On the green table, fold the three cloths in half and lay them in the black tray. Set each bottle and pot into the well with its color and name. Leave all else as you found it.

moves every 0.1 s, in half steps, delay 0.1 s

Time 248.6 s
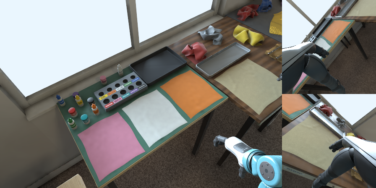C552 R660684390500600500463500593096t515488623i521606624m504606625e740646387 L564671306500600500537500407096t515512623i521394624m504394625e568672231

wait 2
L500502502
L501504504502498498500
L503506508501498494500e499510506
L504510512503498492500e499514510
L504512516503498492500e498518514
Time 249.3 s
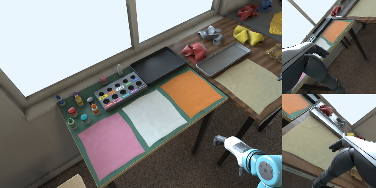C552 R660684390500600500463500593096t515488623i521606624m504606625e740646387 L564672307502600501538500407096t515512623i521394624m504394625e568673232

L507514519505496489500e498520516
L511516523504496487500e499522520
L514518528504498485500e498524525
L517518532504498485500e498524529
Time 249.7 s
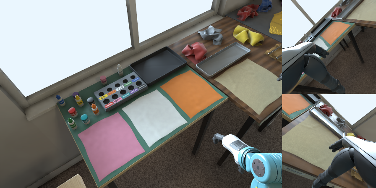C552 R660684390500600500463500593096t515488623i521606624m504606625e740646387 L566675311510599503540499408096t515512623i521394624m504394625e567677235

L520518538506498483500e499526533
L524516543506500483500e498528541
L530516550506500483500e495526547
L534514556504502483500e493522551
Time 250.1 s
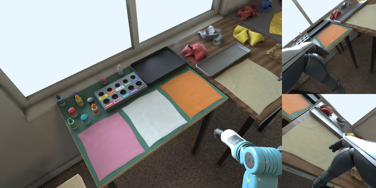C552 R660684390500600500463500593096t515488623i521606624m504606625e740646387 L570678318520598506540498409096t515512623i521394624m504394625e566682242

L541512557504504483500e496520557
L547506560504504483500e497518561
L551504561502506486500e496514567
L556502563501508490500e496508571
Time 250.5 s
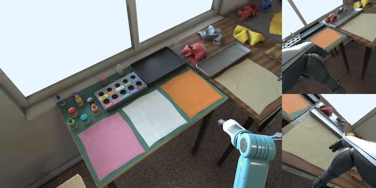C552 R660684390500600500463500593096t515488623i521606624m504606625e740646387 L579681332533594508538495408096t515512623i521394624m504394625e565686254

L560498562501508492500e496500573
L565494561501508494500
L567492559499510496500
L569490555498510500500e498478573
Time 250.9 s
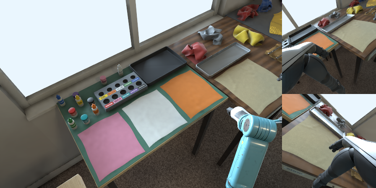C552 R660684390500600500463500593096t515488623i521606624m504606625e740646387 L591681345539592506532492406096t515512623i521394624m504394625e564686269

L568490549499508504500e498468567
L565490543499508506500e499462563
L562492539499506508500e503458562
L558492536498506512500e502454558
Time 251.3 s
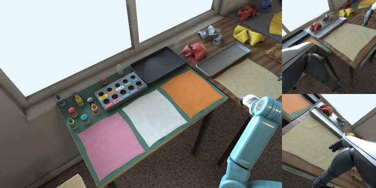C552 R660684390500600500463500593096t515488623i521606624m504606625e740646387 L604679354538593502527491404096t515512623i521394624m504394625e563679285

L551492531498504514500e504448554
L544494526498502516500e503448546
L536498523500500516500e506448540
L529498520500500516500e507448533
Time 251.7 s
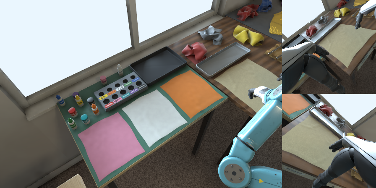C552 R660684390500600500463500593096t515488623i521606624m504606625e740646387 L616677362527596499524492403096t515512623i521394624m504394625e564669297

L523498517501498518500e506448529
L516498514501498518500e508450525
L510500513500498516500e507454519
L506500511502496516500e506456515
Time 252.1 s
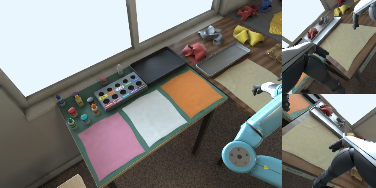C552 R660684390500600500463500593096t515488623i521606624m504606625e740646387 L620677366516599499526494404096t515512623i521394624m504394625e565658303

L503500510502496514500e506462513
L501500508502496512500e505468509
L499500506501496510500e505474507
L499498504501498508500
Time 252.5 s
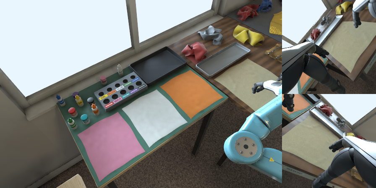C552 R660684390500600500463500593096t515488623i521606624m504606625e740646387 L621677368505600499529498404096t515512623i521394624m504394625e567650306

Le502488502
L498500502500500502500
hold
hold
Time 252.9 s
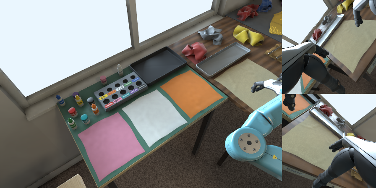C552 R660684390500600500463500593096t515488623i521606624m504606625e740646387 L620677369500600500530500405096t515512623i521394624m504394625e567647307

hold
B503503501
B509508502
B517515504
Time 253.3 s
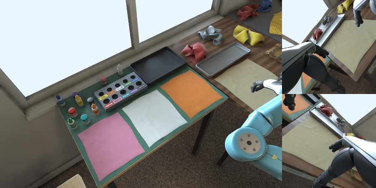C552 R659684391500600500463500593096t515488623i521606624m504606625e739646387 L619677369500600500530500405096t515512623i521394624m504394625e567647307

B524522506
B530528507
B535533509
B540538510
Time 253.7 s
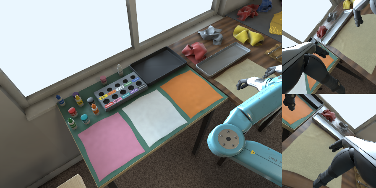C552 R642684397500600500461500592096t515488623i521606624m504606625e725646393 L603677375500600500532500405096t515512623i521394624m504394625e554647311

B544542511
B547544512
B548545512
B548545512
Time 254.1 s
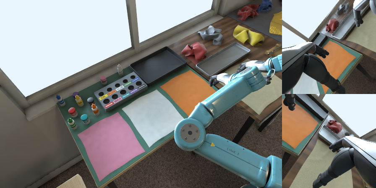C552 R612684406500600500458500591096t515488623i521606624m504606625e696646405 L574677383500600500535500407096t515512623i521394624m504394625e528647317

B548544512
B546542511
B542540510
B538536510
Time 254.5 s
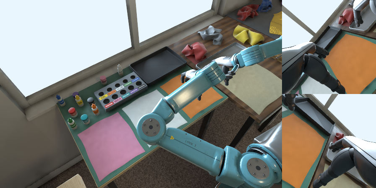C552 R581684415500600500455500589096t515488623i521606624m504606625e664646417 L543677390500600500539500408096t515512623i521394624m504394625e500647323

B533531509
B528525507
B521519505
B514513503
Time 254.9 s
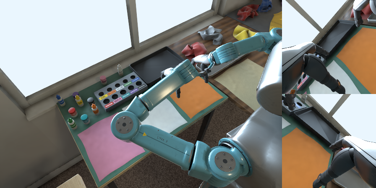C552 R560684420500600500452500588096t515488623i521606624m504606625e641646425 L523677394500600500541500409096t515512623i521394624m504394625e479647326

B506506501
hold
hold
hold
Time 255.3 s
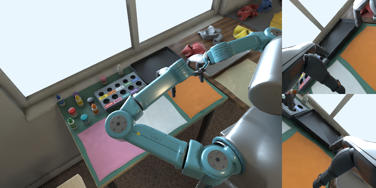C552 R556684421500600500452500588096t515488623i521606624m504606625e636646426 L519677395500600500541500409096t515512623i521394624m504394625e474647327

hold
hold
R502502500m500499500 L502502500m500501500
R504504499500498500500t500502501i500498501m500498500 L504504499t500498501i500502501m500502500
R506506499t500506501i500496501 L506510501t500494501i500504501
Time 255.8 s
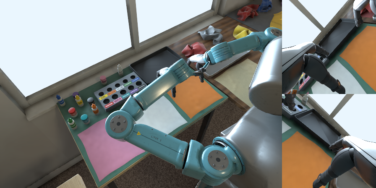C552 R556684420500600500452500588096t515488623i521606624m504606625e636646426 L519677395500600500541500409096t515512623i521394624m504394625e474647327

R508508501500496500500t500502501i500498501m500498500 L508512501t500498501i500502501m500502500
R510512501500494500500t500504501i500496501m500498500 L510516503t500496501i500504501m500502500
R512514500500494500500t500512503i500491502m500495500 L512520502t500488503i500508502m500505501
R514516500500494500500t500504500i500496500 L514522502t500496500i500504500m500505500
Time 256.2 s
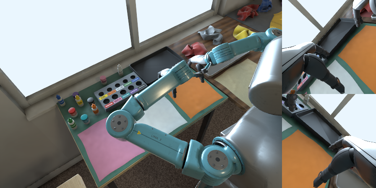C552 R558686421500600500449500586096t515492624i521602625m504604625e638647427 L521680395500600500541500409096t515508624i521398625m504396625e475648328

R514516500500494500500t500502500i500499500m500499500 L516524502t500496501i500502500m500502500
R516516500500492500500t500509501i500495501m500496501 L517524504t500489501i500507501m500504500
R516516500500492500500t500499499i500498499m500495500 L517524504t500501499i500501500
R516516500500492500500t500501499 L516524502t500502499i500501499m500505500
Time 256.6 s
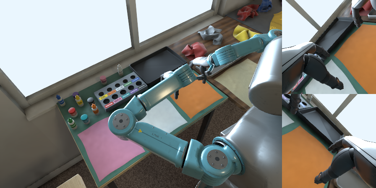C552 R561690421500600500445500584085t515499625i521597626m504600625e643650427 L524685396500600500541500409083t515500626i521404626m504401626e476650330

R514516500500494500500i500499498m500496499 L516522502t500503498i500501499m500504500
R514516500500494500500t500501499i500497500m500495500 L514522502t500500499i500501499m500504500
R514516500500492500500t500504500i500494500m500495500 L514524502t500496500i500503500m500505500
R516516500500492500500t500505500i500494500m500495500 L516524502t500497500i500503500m500505500
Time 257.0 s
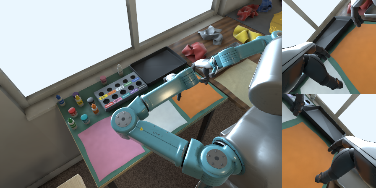C552 R564693421500600500441500581078t515500624i521593625m504594625e647652428 L528689396500600500541500409078t515500625i521407626m504406626e477653333

R516518500500494500500t500505500i500495500m500495500 L517522504t500494500i500504500m500505500
R516516500500494500500t500504500i500495500m500495500 L516524502t500492500i500504500m500505500
R514516500500492500500t500504500i500494500m500495500 L516524502t500495500i500506500m500505500
R514516500500492500500t500504500i500495500m500495500 L514522502i500504500m500505500
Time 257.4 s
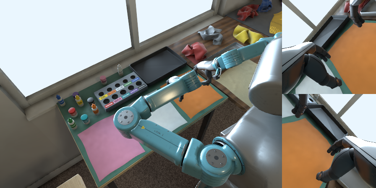C552 R568696421500600500437500578066t515506624i521586625m504587625e652654428 L531694397500600500541500409067t515494625i521411626m504412626e479656336

R514516500500494500500t500504500i500495500m500495500 L513520504t500497500i500504500m500505500e508504511
R512512500500496500500t500504500m500495500 L512520502i500504500m500505500
R510510501500496500500t500504500i500497500m500496500 L510514501i500504500m500505500
R506506501t500504500m500497500 L506510501t500497500i500505500
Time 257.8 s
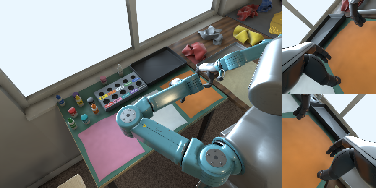C552 R570700421500600500433500575055t515510624i521580625m504581625e656656427 L534699397500600500541500409058t515490625i521416626m504418626e481658338

R504504499500498500500t500502500m500499500 L504506501t500497500
Rt500509499i500493499m500497499 L502504500t500496500
Rt500502500i501500500m500499500 Lt500495499i500504499m500502499
R500500500t500505500i500498500m500498500 Lt500489499i500508499m500504499
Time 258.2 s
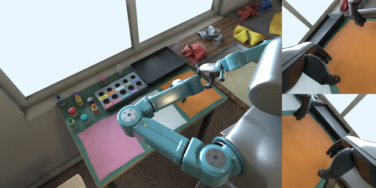C552 R571700421500600501432499574050t515513624i521578625m504579625e658657427 L535700398500600500541500409051t515487625i521421626m504421626e481659339

Rt500498500i500504500m500501500 Lt500499500i500501500m500501500
Ri500502500m500501500 Lt500502500i500497500m500498500
hold
R500502500 L500502500
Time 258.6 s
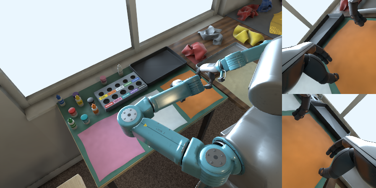C552 R571701421500600501432500573046t515516624i521578625m504578625e658657427 L535701397500600500541500409044t515482624i521424625m504423625e481659338

R500504500 L500504500
R500508500 L500508500
R500510500 L500508500
R500510500 L500508502
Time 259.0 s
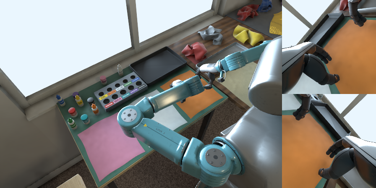C552 R571701421500600501432500573048t515515624i521578625m504578625e658657427 L535701397500600500541500409048t515484624i521422625m504421625e481659338

R500508500 L500508502
R500508500 L500510500
R500508500e502496500 L500508498
R500506500 L500506500
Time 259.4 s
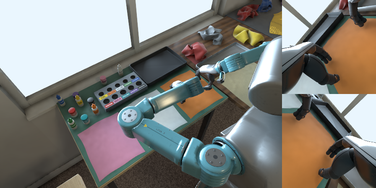C552 R571703421500600501432499574048t515515624i521578625m504578625e658658427 L535703398500600500541500409048t515484624i521422625m504421625e481660338

hold
L500502500
hold
hold
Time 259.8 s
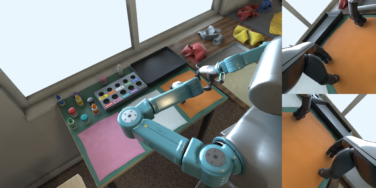C552 R571704421500600501432500574048t515515624i521578625m504578625e658657427 L535704398500600500541500409048t515484624i521422625m504421625e481661338

R500502500 L500502500
R500504500
L500504500
R500504500
Lm499501501
Lt500501500
Rt500500501
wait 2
Rt500503500i500499500 Lt500497500i500501500m500501500
Rt500501499m500499500 Lt500493500i500504500m500502500
R500506500 Lt501489499i500506500m500504499
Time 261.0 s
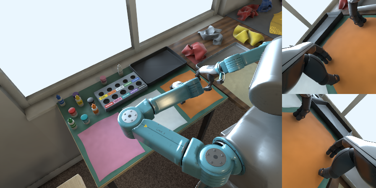C552 R571704421500600500432500574047t515516625i521578625m504578625e658657427 L535704398500600501541501409048t515485624i521422625m504422625e481661338

R500506500500500500500 Li500506500
Rt500501500 Lt501486498i500509499m500508499
Rt501511499i499493499m500497499 Lt500492498i500506499
Rt502522496i499487498m500493499 Lt500497500i500504500
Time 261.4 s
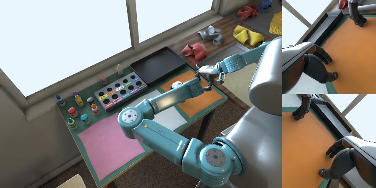C552 R571704421500600500432500574047t515516624i521577625m504578625e658658427 L535704398500600501541500409035t516476624i521427625m504424625e481661338

Rt503530493i499482496m500491498 Lm500503500
Rt502526493i500485497m500491499 Lt499511502i500495501m500498501
Rt501511497i500492498m500492499 Li500493501
Rt498479506i501513504m500503502 Li500492501m500497501
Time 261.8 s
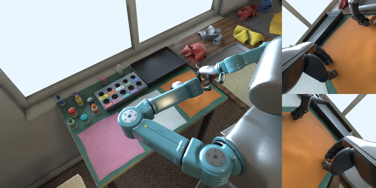C552 R571705421500600500432500573008t517542619i520560622m504570623e658658427 L535704398500600500541500409027t516472623i521432625m504429625e481661338

Rm500507503 L500504500t500506501
Rm499508503 Li500495500m501497501
Rt499489502i500509501m499507502
Rt499491501i500506500 Lt500504500
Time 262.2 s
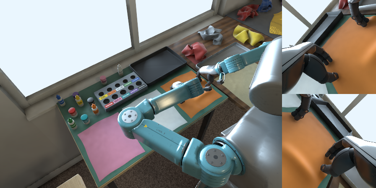C552 R571704420500600501432499573029t516526624i521569625m504571625e658658427 L535704397500600500541500409037t515479624i521426625m504427625e481661338

R500502500t499491501i500505500m500506501 L500500500
R500502500t499491501i500501500 Li500501500m500497501
Rt499492500i500498500 Li500502500
L500502502t500499500i500503500
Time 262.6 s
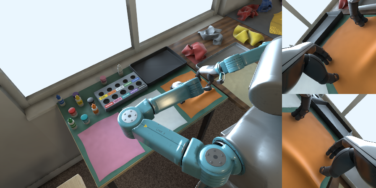C552 R571704421500600500432500574039t515521624i521575625m504575626e658658427 L535704397500600500541500409042t515482624i521424625m505427625e481661338

Lt500498500
Rt500498500m500502500 Lt500497500i500501500m499500500
R500500500t501498500i500502500m500504500 Lm500499501
L500498502t500499500i500499500m500499500
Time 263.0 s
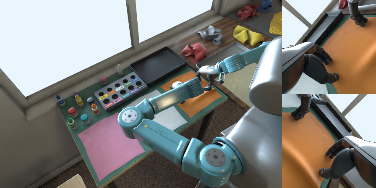C552 R571704421500600500432500574043t514516624i521573625m504575625e658658427 L535704397500600500541500409039t515481624i521426625m504427625e481661338

R500496500t501497500i500503500m500505500 L500496500t500502500i500497500m500496500
R500492502t501500500 L500492500t500503500
R500490500t500499500i500504500m500504500 L500490500t500505500i500495500m500495500
R500492500m501500500 L500492500t500504500
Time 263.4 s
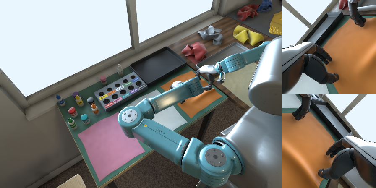C552 R571703421500600500432500574049t515514624i521576625m504580625e658657427 L535703398500600500541500409043t515481624i521424625m504424625e481660338

R502496500t500497500i500505500m500501500 Lt500505500i500496500m500496500
R502498500 Lt500504500i500497500m500497500
R502500498t500496500i500505500m500504500 L500500502t500505500i500496500m500496500
R502500498500500502500t500497500 L500500502502500502500t500504500i500496500m500496500
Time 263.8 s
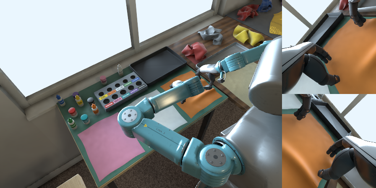C552 R572702420500600500432500574054t515512624i521581625m504581625e658657427 L535702398500600500541500409053t515487624i521419625m504419625e481660338

Rt500496500i500504500m500504500 Lt500504500i500496500m500496500
R502500500t500496500i500504500m500503500 L502500500t500504500i500496500m500496500
R502500500t500496500i500504500m500504500 Lt500504500i500496500m500496500
R504500499t500496500i500504500m500504500 Lt500505500i500496500m500496500
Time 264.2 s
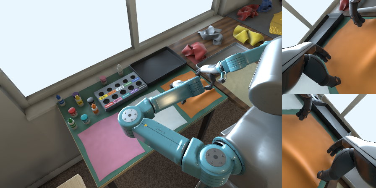C552 R572702420499600500432499573063t515508624i521586625m504586625e659657427 L535702398499600501541501409063t515492624i521414625m504414625e482660339

R504502499t500496500i500503500m500504500 L502502502i500496500m500496500
R502504498 L502504502500498500500
R500508498 L500508500
R500510500 L498510500
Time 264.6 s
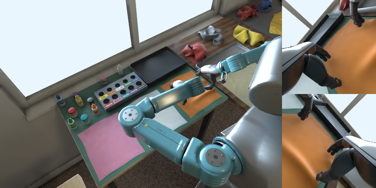C552 R573703420499600500432499574071t515504624i521590625m504590625e659657427 L536703398499600501542501409071t515496624i521410625m504410625e482660339

R500510500 L500510500
R500510500 L500510500
R500508500 L500508498
R500508500 L500508498t501501500
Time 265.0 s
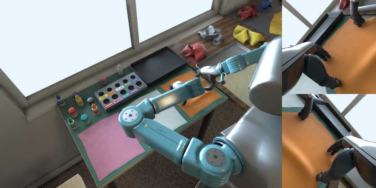C552 R573704420499600501432499574072t515503624i521590625m504590625e659658427 L535704398499600501542501409071t514496624i521410625m504410625e482661339

hold
L500508500
Lt501502500
hold
Lt502502500
Rt500502500m500499500 Lt502501500i500501500m500501500
hold
Rt500504500i500497500m500497500 Lt501498500i500503500m500503500
Rt500508500m500498500 Lt501491500i500506500
Rt501518500i500490500m500494500 Lt501481500i500512500m500507500
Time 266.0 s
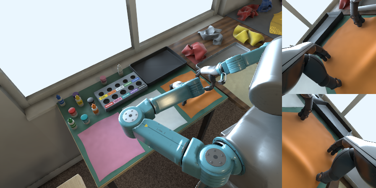C552 R572704420499600500432499574071t515503624i521588625m504590625e659658427 L535704398499600501542501409070t514496624i521412625m504410625e482661339

Rt502528498i499485499m500490499 Lt502475499i500514500m500509500
R500508502502500500500t502531497i499484499m500488499 Lt502475497i500512499m500510499
Ri500488498m500490499 Lt502481497m500508499
Rt501517497m500493500 Lt501488498i500504499m500506499
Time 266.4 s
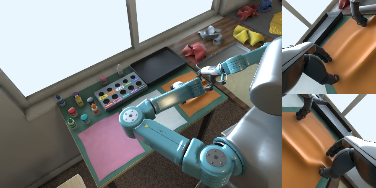C552 R573704419499600500432499573046t515517624i520575625m504581624e659658426 L536704397500600501542501409047t514483624i521425625m504418625e482661339

Rt500505499i500501500m500498500 Lt501499500i500499500m500502500
Rt500492501i500509502m500503501 Lt500510502i500493501m500498501
Rt499483502i500513502m500507501 Lt499515502i500489501m500496501
Rt499482502i500511501 L500506498500500500500t499517502i500489501m500495501
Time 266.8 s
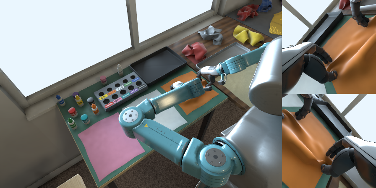C552 R572704420499600501432498573034t516527623i521574625m504577625e659658427 L535704398499600501542502409036t516474623i521426625m504421624e482661339

Rt499481502i500508500m500505501 Lt499518501i500490500m500495501
Rt499481501 Lt500518501i500496500
Rt499480500i500501500m500501500 Lt500518500i500500501
Rt499481500 Lt500517500i500502500
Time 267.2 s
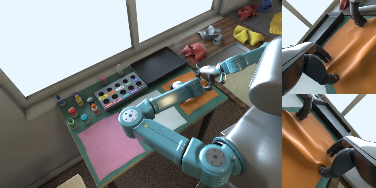C552 R572704420499600501432498574051t515517624i521583625m504583626e659658427 L535704398499600502542502409053t515484624i521415625m504417625e482661339

Rt499483500i500499500 Lt500516500
Rt500494500i500497500m500497500 Lt500506500m500502500
Rt500504500i500497500m500498500 Lt501497500i500502500m500501500
Rt501516498i500491499m500495499 Lt501484498i500510499m500505499
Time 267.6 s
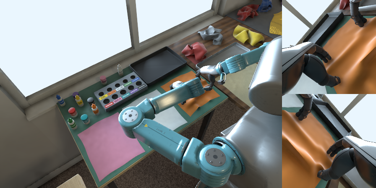C552 R572704420499600501432499574056t515511624i521582625m504582625e659658427 L535704398500600502542502409057t515489624i521418625m504417625e482661339

Rt500503500i500497500m500497500 L500508498t502471495i500518498m500510498
R500510500500500502500t501509500i500495500m500496500 Lt503465492i499521496m500514497
Rt502521497i500488498m500492499 Lt503470492i499517496m500513498
Rt503534492i500480496m500489498 Lt501488497i500509498m500510499
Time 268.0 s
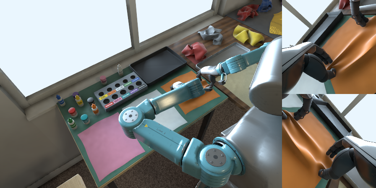C552 R573704420499600501432499573048t514514624i521576625m504578625e659658426 L535705398499600501542501409014t517461619i520437623m504427623e482662339

Rt504536490i500481495m500489497 Lt500499501i500503500m500506500
Rt503525492i500488497m500490498 Lt499511504i500496502m500499501
R502504500t500504500i500496500m500493500 Lt498519506i500490503m500496503
Rt499496503i500500501m500496501 Lt498520505i501488503m500495503
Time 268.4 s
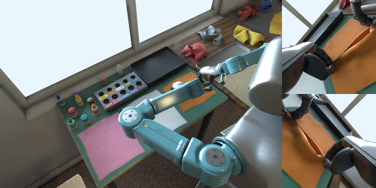C552 R572705420498600501432498573004t517543618i521559622m504566623e659659427 L535705398499600502542502409010t517461620i520439623m504433623e482662339

Rt499494503i500501501m500500501 L500504500500500500500t499512503i501491502m500498502
Rt499490504i500505502m500503502 Lt499510502i501494502m500498502
Rt499488504i500507503 L500506500500500500500t500503502i500498501m500498501
R500504500500500500500t499488503i500507502m500504502 Lt500496500i500503500m500501500
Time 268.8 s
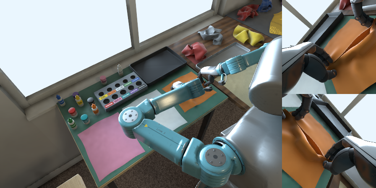C552 R572705420498600501432498573008t516539621i521560623m504563623e660659426 L535704398499600502542502409024t515470623i521431625m504432625e482662339

Rt499491503i500503502m500501502 Lt501485497i500510498m500504499
Rt499492502i500502501 Lt503475491i499517495m500509497
Rt500495502m500501501 Lt504470487i499519493m500510496
Rt501507499i500494498m500498499 Lt503478490i499514495m500510497
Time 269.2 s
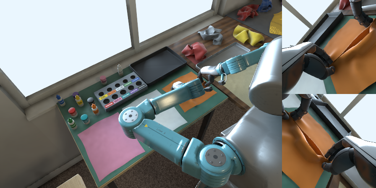C552 R572704420498600502432497574015t515534623i521564625m504564625e660659426 L535705398499600502542502409003t516456620i521441623m504436623e482662339

Rt502518494i500487495m500494497
Rt503528488i499480492m500490496 L498504500500500502500i500514495m500505499
R500508502502500500500t503526488i499484494m500491497 L498504500t503480490i500516494m500505498
L498504500500500500500m501506498
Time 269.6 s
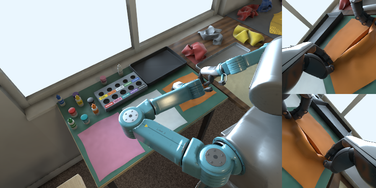C552 R573705420498600501432498573001t516541621i521557623m504559623e660659426 L536705398498600503542503409000t516455620i521441623m504441623e482662339

Rt503523489m501494498
Rt503524489i499484494m501494498 Lt502479490i498517494
Rt503525488i499484493m501493497 L500504502500500500500i498517493m500506498
R500506502500500500500i500483493m500492497 Li499518493
Lt503478489m500507498
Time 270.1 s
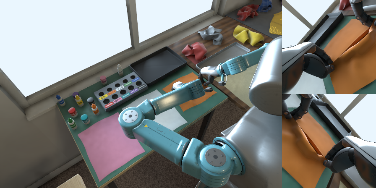C552 R572705420498600502432497573001t515542622i519557624m504558623e659659426 L536704398499600503542503409000t516455621i520440624m505442623e482662339

Rt504525488
Ri498483493 Li498519492m500507497
Rt503526487m501491496 Lt502477488m500507497
Ri498482492
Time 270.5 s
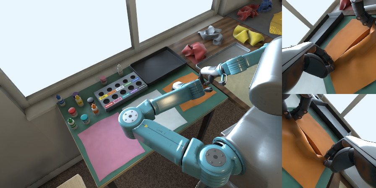C552 R572704420497600502432497573000t515542622i521556624m504558624e660659426 L535704398499600503542504409000t517455621i522441624m504443624e482662338

hold
L498506500
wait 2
Rt504521491i500486494m500493498 Lt502480491i499517494m500506498
Rt503516494i501489496m500495499 Lt502483493i499515495m500505498
Rt503514495i501490497 Lt502485494i500514495m500504498
Rt502506498i501495498m500498499 Lt501495498i500508497m500501499
Rt500494501i500504500m500503500 Lt499508502i501500500m500496501
Rt500490502i500506501m500505501 Lt499513502i500497500m500495501
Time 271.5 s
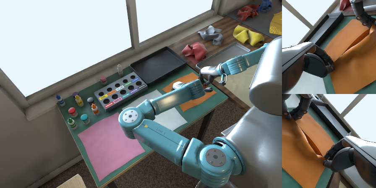C552 R572704420497600502432496573000t515541623i521556625m504557624e660659426 L536704398499600504542504409000t516456622i521440625m504442624e482662339

Rt500488502i500507501m500506501 Lt499516503i500495501m500493502
Rt500485502i500506501m500507501 Lt499517502i500493501m500493501
Rt499483502i500507501m499508501 Lt499518502i500492501m500492501
R502506498498500498500t499481502i500507500m499508501 Lt499518502i500492501m500491501
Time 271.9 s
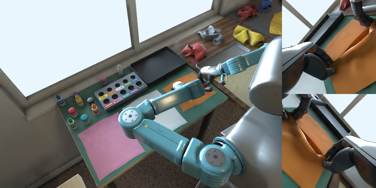C552 R572704420497600503432496573011t516536623i521563625m504563625e660659426 L535704398499600504542504409014t516465623i521437625m504437625e482662339

Rt499480502i500508500m499508501 Lt499519502i500492501m500491501
Rt500481502i500507500m500508501 Lt499519502i500493501m500492501
Rt500480501m500508500 L502508498498500498500t499520501i500492500m500492501
Rt500482501i500501500m501507500 L502508498t500519501
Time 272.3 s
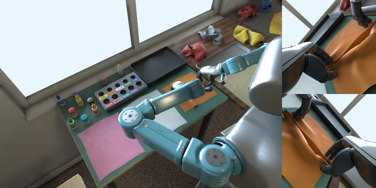C552 R572704420498600502432497574031t515525624i521571625m504572626e659659426 L535704398499600503542504409031t515474623i521428626m504428625e482662339

Rt500481500i500502500m501507500 Lt500520500i500498499m500493500
Rt500483500m500501500 L500508498498500500500i500501500
Rt500482500i500504500 Lt501517500i500499500m500492500
Lt501509500i500501500m500497500
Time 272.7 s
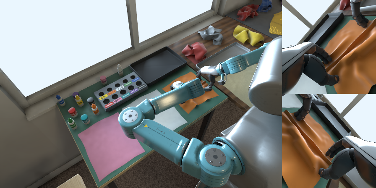C552 R572704420498600502432497574045t515515623i521574625m504578625e659658426 L535704398499600503542503409048t514486624i521425625m504423625e482662339

Rt500485500i500505500m500502500 Lt501509500i500499500m500497500
R502510498500498498500t500490500i500499500m500499500 Lt501502501i500501500
Rt500489500i500499500m501500500 L501508496498500500500i500499500
Rt500496500i499500500m500501500 Lt501501501i500498500
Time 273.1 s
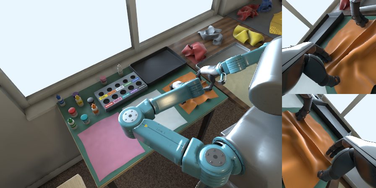C552 R572704420498600502432498573052t515510624i521576625m504577625e659658427 L535704398499600502542502409051t515488624i521425625m504419625e482661339

Rt500499500i500506500m500506500 Lt500503500i500493500m500498500
Rt500500501i500508500m500506500 Li500492500
Rt500496501i500508500m500508500 Lt500506500i500492500m500496500
Ri500505500m500507500 L500508500t501508500m500495500
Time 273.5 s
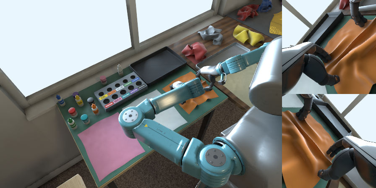C552 R572704420499600501432498573054t515512624i521582625m504582625e659658427 L535704398499600501542502409054t515486624i521418625m504418625e482661339

Rt500493500i500504500 Lt501509500i500497500m500495500
R502510500500500500500t500491500i500503500m500503500 Lt501512500i500497500m500494500
Rt500489500i500504500m500502500 Lt501512500i500497500
Rt499488500m500502500 Lt501515500i500497500m500495501
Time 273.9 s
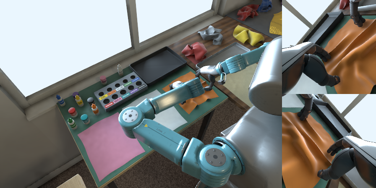C552 R572704420499600501432498573061t515511625i521587625m504588625e659658427 L535704398499600501542502409061t515488624i521413626m504412625e482661339

R504510497500500498500t499487499 Lt501515500m500499501
Rt499487499 Lt501515499
R503510495500500500500t499486499 Lt501514499m500501500
Rt499487499 Lt501512499
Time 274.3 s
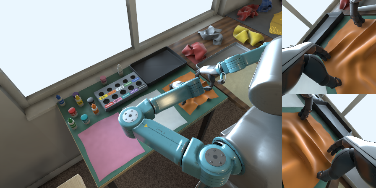C552 R572704420499600501432499573067t515507625i521589625m504589625e659658427 L535704398499600502542502409070t515496624i521411626m504410626e482661339

Lt501506500
R504508497t500489498 Lt500496500i500503500m500501500
Rt501499500i500498500m500499500 Lt500489500i500507500m500502500
Rt501509500i500494500m500496500 Lt501484500i500510500m500504500
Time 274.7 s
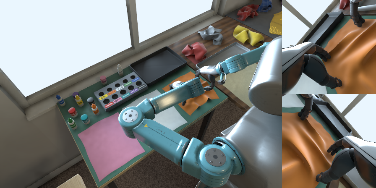C552 R572704420499600501432499573075t515500624i521589625m504590625e659658427 L535704398499600501542501409069t515495625i521413626m504411625e482661339

Rt501520500i500489500m500493499 L500508498500500500500t501487500i500507500m500505500
Rt501524499i500488499m500492499 Lt501491500i500503500
Rt501519500i500492500m500493500 Lm500504500
Rt501514499m500495500 Lt501495500i500499500
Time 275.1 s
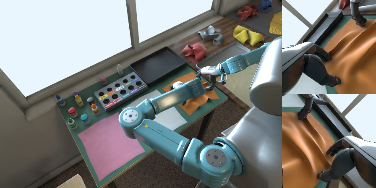C552 R573704419500600500432500573056t514509624i521578625m504583624e659658426 L536704397500600501542501409059t515491625i521421626m504413626e482661339

Rt501509499m500496500 Lt501496500i500498500
Ri500499500m500496500
Rt501507500 L498508502t500497500
Rt501506500 Li500499500
Lt500497500i500499500m500502500
Rt501505500i500501500
R498504502t501502500i500504500m500502500 L498504500t501498500i500498500m500501500
R498500502t501500500i500506500m500504500 L498500500i500497500
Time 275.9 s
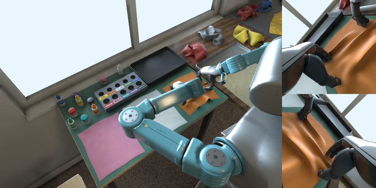C552 R573704420500600500432499573049t515512624i521575625m504577625e659658427 L536704398499600501542501409062t515493625i521418626m504414625e482661339

R500492502t500497500i500509500m500507500 L500492502i500498500m500502500
R500482502t500499500i500505500m500505500 L500482502t500500499i500500499m500501500
R500476502i500503500 L500476500t500494500i500506500m500502500
R498478502t500502500i500498500m500499500 L498478502t500486499i500511499m500505499
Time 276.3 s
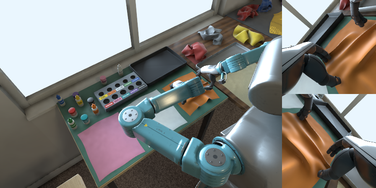C552 R573702420499600501432499573058t515510624i521583625m504583625e659657427 L535702398499600501542501409060t515491624i521416625m504416626e482661339

R495482507502500502500 L495482507502500502500t500499500i500501500m500501499
R492486511505500503500t500504500i500496500m500496500 L494486511504500501500t500492500i500505500m500504500
R488492516505500505500t500507500i500496500m500499500 L492492515507500503500t500503500i500497500e498490498
R484498518505500505500t500501500i500499500 L488498518507500503500t500498500i500502500m500504500
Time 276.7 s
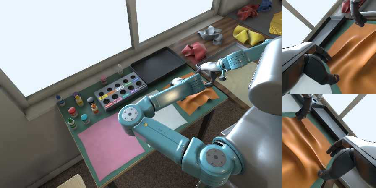C552 R572698421498600502432497573054t515512624i521581625m504582625e659656427 L535698399499600503542503409050t515485624i521422625m504418625e482659339

R485502520507500505500t500503500i500496500m500496500 L489500520507500503500t500499500i500501500m500501500
R485502520507500505500t500504500i500495500e496498501 L489502520508500503500t500491499i500507500m500502500
R485500520507500505500t500504500 L489502520508500503500t500497500i500502500m500503500
R485500520507500507500t500504500i500495500m500496500 L487500520509500505500t500496500i500504500m500505500
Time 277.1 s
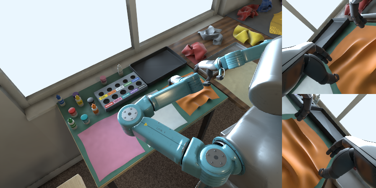C552 R568698426494600506432491573046t515516624i521577625m504578625e658656427 L532698403496600508542509410043t515481624i521425625m504422625e482658339

R483502521507500507500t500504500i500495500m500496500 L489500520509500505500m500505500
R485502522507500505500i500495500m500496500 L489502520508500503500t500497500i500504500m500505500
R485500520507500505500t500504500i500495500m500496501 L489502520508500503500t500497500i500504500m500505500
R485500520507500507500t500504500i500495500m500496501 L487500520508500503500t500497500i500504500m500505500
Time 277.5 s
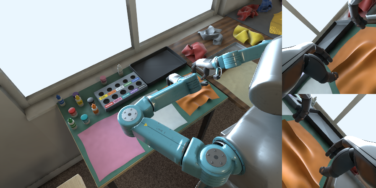C552 R565698430490599511433485572036t515521624i521571625m504574625e657657427 L530698408493599514542515410034t515477624i521429625m504427625e481659338

R485500520507500507500t500504500i500496500m500496500 L489500520508500503500t500497500i500504500m500505500
R485502520505500505500t500504500i500495500m500494500 L489502520507500503500t500497500i500504500m500505500
R486504518505500505500t500504500m500494500 L488502518507500503500t500496500i500504500m500505500
R488504516505500505500t500504500i500496500m500495500 L492504515507500503500i500504500m500505500
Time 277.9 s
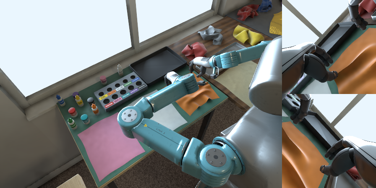C552 R561698435486598516434479572027t515525624i521565625m504569625e656658427 L527698412491598519541521411025t516474624i521434625m504434625e481660338

R492508511t500505500i500498500m500495500 L494508511t500496500
R493510507502500502500t500505500i500498500 L497512508502500502500t499496500i500502500
R497514505t500508498i500494498m500497499 L497514505t500493498i500504499m500502499
R498514502t500501500i500499500m500498500 L498514502t499500500i500500501m500501500e498502498
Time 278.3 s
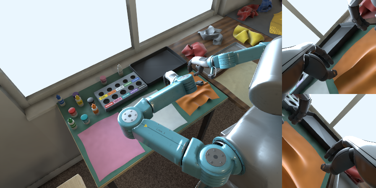C552 R559699437483597518434476571016t516531624i521562625m504563626e656660427 L525699415489597522541525412017t515470624i521438625m504438625e481661338

R500516502t500502499i500498499m500498499 L498514502t500499500i500501500e498500498
R498514502t500505498i500497499m500497499 L498514502t501494499i500504499m500502500
R498512502t500499500i500501500m499500500 L500514500t500499501i500501500m500500501
R498510500t500503500i500499500m500499500 L500510500t500495499i500504499m500502499
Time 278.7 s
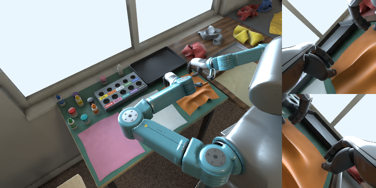C552 R559702438483597518434475571011t516534624i521559625m504560625e655662427 L525702415489597523541525412013t515468624i521439625m504439625e481662338

R500508500t500507498i500496499m500498499 L500506502t499503501i500498501m500499500
R500506500t501512496i500493497m501496498 L500504502
Rt500496501i500503501m500501500 Lt500504501
Rm500503502 L498504500t500504501
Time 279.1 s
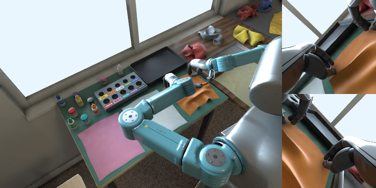C552 R559704438483597518434475571000t516542621i521554623m504558624e655663426 L525703416489597523541525412009t515464624i521441625m504440625e482662338

Rt499491503 Lt500504501
Rt499493502 Lt500504501
Rt499493502 Lt500505501
Rt499492502
Rt499492503 Lt500505501
R500504502t499491503 Lt500506502
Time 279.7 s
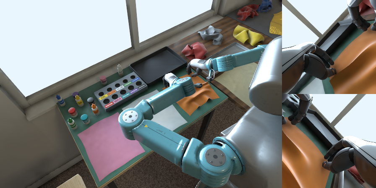C552 R558704438483597518434475571008t515537623i521560625m504560626e655663426 L525703416489597523541525412011t515465624i521440626m504439625e482662338

R500506502t499491502 L498504502
R499508504t499490502 L497506505
R497508508e498496500 L495506507t499506501
R495510511t499491502e496494503 L491508509
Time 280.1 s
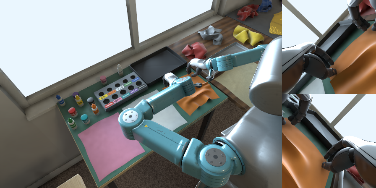C552 R558703438483597518434475571010t515535624i521560625m504560626e655663426 L525703416489597523541525412013t516467625i521440626m504439625e482662338

R496510513t499492501 L490508512
R496512515 L490510512t499501500
R494514517 L488510514500500500500t499499500
R494514517t498498500 L486512514t498496499
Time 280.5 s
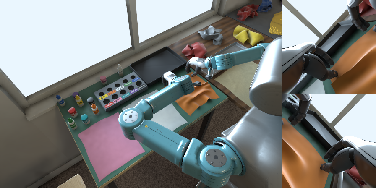C552 R557703440483597518434475571017t516528625i521560625m504560626e654661427 L524703418490597523541525412019t516473626i521440626m504439625e482662338

R493516519t497502500 L486512514t498493499
R493516521t497505499 L486512516t498491498
R493518521t497509499 L486512516t498491498
R495518521t496513498 L488510516t499492498
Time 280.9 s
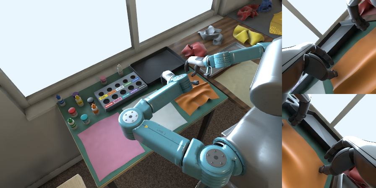C552 R556702442483597517434476571024t516521626i521560625m504560626e653661427 L522703420490597522541525412017t515471625i521440626m504439625e482662338

R495518521t496516497 L488508514t499494499
R495518521t496517497 L490506512
Rt497515497
R499512510t498511497 L495504505t499499500
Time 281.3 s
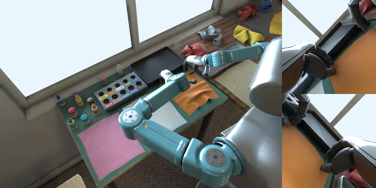C552 R554703444483597517434476571015t515530625i521560625m504560626e652661427 L520703422490597523541525412010t515464624i521440626m504439625e482663338

Lt499500500
Rt499503499 Lt499501500
Rt499500500
Rt500498501 Lt498502500
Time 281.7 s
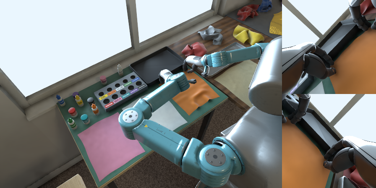C552 R554704445483597518434475571004t514541622i521560625m504560626e652662427 L520703423490597523540525412010t515464624i521440626m504439625e482662338

Rt500496501 L498504500
R500502502t500495502 L498502500t498502501
R500498500t500493502 L500500498t498503501i500499500
R502494498t500492502i500501500 L500496498
R503492495t501491502m500501500 L501492496t498505501i500499500m500499501
R505488493t501492501i500502500 L503490493i500499500m500499500
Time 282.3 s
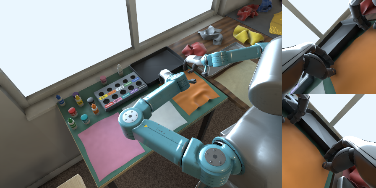C552 R554703445483597518434475571011t514535624i521560625m504560626e652661427 L520703422490597523541525412012t514466625i521439626m504439625e482662338

R506488489498500498500t501496500i500503500m500503499 L507490491498500498500t501503500i500497500m500497500e500486500
R510492484495500497500m500502500 L510492486496500499500
R513494480495500495500t500498500i500504500m500504500 L513494480493500497500t502502499i500497500m500497500
R516498473493500495500 L517498475492500497500t501503500i500497500m500497500
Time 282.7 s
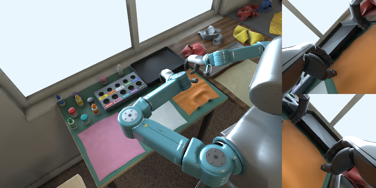C552 R556701442485597516434477572019t515529624i521563625m504563625e653660427 L521701420490597521541523412019t514470625i521437626m504437625e481660338

R518500471493500493500t500496500i500504500m500505500 L516500473491500495500i500497500m500497500
R522500469493500493500i500503500 L518500473491500495500t500504500i500496500m500496500
R520500471493500493500t500497500i500503500m500503500 L518502471489500495500
R520500471491500493500t500497500i500504500m500503500e508488501 L518500471490500497500t500504500i500496500m500496500
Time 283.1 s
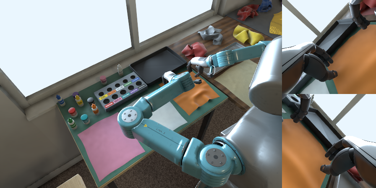C552 R561701436489599512433484572027t515526625i521567625m504568625e655659427 L525701414494599515541516410026t515473625i521433626m504433625e481660338

R520500471493500493500t500496500m500503500 L518500473492500497500
R520500469493500493500t500496500i500504500m500504500 L518500473491500495500t500505500i500496500m500496500
R520502469493500493500 L518500473489500495500t500503500
R518502471493500493500t500496500i500504500m500504500 L516502473490500497500t500505500i500496500m500496500e501492504
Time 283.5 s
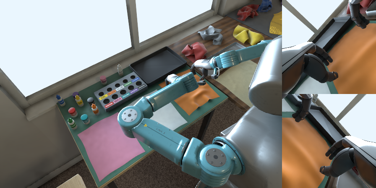C552 R565701430494600507432491573035t515522625i521572625m504572625e656657427 L529701408496600508542509410034t515478625i521429626m504429625e481660338

R517502475493500495500m500503500 L515502478492500497500t500503500e500492502
R514504482493500495500t500496500i500503500m500503500 L512504482493500497500t500504500i500497500m500497500
R508506489 L508506489m500498500
R503510493 L503510493
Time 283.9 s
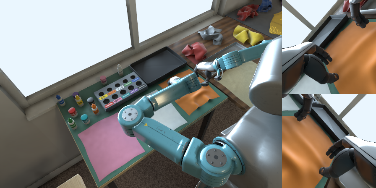C552 R568701425497600503432496573041t515519624i521575625m504575625e657657427 L532701404498600503542504409041t515481625i521425626m504425625e482659339

R501510496 L502512498
R502510498 L500512498
R500510500 L500510500
R500510502 L500508500
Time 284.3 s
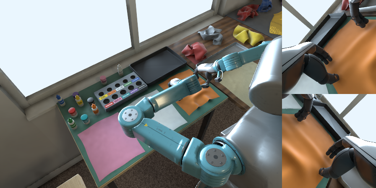C552 R569703424498600502432497573044t515517625i521576625m504576625e657658427 L533704402498600503542503409044t515483625i521424626m504424625e482660339

R500508500 L500508500
R500508500t501501500 L500508500
R500510500 Lt501500500
hold
hold
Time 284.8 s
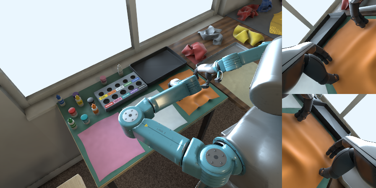C552 R569704424498600502432497573044t514517624i521576625m504576625e657658427 L533704402499600503542503409044t514483624i521424626m504424625e482660339

R500508502500500498500 L498508502498500498500
R500508502498500498500 Lt501500500i500501500
R498508502t501505500i500498500m500498500 Lt501499500m500501500
Rt501502500 L498506502498500500500t501495500i500504500
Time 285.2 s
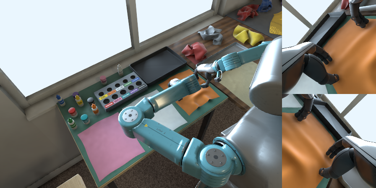C552 R569704424499600501432499573044t515517624i521576625m504576625e657658427 L533704403500600501542501409044t514483624i521425626m504424625e482660339

R498506502500500500500t501509499i500495500m500497499 Lt502486498i499509498m500504499
R497506505t502521496i500488498m500493498 L497506505t502475494i499516496m500508498
R497506507t503533491i499481495m500490497 L497506505t503467490i499522494m500512497
R497506507t504533489i499481494m500489497 L497504505t503474491i500516495m500511497
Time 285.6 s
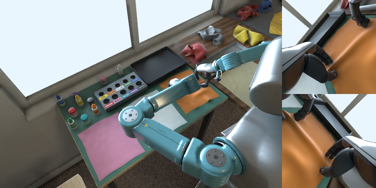C552 R569704424499600500432500573027t515527623i521567624m504571624e657658427 L532704403499600501542501409019t516467621i520437623m504429624e482660339

R497502505t502520493i500488496m500491498 L498502502t501488497i500509498m500509499
R498500502t500504500i500496500m500495500 L498500502t500498501i500504500m500504501
R499500504t500500501i500498501m500498501 L497502505t499502502i500502501m500500502
R497502505t499497502i500499501m500500502 L497502505t499503502m500500501
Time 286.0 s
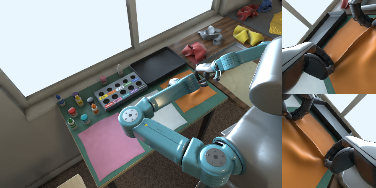C552 R568705425499600500432499573001t517544619i521558622m504561622e656658427 L532704404499600501542501409001t517457620i521442623m504439623e482661339

R497502505t499495503i500500501m500500502 L497504505t499506502i500499501m500499501
R497502505t499494503 L495504505t499510503i500494502m500497501
Rt499495502i500502501 Lt499513503i500491502m500496501
Ri500502501 Lt499511503i500491502m500494502
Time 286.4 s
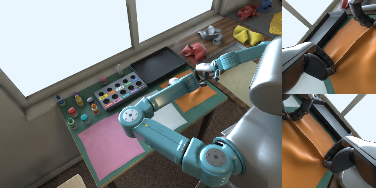C552 R568705426499600501432499573004t516539622i521558623m504559623e656658427 L531704405499600501542501409009t516464622i521442624m504438624e482661339

Rt499496501i500502501 Li500492502m500496502
Rt499495501i500503501m500503501 Lt499506502i501494502m500497502
R498502502t499492502i500505501m500505501 Lt499506501i501495501
Rt499491502i500507501m500506501
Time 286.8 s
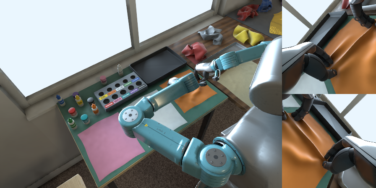C552 R568704426499600501432499573007t516537622i521559624m504560624e656658427 L531704405499600501542501409020t515470624i521435625m504435625e482660339

Rt499491502m500505501 Lt499505501m499497501
Rt499491502i501505501m500504501 Lt499505501
Rt500491502m500503501
Rt500491502i500501501 L498506500
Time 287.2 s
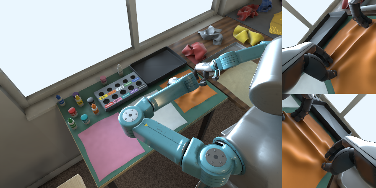C552 R567704427499600501432499574017t515533623i521565625m504565625e656658427 L531704405499600501542501409023t515471624i522433626m504435625e482660339

Rt500491501m500502501 Lm500497501
Rt499491501 Li499500501
Rt499491501
hold
Li500501500
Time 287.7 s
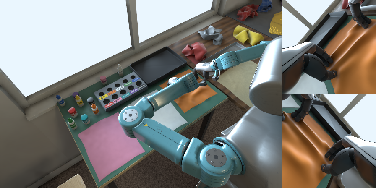C552 R567704427499600501432499574024t515527624i521566626m504566625e656658427 L531704405499600501542501409025t515473625i521433626m504434626e482660339

Ri500499500m500500501 Lt500503500m501498500
Rt500499501i500498499m500499500 Lt500499500i500504499m501500500
Rt500504499i500495498m500498499 Li500502499m500501500
Rt501512497i500490497m500496498 Lt500498500i500504499
Rt502518495i500488497m500494498 Lt501493498i500506498m500502499
Lt501489497i500508498m500503499
Rt501509497m500496499
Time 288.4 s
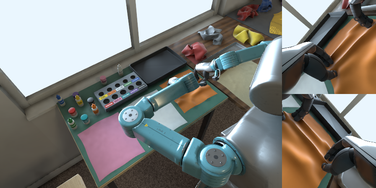C552 R567704426499600501432499573009t516536622i521556623m504562624e656658427 L531704405499600501542501409021t515472624i521438625m504435625e482660339

Rt500502500i500498500m500498500
Rt499499501i500500501m500499501 Lt500498500m500502500
Rt499498501 Lt500498500i500502500m500502500
Lt501492497i499506498m500505498
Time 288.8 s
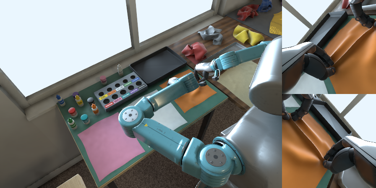C552 R567704426499600501432499573002t516540622i521555624m504559624e656658427 L531704405499600501542501409008t516462622i521443624m504437624e482660339

Rt500500501i500499500m500499500 Lt501485495i499510497m500507498
Rt500503500i500498500m500498500 Lt502481492i499513495m500509497
Rt501507498i499495498m500497499 Lt502480491i499514494
Rt502516494i499489496m500493498 Lt503477489i499517492m500506498
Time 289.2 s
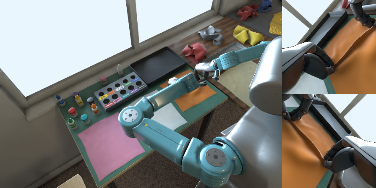C552 R567704426499600501432499573002t516540623i521555624m504558624e656658427 L531704405499600501542501409000t516459622i521445624m504444622e482660339

Rt502522490i499484493m500492497
Rt503524488i499483492m501492497 Lt504477488i500519492m500505498
Rt503526487i498482491m501491496 Lt504476488
Li501520492
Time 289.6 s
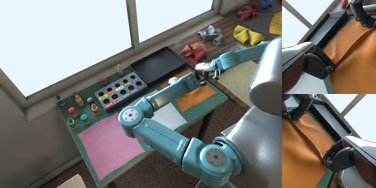C552 R567704426499600501432499573000t517541622i523554624m504556624e656658427 L531704405499600501542501409000t515458622i519444624m504446622e482660339

Ri496482491m500491496 Lm501505498
Rt502526487i496481491 Lt505475488i501520491
Rm500491496 Lt505474488
R500504500 Li501521490m500505498
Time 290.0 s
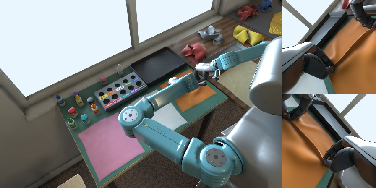C552 R567704426499600501432499573000t517541622i523554624m504555624e656658427 L531704405499600501542501409000t515459622i518445624m505447622e482660339

Rt503527487i498480491m501491496 Li497521491m500506498
Lt503476488
Lm500507498
R500504502500500498500t503528486i498479490m500490496 Lt504475487i498522489
hold
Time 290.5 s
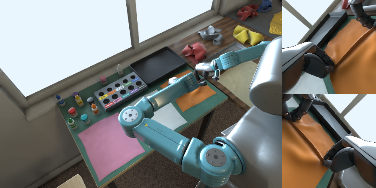C552 R567704426499600501432499573000t516540623i521554625m505555624e656658427 L531704405500600501542501409000t515457622i521446625m504447623e482660339

Lt505474487m501507497
R502506500t503529486i498479490
hold
R502504500 L498504498
R502502500m501490495 L498502498
R502500502t503530485i498478489 L498500498
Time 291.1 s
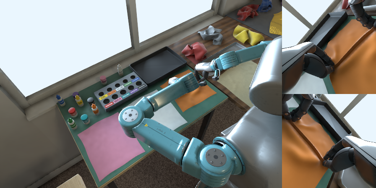C552 R567704426499600501432499573000t516540623i521553625m504554625e656658427 L531704405500600501542501409000t514457622i521445625m505447623e482660339

R500496502 L498496498
R500490500 L498490500
R500486500 L500486500
R500482500 L500482500
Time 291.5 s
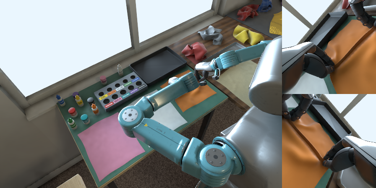C552 R567703426500600500432499573000t516540623i521554625m504554625e656658427 L531703405500600500542501409000t514457622i521445625m505447623e482660339

R500482502e500484502 L500482500
R500480502e500482502 L500478502502500500500
R500478502500500502500 L498476502
R498472500502500502500 L498474502502500502500e500478500
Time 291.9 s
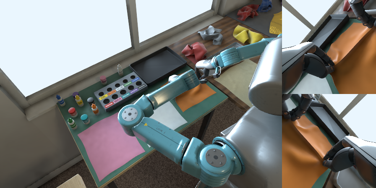C552 R567699427500600501432499573000t516540623i521554625m504554625e656655427 L531699405500600501542501409000t514457622i521445625m505447623e482658339

R498472502502500502500 L498472502502500502500
R498470502502500502500 L498470502502500502500
R500472502502500502500 L498472502502500502500
R498472502502500502500 L498474502
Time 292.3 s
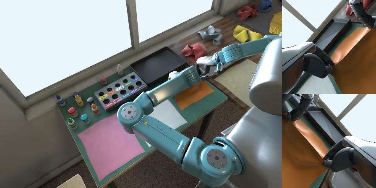C552 R567693427498600502432497573000t516540623i521554625m504554625e656652427 L531693405499600503542503409000t514457622i521445625m505447623e482654339

R498476502502500502500 L500476500502500500500
R498482502 L498482500
R500488500 L498488500502500502500
R500494500 L498494502
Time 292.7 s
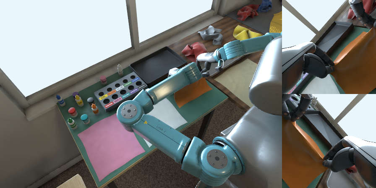C552 R567689427497600503432495573000t516540623i521554625m504554625e656650427 L531689406498600504542504409000t514457622i521445625m505447623e482652339

hold
L500500500
hold
hold
R500496502 L500496500
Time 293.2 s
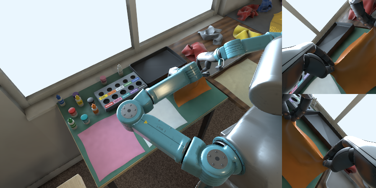C552 R567687427497600503432495573000t516540623i521554625m504554625e656649427 L530687406497600505542505409000t514457622i521445625m505447623e482651340

R498492502 L498492500
R499484504502500502500 L498486502
R499480504 L498480502
R497472507 L498472502502500500500
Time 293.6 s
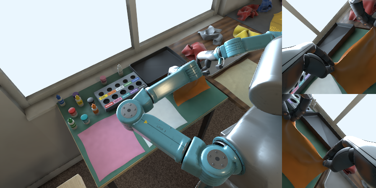C552 R566685428496600504432494573000t516540623i521554625m504554625e656649427 L530685406498600505542505409000t514457622i521445625m505447623e482651340

R495466507500500502500 L497466505504500501500
R495460509502500502500 L495460505
R495458509502500502500 L497458505502500502500
R494456511502500502500 L495456507502500502500e502472500
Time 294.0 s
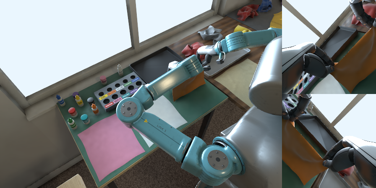C552 R566679429495600505432493573000t516540623i521554625m504554625e655646427 L530679407497600507542507409000t514457622i521445625m505447623e482647340

R492460513502500502500e496476499 L493458509502500502500e502472500
R490464518505500503500 L490464514504500501500
R485470520 L486470516504500501500
R480476527505500503500 L479476523504500501500
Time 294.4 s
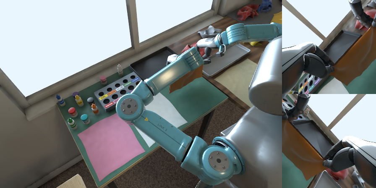C552 R563669433493599507432490573000t516540623i521554625m504554625e654641427 L528670409496599509542510410000t514457622i521445625m505447623e483643340

R474482532505500503500 L474482530505500503500
R471488539505500505500 L469490537507500503500
R466494541505500505500 L466494541507500503500
R464498546505500505500 L462498544507500503500
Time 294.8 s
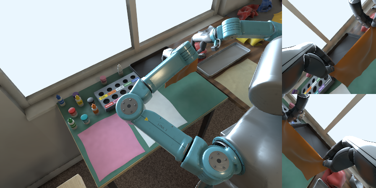C552 R558666440490599510433486573000t516540623i521554625m504554625e650640427 L522666416494599513541514410000t514457622i521445625m505447623e483642340

R462500546505500503500 L462500546507500503500
R462500548507500505500e472500500 L462500546507500503500e500502500
R462500548507500505500e473498498 L460500546507500503500e503500504
R464498546507500505500 L460498546508500503500e503502504
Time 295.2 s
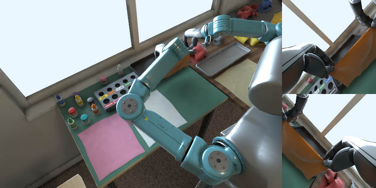C552 R549666450488598513433482572000t516540623i521554625m504553625e644641427 L514666426492598516541518411000t514457622i521445625m505447623e483643340

R462500546507500505500 L462500546508500503500
R462500548507500505500 L462500546508500503500
R462500548505500505500 L460498546507500503500
R462500546505500505500 L462498546507500503500
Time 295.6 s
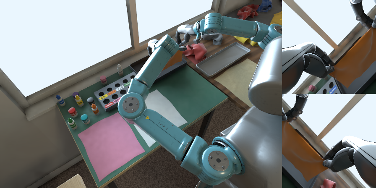C552 R541666459484597517434477571000t516540623i521554625m504553625e637642426 L505666436490597521541523412000t514457622i521445625m505447623e484644342

R464500546507500505500 L462500546508500503500
R466502543507500507500 L464504542508500503500
R470504541507500507500 L467506539507500503500
R473508538507500505500 L471506539507500505500
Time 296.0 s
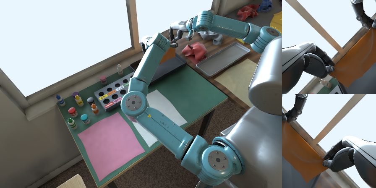C552 R533666469481596520435472570000t516540623i521554625m504553625e628643425 L497666445488596526540528413000t514457622i521445625m505447623e486645345

R475510536507500505500 L475508536509500505500
R476512532507500505500 L476512532508500503500
R480514531507500505500 L478516529508500503500e507506507
R482516529507500505500 L482516529507500503500
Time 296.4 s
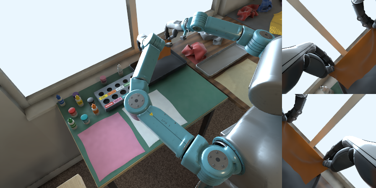C552 R528668476477594524435467569000t516540623i521554625m504553625e622645423 L492668452486594530539533414000t514457622i521445625m505447623e489647347

R482516529507502505500 L484514527507500503500
R484516527505500505500 L483516525507500503500
R485514522505500505500 L483514523507500503500
R489510520 L489510520507500503500
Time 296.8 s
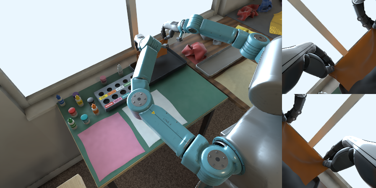C552 R524671482474593528437462568000t516540623i521554625m504553625e617648421 L488671458484593534539538416000t514457622i521445625m505447623e491649350

R490508516505500503500 L490508516
R494506511 L493506509
R497504507 L497504507502500502500
hold
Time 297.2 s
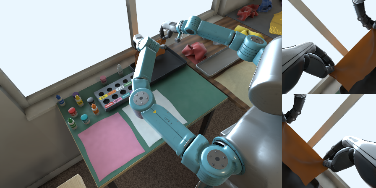C552 R522673485472591530438460567000t516540623i521554625m504553625e613649419 L486673461483592536538540417000t514457622i521445625m505447623e493650351

L498500500
hold
hold
hold
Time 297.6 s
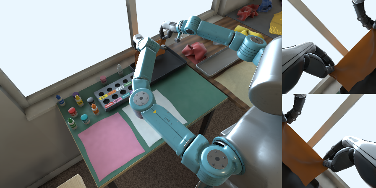C552 R522673485472591530438459567000t516540623i521554625m504553625e613649419 L486673461482591537538541417000t514457622i521445625m505447623e493650351

L500500500
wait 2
R500502500 L500502500
R502504500 L502504498
R504508497 L503508495
R505510495 L503510495
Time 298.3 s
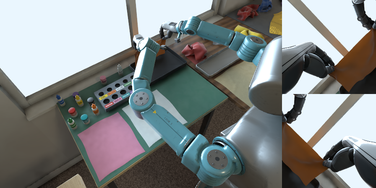C552 R522673485472591530438459567000t516540623i521554625m504553625e613649419 L486673461482591537538541417000t514457622i521445625m505447623e493650351

R505514493e517502508 L505514493
R507516491 L507516491500500498500
R508516489 L508518489
R510520486498500498500 L508518487
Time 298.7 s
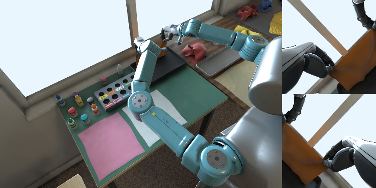C552 R523676483472591530438459567000t516540623i521554625m504553625e617650421 L488676459483591537538541417000t514457622i521445625m505447623e491652350

R512520486 L510520486498500500500
R510520484498500498500 L510522484496500499500
R512522484498500498500 L512522482496500499500
R510522482495500497500 L512520482496500499500
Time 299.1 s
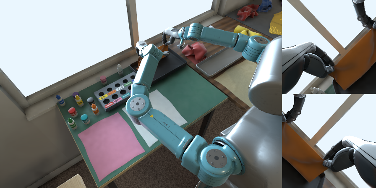C552 R525680480473592529438460567000t516540623i521554625m504553625e621652423 L489680457483592536538540417000t514457622i521445625m505447623e489655348

R512520482495500497500 L512520482496500499500
R512520482495500497500 L512520482495500497500e490500489
R514522482495500497500 L511522480493500497500
R514522482495500497500 L511520480494500499500
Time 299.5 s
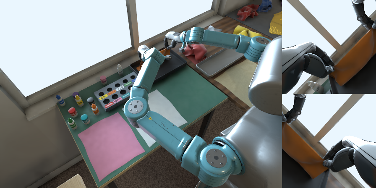C552 R528685476475593526437464569000t516540623i521554625m504553625e624654424 L492685452485593533539536415000t514457622i521445625m505447623e487656346

R513520480495500495500 L513522480494500499500
R513520480495500495500 L513522480493500497500
R513520480495500497500 L513522480493500497500
R513522480495500497500 L512522482493500497500
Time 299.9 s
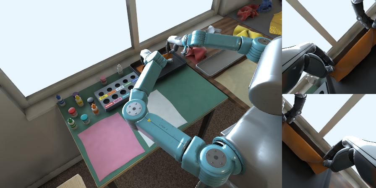C552 R531689472478595524436468570000t516540623i521554625m504553625e628656425 L495689449486595529540532414000t514457622i521445625m505447623e486657344

R513522480495500495500 L511522480493500497500
R511522480495500495500 L513522480493500497500
R511522480495500495500e510500503 L511522480493500497500
R514522482493500495500 L512522482493500497500
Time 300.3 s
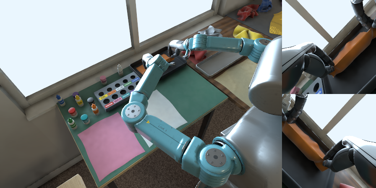C552 R534694467481596520435472571000t516540623i521554625m504553625e630658425 L498694444489596525540527413000t514457622i521445625m505447623e485659343

R514522482493500495500 L512522482493500497500
R512522482495500495500 L513522480494500499500
R512522482495500495500 L511522480494500499500
R512520482495500495500 L512520482493500497500
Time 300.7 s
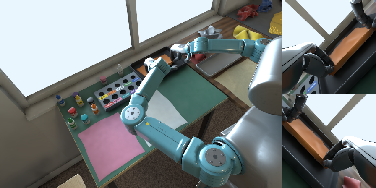C552 R536699463485597517434478572000t516540623i521554625m504553625e632659426 L501699440490597520541523411000t514457622i521445625m505447623e484661342

R510518486495500497500 L508516487
R506514489 L506514489496500499500
R505510493498500498500 L505512491496500499500
R503506495 L503506495
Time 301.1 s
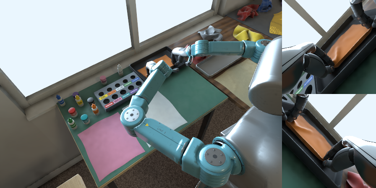C552 R538702460487598514434481572000t516540623i521554625m504553625e634660426 L503702437492598517541519411000t514457622i521445625m505447623e484663341

L502502498
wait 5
Rt504529485 Lt505474487i499522490
R502500500t502521491i499484493m500494497 Lt503482492i499516493m500504498
Rt500506498i500496498m500501499 Lt502497499i500504498m500498501
Rt499496501i500504500m500505501 Lt501506502i501497500m500495502
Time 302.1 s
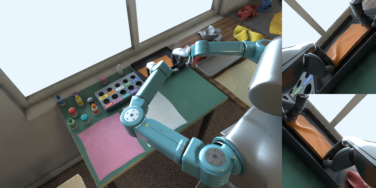C552 R539703460487598514433481572000t516540623i521554625m504553625e634661426 L503703436492598517541518411000t514458622i520445625m505447623e484663341

Rt499495501i499505500m500505501 Lt501508502i501496500m500495502
Rt499494501i499505500m500504501 Lt501508502m500495501
Rt499493501i500504500m500503500 L500498500t500506501i500496500
R500498498 Li500498500
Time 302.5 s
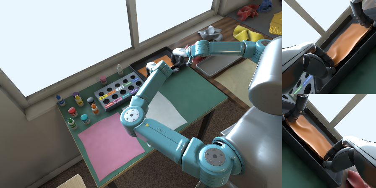C552 R539703460487598514433481572004t515538624i521557625m504558625e634661426 L503703436492598517541518411005t515463624i521443625m504442625e484663341

R500496498t500493501i500502500m500502500 L502496498t500505500i500498500m500498500
R502492498 L502492498
R502486498t500495500i500502500m500502500 L501486496i500498500m500498500e498486498
R503484493t500496500 L503484493t500501500
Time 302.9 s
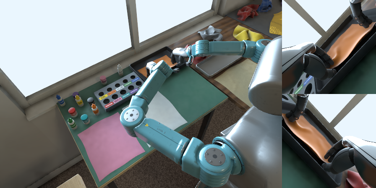C552 R539702460487598514433482572013t515532625i521561625m504561625e635660426 L503702436492598517541518411013t515468624i521440625m504439625e483663341

R505480491498500498500t500496500i500502500m500503500 L505480493t500501500i500497500m500498500
R507478491t501500500m500502500 L507478491498500498500
R508474489498500498500t501499500i500504500m500504500 L508474489t500503500i500496500m500496500
R510470484498500498500 L512470484496500499500
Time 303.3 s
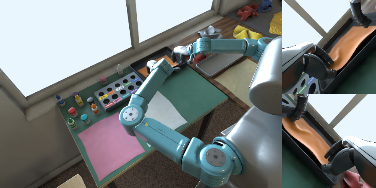C552 R540698458488598513433483572020t515528625i521563625m504563625e635658426 L504698435492598516541518411017t515469624i521437625m504437625e483660340

R511468480495500497500t500498500i500504500m500503500 L512466482494500499500t500503500i500497500m500497500
R513466480495500495500t500497500i500503500m500503500 L513464480493500497500t500504500i500497500m500497500
R513464480495500495500t500497500i500503500m500503500e504472501 L513466480493500497500i500497500m500497500
R512468482495500497500t500496500i500503500m500504500e506474501 L512470482t500504500i500496500m500496500
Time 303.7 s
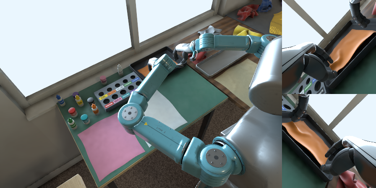C552 R542692455490599511433485573024t515527624i521567625m504567625e637655427 L507692431494599513541515410024t515472624i521434625m504434625e482656340

R510474484495500497500 L510474484496500499500
R506482489i500502500 L506482489t500503500m500498500
R503488493m500501500 L503486493498500498500
R502494498t500499500 Lm500499500
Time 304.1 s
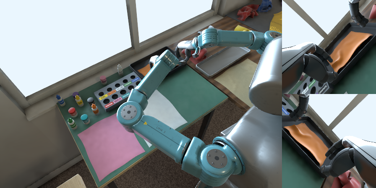C552 R545686451493599508433489573032t515523624i521570625m504571625e638650427 L509685427495599510542511410033t515477624i521429625m504430625e482653340

hold
hold
B500502501
B499511505
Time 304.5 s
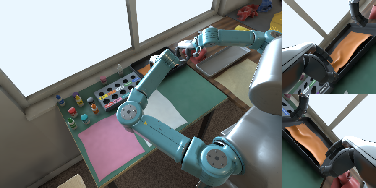C552 R545685451493599508432489573033t515523624i521571625m504571625e638650427 L509685427496599509542510410034t515478624i521429625m504429625e482653339

B497526511
B496538515
B496540516
B497531513
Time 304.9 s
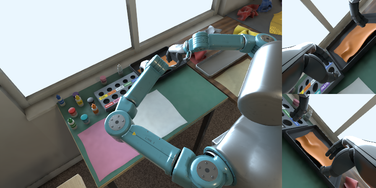C552 R529685441492599507430489571033t515523624i521571625m504571625e626650422 L494685416495599509545510411034t515478624i521429625m504429625e472653330

L504500501 B498514506
hold
hold
hold
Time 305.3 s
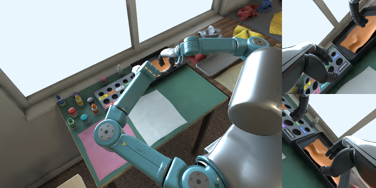C552 R522685436492599507429489570033t515523624i521571625m504571625e616650417 L488685411495599509546510412034t515478624i521429625m504429625e464653322

hold
hold
hold
R499500494i500501500 L499502494i500499500
R500502486t500498500i500502500m500502500 L498502486t500501500i500498500m500499500
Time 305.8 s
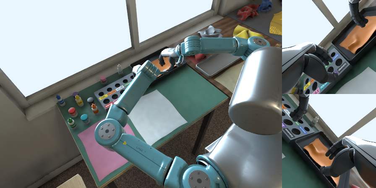C552 R522685437492599507429489569033t515523624i521571625m504571625e616650418 L488685411495599509546510412034t515478624i521429625m504429625e465653322

R500504474 L498504474
R499506464498502498500t500497500i500502500m500503500 L497504464498502498500t500503500i500497500m500497500
R499508450i500502500 L493506452496502499500
R497508440497502496500t500497500i500503500m500502500 L494508442496502499500t501503500i500498500m500497500
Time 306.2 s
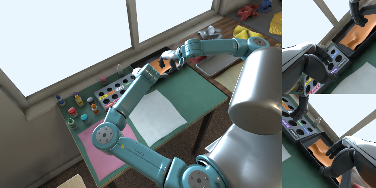C552 R522686432493599507429490570037t515521624i521573625m504573625e616650417 L488686406496600509546510412037t515479624i521427625m504427625e463654318

R498510434497502496500t500497500i500503500m500502500 L495510436496502499500t501503500i500498500m500497500
R498510430497502496500m500502500 L493510434496502499500i500498500
R498510430495502497500t500497500i500503500m500503500e479496495 L493510434496502499500t500503500i500497500m500497500
R498510432e475494494 L493510434496502499500
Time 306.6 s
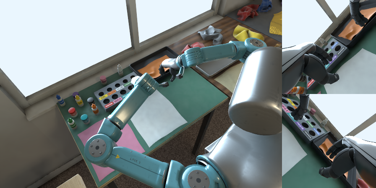C552 R522687420494600506430492571042t515518624i521576625m504576625e613651417 L487687395496600507545508411043t515482624i522425625m504424625e458655308

R498510432498502498500t500496500i500503500m500503500 L495510434495504497500t500504500i500496500m500497500
R498510432497504496500t500498500 L495512436t500502500i500498500
R497512436t500497500i500503500m500503500 L493512438496502499500t500504500i500497500m500497500e488496443
R497514440497502496500 L494514442496502499500t500502500e490494447
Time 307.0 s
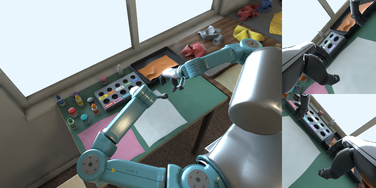C552 R522690403497600504431495573049t515514624i521579625m504579625e607651415 L485690379498600505543505410050t515485624i522421625m504421625e454656296

R497518450t501497500i500502500m500503500 L493518452496502499500t500503500i500497500m500498500
R496524458496500499500 L494522460
R495526468496500499500i500501500m500501500 L495526468498500498500
R496528474 L497528476498500498500
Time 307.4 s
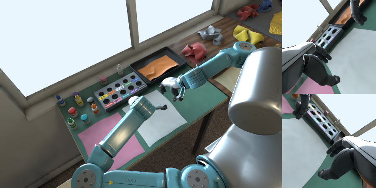C552 R522693392498600502432497573055t515512624i521581625m504582625e601652413 L484693368499600503542503409055t515488624i522418625m504418625e452656285

R495528482 L496528484
R498526488 L496526488498500498500
R499522492e495504497 L497522490
R499518494 L499518494
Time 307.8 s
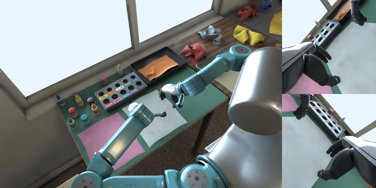C552 R521699388499600501432498573055t515511624i521582625m504582625e599656412 L484699364500600501542501409056t515489624i522418625m504418625e452658281

R498514498 L500516498
R500514500 L500514500
R500512500 L500512500
R500512500 L500510500
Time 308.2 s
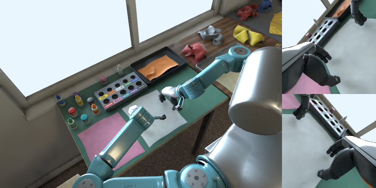C552 R521703387499600501432498573055t515511624i521582625m504582625e599657412 L483702364500600501542501409056t515489624i522418625m504418625e453659279

R500510500500500498500 L500510500
R500508500 L500508500
R500508500 L500506500
L500508500
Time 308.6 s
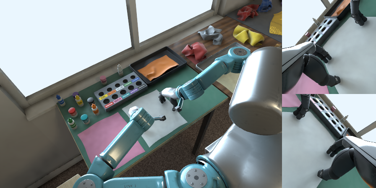C552 R521704387499600501432499573056t515511624i521582625m504582625e598658411 L483704364500600501542501409056t515489624i522418625m504418625e453660279

Lm500499500
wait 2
Rt500501500m500499500 Lt500499500i499501500m500500501
hold
Rt500504500i500498500 Lt501495500i500503500m500501500
Rt501514499i500491500m500495499 Lt501485499i500509499m500504499
Rt501523497i500486499m500492499 Lt502475496i500515498m500508498
R500508502t502526496i499485498m500491499 Lt502474496i500514498m500509499
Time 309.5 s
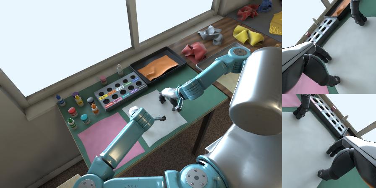C552 R521704387500600500432499573053t515512624i521579625m504582625e598658411 L483704363500600501542501409053t515488624i521421625m504419625e453660279

Rt502525495i499487498m500491499 Lt502478495i500511498m500509499
Rt501514497i500494499m500493499 Lt500493499i500505500m500507500
Rt500502500i500498500m500494500 Lt499517504i500490502m500499502
Rt499495503i500502501 L501504496498500500500t498522505i500486503m500495502
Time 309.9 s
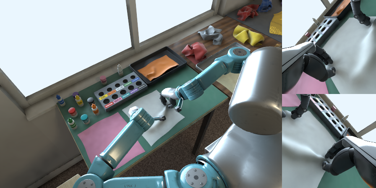C552 R521705387499600501432499573017t517536621i520564623m504573624e598658411 L483704364500600501542501409017t517463620i521436623m504426624e453660279

Rt499493503 Lt499518503m500494502
Ri500502501m500496500 L500506498t499513501i500493500m500494501
Lt500511501i500495500m500494501
Rt499494502 Lt500511501i500495500
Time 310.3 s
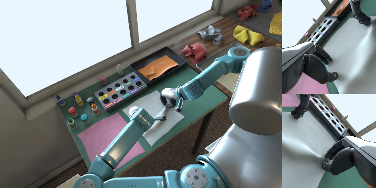C552 R521704387499600501432498573018t516535622i520565624m504570624e598658411 L483704364499600501542501409039t515478624i521425626m504424625e453660279

R500500500500500500500 L500500500500500500500t500511501i500499500m500495501
Rm500497500 Lt500511500i500501500
Lt500510500i500502500
Rt500497501 Lt500505500
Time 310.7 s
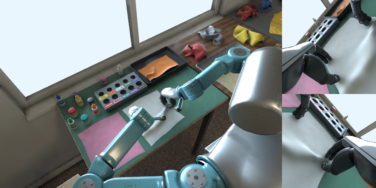C552 R520704388499600501432498573019t516533623i520565625m504568624e598658411 L483704364499600501542501409051t515486625i521421625m504420626e453660280

hold
Rt500491501i501505501m500503501 Lt500499500m499500500
Rt499482501i501510501m500509501 Lt500498500
Rt499478501i500512501m500511501 Lt500497500m500501500
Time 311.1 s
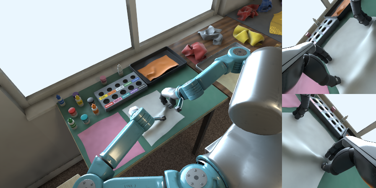C552 R521704388499600501432498573022t516530624i521568625m504568625e598658411 L483704364499600501542501409054t515490625i521422626m504420626e453660279

Rt500478500i500508500m500508500 Lt500496500
R500504500t500483500 Lt500495500m500502500
Rt500487499 Lt500494500m500502499
Lm500503499
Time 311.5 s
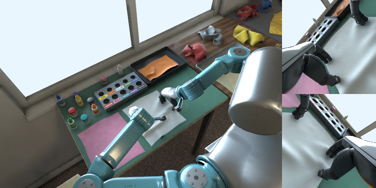C552 R521704388499600501432498573051t515512624i521577625m504577625e598658411 L483704364499600501542501409052t515488625i521422626m504420626e453660279

Rt500495500 Lt500495499
Rt500498500 Lt500495499
Rt500500501 Lt500495499
Rt500501500
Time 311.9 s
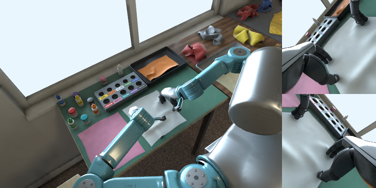C552 R521704388499600501432499573054t515508624i521578625m504578625e598658411 L483704364499600501542501409046t515483624i521422626m504423625e453660279

Rt500503501
Rt500504500 Lt500499501
Rt500505501
Rt500506500 Lt500500501
Rt500507500
Rt500507500 Lt500501500
R498502502t500508500 Li500501500
R498500502t501509500 L500500500t500503500i500499500m500499501
R499498504t501507500i500502500m500502500 L500498500t500502500i500501500m500500501
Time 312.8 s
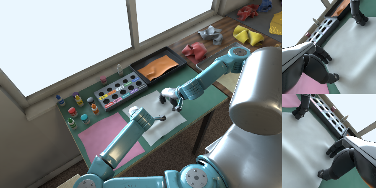C552 R521704387499600501432499573051t515512625i521578625m504578625e598658411 L483704364499600501542501409044t515482625i521423626m504423625e453660279

R501498504500500500500m500503500 L502498500t500505500i500498500m500498500
Rt500503499i500501500m500501500 L502498500498500500500t500501500i500501500m500501500
Rt500496500i500502500m500502500 L504500499t500504500i500496500m500497500
R500502502500500498500t500494500 Li500497500
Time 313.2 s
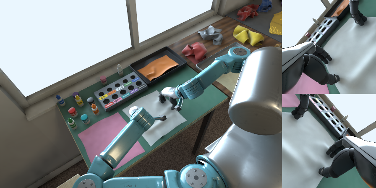C552 R521704388500600501432499573046t516519624i521579625m504580625e598658411 L484704363499600501542501409049t515485625i521422626m504422625e453660280

R500504502 L502504500500500498500t500502500
R500506500498500500500 L502506500
R500506500 L500506500
R500508500t500498500 L500508500
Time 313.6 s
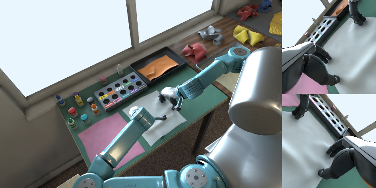C552 R521704388500600500432500573051t515514624i521581625m504581625e599658411 L484704363500600500542500409053t515487625i521419626m504420625e453660280

Rt500497500 L500508500m501499500
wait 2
R500508498t500502500i500497500m500497500 Lt500496500i500503500m500503500
Rt500505500i500495500m500495500 Lt500495500i500505500m500505500
hold
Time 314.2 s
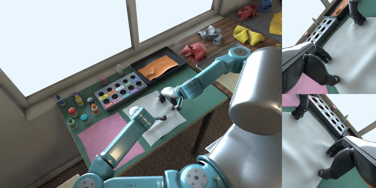C552 R521704388500600500432500573051t515514624i521580625m504580625e599658412 L484704363500600500542500409053t515487624i521419626m504420625e453660280

Ri500495500 Li500505500m500505500
Rt500505500i500495500m500495500 Lt500495500i500505500m500505500
Ri500495500m500495500 Li500506500m500505500
Ri500495500 Li500506500m500505500
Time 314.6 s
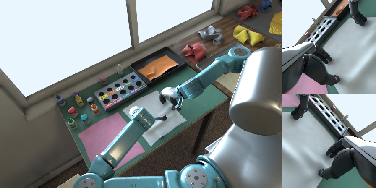C552 R521704388500600500432500573046t515515624i521575625m504577625e599658411 L484704364500600501542501409048t515486625i521425626m504423625e453660280

Rt501505500i500495500m500495500 Lt501494500i500506500m500505500
Rt501506500i500494500m500495500 Li500507500m500505500
Rt501501500i500494500m500495500 L500508498498500500500t501494500i500508500m500505500
Ri500496500m500495500 Lt500494500i500503499m500505500
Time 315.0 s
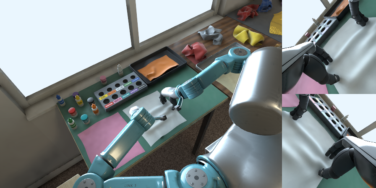C552 R521704388500600500432500573042t515515625i521572626m504573625e599658411 L484704364500600501542501409042t515484625i521428626m504427625e453660280

Ri500498499m500495500 Lt500494500m500505500
R502510500500500498500m500495500 Lt500494500m500505500
Rm500495500 Lt500493500m500506500
Rm500495500 Lt500493499m500501499
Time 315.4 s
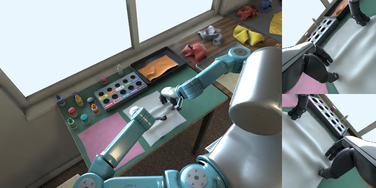C552 R521704388499600500432500573039t515515625i521571626m504568625e599658412 L484704364500600501542501409034t515480625i521430625m504431626e453660280

Rt500503500i500499500m500499500 Lt500496499i500501500m500502499
Rt501517497i500491498m500495498 Lt501483496i500510498m501507498
Rt502530493i499483495m501491496 Lt503471491i499517495m501511497
R500508500t503537489i499480493m501487495 Lt504465487i499520493m501512496
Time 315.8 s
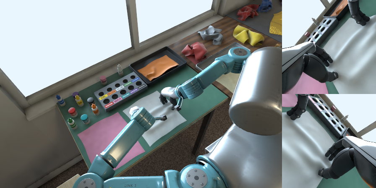C552 R521704388500600500432500573036t515516624i521567625m504567625e599658411 L484704363500600500542500409028t515476625i521433625m504434625e453660280

Rt503530490i499484494m500489496 L498506502t503474489i499515494m500510496
Rt502516494i500490497m500491498
Ri500489497 Li500513496m500505499
Rt502517493i499488496m500492498 Lt502483492i500515495m500505499
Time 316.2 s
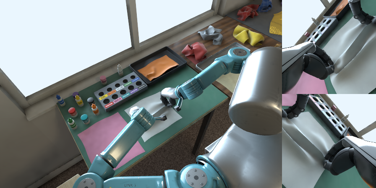C552 R521705388500600500432500573001t516540620i521554621m504557622e598658411 L484704363500600500542500409000t517456620i520442622m504445622e453660280

Rt502519492i499486495m500491498 Lt502482492m500505499
Rt502520491i499485494m500490497 Lt502480491i499516494m500506498
Rt502521491i499484494m501490497 Li499517493m500506498
Rt502523490i498484493m501489496 Lt502479490m500507498
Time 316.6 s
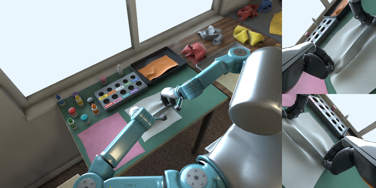C552 R521704388500600500432500573000t517539621i521553623m504554623e598658411 L484704364500600500542500409000t517456620i521443624m504447622e453660280

Rt502524490i499483492m501489496 Li499518493
Ri501482492m501489496 Lt502479490m501507498
Rt502525489 Li498515493m501507497
R502506500t502526488i497482492m501489495 Lt502482491i497516492m501507497
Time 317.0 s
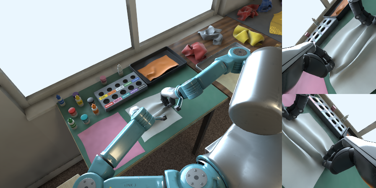C552 R520704388500600500432500573000t517539622i523551623m504552624e598658411 L484704364500600500542501409000t517451619i523447623m504449623e453660280

Rm501488495 Lm500507497
Ri497482491 Li497517492
Rt503528487i499481490m501488494
hold
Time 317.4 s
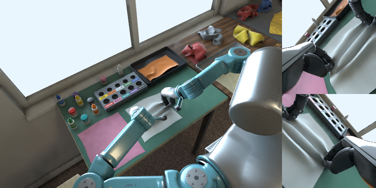C552 R521704388500600500432500573000t517538622i520551624m507550625e598658411 L484704364500600500542501409000t516451620i521446624m504449623e453660280

Lt503481490i500519491m501507497
hold
hold
R500506500 L498504498i502520491
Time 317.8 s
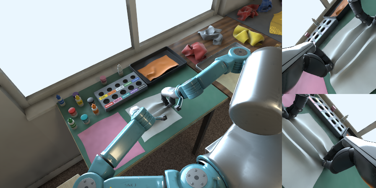C552 R521704388500600500432500573000t517538623i521551624m508550625e599658411 L484704364500600501542501409000t515451620i517444625m504450623e453660280

R500500500 L500500498
R500496498 L500494498m501507496
R502490498 L500488498m501508496
R502484500 L498484500t503481490
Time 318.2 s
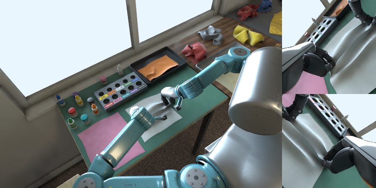C552 R521704388500600500432500573000t517538623i521551624m508550625e598658411 L484704364500600500542500409000t516450620i524447624m504449623e453660281

R500482502 L500482500
R500482500 L500482500m500509496
R500484500 L500484500
R500486500 L500486500t502480489
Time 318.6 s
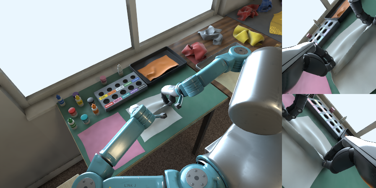C552 R521700388500600500432500573000t517538623i521551624m508550625e598656412 L484700363500600500542500409000t517450620i525448624m505449624e453659281

R498488500 L500490500i495518491
R498492500 L500492500m500508496
hold
Li499521490
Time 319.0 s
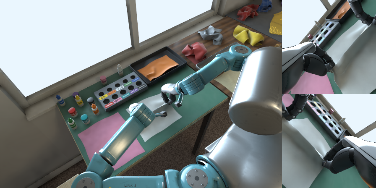C552 R521697388500600500432500573000t517538623i521551624m508550625e598655411 L484697363500600500542500409000t515448619i521445625m504452623e452658281

hold
Li500522490
Lt505482490
hold
Lt504488494i499517492m501503498
L500500502t504484490i499520490m501505497
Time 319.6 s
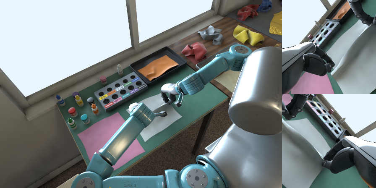C552 R521698388500600500432500573000t517538623i521551624m508550625e598655411 L484697363500600500542500409000t514448619i521446625m504454623e452658281

Lt503488493i498516493m501503498
L501502504498500498500t501499498i498508497m500498500
Lt500516503i500495501m499490502
L501502504t498520504i499487503m499491502
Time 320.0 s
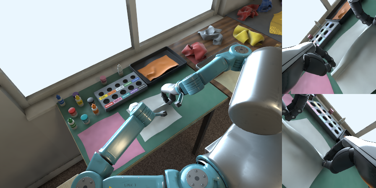C552 R521698388500600500432500573000t517538623i521551624m508550625e598655411 L484697364500600500542500409000t515447619i524450624m504454623e452658282

L501500504498500500500t498520505i500490503m499489503
Lt499516504i500493502m500492502
L503500504498500498500t500509502i499494500m501491501
L503502504i498496499m501494500
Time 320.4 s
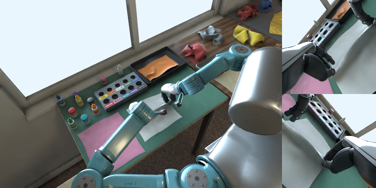C552 R521698388500600500432500573000t517538623i521551624m508550625e598655411 L484698364501600498542498409011t513466623i524439627m503442625e452658283

L503502504t501504501i499496499m501494500
L501502504498500500500i499497500
Lt501505500i499495500m500495500
L501500504498500498500t501503501i499497500
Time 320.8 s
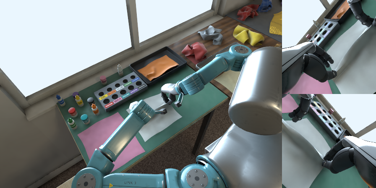C552 R521698388500600500432500573000t517538623i521551624m508550625e598655411 L485698365501600497542497409022t514472624i522434626m504435625e453658284

L503500504498500498500t501505500i499496499m500495500
L503500504
L501502504498500500500t500505500i500496499m500495500
L501506504t500502500i500497500m500497500
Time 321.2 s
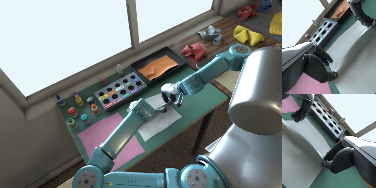C552 R521698388500600500432500573000t517538623i521551624m508550625e598655411 L485698366502600495542495409032t515477624i521430625m504430625e453658286

L500510502t500505500i500495500m500495500
L500512500500500498500
L498514500
L498518502
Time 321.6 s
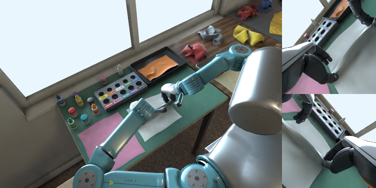C552 R521698388500600500432500573000t517538623i521551624m508550625e598655411 L485699366502600495542494409040t515480624i521426625m504426625e453659286

L500518502
L500516500
L500512500
L500510500
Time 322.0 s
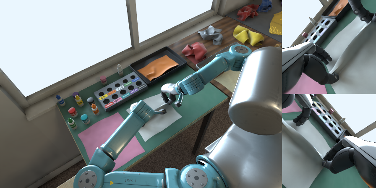C552 R521698388500600500432500573000t517538623i521551624m508550625e598655411 L485703367503600495542494409043t515482624i521424625m504424625e453660286

hold
R500500500 L500506500m500499500
Li500499500
hold
Li500498501m500498501
hold
L501506496
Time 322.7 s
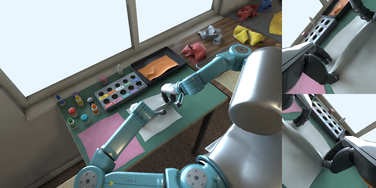C552 R521697388500600500432500573000t517538623i521551624m508550625e598655411 L485704367503600495542495409043t515482624i521425625m504425625e453661286

L501506494m500498501
L503506490i501498500
L502506488
L502508486
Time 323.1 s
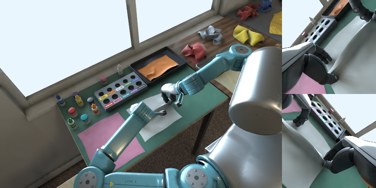C552 R521698388500600500432500573000t517538623i521551624m508550625e598655411 L485704366502600496542495409045t515483624i521422626m504422626e453661285

L504508483i500501500m500502500
R500500500 L504508483m500504500
L504508483i499501500m500506500
L504508485m500508499
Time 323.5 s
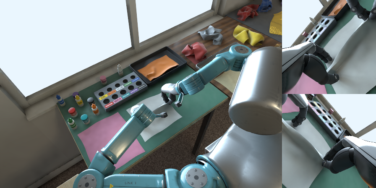C552 R521697388500600500432500573000t517538623i521551624m508550625e598655412 L486704364502600496541496409048t515483624i522423626m504418626e453660283

L502508488m500509499
Lm500510499
hold
Lm500507499
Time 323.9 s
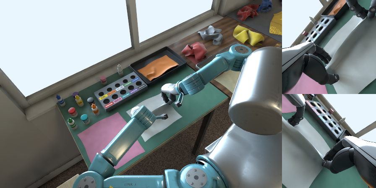C552 R521697388500600500432500573000t517538623i521551624m508550625e598655412 L486704362502600496542495409045t515483624i521423626m504422625e453660282

hold
Li501501499m499505499
Lm499498500
Li501503500m500496501
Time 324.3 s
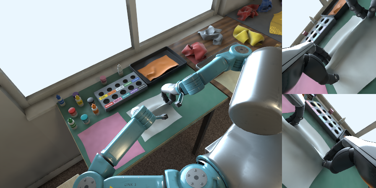C552 R521697388500600500432500573000t517538623i521551624m508550625e598655412 L486704362502600496542495409042t515483624i521422625m504429625e453660281

Lm500495500
Lm500496500
Lm500496500
L502506498498500500500i500504500m500498501
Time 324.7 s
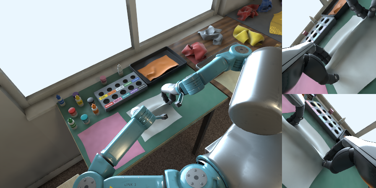C552 R521697388500600500432500573000t517538623i521551624m508550625e598655411 L486704362502600496542495409044t515483624i521422625m504425625e453660281

L502506500500500502500m500500501
L500506502504500501500
L498504502508502503500
L497504505509502505500e499496490
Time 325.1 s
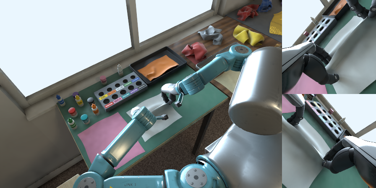C552 R521697388500600500432500573000t517538623i521551624m508550625e598655412 L486704362501600499542498409043t515483624i521425625m504425625e453661281

L497502505507500505500
L497500505504500501500i499500500m500498500
L498502502i500498500
L498502500502500500500
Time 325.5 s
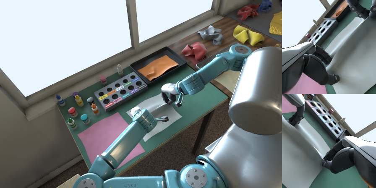C552 R521697388500600500432500573000t517538623i521551624m508550625e598655412 L485704363499600503542503409045t515485624i521426625m504424625e453660280

Lt500497500i500498500
hold
Lt500496500i500502500m500502500
Lt500494500i500505500m500505500
hold
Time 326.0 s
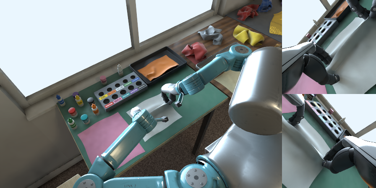C552 R521697388500600500432500573000t517538623i521551624m508550625e598655412 L485704363499600503542504409045t515485624i521425625m504424625e453660279

Li500505500m500505500
Lt499500500i500505500m500505500
Lt500501500i500505500m500505500
Lt500500499i500505500m500505500
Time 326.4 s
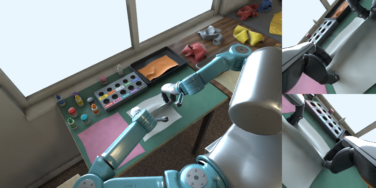C552 R521697388500600500432500573000t517538623i521551624m508550625e598655412 L485704363499600503542503409038t515484625i521432625m504431625e453660279

Lt500499500i500505500m500505500
Lt500499500i500505500m500505500
Li500505500m500505500
Li500505500m500505500
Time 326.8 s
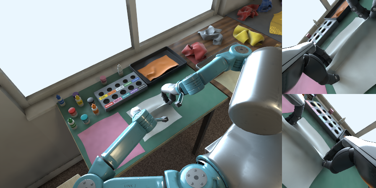C552 R521697388500600500432500573000t517538623i521551624m508550625e598655412 L485704363499600503542504409032t515484624i521438625m504437625e453660279

Li500505500m500505500
Li500506500m500505500
Li500506500m500505500
Li500506500m500505500
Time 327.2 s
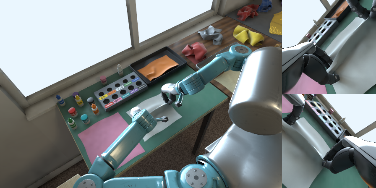C552 R521697388500600500432500573000t517538623i521551624m508550625e598655412 L485704363499600503542504409026t515484624i521444626m504443625e453660279

Li500506499m500505500
Li500506499m500505500
Li500505499m500505500
Lm500505500
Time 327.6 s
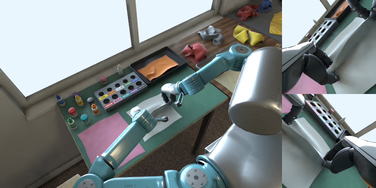C552 R521697388500600500432500573000t517538623i521551624m508550625e598655412 L485704363499600503542504409019t515484624i521451625m504449626e453660279

Lt501483498i499507497m500504498
Lt502470493i498514493m501507495
Lt503460487i497520489m501510493
Lt503470489
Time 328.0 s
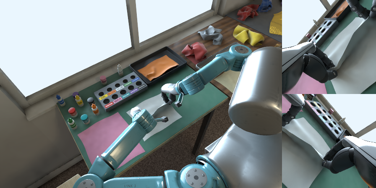C552 R521697388500600500432500573000t517538623i521551624m508550625e598655412 L485704363499600504542504409000t516472623i520457623m505455623e453660279

Lt503470489m500508497
Lt503470488
Lt503469487
Lt503468487
hold
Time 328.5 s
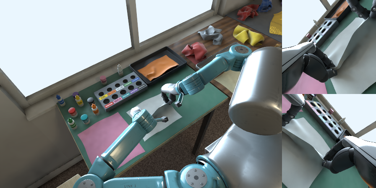C552 R521697388500600500432500573000t517538623i521551624m508550625e598655412 L485704363499600504542504409000t516470623i521457623m505457623e453660279

hold
L500502502t503468487m500508495
R500498500 L500500502
L500496502
R500496500502500502500 L498492502t503468487
R500494500 L499486504
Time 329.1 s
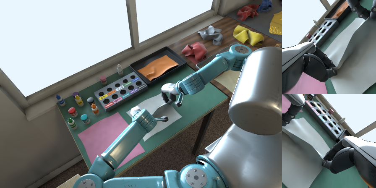C552 R521697388500600500432500573000t517538623i521551624m508550625e598655412 L485703363499600504542504409000t516470624i521456623m504457623e453660280

R500494500 L499480504
R500492500500500502500 L499478504
R500492500502500502500 L497478505
R500492500502500502500 L497478505
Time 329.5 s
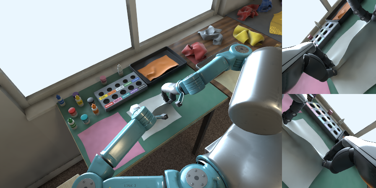C552 R521696388499600501432499573000t517538623i521551624m508550625e598654412 L485700364499600504542504409000t516470624i521456623m504457623e453659280

R500492500 L497478505
R500488502502500502500 L499478504
R500484502 L499474504
R499478504502500502500e502480502 L497470507502500502500
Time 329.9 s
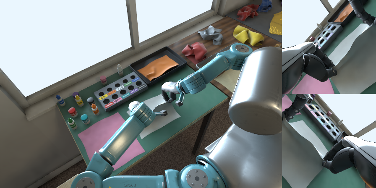C552 R521694388498600502432497573000t517538623i521551624m508550625e598653412 L484695365499600504542504409000t516470624i521456623m504457623e452657281

R499472506 L497468508
R497468508502500502500 L497466510
R497464510 L497464510502500502500
R497464510502500502500 L495464511
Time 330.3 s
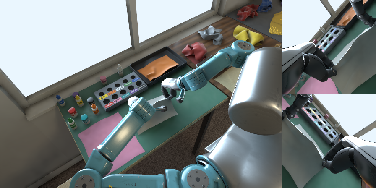C552 R520688389497600504432495573000t517538623i521551624m508550625e599649412 L483688367498600505542505409000t516470624i521456623m504457623e452655283

R497464510 L495462511
R497464510502500502500 L498464512502500500500
R497462510 L498464512502500502500
R497462510502500502500 L497462510502500502500e501480510
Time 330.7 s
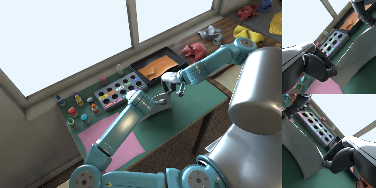C552 R520682391496600505432494573000t517538623i521551624m508550625e599645412 L483681369497600506542506409000t516470624i521456623m504457623e452652286

R497464510 L497462510502500502500
R497464510502500502500 L497464510502500502500
R497466510 L497468510
R497472508500500502500 L497472508502500500500
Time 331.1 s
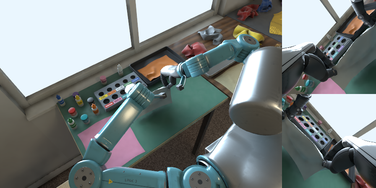C552 R519673394495600506432492573000t517538623i521551624m508550625e600641411 L482673371496600508542508409000t516470624i521456623m504457623e453648289

R497476507500500502500 L497476507
R499484504 L499484504502500500500
R498490502 L499490504
R500494502 L500494502
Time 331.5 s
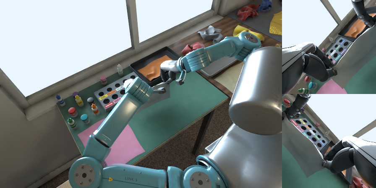C552 R519668395494600507432491573000t517538623i521551624m508550625e600639411 L482668373496600508542509410000t516470624i521456623m504457623e453647290

hold
hold
hold
hold
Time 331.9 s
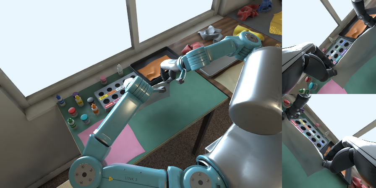C552 R519667396494600507432491573000t517538623i521551624m508550625e600639411 L482667373496600509542510410000t516470624i521456623m504457623e453646291

hold
hold
hold
hold
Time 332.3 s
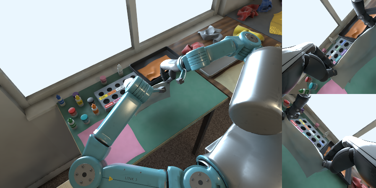C552 R519667396494600507432491573000t517538623i521551624m508550625e600639411 L482667373496600509542510410000t516470624i521456623m504457623e453646291

hold
hold
hold
hold
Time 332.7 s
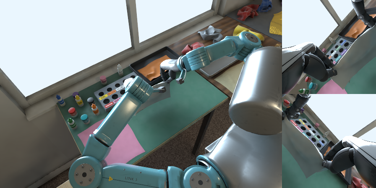C552 R519667396494600507432491573000t517538623i521551624m508550625e600639411 L482667373496600509542510410000t516470624i521456623m504457623e453646291

hold
R500502502502500502500 L501500504500500502500
R503502508 L503502508502500502500
R508502513502500502500 L506502511504500501500
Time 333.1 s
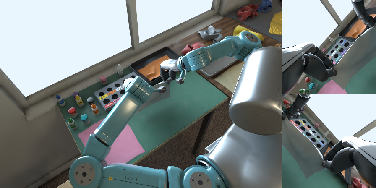C552 R519667396493599508432490573000t517538623i521551624m508550625e600639411 L482667374496599509542510410000t516470624i521456623m504457623e453646291

R510502517503500504500 L510504517504500501500
R513504522505500505500 L513506522505500503500
R514504528507500505500e530502512 L516506530507500503500
R519504534507500505500e536502513 L517508534508500503500
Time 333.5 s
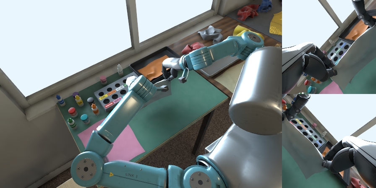C552 R521668400490599510433486573000t517538623i521551624m508550625e604640413 L484668378494599512541514410000t516470624i521456623m504457623e454647294

R520504538507500505500 L520508538510500503500
R522506539507500507500 L522508539511500505500
R522506539507500507500 L522508539509500505500e511500535
R522508539507500507500 L522508537509500505500
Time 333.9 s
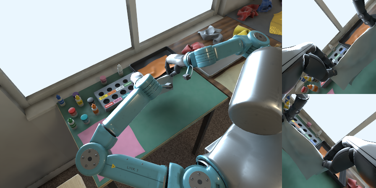C552 R524668407486598515434480572000t517538623i521551624m508550625e611642416 L487669385492598518541520411000t516470624i521456623m504457623e455649301

R522508539509500507500 L522508537511500505500
R522506539509500507500 L522510539511500505500
R522506539507500507500 L520510540511500505500
R522506539507500507500 L520508540511500505500
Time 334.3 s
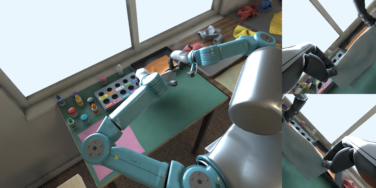C552 R529670417481596521435472570000t517538623i521551624m508550625e620645418 L492671395488596526540528413000t516470624i521456623m504457623e458650308

R522506539507500507500 L520508538511500505500
R519506536507500505500 L519508536508500503500
R516506530507500505500e533506501 L517508532508500503500
R514504524507500505500 L514506524507500503500
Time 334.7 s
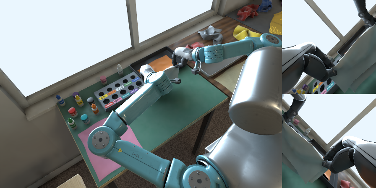C552 R533671424477594525436466569000t517538623i521551624m508550625e628648419 L495673402486594531539534415000t516470624i521456623m504457623e461652315

R511502521 L511504519505500503500e508498515
R508502515502500502500 L508502513504500501500
R505502509502500502500 L505502509
hold
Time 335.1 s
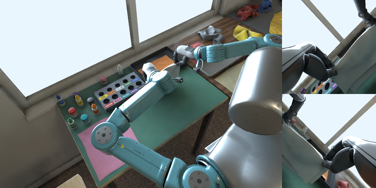C552 R535672429474592528437462568000t517538623i521551624m508550625e633649419 L498674407484592535539539416000t516470624i521456623m504457623e463652319

hold
R500500500
hold
hold
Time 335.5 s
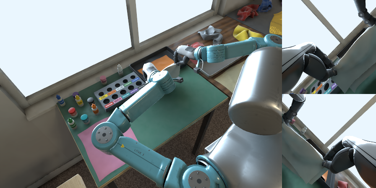C552 R535672429474592529437461568000t517538623i521551624m508550625e633649419 L498674407484592535539539416000t516470624i521456623m504457623e463653319

hold
hold
hold
hold
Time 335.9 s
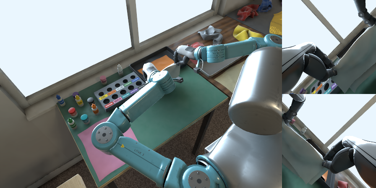C552 R535672429474592529437461568000t517538623i521551624m508550625e633649419 L498674407484592535539539416000t516470624i521456623m504457623e463653319

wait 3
R500502500 L500502500
R502504498 L502506498
R503510495 L503510495
R505512493 L505514493
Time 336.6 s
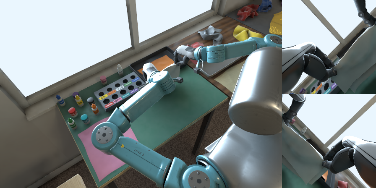C552 R535672429474592529437461568000t517538623i521551624m508550625e633649419 L498674407484592535539539416000t516470624i521456623m504457623e463653319

R507516491 L507518491
R506518489 L506522489
R508520487498500500500 L508524487498500500500
R510522484498500498500 L510526484
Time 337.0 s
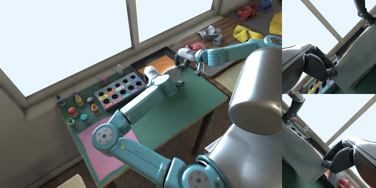C552 R537675427474592529437461568000t517538623i521551624m508550625e634651419 L499678405484592535539539416000t516470624i521456623m504457623e463655318

R510522484495500497500 L510524484496500499500
R512522482495500495500 L510524482493500497500
R514522482493500495500 L513522480491500495500
R513522480493500493500 L513522480489500495500
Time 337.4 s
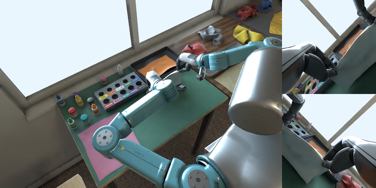C552 R539680424476593526436464569000t517538623i521551624m508550625e635653419 L501683402485593533539536415000t516470624i521456623m504457623e462658318

R513520478491500491500 L515520480489500495500e500498502
R513520476491500491500e500494500 L515518478489500495500
R515522476491500491500 L515518478487500494500
R515524478491500491500 L515520478487500494500
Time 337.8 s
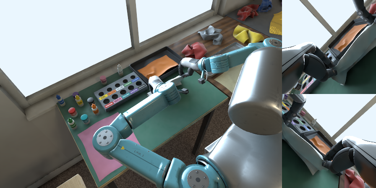C552 R542685419481596520435472570000t517538623i521551624m508550625e636654419 L505688397488596526540528413000t516470624i521456623m504457623e463658318

R513528480488500490500 L515522480487500496500
R511528480489500492500 L513524480489500495500
R511528480491500491500 L513524480489500495500
R513530480491500491500 L511526480489500494500
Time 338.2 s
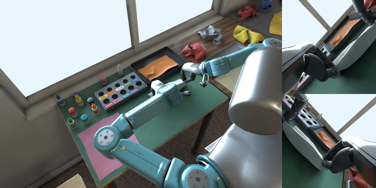C552 R545690414487598513433482572000t517538623i521551624m508550625e636655419 L508692392492598517541519411000t516470624i521456623m504457623e463659318

R513532480491500493500 L514526482489500495500
R512532482493500493500 L512526482489500495500
R512530482493500493500 L514526482489500495500t503468486
R512530482491500493500 L512524482489500495500
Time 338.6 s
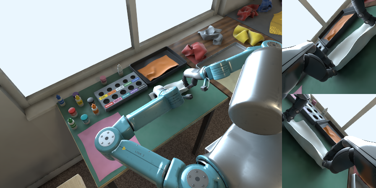C552 R548697410493599508432490573000t517538623i521551624m508550625e635657418 L511698388496599509542510410000t516470624i521456623m504457623e464662319

R510526484493500493500 L510520484491500495500
R508520487495500495500 L508518489493500497500
R505516491495500495500 L505514491496500499500
R503510495 L503508495496500499500
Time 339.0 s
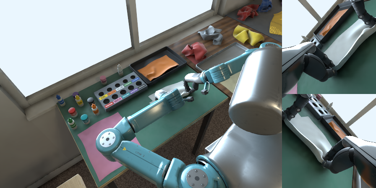C552 R550702407497600503432496573000t517538623i521551624m508550625e635659418 L513702385499600504542504409000t516470624i521456623m504457623e464664319

R502506498 L502504498
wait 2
Lt502468488m501507496
L500500500t501474492i498511494m501502498
L500500502498500500500t500485497i500497499m500492500
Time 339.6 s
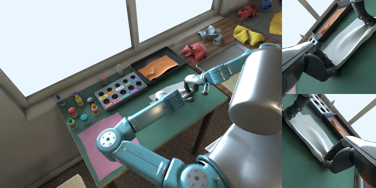C552 R551703406499600501432498573000t517538623i521550624m508550625e635660418 L514703384499600502542502409000t516470624i521456623m504457623e464664319

L500498502498500498500t499492500i500488502m500489501
L499498504498500498500t498499500i500486501m499486501
Lt498499501i499490501
L499500504498500500500t499506500i500490500m500490501
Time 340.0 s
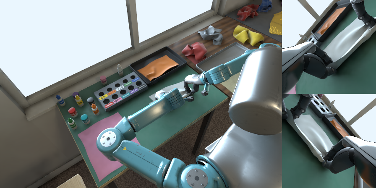C552 R551703406499600501432498573000t517538623i521550624m508550625e635660418 L514703384500600500542500409003t516463624i521445625m504446625e464664319

Lt500503500i500497500m500497500
L500498502498500498500t500507500i500495500m500495500
Lt500503500i500499500m500499500
L500500502t500507500i500495500m500494500
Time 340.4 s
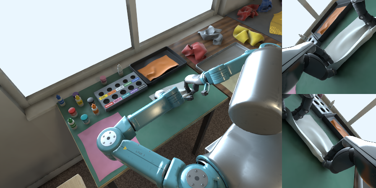C552 R551703406499600501432498573000t517538623i521550624m508550625e635660418 L513703385500600499542499409015t515467624i521437625m504438625e465664320

Lt500502500i500498500m500498500
L500500502498500500500t500506500i500494500m500494500
L501500504t500502500i500498500m500498500
L501500504498500498500t500507500i500494500m500494500
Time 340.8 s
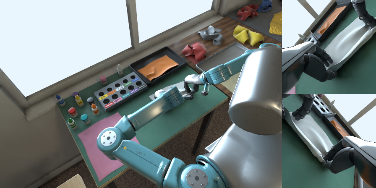C552 R551703406499600501432498573000t517538623i521550624m508550625e635660418 L514703385501600498542498409026t515473624i521433625m504433625e465664320

Lt500502500i500498500m500498500
L498500502t500507500i500494500m500493500
Lt501502500i500498500m500498500
Lt501506500i500495500m500495500
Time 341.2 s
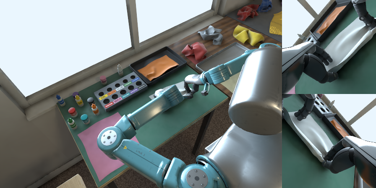C552 R551703406499600501432498573000t517538623i521550624m508550625e635660418 L514703385502600497542497409035t515478624i521428625m504428625e465664320

L500502502498500500500
L500504502t500503500
L502506500
L500506500
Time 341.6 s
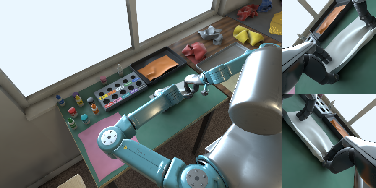C552 R551703406499600501432498573000t517538623i521550624m508550625e635660418 L513703386501600496542496409045t515483624i521423625m504423625e465664321

L500506500e498496498
hold
Li500499500
Lm500499501
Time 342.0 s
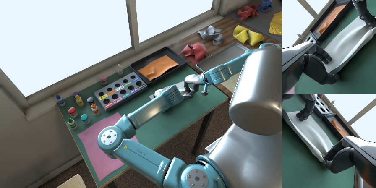C552 R551703406499600502432498573000t517538623i521550624m508550625e635660418 L513704386501600497542496409045t515483624i521424625m504423625e465663320

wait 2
L501504496i500498501m500498501
L503504493
L503504492
L505506489
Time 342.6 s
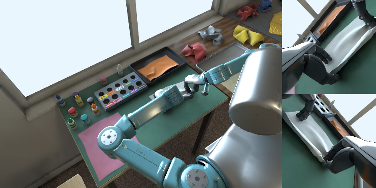C552 R551703406499600501432498573000t517538623i521550624m508550625e635660418 L514703385501600497542497409047t515484624i521422626m504421626e465663320

L504506487m500501500
L506506485i500501499
L504506487498500498500i500502499m500503500
L503506492
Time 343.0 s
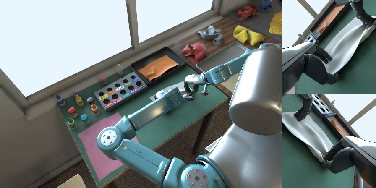C552 R551703406499600501432498573000t517538623i521550624m508550625e635660418 L515703383501600497542497409048t515484624i521421626m504420626e465663320

L501506494m500504500
Lm500504499
Lm500505499
hold
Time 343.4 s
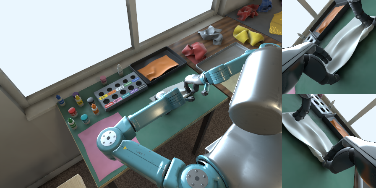C552 R551703406499600501432498573000t517538623i521550624m508550625e635660418 L515704382501600497542497409047t515484624i521423625m504421625e465664320

hold
L500504498
hold
L501504496
L501504494
L503504490i500500501m500501501
L502504488
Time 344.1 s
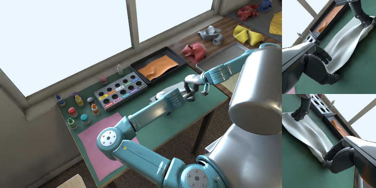C552 R551703406499600501432498573000t517538623i521550624m508550625e635660418 L515704382501600497542497409046t515484624i521422625m504424625e464664319

L504504485
L504506485i500502500
L504506485
L502506484
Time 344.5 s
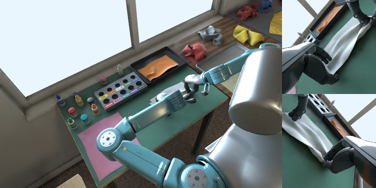C552 R551703406499600501432498573000t517538623i521550624m508550625e635660418 L516703380501600497542497409047t515484624i521422626m504422626e464664319

L502506484i500502499
L504506485
L502506488m500502499
L503506490i500499500
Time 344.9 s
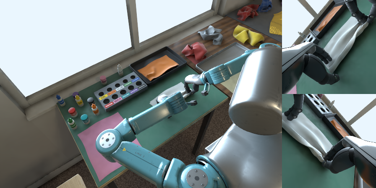C552 R551703406499600501432498573000t517538623i521550624m508550625e635660418 L516703377501600497542497409046t515484624i521424625m504422626e464664318

hold
Lm500502500
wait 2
L502504498500500500500
L502504500502500502500
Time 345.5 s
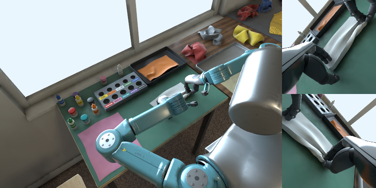C552 R551703406499600501432498573000t517538623i521550624m508550625e635660418 L517704376501600497542497409046t515484624i521423625m504423625e464664318

L504504501504500501500
L505502503507500503500
L505500503507500503500i500499501m500501501
L505500503504500501500m500500501
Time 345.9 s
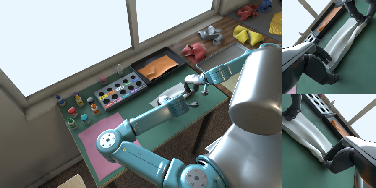C552 R551703406499600501432498573000t517538623i521550624m508550625e635660418 L517704377500600501542501409045t515484624i521423625m504424625e464665318

hold
Li500501499m500499500
hold
Lm500498500
hold
Lt500495500i500504500m500505500
hold
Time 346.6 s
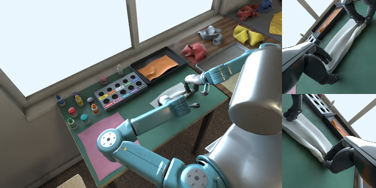C552 R551703406499600501432498573000t517538623i521550624m508550625e635660418 L518704377499600502542503409046t515484624i521423625m504423625e464665319

Lt500495500
Lt500496500i500504501m500506500
Lt500496500m500505500
Lt500496500i500505500m500506500
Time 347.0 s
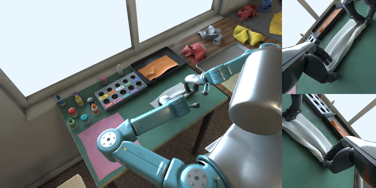C552 R551703406499600501432498573000t517538623i521550624m508550625e635660418 L518704377499600502542503409035t515478624i521427625m504429626e464665319

Lt500496500i500507500m500506500
Lt500495500i500507500m500506500
Lt500495500i500506500m500506500
Lt500495500i500507500m500506500
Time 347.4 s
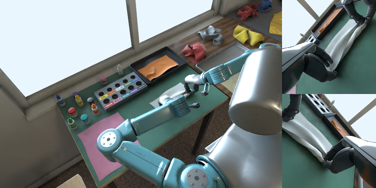C552 R551703406499600501432498573000t517538623i521550624m508550625e635660418 L518704377499600502542503409026t515474625i521433626m504435626e464665319

Lt500495500i500507500m500506500
Lt499495500i500507499m500506499
Lt499495500i500509499m500507499
Lt500495500i500508499m500506499
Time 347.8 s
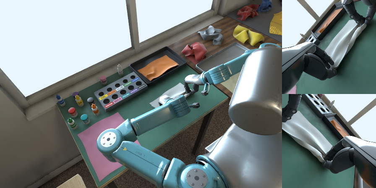C552 R551703406499600501432498573000t517538623i521550624m508550625e635660418 L518704377499600503542503409012t515468625i521440626m504442626e464665319

Lt500494500m500506500
Lt500493499i500503499m500506499
Lt500492499m500507499
Lt500496499i500504499m500503499
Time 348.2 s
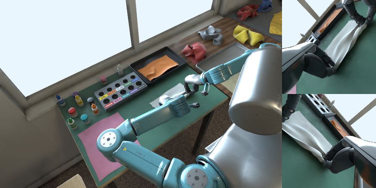C552 R551703406499600501432498573000t517538623i521550624m508550625e635660418 L518703377499600503542503409005t515465625i521444627m504446626e464665319

Lt501483495i499513496m501506497
Lt503471488i498521492m501511494
Lt504463481i497526487m501514492
Li498524488
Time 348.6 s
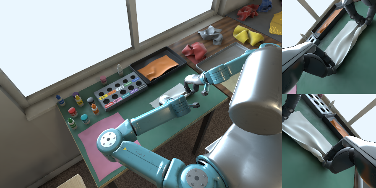C552 R551703406499600501432498573000t517538623i521550624m508550625e635660418 L518703377499600503542503409003t515464626i522446626m504448626e464665319

hold
hold
Lt504465483
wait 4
Li498522489
Lt503473488i499516492m500507495
L500504500498500500500t501487495i500505497m500500498
Lt500501500i501494500m499492500
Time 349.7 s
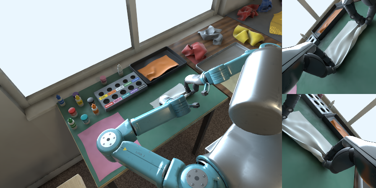C552 R551703406499600501432498573000t517538623i521550624m508550625e635660418 L518703377499600503542503409000t515462625i520448625m505450625e464665319

L498502500498500498500t501500500i503497500m500495500
L500500502498500498500t500506500i502492500m500491500
Lt500504500i501495500m500497500
L500496502498500500500t500506500i501491500m500495501
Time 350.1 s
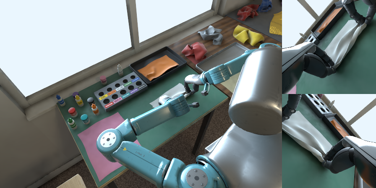C552 R551703406499600501432498573000t517538623i521550624m508550625e635660418 L518704377500600501542501409004t515462624i521444625m504444625e464665319

L498494502t500503500i500496500m500498501
L498492502498500498500t500503500m500497500
L498488502i499500500
L498486502498500498500
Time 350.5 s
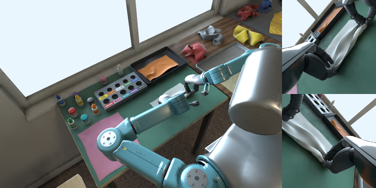C552 R551703406499600501432498573000t517538623i521550624m508550625e635660418 L518702377500600500542500409016t515468624i522436625m504438626e464664319

L497486505496500499500
L495490507496500499500e498484502
L492492511496500499500
L486496514495500497500
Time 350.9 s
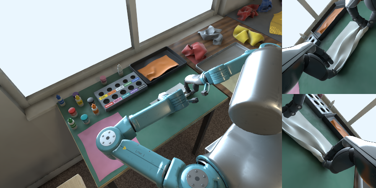C552 R551703406499600501432498573000t517538623i521550624m508550625e635660418 L517700378501600497542497409018t515469624i521437625m504437625e464662320

L482500519493500497500
L482502519493500497500
L486504518493500497500
L490506514
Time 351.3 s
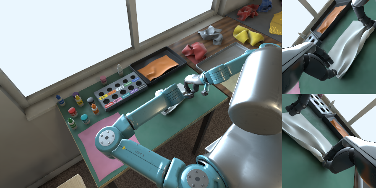C552 R551703406499600501432498573000t517538623i521550624m508550625e635660418 L514699381503600493542492409018t515469624i521437625m504437625e464661319

L493510509
L496514503
L498514500
L498512500
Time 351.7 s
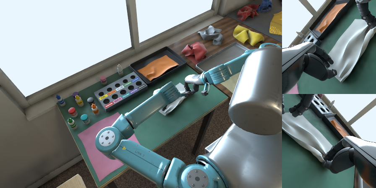C552 R551703406499600501432498573000t517538623i521550624m508550625e635660418 L512701383504600491542490410018t515469624i521437625m504437625e464662319

L500512502
L500510502
L500506500
L500504500
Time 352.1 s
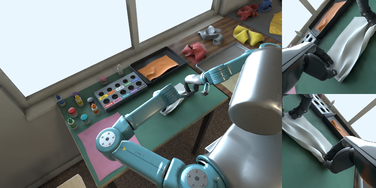C552 R551703406499600501432498573000t517538623i521550624m508550625e635660418 L512704384504600491542490410017t515469624i521437625m504437625e464663319

L500504500498500500500
Lm500499501
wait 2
L500504502i501499501
L499504504
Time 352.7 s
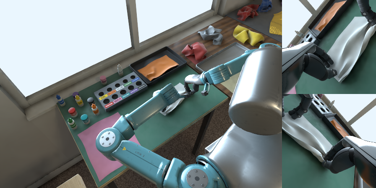C552 R551703406499600501432498573000t517538623i521550624m508550625e635660418 L512704384504600491542490410017t515469624i521437625m504438625e464663319

L497504507
L495504509m499497501
L494504511
L494504511i500496501
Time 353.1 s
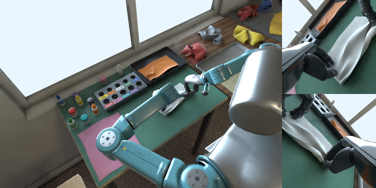C552 R551703406499600502432498573000t517538623i521550624m508550625e635660418 L511704385504600491542490410016t515469624i521439625m504438625e464663319

L494504511i500495501
L492504511m500496502
L492504511i500494501
L494504511
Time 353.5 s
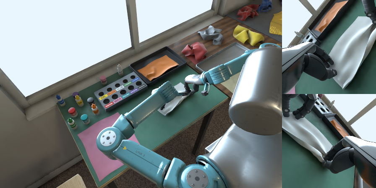C552 R551703406499600502432498573000t517538623i521550624m508550625e635660418 L510704387504599491542490410016t515469624i521439625m504438625e464663320

L495504509
L495504509i500495501
hold
Lm500496501
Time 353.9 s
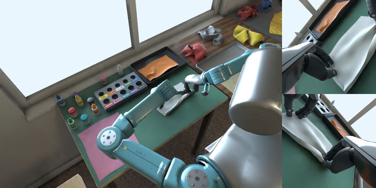C552 R551703406499600502432498573000t517538623i521550624m508550625e635660418 L509704389504600491542490410017t515469624i521437625m504437625e465663320

hold
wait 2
L500500500
L500496498
L500492498i500497501
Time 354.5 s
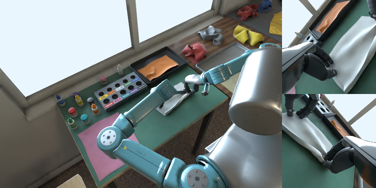C552 R551703406499600501432498573000t517538623i521550624m508550625e635660418 L509703389504599491542490410019t515469624i521435626m504435626e465663320

L500486498
L502484498i500502500m500502500
L505484493502500500500i500503499m500502499
L508488489502500502500i500503499m500502499
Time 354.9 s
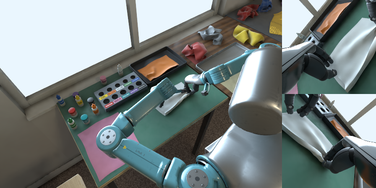C552 R551703406499600501432498573000t517538623i521550624m508550625e635660418 L509701388504599491542490410021t515469624i521433626m504434626e465662320

L510492484504500501500m500501499
L514494482506500501500t500501500e497494496
Re502492500 L515498478507500503500e495494497
L517498475507500503500
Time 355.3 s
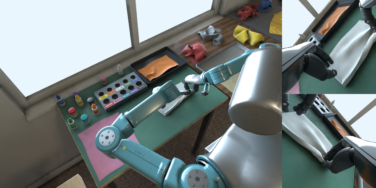C552 R551703406499600501432498573000t517538623i521550624m508550625e635660418 L512699385503600495542494409019t515470624i521436625m504436625e464661320

L517498475507500503500
L517500475507500503500
L515500480505500503500
L514500482504500501500
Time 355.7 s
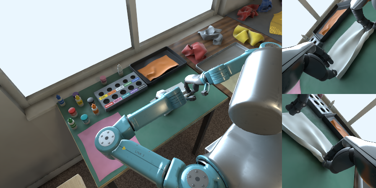C552 R551703406499600501432498573000t517538623i521550624m508550625e635659418 L515698380500600500542500409019t515470624i521436625m504436625e464661319

L510500486
L505502491502500502500
hold
L502500500
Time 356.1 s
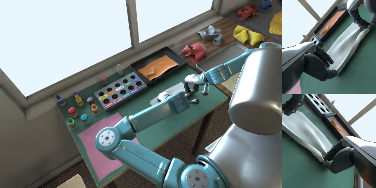C552 R551703406499600501432498573000t517538623i521550624m508550625e635659418 L517699378499600502542502409019t515470624i521436625m504436625e464662319

hold
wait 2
L502502500
L504504497
L505506495
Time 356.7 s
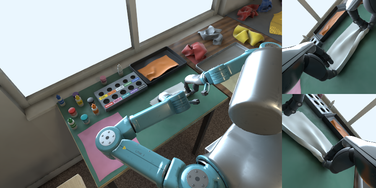C552 R551703406499600501432498573000t517538623i521550624m508550625e635659418 L517699378499600502542502409019t515470624i521436625m504436625e464662319

L507506495t500499500
L508508497
L504510499
L502512500502500500500
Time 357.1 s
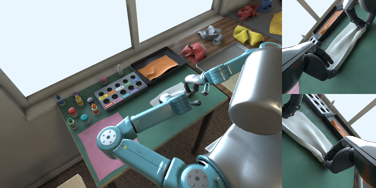C552 R551703406499600501432498573000t517538623i521550624m508550625e635659418 L519700377499600502542502409019t515470624i521436625m504436625e465663320

L502512500
L500512498
L500512500
L500510500
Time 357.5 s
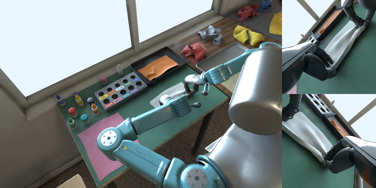C552 R551703406499600501432498573000t517538623i521550624m508550625e635659418 L519703377499600503542503409018t515469624i521436625m504436625e465664320

hold
L500502500
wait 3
Lt500497500i500503500m500502500
Lt500495500i500505500m500504500
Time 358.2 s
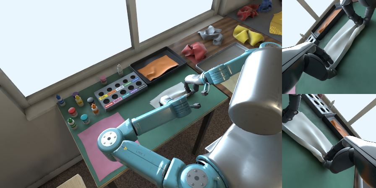C552 R551703406499600501432498573000t517538623i521550624m508550625e635659418 L519704377499600503542503409018t515469624i521436625m504436625e465665319

Li500505500m500504500
Lt500495500i500505500m500505500
Lt500496500i500505500m500505500
Lt500496500i500505500m500505500
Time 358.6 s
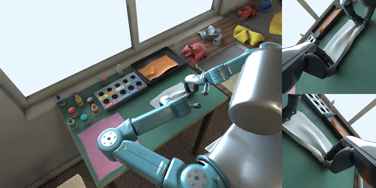C552 R551703406499600501432498573000t517538623i521550624m508550625e635659418 L519704377499600503542503409008t515464624i521442626m504441625e465665319

Lt500495500i500506500m500505500
Lt500495500i500506500m500505500
Lt500494500i500507499m500505500
Lt500492499i500508498m500505500
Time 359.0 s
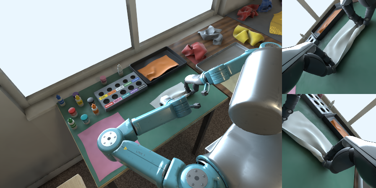C552 R551703406499600501432498573000t517538623i521550624m508550625e635659418 L519704377499600503542503409000t516462625i521446627m504447625e465665319

Lt500495499i500505499m500505500
Lt500489496i499509497m500503498
Lt502476491i497517493m501507496
Lt503464483i496525488m501510493
Lt505462481i498527487m501511494
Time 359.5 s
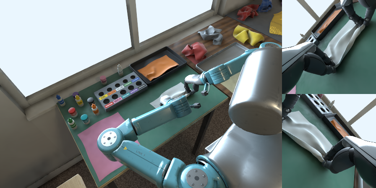C552 R551703406499600501432498573000t517538623i521550624m508550625e635659418 L519703377499600503542503409000t515461626i520448626m504450625e465665319

hold
Lm502509495
Lt505462481
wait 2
R500498500 L500502500
L500500500
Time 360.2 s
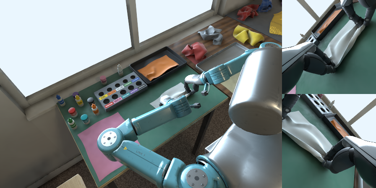C552 R551703406499600501432498573000t517538623i521550624m508550625e635659418 L519703377499600503542503409000t515460626i521449626m502453624e465665319

R500494500 L498496500
R500490502 L498490502500500502500
R500486502502500502500 L497486505
R499482504 L497482505
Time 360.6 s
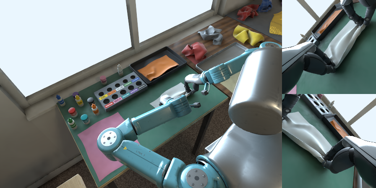C552 R551702406499600501432498573000t517538623i521550624m508550625e635658418 L519702377499600503542503409000t515460626i521449626m502453624e465664320

R497478507502500502500 L495478507502500500500
R497476508502500502500 L494474513e498478502
R495472511503500504500 L492470517502500502500
R494470515503500504500 L493468519505500503500
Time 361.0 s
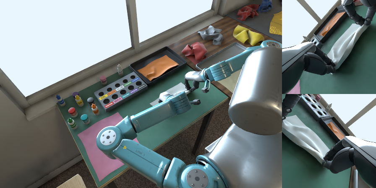C552 R550698407497600503432496573000t517538623i521550624m508550625e635656418 L518698379499600504542504409000t515460626i521449626m502453624e464661320

R493466519505500503500 L491464523
R493464521505500503500 L490462526504500501500
R493464521505500503500 L488462526507500503500
R493464521505500503500 L488462526507500503500
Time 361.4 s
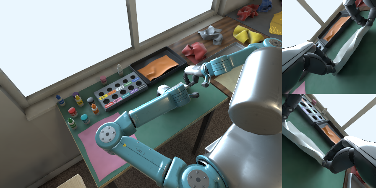C552 R549691411495600506432492573000t517538623i521550624m508550625e636654419 L516690384497600507542507409000t515460626i521449626m502453624e465657321

R493464521505500503500 L490462526506500501500
R493464521505500503500 L490462528504500501500
R493464521505500505500e504480499 L488462526505500503500
R493464521 L488462526507500503500
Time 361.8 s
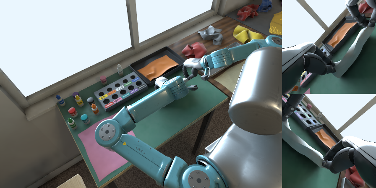C552 R547684415493599509433489573000t517538623i521550624m508550625e636650419 L513683389495599510542511410000t514460625i521449626m502453624e465653323

R493464521505500503500 L488462526506500501500
R491464522505500503500 L488462526506500501500
R493466521505500503500 L490462526507500503500e505474505
R493466519503500504500 L491466523
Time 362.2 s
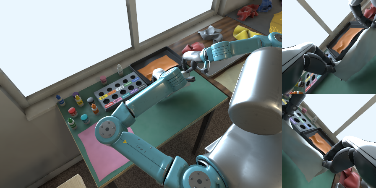C552 R545676420490599512433484573000t517538623i521550624m508550625e636647418 L510674395494599515541516410000t514460625i521450626m502453624e466650324

R494470517503500504500 L491470522504500501500
R496476515503500504500 L492474517504500501500
R497484508 L494482511
R499490506502500502500 L497490508
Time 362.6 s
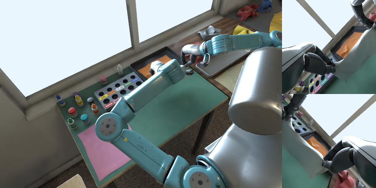C552 R544669424487598514433481572000t517538623i521550624m508550625e636645418 L508668400492598517541519411000t514460625i521450626m502453624e467646325

L499496504
hold
R500500500
hold
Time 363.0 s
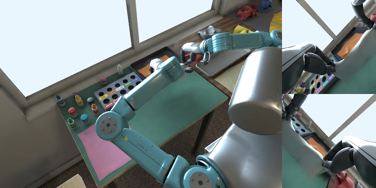C552 R544668425486598515433480572000t517538623i521550624m508550625e636644418 L508666401492598518541519411000t514460625i521450626m502453624e467645325

hold
hold
hold
hold
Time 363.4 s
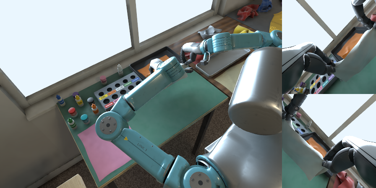C552 R544668425486598515433480572000t517538623i521550624m508550625e636644418 L508666401492598518541520411000t514460625i521450626m502453624e467645325

hold
hold
hold
hold
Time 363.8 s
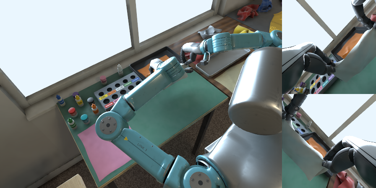C552 R544668425486598515433480572000t517538623i521550624m508550625e636644418 L508666401492598518541520411000t514460625i521450626m502453624e467645325

hold
hold
hold
hold
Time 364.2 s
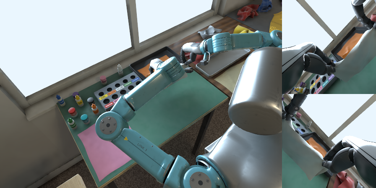C552 R544668425486598515433480572000t517538623i521550624m508550625e636644418 L508666401492598518541520411000t514460625i521450626m502453624e467645325

hold
R499500504 L499500506
R496500513 L498498512502500502500
R493500521502500502500 L495498519
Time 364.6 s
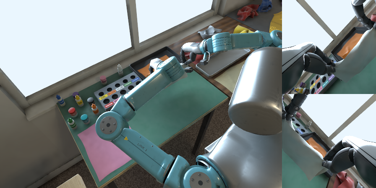C552 R543668425486598515433480572000t517538623i521550624m508550625e636644418 L508666401492598518541520411000t514460625i521450626m502453624e467645325

R492500527 L492500527502500502500
R491500538505500503500 L487500538504500501500
R489500548505500503500e500502500 L487498546506500501500
R486500555505500503500e498500500 L485498553507500503500
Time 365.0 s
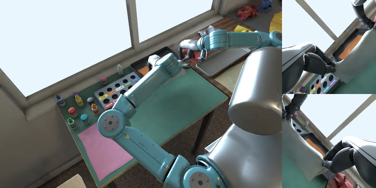C552 R541668432485597517434477571000t517538623i521550624m508550625e635645418 L505666408491597520541522411000t514460625i521450626m502453624e469646327

R482498559505500505500 L484496559507500503500
R483500561505500505500 L483496561507500503500
R483500561507500505500 L481498563508500503500
R483500561507500505500 L483498561508500503500e521498519
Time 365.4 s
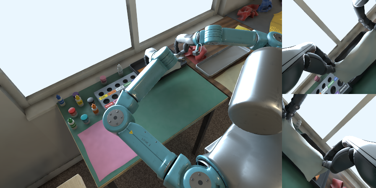C552 R538668443482597519434474571000t517538623i521550624m508550625e634646419 L502665419489597524540526412000t514460625i521450626m502453624e472646331

R483500561507500505500 L483498561508500503500e523494521
R485500563507500505500 L483496561508500503500
R483502561505500505500 L483498561508500503500
R482502559505500507500 L482498559508500503500
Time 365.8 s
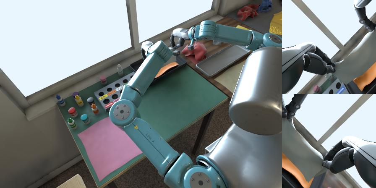C552 R534668458479595523435468569000t517538623i521550624m508550625e631648419 L498665434487595529539532414000t514460625i521450626m502453624e477645336

R482502557507500507500 L482500557508500503500
R483506553507500505500i498481491 L483504553508500503500
R483508547507500505500 L483508549508500503500
R482512543507500507500e480504499 L482510543509500505500
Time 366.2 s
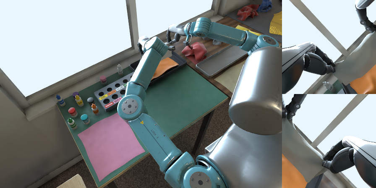C552 R530669470475593527436464568000t517538623i521550624m508550625e626649419 L494665446485593534539537415000t514460625i521450626m502453624e484646341

R481514539507500507500t502530486m497488494 L481512539509500505500
R483518537507500505500 L483514535508500503500
R483520533507500505500i497481490 L483518533508500503500
R484518531507502505500t503530486i497480490m501488494 L484518531507500503500
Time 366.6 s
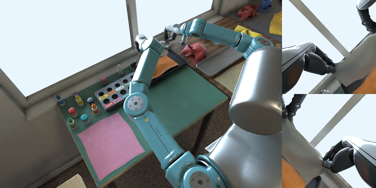C552 R525672478471591531438458566000t517538623i522550624m504548625e621651418 L490668454483591539538542418000t514460625i521450626m502453624e489648345

R486516526505502505500t503531485 L484514527507498503500
R489514522505500505500 L487510522507498503500
R490512518i497479489 L490510518507500503500
R494506513504500501500 L494508513
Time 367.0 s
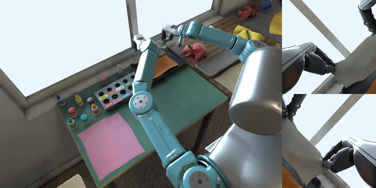C552 R522675483468589534440454565000t517538624i521549625m503546625e616654417 L486670459480588542537547420000t514459625i521450626m502453624e493650347

R495504509502500502500t503532484m503490494 L495504509
L499502504
hold
hold
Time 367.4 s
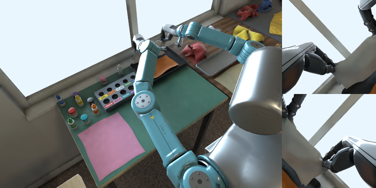C552 R522676485468588535440452564000t517537624i522549625m503546625e615654417 L486671461480588543537548420000t514459625i521450626m502453624e495650348

hold
R500500500
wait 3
R500502500
R500504498 L502504498
R502508498 L501508496
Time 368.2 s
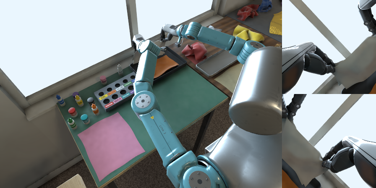C552 R522676485468588535440452564000t517537624i522549625m503546625e615654417 L486671461480588543537548420000t514459625i521450626m502453624e495650348

R504510497 L503510495
R503514495498500498500 L505512495498500498500
R505516493 L507516491
R505516491497500496500 L506518489496500499500
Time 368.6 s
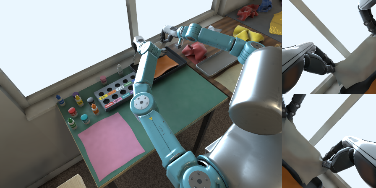C552 R522678484468588534440453565000t517537624i522549625m503546625e616656417 L486674460480588543537547420000t514459625i521450626m502453624e494652348

R506516489 L506520487496500499500e487502494
R508516487495500497500 L510518486495500497500
R510518486 L510518484495500497500
R508516485495500497500 L510520484495500497500
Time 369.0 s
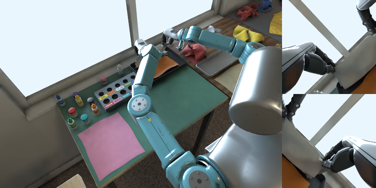C552 R524682482470590533439456566000t517537624i522549625m503546625e618657417 L488677457481589541537545419000t514459625i521450626m502453624e491653346

R510516484495500497500 L510520482494500499500
R510516484495500497500 L512520482494500499500
R510518486495500495500 L512520482493500497500
R510518484495500495500 L512522482493500497500
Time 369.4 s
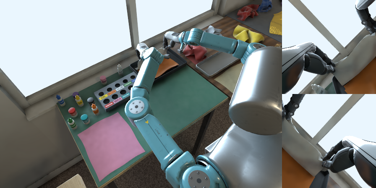C552 R526685479472591530438459567000t517537624i522549625m503546625e620658418 L490682453483591537538541417000t514459625i521450626m502453624e489655345

R510518482493500495500 L513522480493500497500
R512518484493500495500 L513522480493500497500
R510518484493500495500 L513524480492500497500
R510520484495500495500e512498502 L514524482492500497500
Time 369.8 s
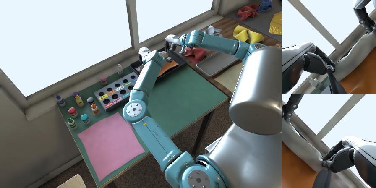C552 R528689475475593527437464568000t517537624i522549625m503546625e623659418 L493686450485593534539537415000t514459625i521450626m502453624e486657343

R510520482495500495500 L514524482493500497500
R512518484493500495500 L511522480493500497500
R510518482493500495500 L511520480493500497500e493502495
R510518484495500495500 L514522482493500497500e495500497
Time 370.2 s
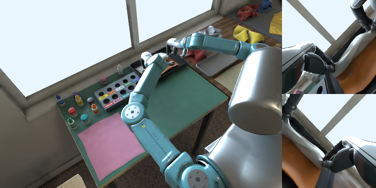C552 R530693472479595523435469570000t517537624i522549625m503546625e625659418 L496691446487595529539532414000t514459625i521450626m502453624e485660342

R510518484495500495500 L514522482492500497500
R510518484493500495500 L512522482492500497500
R510518484493500497500 L512522484493500497500
R508518485495500497500 L512522484493498497500
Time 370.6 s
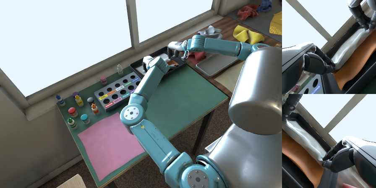C552 R533697468483597519434475571000t517538624i522549625m503546625e626660418 L499696441489597523540526412000t514459625i521450626m502453624e484660341

R508516487495500495500 L510522484493498497500
R506514487 L510518486495500497500
R506512489497500496500 L506514489495500497500
R505510493 L505508491496500499500
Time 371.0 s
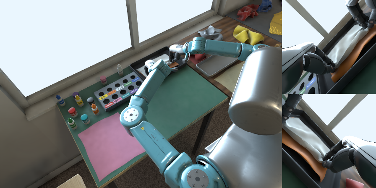C552 R534700465485598516433478571000t517538624i522549625m503546625e628661418 L501700438491598520541522411000t514459625i521450626m502453624e483662340

R503506495498500498500 L503506495
L502504498
hold
R500504500
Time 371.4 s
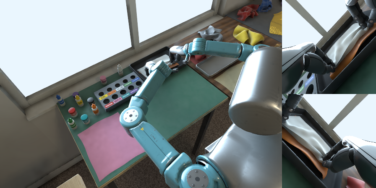C552 R535701464486598515433480572000t517538624i522549625m503546625e628661418 L502701437492598518541520411000t514459625i521450626m502453624e483663340

hold
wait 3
Rt502530487i497481491m502492495 Lt505467484i497522489m503507496
Rt500518494i498491496m501499498 Lt503481492i499511495m502501498
R500502500t499505499i499503499m501507500 Lt501498498i500497500m501494500
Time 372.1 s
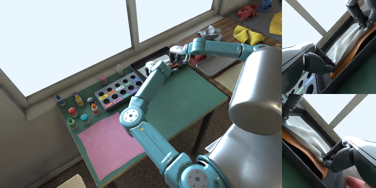C552 R535701464487598515433480572000t517538624i522549625m503546625e628661418 L502701437492598518541520411000t514459625i521450626m503452624e483663340

Rt498500500i500508501m500509500 Lt500504499i499495500m499493501
Ri500506499m500509500 Lt500505499i498495499m500493501
Ri500504500m500507501 Li498497499m500494502
Ri500501500 Lt500505501m500497501
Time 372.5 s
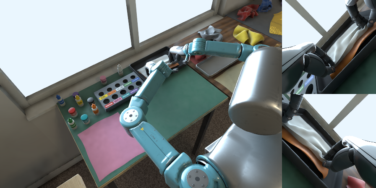C552 R535702464487598515433480572002t515538624i521556625m504556625e628661418 L502702437492598518541520411001t515460624i521444625m504444625e483663340

Rm500500501 Lm500499500
Rt500498500i500501500m500500501 Lt500506501i501499500m500499500
Ri500501500m500499500
R500498500t500496500i500502500m500502499 L500498500t501508501i501498501m500498500
Ri500502500
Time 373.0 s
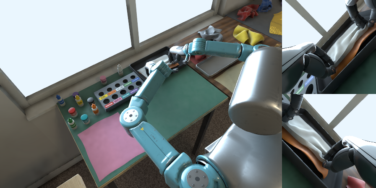C552 R535702464487598515433480572006t515537624i521558625m504558626e628661418 L502702437492598518541520411007t515464624i521443625m504442626e483663340

Rm500502500 Li500498500
hold
R502498498t500499500i500502500m500501500 L500498500t500504500i500498500m500498500
R503498495m500501500 L502496498
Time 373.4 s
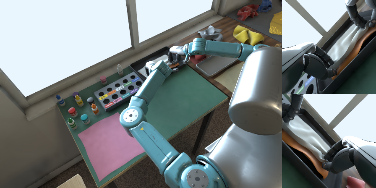C552 R535701464487598515433480572011t515534624i521559625m504560625e628661418 L502701437492598518541520411013t516469625i521441625m504441625e483663340

R505496493t500498500m500502500 L502494498
R506496489 L501494496t500502500i500499500
R510494484i500501500 L501492496m500499500
R512494484 L503490495
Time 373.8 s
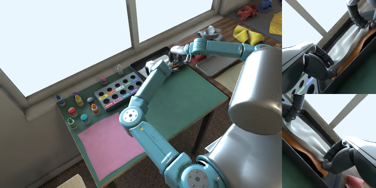C552 R536701462486598515433480572014t515532624i521561625m504561625e630661418 L502700436492598518541520411017t515471624i521439626m504439625e483662340

R510492484i500501500m500501500 L503488495t500499500i500499500
R510488484 L503486495t500497500
R508482485498500498500t500499500i500501500 L505482493498500498500t500498500m500499500
R508478487 L507478491
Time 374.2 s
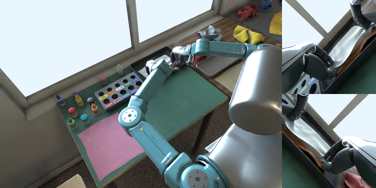C552 R539699459487598515433480572015t515532624i521562625m504562625e633661418 L503698435492598518541520411018t515471624i521438626m504438625e482661340

R508474489497500496500 L507476491496500499500i500499500
R506470489495500497500 L506474489496500499500
R506470489495500497500 L507474491496500499500
R505474491 L505476491
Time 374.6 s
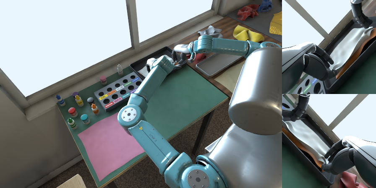C552 R540694457488598513433482572016t515531624i521563625m504563625e634658418 L504694433493598516541517411017t515470624i521438626m504437626e482659340

R503480493498500498500t501499500m500501500e502482502 L505482493498500498500
R503488495 L503490495e498486500
R502494498 L502494498e500488500
hold
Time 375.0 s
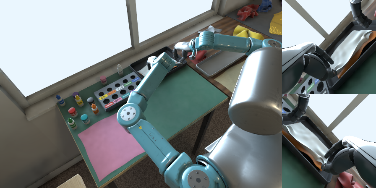C552 R541689455490599511433485572017t515531624i521563625m504563625e634655419 L505689432494599514542515410018t515470624i521437626m504437626e482656340

R500500500
hold
hold
B500500501
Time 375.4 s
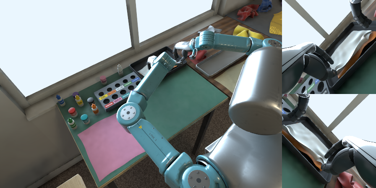C552 R541689455490599511433485572018t515530624i521563625m504563625e634654419 L506689431494599514542515410018t515470624i521437626m504437626e482656340

B498500507
B496501519
B493501533
B489501545
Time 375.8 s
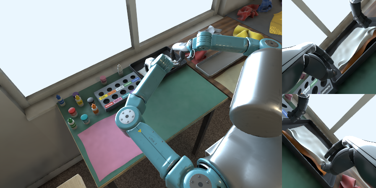C552 R537689452489599511431485571018t515530624i521563625m504563625e631654419 L502689428493599514544515411018t515470624i521437626m504437626e480656336

B487501555
B485501563
B484501569
B483501573
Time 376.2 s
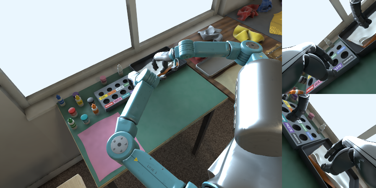C552 R509689432488599508419485556018t515530624i521563625m504563625e611654417 L479689402491599512560515421018t515470624i521437626m504437626e476656311

B483501574
B483501571
L500500500 B485501566
B486501560
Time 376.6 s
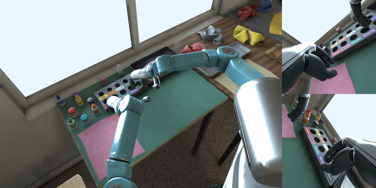C552 R484689405486599506409485539018t515530624i521563625m504564625e584654410 L460689370489599510574515435018t515470624i521437626m504437626e476656276

B488501551
B491501540
B494501527
B497500513
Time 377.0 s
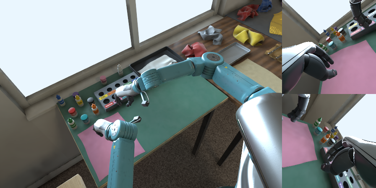C552 R467689379486599504404485523018t515530624i521563625m504564625e566654401 L450689340487599508584515448018t515470624i521437626m504437626e480656252

hold
hold
hold
hold
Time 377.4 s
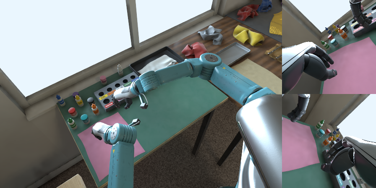C552 R466689378485599503404485522018t515530624i521563625m504564625e563654400 L450689338487599508585515449018t515470624i521437626m504437626e481656249

hold
Ri500501500
R500500498500502500500 L498502498500502500500t500501500i500499500m500499500
R501502494500504500500t500498500i500502500m500502500 L496502499500504500500t500502500i500498500m500497500
R502504488500508498500i500502500 L492504497498508498500
R502506486497510496500t500497500i500503500m500503500 L489504495498510498500t500502500i500498500
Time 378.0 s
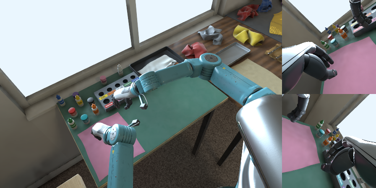C552 R466689377485599503404485523019t515530624i521564625m504564625e563654400 L449689338487599508584515448019t515470624i521436626m504436626e481656248

R501508480497514496500t500497500i500503500m500503500 L485508494498514498500t500503500i500497500m500497500
R502510475497518496500 L483510492497518496500t500502500m500498500
R504510473497520496500t500496500i500504500m500504500 L481510493495520497500t500505500i500495500m500495500
R504510473497520494500t500497500i500503500m500502500 L481510493495520497500t500502500i500498500m500498500
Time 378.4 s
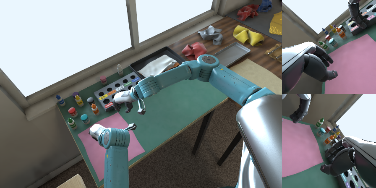C552 R467690373488599503406487531025t515527624i521567625m504567625e560655398 L447690337489599507580513441025t515473624i521434626m504433626e481657246

R504510473497520494500t500495500i500505500m500505500 L481510493495520497500t500506500i500495500m500495500
R504510473499520496500t500498500i500502500m500502500 L480510491497520496500t500502500i500498500m500499500
R504510473499520496500t500494500i500505500m500506500 L481510493497520496500t500506500i500494500m500494500
R504510471497520494500t500497500i500502500m500502500 L481510493495520497500t500502500i500499500m500499500
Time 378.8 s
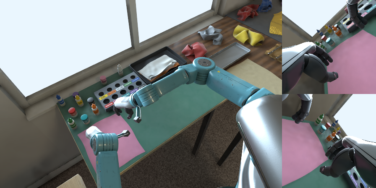C552 R468692368492600502411491545033t515523624i521571625m504571625e555655394 L443692335493600505571509430033t515477624i522429626m504429626e480657244

R504510473497520494500t500493500i500506500m500506500 L481510493495520497500t500507500i500494500m500494500
R504510473497520494500t500498500i500502500m500502500 L481510493497520496500t500502500i500499500m500499500
R504512473497520496500t500494500i500506500m500506500 L481510493497520496500t500507500i500493500m500493500
R502512473497520496500t500498500i500502500m500502500 L481510493495520497500t500501500i500499500m500499500
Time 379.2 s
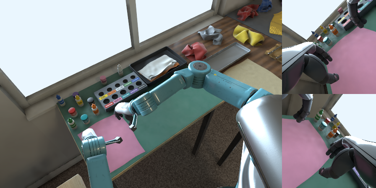C552 R469695361496600502420496559044t515517624i521576625m504577625e550656390 L439695333497600503558505419044t515483624i522424626m504424626e480658245

R502510475497518496500t500494500i500506500m500506500e478496477 L483510492495520497500t500506500i500494500m500494500
R502510475497516496500t500498500i500502500m500501500 L485512492496516499500t500501500i500499500m500499500
R503512479499512496500t500495500i500505500m500504500 L487514492498512498500t500505500i500495500m500495500
R502516484499510496500i500503500 L491516493500510498500
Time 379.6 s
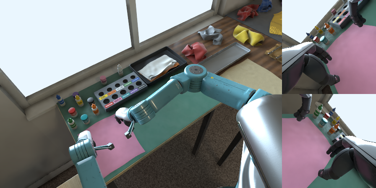C552 R470697356499600500428499570054t515513624i521581625m504581626e545656385 L435697331499600501547501411053t515487624i522420626m504419626e481658248

R501516490 L493516495
R499514494 L497514496498502500500
R499514496 L498514498
R500514498 L498514498
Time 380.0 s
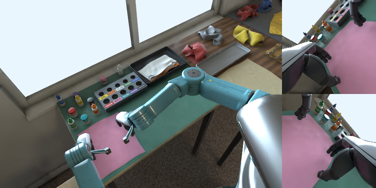C552 R470700353500600500431500573059t515510624i521584625m504583626e544658382 L434700330500600500542500409058t515490624i522417626m504417626e482659248

R500514500 L500512498
R500510500 L500510500
R500510500 L500510500
R500510500 L500510500
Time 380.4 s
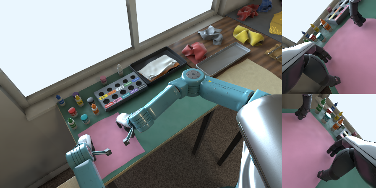C552 R470703353500600500431500573059t515510624i521584625m504584626e544659382 L433703330500600500542500409059t515490624i522417626m504416626e482661248

R500508500 L500510500
R500508500 L500508500
Rm500501500 L500508498500500500500m500499500
R500508500 L500508498
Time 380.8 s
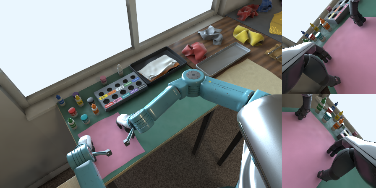C552 R470704353500600500431500573059t515509624i521584625m504583625e544660382 L433704330500600500542500409059t515490624i522417626m504417625e482661248

Rt501500500m501501500
Li499499499
Rm501501500 Lt501501500m501499500
hold
Rm500502501
Rt500506500i500495500m500496500 L500508500t500495500i500506500m500504500
L500508500498500498500
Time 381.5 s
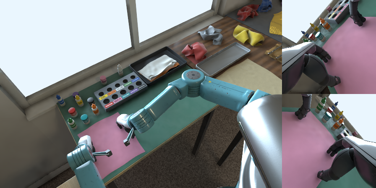C552 R470704353500600500432500573059t515509624i521584625m504584625e544660382 L433704330499600500542500409059t515490624i521415625m504416625e482662248

Ri500495500m500495500
Rt500501500i500495500 Lt500495500i500505500m500505500
Rm500496500 Lt500496500
Ri500495500m500495500 Lt500496500i500504500m500500501
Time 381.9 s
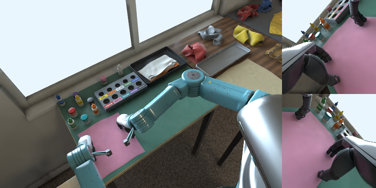C552 R470704353500600500431500573056t515510624i521581625m504580625e544660382 L433704330500600500542500409053t515487624i521422625m504417625e482662248

Ri500495500 Lt500495500i500504500
Ri500495500m500496500 Li500504500
Ri500495500m500496500 Lt500496500i500504500
Rm500496500 Lt500496500i501504501
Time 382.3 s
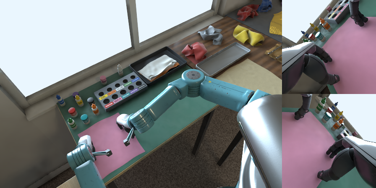C552 R470704353500600500432500573053t514509624i521579626m504576625e544660382 L433704330500600500542500409048t515485624i521427625m504416625e482662248

Ri500494499m500495500 Lt500495500
Rm500495500 Li500504500
Ri500494500m500495500 Lt500495500i500506500
Ri500496500m500499500 Lt500495500i500507500
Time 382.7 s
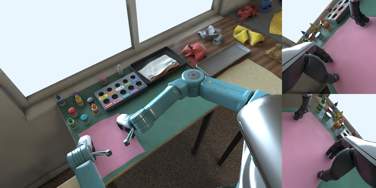C552 R470704353500600500432500573050t514509624i521576625m504573625e544660382 L433704330500600500542500409044t515482625i521430626m504417625e482662248

Ri500496500 Lt500495500
Ri500495500 Lt500495500i500502499
Ri500496500 Lt500495500
Ri500496500m500499500 L502508498t500495500
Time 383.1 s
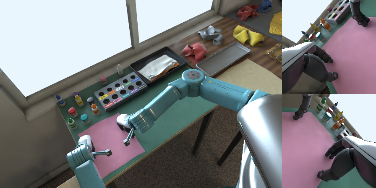C552 R470704353500600500431500573047t515509624i521569625m504573625e544660382 L433704330500600500542501409037t515476625i521432626m504417626e482662248

Ri500495500 Lt500495500
Rm500499500 Lt500494500
Ri500495500
Ri500494499 Lt500493499m500501500
R502508498498500498500t501504500i500497499 Lt500492499
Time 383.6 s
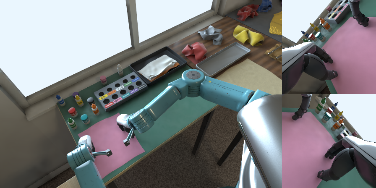C552 R470704353500600500432499573045t515510624i521566626m504573625e544660382 L433704330500600500542500409033t515473625i521433625m504416626e482661248

R502508498t501518499i499489497m500495499
Rt502530495i499481494m500491498 Lt500494499
R502506498500500498500t503536491i499477491m500487496 Lt500495500
Rt503530491i499483493m500487497
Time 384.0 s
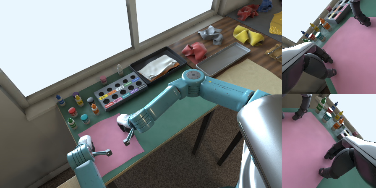C552 R470704353500600499432500573026t515522624i521556623m504569625e544660382 L433704330500600500542500409027t515466625i521433625m504416625e482662248

Rt502518493i499488495m500489497 Lt500496500
Rt502519493i499487496m500492499 Lt500494499
Rt502520492i499485495m500493499
Rt502522491i497484494m500492498 Lt500494499
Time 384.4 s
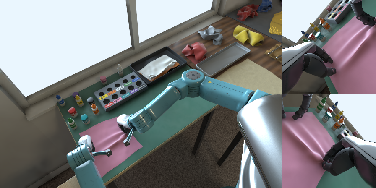C552 R470704353500600500432500573002t516535622i522548622m504558622e544660382 L434704330500600500542500409024t515463625i521433625m504416625e482661248

Rt502524490i496483493m500491498
Rt503526489i497482492m501491498 Lt500496500
Rt503528488i498481491m501491497 Lt500495500
Rt504530487i497481490m501491497
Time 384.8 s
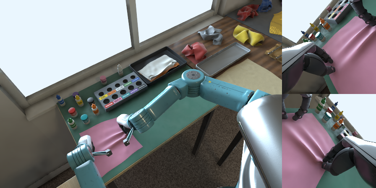C552 R470704353500600500432500573001t515533623i521545623m504553623e544660382 L433704330500600500542500409019t515459625i521433625m504416625e482661248

Rt504531487m500491497
Rt504532487 Lt501496499
Rt504533486m500491496 L498506500t501497499i500501500m500502500
R500506500t504534486m501490496 Lt500504500m500509500
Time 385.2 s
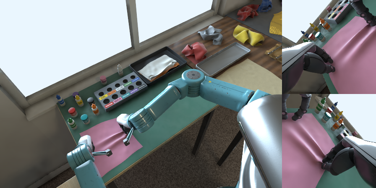C552 R470704353500600500432500573000t515532624i521544623m504551623e544660382 L434704330500600500542500409018t515457625i521433625m504416626e482661248

R500504500i497481489 L498502500t500512500i500502500m500516500
R502500498t504534485 L500498498t500515500m500517500
R502496498m501490495 L500494498t500512499i500499500m500515499
R500492500t504534485 L500490500i500499500m500510499
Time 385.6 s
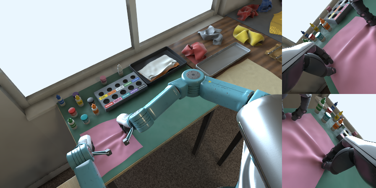C552 R470703353500600500432500573000t515533624i521545624m504550624e544660382 L433704330500600500542500409019t515465625i521435625m504428626e482661248

R500488500 L500488502t500506500i500497500m500500499
R500486500 L500488500t500504500m500497500
R500486500 L500490500t500505500i500495500m500493500
R500486500 L500490500t500504500
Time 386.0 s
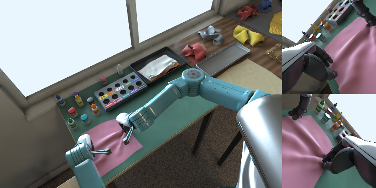C552 R470701353500600500432500573000t515534624i521546624m506550624e544659382 L433702330500600499542499409025t515474624i521433625m504434625e482660249

R500488500 L500490500t500504500i500496500m500495500
R500490500 L500492500t500504500i500497500m500496500
R500492500 L500494500t500504500i500497500m500496500
R500494500 L500496500
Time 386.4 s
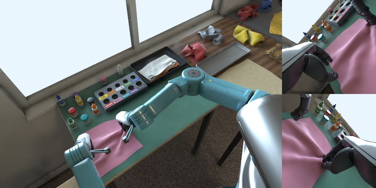C552 R470699353500600500432500573000t515534624i521546624m506550624e543657382 L433699330500600499542499409035t515478624i521428625m504428625e482659249

R500496500
L500500500
L500500500
hold
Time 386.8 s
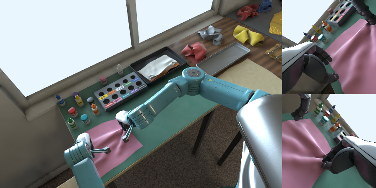C552 R470698353500600500432501573000t515534624i521546624m506550624e543657382 L433699330500600499542499409040t515481624i521426625m504426625e482659249

hold
Lt501501500i500499500m500499500
L502502502502500500500t501502500i500497500m500498500
L507502503504500501500t500503500i500496500m500497500
L508504503507500503500i500498500
L508504503507500503500t500505500i500496500m500495500e493504479
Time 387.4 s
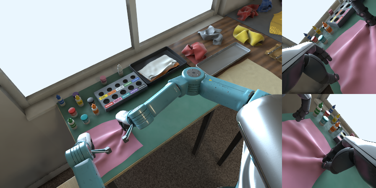C552 R470698353500600500432501573000t515534624i521546624m506550624e543657382 L434699330499600501542501409045t515483624i521423625m504423625e482659248

L508504503507500503500t500503500i500498500m500498500
L508504503507500503500t500506500i500495500m500495500
L508504503t500502500i500498500m500498500
L506508501504500501500t500504500i500496500m500496500
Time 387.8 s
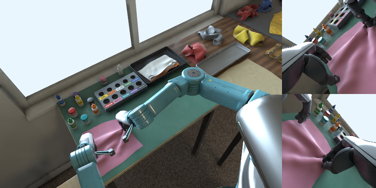C552 R470698353500600500432501573000t515534624i521546624m506550624e543657382 L436700331497600506542507410054t515487624i521419625m504419625e480661243

L504510501i500497500
L502512502
L500512502
L500514500
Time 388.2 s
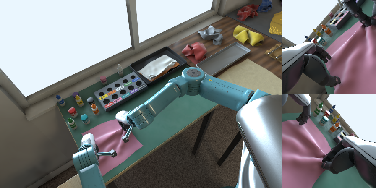C552 R470698353500600500432500573000t515534624i521546624m506550624e543657382 L437701331496600507542508410059t515490624i521416625m504416625e480662242

L498512500
L500510500
L500508500
hold
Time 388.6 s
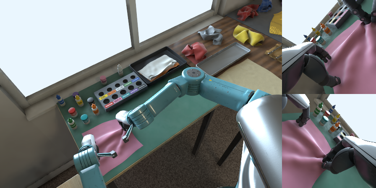C552 R470698353500600500432500573000t515534624i521546624m506550624e543657382 L437703331496600507542508410060t515491624i521416625m504416625e481664242

hold
L498508500
L498508502
L497506507
L493506509
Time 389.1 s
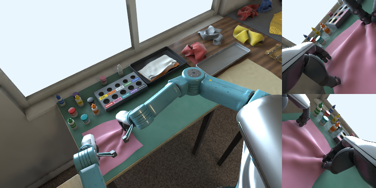C552 R470698353500600500432500573000t515534624i521546624m506550624e543657382 L436703332497600507542508410061t515492624i521416625m504416625e481663243

L491506509t501498500
L492506511
L492506513i500501500
L490506514t500490500i500504500m500502500
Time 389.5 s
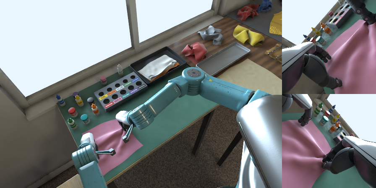C552 R470698353500600500432500573000t515534624i521546624m506550624e543657382 L435704333497600507542507410066t516497624i521416625m504416625e481663246

L490506514t500484500i500507500m500503500
L492506513t500480499i500509499m500505499
L492506513t500483500
L492506513t500489500m500504500
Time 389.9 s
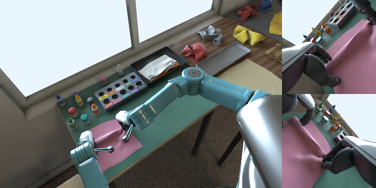C552 R470698353500600500432500573000t515534624i521546624m506550624e543657382 L433704336497600506542507410051t515488624i521424625m504420625e483662250

L492506513i500501500m500504500
L492506513t500496500m500503501
L493506509t500496500
L495506507t500496500
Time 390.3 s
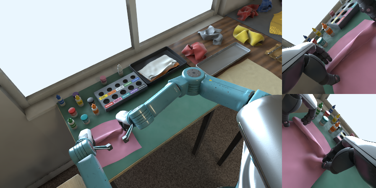C552 R470698353500600500432500573000t515534624i521546624m506550624e543657382 L432703338497600507542507410046t515486624i521426625m504424625e484661255

Lt500496500i500499501
Lt500496500
Lt500496500
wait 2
Lt499496500
hold
L500506500
L502508498
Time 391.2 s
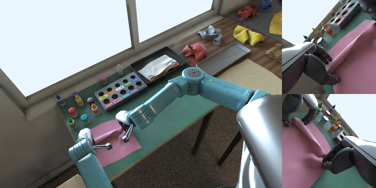C552 R470698353500600500432500573000t515534624i521546624m506550624e543657382 L432703339497600507542507410049t516488625i521425626m504424625e485661256

L501508494t500497500
L503508493
L503508493t500498500
L505506491m500501500
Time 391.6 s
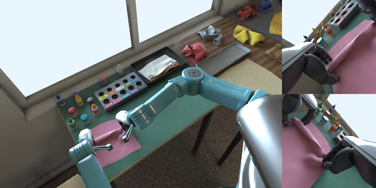C552 R470698353500600500432500573000t515534624i521546624m506550624e543657382 L432703338496600507542508410046t515485625i521425626m504424625e484661254

L505506491t500499500i500501500
L505506491
L505506491t501501500i500502500m500501500
L505506491m500502500
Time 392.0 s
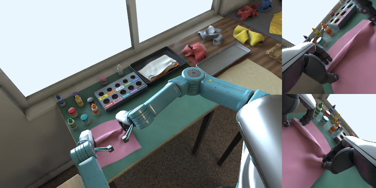C552 R470698353500600500432501573000t515534624i521546624m506550624e543657382 L433704337496600507542508410040t514480624i521425626m504425625e483662251

L505504491t501502500
L505504491i500501500
L505504491i500501500m500501500
L505504491t501503501
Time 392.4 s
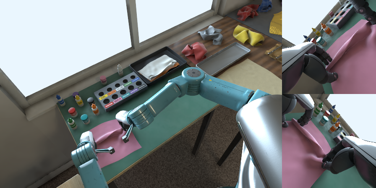C552 R470698353500600500432501573000t515534624i521546624m506550624e543657382 L434704335496600507542508410036t514478624i521427626m504427625e482663248

L503504492i500501500m500501500
L503504493t501503501
Lt500503501i500502500m500501500
L501504496m500501500
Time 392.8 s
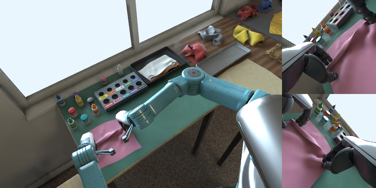C552 R470698353500600500432500573000t515534624i521546624m506550624e543657382 L435704334496600507542508410034t515477624i521428626m504428625e482663246

Lt500503500
Lt500502500i500501500m500502500
Li500501500
hold
hold
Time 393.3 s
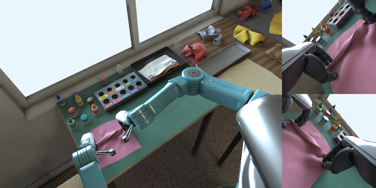C552 R470698353500600500432500573000t515534624i521546624m506550624e543657382 L435704334496600507542508410031t515476624i521430626m504429625e481664246

hold
Lt500503501i500499500m500499500
Lt500504501i500497500m500497500
Lt500505501i500496500m500496500
Lt500507501i500496500m500496500
Li500498500m500498500
L500504498498500498500t501512501i500496500m500496500
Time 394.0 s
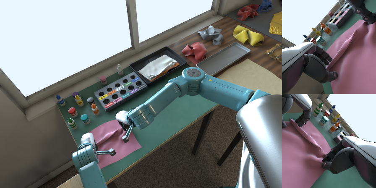C552 R470698353500600500432500573000t515534624i521546624m506550624e543657382 L435704334496600507542508410034t515475624i521426626m504427625e481664246

Lt501511501i500499500m500499500
Lt501516500i500496500m500495500
L502504498t501512500i500499500m500499500
L502504498498500500500t501516500i500495500m500495500
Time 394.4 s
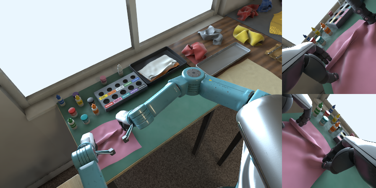C552 R470698353500600500432500573000t515534624i521546624m506550624e543657382 L435704334497600506542507410043t515481624i521424626m504424625e482663246

Lt501511500i500498500m500498500
L500504498498500498500t501514499i500494500m500495500
Li500497500m500497500
L500504500498500498500t500513499i500495500m500495500
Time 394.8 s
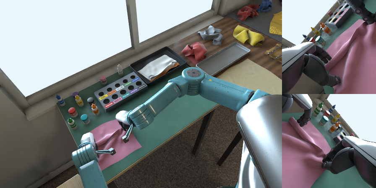C552 R470698353500600500432500573000t515534624i521546624m506550624e543657382 L435704333497600505542506409056t516491624i521420626m504419625e482663247

Lt500511499i500495500m500495500
Lt500509500i500495500m500495500
L500504498498500500500t500508500i500495500m500495500
Lt500505500
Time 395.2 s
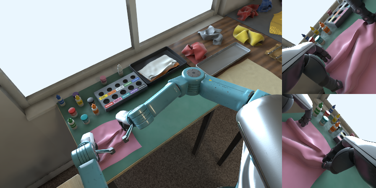C552 R470698353500600500432501573000t515534624i521546624m506550624e543657382 L435704333498600504542504409072t516501623i521413626m504413625e482663248

Lt500506499i500496500m500496500
Lt500504499
L500502498500500498500t500505499i500497500m500496500
Lt499503500
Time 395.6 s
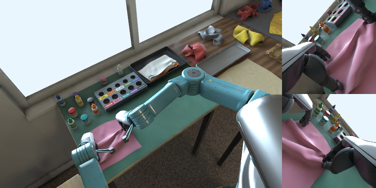C552 R470698353500600500432500573000t515534624i521546624m506550624e543657382 L435704333498600503542503409080t516503624i521409626m504409625e482662248

L500502500500500500500t499504500i500497500m500497500
Lt499502500
Li500497500m500498500
Lt500501500
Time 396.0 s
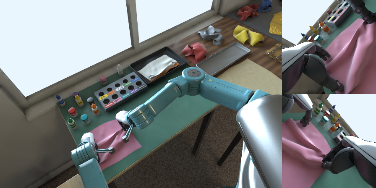C552 R470698353500600500432500573000t515534624i521546624m506550624e543657382 L435704333499600502542503409085t515506624i521406626m504406625e482662249

L500502498500500500500m500498500
Lt499500500
L498502500t500499500
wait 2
Lt499498500
hold
Lt499497500
hold
Lt499496501
hold
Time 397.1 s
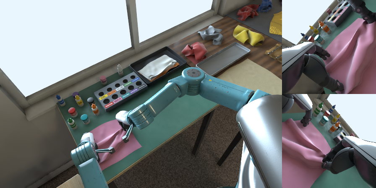C552 R470698353500600500432500573000t515534624i521546624m506550624e543657382 L435704333499600502542502409086t515504624i521404626m504403625e482662249

Lt499496501
L500500500
hold
L500498500t500497500m500501500
L500494500
L500490500t500497500i500501500
L500486500t500501500
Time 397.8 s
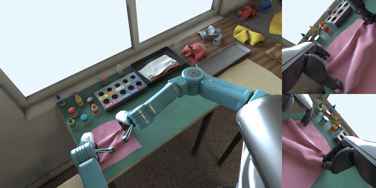C552 R470698353500600500432501573000t515534624i521546624m506550624e543657382 L435703333499600502542502409082t515501624i521404626m504404625e482662249

L500486500t500499500
L500488500t500495500i500502500m500502500
L502490498t500498500i500501500
L502492498t500498500i500503500m500505500
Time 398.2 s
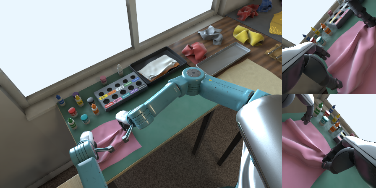C552 R470698353500600500432500573000t515534624i521546624m506550624e543657382 L435701333499600502542503409078t515498624i521406626m504405625e482661248

L501494496t500497500i500503500m500505500
L501496496i500503500m500505500
L501496496t500495500i500504500m500505500
L504496497t500496500m500505500
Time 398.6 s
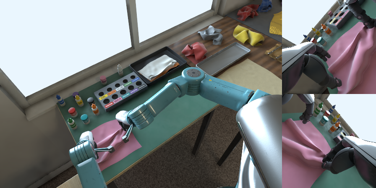C552 R470698353500600500432501573000t515534624i521546624m506550624e543657382 L436699332499600502542503409071t515495624i521409626m504411625e481660247

L504496497t500495500i500504500m500505500
L502498498t500496500i500503500m500504500
L501498496t500496500i500504500m500505500
Lt500496500i500504500m500504500
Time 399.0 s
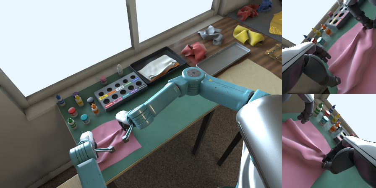C552 R470698353500600500432501573000t515534624i521546624m506550624e543657382 L436699332499600502542503409061t515490624i521413626m504416625e481660246

L503500495t500496500i500504500m500505500
L503502495t500496500i500504500m500504500
L501502496t500496500i500505500m500505500
L502502498t500496500
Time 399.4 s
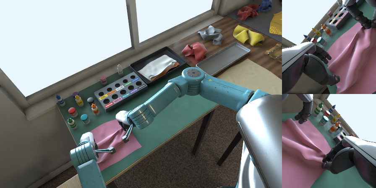C552 R470698353500600500432501573000t515534624i521546624m506550624e543657382 L437699331499600502542503409051t515486624i521418626m504422625e481660245

L504500497t500496500i500505500m500505500
L503500495t500496500i500505500
L501502496t500496500i500506500m500504500
Lt500496500i500505500m500502500
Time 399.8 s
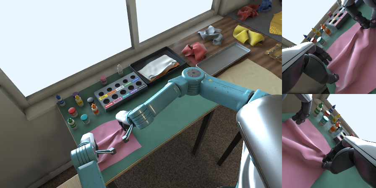C552 R470698353500600500432501573000t515534624i521546624m506550624e543657382 L438699330499600502542503409042t515482624i521423626m504427625e480661244

Lt501493499i500506499m500503499
L502500498t500499500i500502500m500501500
Lt500498500i500503500m500501500
Lt500501500i500499500
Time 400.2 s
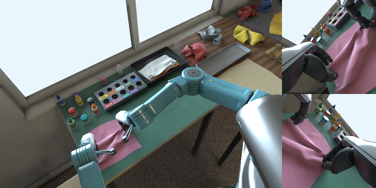C552 R470698353500600500432501573000t515534624i521546624m506550624e543657382 L438699330499600502542503409032t515476624i521430625m504430625e480661243

hold
Li500499500
Lm500499500
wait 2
L500502500
L500504500
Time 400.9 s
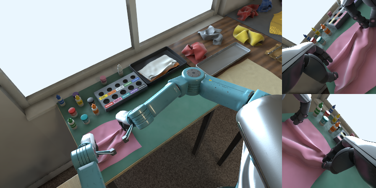C552 R470698353500600500432501573000t515534624i521546624m506550624e543657382 L438699330499600502542503409033t515477624i521429625m504429625e480661243

L500506500
L500508500498500502500
L500510500e499498496
Re500492500 L500512502500500502500e499498496
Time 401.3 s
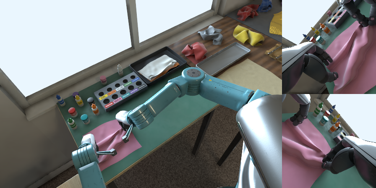C552 R470698353500600500432501573000t515534624i521546624m506550624e543657382 L438700329498600502542502409033t515477624i521429625m504429625e480662243

L500512500500500502500
L500510500501500504500
L500510500
L500510500
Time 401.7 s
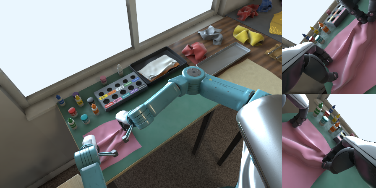C552 R470698353500600500432500573000t515534624i521546624m506550624e543656382 L438703330496600502542504409033t515477624i521429625m504429625e480662242

L500508500
L500506500
hold
L500504500
Lt500500501
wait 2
L500506500
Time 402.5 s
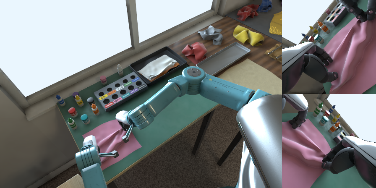C552 R470698353500600500432500573000t515534624i521546624m506550624e543656382 L438704330496600502542504409033t515477625i521429625m504429625e480662242

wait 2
Lt500501500
L500506500500500498500
L500508500
L500508500500500498500
L500508500500500498500t500501500
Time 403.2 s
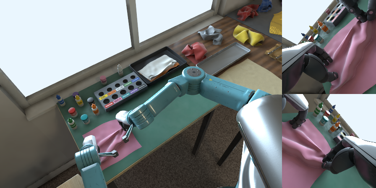C552 R470698353500600500432500573000t515534624i521546624m506550624e543656382 L438704330497600502542503409033t515477625i521429625m504429625e480662243

L498508500
L498508500500500498500
hold
L500508498
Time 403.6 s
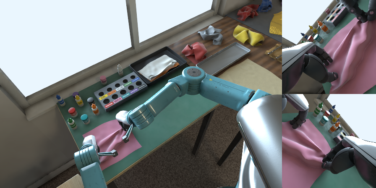C552 R470698353500600500432500573000t515534624i521546624m506550624e543656382 L438704330498600501542502409034t514478624i521429625m504429625e481662243

Lt501500500
hold
Lt501496500i500505500m500504500
hold
Li500506500m500505500
Lt501495500i500506500m500505500
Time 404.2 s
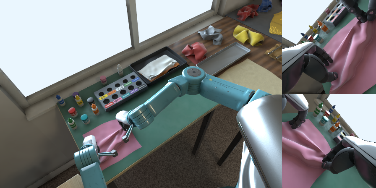C552 R470698353500600500432500573000t515534624i521546624m506550624e543656382 L438704330498600501542502409031t514477624i521431626m504431625e481662243

Li500506500
Lt501494500i500506500m500505500
Lt501499499i500506499m500505500
Li500506499m500505500
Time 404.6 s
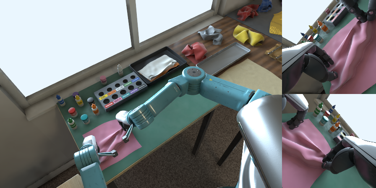C552 R470698353500600500432500573000t515534624i521546624m506550624e543656382 L438704330498600501542502409023t515476625i521439626m504437625e481662243

Li500506500m500505500
Lt500499500m500505500
Lt500499500i500505500m500505500
Li500506499m500505500
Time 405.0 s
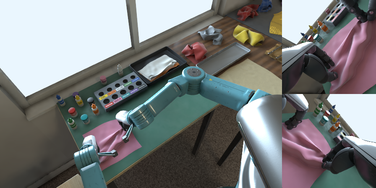C552 R470698353500600500432500573000t515534624i521546624m506550624e543656382 L438704330498600501542502409018t515477624i521445626m504443625e481662243

Li500507499m500505500
Lm500505500
Li500505499m500505500
Lt501496500i500501500m500501499
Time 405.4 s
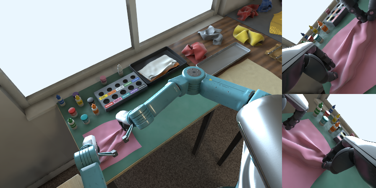C552 R470698353500600500432500573000t515534624i521546624m506550624e543656382 L438704330498600502542502409013t514477624i521451625m504448626e481662243

Lt502484497i499508497m501505497
Lt503472492i498515493m501510495
Lt504464486i497521488m501512494
Li497519489
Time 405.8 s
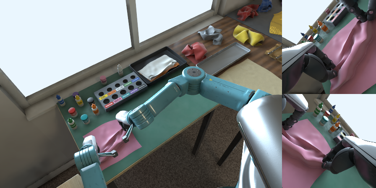C552 R470698353500600500432500573000t515534624i521546624m506550624e543656382 L438704330498600501542502409004t515472624i521455624m504451624e481662243

Lt504469487m501508496
hold
Lt504468487m501509496
Lt504467486
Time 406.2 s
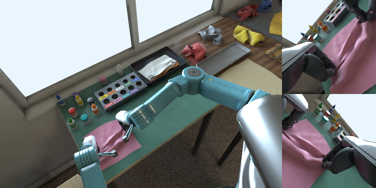C552 R470698353500600500432500573000t515534624i521546624m506550624e543656382 L438704330498600501542502409000t516468623i521455624m503456623e481662243

hold
Lm501509495
Lm500509495
hold
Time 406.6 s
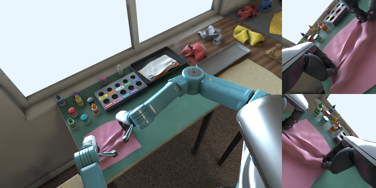C552 R470698353500600500432500573000t515534624i521546624m506550624e543656382 L438704330498600502542502409000t516468624i521455624m505456624e481662243

hold
L500506500
L500504500
L500502500
L500498500
R500498500500500502500 L500494500
R500496500502500502500 L500490500502500500500
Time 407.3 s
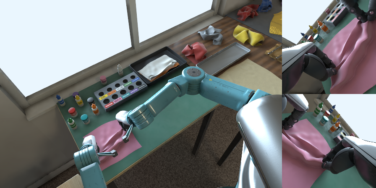C552 R470698353500600500432500573000t515534624i521546624m506550624e543656382 L438704330498600501542502409000t516467623i521454624m505456624e481662243

L500488500
L500488498502500500500
R500498500500500502500 L500488500
R500496500502500502500 L498486500502500500500
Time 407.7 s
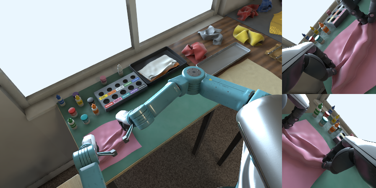C552 R470697353500600501432499573000t515534624i521546624m506550624e543656382 L438702330498600502542503409000t516468624i521454624m505456624e480662243

R502492500502500502500 L498484500
R502490500502500502500 L498482500502500500500
R502486502503500504500 L500478500502500502500
R502484502 L500476500504500501500
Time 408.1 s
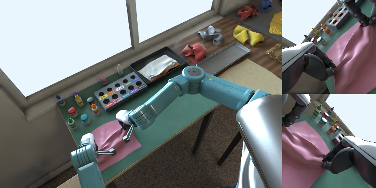C552 R470696353498600502432497573000t515534624i521546624m506550624e543655383 L437698330498600504542504409000t516468624i521454624m505456624e480660243

R504482501502500502500 L500474500
R504482501504500501500 L498474502502500502500
R502482502505500503500 L498474502502500502500
R502484502 L500476502504500501500
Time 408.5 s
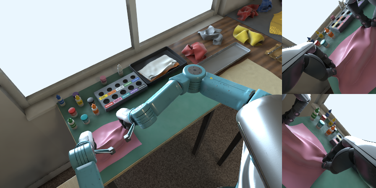C552 R471692354496600504432494573000t515534624i521546624m506550624e544654383 L437693330497600506542506410000t516468624i521454624m505456624e480658242

R504484501502500502500 L498476500
R504484501502500502500 L498476500502500502500
R502486502502500502500m499490495 L498478500502500502500
R502488502502500502500 L498484500
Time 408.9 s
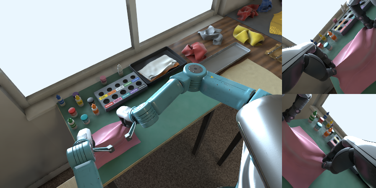C552 R472688354494600506432492573000t515534624i521546624m506550624e544652383 L437688330496600508542509410000t516468624i521454624m505456624e480656242

R502492502 L498490500502500500500
R500494502 L500494500
R500498500 L500496500
hold
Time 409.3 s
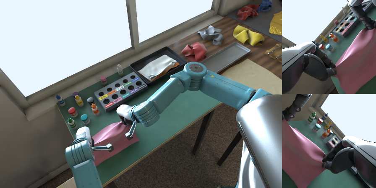C552 R472686354493600507432490573000t514536624i521546624m505550625e544651384 L437685331496599509542510410000t516468624i521454624m505456624e479656241

hold
hold
R500498500 L500498500
R500494502 L500496500
R500490502500500502500 L500490500
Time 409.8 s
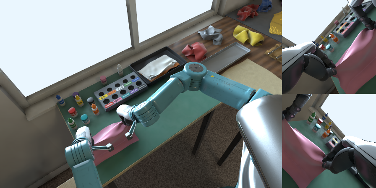C552 R472686354494600507432491573000t514536624i521546624m505550625e544651384 L437685331496599509542510410000t516468624i521454624m505456624e479655242

R501486504500498502500 L502486500500498502500
R501482504 L502480500
R501478504500498500500 L502478500502496500500
R501476504502496500500 L502474500
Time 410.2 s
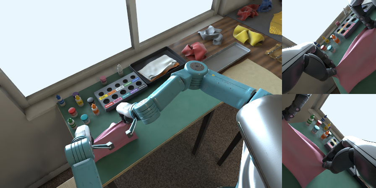C552 R472683355493599507431490572000t514536624i521546624m505550625e545650384 L437681331495599509543511410000t516468624i521454624m505456624e479654241

R501474506 L502474500500496500500
R501476506500496502500e507482507 L504474499500496502500
R501476508500494502500 L506476501502494502500e497482496
R500478512502492502500 L506478501502492500500
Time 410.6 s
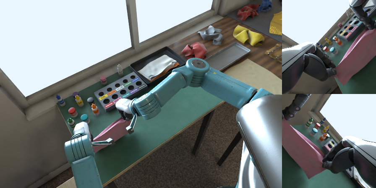C552 R472678356492599508430489570000t514536624i521546624m505550625e545647385 L438677331495599510545511412000t516468624i521454624m505456624e479652241

R500480514502490502500 L508478501502490502500
R500482516502488502500 L510482503502488502500
R501482518502486502500 L512484502502486502500
R499484520503486504500 L512484502502486502500
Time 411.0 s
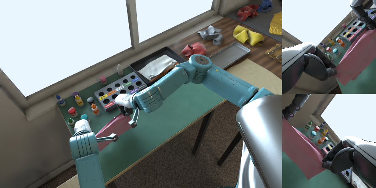C552 R472674359490599509424487564000t514536624i521546624m505550625e548645388 L440672331493599511553514416000t516468624i521454624m505456624e479649240

R499484522503486504500 L514484502502486502500
R499484520503486504500 L515484504504486501500
R501486520501484504500 L515486504505484503500
R501488520501484504500 L515488504502484502500
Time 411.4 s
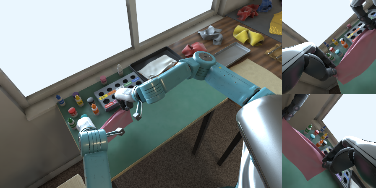C552 R472670363487599509418484555000t514536624i521546624m505550625e552644392 L442668332490599513561517422000t516467624i521454624m505456624e479647239

R499490522502484502500 L515488504502484502500
R497490523502484502500 L517490506502484502500
R497492521503484504500 L517494506503484504500
R499496520501484506500 L517496506501484504500
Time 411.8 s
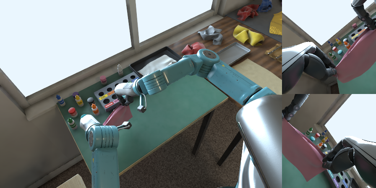C552 R471668368484598508412482545000t514536624i521546624m505550625e557645395 L446666333487598514570519431000t516467623i521454624m505456624e479646240

R497498521501484504500 L519496505503486504500
R497498521501484504500 L519496505502484502500e503488508
R497498521503484504500 L517498506502484502500
R499498520503484504500 L517496506503484504500
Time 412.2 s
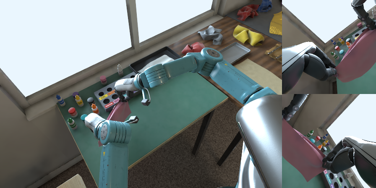C552 R470667372480598507408478534000t514536624i521546624m505550625e561646399 L449665334483598513577522440000t516467623i521454624m505456624e480644242

R499496520501486504500 L517496506503486504500
R498496516501488504500 L513498504503488504500
R498498512500490502500 L510500503500490502500
R497500508500492502500 L508500503500492500500
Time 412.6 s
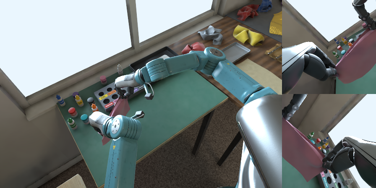C552 R470666375476597506406476524000t514536624i521546624m505550625e565648401 L452665335479597514582525448000t516467623i521454624m505456624e480643244

R499500506 L507498503500494500500
R501500504500498500500
R500500502
hold
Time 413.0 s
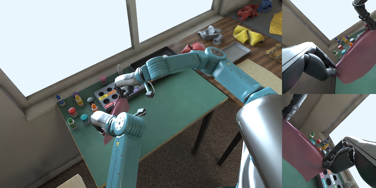C552 R469666376476597505405475521000t514536624i521546624m505550625e566648402 L453665336479597513583525451000t516467623i521454624m505456624e481643246

hold
hold
hold
hold
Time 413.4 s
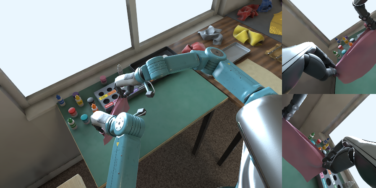C552 R469666376476597505405475521000t514536624i521546624m505550625e566648402 L453664336479597513583525451000t516467623i521454624m505456624e481643246

hold
hold
hold
hold
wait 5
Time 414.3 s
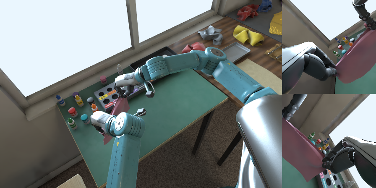C552 R469666376476597505405475521000t514536624i521546624m505550625e566648402 L453665336479597513583525451000t516467623i521454624m505456624e481643246

B500500499
B502500493
B504499481
B507498467
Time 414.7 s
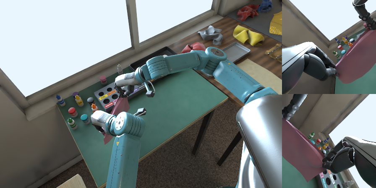C552 R470666377476597505406475522000t514536624i521546624m505550625e567648402 L454664337479597513583525450000t516467623i521454624m505456624e481643247

B510498455
B512498445
B514497436
L500500500t503468486 B515496430
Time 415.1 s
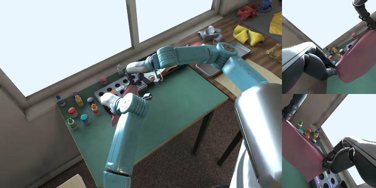C552 R480666394477597508408475532000t514536624i521546624m505550625e582648409 L460664356480597515577525441000t516467623i521454624m505456624e476643267

B516496428
B516496427
B515496429
B514497434
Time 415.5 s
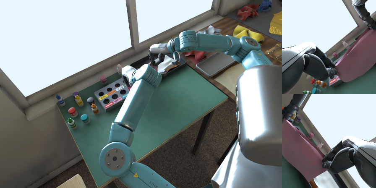C552 R509666427479597513419475553000t514536624i521546624m505550625e609648417 L480665395485597519561525425000t516467624i521454624m505456624e474643302

B512497441
B510498450
B508498462
Rm500489494 B506499475
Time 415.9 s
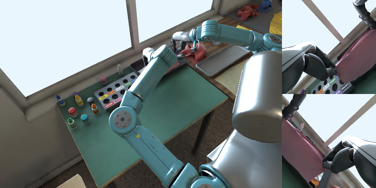C552 R537667447482597517430475567000t514536624i521546624m505550625e632648418 L502665421488597522546525415000t516467624i521454624m505456624e479643330

B503500488
hold
hold
hold
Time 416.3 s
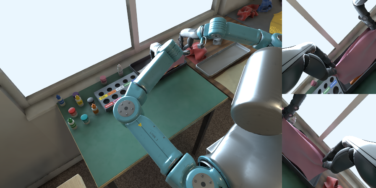C552 R544667452483597518433475570000t514536624i521546624m508550625e638648418 L508665427489597522542525412000t516467624i521453624m505456624e481643337

hold
R500500500 L500500500
hold
hold
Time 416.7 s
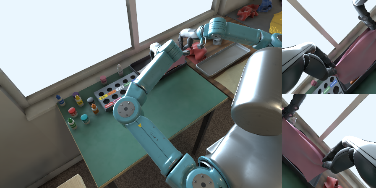C552 R544666451483597518433475570000t514536624i521546624m508550625e638648418 L508665427489597523542525413000t516467624i521453624m505456624e481643337

hold
hold
hold
hold
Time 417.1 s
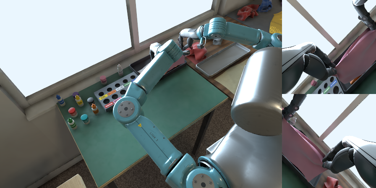C552 R544666451483597518433475570000t514536624i521546624m508550625e638648418 L508665427489597523542525413000t516467624i521453624m505456624e481643337

hold
hold
hold
R499500504 L496500503
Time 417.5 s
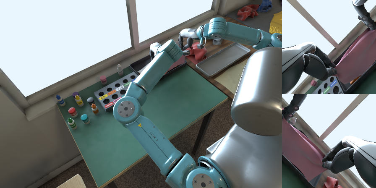C552 R544666451483597518433475570000t514536624i521545624m508550625e638648418 L508665427489597523542525413000t516467624i521453624m505456624e481643337

R495500509502500502500 L495500507502500502500
R490500514503500504500 L490500514
R487502520505500503500 L487502520504500501500
R484502527505500505500 L482502527507500503500
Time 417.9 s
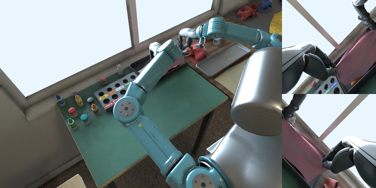C552 R543666453482597518434474570000t514536624i521545624m508550625e637649418 L507665428489597524542526413000t516467624i521453624m505456624e481643337

R481502533507500505500 L479502533509502505500
R479500537507502507500 L477502536509502505500
R475502538507502507500 L475502536509500505500
R475502538507500507500 L475502538509500505500
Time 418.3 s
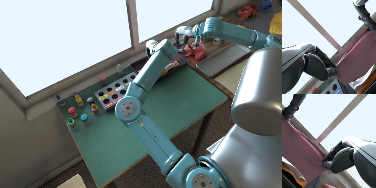C552 R538667459478595522435469569000t514536624i521545624m508550625e634650418 L503665435486595528540532414000t516467624i521453624m505456624e482644338

R477502538509500507500 L475502538511500505500
R477502536509500507500 L475502536511500505500
R477502536509502507500 L475502536511500505500
R479504533507502507500 L477504536509502505500e511502506
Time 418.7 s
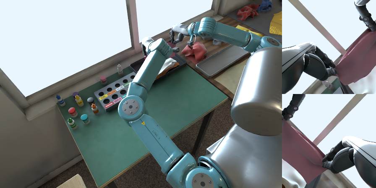C552 R533667467474592527437462567000t514537624i521545624m508550625e629652418 L497665443484592535539538416000t516467624i521453624m505456624e485646340

R481506533507500507500 L479506533509502505500e511502506
R480508531507500507500 L478506531511500505500e509506505
R480508531509500507500 L480510529510500503500
R480510531509500507500 L480510529508500503500
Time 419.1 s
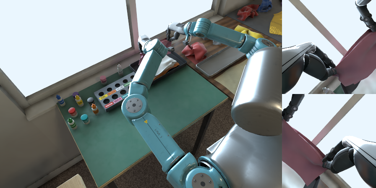C552 R528668474469590532439456566000t514537624i521545624m508550625e624653418 L492666450481589541538545419000t516467624i521453624m505456624e487647342

R482508529507500507500e482504499 L480508529509500505500
R482508527507500507500e479502497 L482508529509500505500
R482508529507500507500 L482510529509500505500
R484512527507500505500 L484510527508500503500
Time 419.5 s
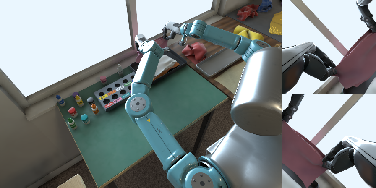C552 R524670481465586536441449563000t514537624i521545624m508550625e620655418 L488668456479586546537550422000t516467624i521453624m505456624e490649344

R485512524507502505500 L485512522508500503500
R488512518 L486512518507500503500
R492514511503500504500 L492514511
R497514507 L495516507
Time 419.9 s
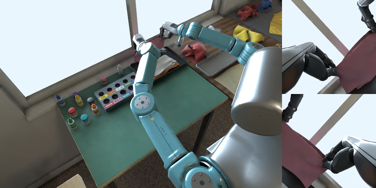C552 R520672486462584540443445561000t514537624i521545624m508550625e615656417 L485670461477583550535555425000t516467624i521453624m505456624e494651346

R499516504 L499516504
R500512502 L500512500
R500512500 L500510498
R502508498 L500508498
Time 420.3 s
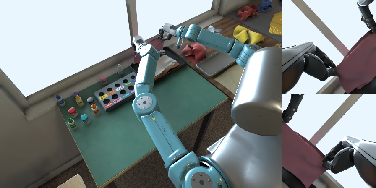C552 R520675487461583540443444561000t514537624i521545624m508550625e614658416 L484673462477583550535556425000t516467624i521453624m505456624e496652347

R502506500 L500506500
hold
hold
hold
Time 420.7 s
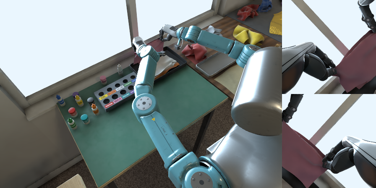C552 R520676487461583540444444561000t514537624i521545624m508550625e615659416 L484674462477583551535556425000t516467624i521453624m505456624e495653347

R500500500
hold
hold
hold
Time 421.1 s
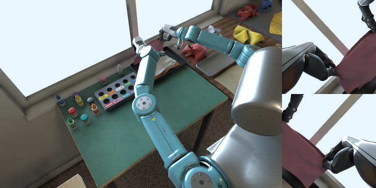C552 R520676487461583540444444561000t514537624i521545624m508550625e615659416 L484674462477583550535556425000t516467624i521453624m505456624e495653347

hold
hold
hold
hold
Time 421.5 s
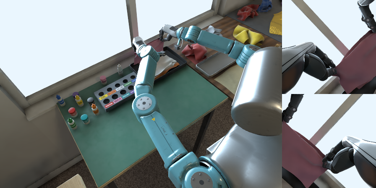C552 R520676487461583540444444561000t514537624i521545624m508550625e615659416 L484674462477583550535556425000t516467624i521453624m505456624e495653347

hold
L502502498
R502502498500500498500
R503504495 L503504495498500500500
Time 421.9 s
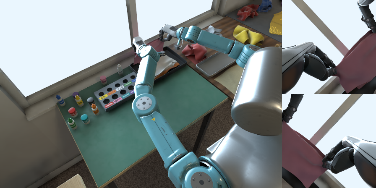C552 R520676487461583540444444561000t514537624i521545624m508550625e615659416 L484674462477583551535556425000t516467624i521453624m505456624e495653347

R505506493498500498500 L503506493496500499500
R505510491495500497500 L505510491
R506510489 L506510489496500499500
R508512487497500496500 L506512487495500497500
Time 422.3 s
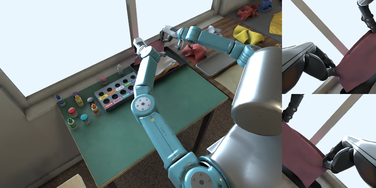C552 R521678485463584539443446562000t514537624i521545624m508550625e616659416 L485676461477584549536554424000t516467624i521453624m505456624e494654346

R508512489495500497500 L510512486495500497500
R508514487495500497500 L510514486494500499500
R510514486495500497500 L508514487494500499500
R510514484495500497500 L510516484493500497500
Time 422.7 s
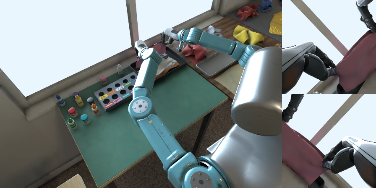C552 R523681482465586537441449563000t514537624i521545624m508550625e618660417 L487678458478586546536551422000t516467624i521453624m505456624e492655345

R510516484495500497500 L510516484495500497500
R510516486495500495500 L510518484495500497500
R510516484495500495500 L510518482493500497500
R510516484495500495500 L512516482493500497500
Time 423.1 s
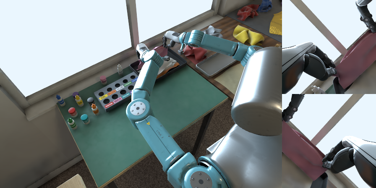C552 R525684479468588534440453565000t514537624i521545624m508550625e621661417 L489682455480588543538547420000t516467624i521453624m505456624e489656343

R512518484495500495500 L512516482493500497500e489498494
R512518484495500497500 L512518482493500497500
R510518482493500497500e514498502 L510518482493500497500
R510518484493500495500 L512518482492502499500
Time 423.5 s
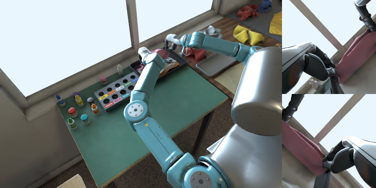C552 R527687476471590531438457566000t514537624i521546624m508550625e624663417 L492686451482590539539543418000t516467624i521453624m505456624e487657342

R512516484495500495500 L512518482492500499500
R512516484495500495500 L512520482493500497500
R510516484495500495500 L512520482493500497500
R510516484495500495500 L510518484493500497500
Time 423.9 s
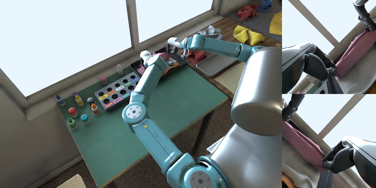C552 R530691472474592528437462568000t514537624i521546624m508550625e626663417 L494690447484592534539538416000t516467624i521453624m505456624e486658341

R510516486495500497500 L510516484493500497500
R508514489495500497500 L508512487
R506510489 L506510489496500499500
R505506493498500498500 L505508493
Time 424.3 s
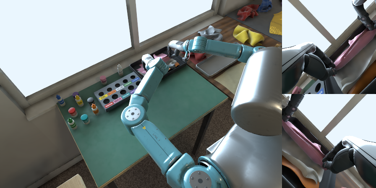C552 R532694469476594525436465568000t514537624i521546624m508550625e628664417 L496693444486594531540534415000t516467624i521453624m505456624e485660340

R504504497 L503506495
hold
hold
R500500500
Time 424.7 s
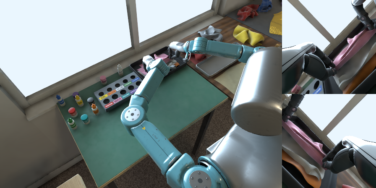C552 R532696468477594524435467569000t514537624i521546624m508550625e629664417 L497695443486594530540533414000t516467624i521453624m505456624e484660340

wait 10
R502500498 L502502498
R502502498498500498500 L501504496498500498500
R503506495 L501506496
R505508493498500498500 L503508493498500498500
R507510491497502496500 L505512491496500499500
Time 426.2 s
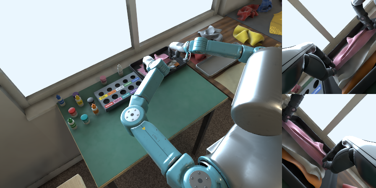C552 R533696467478595523435468569000t514537624i521546624m508550625e629664417 L498695442487595529540532414000t516467624i521453624m505456624e484661340

R507510491497502496500 L505514491496500499500
R507510491497500496500 L505512491496500499500
R507508493 L505510493
R503506493498500498500 L503506495498500498500
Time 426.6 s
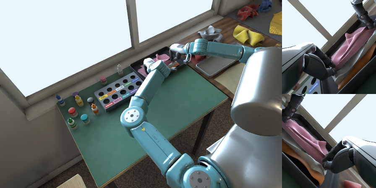C552 R534698465480596521435471570000t514537624i521546624m508550625e630665417 L499698440488596526541529413000t516467624i521453624m505456624e484662339

R501506496m497489494 L501506496
hold
hold
Rt506530485
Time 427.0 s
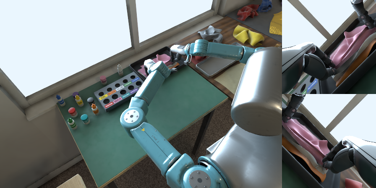C552 R535699464481596520435472570000t513538623i521546624m503549625e630665417 L499699439488596525541528413000t516467624i521453624m505456624e484662339

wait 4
Rt505527488i497482490m503492495 Lt502470488i497519490m500507496
Rt504517494i499493496m502498498 Lt501480494i499508496m500499498
Rt502504500i500509502m501505500 Lt499492499i500492501m499490500
Rt502499501i500511501m500507500 Lt498497501i500490501m498488501
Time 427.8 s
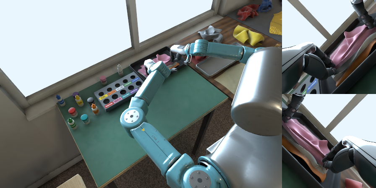C552 R535699464481596520435472570000t513538623i521546624m503549625e630665417 L499699439488596525541528413000t517466624i521453625m506455624e484662339

Rt502497501i499509500m501506500 Li499491500m499490501
Rt502496501i499507499m501505500 Li499494500m499493501
Rt500498500i500503500m501502500 Li499499500m500498500
Ri500500501 Li500501500m500501500
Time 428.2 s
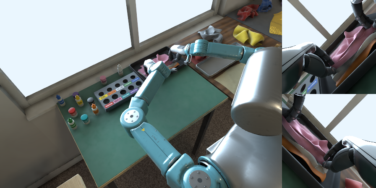C552 R535699464481596520435472570005t515537624i521557625m504557625e630665417 L499699439488596525541528413006t515463625i521442625m504442625e484662339

R500498500t500498500i500501501m500501500 Lt500503499i500499500m500499500
Ri500501500 L500498500
Lt500502500
hold
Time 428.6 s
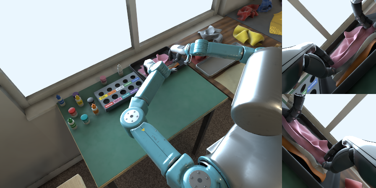C552 R535699464481596520435472570008t515535624i521559625m504559625e631665417 L499699439488596525541528413009t515465624i521441625m504441625e484662339

Rt500497500i500503500m500502500 Lt500502500i500498500m500498500
hold
Ri500502500
hold
Rt500499500i500501500m500502500 Lt500502500i500498500m500498500
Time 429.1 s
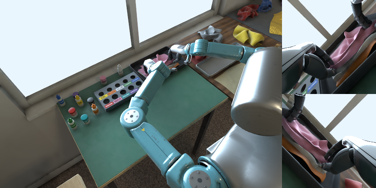C552 R535699464481596520435472570013t515533624i521561625m504561625e631665417 L499699439488596525541528413013t515467624i521439625m504439625e484662339

Rt500499500
Rt500498500i500502500
R502498498
R502498498498500498500 L502498498
R503496495 L503496495
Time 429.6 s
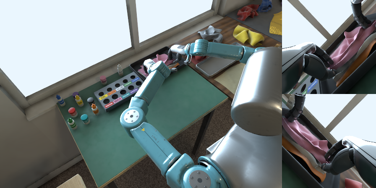C552 R535699464481596520435472570017t515531624i521563625m504563625e631665417 L499699439488596525541528413017t515469624i521437625m504437625e484662339

R505496493 L503496493498500500500
R507496491 L505496493
R506496489 L507494491498500498500e496490499
R506494489498500498500 L507492491
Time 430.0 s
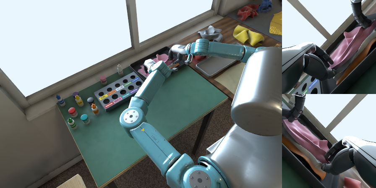C552 R536698463481596519434473570018t515530624i521563625m504563625e632664417 L500698438488596525541527413017t514469624i521437625m504437625e483662339

R507490491 L505490493498500498500
R505486493498500498500 L503488493
R503482495497500496500 L501482496496500499500
R501476496495500497500 L502476498496500499500
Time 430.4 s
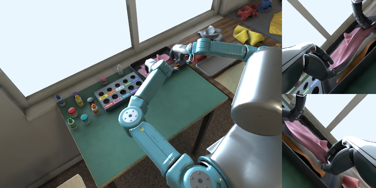C552 R537696461482597518434474571018t515530624i521563625m504563625e633663417 L502696437490597523541526413017t515469624i521437625m504437625e483660338

R500472498 L502472500496500499500
R500472498497500496500 L502472498496500499500
R500474498497500496500e494476503 L502474498496502499500
R500478500497500496500 L502476500496500499500
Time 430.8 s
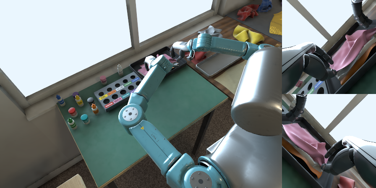C552 R538691460484597516434478571018t515530624i521563625m504563625e632660418 L502691436491597520542522412017t515469624i521437625m504437625e483657339

R502482502498500498500 L500482500
R500488500 L500490500498500498500
R500492500498500500500 L498494500
hold
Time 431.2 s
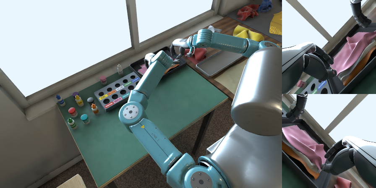C552 R538687460486598515433480572018t515530624i521563625m504563625e631657418 L502687436492598518542520411017t515469624i521437625m504437625e484655340

hold
hold
L499500504502500502500
L497500508
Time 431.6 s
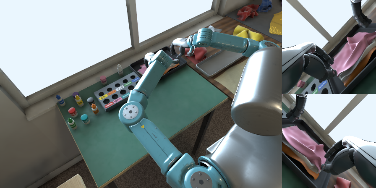C552 R538686460486598514433480572018t515530624i521563625m504563625e631657418 L502686436492598518541520411017t515469624i521437625m504437625e484654340

L494504515505498503500t501496499i500503499m500501499
L491504520508498503500t501498500i500502500m500502500
L488506528511498505500t501496499i500503499m500501500
L485508535513498506500t501489497i500507498m500503499
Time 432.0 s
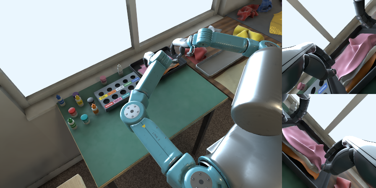C552 R538687460486598514433480572018t515530624i521563625m504563625e631657418 L500687440490597523542525413013t515467624i521439625m504438625e485655340

L485510538513498506500t500498500i500502500m500503500
L483508539513498506500t500497499i500502499m500502499e518504512
L483506539515496506500t499505502i500497502m500500501e520502513
L481506539515496508500t500501502i500502501m500504501
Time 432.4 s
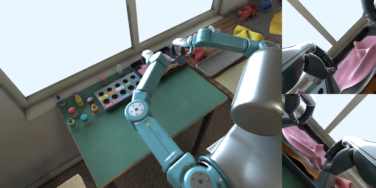C552 R538687460486598514433480572018t515530624i521563625m504563625e631657418 L496688448485594531542534416005t516462623i521443624m504441624e488657343

L485510538513498506500i500501501m500503501
L485512535513498506500t500497501i500505500m500505500
L486514530513498506500t500495500i500505500m500506500
L488518528511498505500t500494500i500505500
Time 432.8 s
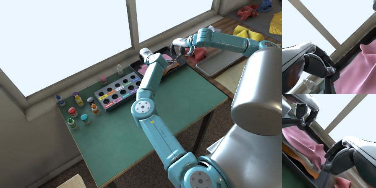C552 R538686460486598514433480572018t515530624i521563625m504563625e631657418 L493690456480590539542544421003t515462625i521445626m504445625e494658346

L489520524509498505500t500494498i500503499m500502499
L493522519507498505500t501484494i499510496m501505497
L494522517507498503500t503474488i498517492m501508495
L494522515506498501500t502482493i499513495m500506498
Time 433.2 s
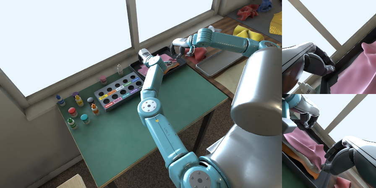C552 R538686460486598514433480572018t515530624i521563625m504563625e631657418 L491695461476587544541550424000t515456624i521448625m504449624e499661348

L495520511t501491497i498507498m500502500
L497518507502500502500t500501500i497499500m500499500
L497516505t501501500
L498516502m500501500
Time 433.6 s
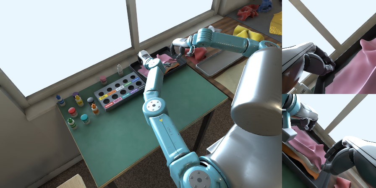C552 R538686460486598514433480572018t515530624i521563625m504563625e631657418 L490699463475585546541552425000t514455623i522448625m504449625e504663350

L500514502m500501500
L500512502i500502500
L500510500
L500508500
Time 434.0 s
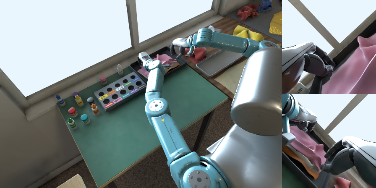C552 R538687460486598514433480572018t515530624i521563625m504563625e631657418 L490701463475585546541552425000t514456623i522448625m504449625e506665350

L500506500
L500504500
Lt500499499i499501499
Lt501499499i499502499
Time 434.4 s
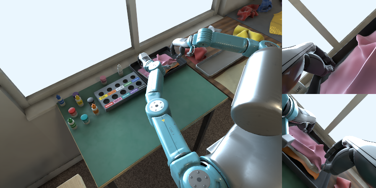C552 R538687460486598514433480572018t515530624i521563625m504563625e631657418 L489703463475585546541552425000t514456623i522448626m504449625e507665350

Lt502487495i498509496m500504498
Lt504476489i498517492m500508496
Lt505470485i497520490m501510495
L500502500i498521489
hold
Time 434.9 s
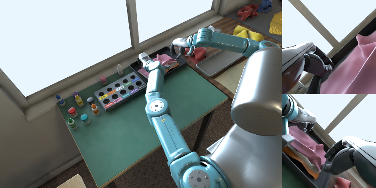C552 R538687460486598514433480572018t515530624i521563625m504563625e631657418 L489703463475585546541552425000t512453622i519449625m503450624e507665350

L502504500498500498500t505477487i499518491m500509495
L504504499496500499500t503485492i499512495m499506497
L504504499496500499500t502493495i500507497m499503498
L502504500495500497500t502501499i501501500m501500500
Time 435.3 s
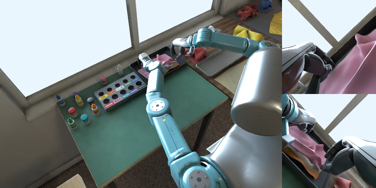C552 R538687460486598514433480572018t515530624i521563625m504563625e631657418 L490703463476586544542550424000t513451621i523451625m503449625e508665351

L502504500495500497500t501500500i498500500m501501500
L502504498496500499500t503487495i497509496m501505498
Lt505475487i497518491m501510495
Lt505475486i497518490
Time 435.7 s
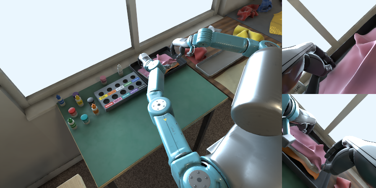C552 R538686460486598514433480572018t515530624i521563625m504563625e631657418 L490704463477588542542548423000t513452621i523450625m503448625e509665351

Lt506477487i498517490m502511494
Li499516491
Lt508477488i499516491m504511494
hold
hold
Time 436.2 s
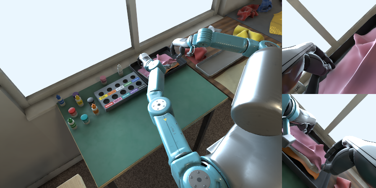C552 R538687460486598514433480572018t515530624i521563625m504563625e631657418 L490704463477588542542548423000t512449620i521454623m502448625e509665351

L500504498i498515492
L497504496
L495504495
L491504493t506477487i498516491
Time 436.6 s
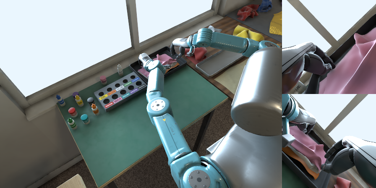C552 R538687460486598514433480572018t515530624i521563625m504563625e631657418 L490704462477588542542548423000t513449621i521453623m506447626e508665351

L489504492
L489504492
L489504492
L489504492
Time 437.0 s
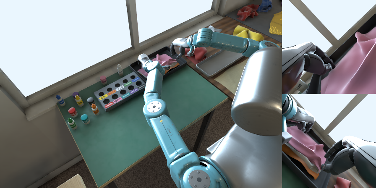C552 R538686460486598514433480572018t515530624i521563625m504563625e631657418 L489704461477588542542548423000t513449621i521453623m506447626e504666349

L488504490
L489504492
L489504492
L489504492
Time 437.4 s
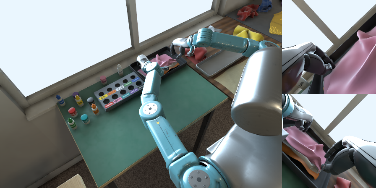C552 R538686460486598514433480572018t515530624i521563625m504563625e631657418 L488704460477588542542548423000t513449621i521453623m506447626e501666348

L489504492
L489504492
L489504494
L491504495e492494497
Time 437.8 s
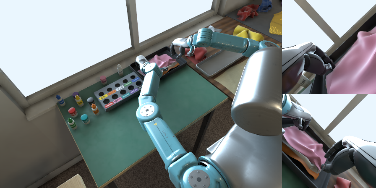C552 R538686460486598514433480572018t515530624i521563625m504563625e631657418 L486704458477588542542548423000t513449621i521453623m506447626e498667346

L493504495
hold
hold
hold
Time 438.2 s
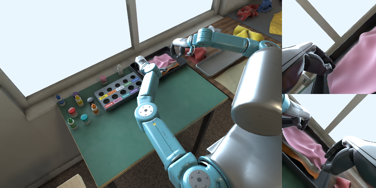C552 R538686460486598514433480572018t515530624i521563625m504563625e631657418 L485704457477588542542548423000t513449621i521453623m506447626e496666346

hold
hold
L497504496
L495502493
L495502491
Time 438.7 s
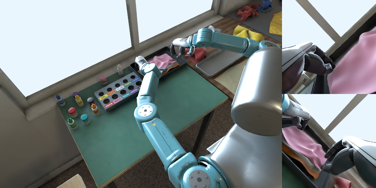C552 R538687460486598514433480572018t515530624i521563625m504563625e631657418 L485704457477588542542548423000t513449621i521453623m506447626e496666346

L497502492
L497502494
hold
hold
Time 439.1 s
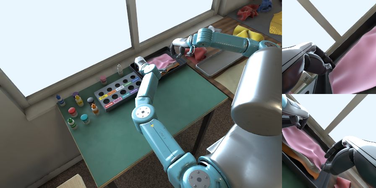C552 R538686460486598514433480572018t515530624i521563625m504563625e631657418 L484704456477588542542548423000t513449621i521453623m506447626e494666345

hold
L500500500
L500496500
L500490500
L500484500
L500480500
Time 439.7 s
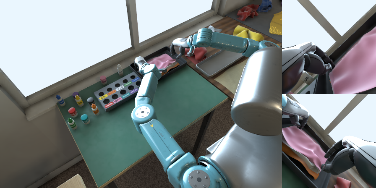C552 R538687460486598514433480572018t515530624i521563625m504563625e631657418 L484703455477588541542547423000t513449621i521454623m506447626e493666344

L500478500
L502476498t505485492i499510495m499509495
L503474495498500498500t503500500i500500499m499504498
L505474493t501515503i499489502m499495499
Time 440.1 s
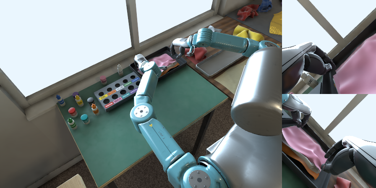C552 R538686460486598514433480572018t515530624i521563625m504563625e631657418 L485699455477588542542547423000t514449621i522454623m505447626e492664344

L507474491498500498500t500513503i498490503m499497500
L505474491498500498500t500518503i500489503m499492501
L505474491498500498500t501514504i501492503m500497501
L506476489496500499500t501512501i500491500m500493500
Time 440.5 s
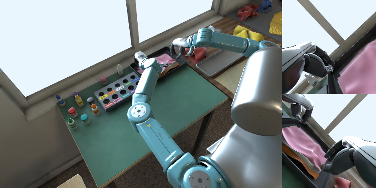C552 R538686460486598514433480572018t515530624i521563625m504563625e631657418 L486694454478589540543546422000t513454621i522447625m504444625e490661343

L506476489t501503500i499497499m500499499
L506474489498500498500t501507500i499493500m500494500
L506472489496500499500t500502500i499498500m500498500
L506474489496500499500t501507501i499493500m501493500e494476499
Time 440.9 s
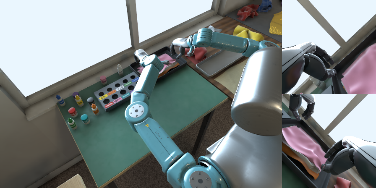C552 R538687460486598514433480572018t515530624i521563625m504563625e631657418 L487688451479590538543544421015t514468624i522438626m504438625e488659342

L507474491t501502501i499498500m500498500
L506474489498500498500t501507501i500493500m500493500
L506476489495500497500t500502500i500499500m500499500
L505476491t500507500i500494500m500494500
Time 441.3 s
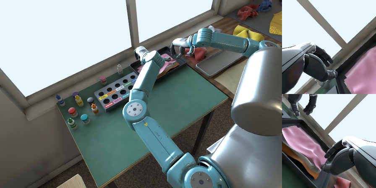C552 R538686460486598514433480572018t515530624i521563625m504563625e631657418 L489682449480591536544542420026t515473625i521433626m504433626e487654342

L505480493t500501500i500500499m500499500
L503488495498500498500t500506500i500494500m500494500
L501492496t500506500i500494500m500494500
hold
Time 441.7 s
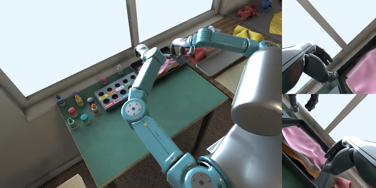C552 R538687460486598514433480572018t515530624i521563625m504563625e631657418 L490678447481592535544539420034t515478625i521429625m504428626e486652341

hold
hold
hold
R504498497m500501500 L498500498
R509494495t500498500i500502500m500503500 L497500496498500500500
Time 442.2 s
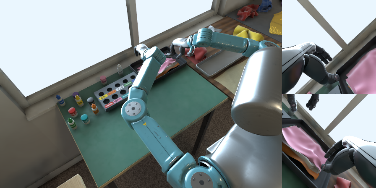C552 R538687460486598514433480572018t515530624i521563625m504563625e631657418 L490678447481592534545539419046t515483625i521423626m504423626e486652341

R515488492 L493500493496500499500
R521484489t500497500i500503500m500503500 L490498489493502497500
R528478482t500497500i500503500m500503500 L486498484491504495500
R535474479t500497500i500503500 L485500480489504494500t500501500i500499500m500499500
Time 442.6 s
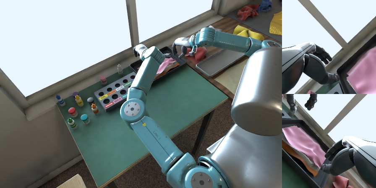C552 R541684458486598514433480572022t515528624i521565625m504566625e634656418 L488678445483593532545536418046t515483625i521423626m504423626e485652341

R539472478t500495500i500504500m500504500 L483500478487502494500
R541472478t500497500 L483500480487502494500
R543472476t501495500i500505500m500505500 L481500481487504494500
R545476473t501497500i500503500m500503500 L481502479487504494500
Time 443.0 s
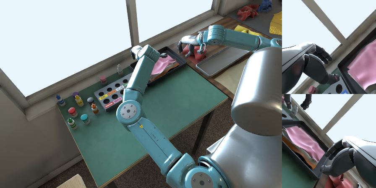C552 R548679455486598514433480572030t515524624i521569625m504569625e642654418 L486678441487596525544528415047t515484625i521422626m504422626e482650338

R550480469t500494500i500505500m500505500 L483502478489504494500
R556486466t500497500i500502500m500502500 L483502480489504495500
R561490463t500495500i500505500m500505500 L483502480487504496500
R565496460500498498500t500498500i500502500m500502500e569488474 L483502482487504496500
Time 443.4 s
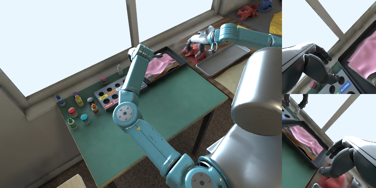C552 R559674448485598515433479572040t515519624i521575625m504575625e653653415 L482678436492598516542518411047t515484625i521422626m504422626e479650336

R569496458t500495500i500505500m500505500e570488470 L483504482489504495500
R569496458t500497500i500502500m500502500 L483504480489504495500
R567498460t500494500i500505500m500505500 L483504482489504494500e493490493
R565498460t500498500i500502500m500502500 L486500484489504495500
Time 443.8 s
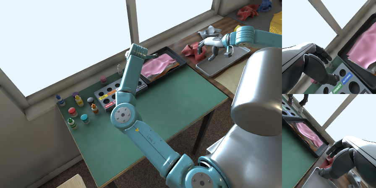C552 R574673439486598515433479571049t515515624i521579625m504579625e668651409 L478679432496600508540509409047t515484625i521422626m504422626e478649335

R556498466498498500500t500496500i500504500m500504500 L488500484492504497500
R545500473t500498500i500502500m500502500 L490504487493502497500
R530500482t500497500i500503500m500503500 L493504493495502497500
R520500487 L495502495496502499500
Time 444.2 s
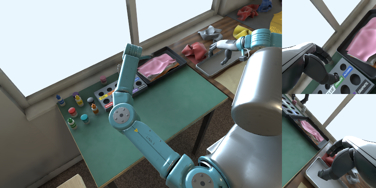C552 R586673432485598514432480571056t515511624i521582625m504583625e680650401 L476679428499600502538502407047t515484625i521422626m504422626e477648334

R509500495
hold
hold
hold
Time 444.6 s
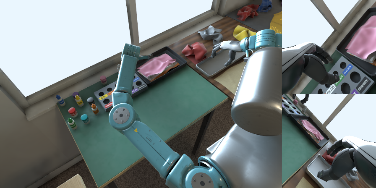C552 R588673431486598514432480571059t515510624i521584625m504584625e682650399 L475680427500600500537500407047t515484625i521422626m504422626e477648334

B507506501
B518515504
B530525506
B537532507
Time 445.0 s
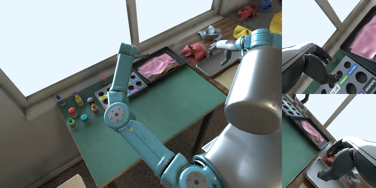C552 R584673432485598514432480570059t515510624i521584625m504584625e678650400 L471679428499600500537501407047t515484625i521422626m504422626e472647335

B541535507
B539533507
B533528506
B522519504
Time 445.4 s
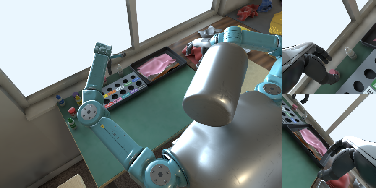C552 R555673439485598513430480569059t515510624i521584625m504584625e653650409 L443680433500600500540500408047t515484625i521422626m504422626e450647339

B510508502
hold
hold
hold
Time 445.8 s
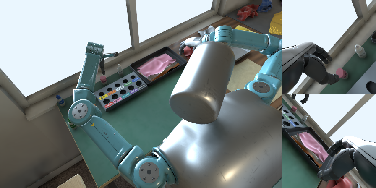C552 R550673441485598513430480568059t515510624i521584625m504584625e644650412 L437679433500600500540500408047t515484625i521422626m504422626e442647340

hold
hold
hold
L500502500
L498506500
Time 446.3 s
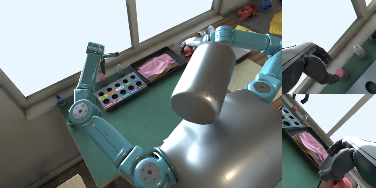C552 R550673440485598513430480568059t515510624i521584625m504584625e645650412 L437680433500600500540500408047t515484625i521422626m504422626e442648340

L498510500
L496514501
L496518501
L496522499
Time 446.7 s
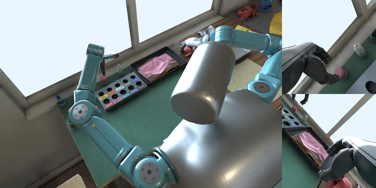C552 R550673440485598513430480568059t515510624i521584625m504584625e645650412 L437682433500600500540500408047t515484625i521422626m504422626e442649340

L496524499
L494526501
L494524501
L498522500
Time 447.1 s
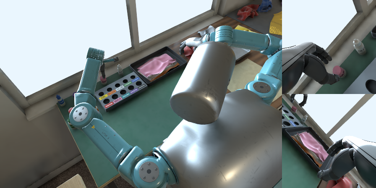C552 R550673440485598513430480568059t515510624i521584625m504584625e645650412 L436687433500600500540500408047t515484625i521422626m504422626e441651339

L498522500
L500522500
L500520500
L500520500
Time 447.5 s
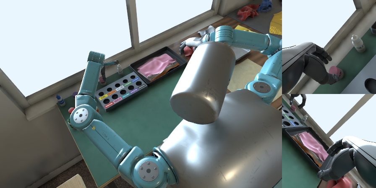C552 R550673440485598513430480568059t515510624i521584625m504584625e645650412 L435692433500600500540500408047t515484625i521422626m504422626e441654339

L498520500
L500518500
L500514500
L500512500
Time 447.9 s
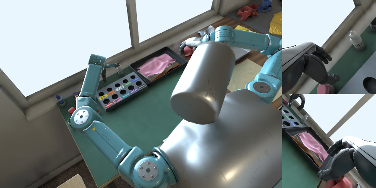C552 R550673440485598513430480568059t515510624i521584625m504584625e645650412 L435696433500600500540500408047t515484625i521422626m504422626e441656339

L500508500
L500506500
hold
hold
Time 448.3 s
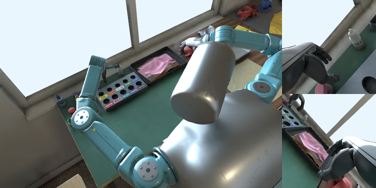C552 R550673440485598513430480568059t515510624i521584625m504584625e645650412 L435697433500600500540500408047t515484625i521422626m504422626e441657338

hold
L500498500
L500494500
L500488500
L500482500
L500480500
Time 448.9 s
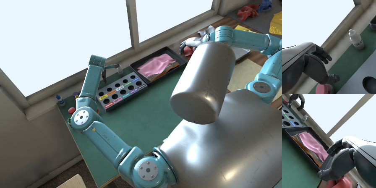C552 R550673440485598513430480568059t515510624i521584625m504584625e645650412 L435696433500600500540500408047t515484625i521422626m504422626e441657338

L500478498
L495480493
L492484487
L487490482
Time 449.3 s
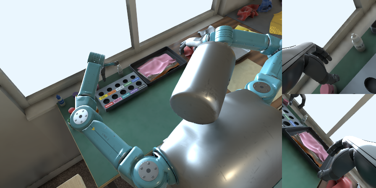C552 R550673440485598513430480568059t515510624i521584625m504584625e645650412 L435692433500600500540500408047t515484625i521422626m504422626e440655338

L482494476t500499500i500501500m500501500e480494477
L480498473e478496473
L480500471e478500471
L480502471
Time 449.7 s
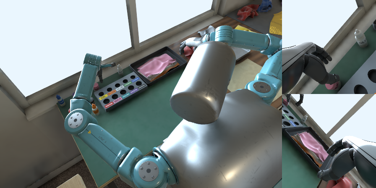C552 R550673440485598513430480568059t515510624i521584625m504584625e645650412 L432690428500600500540501408046t515484625i521423626m504423626e436654334

L480500471m500501500
L482502474
L487506480
L490508485
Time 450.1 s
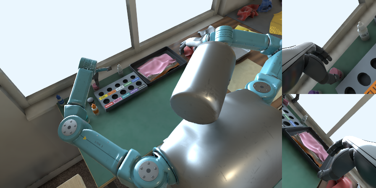C552 R550673440485598513430480568059t515510624i521584625m504584625e645650412 L428690422500600500540500408045t515483625i521423626m504423626e432655328

L495510491
L497512496
L500514500
L500516500
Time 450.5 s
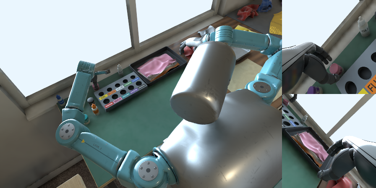C552 R550673440485598513430480568059t515510624i521584625m504584625e645650412 L426692420500600500540500408045t515483625i521423626m504424626e431656325

L500516500
L500514500
L500510502
L500508500
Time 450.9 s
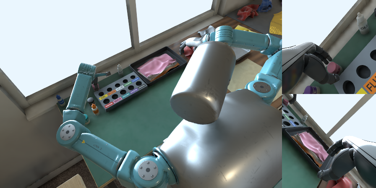C552 R550673440485598513430480568059t515510624i521584625m504584625e645650412 L426696420500600500540500408045t515483625i521423626m504424626e431658325

hold
L500502500
hold
hold
Lt500495500i500505500m500506500
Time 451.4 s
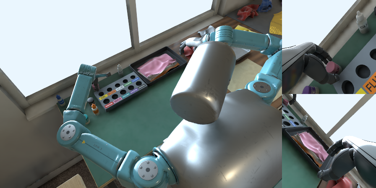C552 R550673440485598513430480568059t515510624i521584625m504584625e645650412 L426697420500600500540500408045t515483625i521423626m504424626e431658325

hold
Lt500494500i500506500m500506500
Lt500495500i500506500m500506500
Lt500495500i500506500m500506500
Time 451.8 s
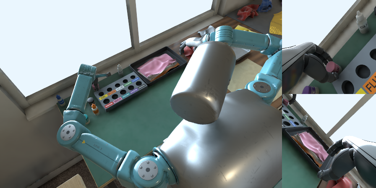C552 R550673440485598513430480568059t515510624i521584625m504584625e645650412 L426697420500600500540500408034t515478625i521429626m504430626e431658325

Lt500495500i500506500m500506500
Lt500499500m500501500
Lt500494499i500503499m500502499
Lt501489497i500506498m500503498
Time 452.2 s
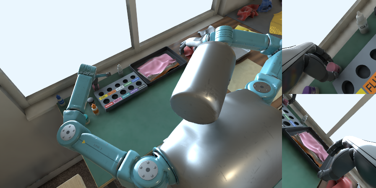C552 R550673440485598513430480568059t515510624i521584625m504584625e645650412 L426697420500600500540500408028t515477625i521433626m504433626e431658325

Lt501484496i499508497m500505498
Lt501486496
Lt501486496i499509497m501506498
Li500510498
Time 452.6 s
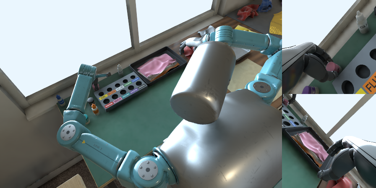C552 R550673440485598513430480568059t515510624i521584625m504584625e645650412 L426697420500600500540500408026t515474624i521433625m503434625e431658325

hold
hold
L500498500
L500494500
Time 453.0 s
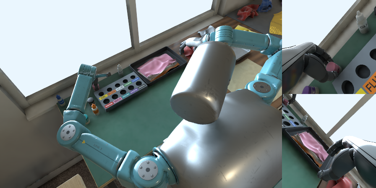C552 R550673440485598513430480568059t515510624i521584625m504584625e645650412 L426697420500600500540500408026t515475624i522434626m504434625e431658325

L500486500
L500482500
L500476500
L500472500
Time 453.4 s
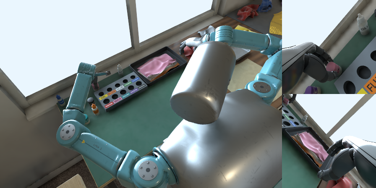C552 R550673440485598513430480568059t515510624i521584625m504584625e645650412 L426694420500600500540500408026t515475624i522434626m504434625e431657325

L502470500
L506472497
L511474492
L516478488
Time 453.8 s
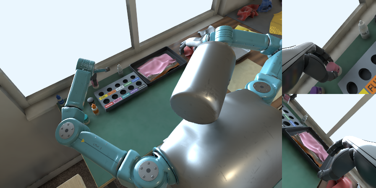C552 R550673440485598513430480568059t515510624i521584625m504584625e645650412 L427688419500600500540500408026t515475624i522434626m504434625e431655326

L524486482e490488487
L533492477
L540496472
L546498471
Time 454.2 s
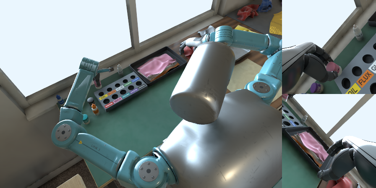C552 R550673440485598513430480568059t515510624i521584625m504584625e645650412 L433685415500600500540500408026t515475624i522434626m504434625e429653323

L546502469
L546502469
L546502467
L546500469
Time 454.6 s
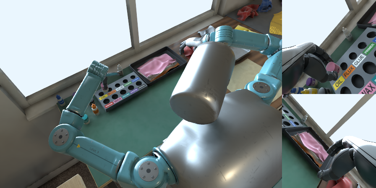C552 R550673440485598513430480568059t515510624i521584625m504584625e645650412 L443685409500600501540501408026t515475624i522434626m504434625e428653320

L542502472
L537504474
L529506480
L522508487e500496498
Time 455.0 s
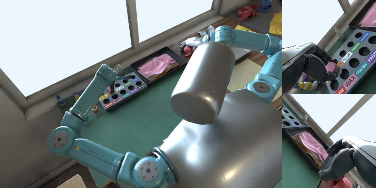C552 R550673440485598513430480568059t515510624i521584625m504584625e645650412 L451686403500600501540501408026t515475624i522434626m504434625e427654318

L513510492
L508510497
L504512499
L502510500
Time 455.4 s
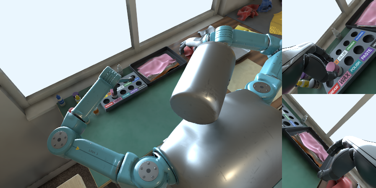C552 R550673440485598513430480568059t515510624i521584625m504584625e645650412 L454688402500600500540500408026t515475624i522434626m504434625e427654317

L500506500
hold
L500502500
hold
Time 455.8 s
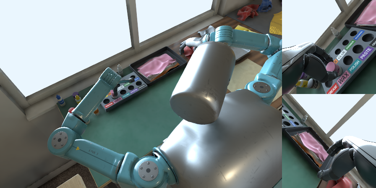C552 R550673440485598513430480568059t515510624i521584625m504584625e645650412 L454689402500600500540500408026t515475624i522434626m504434625e427655317

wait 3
L498500500
L498502500
hold
L500506500
L500508500
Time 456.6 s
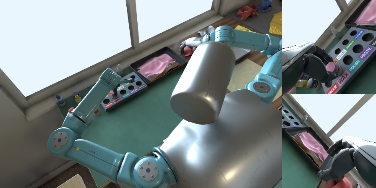C552 R550673440485598513430480568059t515510624i521584625m504584625e645650412 L454690402500600500540500408026t515475624i522434626m504434625e427655317

L500508500
L500508500
L500510500
L500510500
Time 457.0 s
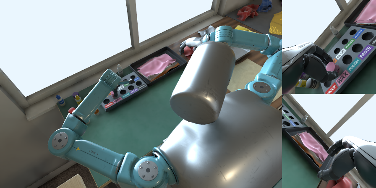C552 R550673440485598513430480568059t515510624i521584625m504584625e645650412 L454691402500600500540500408026t515475624i522434626m504434625e427656317

L500508500
L500508500
L500508500
L500506500
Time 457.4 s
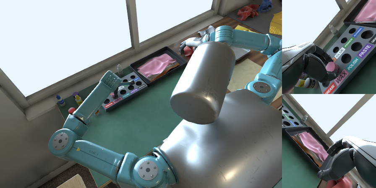C552 R550673440485598513430480568059t515510624i521584625m504584625e645650412 L454693402500600500540500408026t515475624i522434626m504434625e427657317

L500504500
L500504500
hold
L500504500
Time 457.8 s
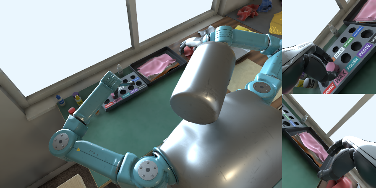C552 R550673440485598513430480568059t515510624i521584625m504584625e645650412 L454694402500600500540500408026t515475624i522434626m504434625e427658317

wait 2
Lt501493499i499505499m500503499
Lt500500501i500501500m500501500
Lt500501500i500499500m500499500
Lt500501500i500498500m500498500
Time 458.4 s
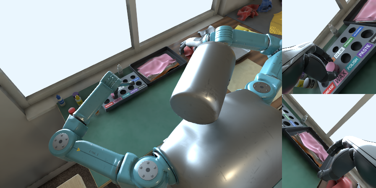C552 R550673440485598513430480568059t515510624i521584625m504584625e645650412 L454694402500600500540500408027t515476624i521433626m504434626e427658317

Lt500502499i500498500m500497500
Lt500503500i500497500m500497500
Lt500506500i500492500m500492500
L500500500t500504500i500494499m500494499
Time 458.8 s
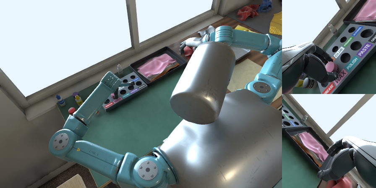C552 R550673440485598513430480568059t515510624i521584625m504584625e645650412 L454695402500600500540500408032t515478624i521431626m504431626e427658317

Lm500496500
Lm500499500
hold
hold
L500496500
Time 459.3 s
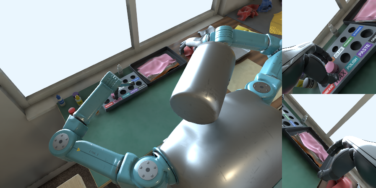C552 R550673440485598513430480568059t515510624i521584625m504584625e645650412 L454695402500600500540500408042t515482624i522425625m504425625e427658317

L500488500
L500478500
L500468500
L500460500
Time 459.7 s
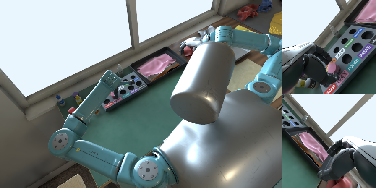C552 R550673440485598513430480568059t515510624i521584625m504584625e645650412 L454691402500600500540500408042t515482624i522425625m504425625e427657317

L498458498
L491460491
L481468482500498500500
L467478470
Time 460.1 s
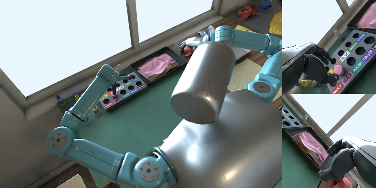C552 R550673440485598513430480568059t515510624i521584625m504584625e645650412 L453683401500600500540500408042t515482624i522425625m504425625e426653317

L456488460500498500500t500501500e481490450
L448496451500496500500
L444498447500496500500i500499500m500499500
L440500446498496500500
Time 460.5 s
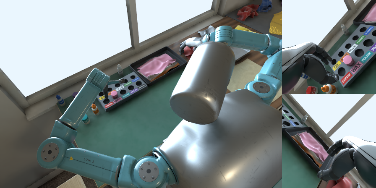C552 R550673440485598513430480568059t515510624i521584625m504584625e645650412 L445681393500600501542501409043t515482624i522425625m504425625e423651307

L440500446498496500500
L442500446500496500500
L442500446
L444504449500496500500
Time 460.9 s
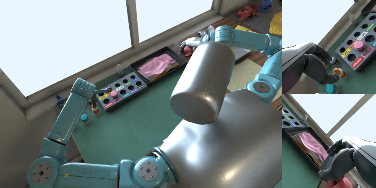C552 R550673440485598513430480568059t515510624i521584625m504584625e645650412 L431681380500600501545501411044t515482624i522424625m504424625e420652293

L449508455t500501500
L461514465e503496453
L472522476
L486530486500498500500
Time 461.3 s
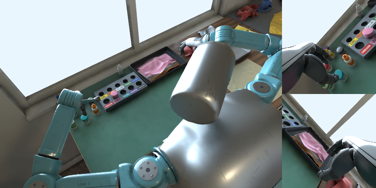C552 R550673440485598513430480568059t515510624i521584625m504584625e645650412 L421683371500600501546501411044t515483624i522424625m504424625e421653280

L493540495
L498538500
L500534500
L502530500
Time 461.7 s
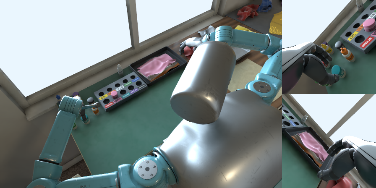C552 R550673440485598513430480568059t515510624i521584625m504584625e645650412 L420689370500600500547501412045t515483624i522424625m504424625e421654277

L500528500
L500522500
L500516500
L500512500
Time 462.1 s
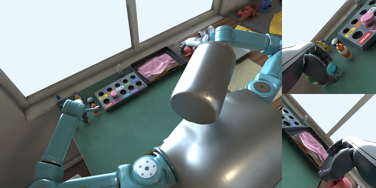C552 R550673440485598513430480568059t515510624i521584625m504584625e645650412 L420696370500600500547501412045t515483624i522424625m504424625e421656276

hold
L500502500
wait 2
Lt500495500i500504500m500505499
Lm500505499
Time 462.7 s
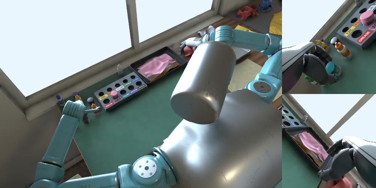C552 R550673440485598513430480568059t515510624i521584625m504584625e645650412 L420697370500600500547501412045t515483624i522424625m504424625e421657276

Li500504500m500505500
Lt500496500i500504500m500504500
Lt500496500m500504500
Li500504500m500505500
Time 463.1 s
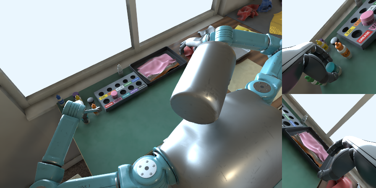C552 R550673440485598513430480568059t515510624i521584625m504584625e645650412 L420697370500600500547501412033t515478624i522429625m504430625e421657276

Lt500496500i500503500m500504500
Lt500496500i500504500m500499500
Lt500501500
Lt500499500i500499500m500501500
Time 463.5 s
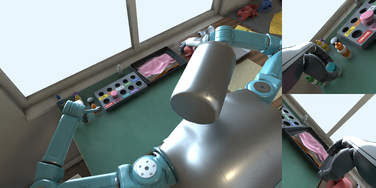C552 R550673440485598513430480568059t515510624i521584625m504584625e645650412 L420697370500600501547501412028t515475625i522433625m504431625e421657276

Lt500494499i499502500m500503500
Lt501489498i499504499m500505499
Lt501492498m500504499
Lt501492498i500505499
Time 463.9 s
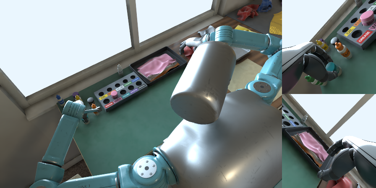C552 R550673440485598513430480568059t515510624i521584625m504584625e645650412 L420697370500600501547501412027t515474624i521433625m504432625e421657276

hold
Lt500491498
hold
Li500506498m500504498
L500496500
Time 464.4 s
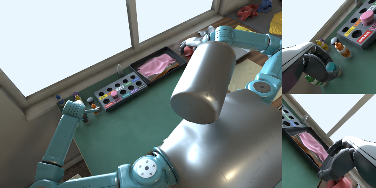C552 R550673440485598513430480568059t515510624i521584625m504584625e645650412 L420697370500600501547501412026t515474624i521433625m504432625e421657276

L500490500t500490498m500505499
L500480500t500489498i499506499
L500474500
L500466500m501505498
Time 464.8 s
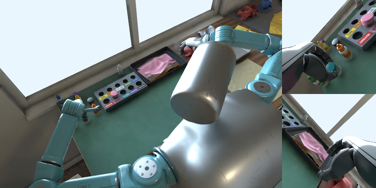C552 R550673440485598513430480568059t515510624i521584625m504584625e645650412 L420695370500600501547501412026t515474624i521433625m504433626e421656276

L500460500t501488497i500507498
L500458500
L500458500
L500458500m500506498
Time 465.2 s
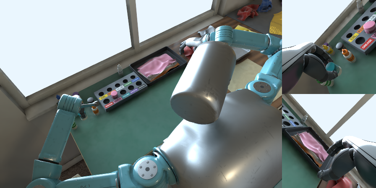C552 R550673440485598513430480568059t515510624i521584625m504584625e645650412 L420686370500600501547501412026t515474624i521434625m504433625e421654277

L502458500
L502460502t501487496
L505462505
L514468514e497484523
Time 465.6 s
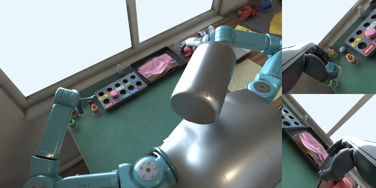C552 R550673440485598513430480568059t515510624i521584625m504584625e645650412 L421678370500600501547501412026t515474624i522434625m504433625e421652279

L525478521498502500500e498484531
L539486531
L548492540
L555498547500502500500
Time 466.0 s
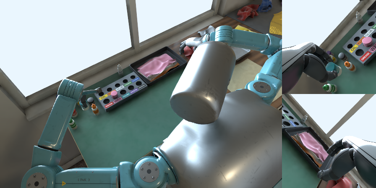C552 R550673440485598514430480568059t515510624i521584625m504584625e645650412 L427673375500600500546500411026t515474624i522434625m504433625e420649286

L556500549
L558500548502502500500
L558500548502502500500
L558500548e513490561
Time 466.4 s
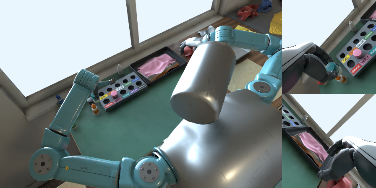C552 R550673440485598513430480568059t515510624i521584625m504584625e645650412 L438673386500600500545500411026t515474624i522434625m504433625e421649299

L555500547500502500500
L555500547
L557500546500502500500
L558500548
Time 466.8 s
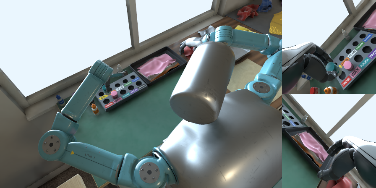C552 R550673440485598514430480568059t515510624i521584625m504584625e645650412 L450673396500600500544500410026t515474624i522434625m504433625e425647312

L556500549502502500500
L551504543
L543510534500502500500
L532520526500502500500
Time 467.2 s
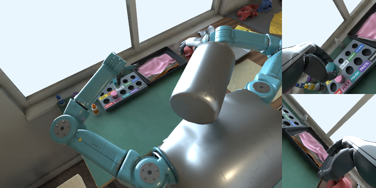C552 R550673440485598513430480568059t515510624i521584625m504584625e645650412 L461673406500600500543500410026t515474624i522434625m504433625e430647325

L521526517e510506515
L509534509
L502538502
L500540500
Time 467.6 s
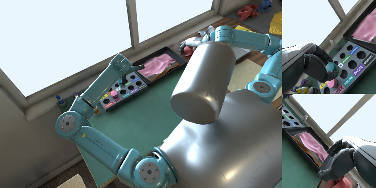C552 R550673440485598513430480568059t515510624i521584625m504584625e645650412 L465680409500600500542500409026t515474624i522434625m504433625e433648329

L500534500
L500530500
L500524500
L500518500
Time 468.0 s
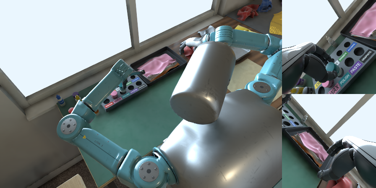C552 R550673440485598513430480568059t515510624i521584625m504584625e645650412 L465687409500600500542500409026t515474624i522434625m504433625e433652328

L500512500
L500508500
L500506500
hold
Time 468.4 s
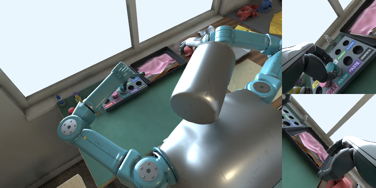C552 R550673440485598513430480568059t515510624i521584625m504584625e645650412 L465689409500600501542501409026t515474624i522434625m504433625e432654328

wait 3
L500500498
Lt501488498i499507498
L498502498
L498504500
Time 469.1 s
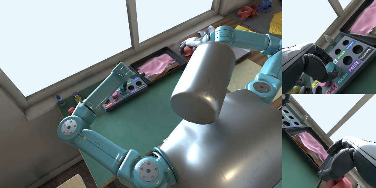C552 R550673440485598513430480568059t515510624i521584625m504584625e645650412 L465689409500600500542501409026t515474624i521434625m504433625e432654328

L498504500
L500506500
L500508500
L500510500
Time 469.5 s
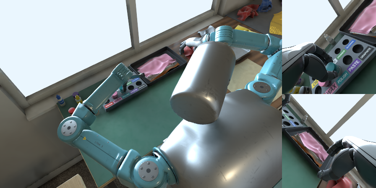C552 R550673440485598513430480568059t515510624i521584625m504584625e645650412 L465691409500600500542500409026t515474625i521434625m504433625e432655327

L500510500
L500508500
L500508500
L500508500
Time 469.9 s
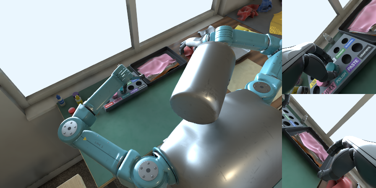C552 R550673440485598513430480568059t515510624i521584625m504584625e645650412 L465692409500600500542501409026t515474625i521434625m504433625e432656327

L500508500
L500506500
L500504500
hold
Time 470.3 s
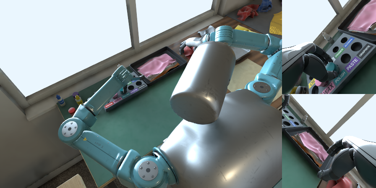C552 R550673440485598513430480568059t515510624i521584625m504584625e645650412 L465694409500600501542501409026t515474625i521434625m504433625e432657327

hold
Lt500494498i500504499m500503499
Lt499500500i500501500m500501500
Lt500501500i500499500m500499500
Lt500501500i500498500m500498500
Lt500502500i500498500m500497500
Lt500503500i500497500m500497500
Lt500507500i500492500m500493500
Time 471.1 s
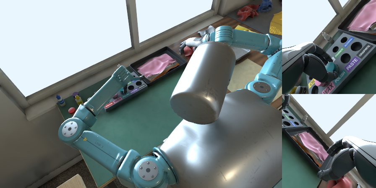C552 R550673440485598513430480568059t515510624i521584625m504584625e645650412 L465694409500600500542500409030t515476625i521431625m504431625e432657327

Lt500505500i500493500m500495500
Li500496500
hold
hold
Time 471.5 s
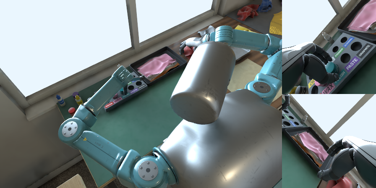C552 R550673440485598513430480568059t515510624i521584625m504584625e645650412 L465694409500600500542500409042t515482625i521425625m504425625e432657327

hold
L500496500
L500488500
L500478500
L500472500e500478502
L500464500
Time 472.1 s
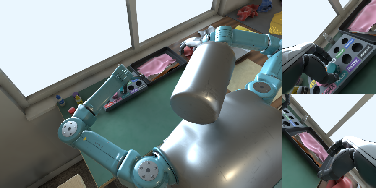C552 R550673440485598513430480568059t515510624i521584625m504584625e645650412 L464692409500600501542501409042t515482625i521425625m504425625e432656327

L498458498
L489462495
L477468491500498500500
L461478483500496500500
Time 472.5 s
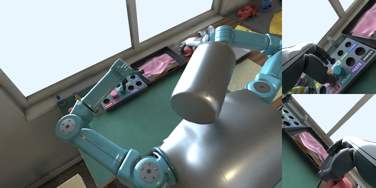C552 R550673440485598513430480568059t515510624i521584625m504584625e645650412 L464684408500600501542501409042t515482625i521425625m504425625e432651327

L448488477500494500500
L437496473498494500500
L431498470498492500500
L429500468500492500500e476498449
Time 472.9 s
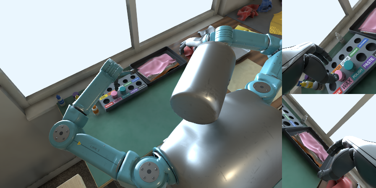C552 R550673440485598513430480568059t515510624i521584625m504584625e645650412 L454681404500600500545500411042t515482625i521425625m504425625e428651320

L429500470500492500500t500501500i500499500m501499500e478498449
L429500470500492500500e483500452
L429500470500492500500e485502452
L429500468500492500500
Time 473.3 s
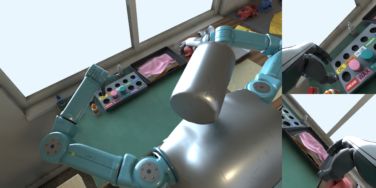C552 R550673440485598513430480568059t515510624i521584625m504584625e645650412 L439681397500600500551500414043t515482625i521424625m504424625e424651310

L429500468500494500500
L429500470500494500500
L429500470500492500500
L429500470500492500500
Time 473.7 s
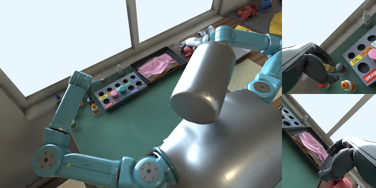C552 R550673440485598513430480568059t515510624i521584625m504584625e645650412 L424681390500600500555500416044t515482625i521424625m505424625e422651300

L429500470500492500500
L435504473500492502500
L444510476500494502500
L459518482500496500500
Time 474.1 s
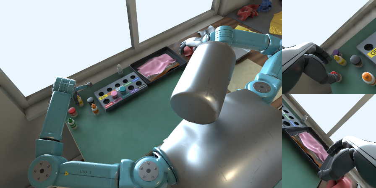C552 R550673440485598513430480568059t515510624i521584625m504584625e645650412 L409681384500600500560500420044t515482625i521424625m505424625e421652293

L472524488e498502486
L487532496e499504490
L496538499
L500538500
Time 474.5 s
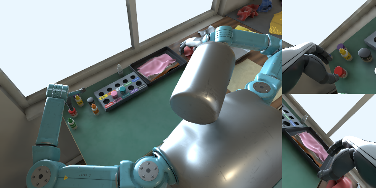C552 R550673440485598513430480568059t515510624i521584625m504584625e645650412 L403686381500600500561500421044t515482625i521424625m505424625e420653290

L500534500
L500528500
L500524500
L500520500
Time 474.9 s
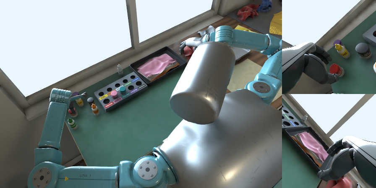C552 R550673440485598513430480568059t515510624i521584625m504584625e645650412 L403692381500600500561500421044t515482625i521424625m505424625e420656289

L500516500
L500512500
hold
L500502500
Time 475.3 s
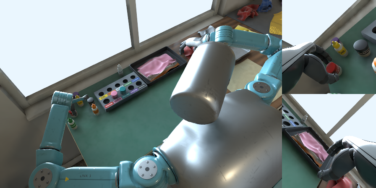C552 R550673440485598513430480568059t515510624i521584625m504584625e645650412 L403696381500600500561500421044t515482625i521424625m505424625e421657288

hold
hold
Lt500494500i500505500m500505500
hold
Lm500505500
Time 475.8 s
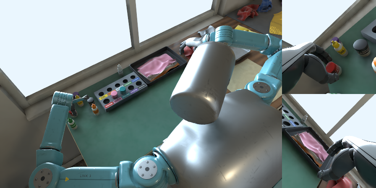C552 R550673440485598513430480568059t515510624i521584625m504584625e645650412 L403697381500600500561500421042t515482625i521425625m505425625e421657288

Lt500495500i500504500m500505500
Lt500496500i500504500m500505500
Lt500495500i500504500m500505500
Lt500500499i500504501m499500500
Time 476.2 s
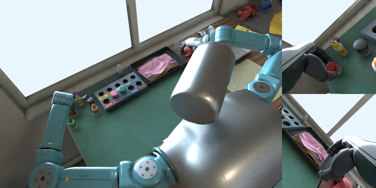C552 R550673440485598513430480568059t515510624i521584625m504584625e645650412 L403697381500600500561500421029t515475625i521431625m505431626e421657288

Lt500498499i499500500m500501499
Lt501493498i500503499m500503498
Lt501487498i500505498m500505499
Lt501487497i500506498m500505499
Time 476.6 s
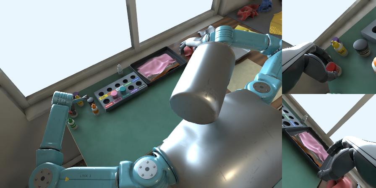C552 R550673440485598513430480568059t515510624i521584625m504584625e645650412 L403697381500600500561500421028t515474624i521432625m504432625e421657288

hold
hold
hold
L500496500t500490498i500506499
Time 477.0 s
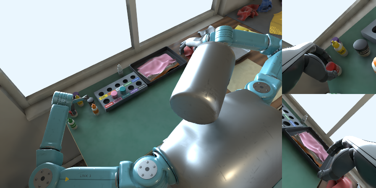C552 R550673440485598513430480568059t515510624i521584625m504584625e645650412 L403697381500600500561500421026t515473624i521432625m504432626e421657288

L500490500
L500480500
L500474500
L500466500
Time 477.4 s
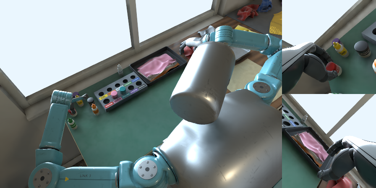C552 R550673440485598513430480568059t515510624i521584625m504584625e645650412 L403694381500600500561500421027t515473624i521432625m504432626e421657289

L500460500
L500458500
L500458500
L500458500
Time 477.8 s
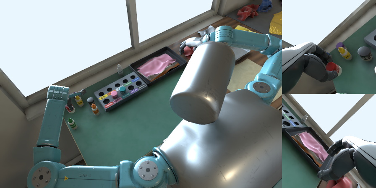C552 R550673440485598513430480568059t515510624i521584625m504584625e645650412 L403686381500600500561500421027t515473624i522432625m504432626e420654290

L502458500
L504460501e501478508
L507462503
L517468506
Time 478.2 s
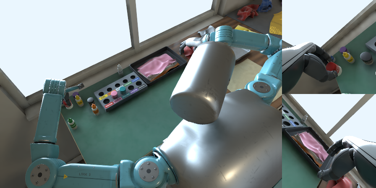C552 R550673440485598513430480568059t515510624i521584625m504584625e645650412 L403677381500600501561500421027t515473624i522432625m504432626e420651291

L530478510500504500500
L547486515500506500500
L559492520500508500500
L568496522498508500500
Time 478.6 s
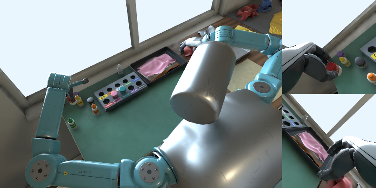C552 R550673440485598513430480568059t515510624i521584625m504584625e645650412 L411673383500600501559500419027t515473624i522432625m504432626e421649294

L570500522498508500500
L570500522500508500500
L570500522500510500500e506492529
L570500524500510498500
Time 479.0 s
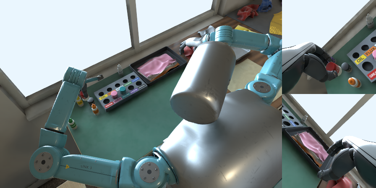C552 R550673440485598513430480568059t515510624i521584625m504584625e645650412 L423673388499600500554500416027t515473624i522432625m504432626e422648300

L570500522500508498500
L563506519500508500500
L553510517500506500500
L538520513500504500500
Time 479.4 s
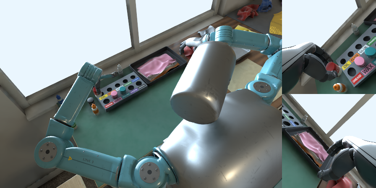C552 R550673440485598513430480568059t515510624i521584625m504584625e645650412 L439673393500600500548500412027t515473624i522432625m504432626e423648307

L523528509500504500500
L511534505
L504538501
L502538500
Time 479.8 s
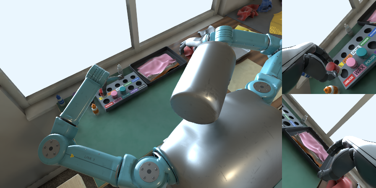C552 R550673440485598513430480568059t515510624i521584625m504584625e645650412 L443679395500600500547500411027t515473624i522432625m504432626e424650309

L500536500
L498528500e497508492
L500524500e497504494
L500518500
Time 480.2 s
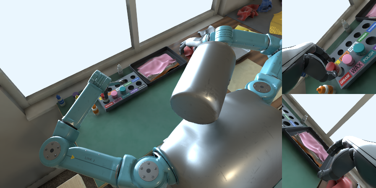C552 R550673440485598513430480568059t515510624i521584625m504584625e645650412 L443686395500600500547500411027t515473624i522432625m504432626e424653308

L500512500
L500508500
L500506500
hold
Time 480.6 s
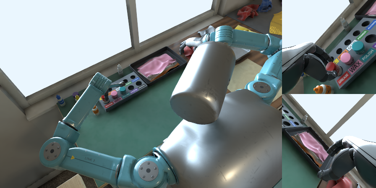C552 R550673440485598513430480568059t515510624i521584625m504584625e645650412 L443689395500600500547500411027t515473624i522432625m504432626e423654308

hold
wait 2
Lt499490497i499506498
L500500500
L502502500
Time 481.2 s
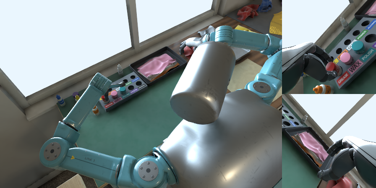C552 R550673440485598513430480568059t515510624i521584625m504584625e645650412 L443689395500600500546500411026t514474624i521433625m504432626e423654308

Lt500491498i500505499
L500504500
L500508500
L500510500
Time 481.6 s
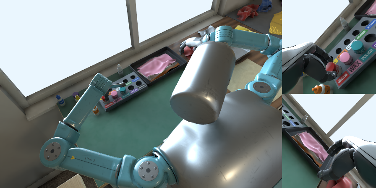C552 R550673440485598513430480568059t515510624i521584625m504584625e645650412 L444690395500600500546500411027t514474624i521433625m504432626e423655308

L500508500
L500510500
L500510500
L500510500
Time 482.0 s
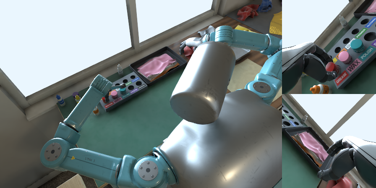C552 R550673440485598513430480568059t515510624i521584625m504584625e645650412 L444692395500600500546500411027t514474624i521433625m504432626e423656308

L500508500
L500506500
L500504500
L500504500t502491498
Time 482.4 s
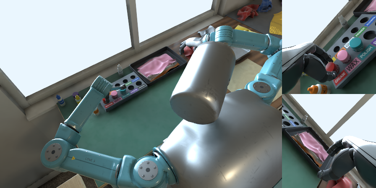C552 R550673440485598513430480568059t515510624i521584625m504584625e645650412 L444694395500600500546500411027t514474624i521433625m504432626e423657308

hold
hold
Lt500493499i499503499m500503499
Lt500498500i500501500m500501500
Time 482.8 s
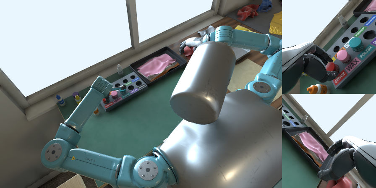C552 R550673440485598513430480568059t515510624i521584625m504584625e645650412 L444694395500600500546500411027t515474624i521433625m504432626e423657308

Lt499500500i500499500m500499500
Lt500501500i500499500m500498500
Lt500502500i500498500m500498500
Lt500502500i500497500m500497500
Lt500506500i500494500m500494500
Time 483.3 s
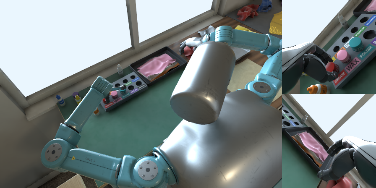C552 R550673440485598513430480568059t515510624i521584625m504584625e645650412 L444694395500600500546500411031t515476624i521431625m504430626e423657308

hold
hold
hold
hold
Lt501500500
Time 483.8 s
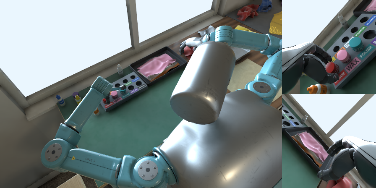C552 R550673440485598513430480568059t515510624i521584625m504584625e645650412 L444694395500600500546500411042t514481624i521425625m504424626e423657308

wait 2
L500496500
L500490500
L500480500
L500472500
L500466500
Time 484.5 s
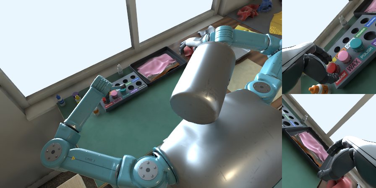C552 R550673440485598513430480568059t515510624i521584625m504584625e645650412 L444693395500600500547500411042t515482624i521425625m504424626e423656308

L500462498
L497462494
L493468491m500501500
L483476482500498500500
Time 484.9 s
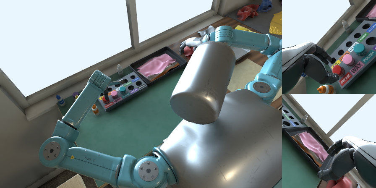C552 R550673440485598513430480568059t515510624i521584625m504584625e645650412 L444685395500600500546500411042t515482624i521425625m504424626e423653308

L476484475
L469492468
L467498464i500499500e489494453
L467502464500498500500t500499500i500501500
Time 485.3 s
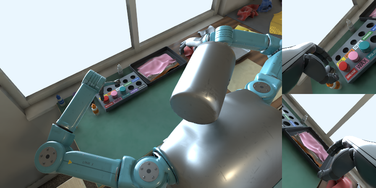C552 R550673440485598513430480568059t515510624i521584625m504584625e645650412 L439681389500600500547500412042t515482624i521425625m504425626e422652303

L469508468i500501500
L476516475
L483522482
L491528491
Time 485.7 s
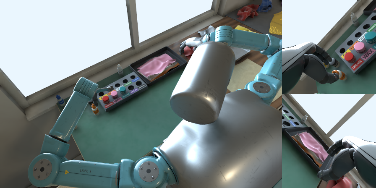C552 R550673440485598513430480568059t515510624i521584625m504584625e645650412 L433682383500600500548500412041t515481624i521426625m504425626e421652294

L495534497
L500534498
L500530500
L500526500
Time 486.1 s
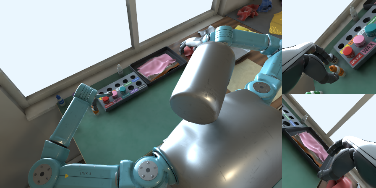C552 R550673440485598513430480568059t515510624i521584625m504584625e645650412 L431689381500600500548500412040t515481624i521426625m504425626e420654291

L500522500
L500518500
L500514500
L500510500
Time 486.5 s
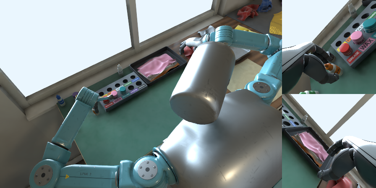C552 R550673440485598513430480568059t515510624i521584625m504584625e645650412 L431693381500600500548500412040t515481624i521426625m504425626e421656291

L500508500
hold
hold
hold
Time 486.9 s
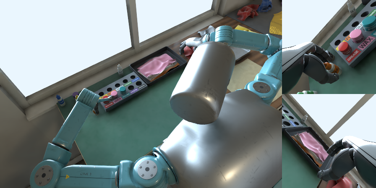C552 R550673440485598513430480568059t515510624i521584625m504584625e645650412 L431695381500600500548500412040t515481624i521426625m504425626e421657291

Lt500495500i500504500m500506500
hold
Lt500495500i500504501m500506500
Lt500496500i500504501m500506500
Lt500496500i500505500m500506500
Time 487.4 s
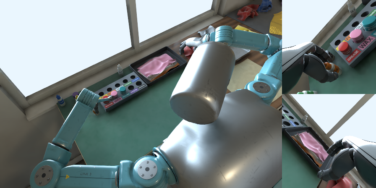C552 R550673440485598513430480568059t515510624i521584625m504584625e645650412 L431695381500600500548500412031t515476624i521430625m504431626e421657291

Lt500496500i500507500m500506500
Lt500496500i500507500m500506500
Lt499500500i500506500m500501500
Lt500497499i500502499m500502499
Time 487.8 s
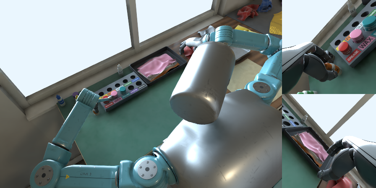C552 R550673440485598513430480568059t515510624i521584625m504584625e645650412 L431695381500600500548500412022t516473625i521436626m504437626e421657291

Lt500491498i500504498m500503498
Lt501488497i500505498m500504498
hold
hold
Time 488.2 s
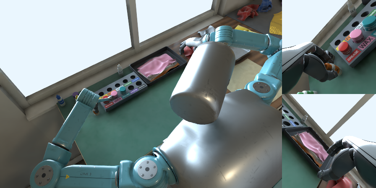C552 R550673440485598513430480568059t515510624i521584625m504584625e645650412 L431695381500600500548500412021t515473625i521437625m504437626e421657291

Lm501504499
Li499506498
hold
hold
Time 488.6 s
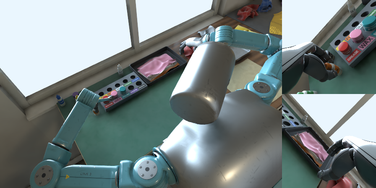C552 R550673440485598513430480568059t515510624i521584625m504584625e645650412 L431695381500600500548500412020t515472624i522437625m504437626e421657291

L500496500
L500490500
L500480500
L500472500
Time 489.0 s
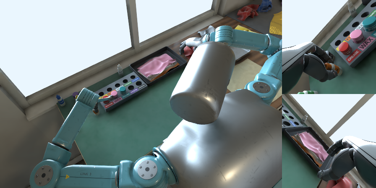C552 R550673440485598513430480568059t515510624i521584625m504584625e645650412 L431694381500600500548500412020t515472624i521437625m504437626e421657291

L500464500
L500460500
L500458500
L502458502e501478508
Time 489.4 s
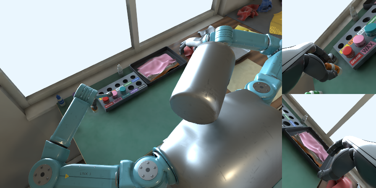C552 R550673440485598513430480568059t515510624i521584625m504584625e645650412 L431688381500600500548500412020t515472624i521437625m504437626e421654292

L505462509e502478516
L509468519
L513480533
L521488545500502500500
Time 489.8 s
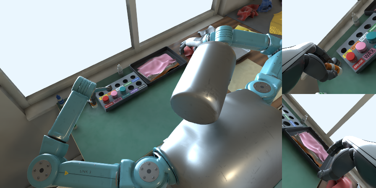C552 R550673440485598513430480568059t515510624i521584625m504584625e645650412 L432679383500600500548500412020t515472624i521437625m504437626e421651295

L526494557
L530496564
L530500568500502500500
L530500568
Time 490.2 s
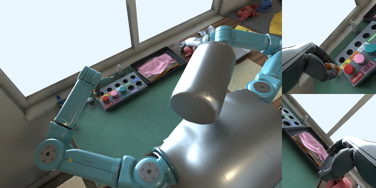C552 R550673440485598513430480568059t515510624i521584625m504584625e645650412 L437678395500600500547500412020t515472624i521437625m504437626e423650307

L530502566502502500500
L529504560t501489497i500507498m500506497e526492557
L523510549502502502500t501490498i500506499m500505498
L518516538t501489498m500506498
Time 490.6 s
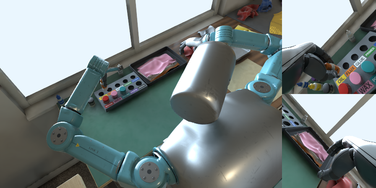C552 R550673440485598513430480568059t515510624i521584625m504584625e645650412 L443678409500600500546500411020t516472624i521437625m504437626e428649321

L509524523t501490498m500505499
L506528511i499506498m500505498
L501528504500500500500
L500524502
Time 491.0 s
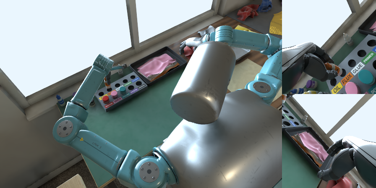C552 R550673440485598513430480568059t515510624i521584625m504584625e645650412 L446683414499600500546501411020t516472625i522437626m504437626e431651325

L500518500
L500514500
L500510500
L500506500
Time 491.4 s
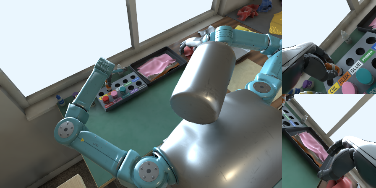C552 R550673440485598513430480568059t515510624i521584625m504584625e645650412 L446687415500600500545500411020t516472625i521437626m504438626e431653325

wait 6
L500500500
L500502500
L500504500
L500506500t499490497
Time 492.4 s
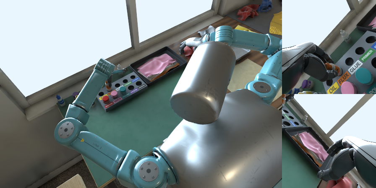C552 R550673440485598513430480568059t515510624i521584625m504584625e645650412 L446688415499600500545500411020t516472625i521437626m504438626e431653325

L500506500
L500508500
L500508500
L500510500
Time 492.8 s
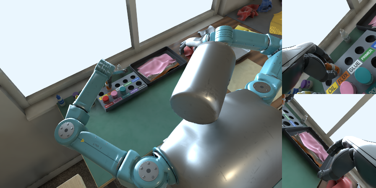C552 R550673440485598513430480568059t515510624i521584625m504584625e645650412 L446689415499600500545500411020t515473624i521438625m504438626e431654325

L500510500
L500510498
L500508498
L500506500
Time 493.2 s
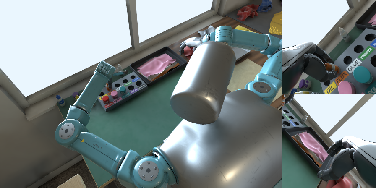C552 R550673440485598513430480568059t515510624i521584625m504584625e645650412 L446691414499600500545500411020t515473624i521438625m504438626e431655325

L500506500
hold
L500502500
hold
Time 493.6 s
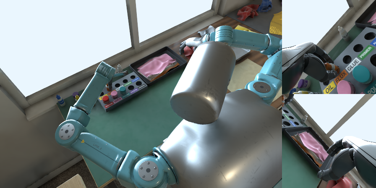C552 R550673440485598513430480568059t515510624i521584625m504584625e645650412 L446692414499600500545501411020t515473624i521438625m504438626e431656325

hold
Lt500495499i500503499m500502499
Lt501500500i500501500m500501500
Lt500501500i500499500m500499500
Lt500502500i500498500m500498500
Lt500502500i500498500m500497500
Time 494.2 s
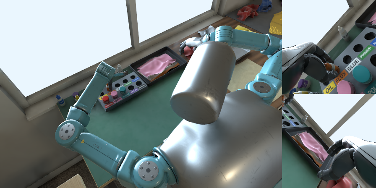C552 R550673440485598513430480568059t515510624i521584625m504584625e645650412 L446692414499600500545500411023t515474624i521436626m503436626e431656325

Lt500503500i500497500m500497500
Lt500506500i500492500m500492500
Lt500503500
Lm501495500
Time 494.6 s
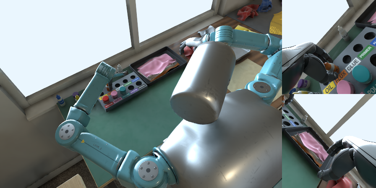C552 R550673440485598513430480568059t515510624i521584625m504584625e645650412 L446693414499600500545500411033t515478624i521431626m503431626e431656325

hold
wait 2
L500494500
L500488500
L500480500
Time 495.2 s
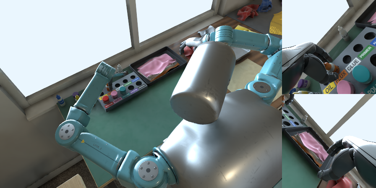C552 R550673440485598513430480568059t515510624i521584625m504584625e645650412 L446692414499600500545500411036t515479624i521428626m504428626e431656325

L500472500
L500464500e500476502
L500458500
L498458498500504500500
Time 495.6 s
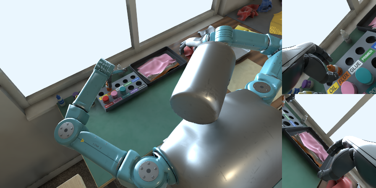C552 R550673440485598513430480568059t515510624i521584625m504584625e645650412 L446687414500600500545501411036t515479624i521427626m504428626e431653325

L493462497500506500500
L483470492500510500500
L474478488500518500500
L463488483500524500500
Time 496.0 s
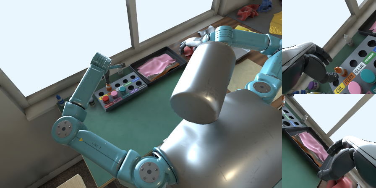C552 R550673440485598513430480568059t515510624i521584625m504584625e645650412 L444679414499600500541500409036t515479624i521427626m504428626e430649324

L457496480500530500500
L452500477500532500500
L450500477500532500500t500501500m500499500
L450500477500532498500
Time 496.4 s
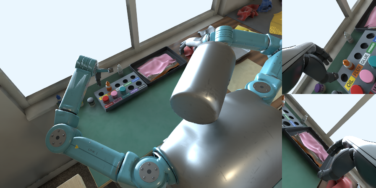C552 R550673440485598513430480568059t515510624i521584625m504584625e645650412 L436677409499600500522500402036t515479624i521427626m504428626e427650317

L450500477500534500500
L450500477500534500500
L450500477498532500500i500499500
L452502479498532500500
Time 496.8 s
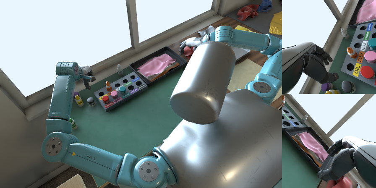C552 R550673440485598513430480568059t515510624i521584625m504584625e645650412 L425677404500600501498501400037t515479624i521427626m504427626e425652312

L452500479500534500500e500494498
L452502477500534500500
L454502478500530502500t500501500
L463510483500526502500
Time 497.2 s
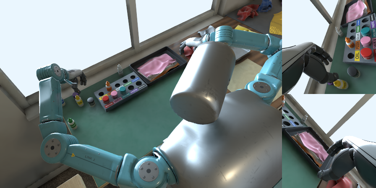C552 R550673440485598513430480568059t515510624i521584625m504584625e645650412 L416677400500600500477500403038t515479624i521427626m504427626e425651312

L472516488500520500500
L482526490500512500500
L489532495498506500500
L496536499
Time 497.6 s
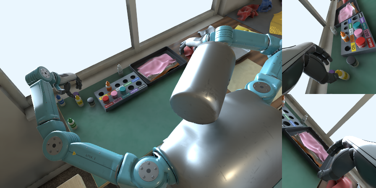C552 R550673440485598513430480568059t515510624i521584625m504584625e645650412 L409680396500600501460501408039t515480624i521427626m504427626e425652314

L500538500
L500536500500500502500
L500534500
L498528500
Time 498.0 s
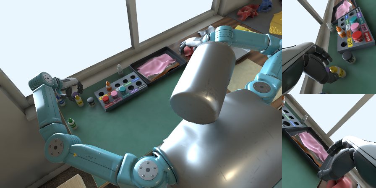C552 R550673440485598513430480568059t515510624i521584625m504584625e645650412 L408688396500600500459500409039t515480624i521427626m504427626e425656313

L500524500
L500518500
L500516500
L500510500
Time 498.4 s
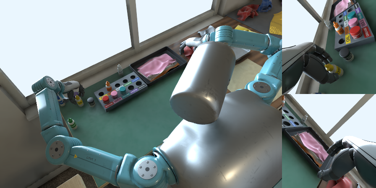C552 R550673440485598513430480568059t515510624i521584625m504584625e645650412 L408693396499600500459500409039t515480624i521427626m504427626e425659313

L500506500
hold
L500502500
hold
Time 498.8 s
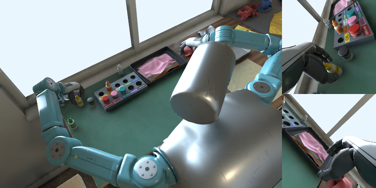C552 R550673440485598513430480568059t515510624i521584625m504584625e645650412 L408695396499600500459500409039t515480624i521427626m504427626e425659313

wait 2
L500500498
Lt500497500i500504500m500504500
Lt500495500i500506500m500506500
Li500506500
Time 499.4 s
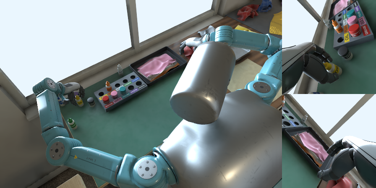C552 R550673440485598513430480568059t515510624i521584625m504584625e645650412 L408695396499600500459500409038t515480624i521427626m504427626e425659312

Lt500496500i500506499m500506499
Lt500496500i500506499m500506499
Lt500496500i500505500m500506500
Lt500496500m500505500
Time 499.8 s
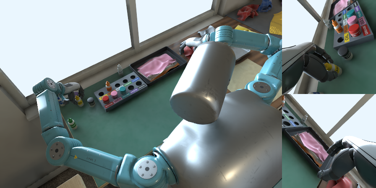C552 R550673440485598513430480568059t515510624i521584625m504584625e645650412 L408695396500600500459500409025t515474624i521435625m504435625e425659312

Lt500499500i500499500m499500500
Lt500495499i500502499m500501499
Lt501489497i499505498m500503498
Lt501487497i499508498m501505498
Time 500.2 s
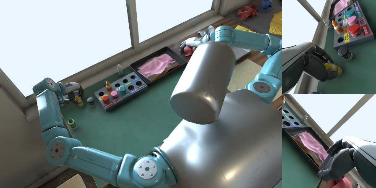C552 R550673440485598513430480568059t515510624i521584625m504584625e645650412 L408695396500600500459500409022t515473624i521437625m504436626e425659312

hold
Lt500488497i500508498m500506498
Lt500490497i500507498m500505498
Lt500492498i500505499
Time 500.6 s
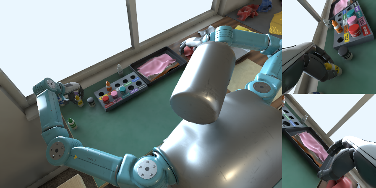C552 R550673440485598513430480568059t515510624i521584625m504584625e645650412 L408695396500600500459500409020t515472624i521438625m504437625e425659312

hold
L500496500m500504499
L500492500
L500486500
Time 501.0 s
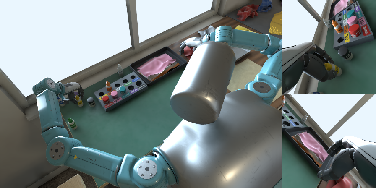C552 R550673440485598513430480568059t515510624i521584625m504584625e645650412 L408695396500600500459500409020t515472624i521437625m504437625e425659312

L500476500
L500468500
L500462500
L500460500
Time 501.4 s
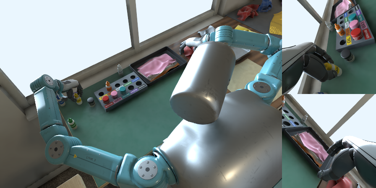C552 R550673440485598513430480568059t515510624i521584625m504584625e645650412 L408689396500600500459500409020t515472624i521437625m504437626e425657313

L500458500e500472502
L504462499500496500500
L508466503500492500500
L515476506500486500500
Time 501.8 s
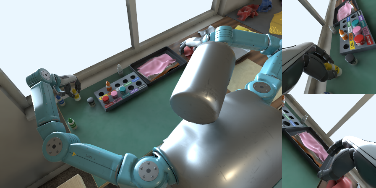C552 R550673440485598513430480568059t515510624i521584625m504584625e645650412 L409681396499600500461500408020t515472624i521437625m504437626e425652313

L524484511500478500500
L530492512500470500500
L537496515500466500500t500490498i499506498m501505498
L537500515502466500500t500489498i499507498
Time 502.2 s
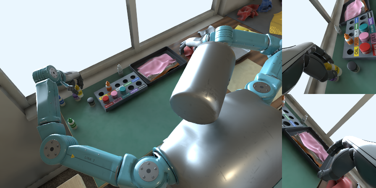C552 R550673440485598513430480568059t515510624i521584625m504584625e645650412 L414678398499600500478499403020t515472624i521437625m504437626e424652311

L539500517502466498500t500488497i499508497m501506498
L538500515500464498500
L539500517500464500500
L539500517502464500500i500507498
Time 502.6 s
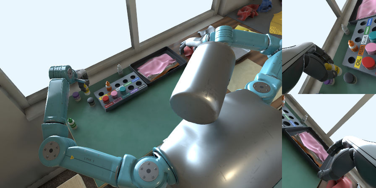C552 R550673440485598513430480568059t515510624i521584625m504584625e645650412 L422678402500600500503500400020t515472624i521438625m504437626e424652309

L539500517502464500500
L537500515500466500500e507486517
L537500515500466500500
L534504513500468500500
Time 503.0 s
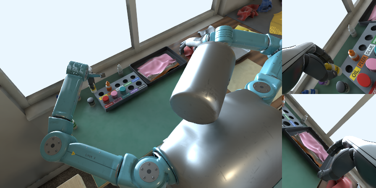C552 R550673440485598513430480568059t515510624i521584625m504584625e645650412 L430678405499600500528500404020t515472624i521438625m505437626e425650312

L528514512500474498500
L517520508500482498500
L511526505500490500500
L506528501
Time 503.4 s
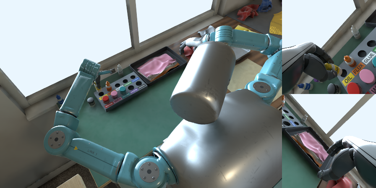C552 R550673440485598513430480568059t515510624i521584625m504584625e645650412 L435681407500600500544500410020t515472624i521438625m505437626e426650316

L502526500
L500520500
L500516500t502487497
L500512500
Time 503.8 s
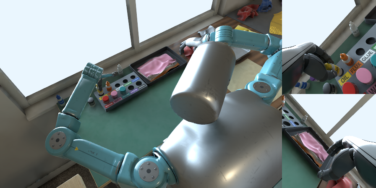C552 R550673440485598513430480568059t515510624i521584625m504584625e645650412 L435686408500600500545500411020t515472624i521438625m505437626e426653316

hold
L500504500
Lt501489497i499506498m500505498
Lt500491498i499504499m500504498
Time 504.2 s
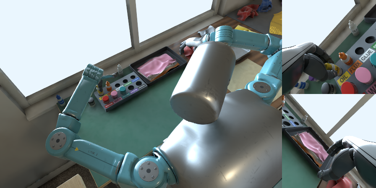C552 R550673440485598513430480568059t515510624i521584625m504584625e645650412 L435688408500600500545500411020t516472624i521438625m505437626e426653316

hold
hold
Li500505498
hold
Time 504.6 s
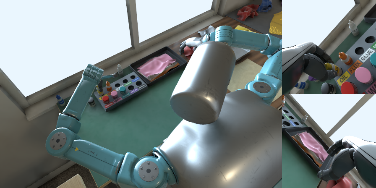C552 R550673440485598513430480568059t515510624i521584625m504584625e645650412 L435688408500600500545500411020t515472624i521437625m504437625e426653316

hold
hold
L498502500
L498506500
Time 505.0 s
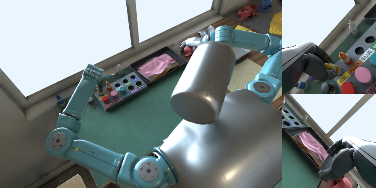C552 R550673440485598513430480568059t515510624i521584625m504584625e645650412 L435688408500600500545500411020t515472625i521438625m504437625e426653316

L500508500
L500508500
L500508500
L500510500
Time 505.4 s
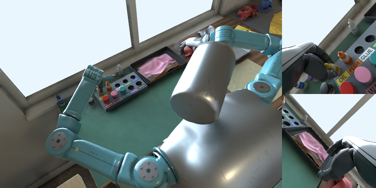C552 R550673440485598513430480568059t515510624i521584625m504584625e645650412 L435689408500600500545500411020t515472625i521438625m504437625e426654316

L500510500
L500508500
L500508500
L500508500
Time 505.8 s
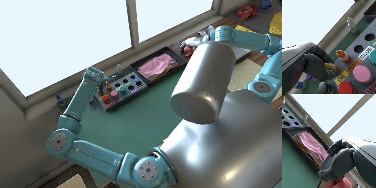C552 R550673440485598513430480568059t515510624i521584625m504584625e645650412 L435691408500600500545500411020t515472625i521438625m504437625e426655316

L500506500
hold
L500502500
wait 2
Lt500496499i500502499m500502499
Lt500501500i500501500m500501500
Li500499500m500499500
Lt500501500i500498500m500498500
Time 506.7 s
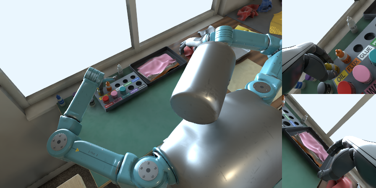C552 R550673440485598513430480568059t515510624i521584625m504584625e645650412 L435692408500600500545500411021t515473625i521437625m504437625e426656316

Lt500502500i500497500m500497500
Lt500503500i500497500m500497500
Lt500506500i500493500m500493500
Lt500504500
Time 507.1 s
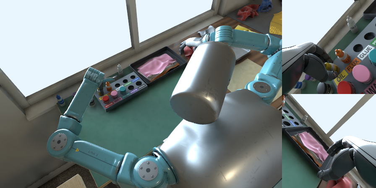C552 R550673440485598513430480568059t515510624i521584625m504584625e645650412 L435692408500600500545500411025t515475625i521435625m504434625e426656316

hold
Li500498501
hold
hold
L500496500
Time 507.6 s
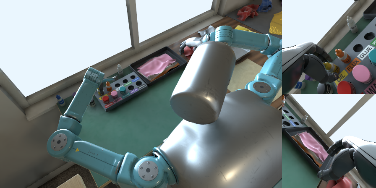C552 R550673440485598513430480568059t515510624i521584625m504584625e645650412 L435692408500600500545500411037t515479625i521428626m504428625e426656316

L500490500
L500480500
L500472500
L502464500
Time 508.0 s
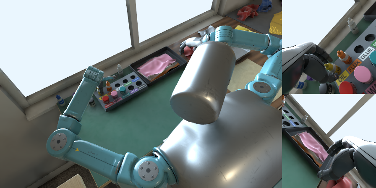C552 R550673440485598513430480568059t515510624i521584625m504584625e645650412 L435690408500600500545500411037t515479625i521428626m504428625e426655316

L500460498i500499500e501474504
L497460496500498500500
L493464493t500501500m500499500
L486474486500496500500
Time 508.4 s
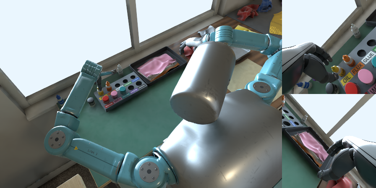C552 R550673440485598513430480568059t515510624i521584625m504584625e645650412 L435681407500600501546501411037t515479625i521427626m504428625e426651316

L479482479500496500500t500502500i500498500m500498500
L474490471500494500500m500498500
L469496466498494500500m500498500
L469502466498494500500t500502500i500498500m500498500
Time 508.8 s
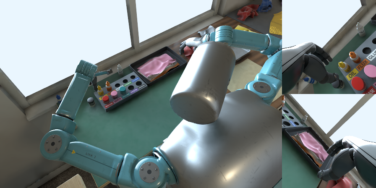C552 R550673440485598513430480568059t515510624i521584625m504584625e645650412 L430678402500600501549501413040t515481625i521425626m504426625e425649313

L471506470500494500500
L478514477500494500500t500502500m500498500
L484522484500496500500m500499500
L491530491500498500500
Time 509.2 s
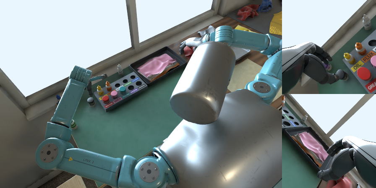C552 R550673440485598513430480568059t515510624i521584625m504584625e645650412 L425680396500600500552500415044t515483625i521424626m504424625e423650306

L495534495
L498538498
L500538500
L500536500e499508496
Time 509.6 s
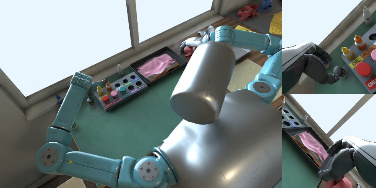C552 R550673440485598513430480568059t515510624i521584625m504584625e645650412 L424687395500600500553500415045t515483625i521424626m504423625e422653304

L500532500
L500526500
L500524500
L500520500
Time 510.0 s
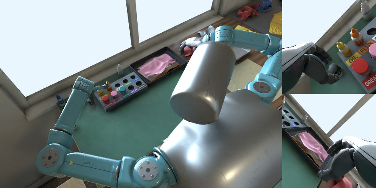C552 R550673440485598513430480568059t515510624i521584625m504584625e645650412 L424694395500600500553500415045t515483625i521424626m504423625e422656303

L500516500
L500510500
L500506500
hold
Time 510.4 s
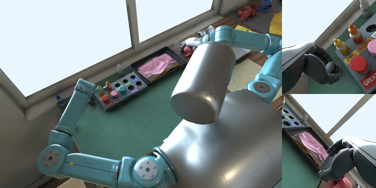C552 R550673440485598513430480568059t515510624i521584625m504584625e645650412 L424697395500600500553500415045t515483625i521424626m504423625e422657303

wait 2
Lt500494500i500506500m500505500
hold
Li500507500m500505500
Lt500495500i500507500m500505500
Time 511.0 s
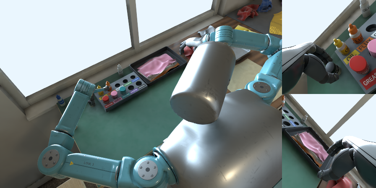C552 R550673440485598513430480568059t515510624i521584625m504584625e645650412 L424697395500600500553500415040t515481625i521427626m504426625e422657303

Lt500495500i500507500m500505500
Li500507500m500505500
Lt500500499i500502500m500505500
Lt500496499i499505499m500501500
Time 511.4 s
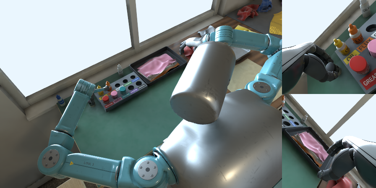C552 R550673440485598513430480568059t515510624i521584625m504584625e645650412 L424697395500600500553500415028t515476625i522434626m504432626e422657303

Lt501490498i499507498m500501499
Lt501485497i499509497m500502498
hold
Li500509497m500504499
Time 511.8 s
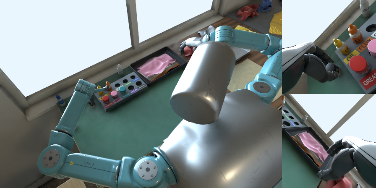C552 R550673440485598513430480568059t515510624i521584625m504584625e645650412 L424697395500600500553500415027t515475624i521435626m504433625e422657303

Li500510497
Lt502486497
hold
hold
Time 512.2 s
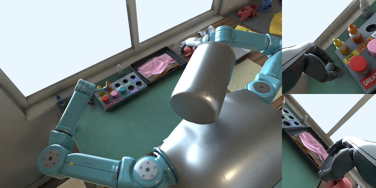C552 R550673440485598513430480568059t515510624i521584625m504584625e645650412 L424697395500600500553500415026t515475624i522435626m504433625e422657303

L500496500t502485496i499510497
L500490500
L500480500
L500472500
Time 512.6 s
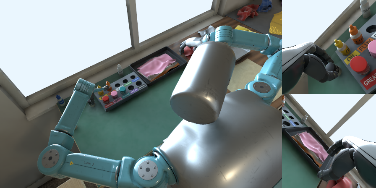C552 R550673440485598513430480568059t515510624i521584625m504584625e645650412 L424695395500600500553500415026t515474624i521435626m504433625e422657303

L500464500
L500460500
L500458500
L500458500
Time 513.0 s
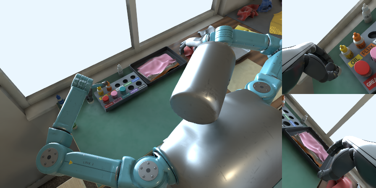C552 R550673440485598513430480568059t515510624i521584625m504584625e645650412 L424688395500600500553500415026t515474624i521435626m504433625e422654303

L502458500
L500458500
L500456500e501474504
L502460502
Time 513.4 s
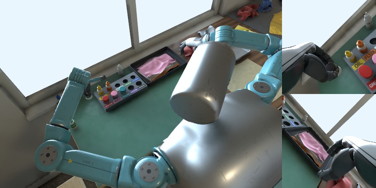C552 R550673440485598513430480568059t515510624i521584625m504584625e645650412 L424679395500600500553500415026t515474624i521435626m504433625e422651305

L509464505
L517468508
L532476514500502500500
L545486520
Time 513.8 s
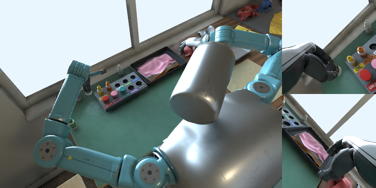C552 R550673440485598513430480568059t515510624i521584625m504584625e645650412 L426672396500600500553500415026t515474624i521435626m504433625e423647307

L558494524500504500500m501505498
L565496529500504500500
L567498531500504500500
L569500530500504500500
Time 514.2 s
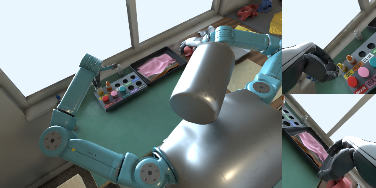C552 R550673440485598513430480568059t515510624i521584625m504584625e645650412 L439670402500600500550500414026t515475624i521435626m504433625e426645314

L569502528500504500500e522490541
L569500528500504500500e527486545
L569498530500504500500e529490544
L569502530500504500500e531494546
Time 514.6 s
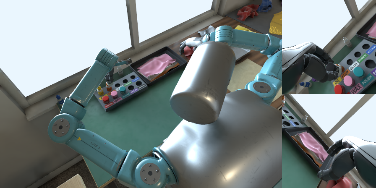C552 R550673440485598513430480568059t515510624i521584625m504584625e645650412 L453670408500600500548500412026t515475624i521435626m504433625e430643324

L569502528500504500500e533494546
L567500529500504500500e535494545
L569498530500504500500e537494543
L569500530502504500500e541494545
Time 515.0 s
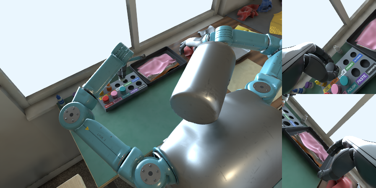C552 R550673440485598513430480568059t515510624i521584625m504584625e645650412 L468671415499600500545500411026t515475624i521435626m504433625e437642334

L567502529502504500500e538494537
L560504526500504500500
L550510521
L539518517500502500500
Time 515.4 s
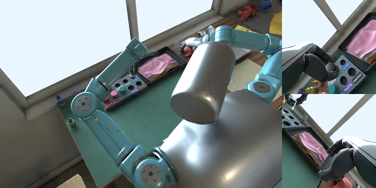C552 R550673440485598513430480568059t515510624i521584625m504584625e645650412 L481671421499600500543500410026t515475624i521435626m504433625e446641342

L524528511
L511536505
L504540501
L500540500
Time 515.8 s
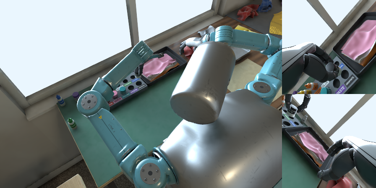C552 R550673440485598513430480568059t515510624i521584625m504584625e645650412 L485677423499600500542500409026t515475624i521435626m504433625e449643346

L500538500
L500536500
L500530500
L500524500
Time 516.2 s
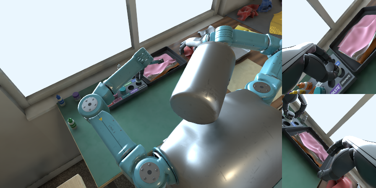C552 R550673440485598513430480568059t515510624i521584625m504584625e645650412 L485685423499600500542500409026t515475624i521435626m504433625e448648346

L500518500
L500514500
L500508500
L500506500
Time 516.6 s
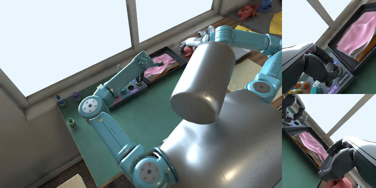C552 R550673440485598513430480568059t515510624i521584625m504584625e645650412 L485689423499600500542500409026t515475624i521435626m504433625e448651346

hold
hold
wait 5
L500502498
hold
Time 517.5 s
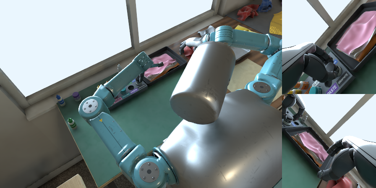C552 R550673440485598513430480568059t515510624i521584625m504584625e645650412 L485689423499600500542500409026t515475624i521435626m504433625e448651346

L500504500
L500506500
L500510500
L500510500
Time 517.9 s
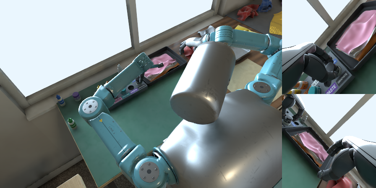C552 R550673440485598513430480568059t515510624i521584625m504584625e645650412 L485691423499600500542500409026t515475624i521435626m504433625e448652345

L500508500e498498498
L500508500
L500508500
L500508500
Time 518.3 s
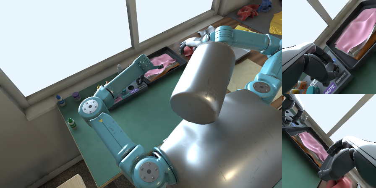C552 R550673440485598513430480568059t515510624i521584625m504584625e645650412 L485693423499600500542500409026t515475624i521435626m504433625e448652345

L500508500
hold
L500504500
hold
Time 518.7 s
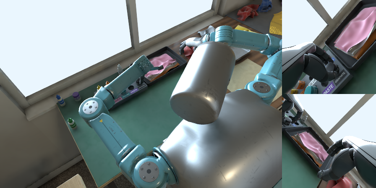C552 R550673440485598513430480568059t515510624i521584625m504584625e645650412 L485694423499600500542500409026t515475624i521435626m504433625e447653345

hold
Lt501489498i499508498m500504499
Lt500496499i500503499m500501499
Lt500501500i500499500m500499500
Lt500501500i500499500m500499500
Lt500502500i500498500m500498500
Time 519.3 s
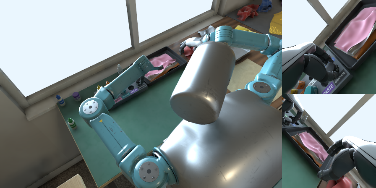C552 R550673440485598513430480568059t515510624i521584625m504584625e645650412 L485694423499600500542500409028t515476624i522434626m504432625e448653345

Lt500502500i500498500m500498500
Lt500506500i500493500m500494500
Li500490499m500493500
Lt500504500i500493499m500495500
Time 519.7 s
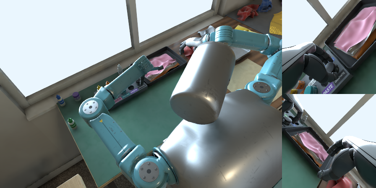C552 R550673440485598513430480568059t515510624i521584625m504584625e645650412 L485694423499600500542500409036t515479624i522429626m504428625e448653345

Li500497500m500498500
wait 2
L500494500
L500488500
L500480500
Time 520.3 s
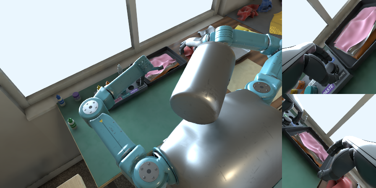C552 R550673440485598513430480568059t515510624i521584625m504584625e645650412 L485694423499600500542500409043t515482624i522424626m504424625e447653345

L500472500
L500464500
L498460502
L491462509
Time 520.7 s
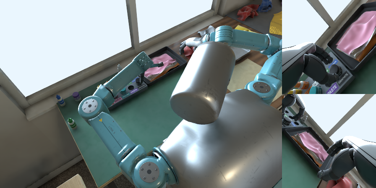C552 R550673440485598513430480568059t515510624i521584625m504584625e645650412 L485688423500600500542500409043t515482624i522424626m504424625e448650345

L482468517500502500500t500499500i500501500m500501500
L471478526
L461486538500502500500e504488501
L452494545500502500500e507492503
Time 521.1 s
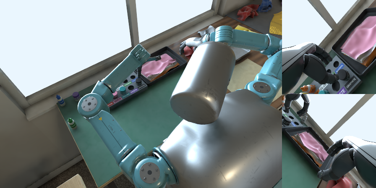C552 R550673440485598513430480568059t515510624i521584625m504584625e645650412 L483682425499600500541500409042t515482624i522425626m504425625e448647346

L447498550500504500500e511498508
L445500552e516500510
L445500554502502500500
L447502552502502500500
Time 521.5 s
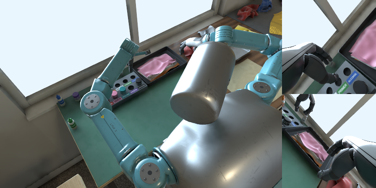C552 R550673440485598513430480568059t515510624i521584625m504584625e645650412 L472681435500600499540499408041t515481624i522425626m504425625e451646348

L452506547502504500500i500501500
L461512538
L470520529
L482528519
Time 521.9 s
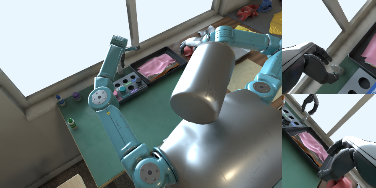C552 R550673440485598513430480568059t515510624i521584625m504584625e645650412 L461682446501600500538499407041t515481624i522426626m504425625e458646352

L491532509
L496534503
L500534500
L500528500
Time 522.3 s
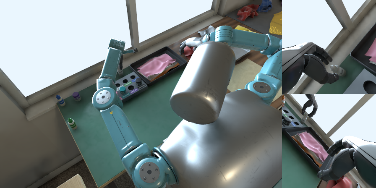C552 R550673440485598513430480568059t515510624i521584625m504584625e645650412 L458688448500600500538500407041t515481624i522426626m504425625e459649353

L500524500
L500520500
L500516500
L500510500
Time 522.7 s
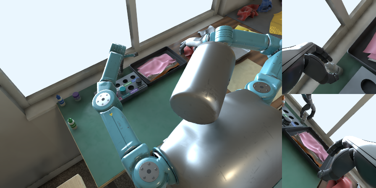C552 R550673440485598513430480568059t515510624i521584625m504584625e645650412 L458694448500600500538500407041t515481624i522426626m504425625e459652353

L500506500
L500504500
hold
hold
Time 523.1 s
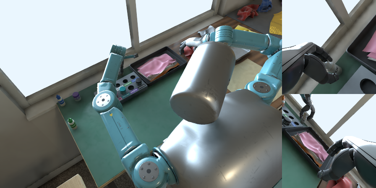C552 R550673440485598513430480568059t515510624i521584625m504584625e645650412 L458695448500600500538500407041t515481624i522426626m504425625e459653353

hold
Lt500495500i500506500m500505500
hold
Lt500495500i500507500m500505500
Lt500496500i500507500m500505500
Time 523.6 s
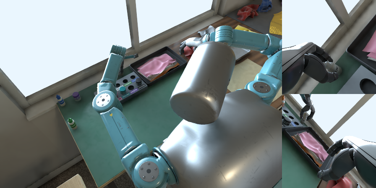C552 R550673440485598513430480568059t515510624i521584625m504584625e645650412 L458695448500600500538500407032t515477624i521431626m504429625e459653353

Lt500496500i500506500m500505500
Lt500496500i500507500m500505500
Lt500495500i500507500m500505500
Lt501500500i500502499m500505500
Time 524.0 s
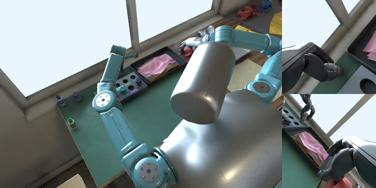C552 R550673440485598513430480568059t515510624i521584625m504584625e645650412 L458695448500600500538500407024t515474625i522437626m504434625e459653353

Lm500505500
Lt501495499i499506499m500501500
Lt500488497i499509498m500500499
Lt500486497i499510498m500501499
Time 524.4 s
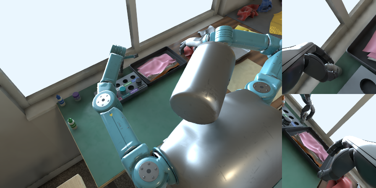C552 R550673440485598513430480568059t515510624i521584625m504584625e645650412 L458695448500600500538500407022t515475625i522438626m504438626e459653353

hold
Lm500503499
Li499510497
Lt502488497
hold
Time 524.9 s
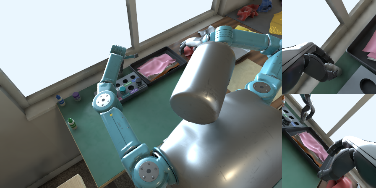C552 R550673440485598513430480568059t515510624i521584625m504584625e645650412 L458695448500600500538500407020t514473624i521439626m504437626e459653353

hold
L500496500m500504498
L500490500t503487497i499511496
L500482500
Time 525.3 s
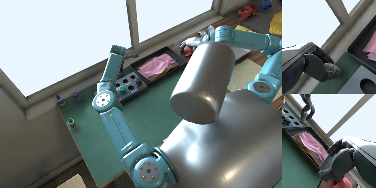C552 R550673440485598513430480568059t515510624i521584625m504584625e645650412 L458695448500600500538500407020t514473624i521439626m504437625e459653353

L500476500
L500470500t502486497
L502464498
L501466490e489478494
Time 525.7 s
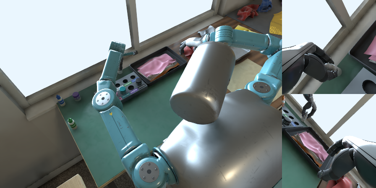C552 R550673440485598513430480568059t515510624i521584625m504584625e645650412 L458689448500600500538500407020t514473625i521440626m504438625e459651353

L497472480t502485496
L495480466500496500500i500511496
L495490454
L494496444500496500500
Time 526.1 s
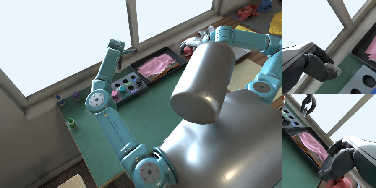C552 R550673440485598513430480568059t515510624i521584625m504584625e645650412 L458684443500600501539501408020t514473625i522440626m504438625e454648350

L493498438498494500500
L495500436498494500500
L495502438498494498500
L494504446498494498500e464500463
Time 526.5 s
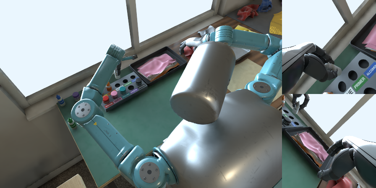C552 R550673440485598513430480568059t515510624i521584625m504584625e645650412 L457684430499600501542501409019t514473624i522440626m504437625e443649341

L496506458e473498470
L498508472500498500500
L498512484
L499514494
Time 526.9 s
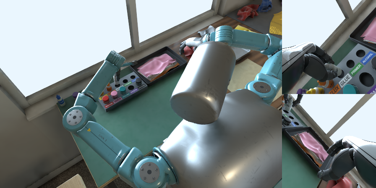C552 R550673440485598513430480568059t515510624i521584625m504584625e645650412 L456685422500600501545501411019t514473624i522440626m504437625e437649334

L500512498
L500510500
L500506500
hold
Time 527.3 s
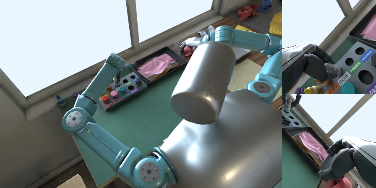C552 R550673440485598513430480568059t515510624i521584625m504584625e645650412 L456687422500600500545500411019t514473624i522440626m504437625e436651333

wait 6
L500502500
L500504500
L500506500
L500506500
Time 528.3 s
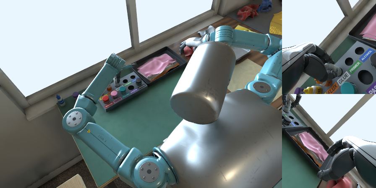C552 R550673440485598513430480568059t515510624i521584625m504584625e645650412 L456688422500600500545500411019t514473624i522440626m504437625e436651334

L500508500
L500510500
L500510500
L500508500
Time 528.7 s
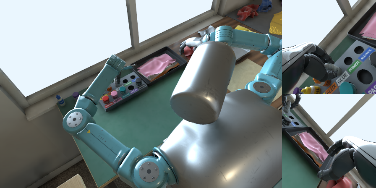C552 R550673440485598513430480568059t515510624i521584625m504584625e645650412 L456690422500600500545500411019t514473624i522440626m504437625e436652333

L500508500
L500508500
L500508500
L500506500
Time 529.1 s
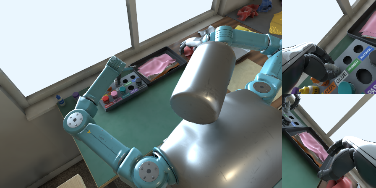C552 R550673440485598513430480568059t515510624i521584625m504584625e645650412 L456692422500600500545500411019t514473624i522440626m504437625e436653333

L500504500
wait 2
L500502500t502492498i499506498m500502499
Lt500501500i500501500m500501500
Li500499500m500499500
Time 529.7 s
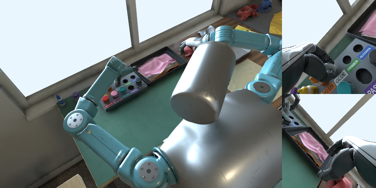C552 R550673440485598513430480568059t515510624i521584625m504584625e645650412 L456692422500600500545500411020t514473624i522440626m504437625e436653333

Lt500501500i500498500m500498500
Lt500501500i500498500m500497500
Lt500503500i500497500m500497500
Lt501507500i500488499m500492500
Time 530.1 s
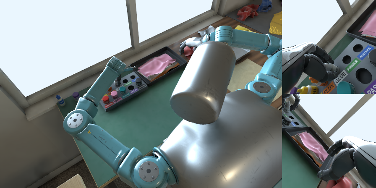C552 R550673440485598513430480568059t515510624i521584625m504584625e645650412 L456693422500600500545500411024t514475625i522437626m504435625e436654333

Lt501505500i499490499
Lt501502500i499493499
Li499499500
Lt500499500
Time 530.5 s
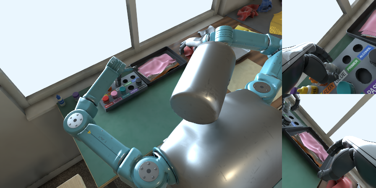C552 R550673440485598513430480568059t515510624i521584625m504584625e645650412 L456693422500600500545500411037t515479625i521428625m504427625e436654333

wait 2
L500496500
L500488500
L500478500
L500472500
L500464500
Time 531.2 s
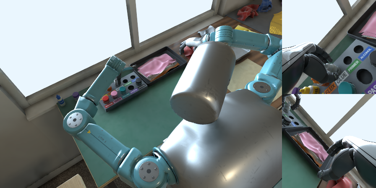C552 R550673440485598513430480568059t515510624i521584625m504584625e645650412 L456690422500600500545500411037t515479625i521428625m504427625e436652333

L500458500
L496458499
L487464496i500499500
L475470494e492480489
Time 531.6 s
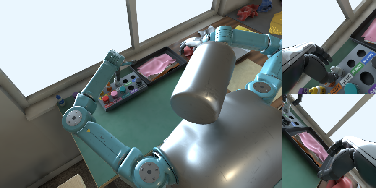C552 R550673440485598513430480568059t515510624i521584625m504584625e645650412 L456682422500600500545500411037t515479625i521428625m504427625e437649334

L460478490t500501500m500499500e488484484
L445488486e480494475
L433496481i500499500e477502469
L426500480e477504465
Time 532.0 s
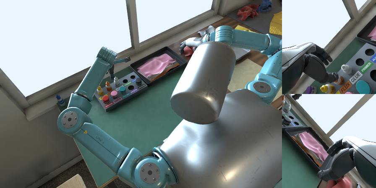C552 R550673440485598513430480568059t515510624i521584625m504584625e645650412 L448677419500600500545500411038t515480625i521427625m504427625e434646330

L426500478t500501500i500499500m500499500
L426500478i500499500
L426500480t500502500i500499500m500498500
L426500480i500499500
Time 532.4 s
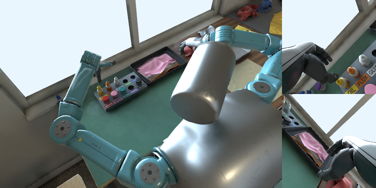C552 R550673440485598513430480568059t515510624i521584625m504584625e645650412 L433677415500600500545500411040t515480624i521426625m504426625e430647323

L424500481i500499500
L424500481i500499500
L428502480t500501500i500499500m501499500
L432504479i500499500
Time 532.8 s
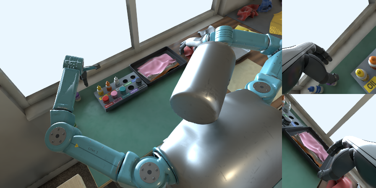C552 R550673440485598513430480568059t515510624i521584625m504584625e645650412 L417677410500600500545500411042t515482624i521425626m504424625e427648318

L439506483m500499500e494496487
L454514488
L467522493t500501500
L483534494
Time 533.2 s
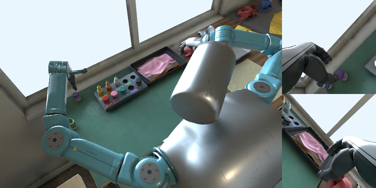C552 R550673440485598513430480568059t515510624i521584625m504584625e645650412 L404678407500600500545500411044t515482624i521424626m504423625e426648315

L494536499
L500540500
L500538500
L500538500
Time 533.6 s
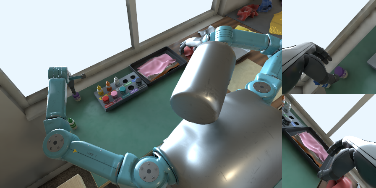C552 R550673440485598513430480568059t515510624i521584625m504584625e645650412 L402686406500600500545500411045t515483624i521424626m504423625e425652314

L500532500
L500528500
L500524500
L500520500
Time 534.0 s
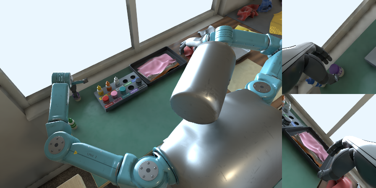C552 R550673440485598513430480568059t515510624i521584625m504584625e645650412 L402693406500600500545500411045t515483624i521424626m504423625e425655313

L500516500
L500510500
L500508500
hold
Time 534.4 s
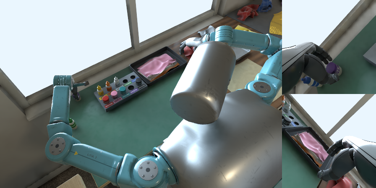C552 R550673440485598513430480568059t515510624i521584625m504584625e645650412 L402696406500600500545500411045t515483624i521424626m504423625e425657313

hold
hold
Lt501494500i500505500m500505500
hold
Li500505500m500505500
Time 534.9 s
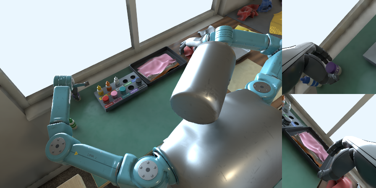C552 R550673440485598513430480568059t515510624i521584625m504584625e645650412 L402697406500600500545500411043t515482625i521425626m504424625e425657313

Lt500495500i500506500m500505500
Lt500496500i500505500m500505500
Lt500496500i500506500m500505500
Lt499500500i500501500m500505500
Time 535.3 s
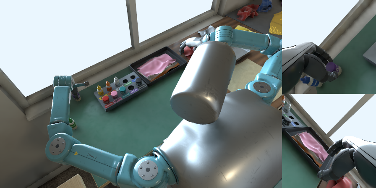C552 R550673440485598513430480568059t515510624i521584625m504584625e645650412 L402697406500600500545500411030t515476625i521432626m504431625e425657313

Lt500495499i500503499m500501499
Lt501490497i499506498m500501499
Lt501485496i499508497m500502498
Li499508498m500504499
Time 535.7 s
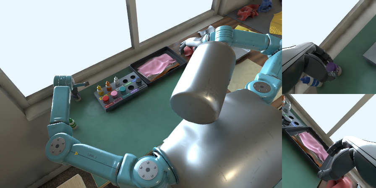C552 R550673440485598513430480568059t515510624i521584625m504584625e645650412 L402697406500600500545500411027t515474624i521433625m504432625e425657313

Lt501490498
Lt501492498i500506499
hold
Lm501503499
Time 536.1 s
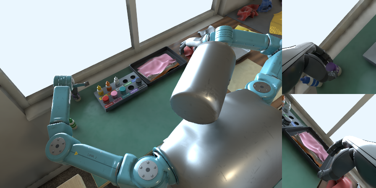C552 R550673440485598513430480568059t515510624i521584625m504584625e645650412 L402697406500600500545500411026t515474624i521433625m504432625e425657313

L500498500
L500494500
L500490500
L500480500
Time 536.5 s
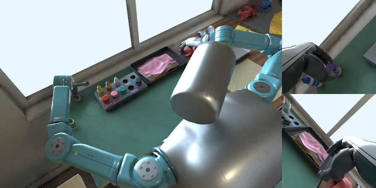C552 R550673440485598513430480568059t515510624i521584625m504584625e645650412 L402697406500600500545500411027t515474624i521434625m504432625e425657313

L500472500
L500464500
L500460500
L500458500e501474504
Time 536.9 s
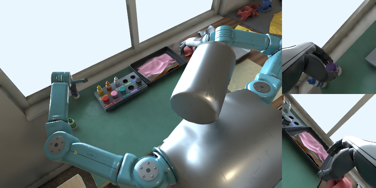C552 R550673440485598513430480568059t515510624i521584625m504584625e645650412 L402690406500600500545500411027t515474624i521434625m504432625e425655314

L500456500
L500458500
L500458500
L500458500
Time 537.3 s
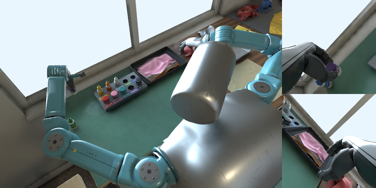C552 R550673440485598513430480568059t515510624i521584625m504584625e645650412 L402681406500600500545500411027t515474624i521434625m504432625e426650314

L502458500
L508462501
L516468502
L531476504
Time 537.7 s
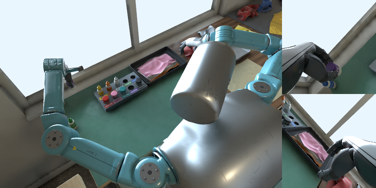C552 R550673440485598513430480568059t515510624i521584625m504584625e645650412 L403674406500600500545500411027t515474624i521434625m504432625e426646316

L545484506
L560492508
L568496508
L574500507t501490498i500507498m500504498e503494506
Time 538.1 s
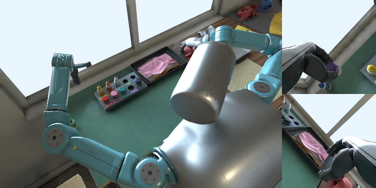C552 R550673440485598513430480568059t515510624i521584625m504584625e645650412 L414670408500600500545501411027t515474624i521434625m504432625e427645316

L574502509t501489498i500508498e505492509
L576500509t501487497m500505498
L576500509i499508498m500504499
L574500509
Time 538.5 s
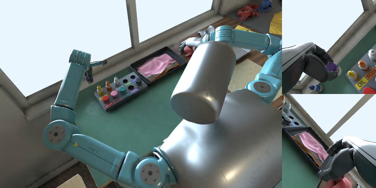C552 R550673440485598513430480568059t515510624i521584625m504584625e645650412 L427670409500600500545501411026t515474624i522434625m504433625e428644318

L574500509
L574498507500502498500
L574500507
L572500510e518488530
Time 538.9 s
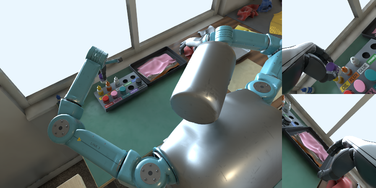C552 R550673440485598513430480568059t515510624i521584625m504584625e645650412 L445670412500600500544500410026t515474624i521434625m504432625e430644323

L574500509
L574500509
L574500507
L570502508500502500500
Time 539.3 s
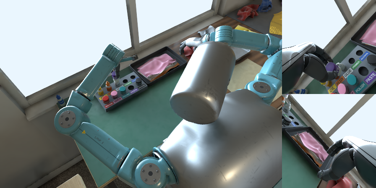C552 R550673440485598513430480568059t515510624i521584625m504584625e645650412 L461670414500600500544500410026t515474624i521434625m504432625e434642330

L566504507
L551512507
L537520505
L521530503
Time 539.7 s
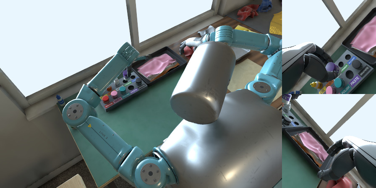C552 R550673440485598513430480568059t515510624i521584625m504584625e645650412 L473672416500600500544500410026t515474624i521434625m504432625e439642336

L510536501e500512502
L502542500
L500542500
L500538500
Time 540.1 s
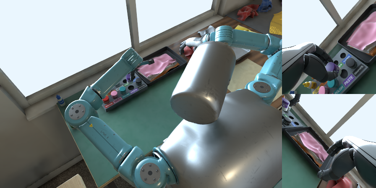C552 R550673440485598513430480568059t515510624i521584625m504584625e645650412 L475680416500600500543500410026t515474624i521434625m504432625e440645337

L500534500
L500530500
L500526500
L500518500
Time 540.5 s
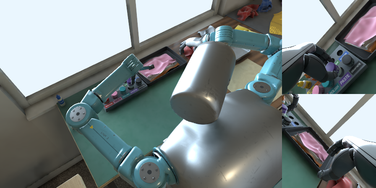C552 R550673440485598513430480568059t515510624i521584625m504584625e645650412 L475687416500600500543500410026t515474624i521434625m504432625e439649337

L500512500
L500508500
L500506500
hold
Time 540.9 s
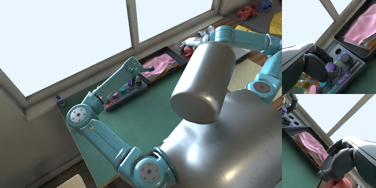C552 R550673440485598513430480568059t515510624i521584625m504584625e645650412 L475689416500600500543500410026t515474624i521434625m504432625e439651337

hold
L500500500
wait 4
L500500500
L500502500
L500504500
L500506500
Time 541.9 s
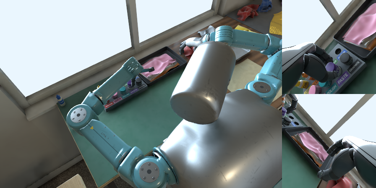C552 R550673440485598513430480568059t515510624i521584625m504584625e645650412 L475690416500600500543500410026t515474624i521434625m504432625e439651337

L500506500
L500508500
L500508500
L500508500
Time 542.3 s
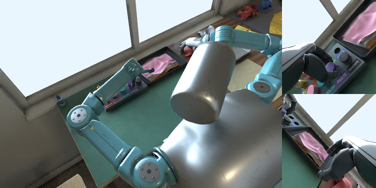C552 R550673440485598513430480568059t515510624i521584625m504584625e645650412 L475691416500600500543500410026t515474624i521434625m504432625e439652337

L500508500
L500510500
L500510500
L500508500
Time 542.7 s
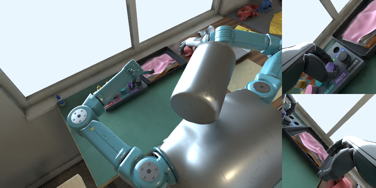C552 R550673440485598513430480568059t515510624i521584625m504584625e645650412 L475693416500600500543500410026t515474624i521434625m504432625e439653337

L500506500
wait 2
Lt501491498i500506499
L500502500t500497500i500502500m500501500
Lt500501500i500499500m500499500
Lt500501500i500499500
Lt500502500i500498500m500498500
Lt500502500i500498500m500497500
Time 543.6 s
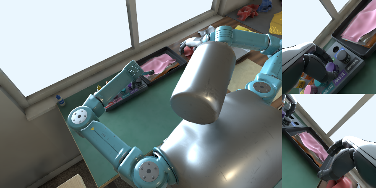C552 R550673440485598513430480568059t515510624i521584625m504584625e645650412 L475694416500600500543500410029t515475624i521433626m504431625e439654337

Lt500506500i500493500m500494500
hold
Lt500504500
hold
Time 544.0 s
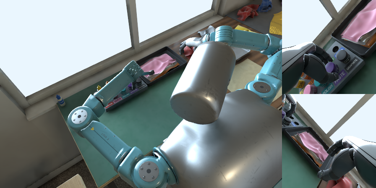C552 R550673440485598513430480568059t515510624i521584625m504584625e645650412 L475694416500600500543500410039t515480624i521427626m504426625e439654337

hold
hold
L500496500
L500490500
L500480500e500482502
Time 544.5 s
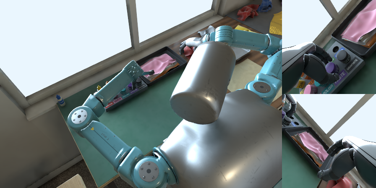C552 R550673440485598513430480568059t515510624i521584625m504584625e645650412 L475694416500600500543500410042t515482624i522425626m504425625e439654337

L500470500
L500462500
L500458498
L497458496
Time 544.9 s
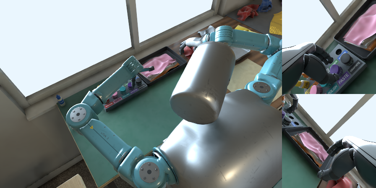C552 R550673440485598513430480568059t515510624i521584625m504584625e645650412 L475687416500600500543500410042t515482624i522425626m504425625e439650337

L491462493
L480468487
L469476478
L457488466
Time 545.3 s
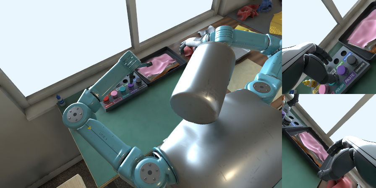C552 R550673440485598513430480568059t515510624i521584625m504584625e645650412 L472680414500600500543500410042t515482624i522425626m504425625e438646335

L446496459e462496447
L441500456
L439500454498502500500
L439500454
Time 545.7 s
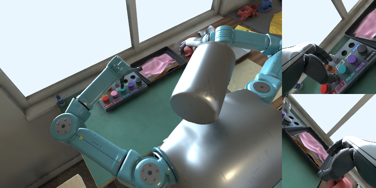C552 R550673440485598513430480568059t515510624i521584625m504584625e645650412 L461679405500600501543500410042t515482624i522425626m504425625e431646325

L439500454
L439500454
L439500454
L439500454500502500500
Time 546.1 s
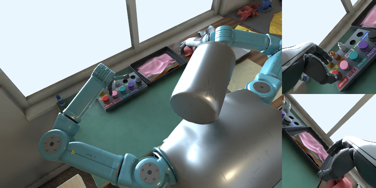C552 R550673440485598513430480568059t515510624i521584625m504584625e645650412 L448679395500600500543500410042t515482624i522425626m504425625e425648312

L437500455e482502430
L439500454e486498433
L439500454
L439500452
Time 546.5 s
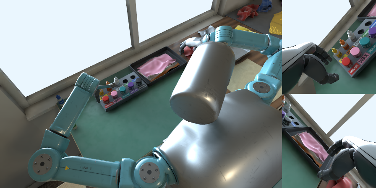C552 R550673440485598513430480568059t515510624i521584625m504584625e645650412 L435679385500600500542500409042t515482624i522425626m504425625e421648297

L437500453t500499500
L439500454500502500500
L439500454
L439500454
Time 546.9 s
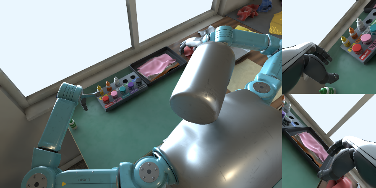C552 R550673440485598513430480568059t515510624i521584625m504584625e645650412 L424679376500600500541500409041t515481624i522425626m504425625e420650284

L441500456
L446504461
L455512466
L468520474
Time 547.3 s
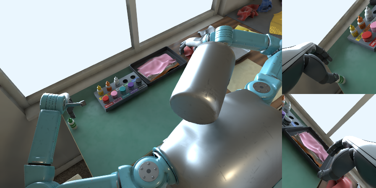C552 R550673440485598513430480568059t515510624i521584625m504584625e645650412 L412679367500600501541500409041t515481624i522425626m504425625e421650274

L480526485
L489534494
L496538499
L500536500
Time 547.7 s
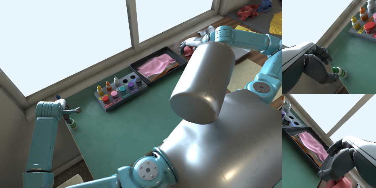C552 R550673440485598513430480568059t515510624i521584625m504584625e645650412 L407685363500600500541500409041t515481624i522425626m504425625e422652270

L500532500
L500528500
L502524500500502500500e501498496
L502520500
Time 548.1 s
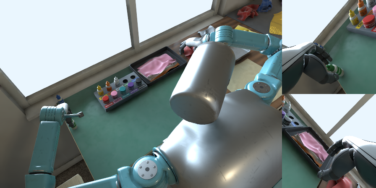C552 R550673440485598513430480568059t515510624i521584625m504584625e645650412 L407692363500600500541500409041t515481624i522425626m504425625e423653269

L500514500
L500512500
L500508500
hold
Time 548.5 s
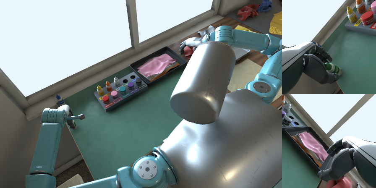C552 R550673440485598513430480568059t515510624i521584625m504584625e645650412 L407695363500600500540500408041t515481624i522425626m504425625e423653268

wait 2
Lt500495500i500506500m500505500
hold
Li500506500m500505500
Lt500496500i500506500m500505500
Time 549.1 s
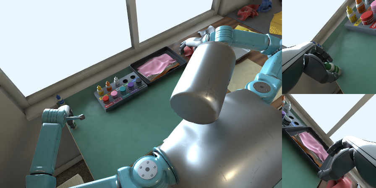C552 R550673440485598513430480568059t515510624i521584625m504584625e645650412 L407695363500600500540500408034t515477624i521429626m504428625e423653268

Lt500496500i500506500m500505500
Lt500496500i500506500m500505500
Lt500496500i500506500m500505500
Lt500496500i500506500m500505500
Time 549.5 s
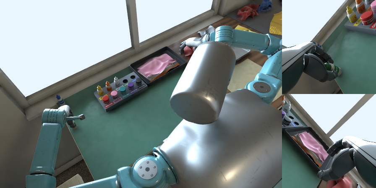C552 R550673440485598513430480568059t515510624i521584625m504584625e645650412 L407695363500600500540500408023t515473624i521436626m504434625e423653268

Lt500498499i499503499m500500499
Lt500492498i499504498m500501499
Lt501487496i499507497m500502498
Lt501486496i500508497m500504499
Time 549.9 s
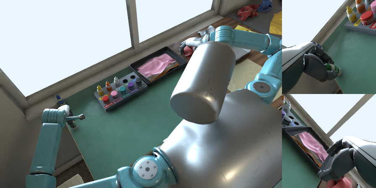C552 R550673440485598513430480568059t515510624i521584625m504584625e645650412 L407695363500600500540500408021t515473624i521438626m504435625e423653268

Lt501492498i500506498m500503499
hold
hold
L500496500
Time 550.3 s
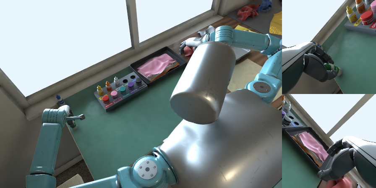C552 R550673440485598513430480568059t515510624i521584625m504584625e645650412 L407695363500600500540500408020t515471624i521439625m504435625e423653268

L500490500
L500480500
L500472500
L500464500
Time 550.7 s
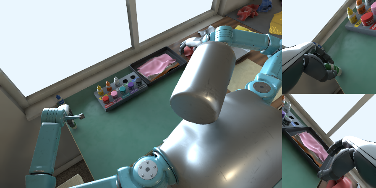C552 R550673440485598513430480568059t515510624i521584625m504584625e645650412 L407693363500600500540500408020t515472624i521439625m504435625e423653268

L500460500
L500458500
L500458500
L500458500
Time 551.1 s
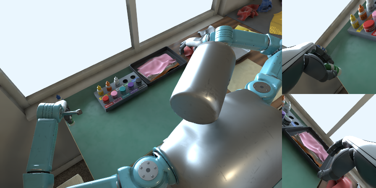C552 R550673440485598513430480568059t515510624i521584625m504584625e645650412 L407685363500600501540500408020t515472624i521439625m504435625e422652270

L498458500
L500458500
L502458502
L505462505
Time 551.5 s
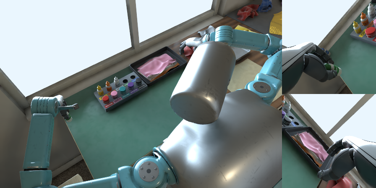C552 R550673440485598513430480568059t515510624i521584625m504584625e645650412 L407676363500600500540500408020t515472624i521439625m504435625e422650271

L510468511
L522476523
L531482534500498500500e496486531
L541490543
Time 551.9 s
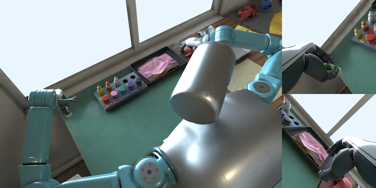C552 R550673440485598513430480568059t515510624i521584625m504584625e645650412 L409669365500600500540500408020t515472624i521439625m504436625e421648276

L548496550
L550500553
L552500555500498500500
L552500553
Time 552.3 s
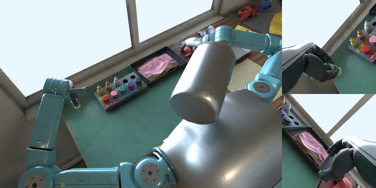C552 R550673440485598513430480568059t515510624i521584625m504584625e645650412 L418668376500600500541500409020t515472624i521439625m504436625e421646286

L550500555
L550500555
L552500555500498500500
L552500553e515486559
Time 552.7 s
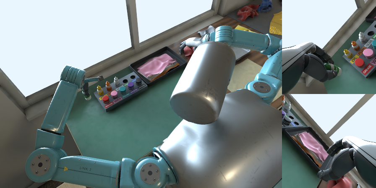C552 R550673440485598513430480568059t515510624i521584625m504584625e645650412 L429668387500600500542500409020t515472624i521439625m504436625e422645299

L550500553
L550500553
L550500553502498500500
L552500553
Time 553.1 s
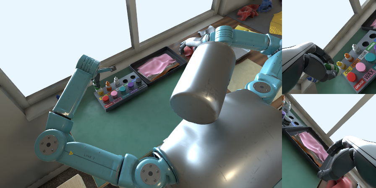C552 R550673440485598514430480568059t515510624i521584625m504584625e645650412 L440668399500600500543500410020t515472624i521439625m504436625e425643312

L552500555
L552500555
L550500553500498502500
L550500553e540486555
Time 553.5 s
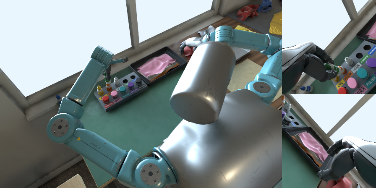C552 R550673440485598513430480568059t515510624i521584625m504584625e645650412 L450668411500600500543500410020t515472624i521439625m504436625e431642325

L550500553e542486553
L548502552e544490550
L545506546502498500500
L536512537
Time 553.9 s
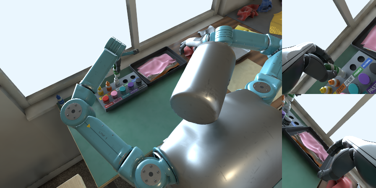C552 R550673440485598513430480568059t515510624i521584625m504584625e645650412 L461668422499600500544500410020t515472624i521439625m504436625e440639336

L526522527
L514530516500500500500
L507536507
L502540502
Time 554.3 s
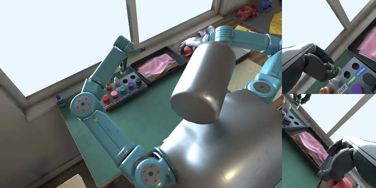C552 R550673440485598513430480568059t515510624i521584625m504584625e645650412 L466673428500600500545500411020t515472624i521439625m504436625e445641342

L500542500
L500538498
L498534500
L500530500
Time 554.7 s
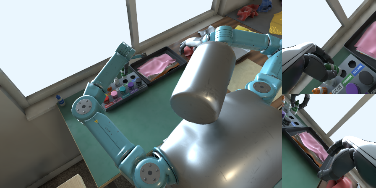C552 R550673440485598513430480568059t515510624i521584625m504584625e645650412 L467680428500600500545500411020t515472624i521439625m504436625e444646342

L500524500
L500518500
L500514500
L500510500
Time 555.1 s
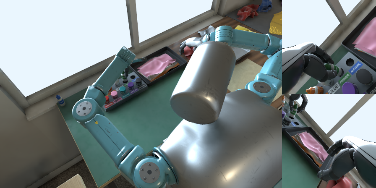C552 R550673440485598513430480568059t515510624i521584625m504584625e645650412 L467686428500600500545500411020t515472624i521439625m504436625e444649342

hold
L498502500
hold
L500500500
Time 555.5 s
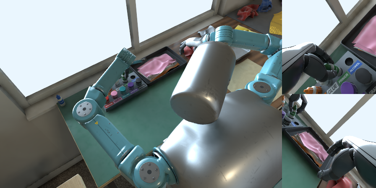C552 R550673440485598513430480568059t515510624i521584625m504584625e645650412 L467688428500600500545500411020t515472624i521439625m504436625e444649342

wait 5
L500500500
L500502500
L500504500e500494500
L500506500
L500506500
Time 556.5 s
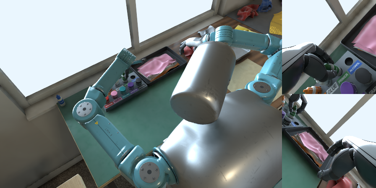C552 R550673440485598513430480568059t515510624i521584625m504584625e645650412 L467688428500600500545500411020t515472624i521439625m504436625e444649342

L500508500
L500508500
L500508500
L500510500
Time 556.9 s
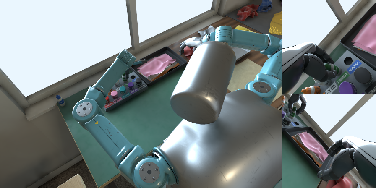C552 R550673440485598513430480568059t515510624i521584625m504584625e645650412 L467690429500600500545500411020t515472624i521439625m504436625e444650342

L500510500
L500508500
L500508500
L500506500
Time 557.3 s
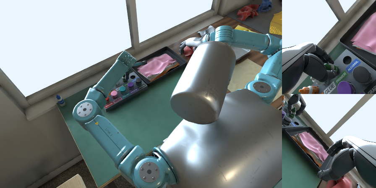C552 R550673440485598513430480568059t515510624i521584625m504584625e645650412 L467691429500600500545500411020t515472624i521439625m504436625e444651342

L500504500
hold
hold
Lt501496499i500503499m500502499
Lt499500500i500501500m500500501
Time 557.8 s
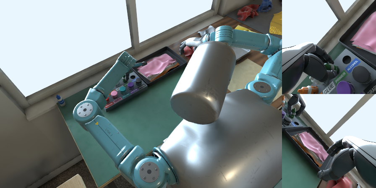C552 R550673440485598513430480568059t515510624i521584625m504584625e645650412 L467692429500600500545500411020t515472624i521439625m504436625e444651341

Lt500501500i500499500m500499500
Lt500501500i500498500m500498500
Lt500502500i500497500m500497500
Lt500503500i500497500m500497500
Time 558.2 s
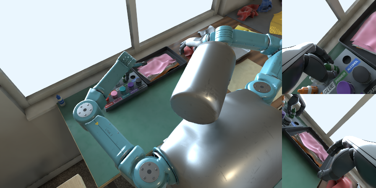C552 R550673440485598513430480568059t515510624i521584625m504584625e645650412 L467692429500600500545500411023t515473624i522437625m504434625e444651341

Lt500506500i500491500m500494500
Lt500504500
hold
hold
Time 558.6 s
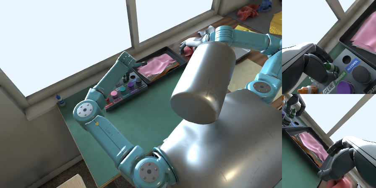C552 R550673440485598513430480568059t515510624i521584625m504584625e645650412 L467692429500600500545500411034t515478624i522430625m503429625e444651341

Lm501500500
hold
Li499500500
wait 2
L500496500
L500488500
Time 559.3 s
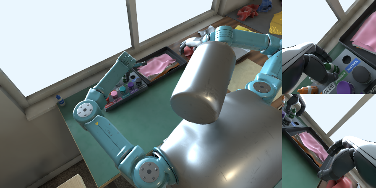C552 R550673440485598513430480568059t515510624i521584625m504584625e645650412 L467692429500600500545500411036t515479624i521427625m504428625e444651341

L500478500
L500470500
L500462500
L500456500
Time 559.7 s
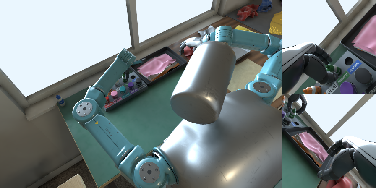C552 R550673440485598513430480568059t515510624i521584625m504584625e645650412 L467687429500600500545500411036t515479624i521427625m504428625e444649342

L495456497
L487460494
L470470490
L456480486t500501500m500499500e478486477
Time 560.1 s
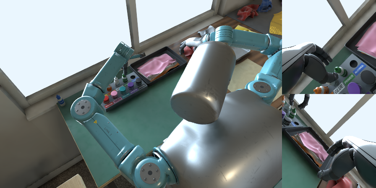C552 R550673440485598513430480568059t515510624i521584625m504584625e645650412 L465679428500600500545501411036t515479624i521427625m504428625e444645341

L441490480
L432496476
L426500474
L424500475i500499500
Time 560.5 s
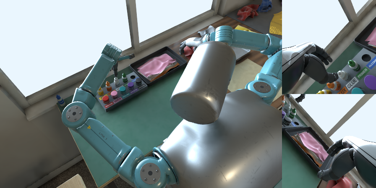C552 R550673440485598513430480568059t515510624i521584625m504584625e645650412 L452677423500600500545501411037t515479624i521427625m504427625e438644335

L426500474
L426500474
L424500475e477500465
L424500475m500499500e479498465
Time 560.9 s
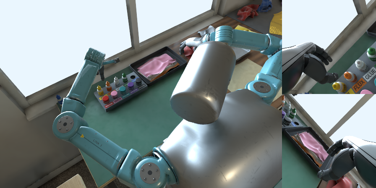C552 R550673440485598513430480568059t515510624i521584625m504584625e645650412 L436677417500600500545500411038t515479624i521427625m504427625e432646327

L426500474
L425500472
L425500472
L424500475t501501500i500499500
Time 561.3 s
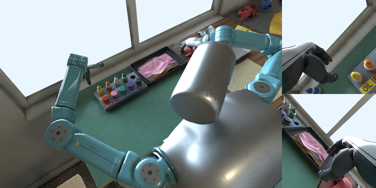C552 R550673440485598513430480568059t515510624i521584625m504584625e645650412 L420677412500600500545500411038t515479624i521427625m504426625e428646320

L424500475
L424500475
L424500475
L426500474t500501500m500499500
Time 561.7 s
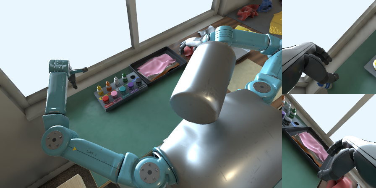C552 R550673440485598513430480568059t515510624i521584625m504584625e645650412 L404676406500600500545500411039t515480624i521426625m504426625e426647315

L428500474e497496490
L430502476e497492496
L436508479
L449514483
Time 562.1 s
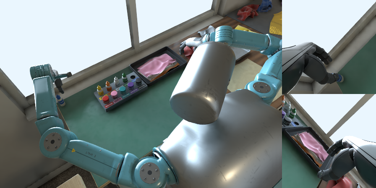C552 R550673440485598513430480568059t515510624i521584625m504584625e645650412 L391677401500600500545500411041t515481624i521426625m504425625e425647314

L468524488
L483532494
L492538497
L498540500
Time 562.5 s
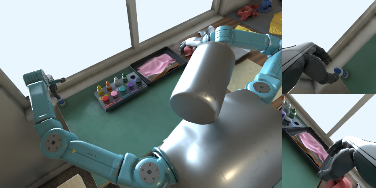C552 R550673440485598513430480568059t515510624i521584625m504584625e645650412 L383682398500600500545500411041t515481624i521426625m504425625e425648314

L500538500
L500536500
L500530500
L502526500
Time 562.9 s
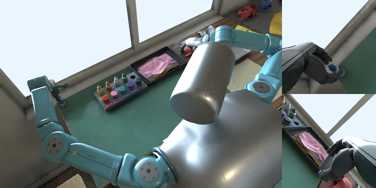C552 R550673440485598513430480568059t515510624i521584625m504584625e645650412 L383690398500600500545500411041t515481624i521426625m504425625e425653312

L500520500
L500516500
L500512500
L500508500
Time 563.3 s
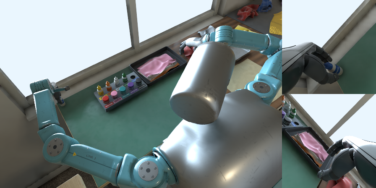C552 R550673440485598513430480568059t515510624i521584625m504584625e645650412 L383694398500600500545500411041t515481624i521426625m504425625e425655312

hold
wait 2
Lt500496500i500505500m500505500
hold
Lt500496500i500505500m500505500
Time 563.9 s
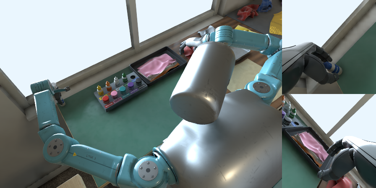C552 R550673440485598513430480568059t515510624i521584625m504584625e645650412 L383695398500600500545500411039t515480624i521426625m504426625e425655312

Lt500497500i500505500m500505500
Lt500497500i500505500m500505500
Lt500497500i500505500m500505500
Lt500497500i500506500m500505500
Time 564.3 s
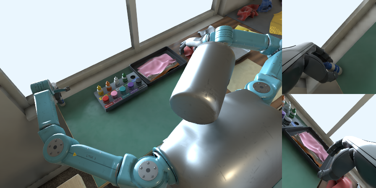C552 R550673440485598513430480568059t515510624i521584625m504584625e645650412 L383695398500600500545500411028t515476624i521433626m504433625e425655312

Lt500497500i500506500m500505500
Lt500501500i500501500m500505500
Lt500498500i500503499m500501500
Lt500492498i500505498m500501499
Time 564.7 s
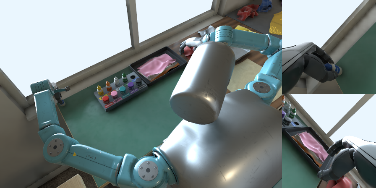C552 R550673440485598513430480568059t515510624i521584625m504584625e645650412 L383695398500600500545500411023t516475624i521437626m504437626e425655312

Lt501487497i500508497m500502498
Lt501490498i500506499
Lt501490498i500506498m500503499
hold
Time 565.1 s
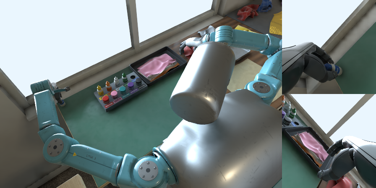C552 R550673440485598513430480568059t515510624i521584625m504584625e645650412 L383695398500600500545500411021t515474624i521439625m504438625e425655312

Li499507498
hold
Lt501490498
L500496500t501489498i500508498m500504499
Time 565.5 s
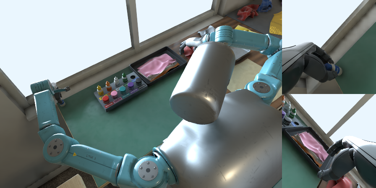C552 R550673440485598513430480568059t515510624i521584625m504584625e645650412 L383695398500600500545500411021t515473624i521438626m504438625e425655312

L500490500
L500480502
L500470502m500504498
L500462500t501488497i499508497
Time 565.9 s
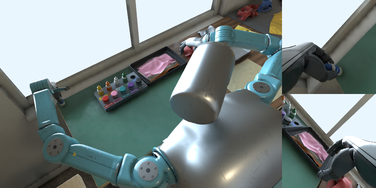C552 R550673440485598513430480568059t515510624i521584625m504584625e645650412 L383693398500600500545500411020t515473624i522439626m504438626e425654312

L502460500
L502458500
L500458500t502487497e503472506
L500458500
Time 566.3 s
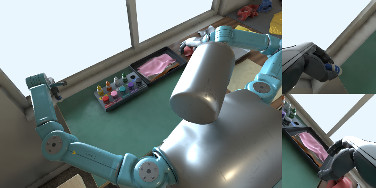C552 R550673440485598513430480568059t515510624i521584625m504584625e645650412 L383686398500600500545500411020t515473624i521439625m504438625e425651313

L500456500i499509497
L500458500
L502458500
L511464505
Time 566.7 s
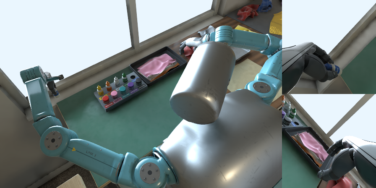C552 R550673440485598513430480568059t515510624i521584625m504584625e645650412 L383676398500600500545500411020t515473624i521439625m504438625e426646315

L519468507
L534478513
L547486517
L560494524
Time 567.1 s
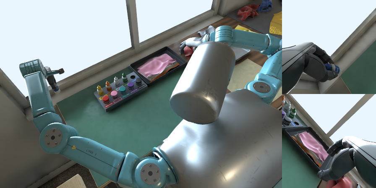C552 R550673440485598513430480568059t515510624i521584625m504584625e645650412 L387669400500600500545500411020t515473624i521439625m504438625e426643316

L568500524
L570500526
L570500526e505494507
L571500528
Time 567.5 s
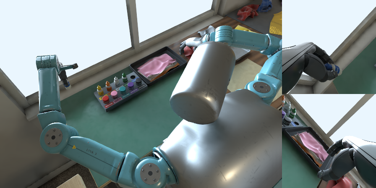C552 R550673440485598513430480568059t515510624i521584625m504584625e645650412 L401669405499600500545501411020t516473624i521439625m504438625e427643316

L573500528
L570500526
L570500526
L570500526
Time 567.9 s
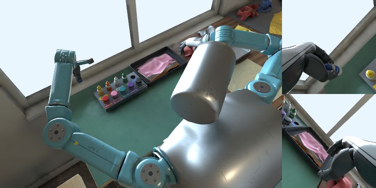C552 R550673440485598513430480568059t515510624i521584625m504584625e645650412 L416669411499600500545500411020t516473624i521439625m504438625e428642320

L570500526
L570500526e518490530
L571500528e521488531
L571500528
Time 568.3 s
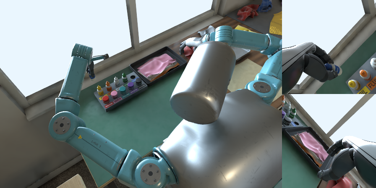C552 R550673440485598513430480568059t515510624i521584625m504584625e645650412 L429669416500600500545500411020t516473624i521439625m504438625e432641326

L570500526
L570498526
L570498526
L570500526
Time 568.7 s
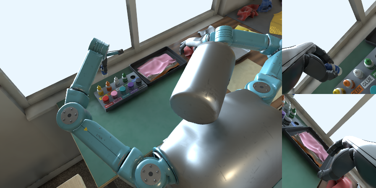C552 R550673440485598513430480568059t515510624i521584625m504584625e645650412 L443669422500600500545500411020t516473624i521439625m504438625e437640333

L570500526
L570500526e537488533
L570500526t501486496
L568502526
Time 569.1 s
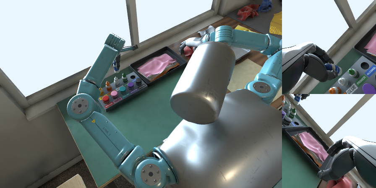C552 R550673440485598513430480568059t515510624i521584625m504584625e645650412 L460669429500600500545500411020t516473624i521439625m504438625e444639341

L564504525
L553510521
L543518516
L526528510
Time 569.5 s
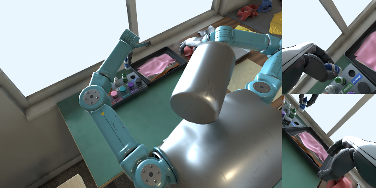C552 R550673440485598513430480568059t515510624i521584625m504584625e645650412 L472669434500600500545500411020t515473624i521439625m504438625e453638348

L513534504
L504540501
L500540500
L500540500e494514499
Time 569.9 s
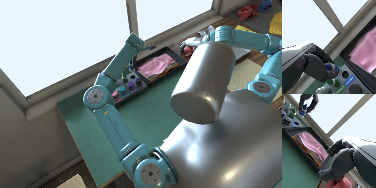C552 R550673440485598513430480568059t515510624i521584625m504584625e645650412 L477676435500600500545500411020t515473624i521439625m504438625e454642349

L500536500
L500530500
L498524500
L500518500
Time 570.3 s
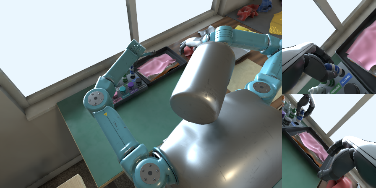C552 R550673440485598513430480568059t515510624i521584625m504584625e645650412 L477684436500600500545500411020t515473624i521439625m504438625e453645349

L500514500
L500510500
L500506500
hold
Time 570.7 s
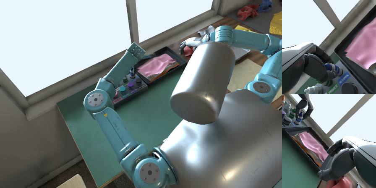C552 R550673440485598513430480568059t515510624i521584625m504584625e645650412 L477687436500600500545500411020t515473624i521439625m504438625e453647349

hold
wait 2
L500500498
hold
L498502498
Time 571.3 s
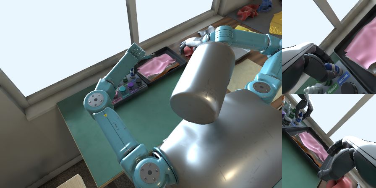C552 R550673440485598513430480568059t515510624i521584625m504584625e645650412 L477688435500600500545500411020t515473624i521439625m504438625e453647349

L498504498
L498506500
L500506500
L500508500
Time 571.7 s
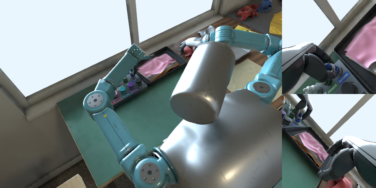C552 R550673440485598513430480568059t515510624i521584625m504584625e645650412 L477689435500600500545500411020t515473624i521439625m504438625e452647349

L500508500
L500510500
L500510500
L500508500
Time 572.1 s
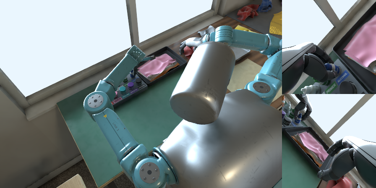C552 R550673440485598513430480568059t515510624i521584625m504584625e645650412 L477690435500600500545500411020t515473624i521439625m504438625e452648349

L500508500
L500508500
L500506500
L500504500
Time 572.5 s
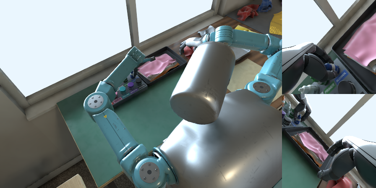C552 R550673440485598513430480568059t515510624i521584625m504584625e645650412 L477692435500600500545500411020t515473624i521439625m504438625e452650349

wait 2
Lt501493499i500504499m500502500
Lt500501500i500501500m500501500
Li500499500m500499500
Lt500502500i500499500m500498500
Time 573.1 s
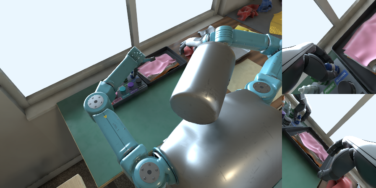C552 R550673440485598513430480568059t515510624i521584625m504584625e645650412 L477692435500600500545501411022t515474624i521438626m504437626e452650349

Lt500502500i500498500m500497500
Lt500503500i500497500m500497500
Lt500506500i500491500m500492500
Lt500503500
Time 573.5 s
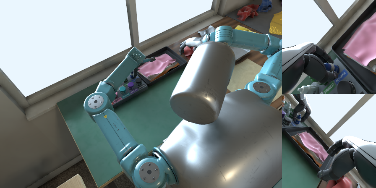C552 R550673440485598513430480568059t515510624i521584625m504584625e645650412 L477693435500600500545500411027t515477624i521435626m504434625e452650349

hold
hold
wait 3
L500496500
L500490500
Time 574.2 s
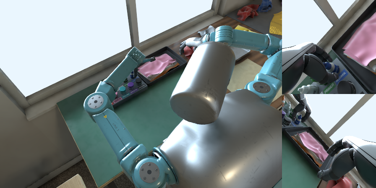C552 R550673440485598513430480568059t515510624i521584625m504584625e645650412 L477692435500600500545500411037t515479624i521427626m504428626e452650349

L500480500
L500472500t500501500i500499500m500499500
L500464500
L502458500m500499500
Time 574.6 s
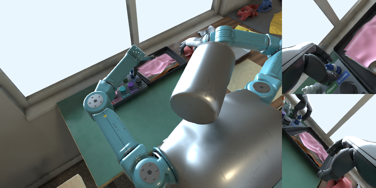C552 R550673440485598513430480568059t515510624i521584625m504584625e645650412 L477689435500600500545500411037t515479624i521427626m504428626e452648349

L502456500
L500458498t500502500i500498500m500498500e504470499
L503460490
L505466481502502500500m500498500
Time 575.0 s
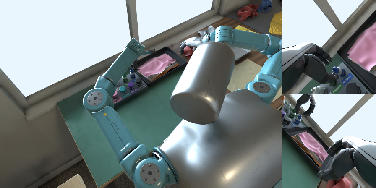C552 R550673440485598513430480568059t515510624i521584625m504584625e645650412 L477680435500600500545500411039t515480624i521426626m504426626e453643349

L509478466504502501500t500503500i500498500m500497500
L514484456504502501500t500502500
L518490445504504501500t500504500i500496499m500496499
L519494439505504503500t500502500i500498499m500499499
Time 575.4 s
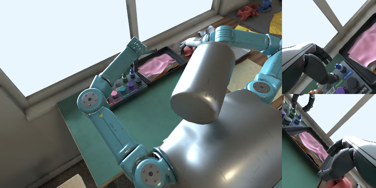C552 R550673440485598513430480568059t515510624i521584625m504584625e645650412 L478675430499600503544503410044t515482624i521424626m504424626e449640345

L519496437505504503500t500505500i500495500m500496500
L519494437504504501500t501502500i500498500m500498500e474492473
L521496436504504501500t501506500i500495500m500494500e476490473
L521496436505504503500t500502500i500498500m500498500
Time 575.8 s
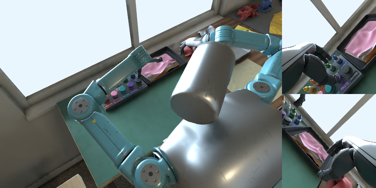C552 R550673440485598513430480568059t515510624i521584625m504584625e645650412 L483673416497600507541508409052t515487624i521419625m504420625e442640339

L521496436505504503500t500506500i500494500m501494500
L519496439504504501500t500502500i500498500m501498500
L516496445504502501500t500505500i500495500m500495500
L515498453502502502500t500502500i500498500m500499500
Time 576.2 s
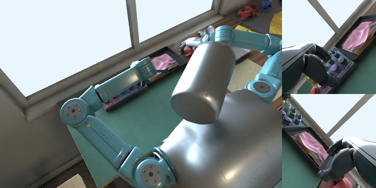C552 R550673440485598513430480568059t515510624i521584625m504584625e645650412 L487672404495599511538512409061t515491624i521415625m504415625e438639334

L512498468502502502500t500504500i500496500m500497500
L507498479m500498500
hold
hold
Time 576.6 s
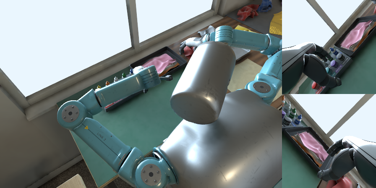C552 R550673440485598513430480568059t515510624i521584625m504584625e645650412 L490672395494599514537516408068t515495624i521411625m504412625e437639333

L500500500
hold
hold
hold
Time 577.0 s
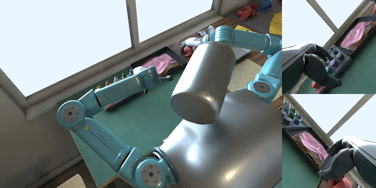C552 R550673440485598513430480568059t515510624i521584625m504584625e645650412 L490672395494599514537515408070t515495624i521411625m504411625e437638333

hold
hold
hold
hold
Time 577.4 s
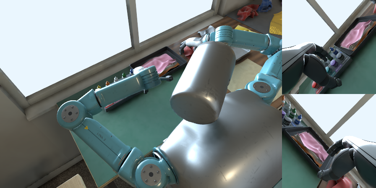C552 R550673440485598513430480568059t515510624i521584625m504584625e645650412 L490671395494599514537515408070t515495624i521411625m504411625e437638333

done
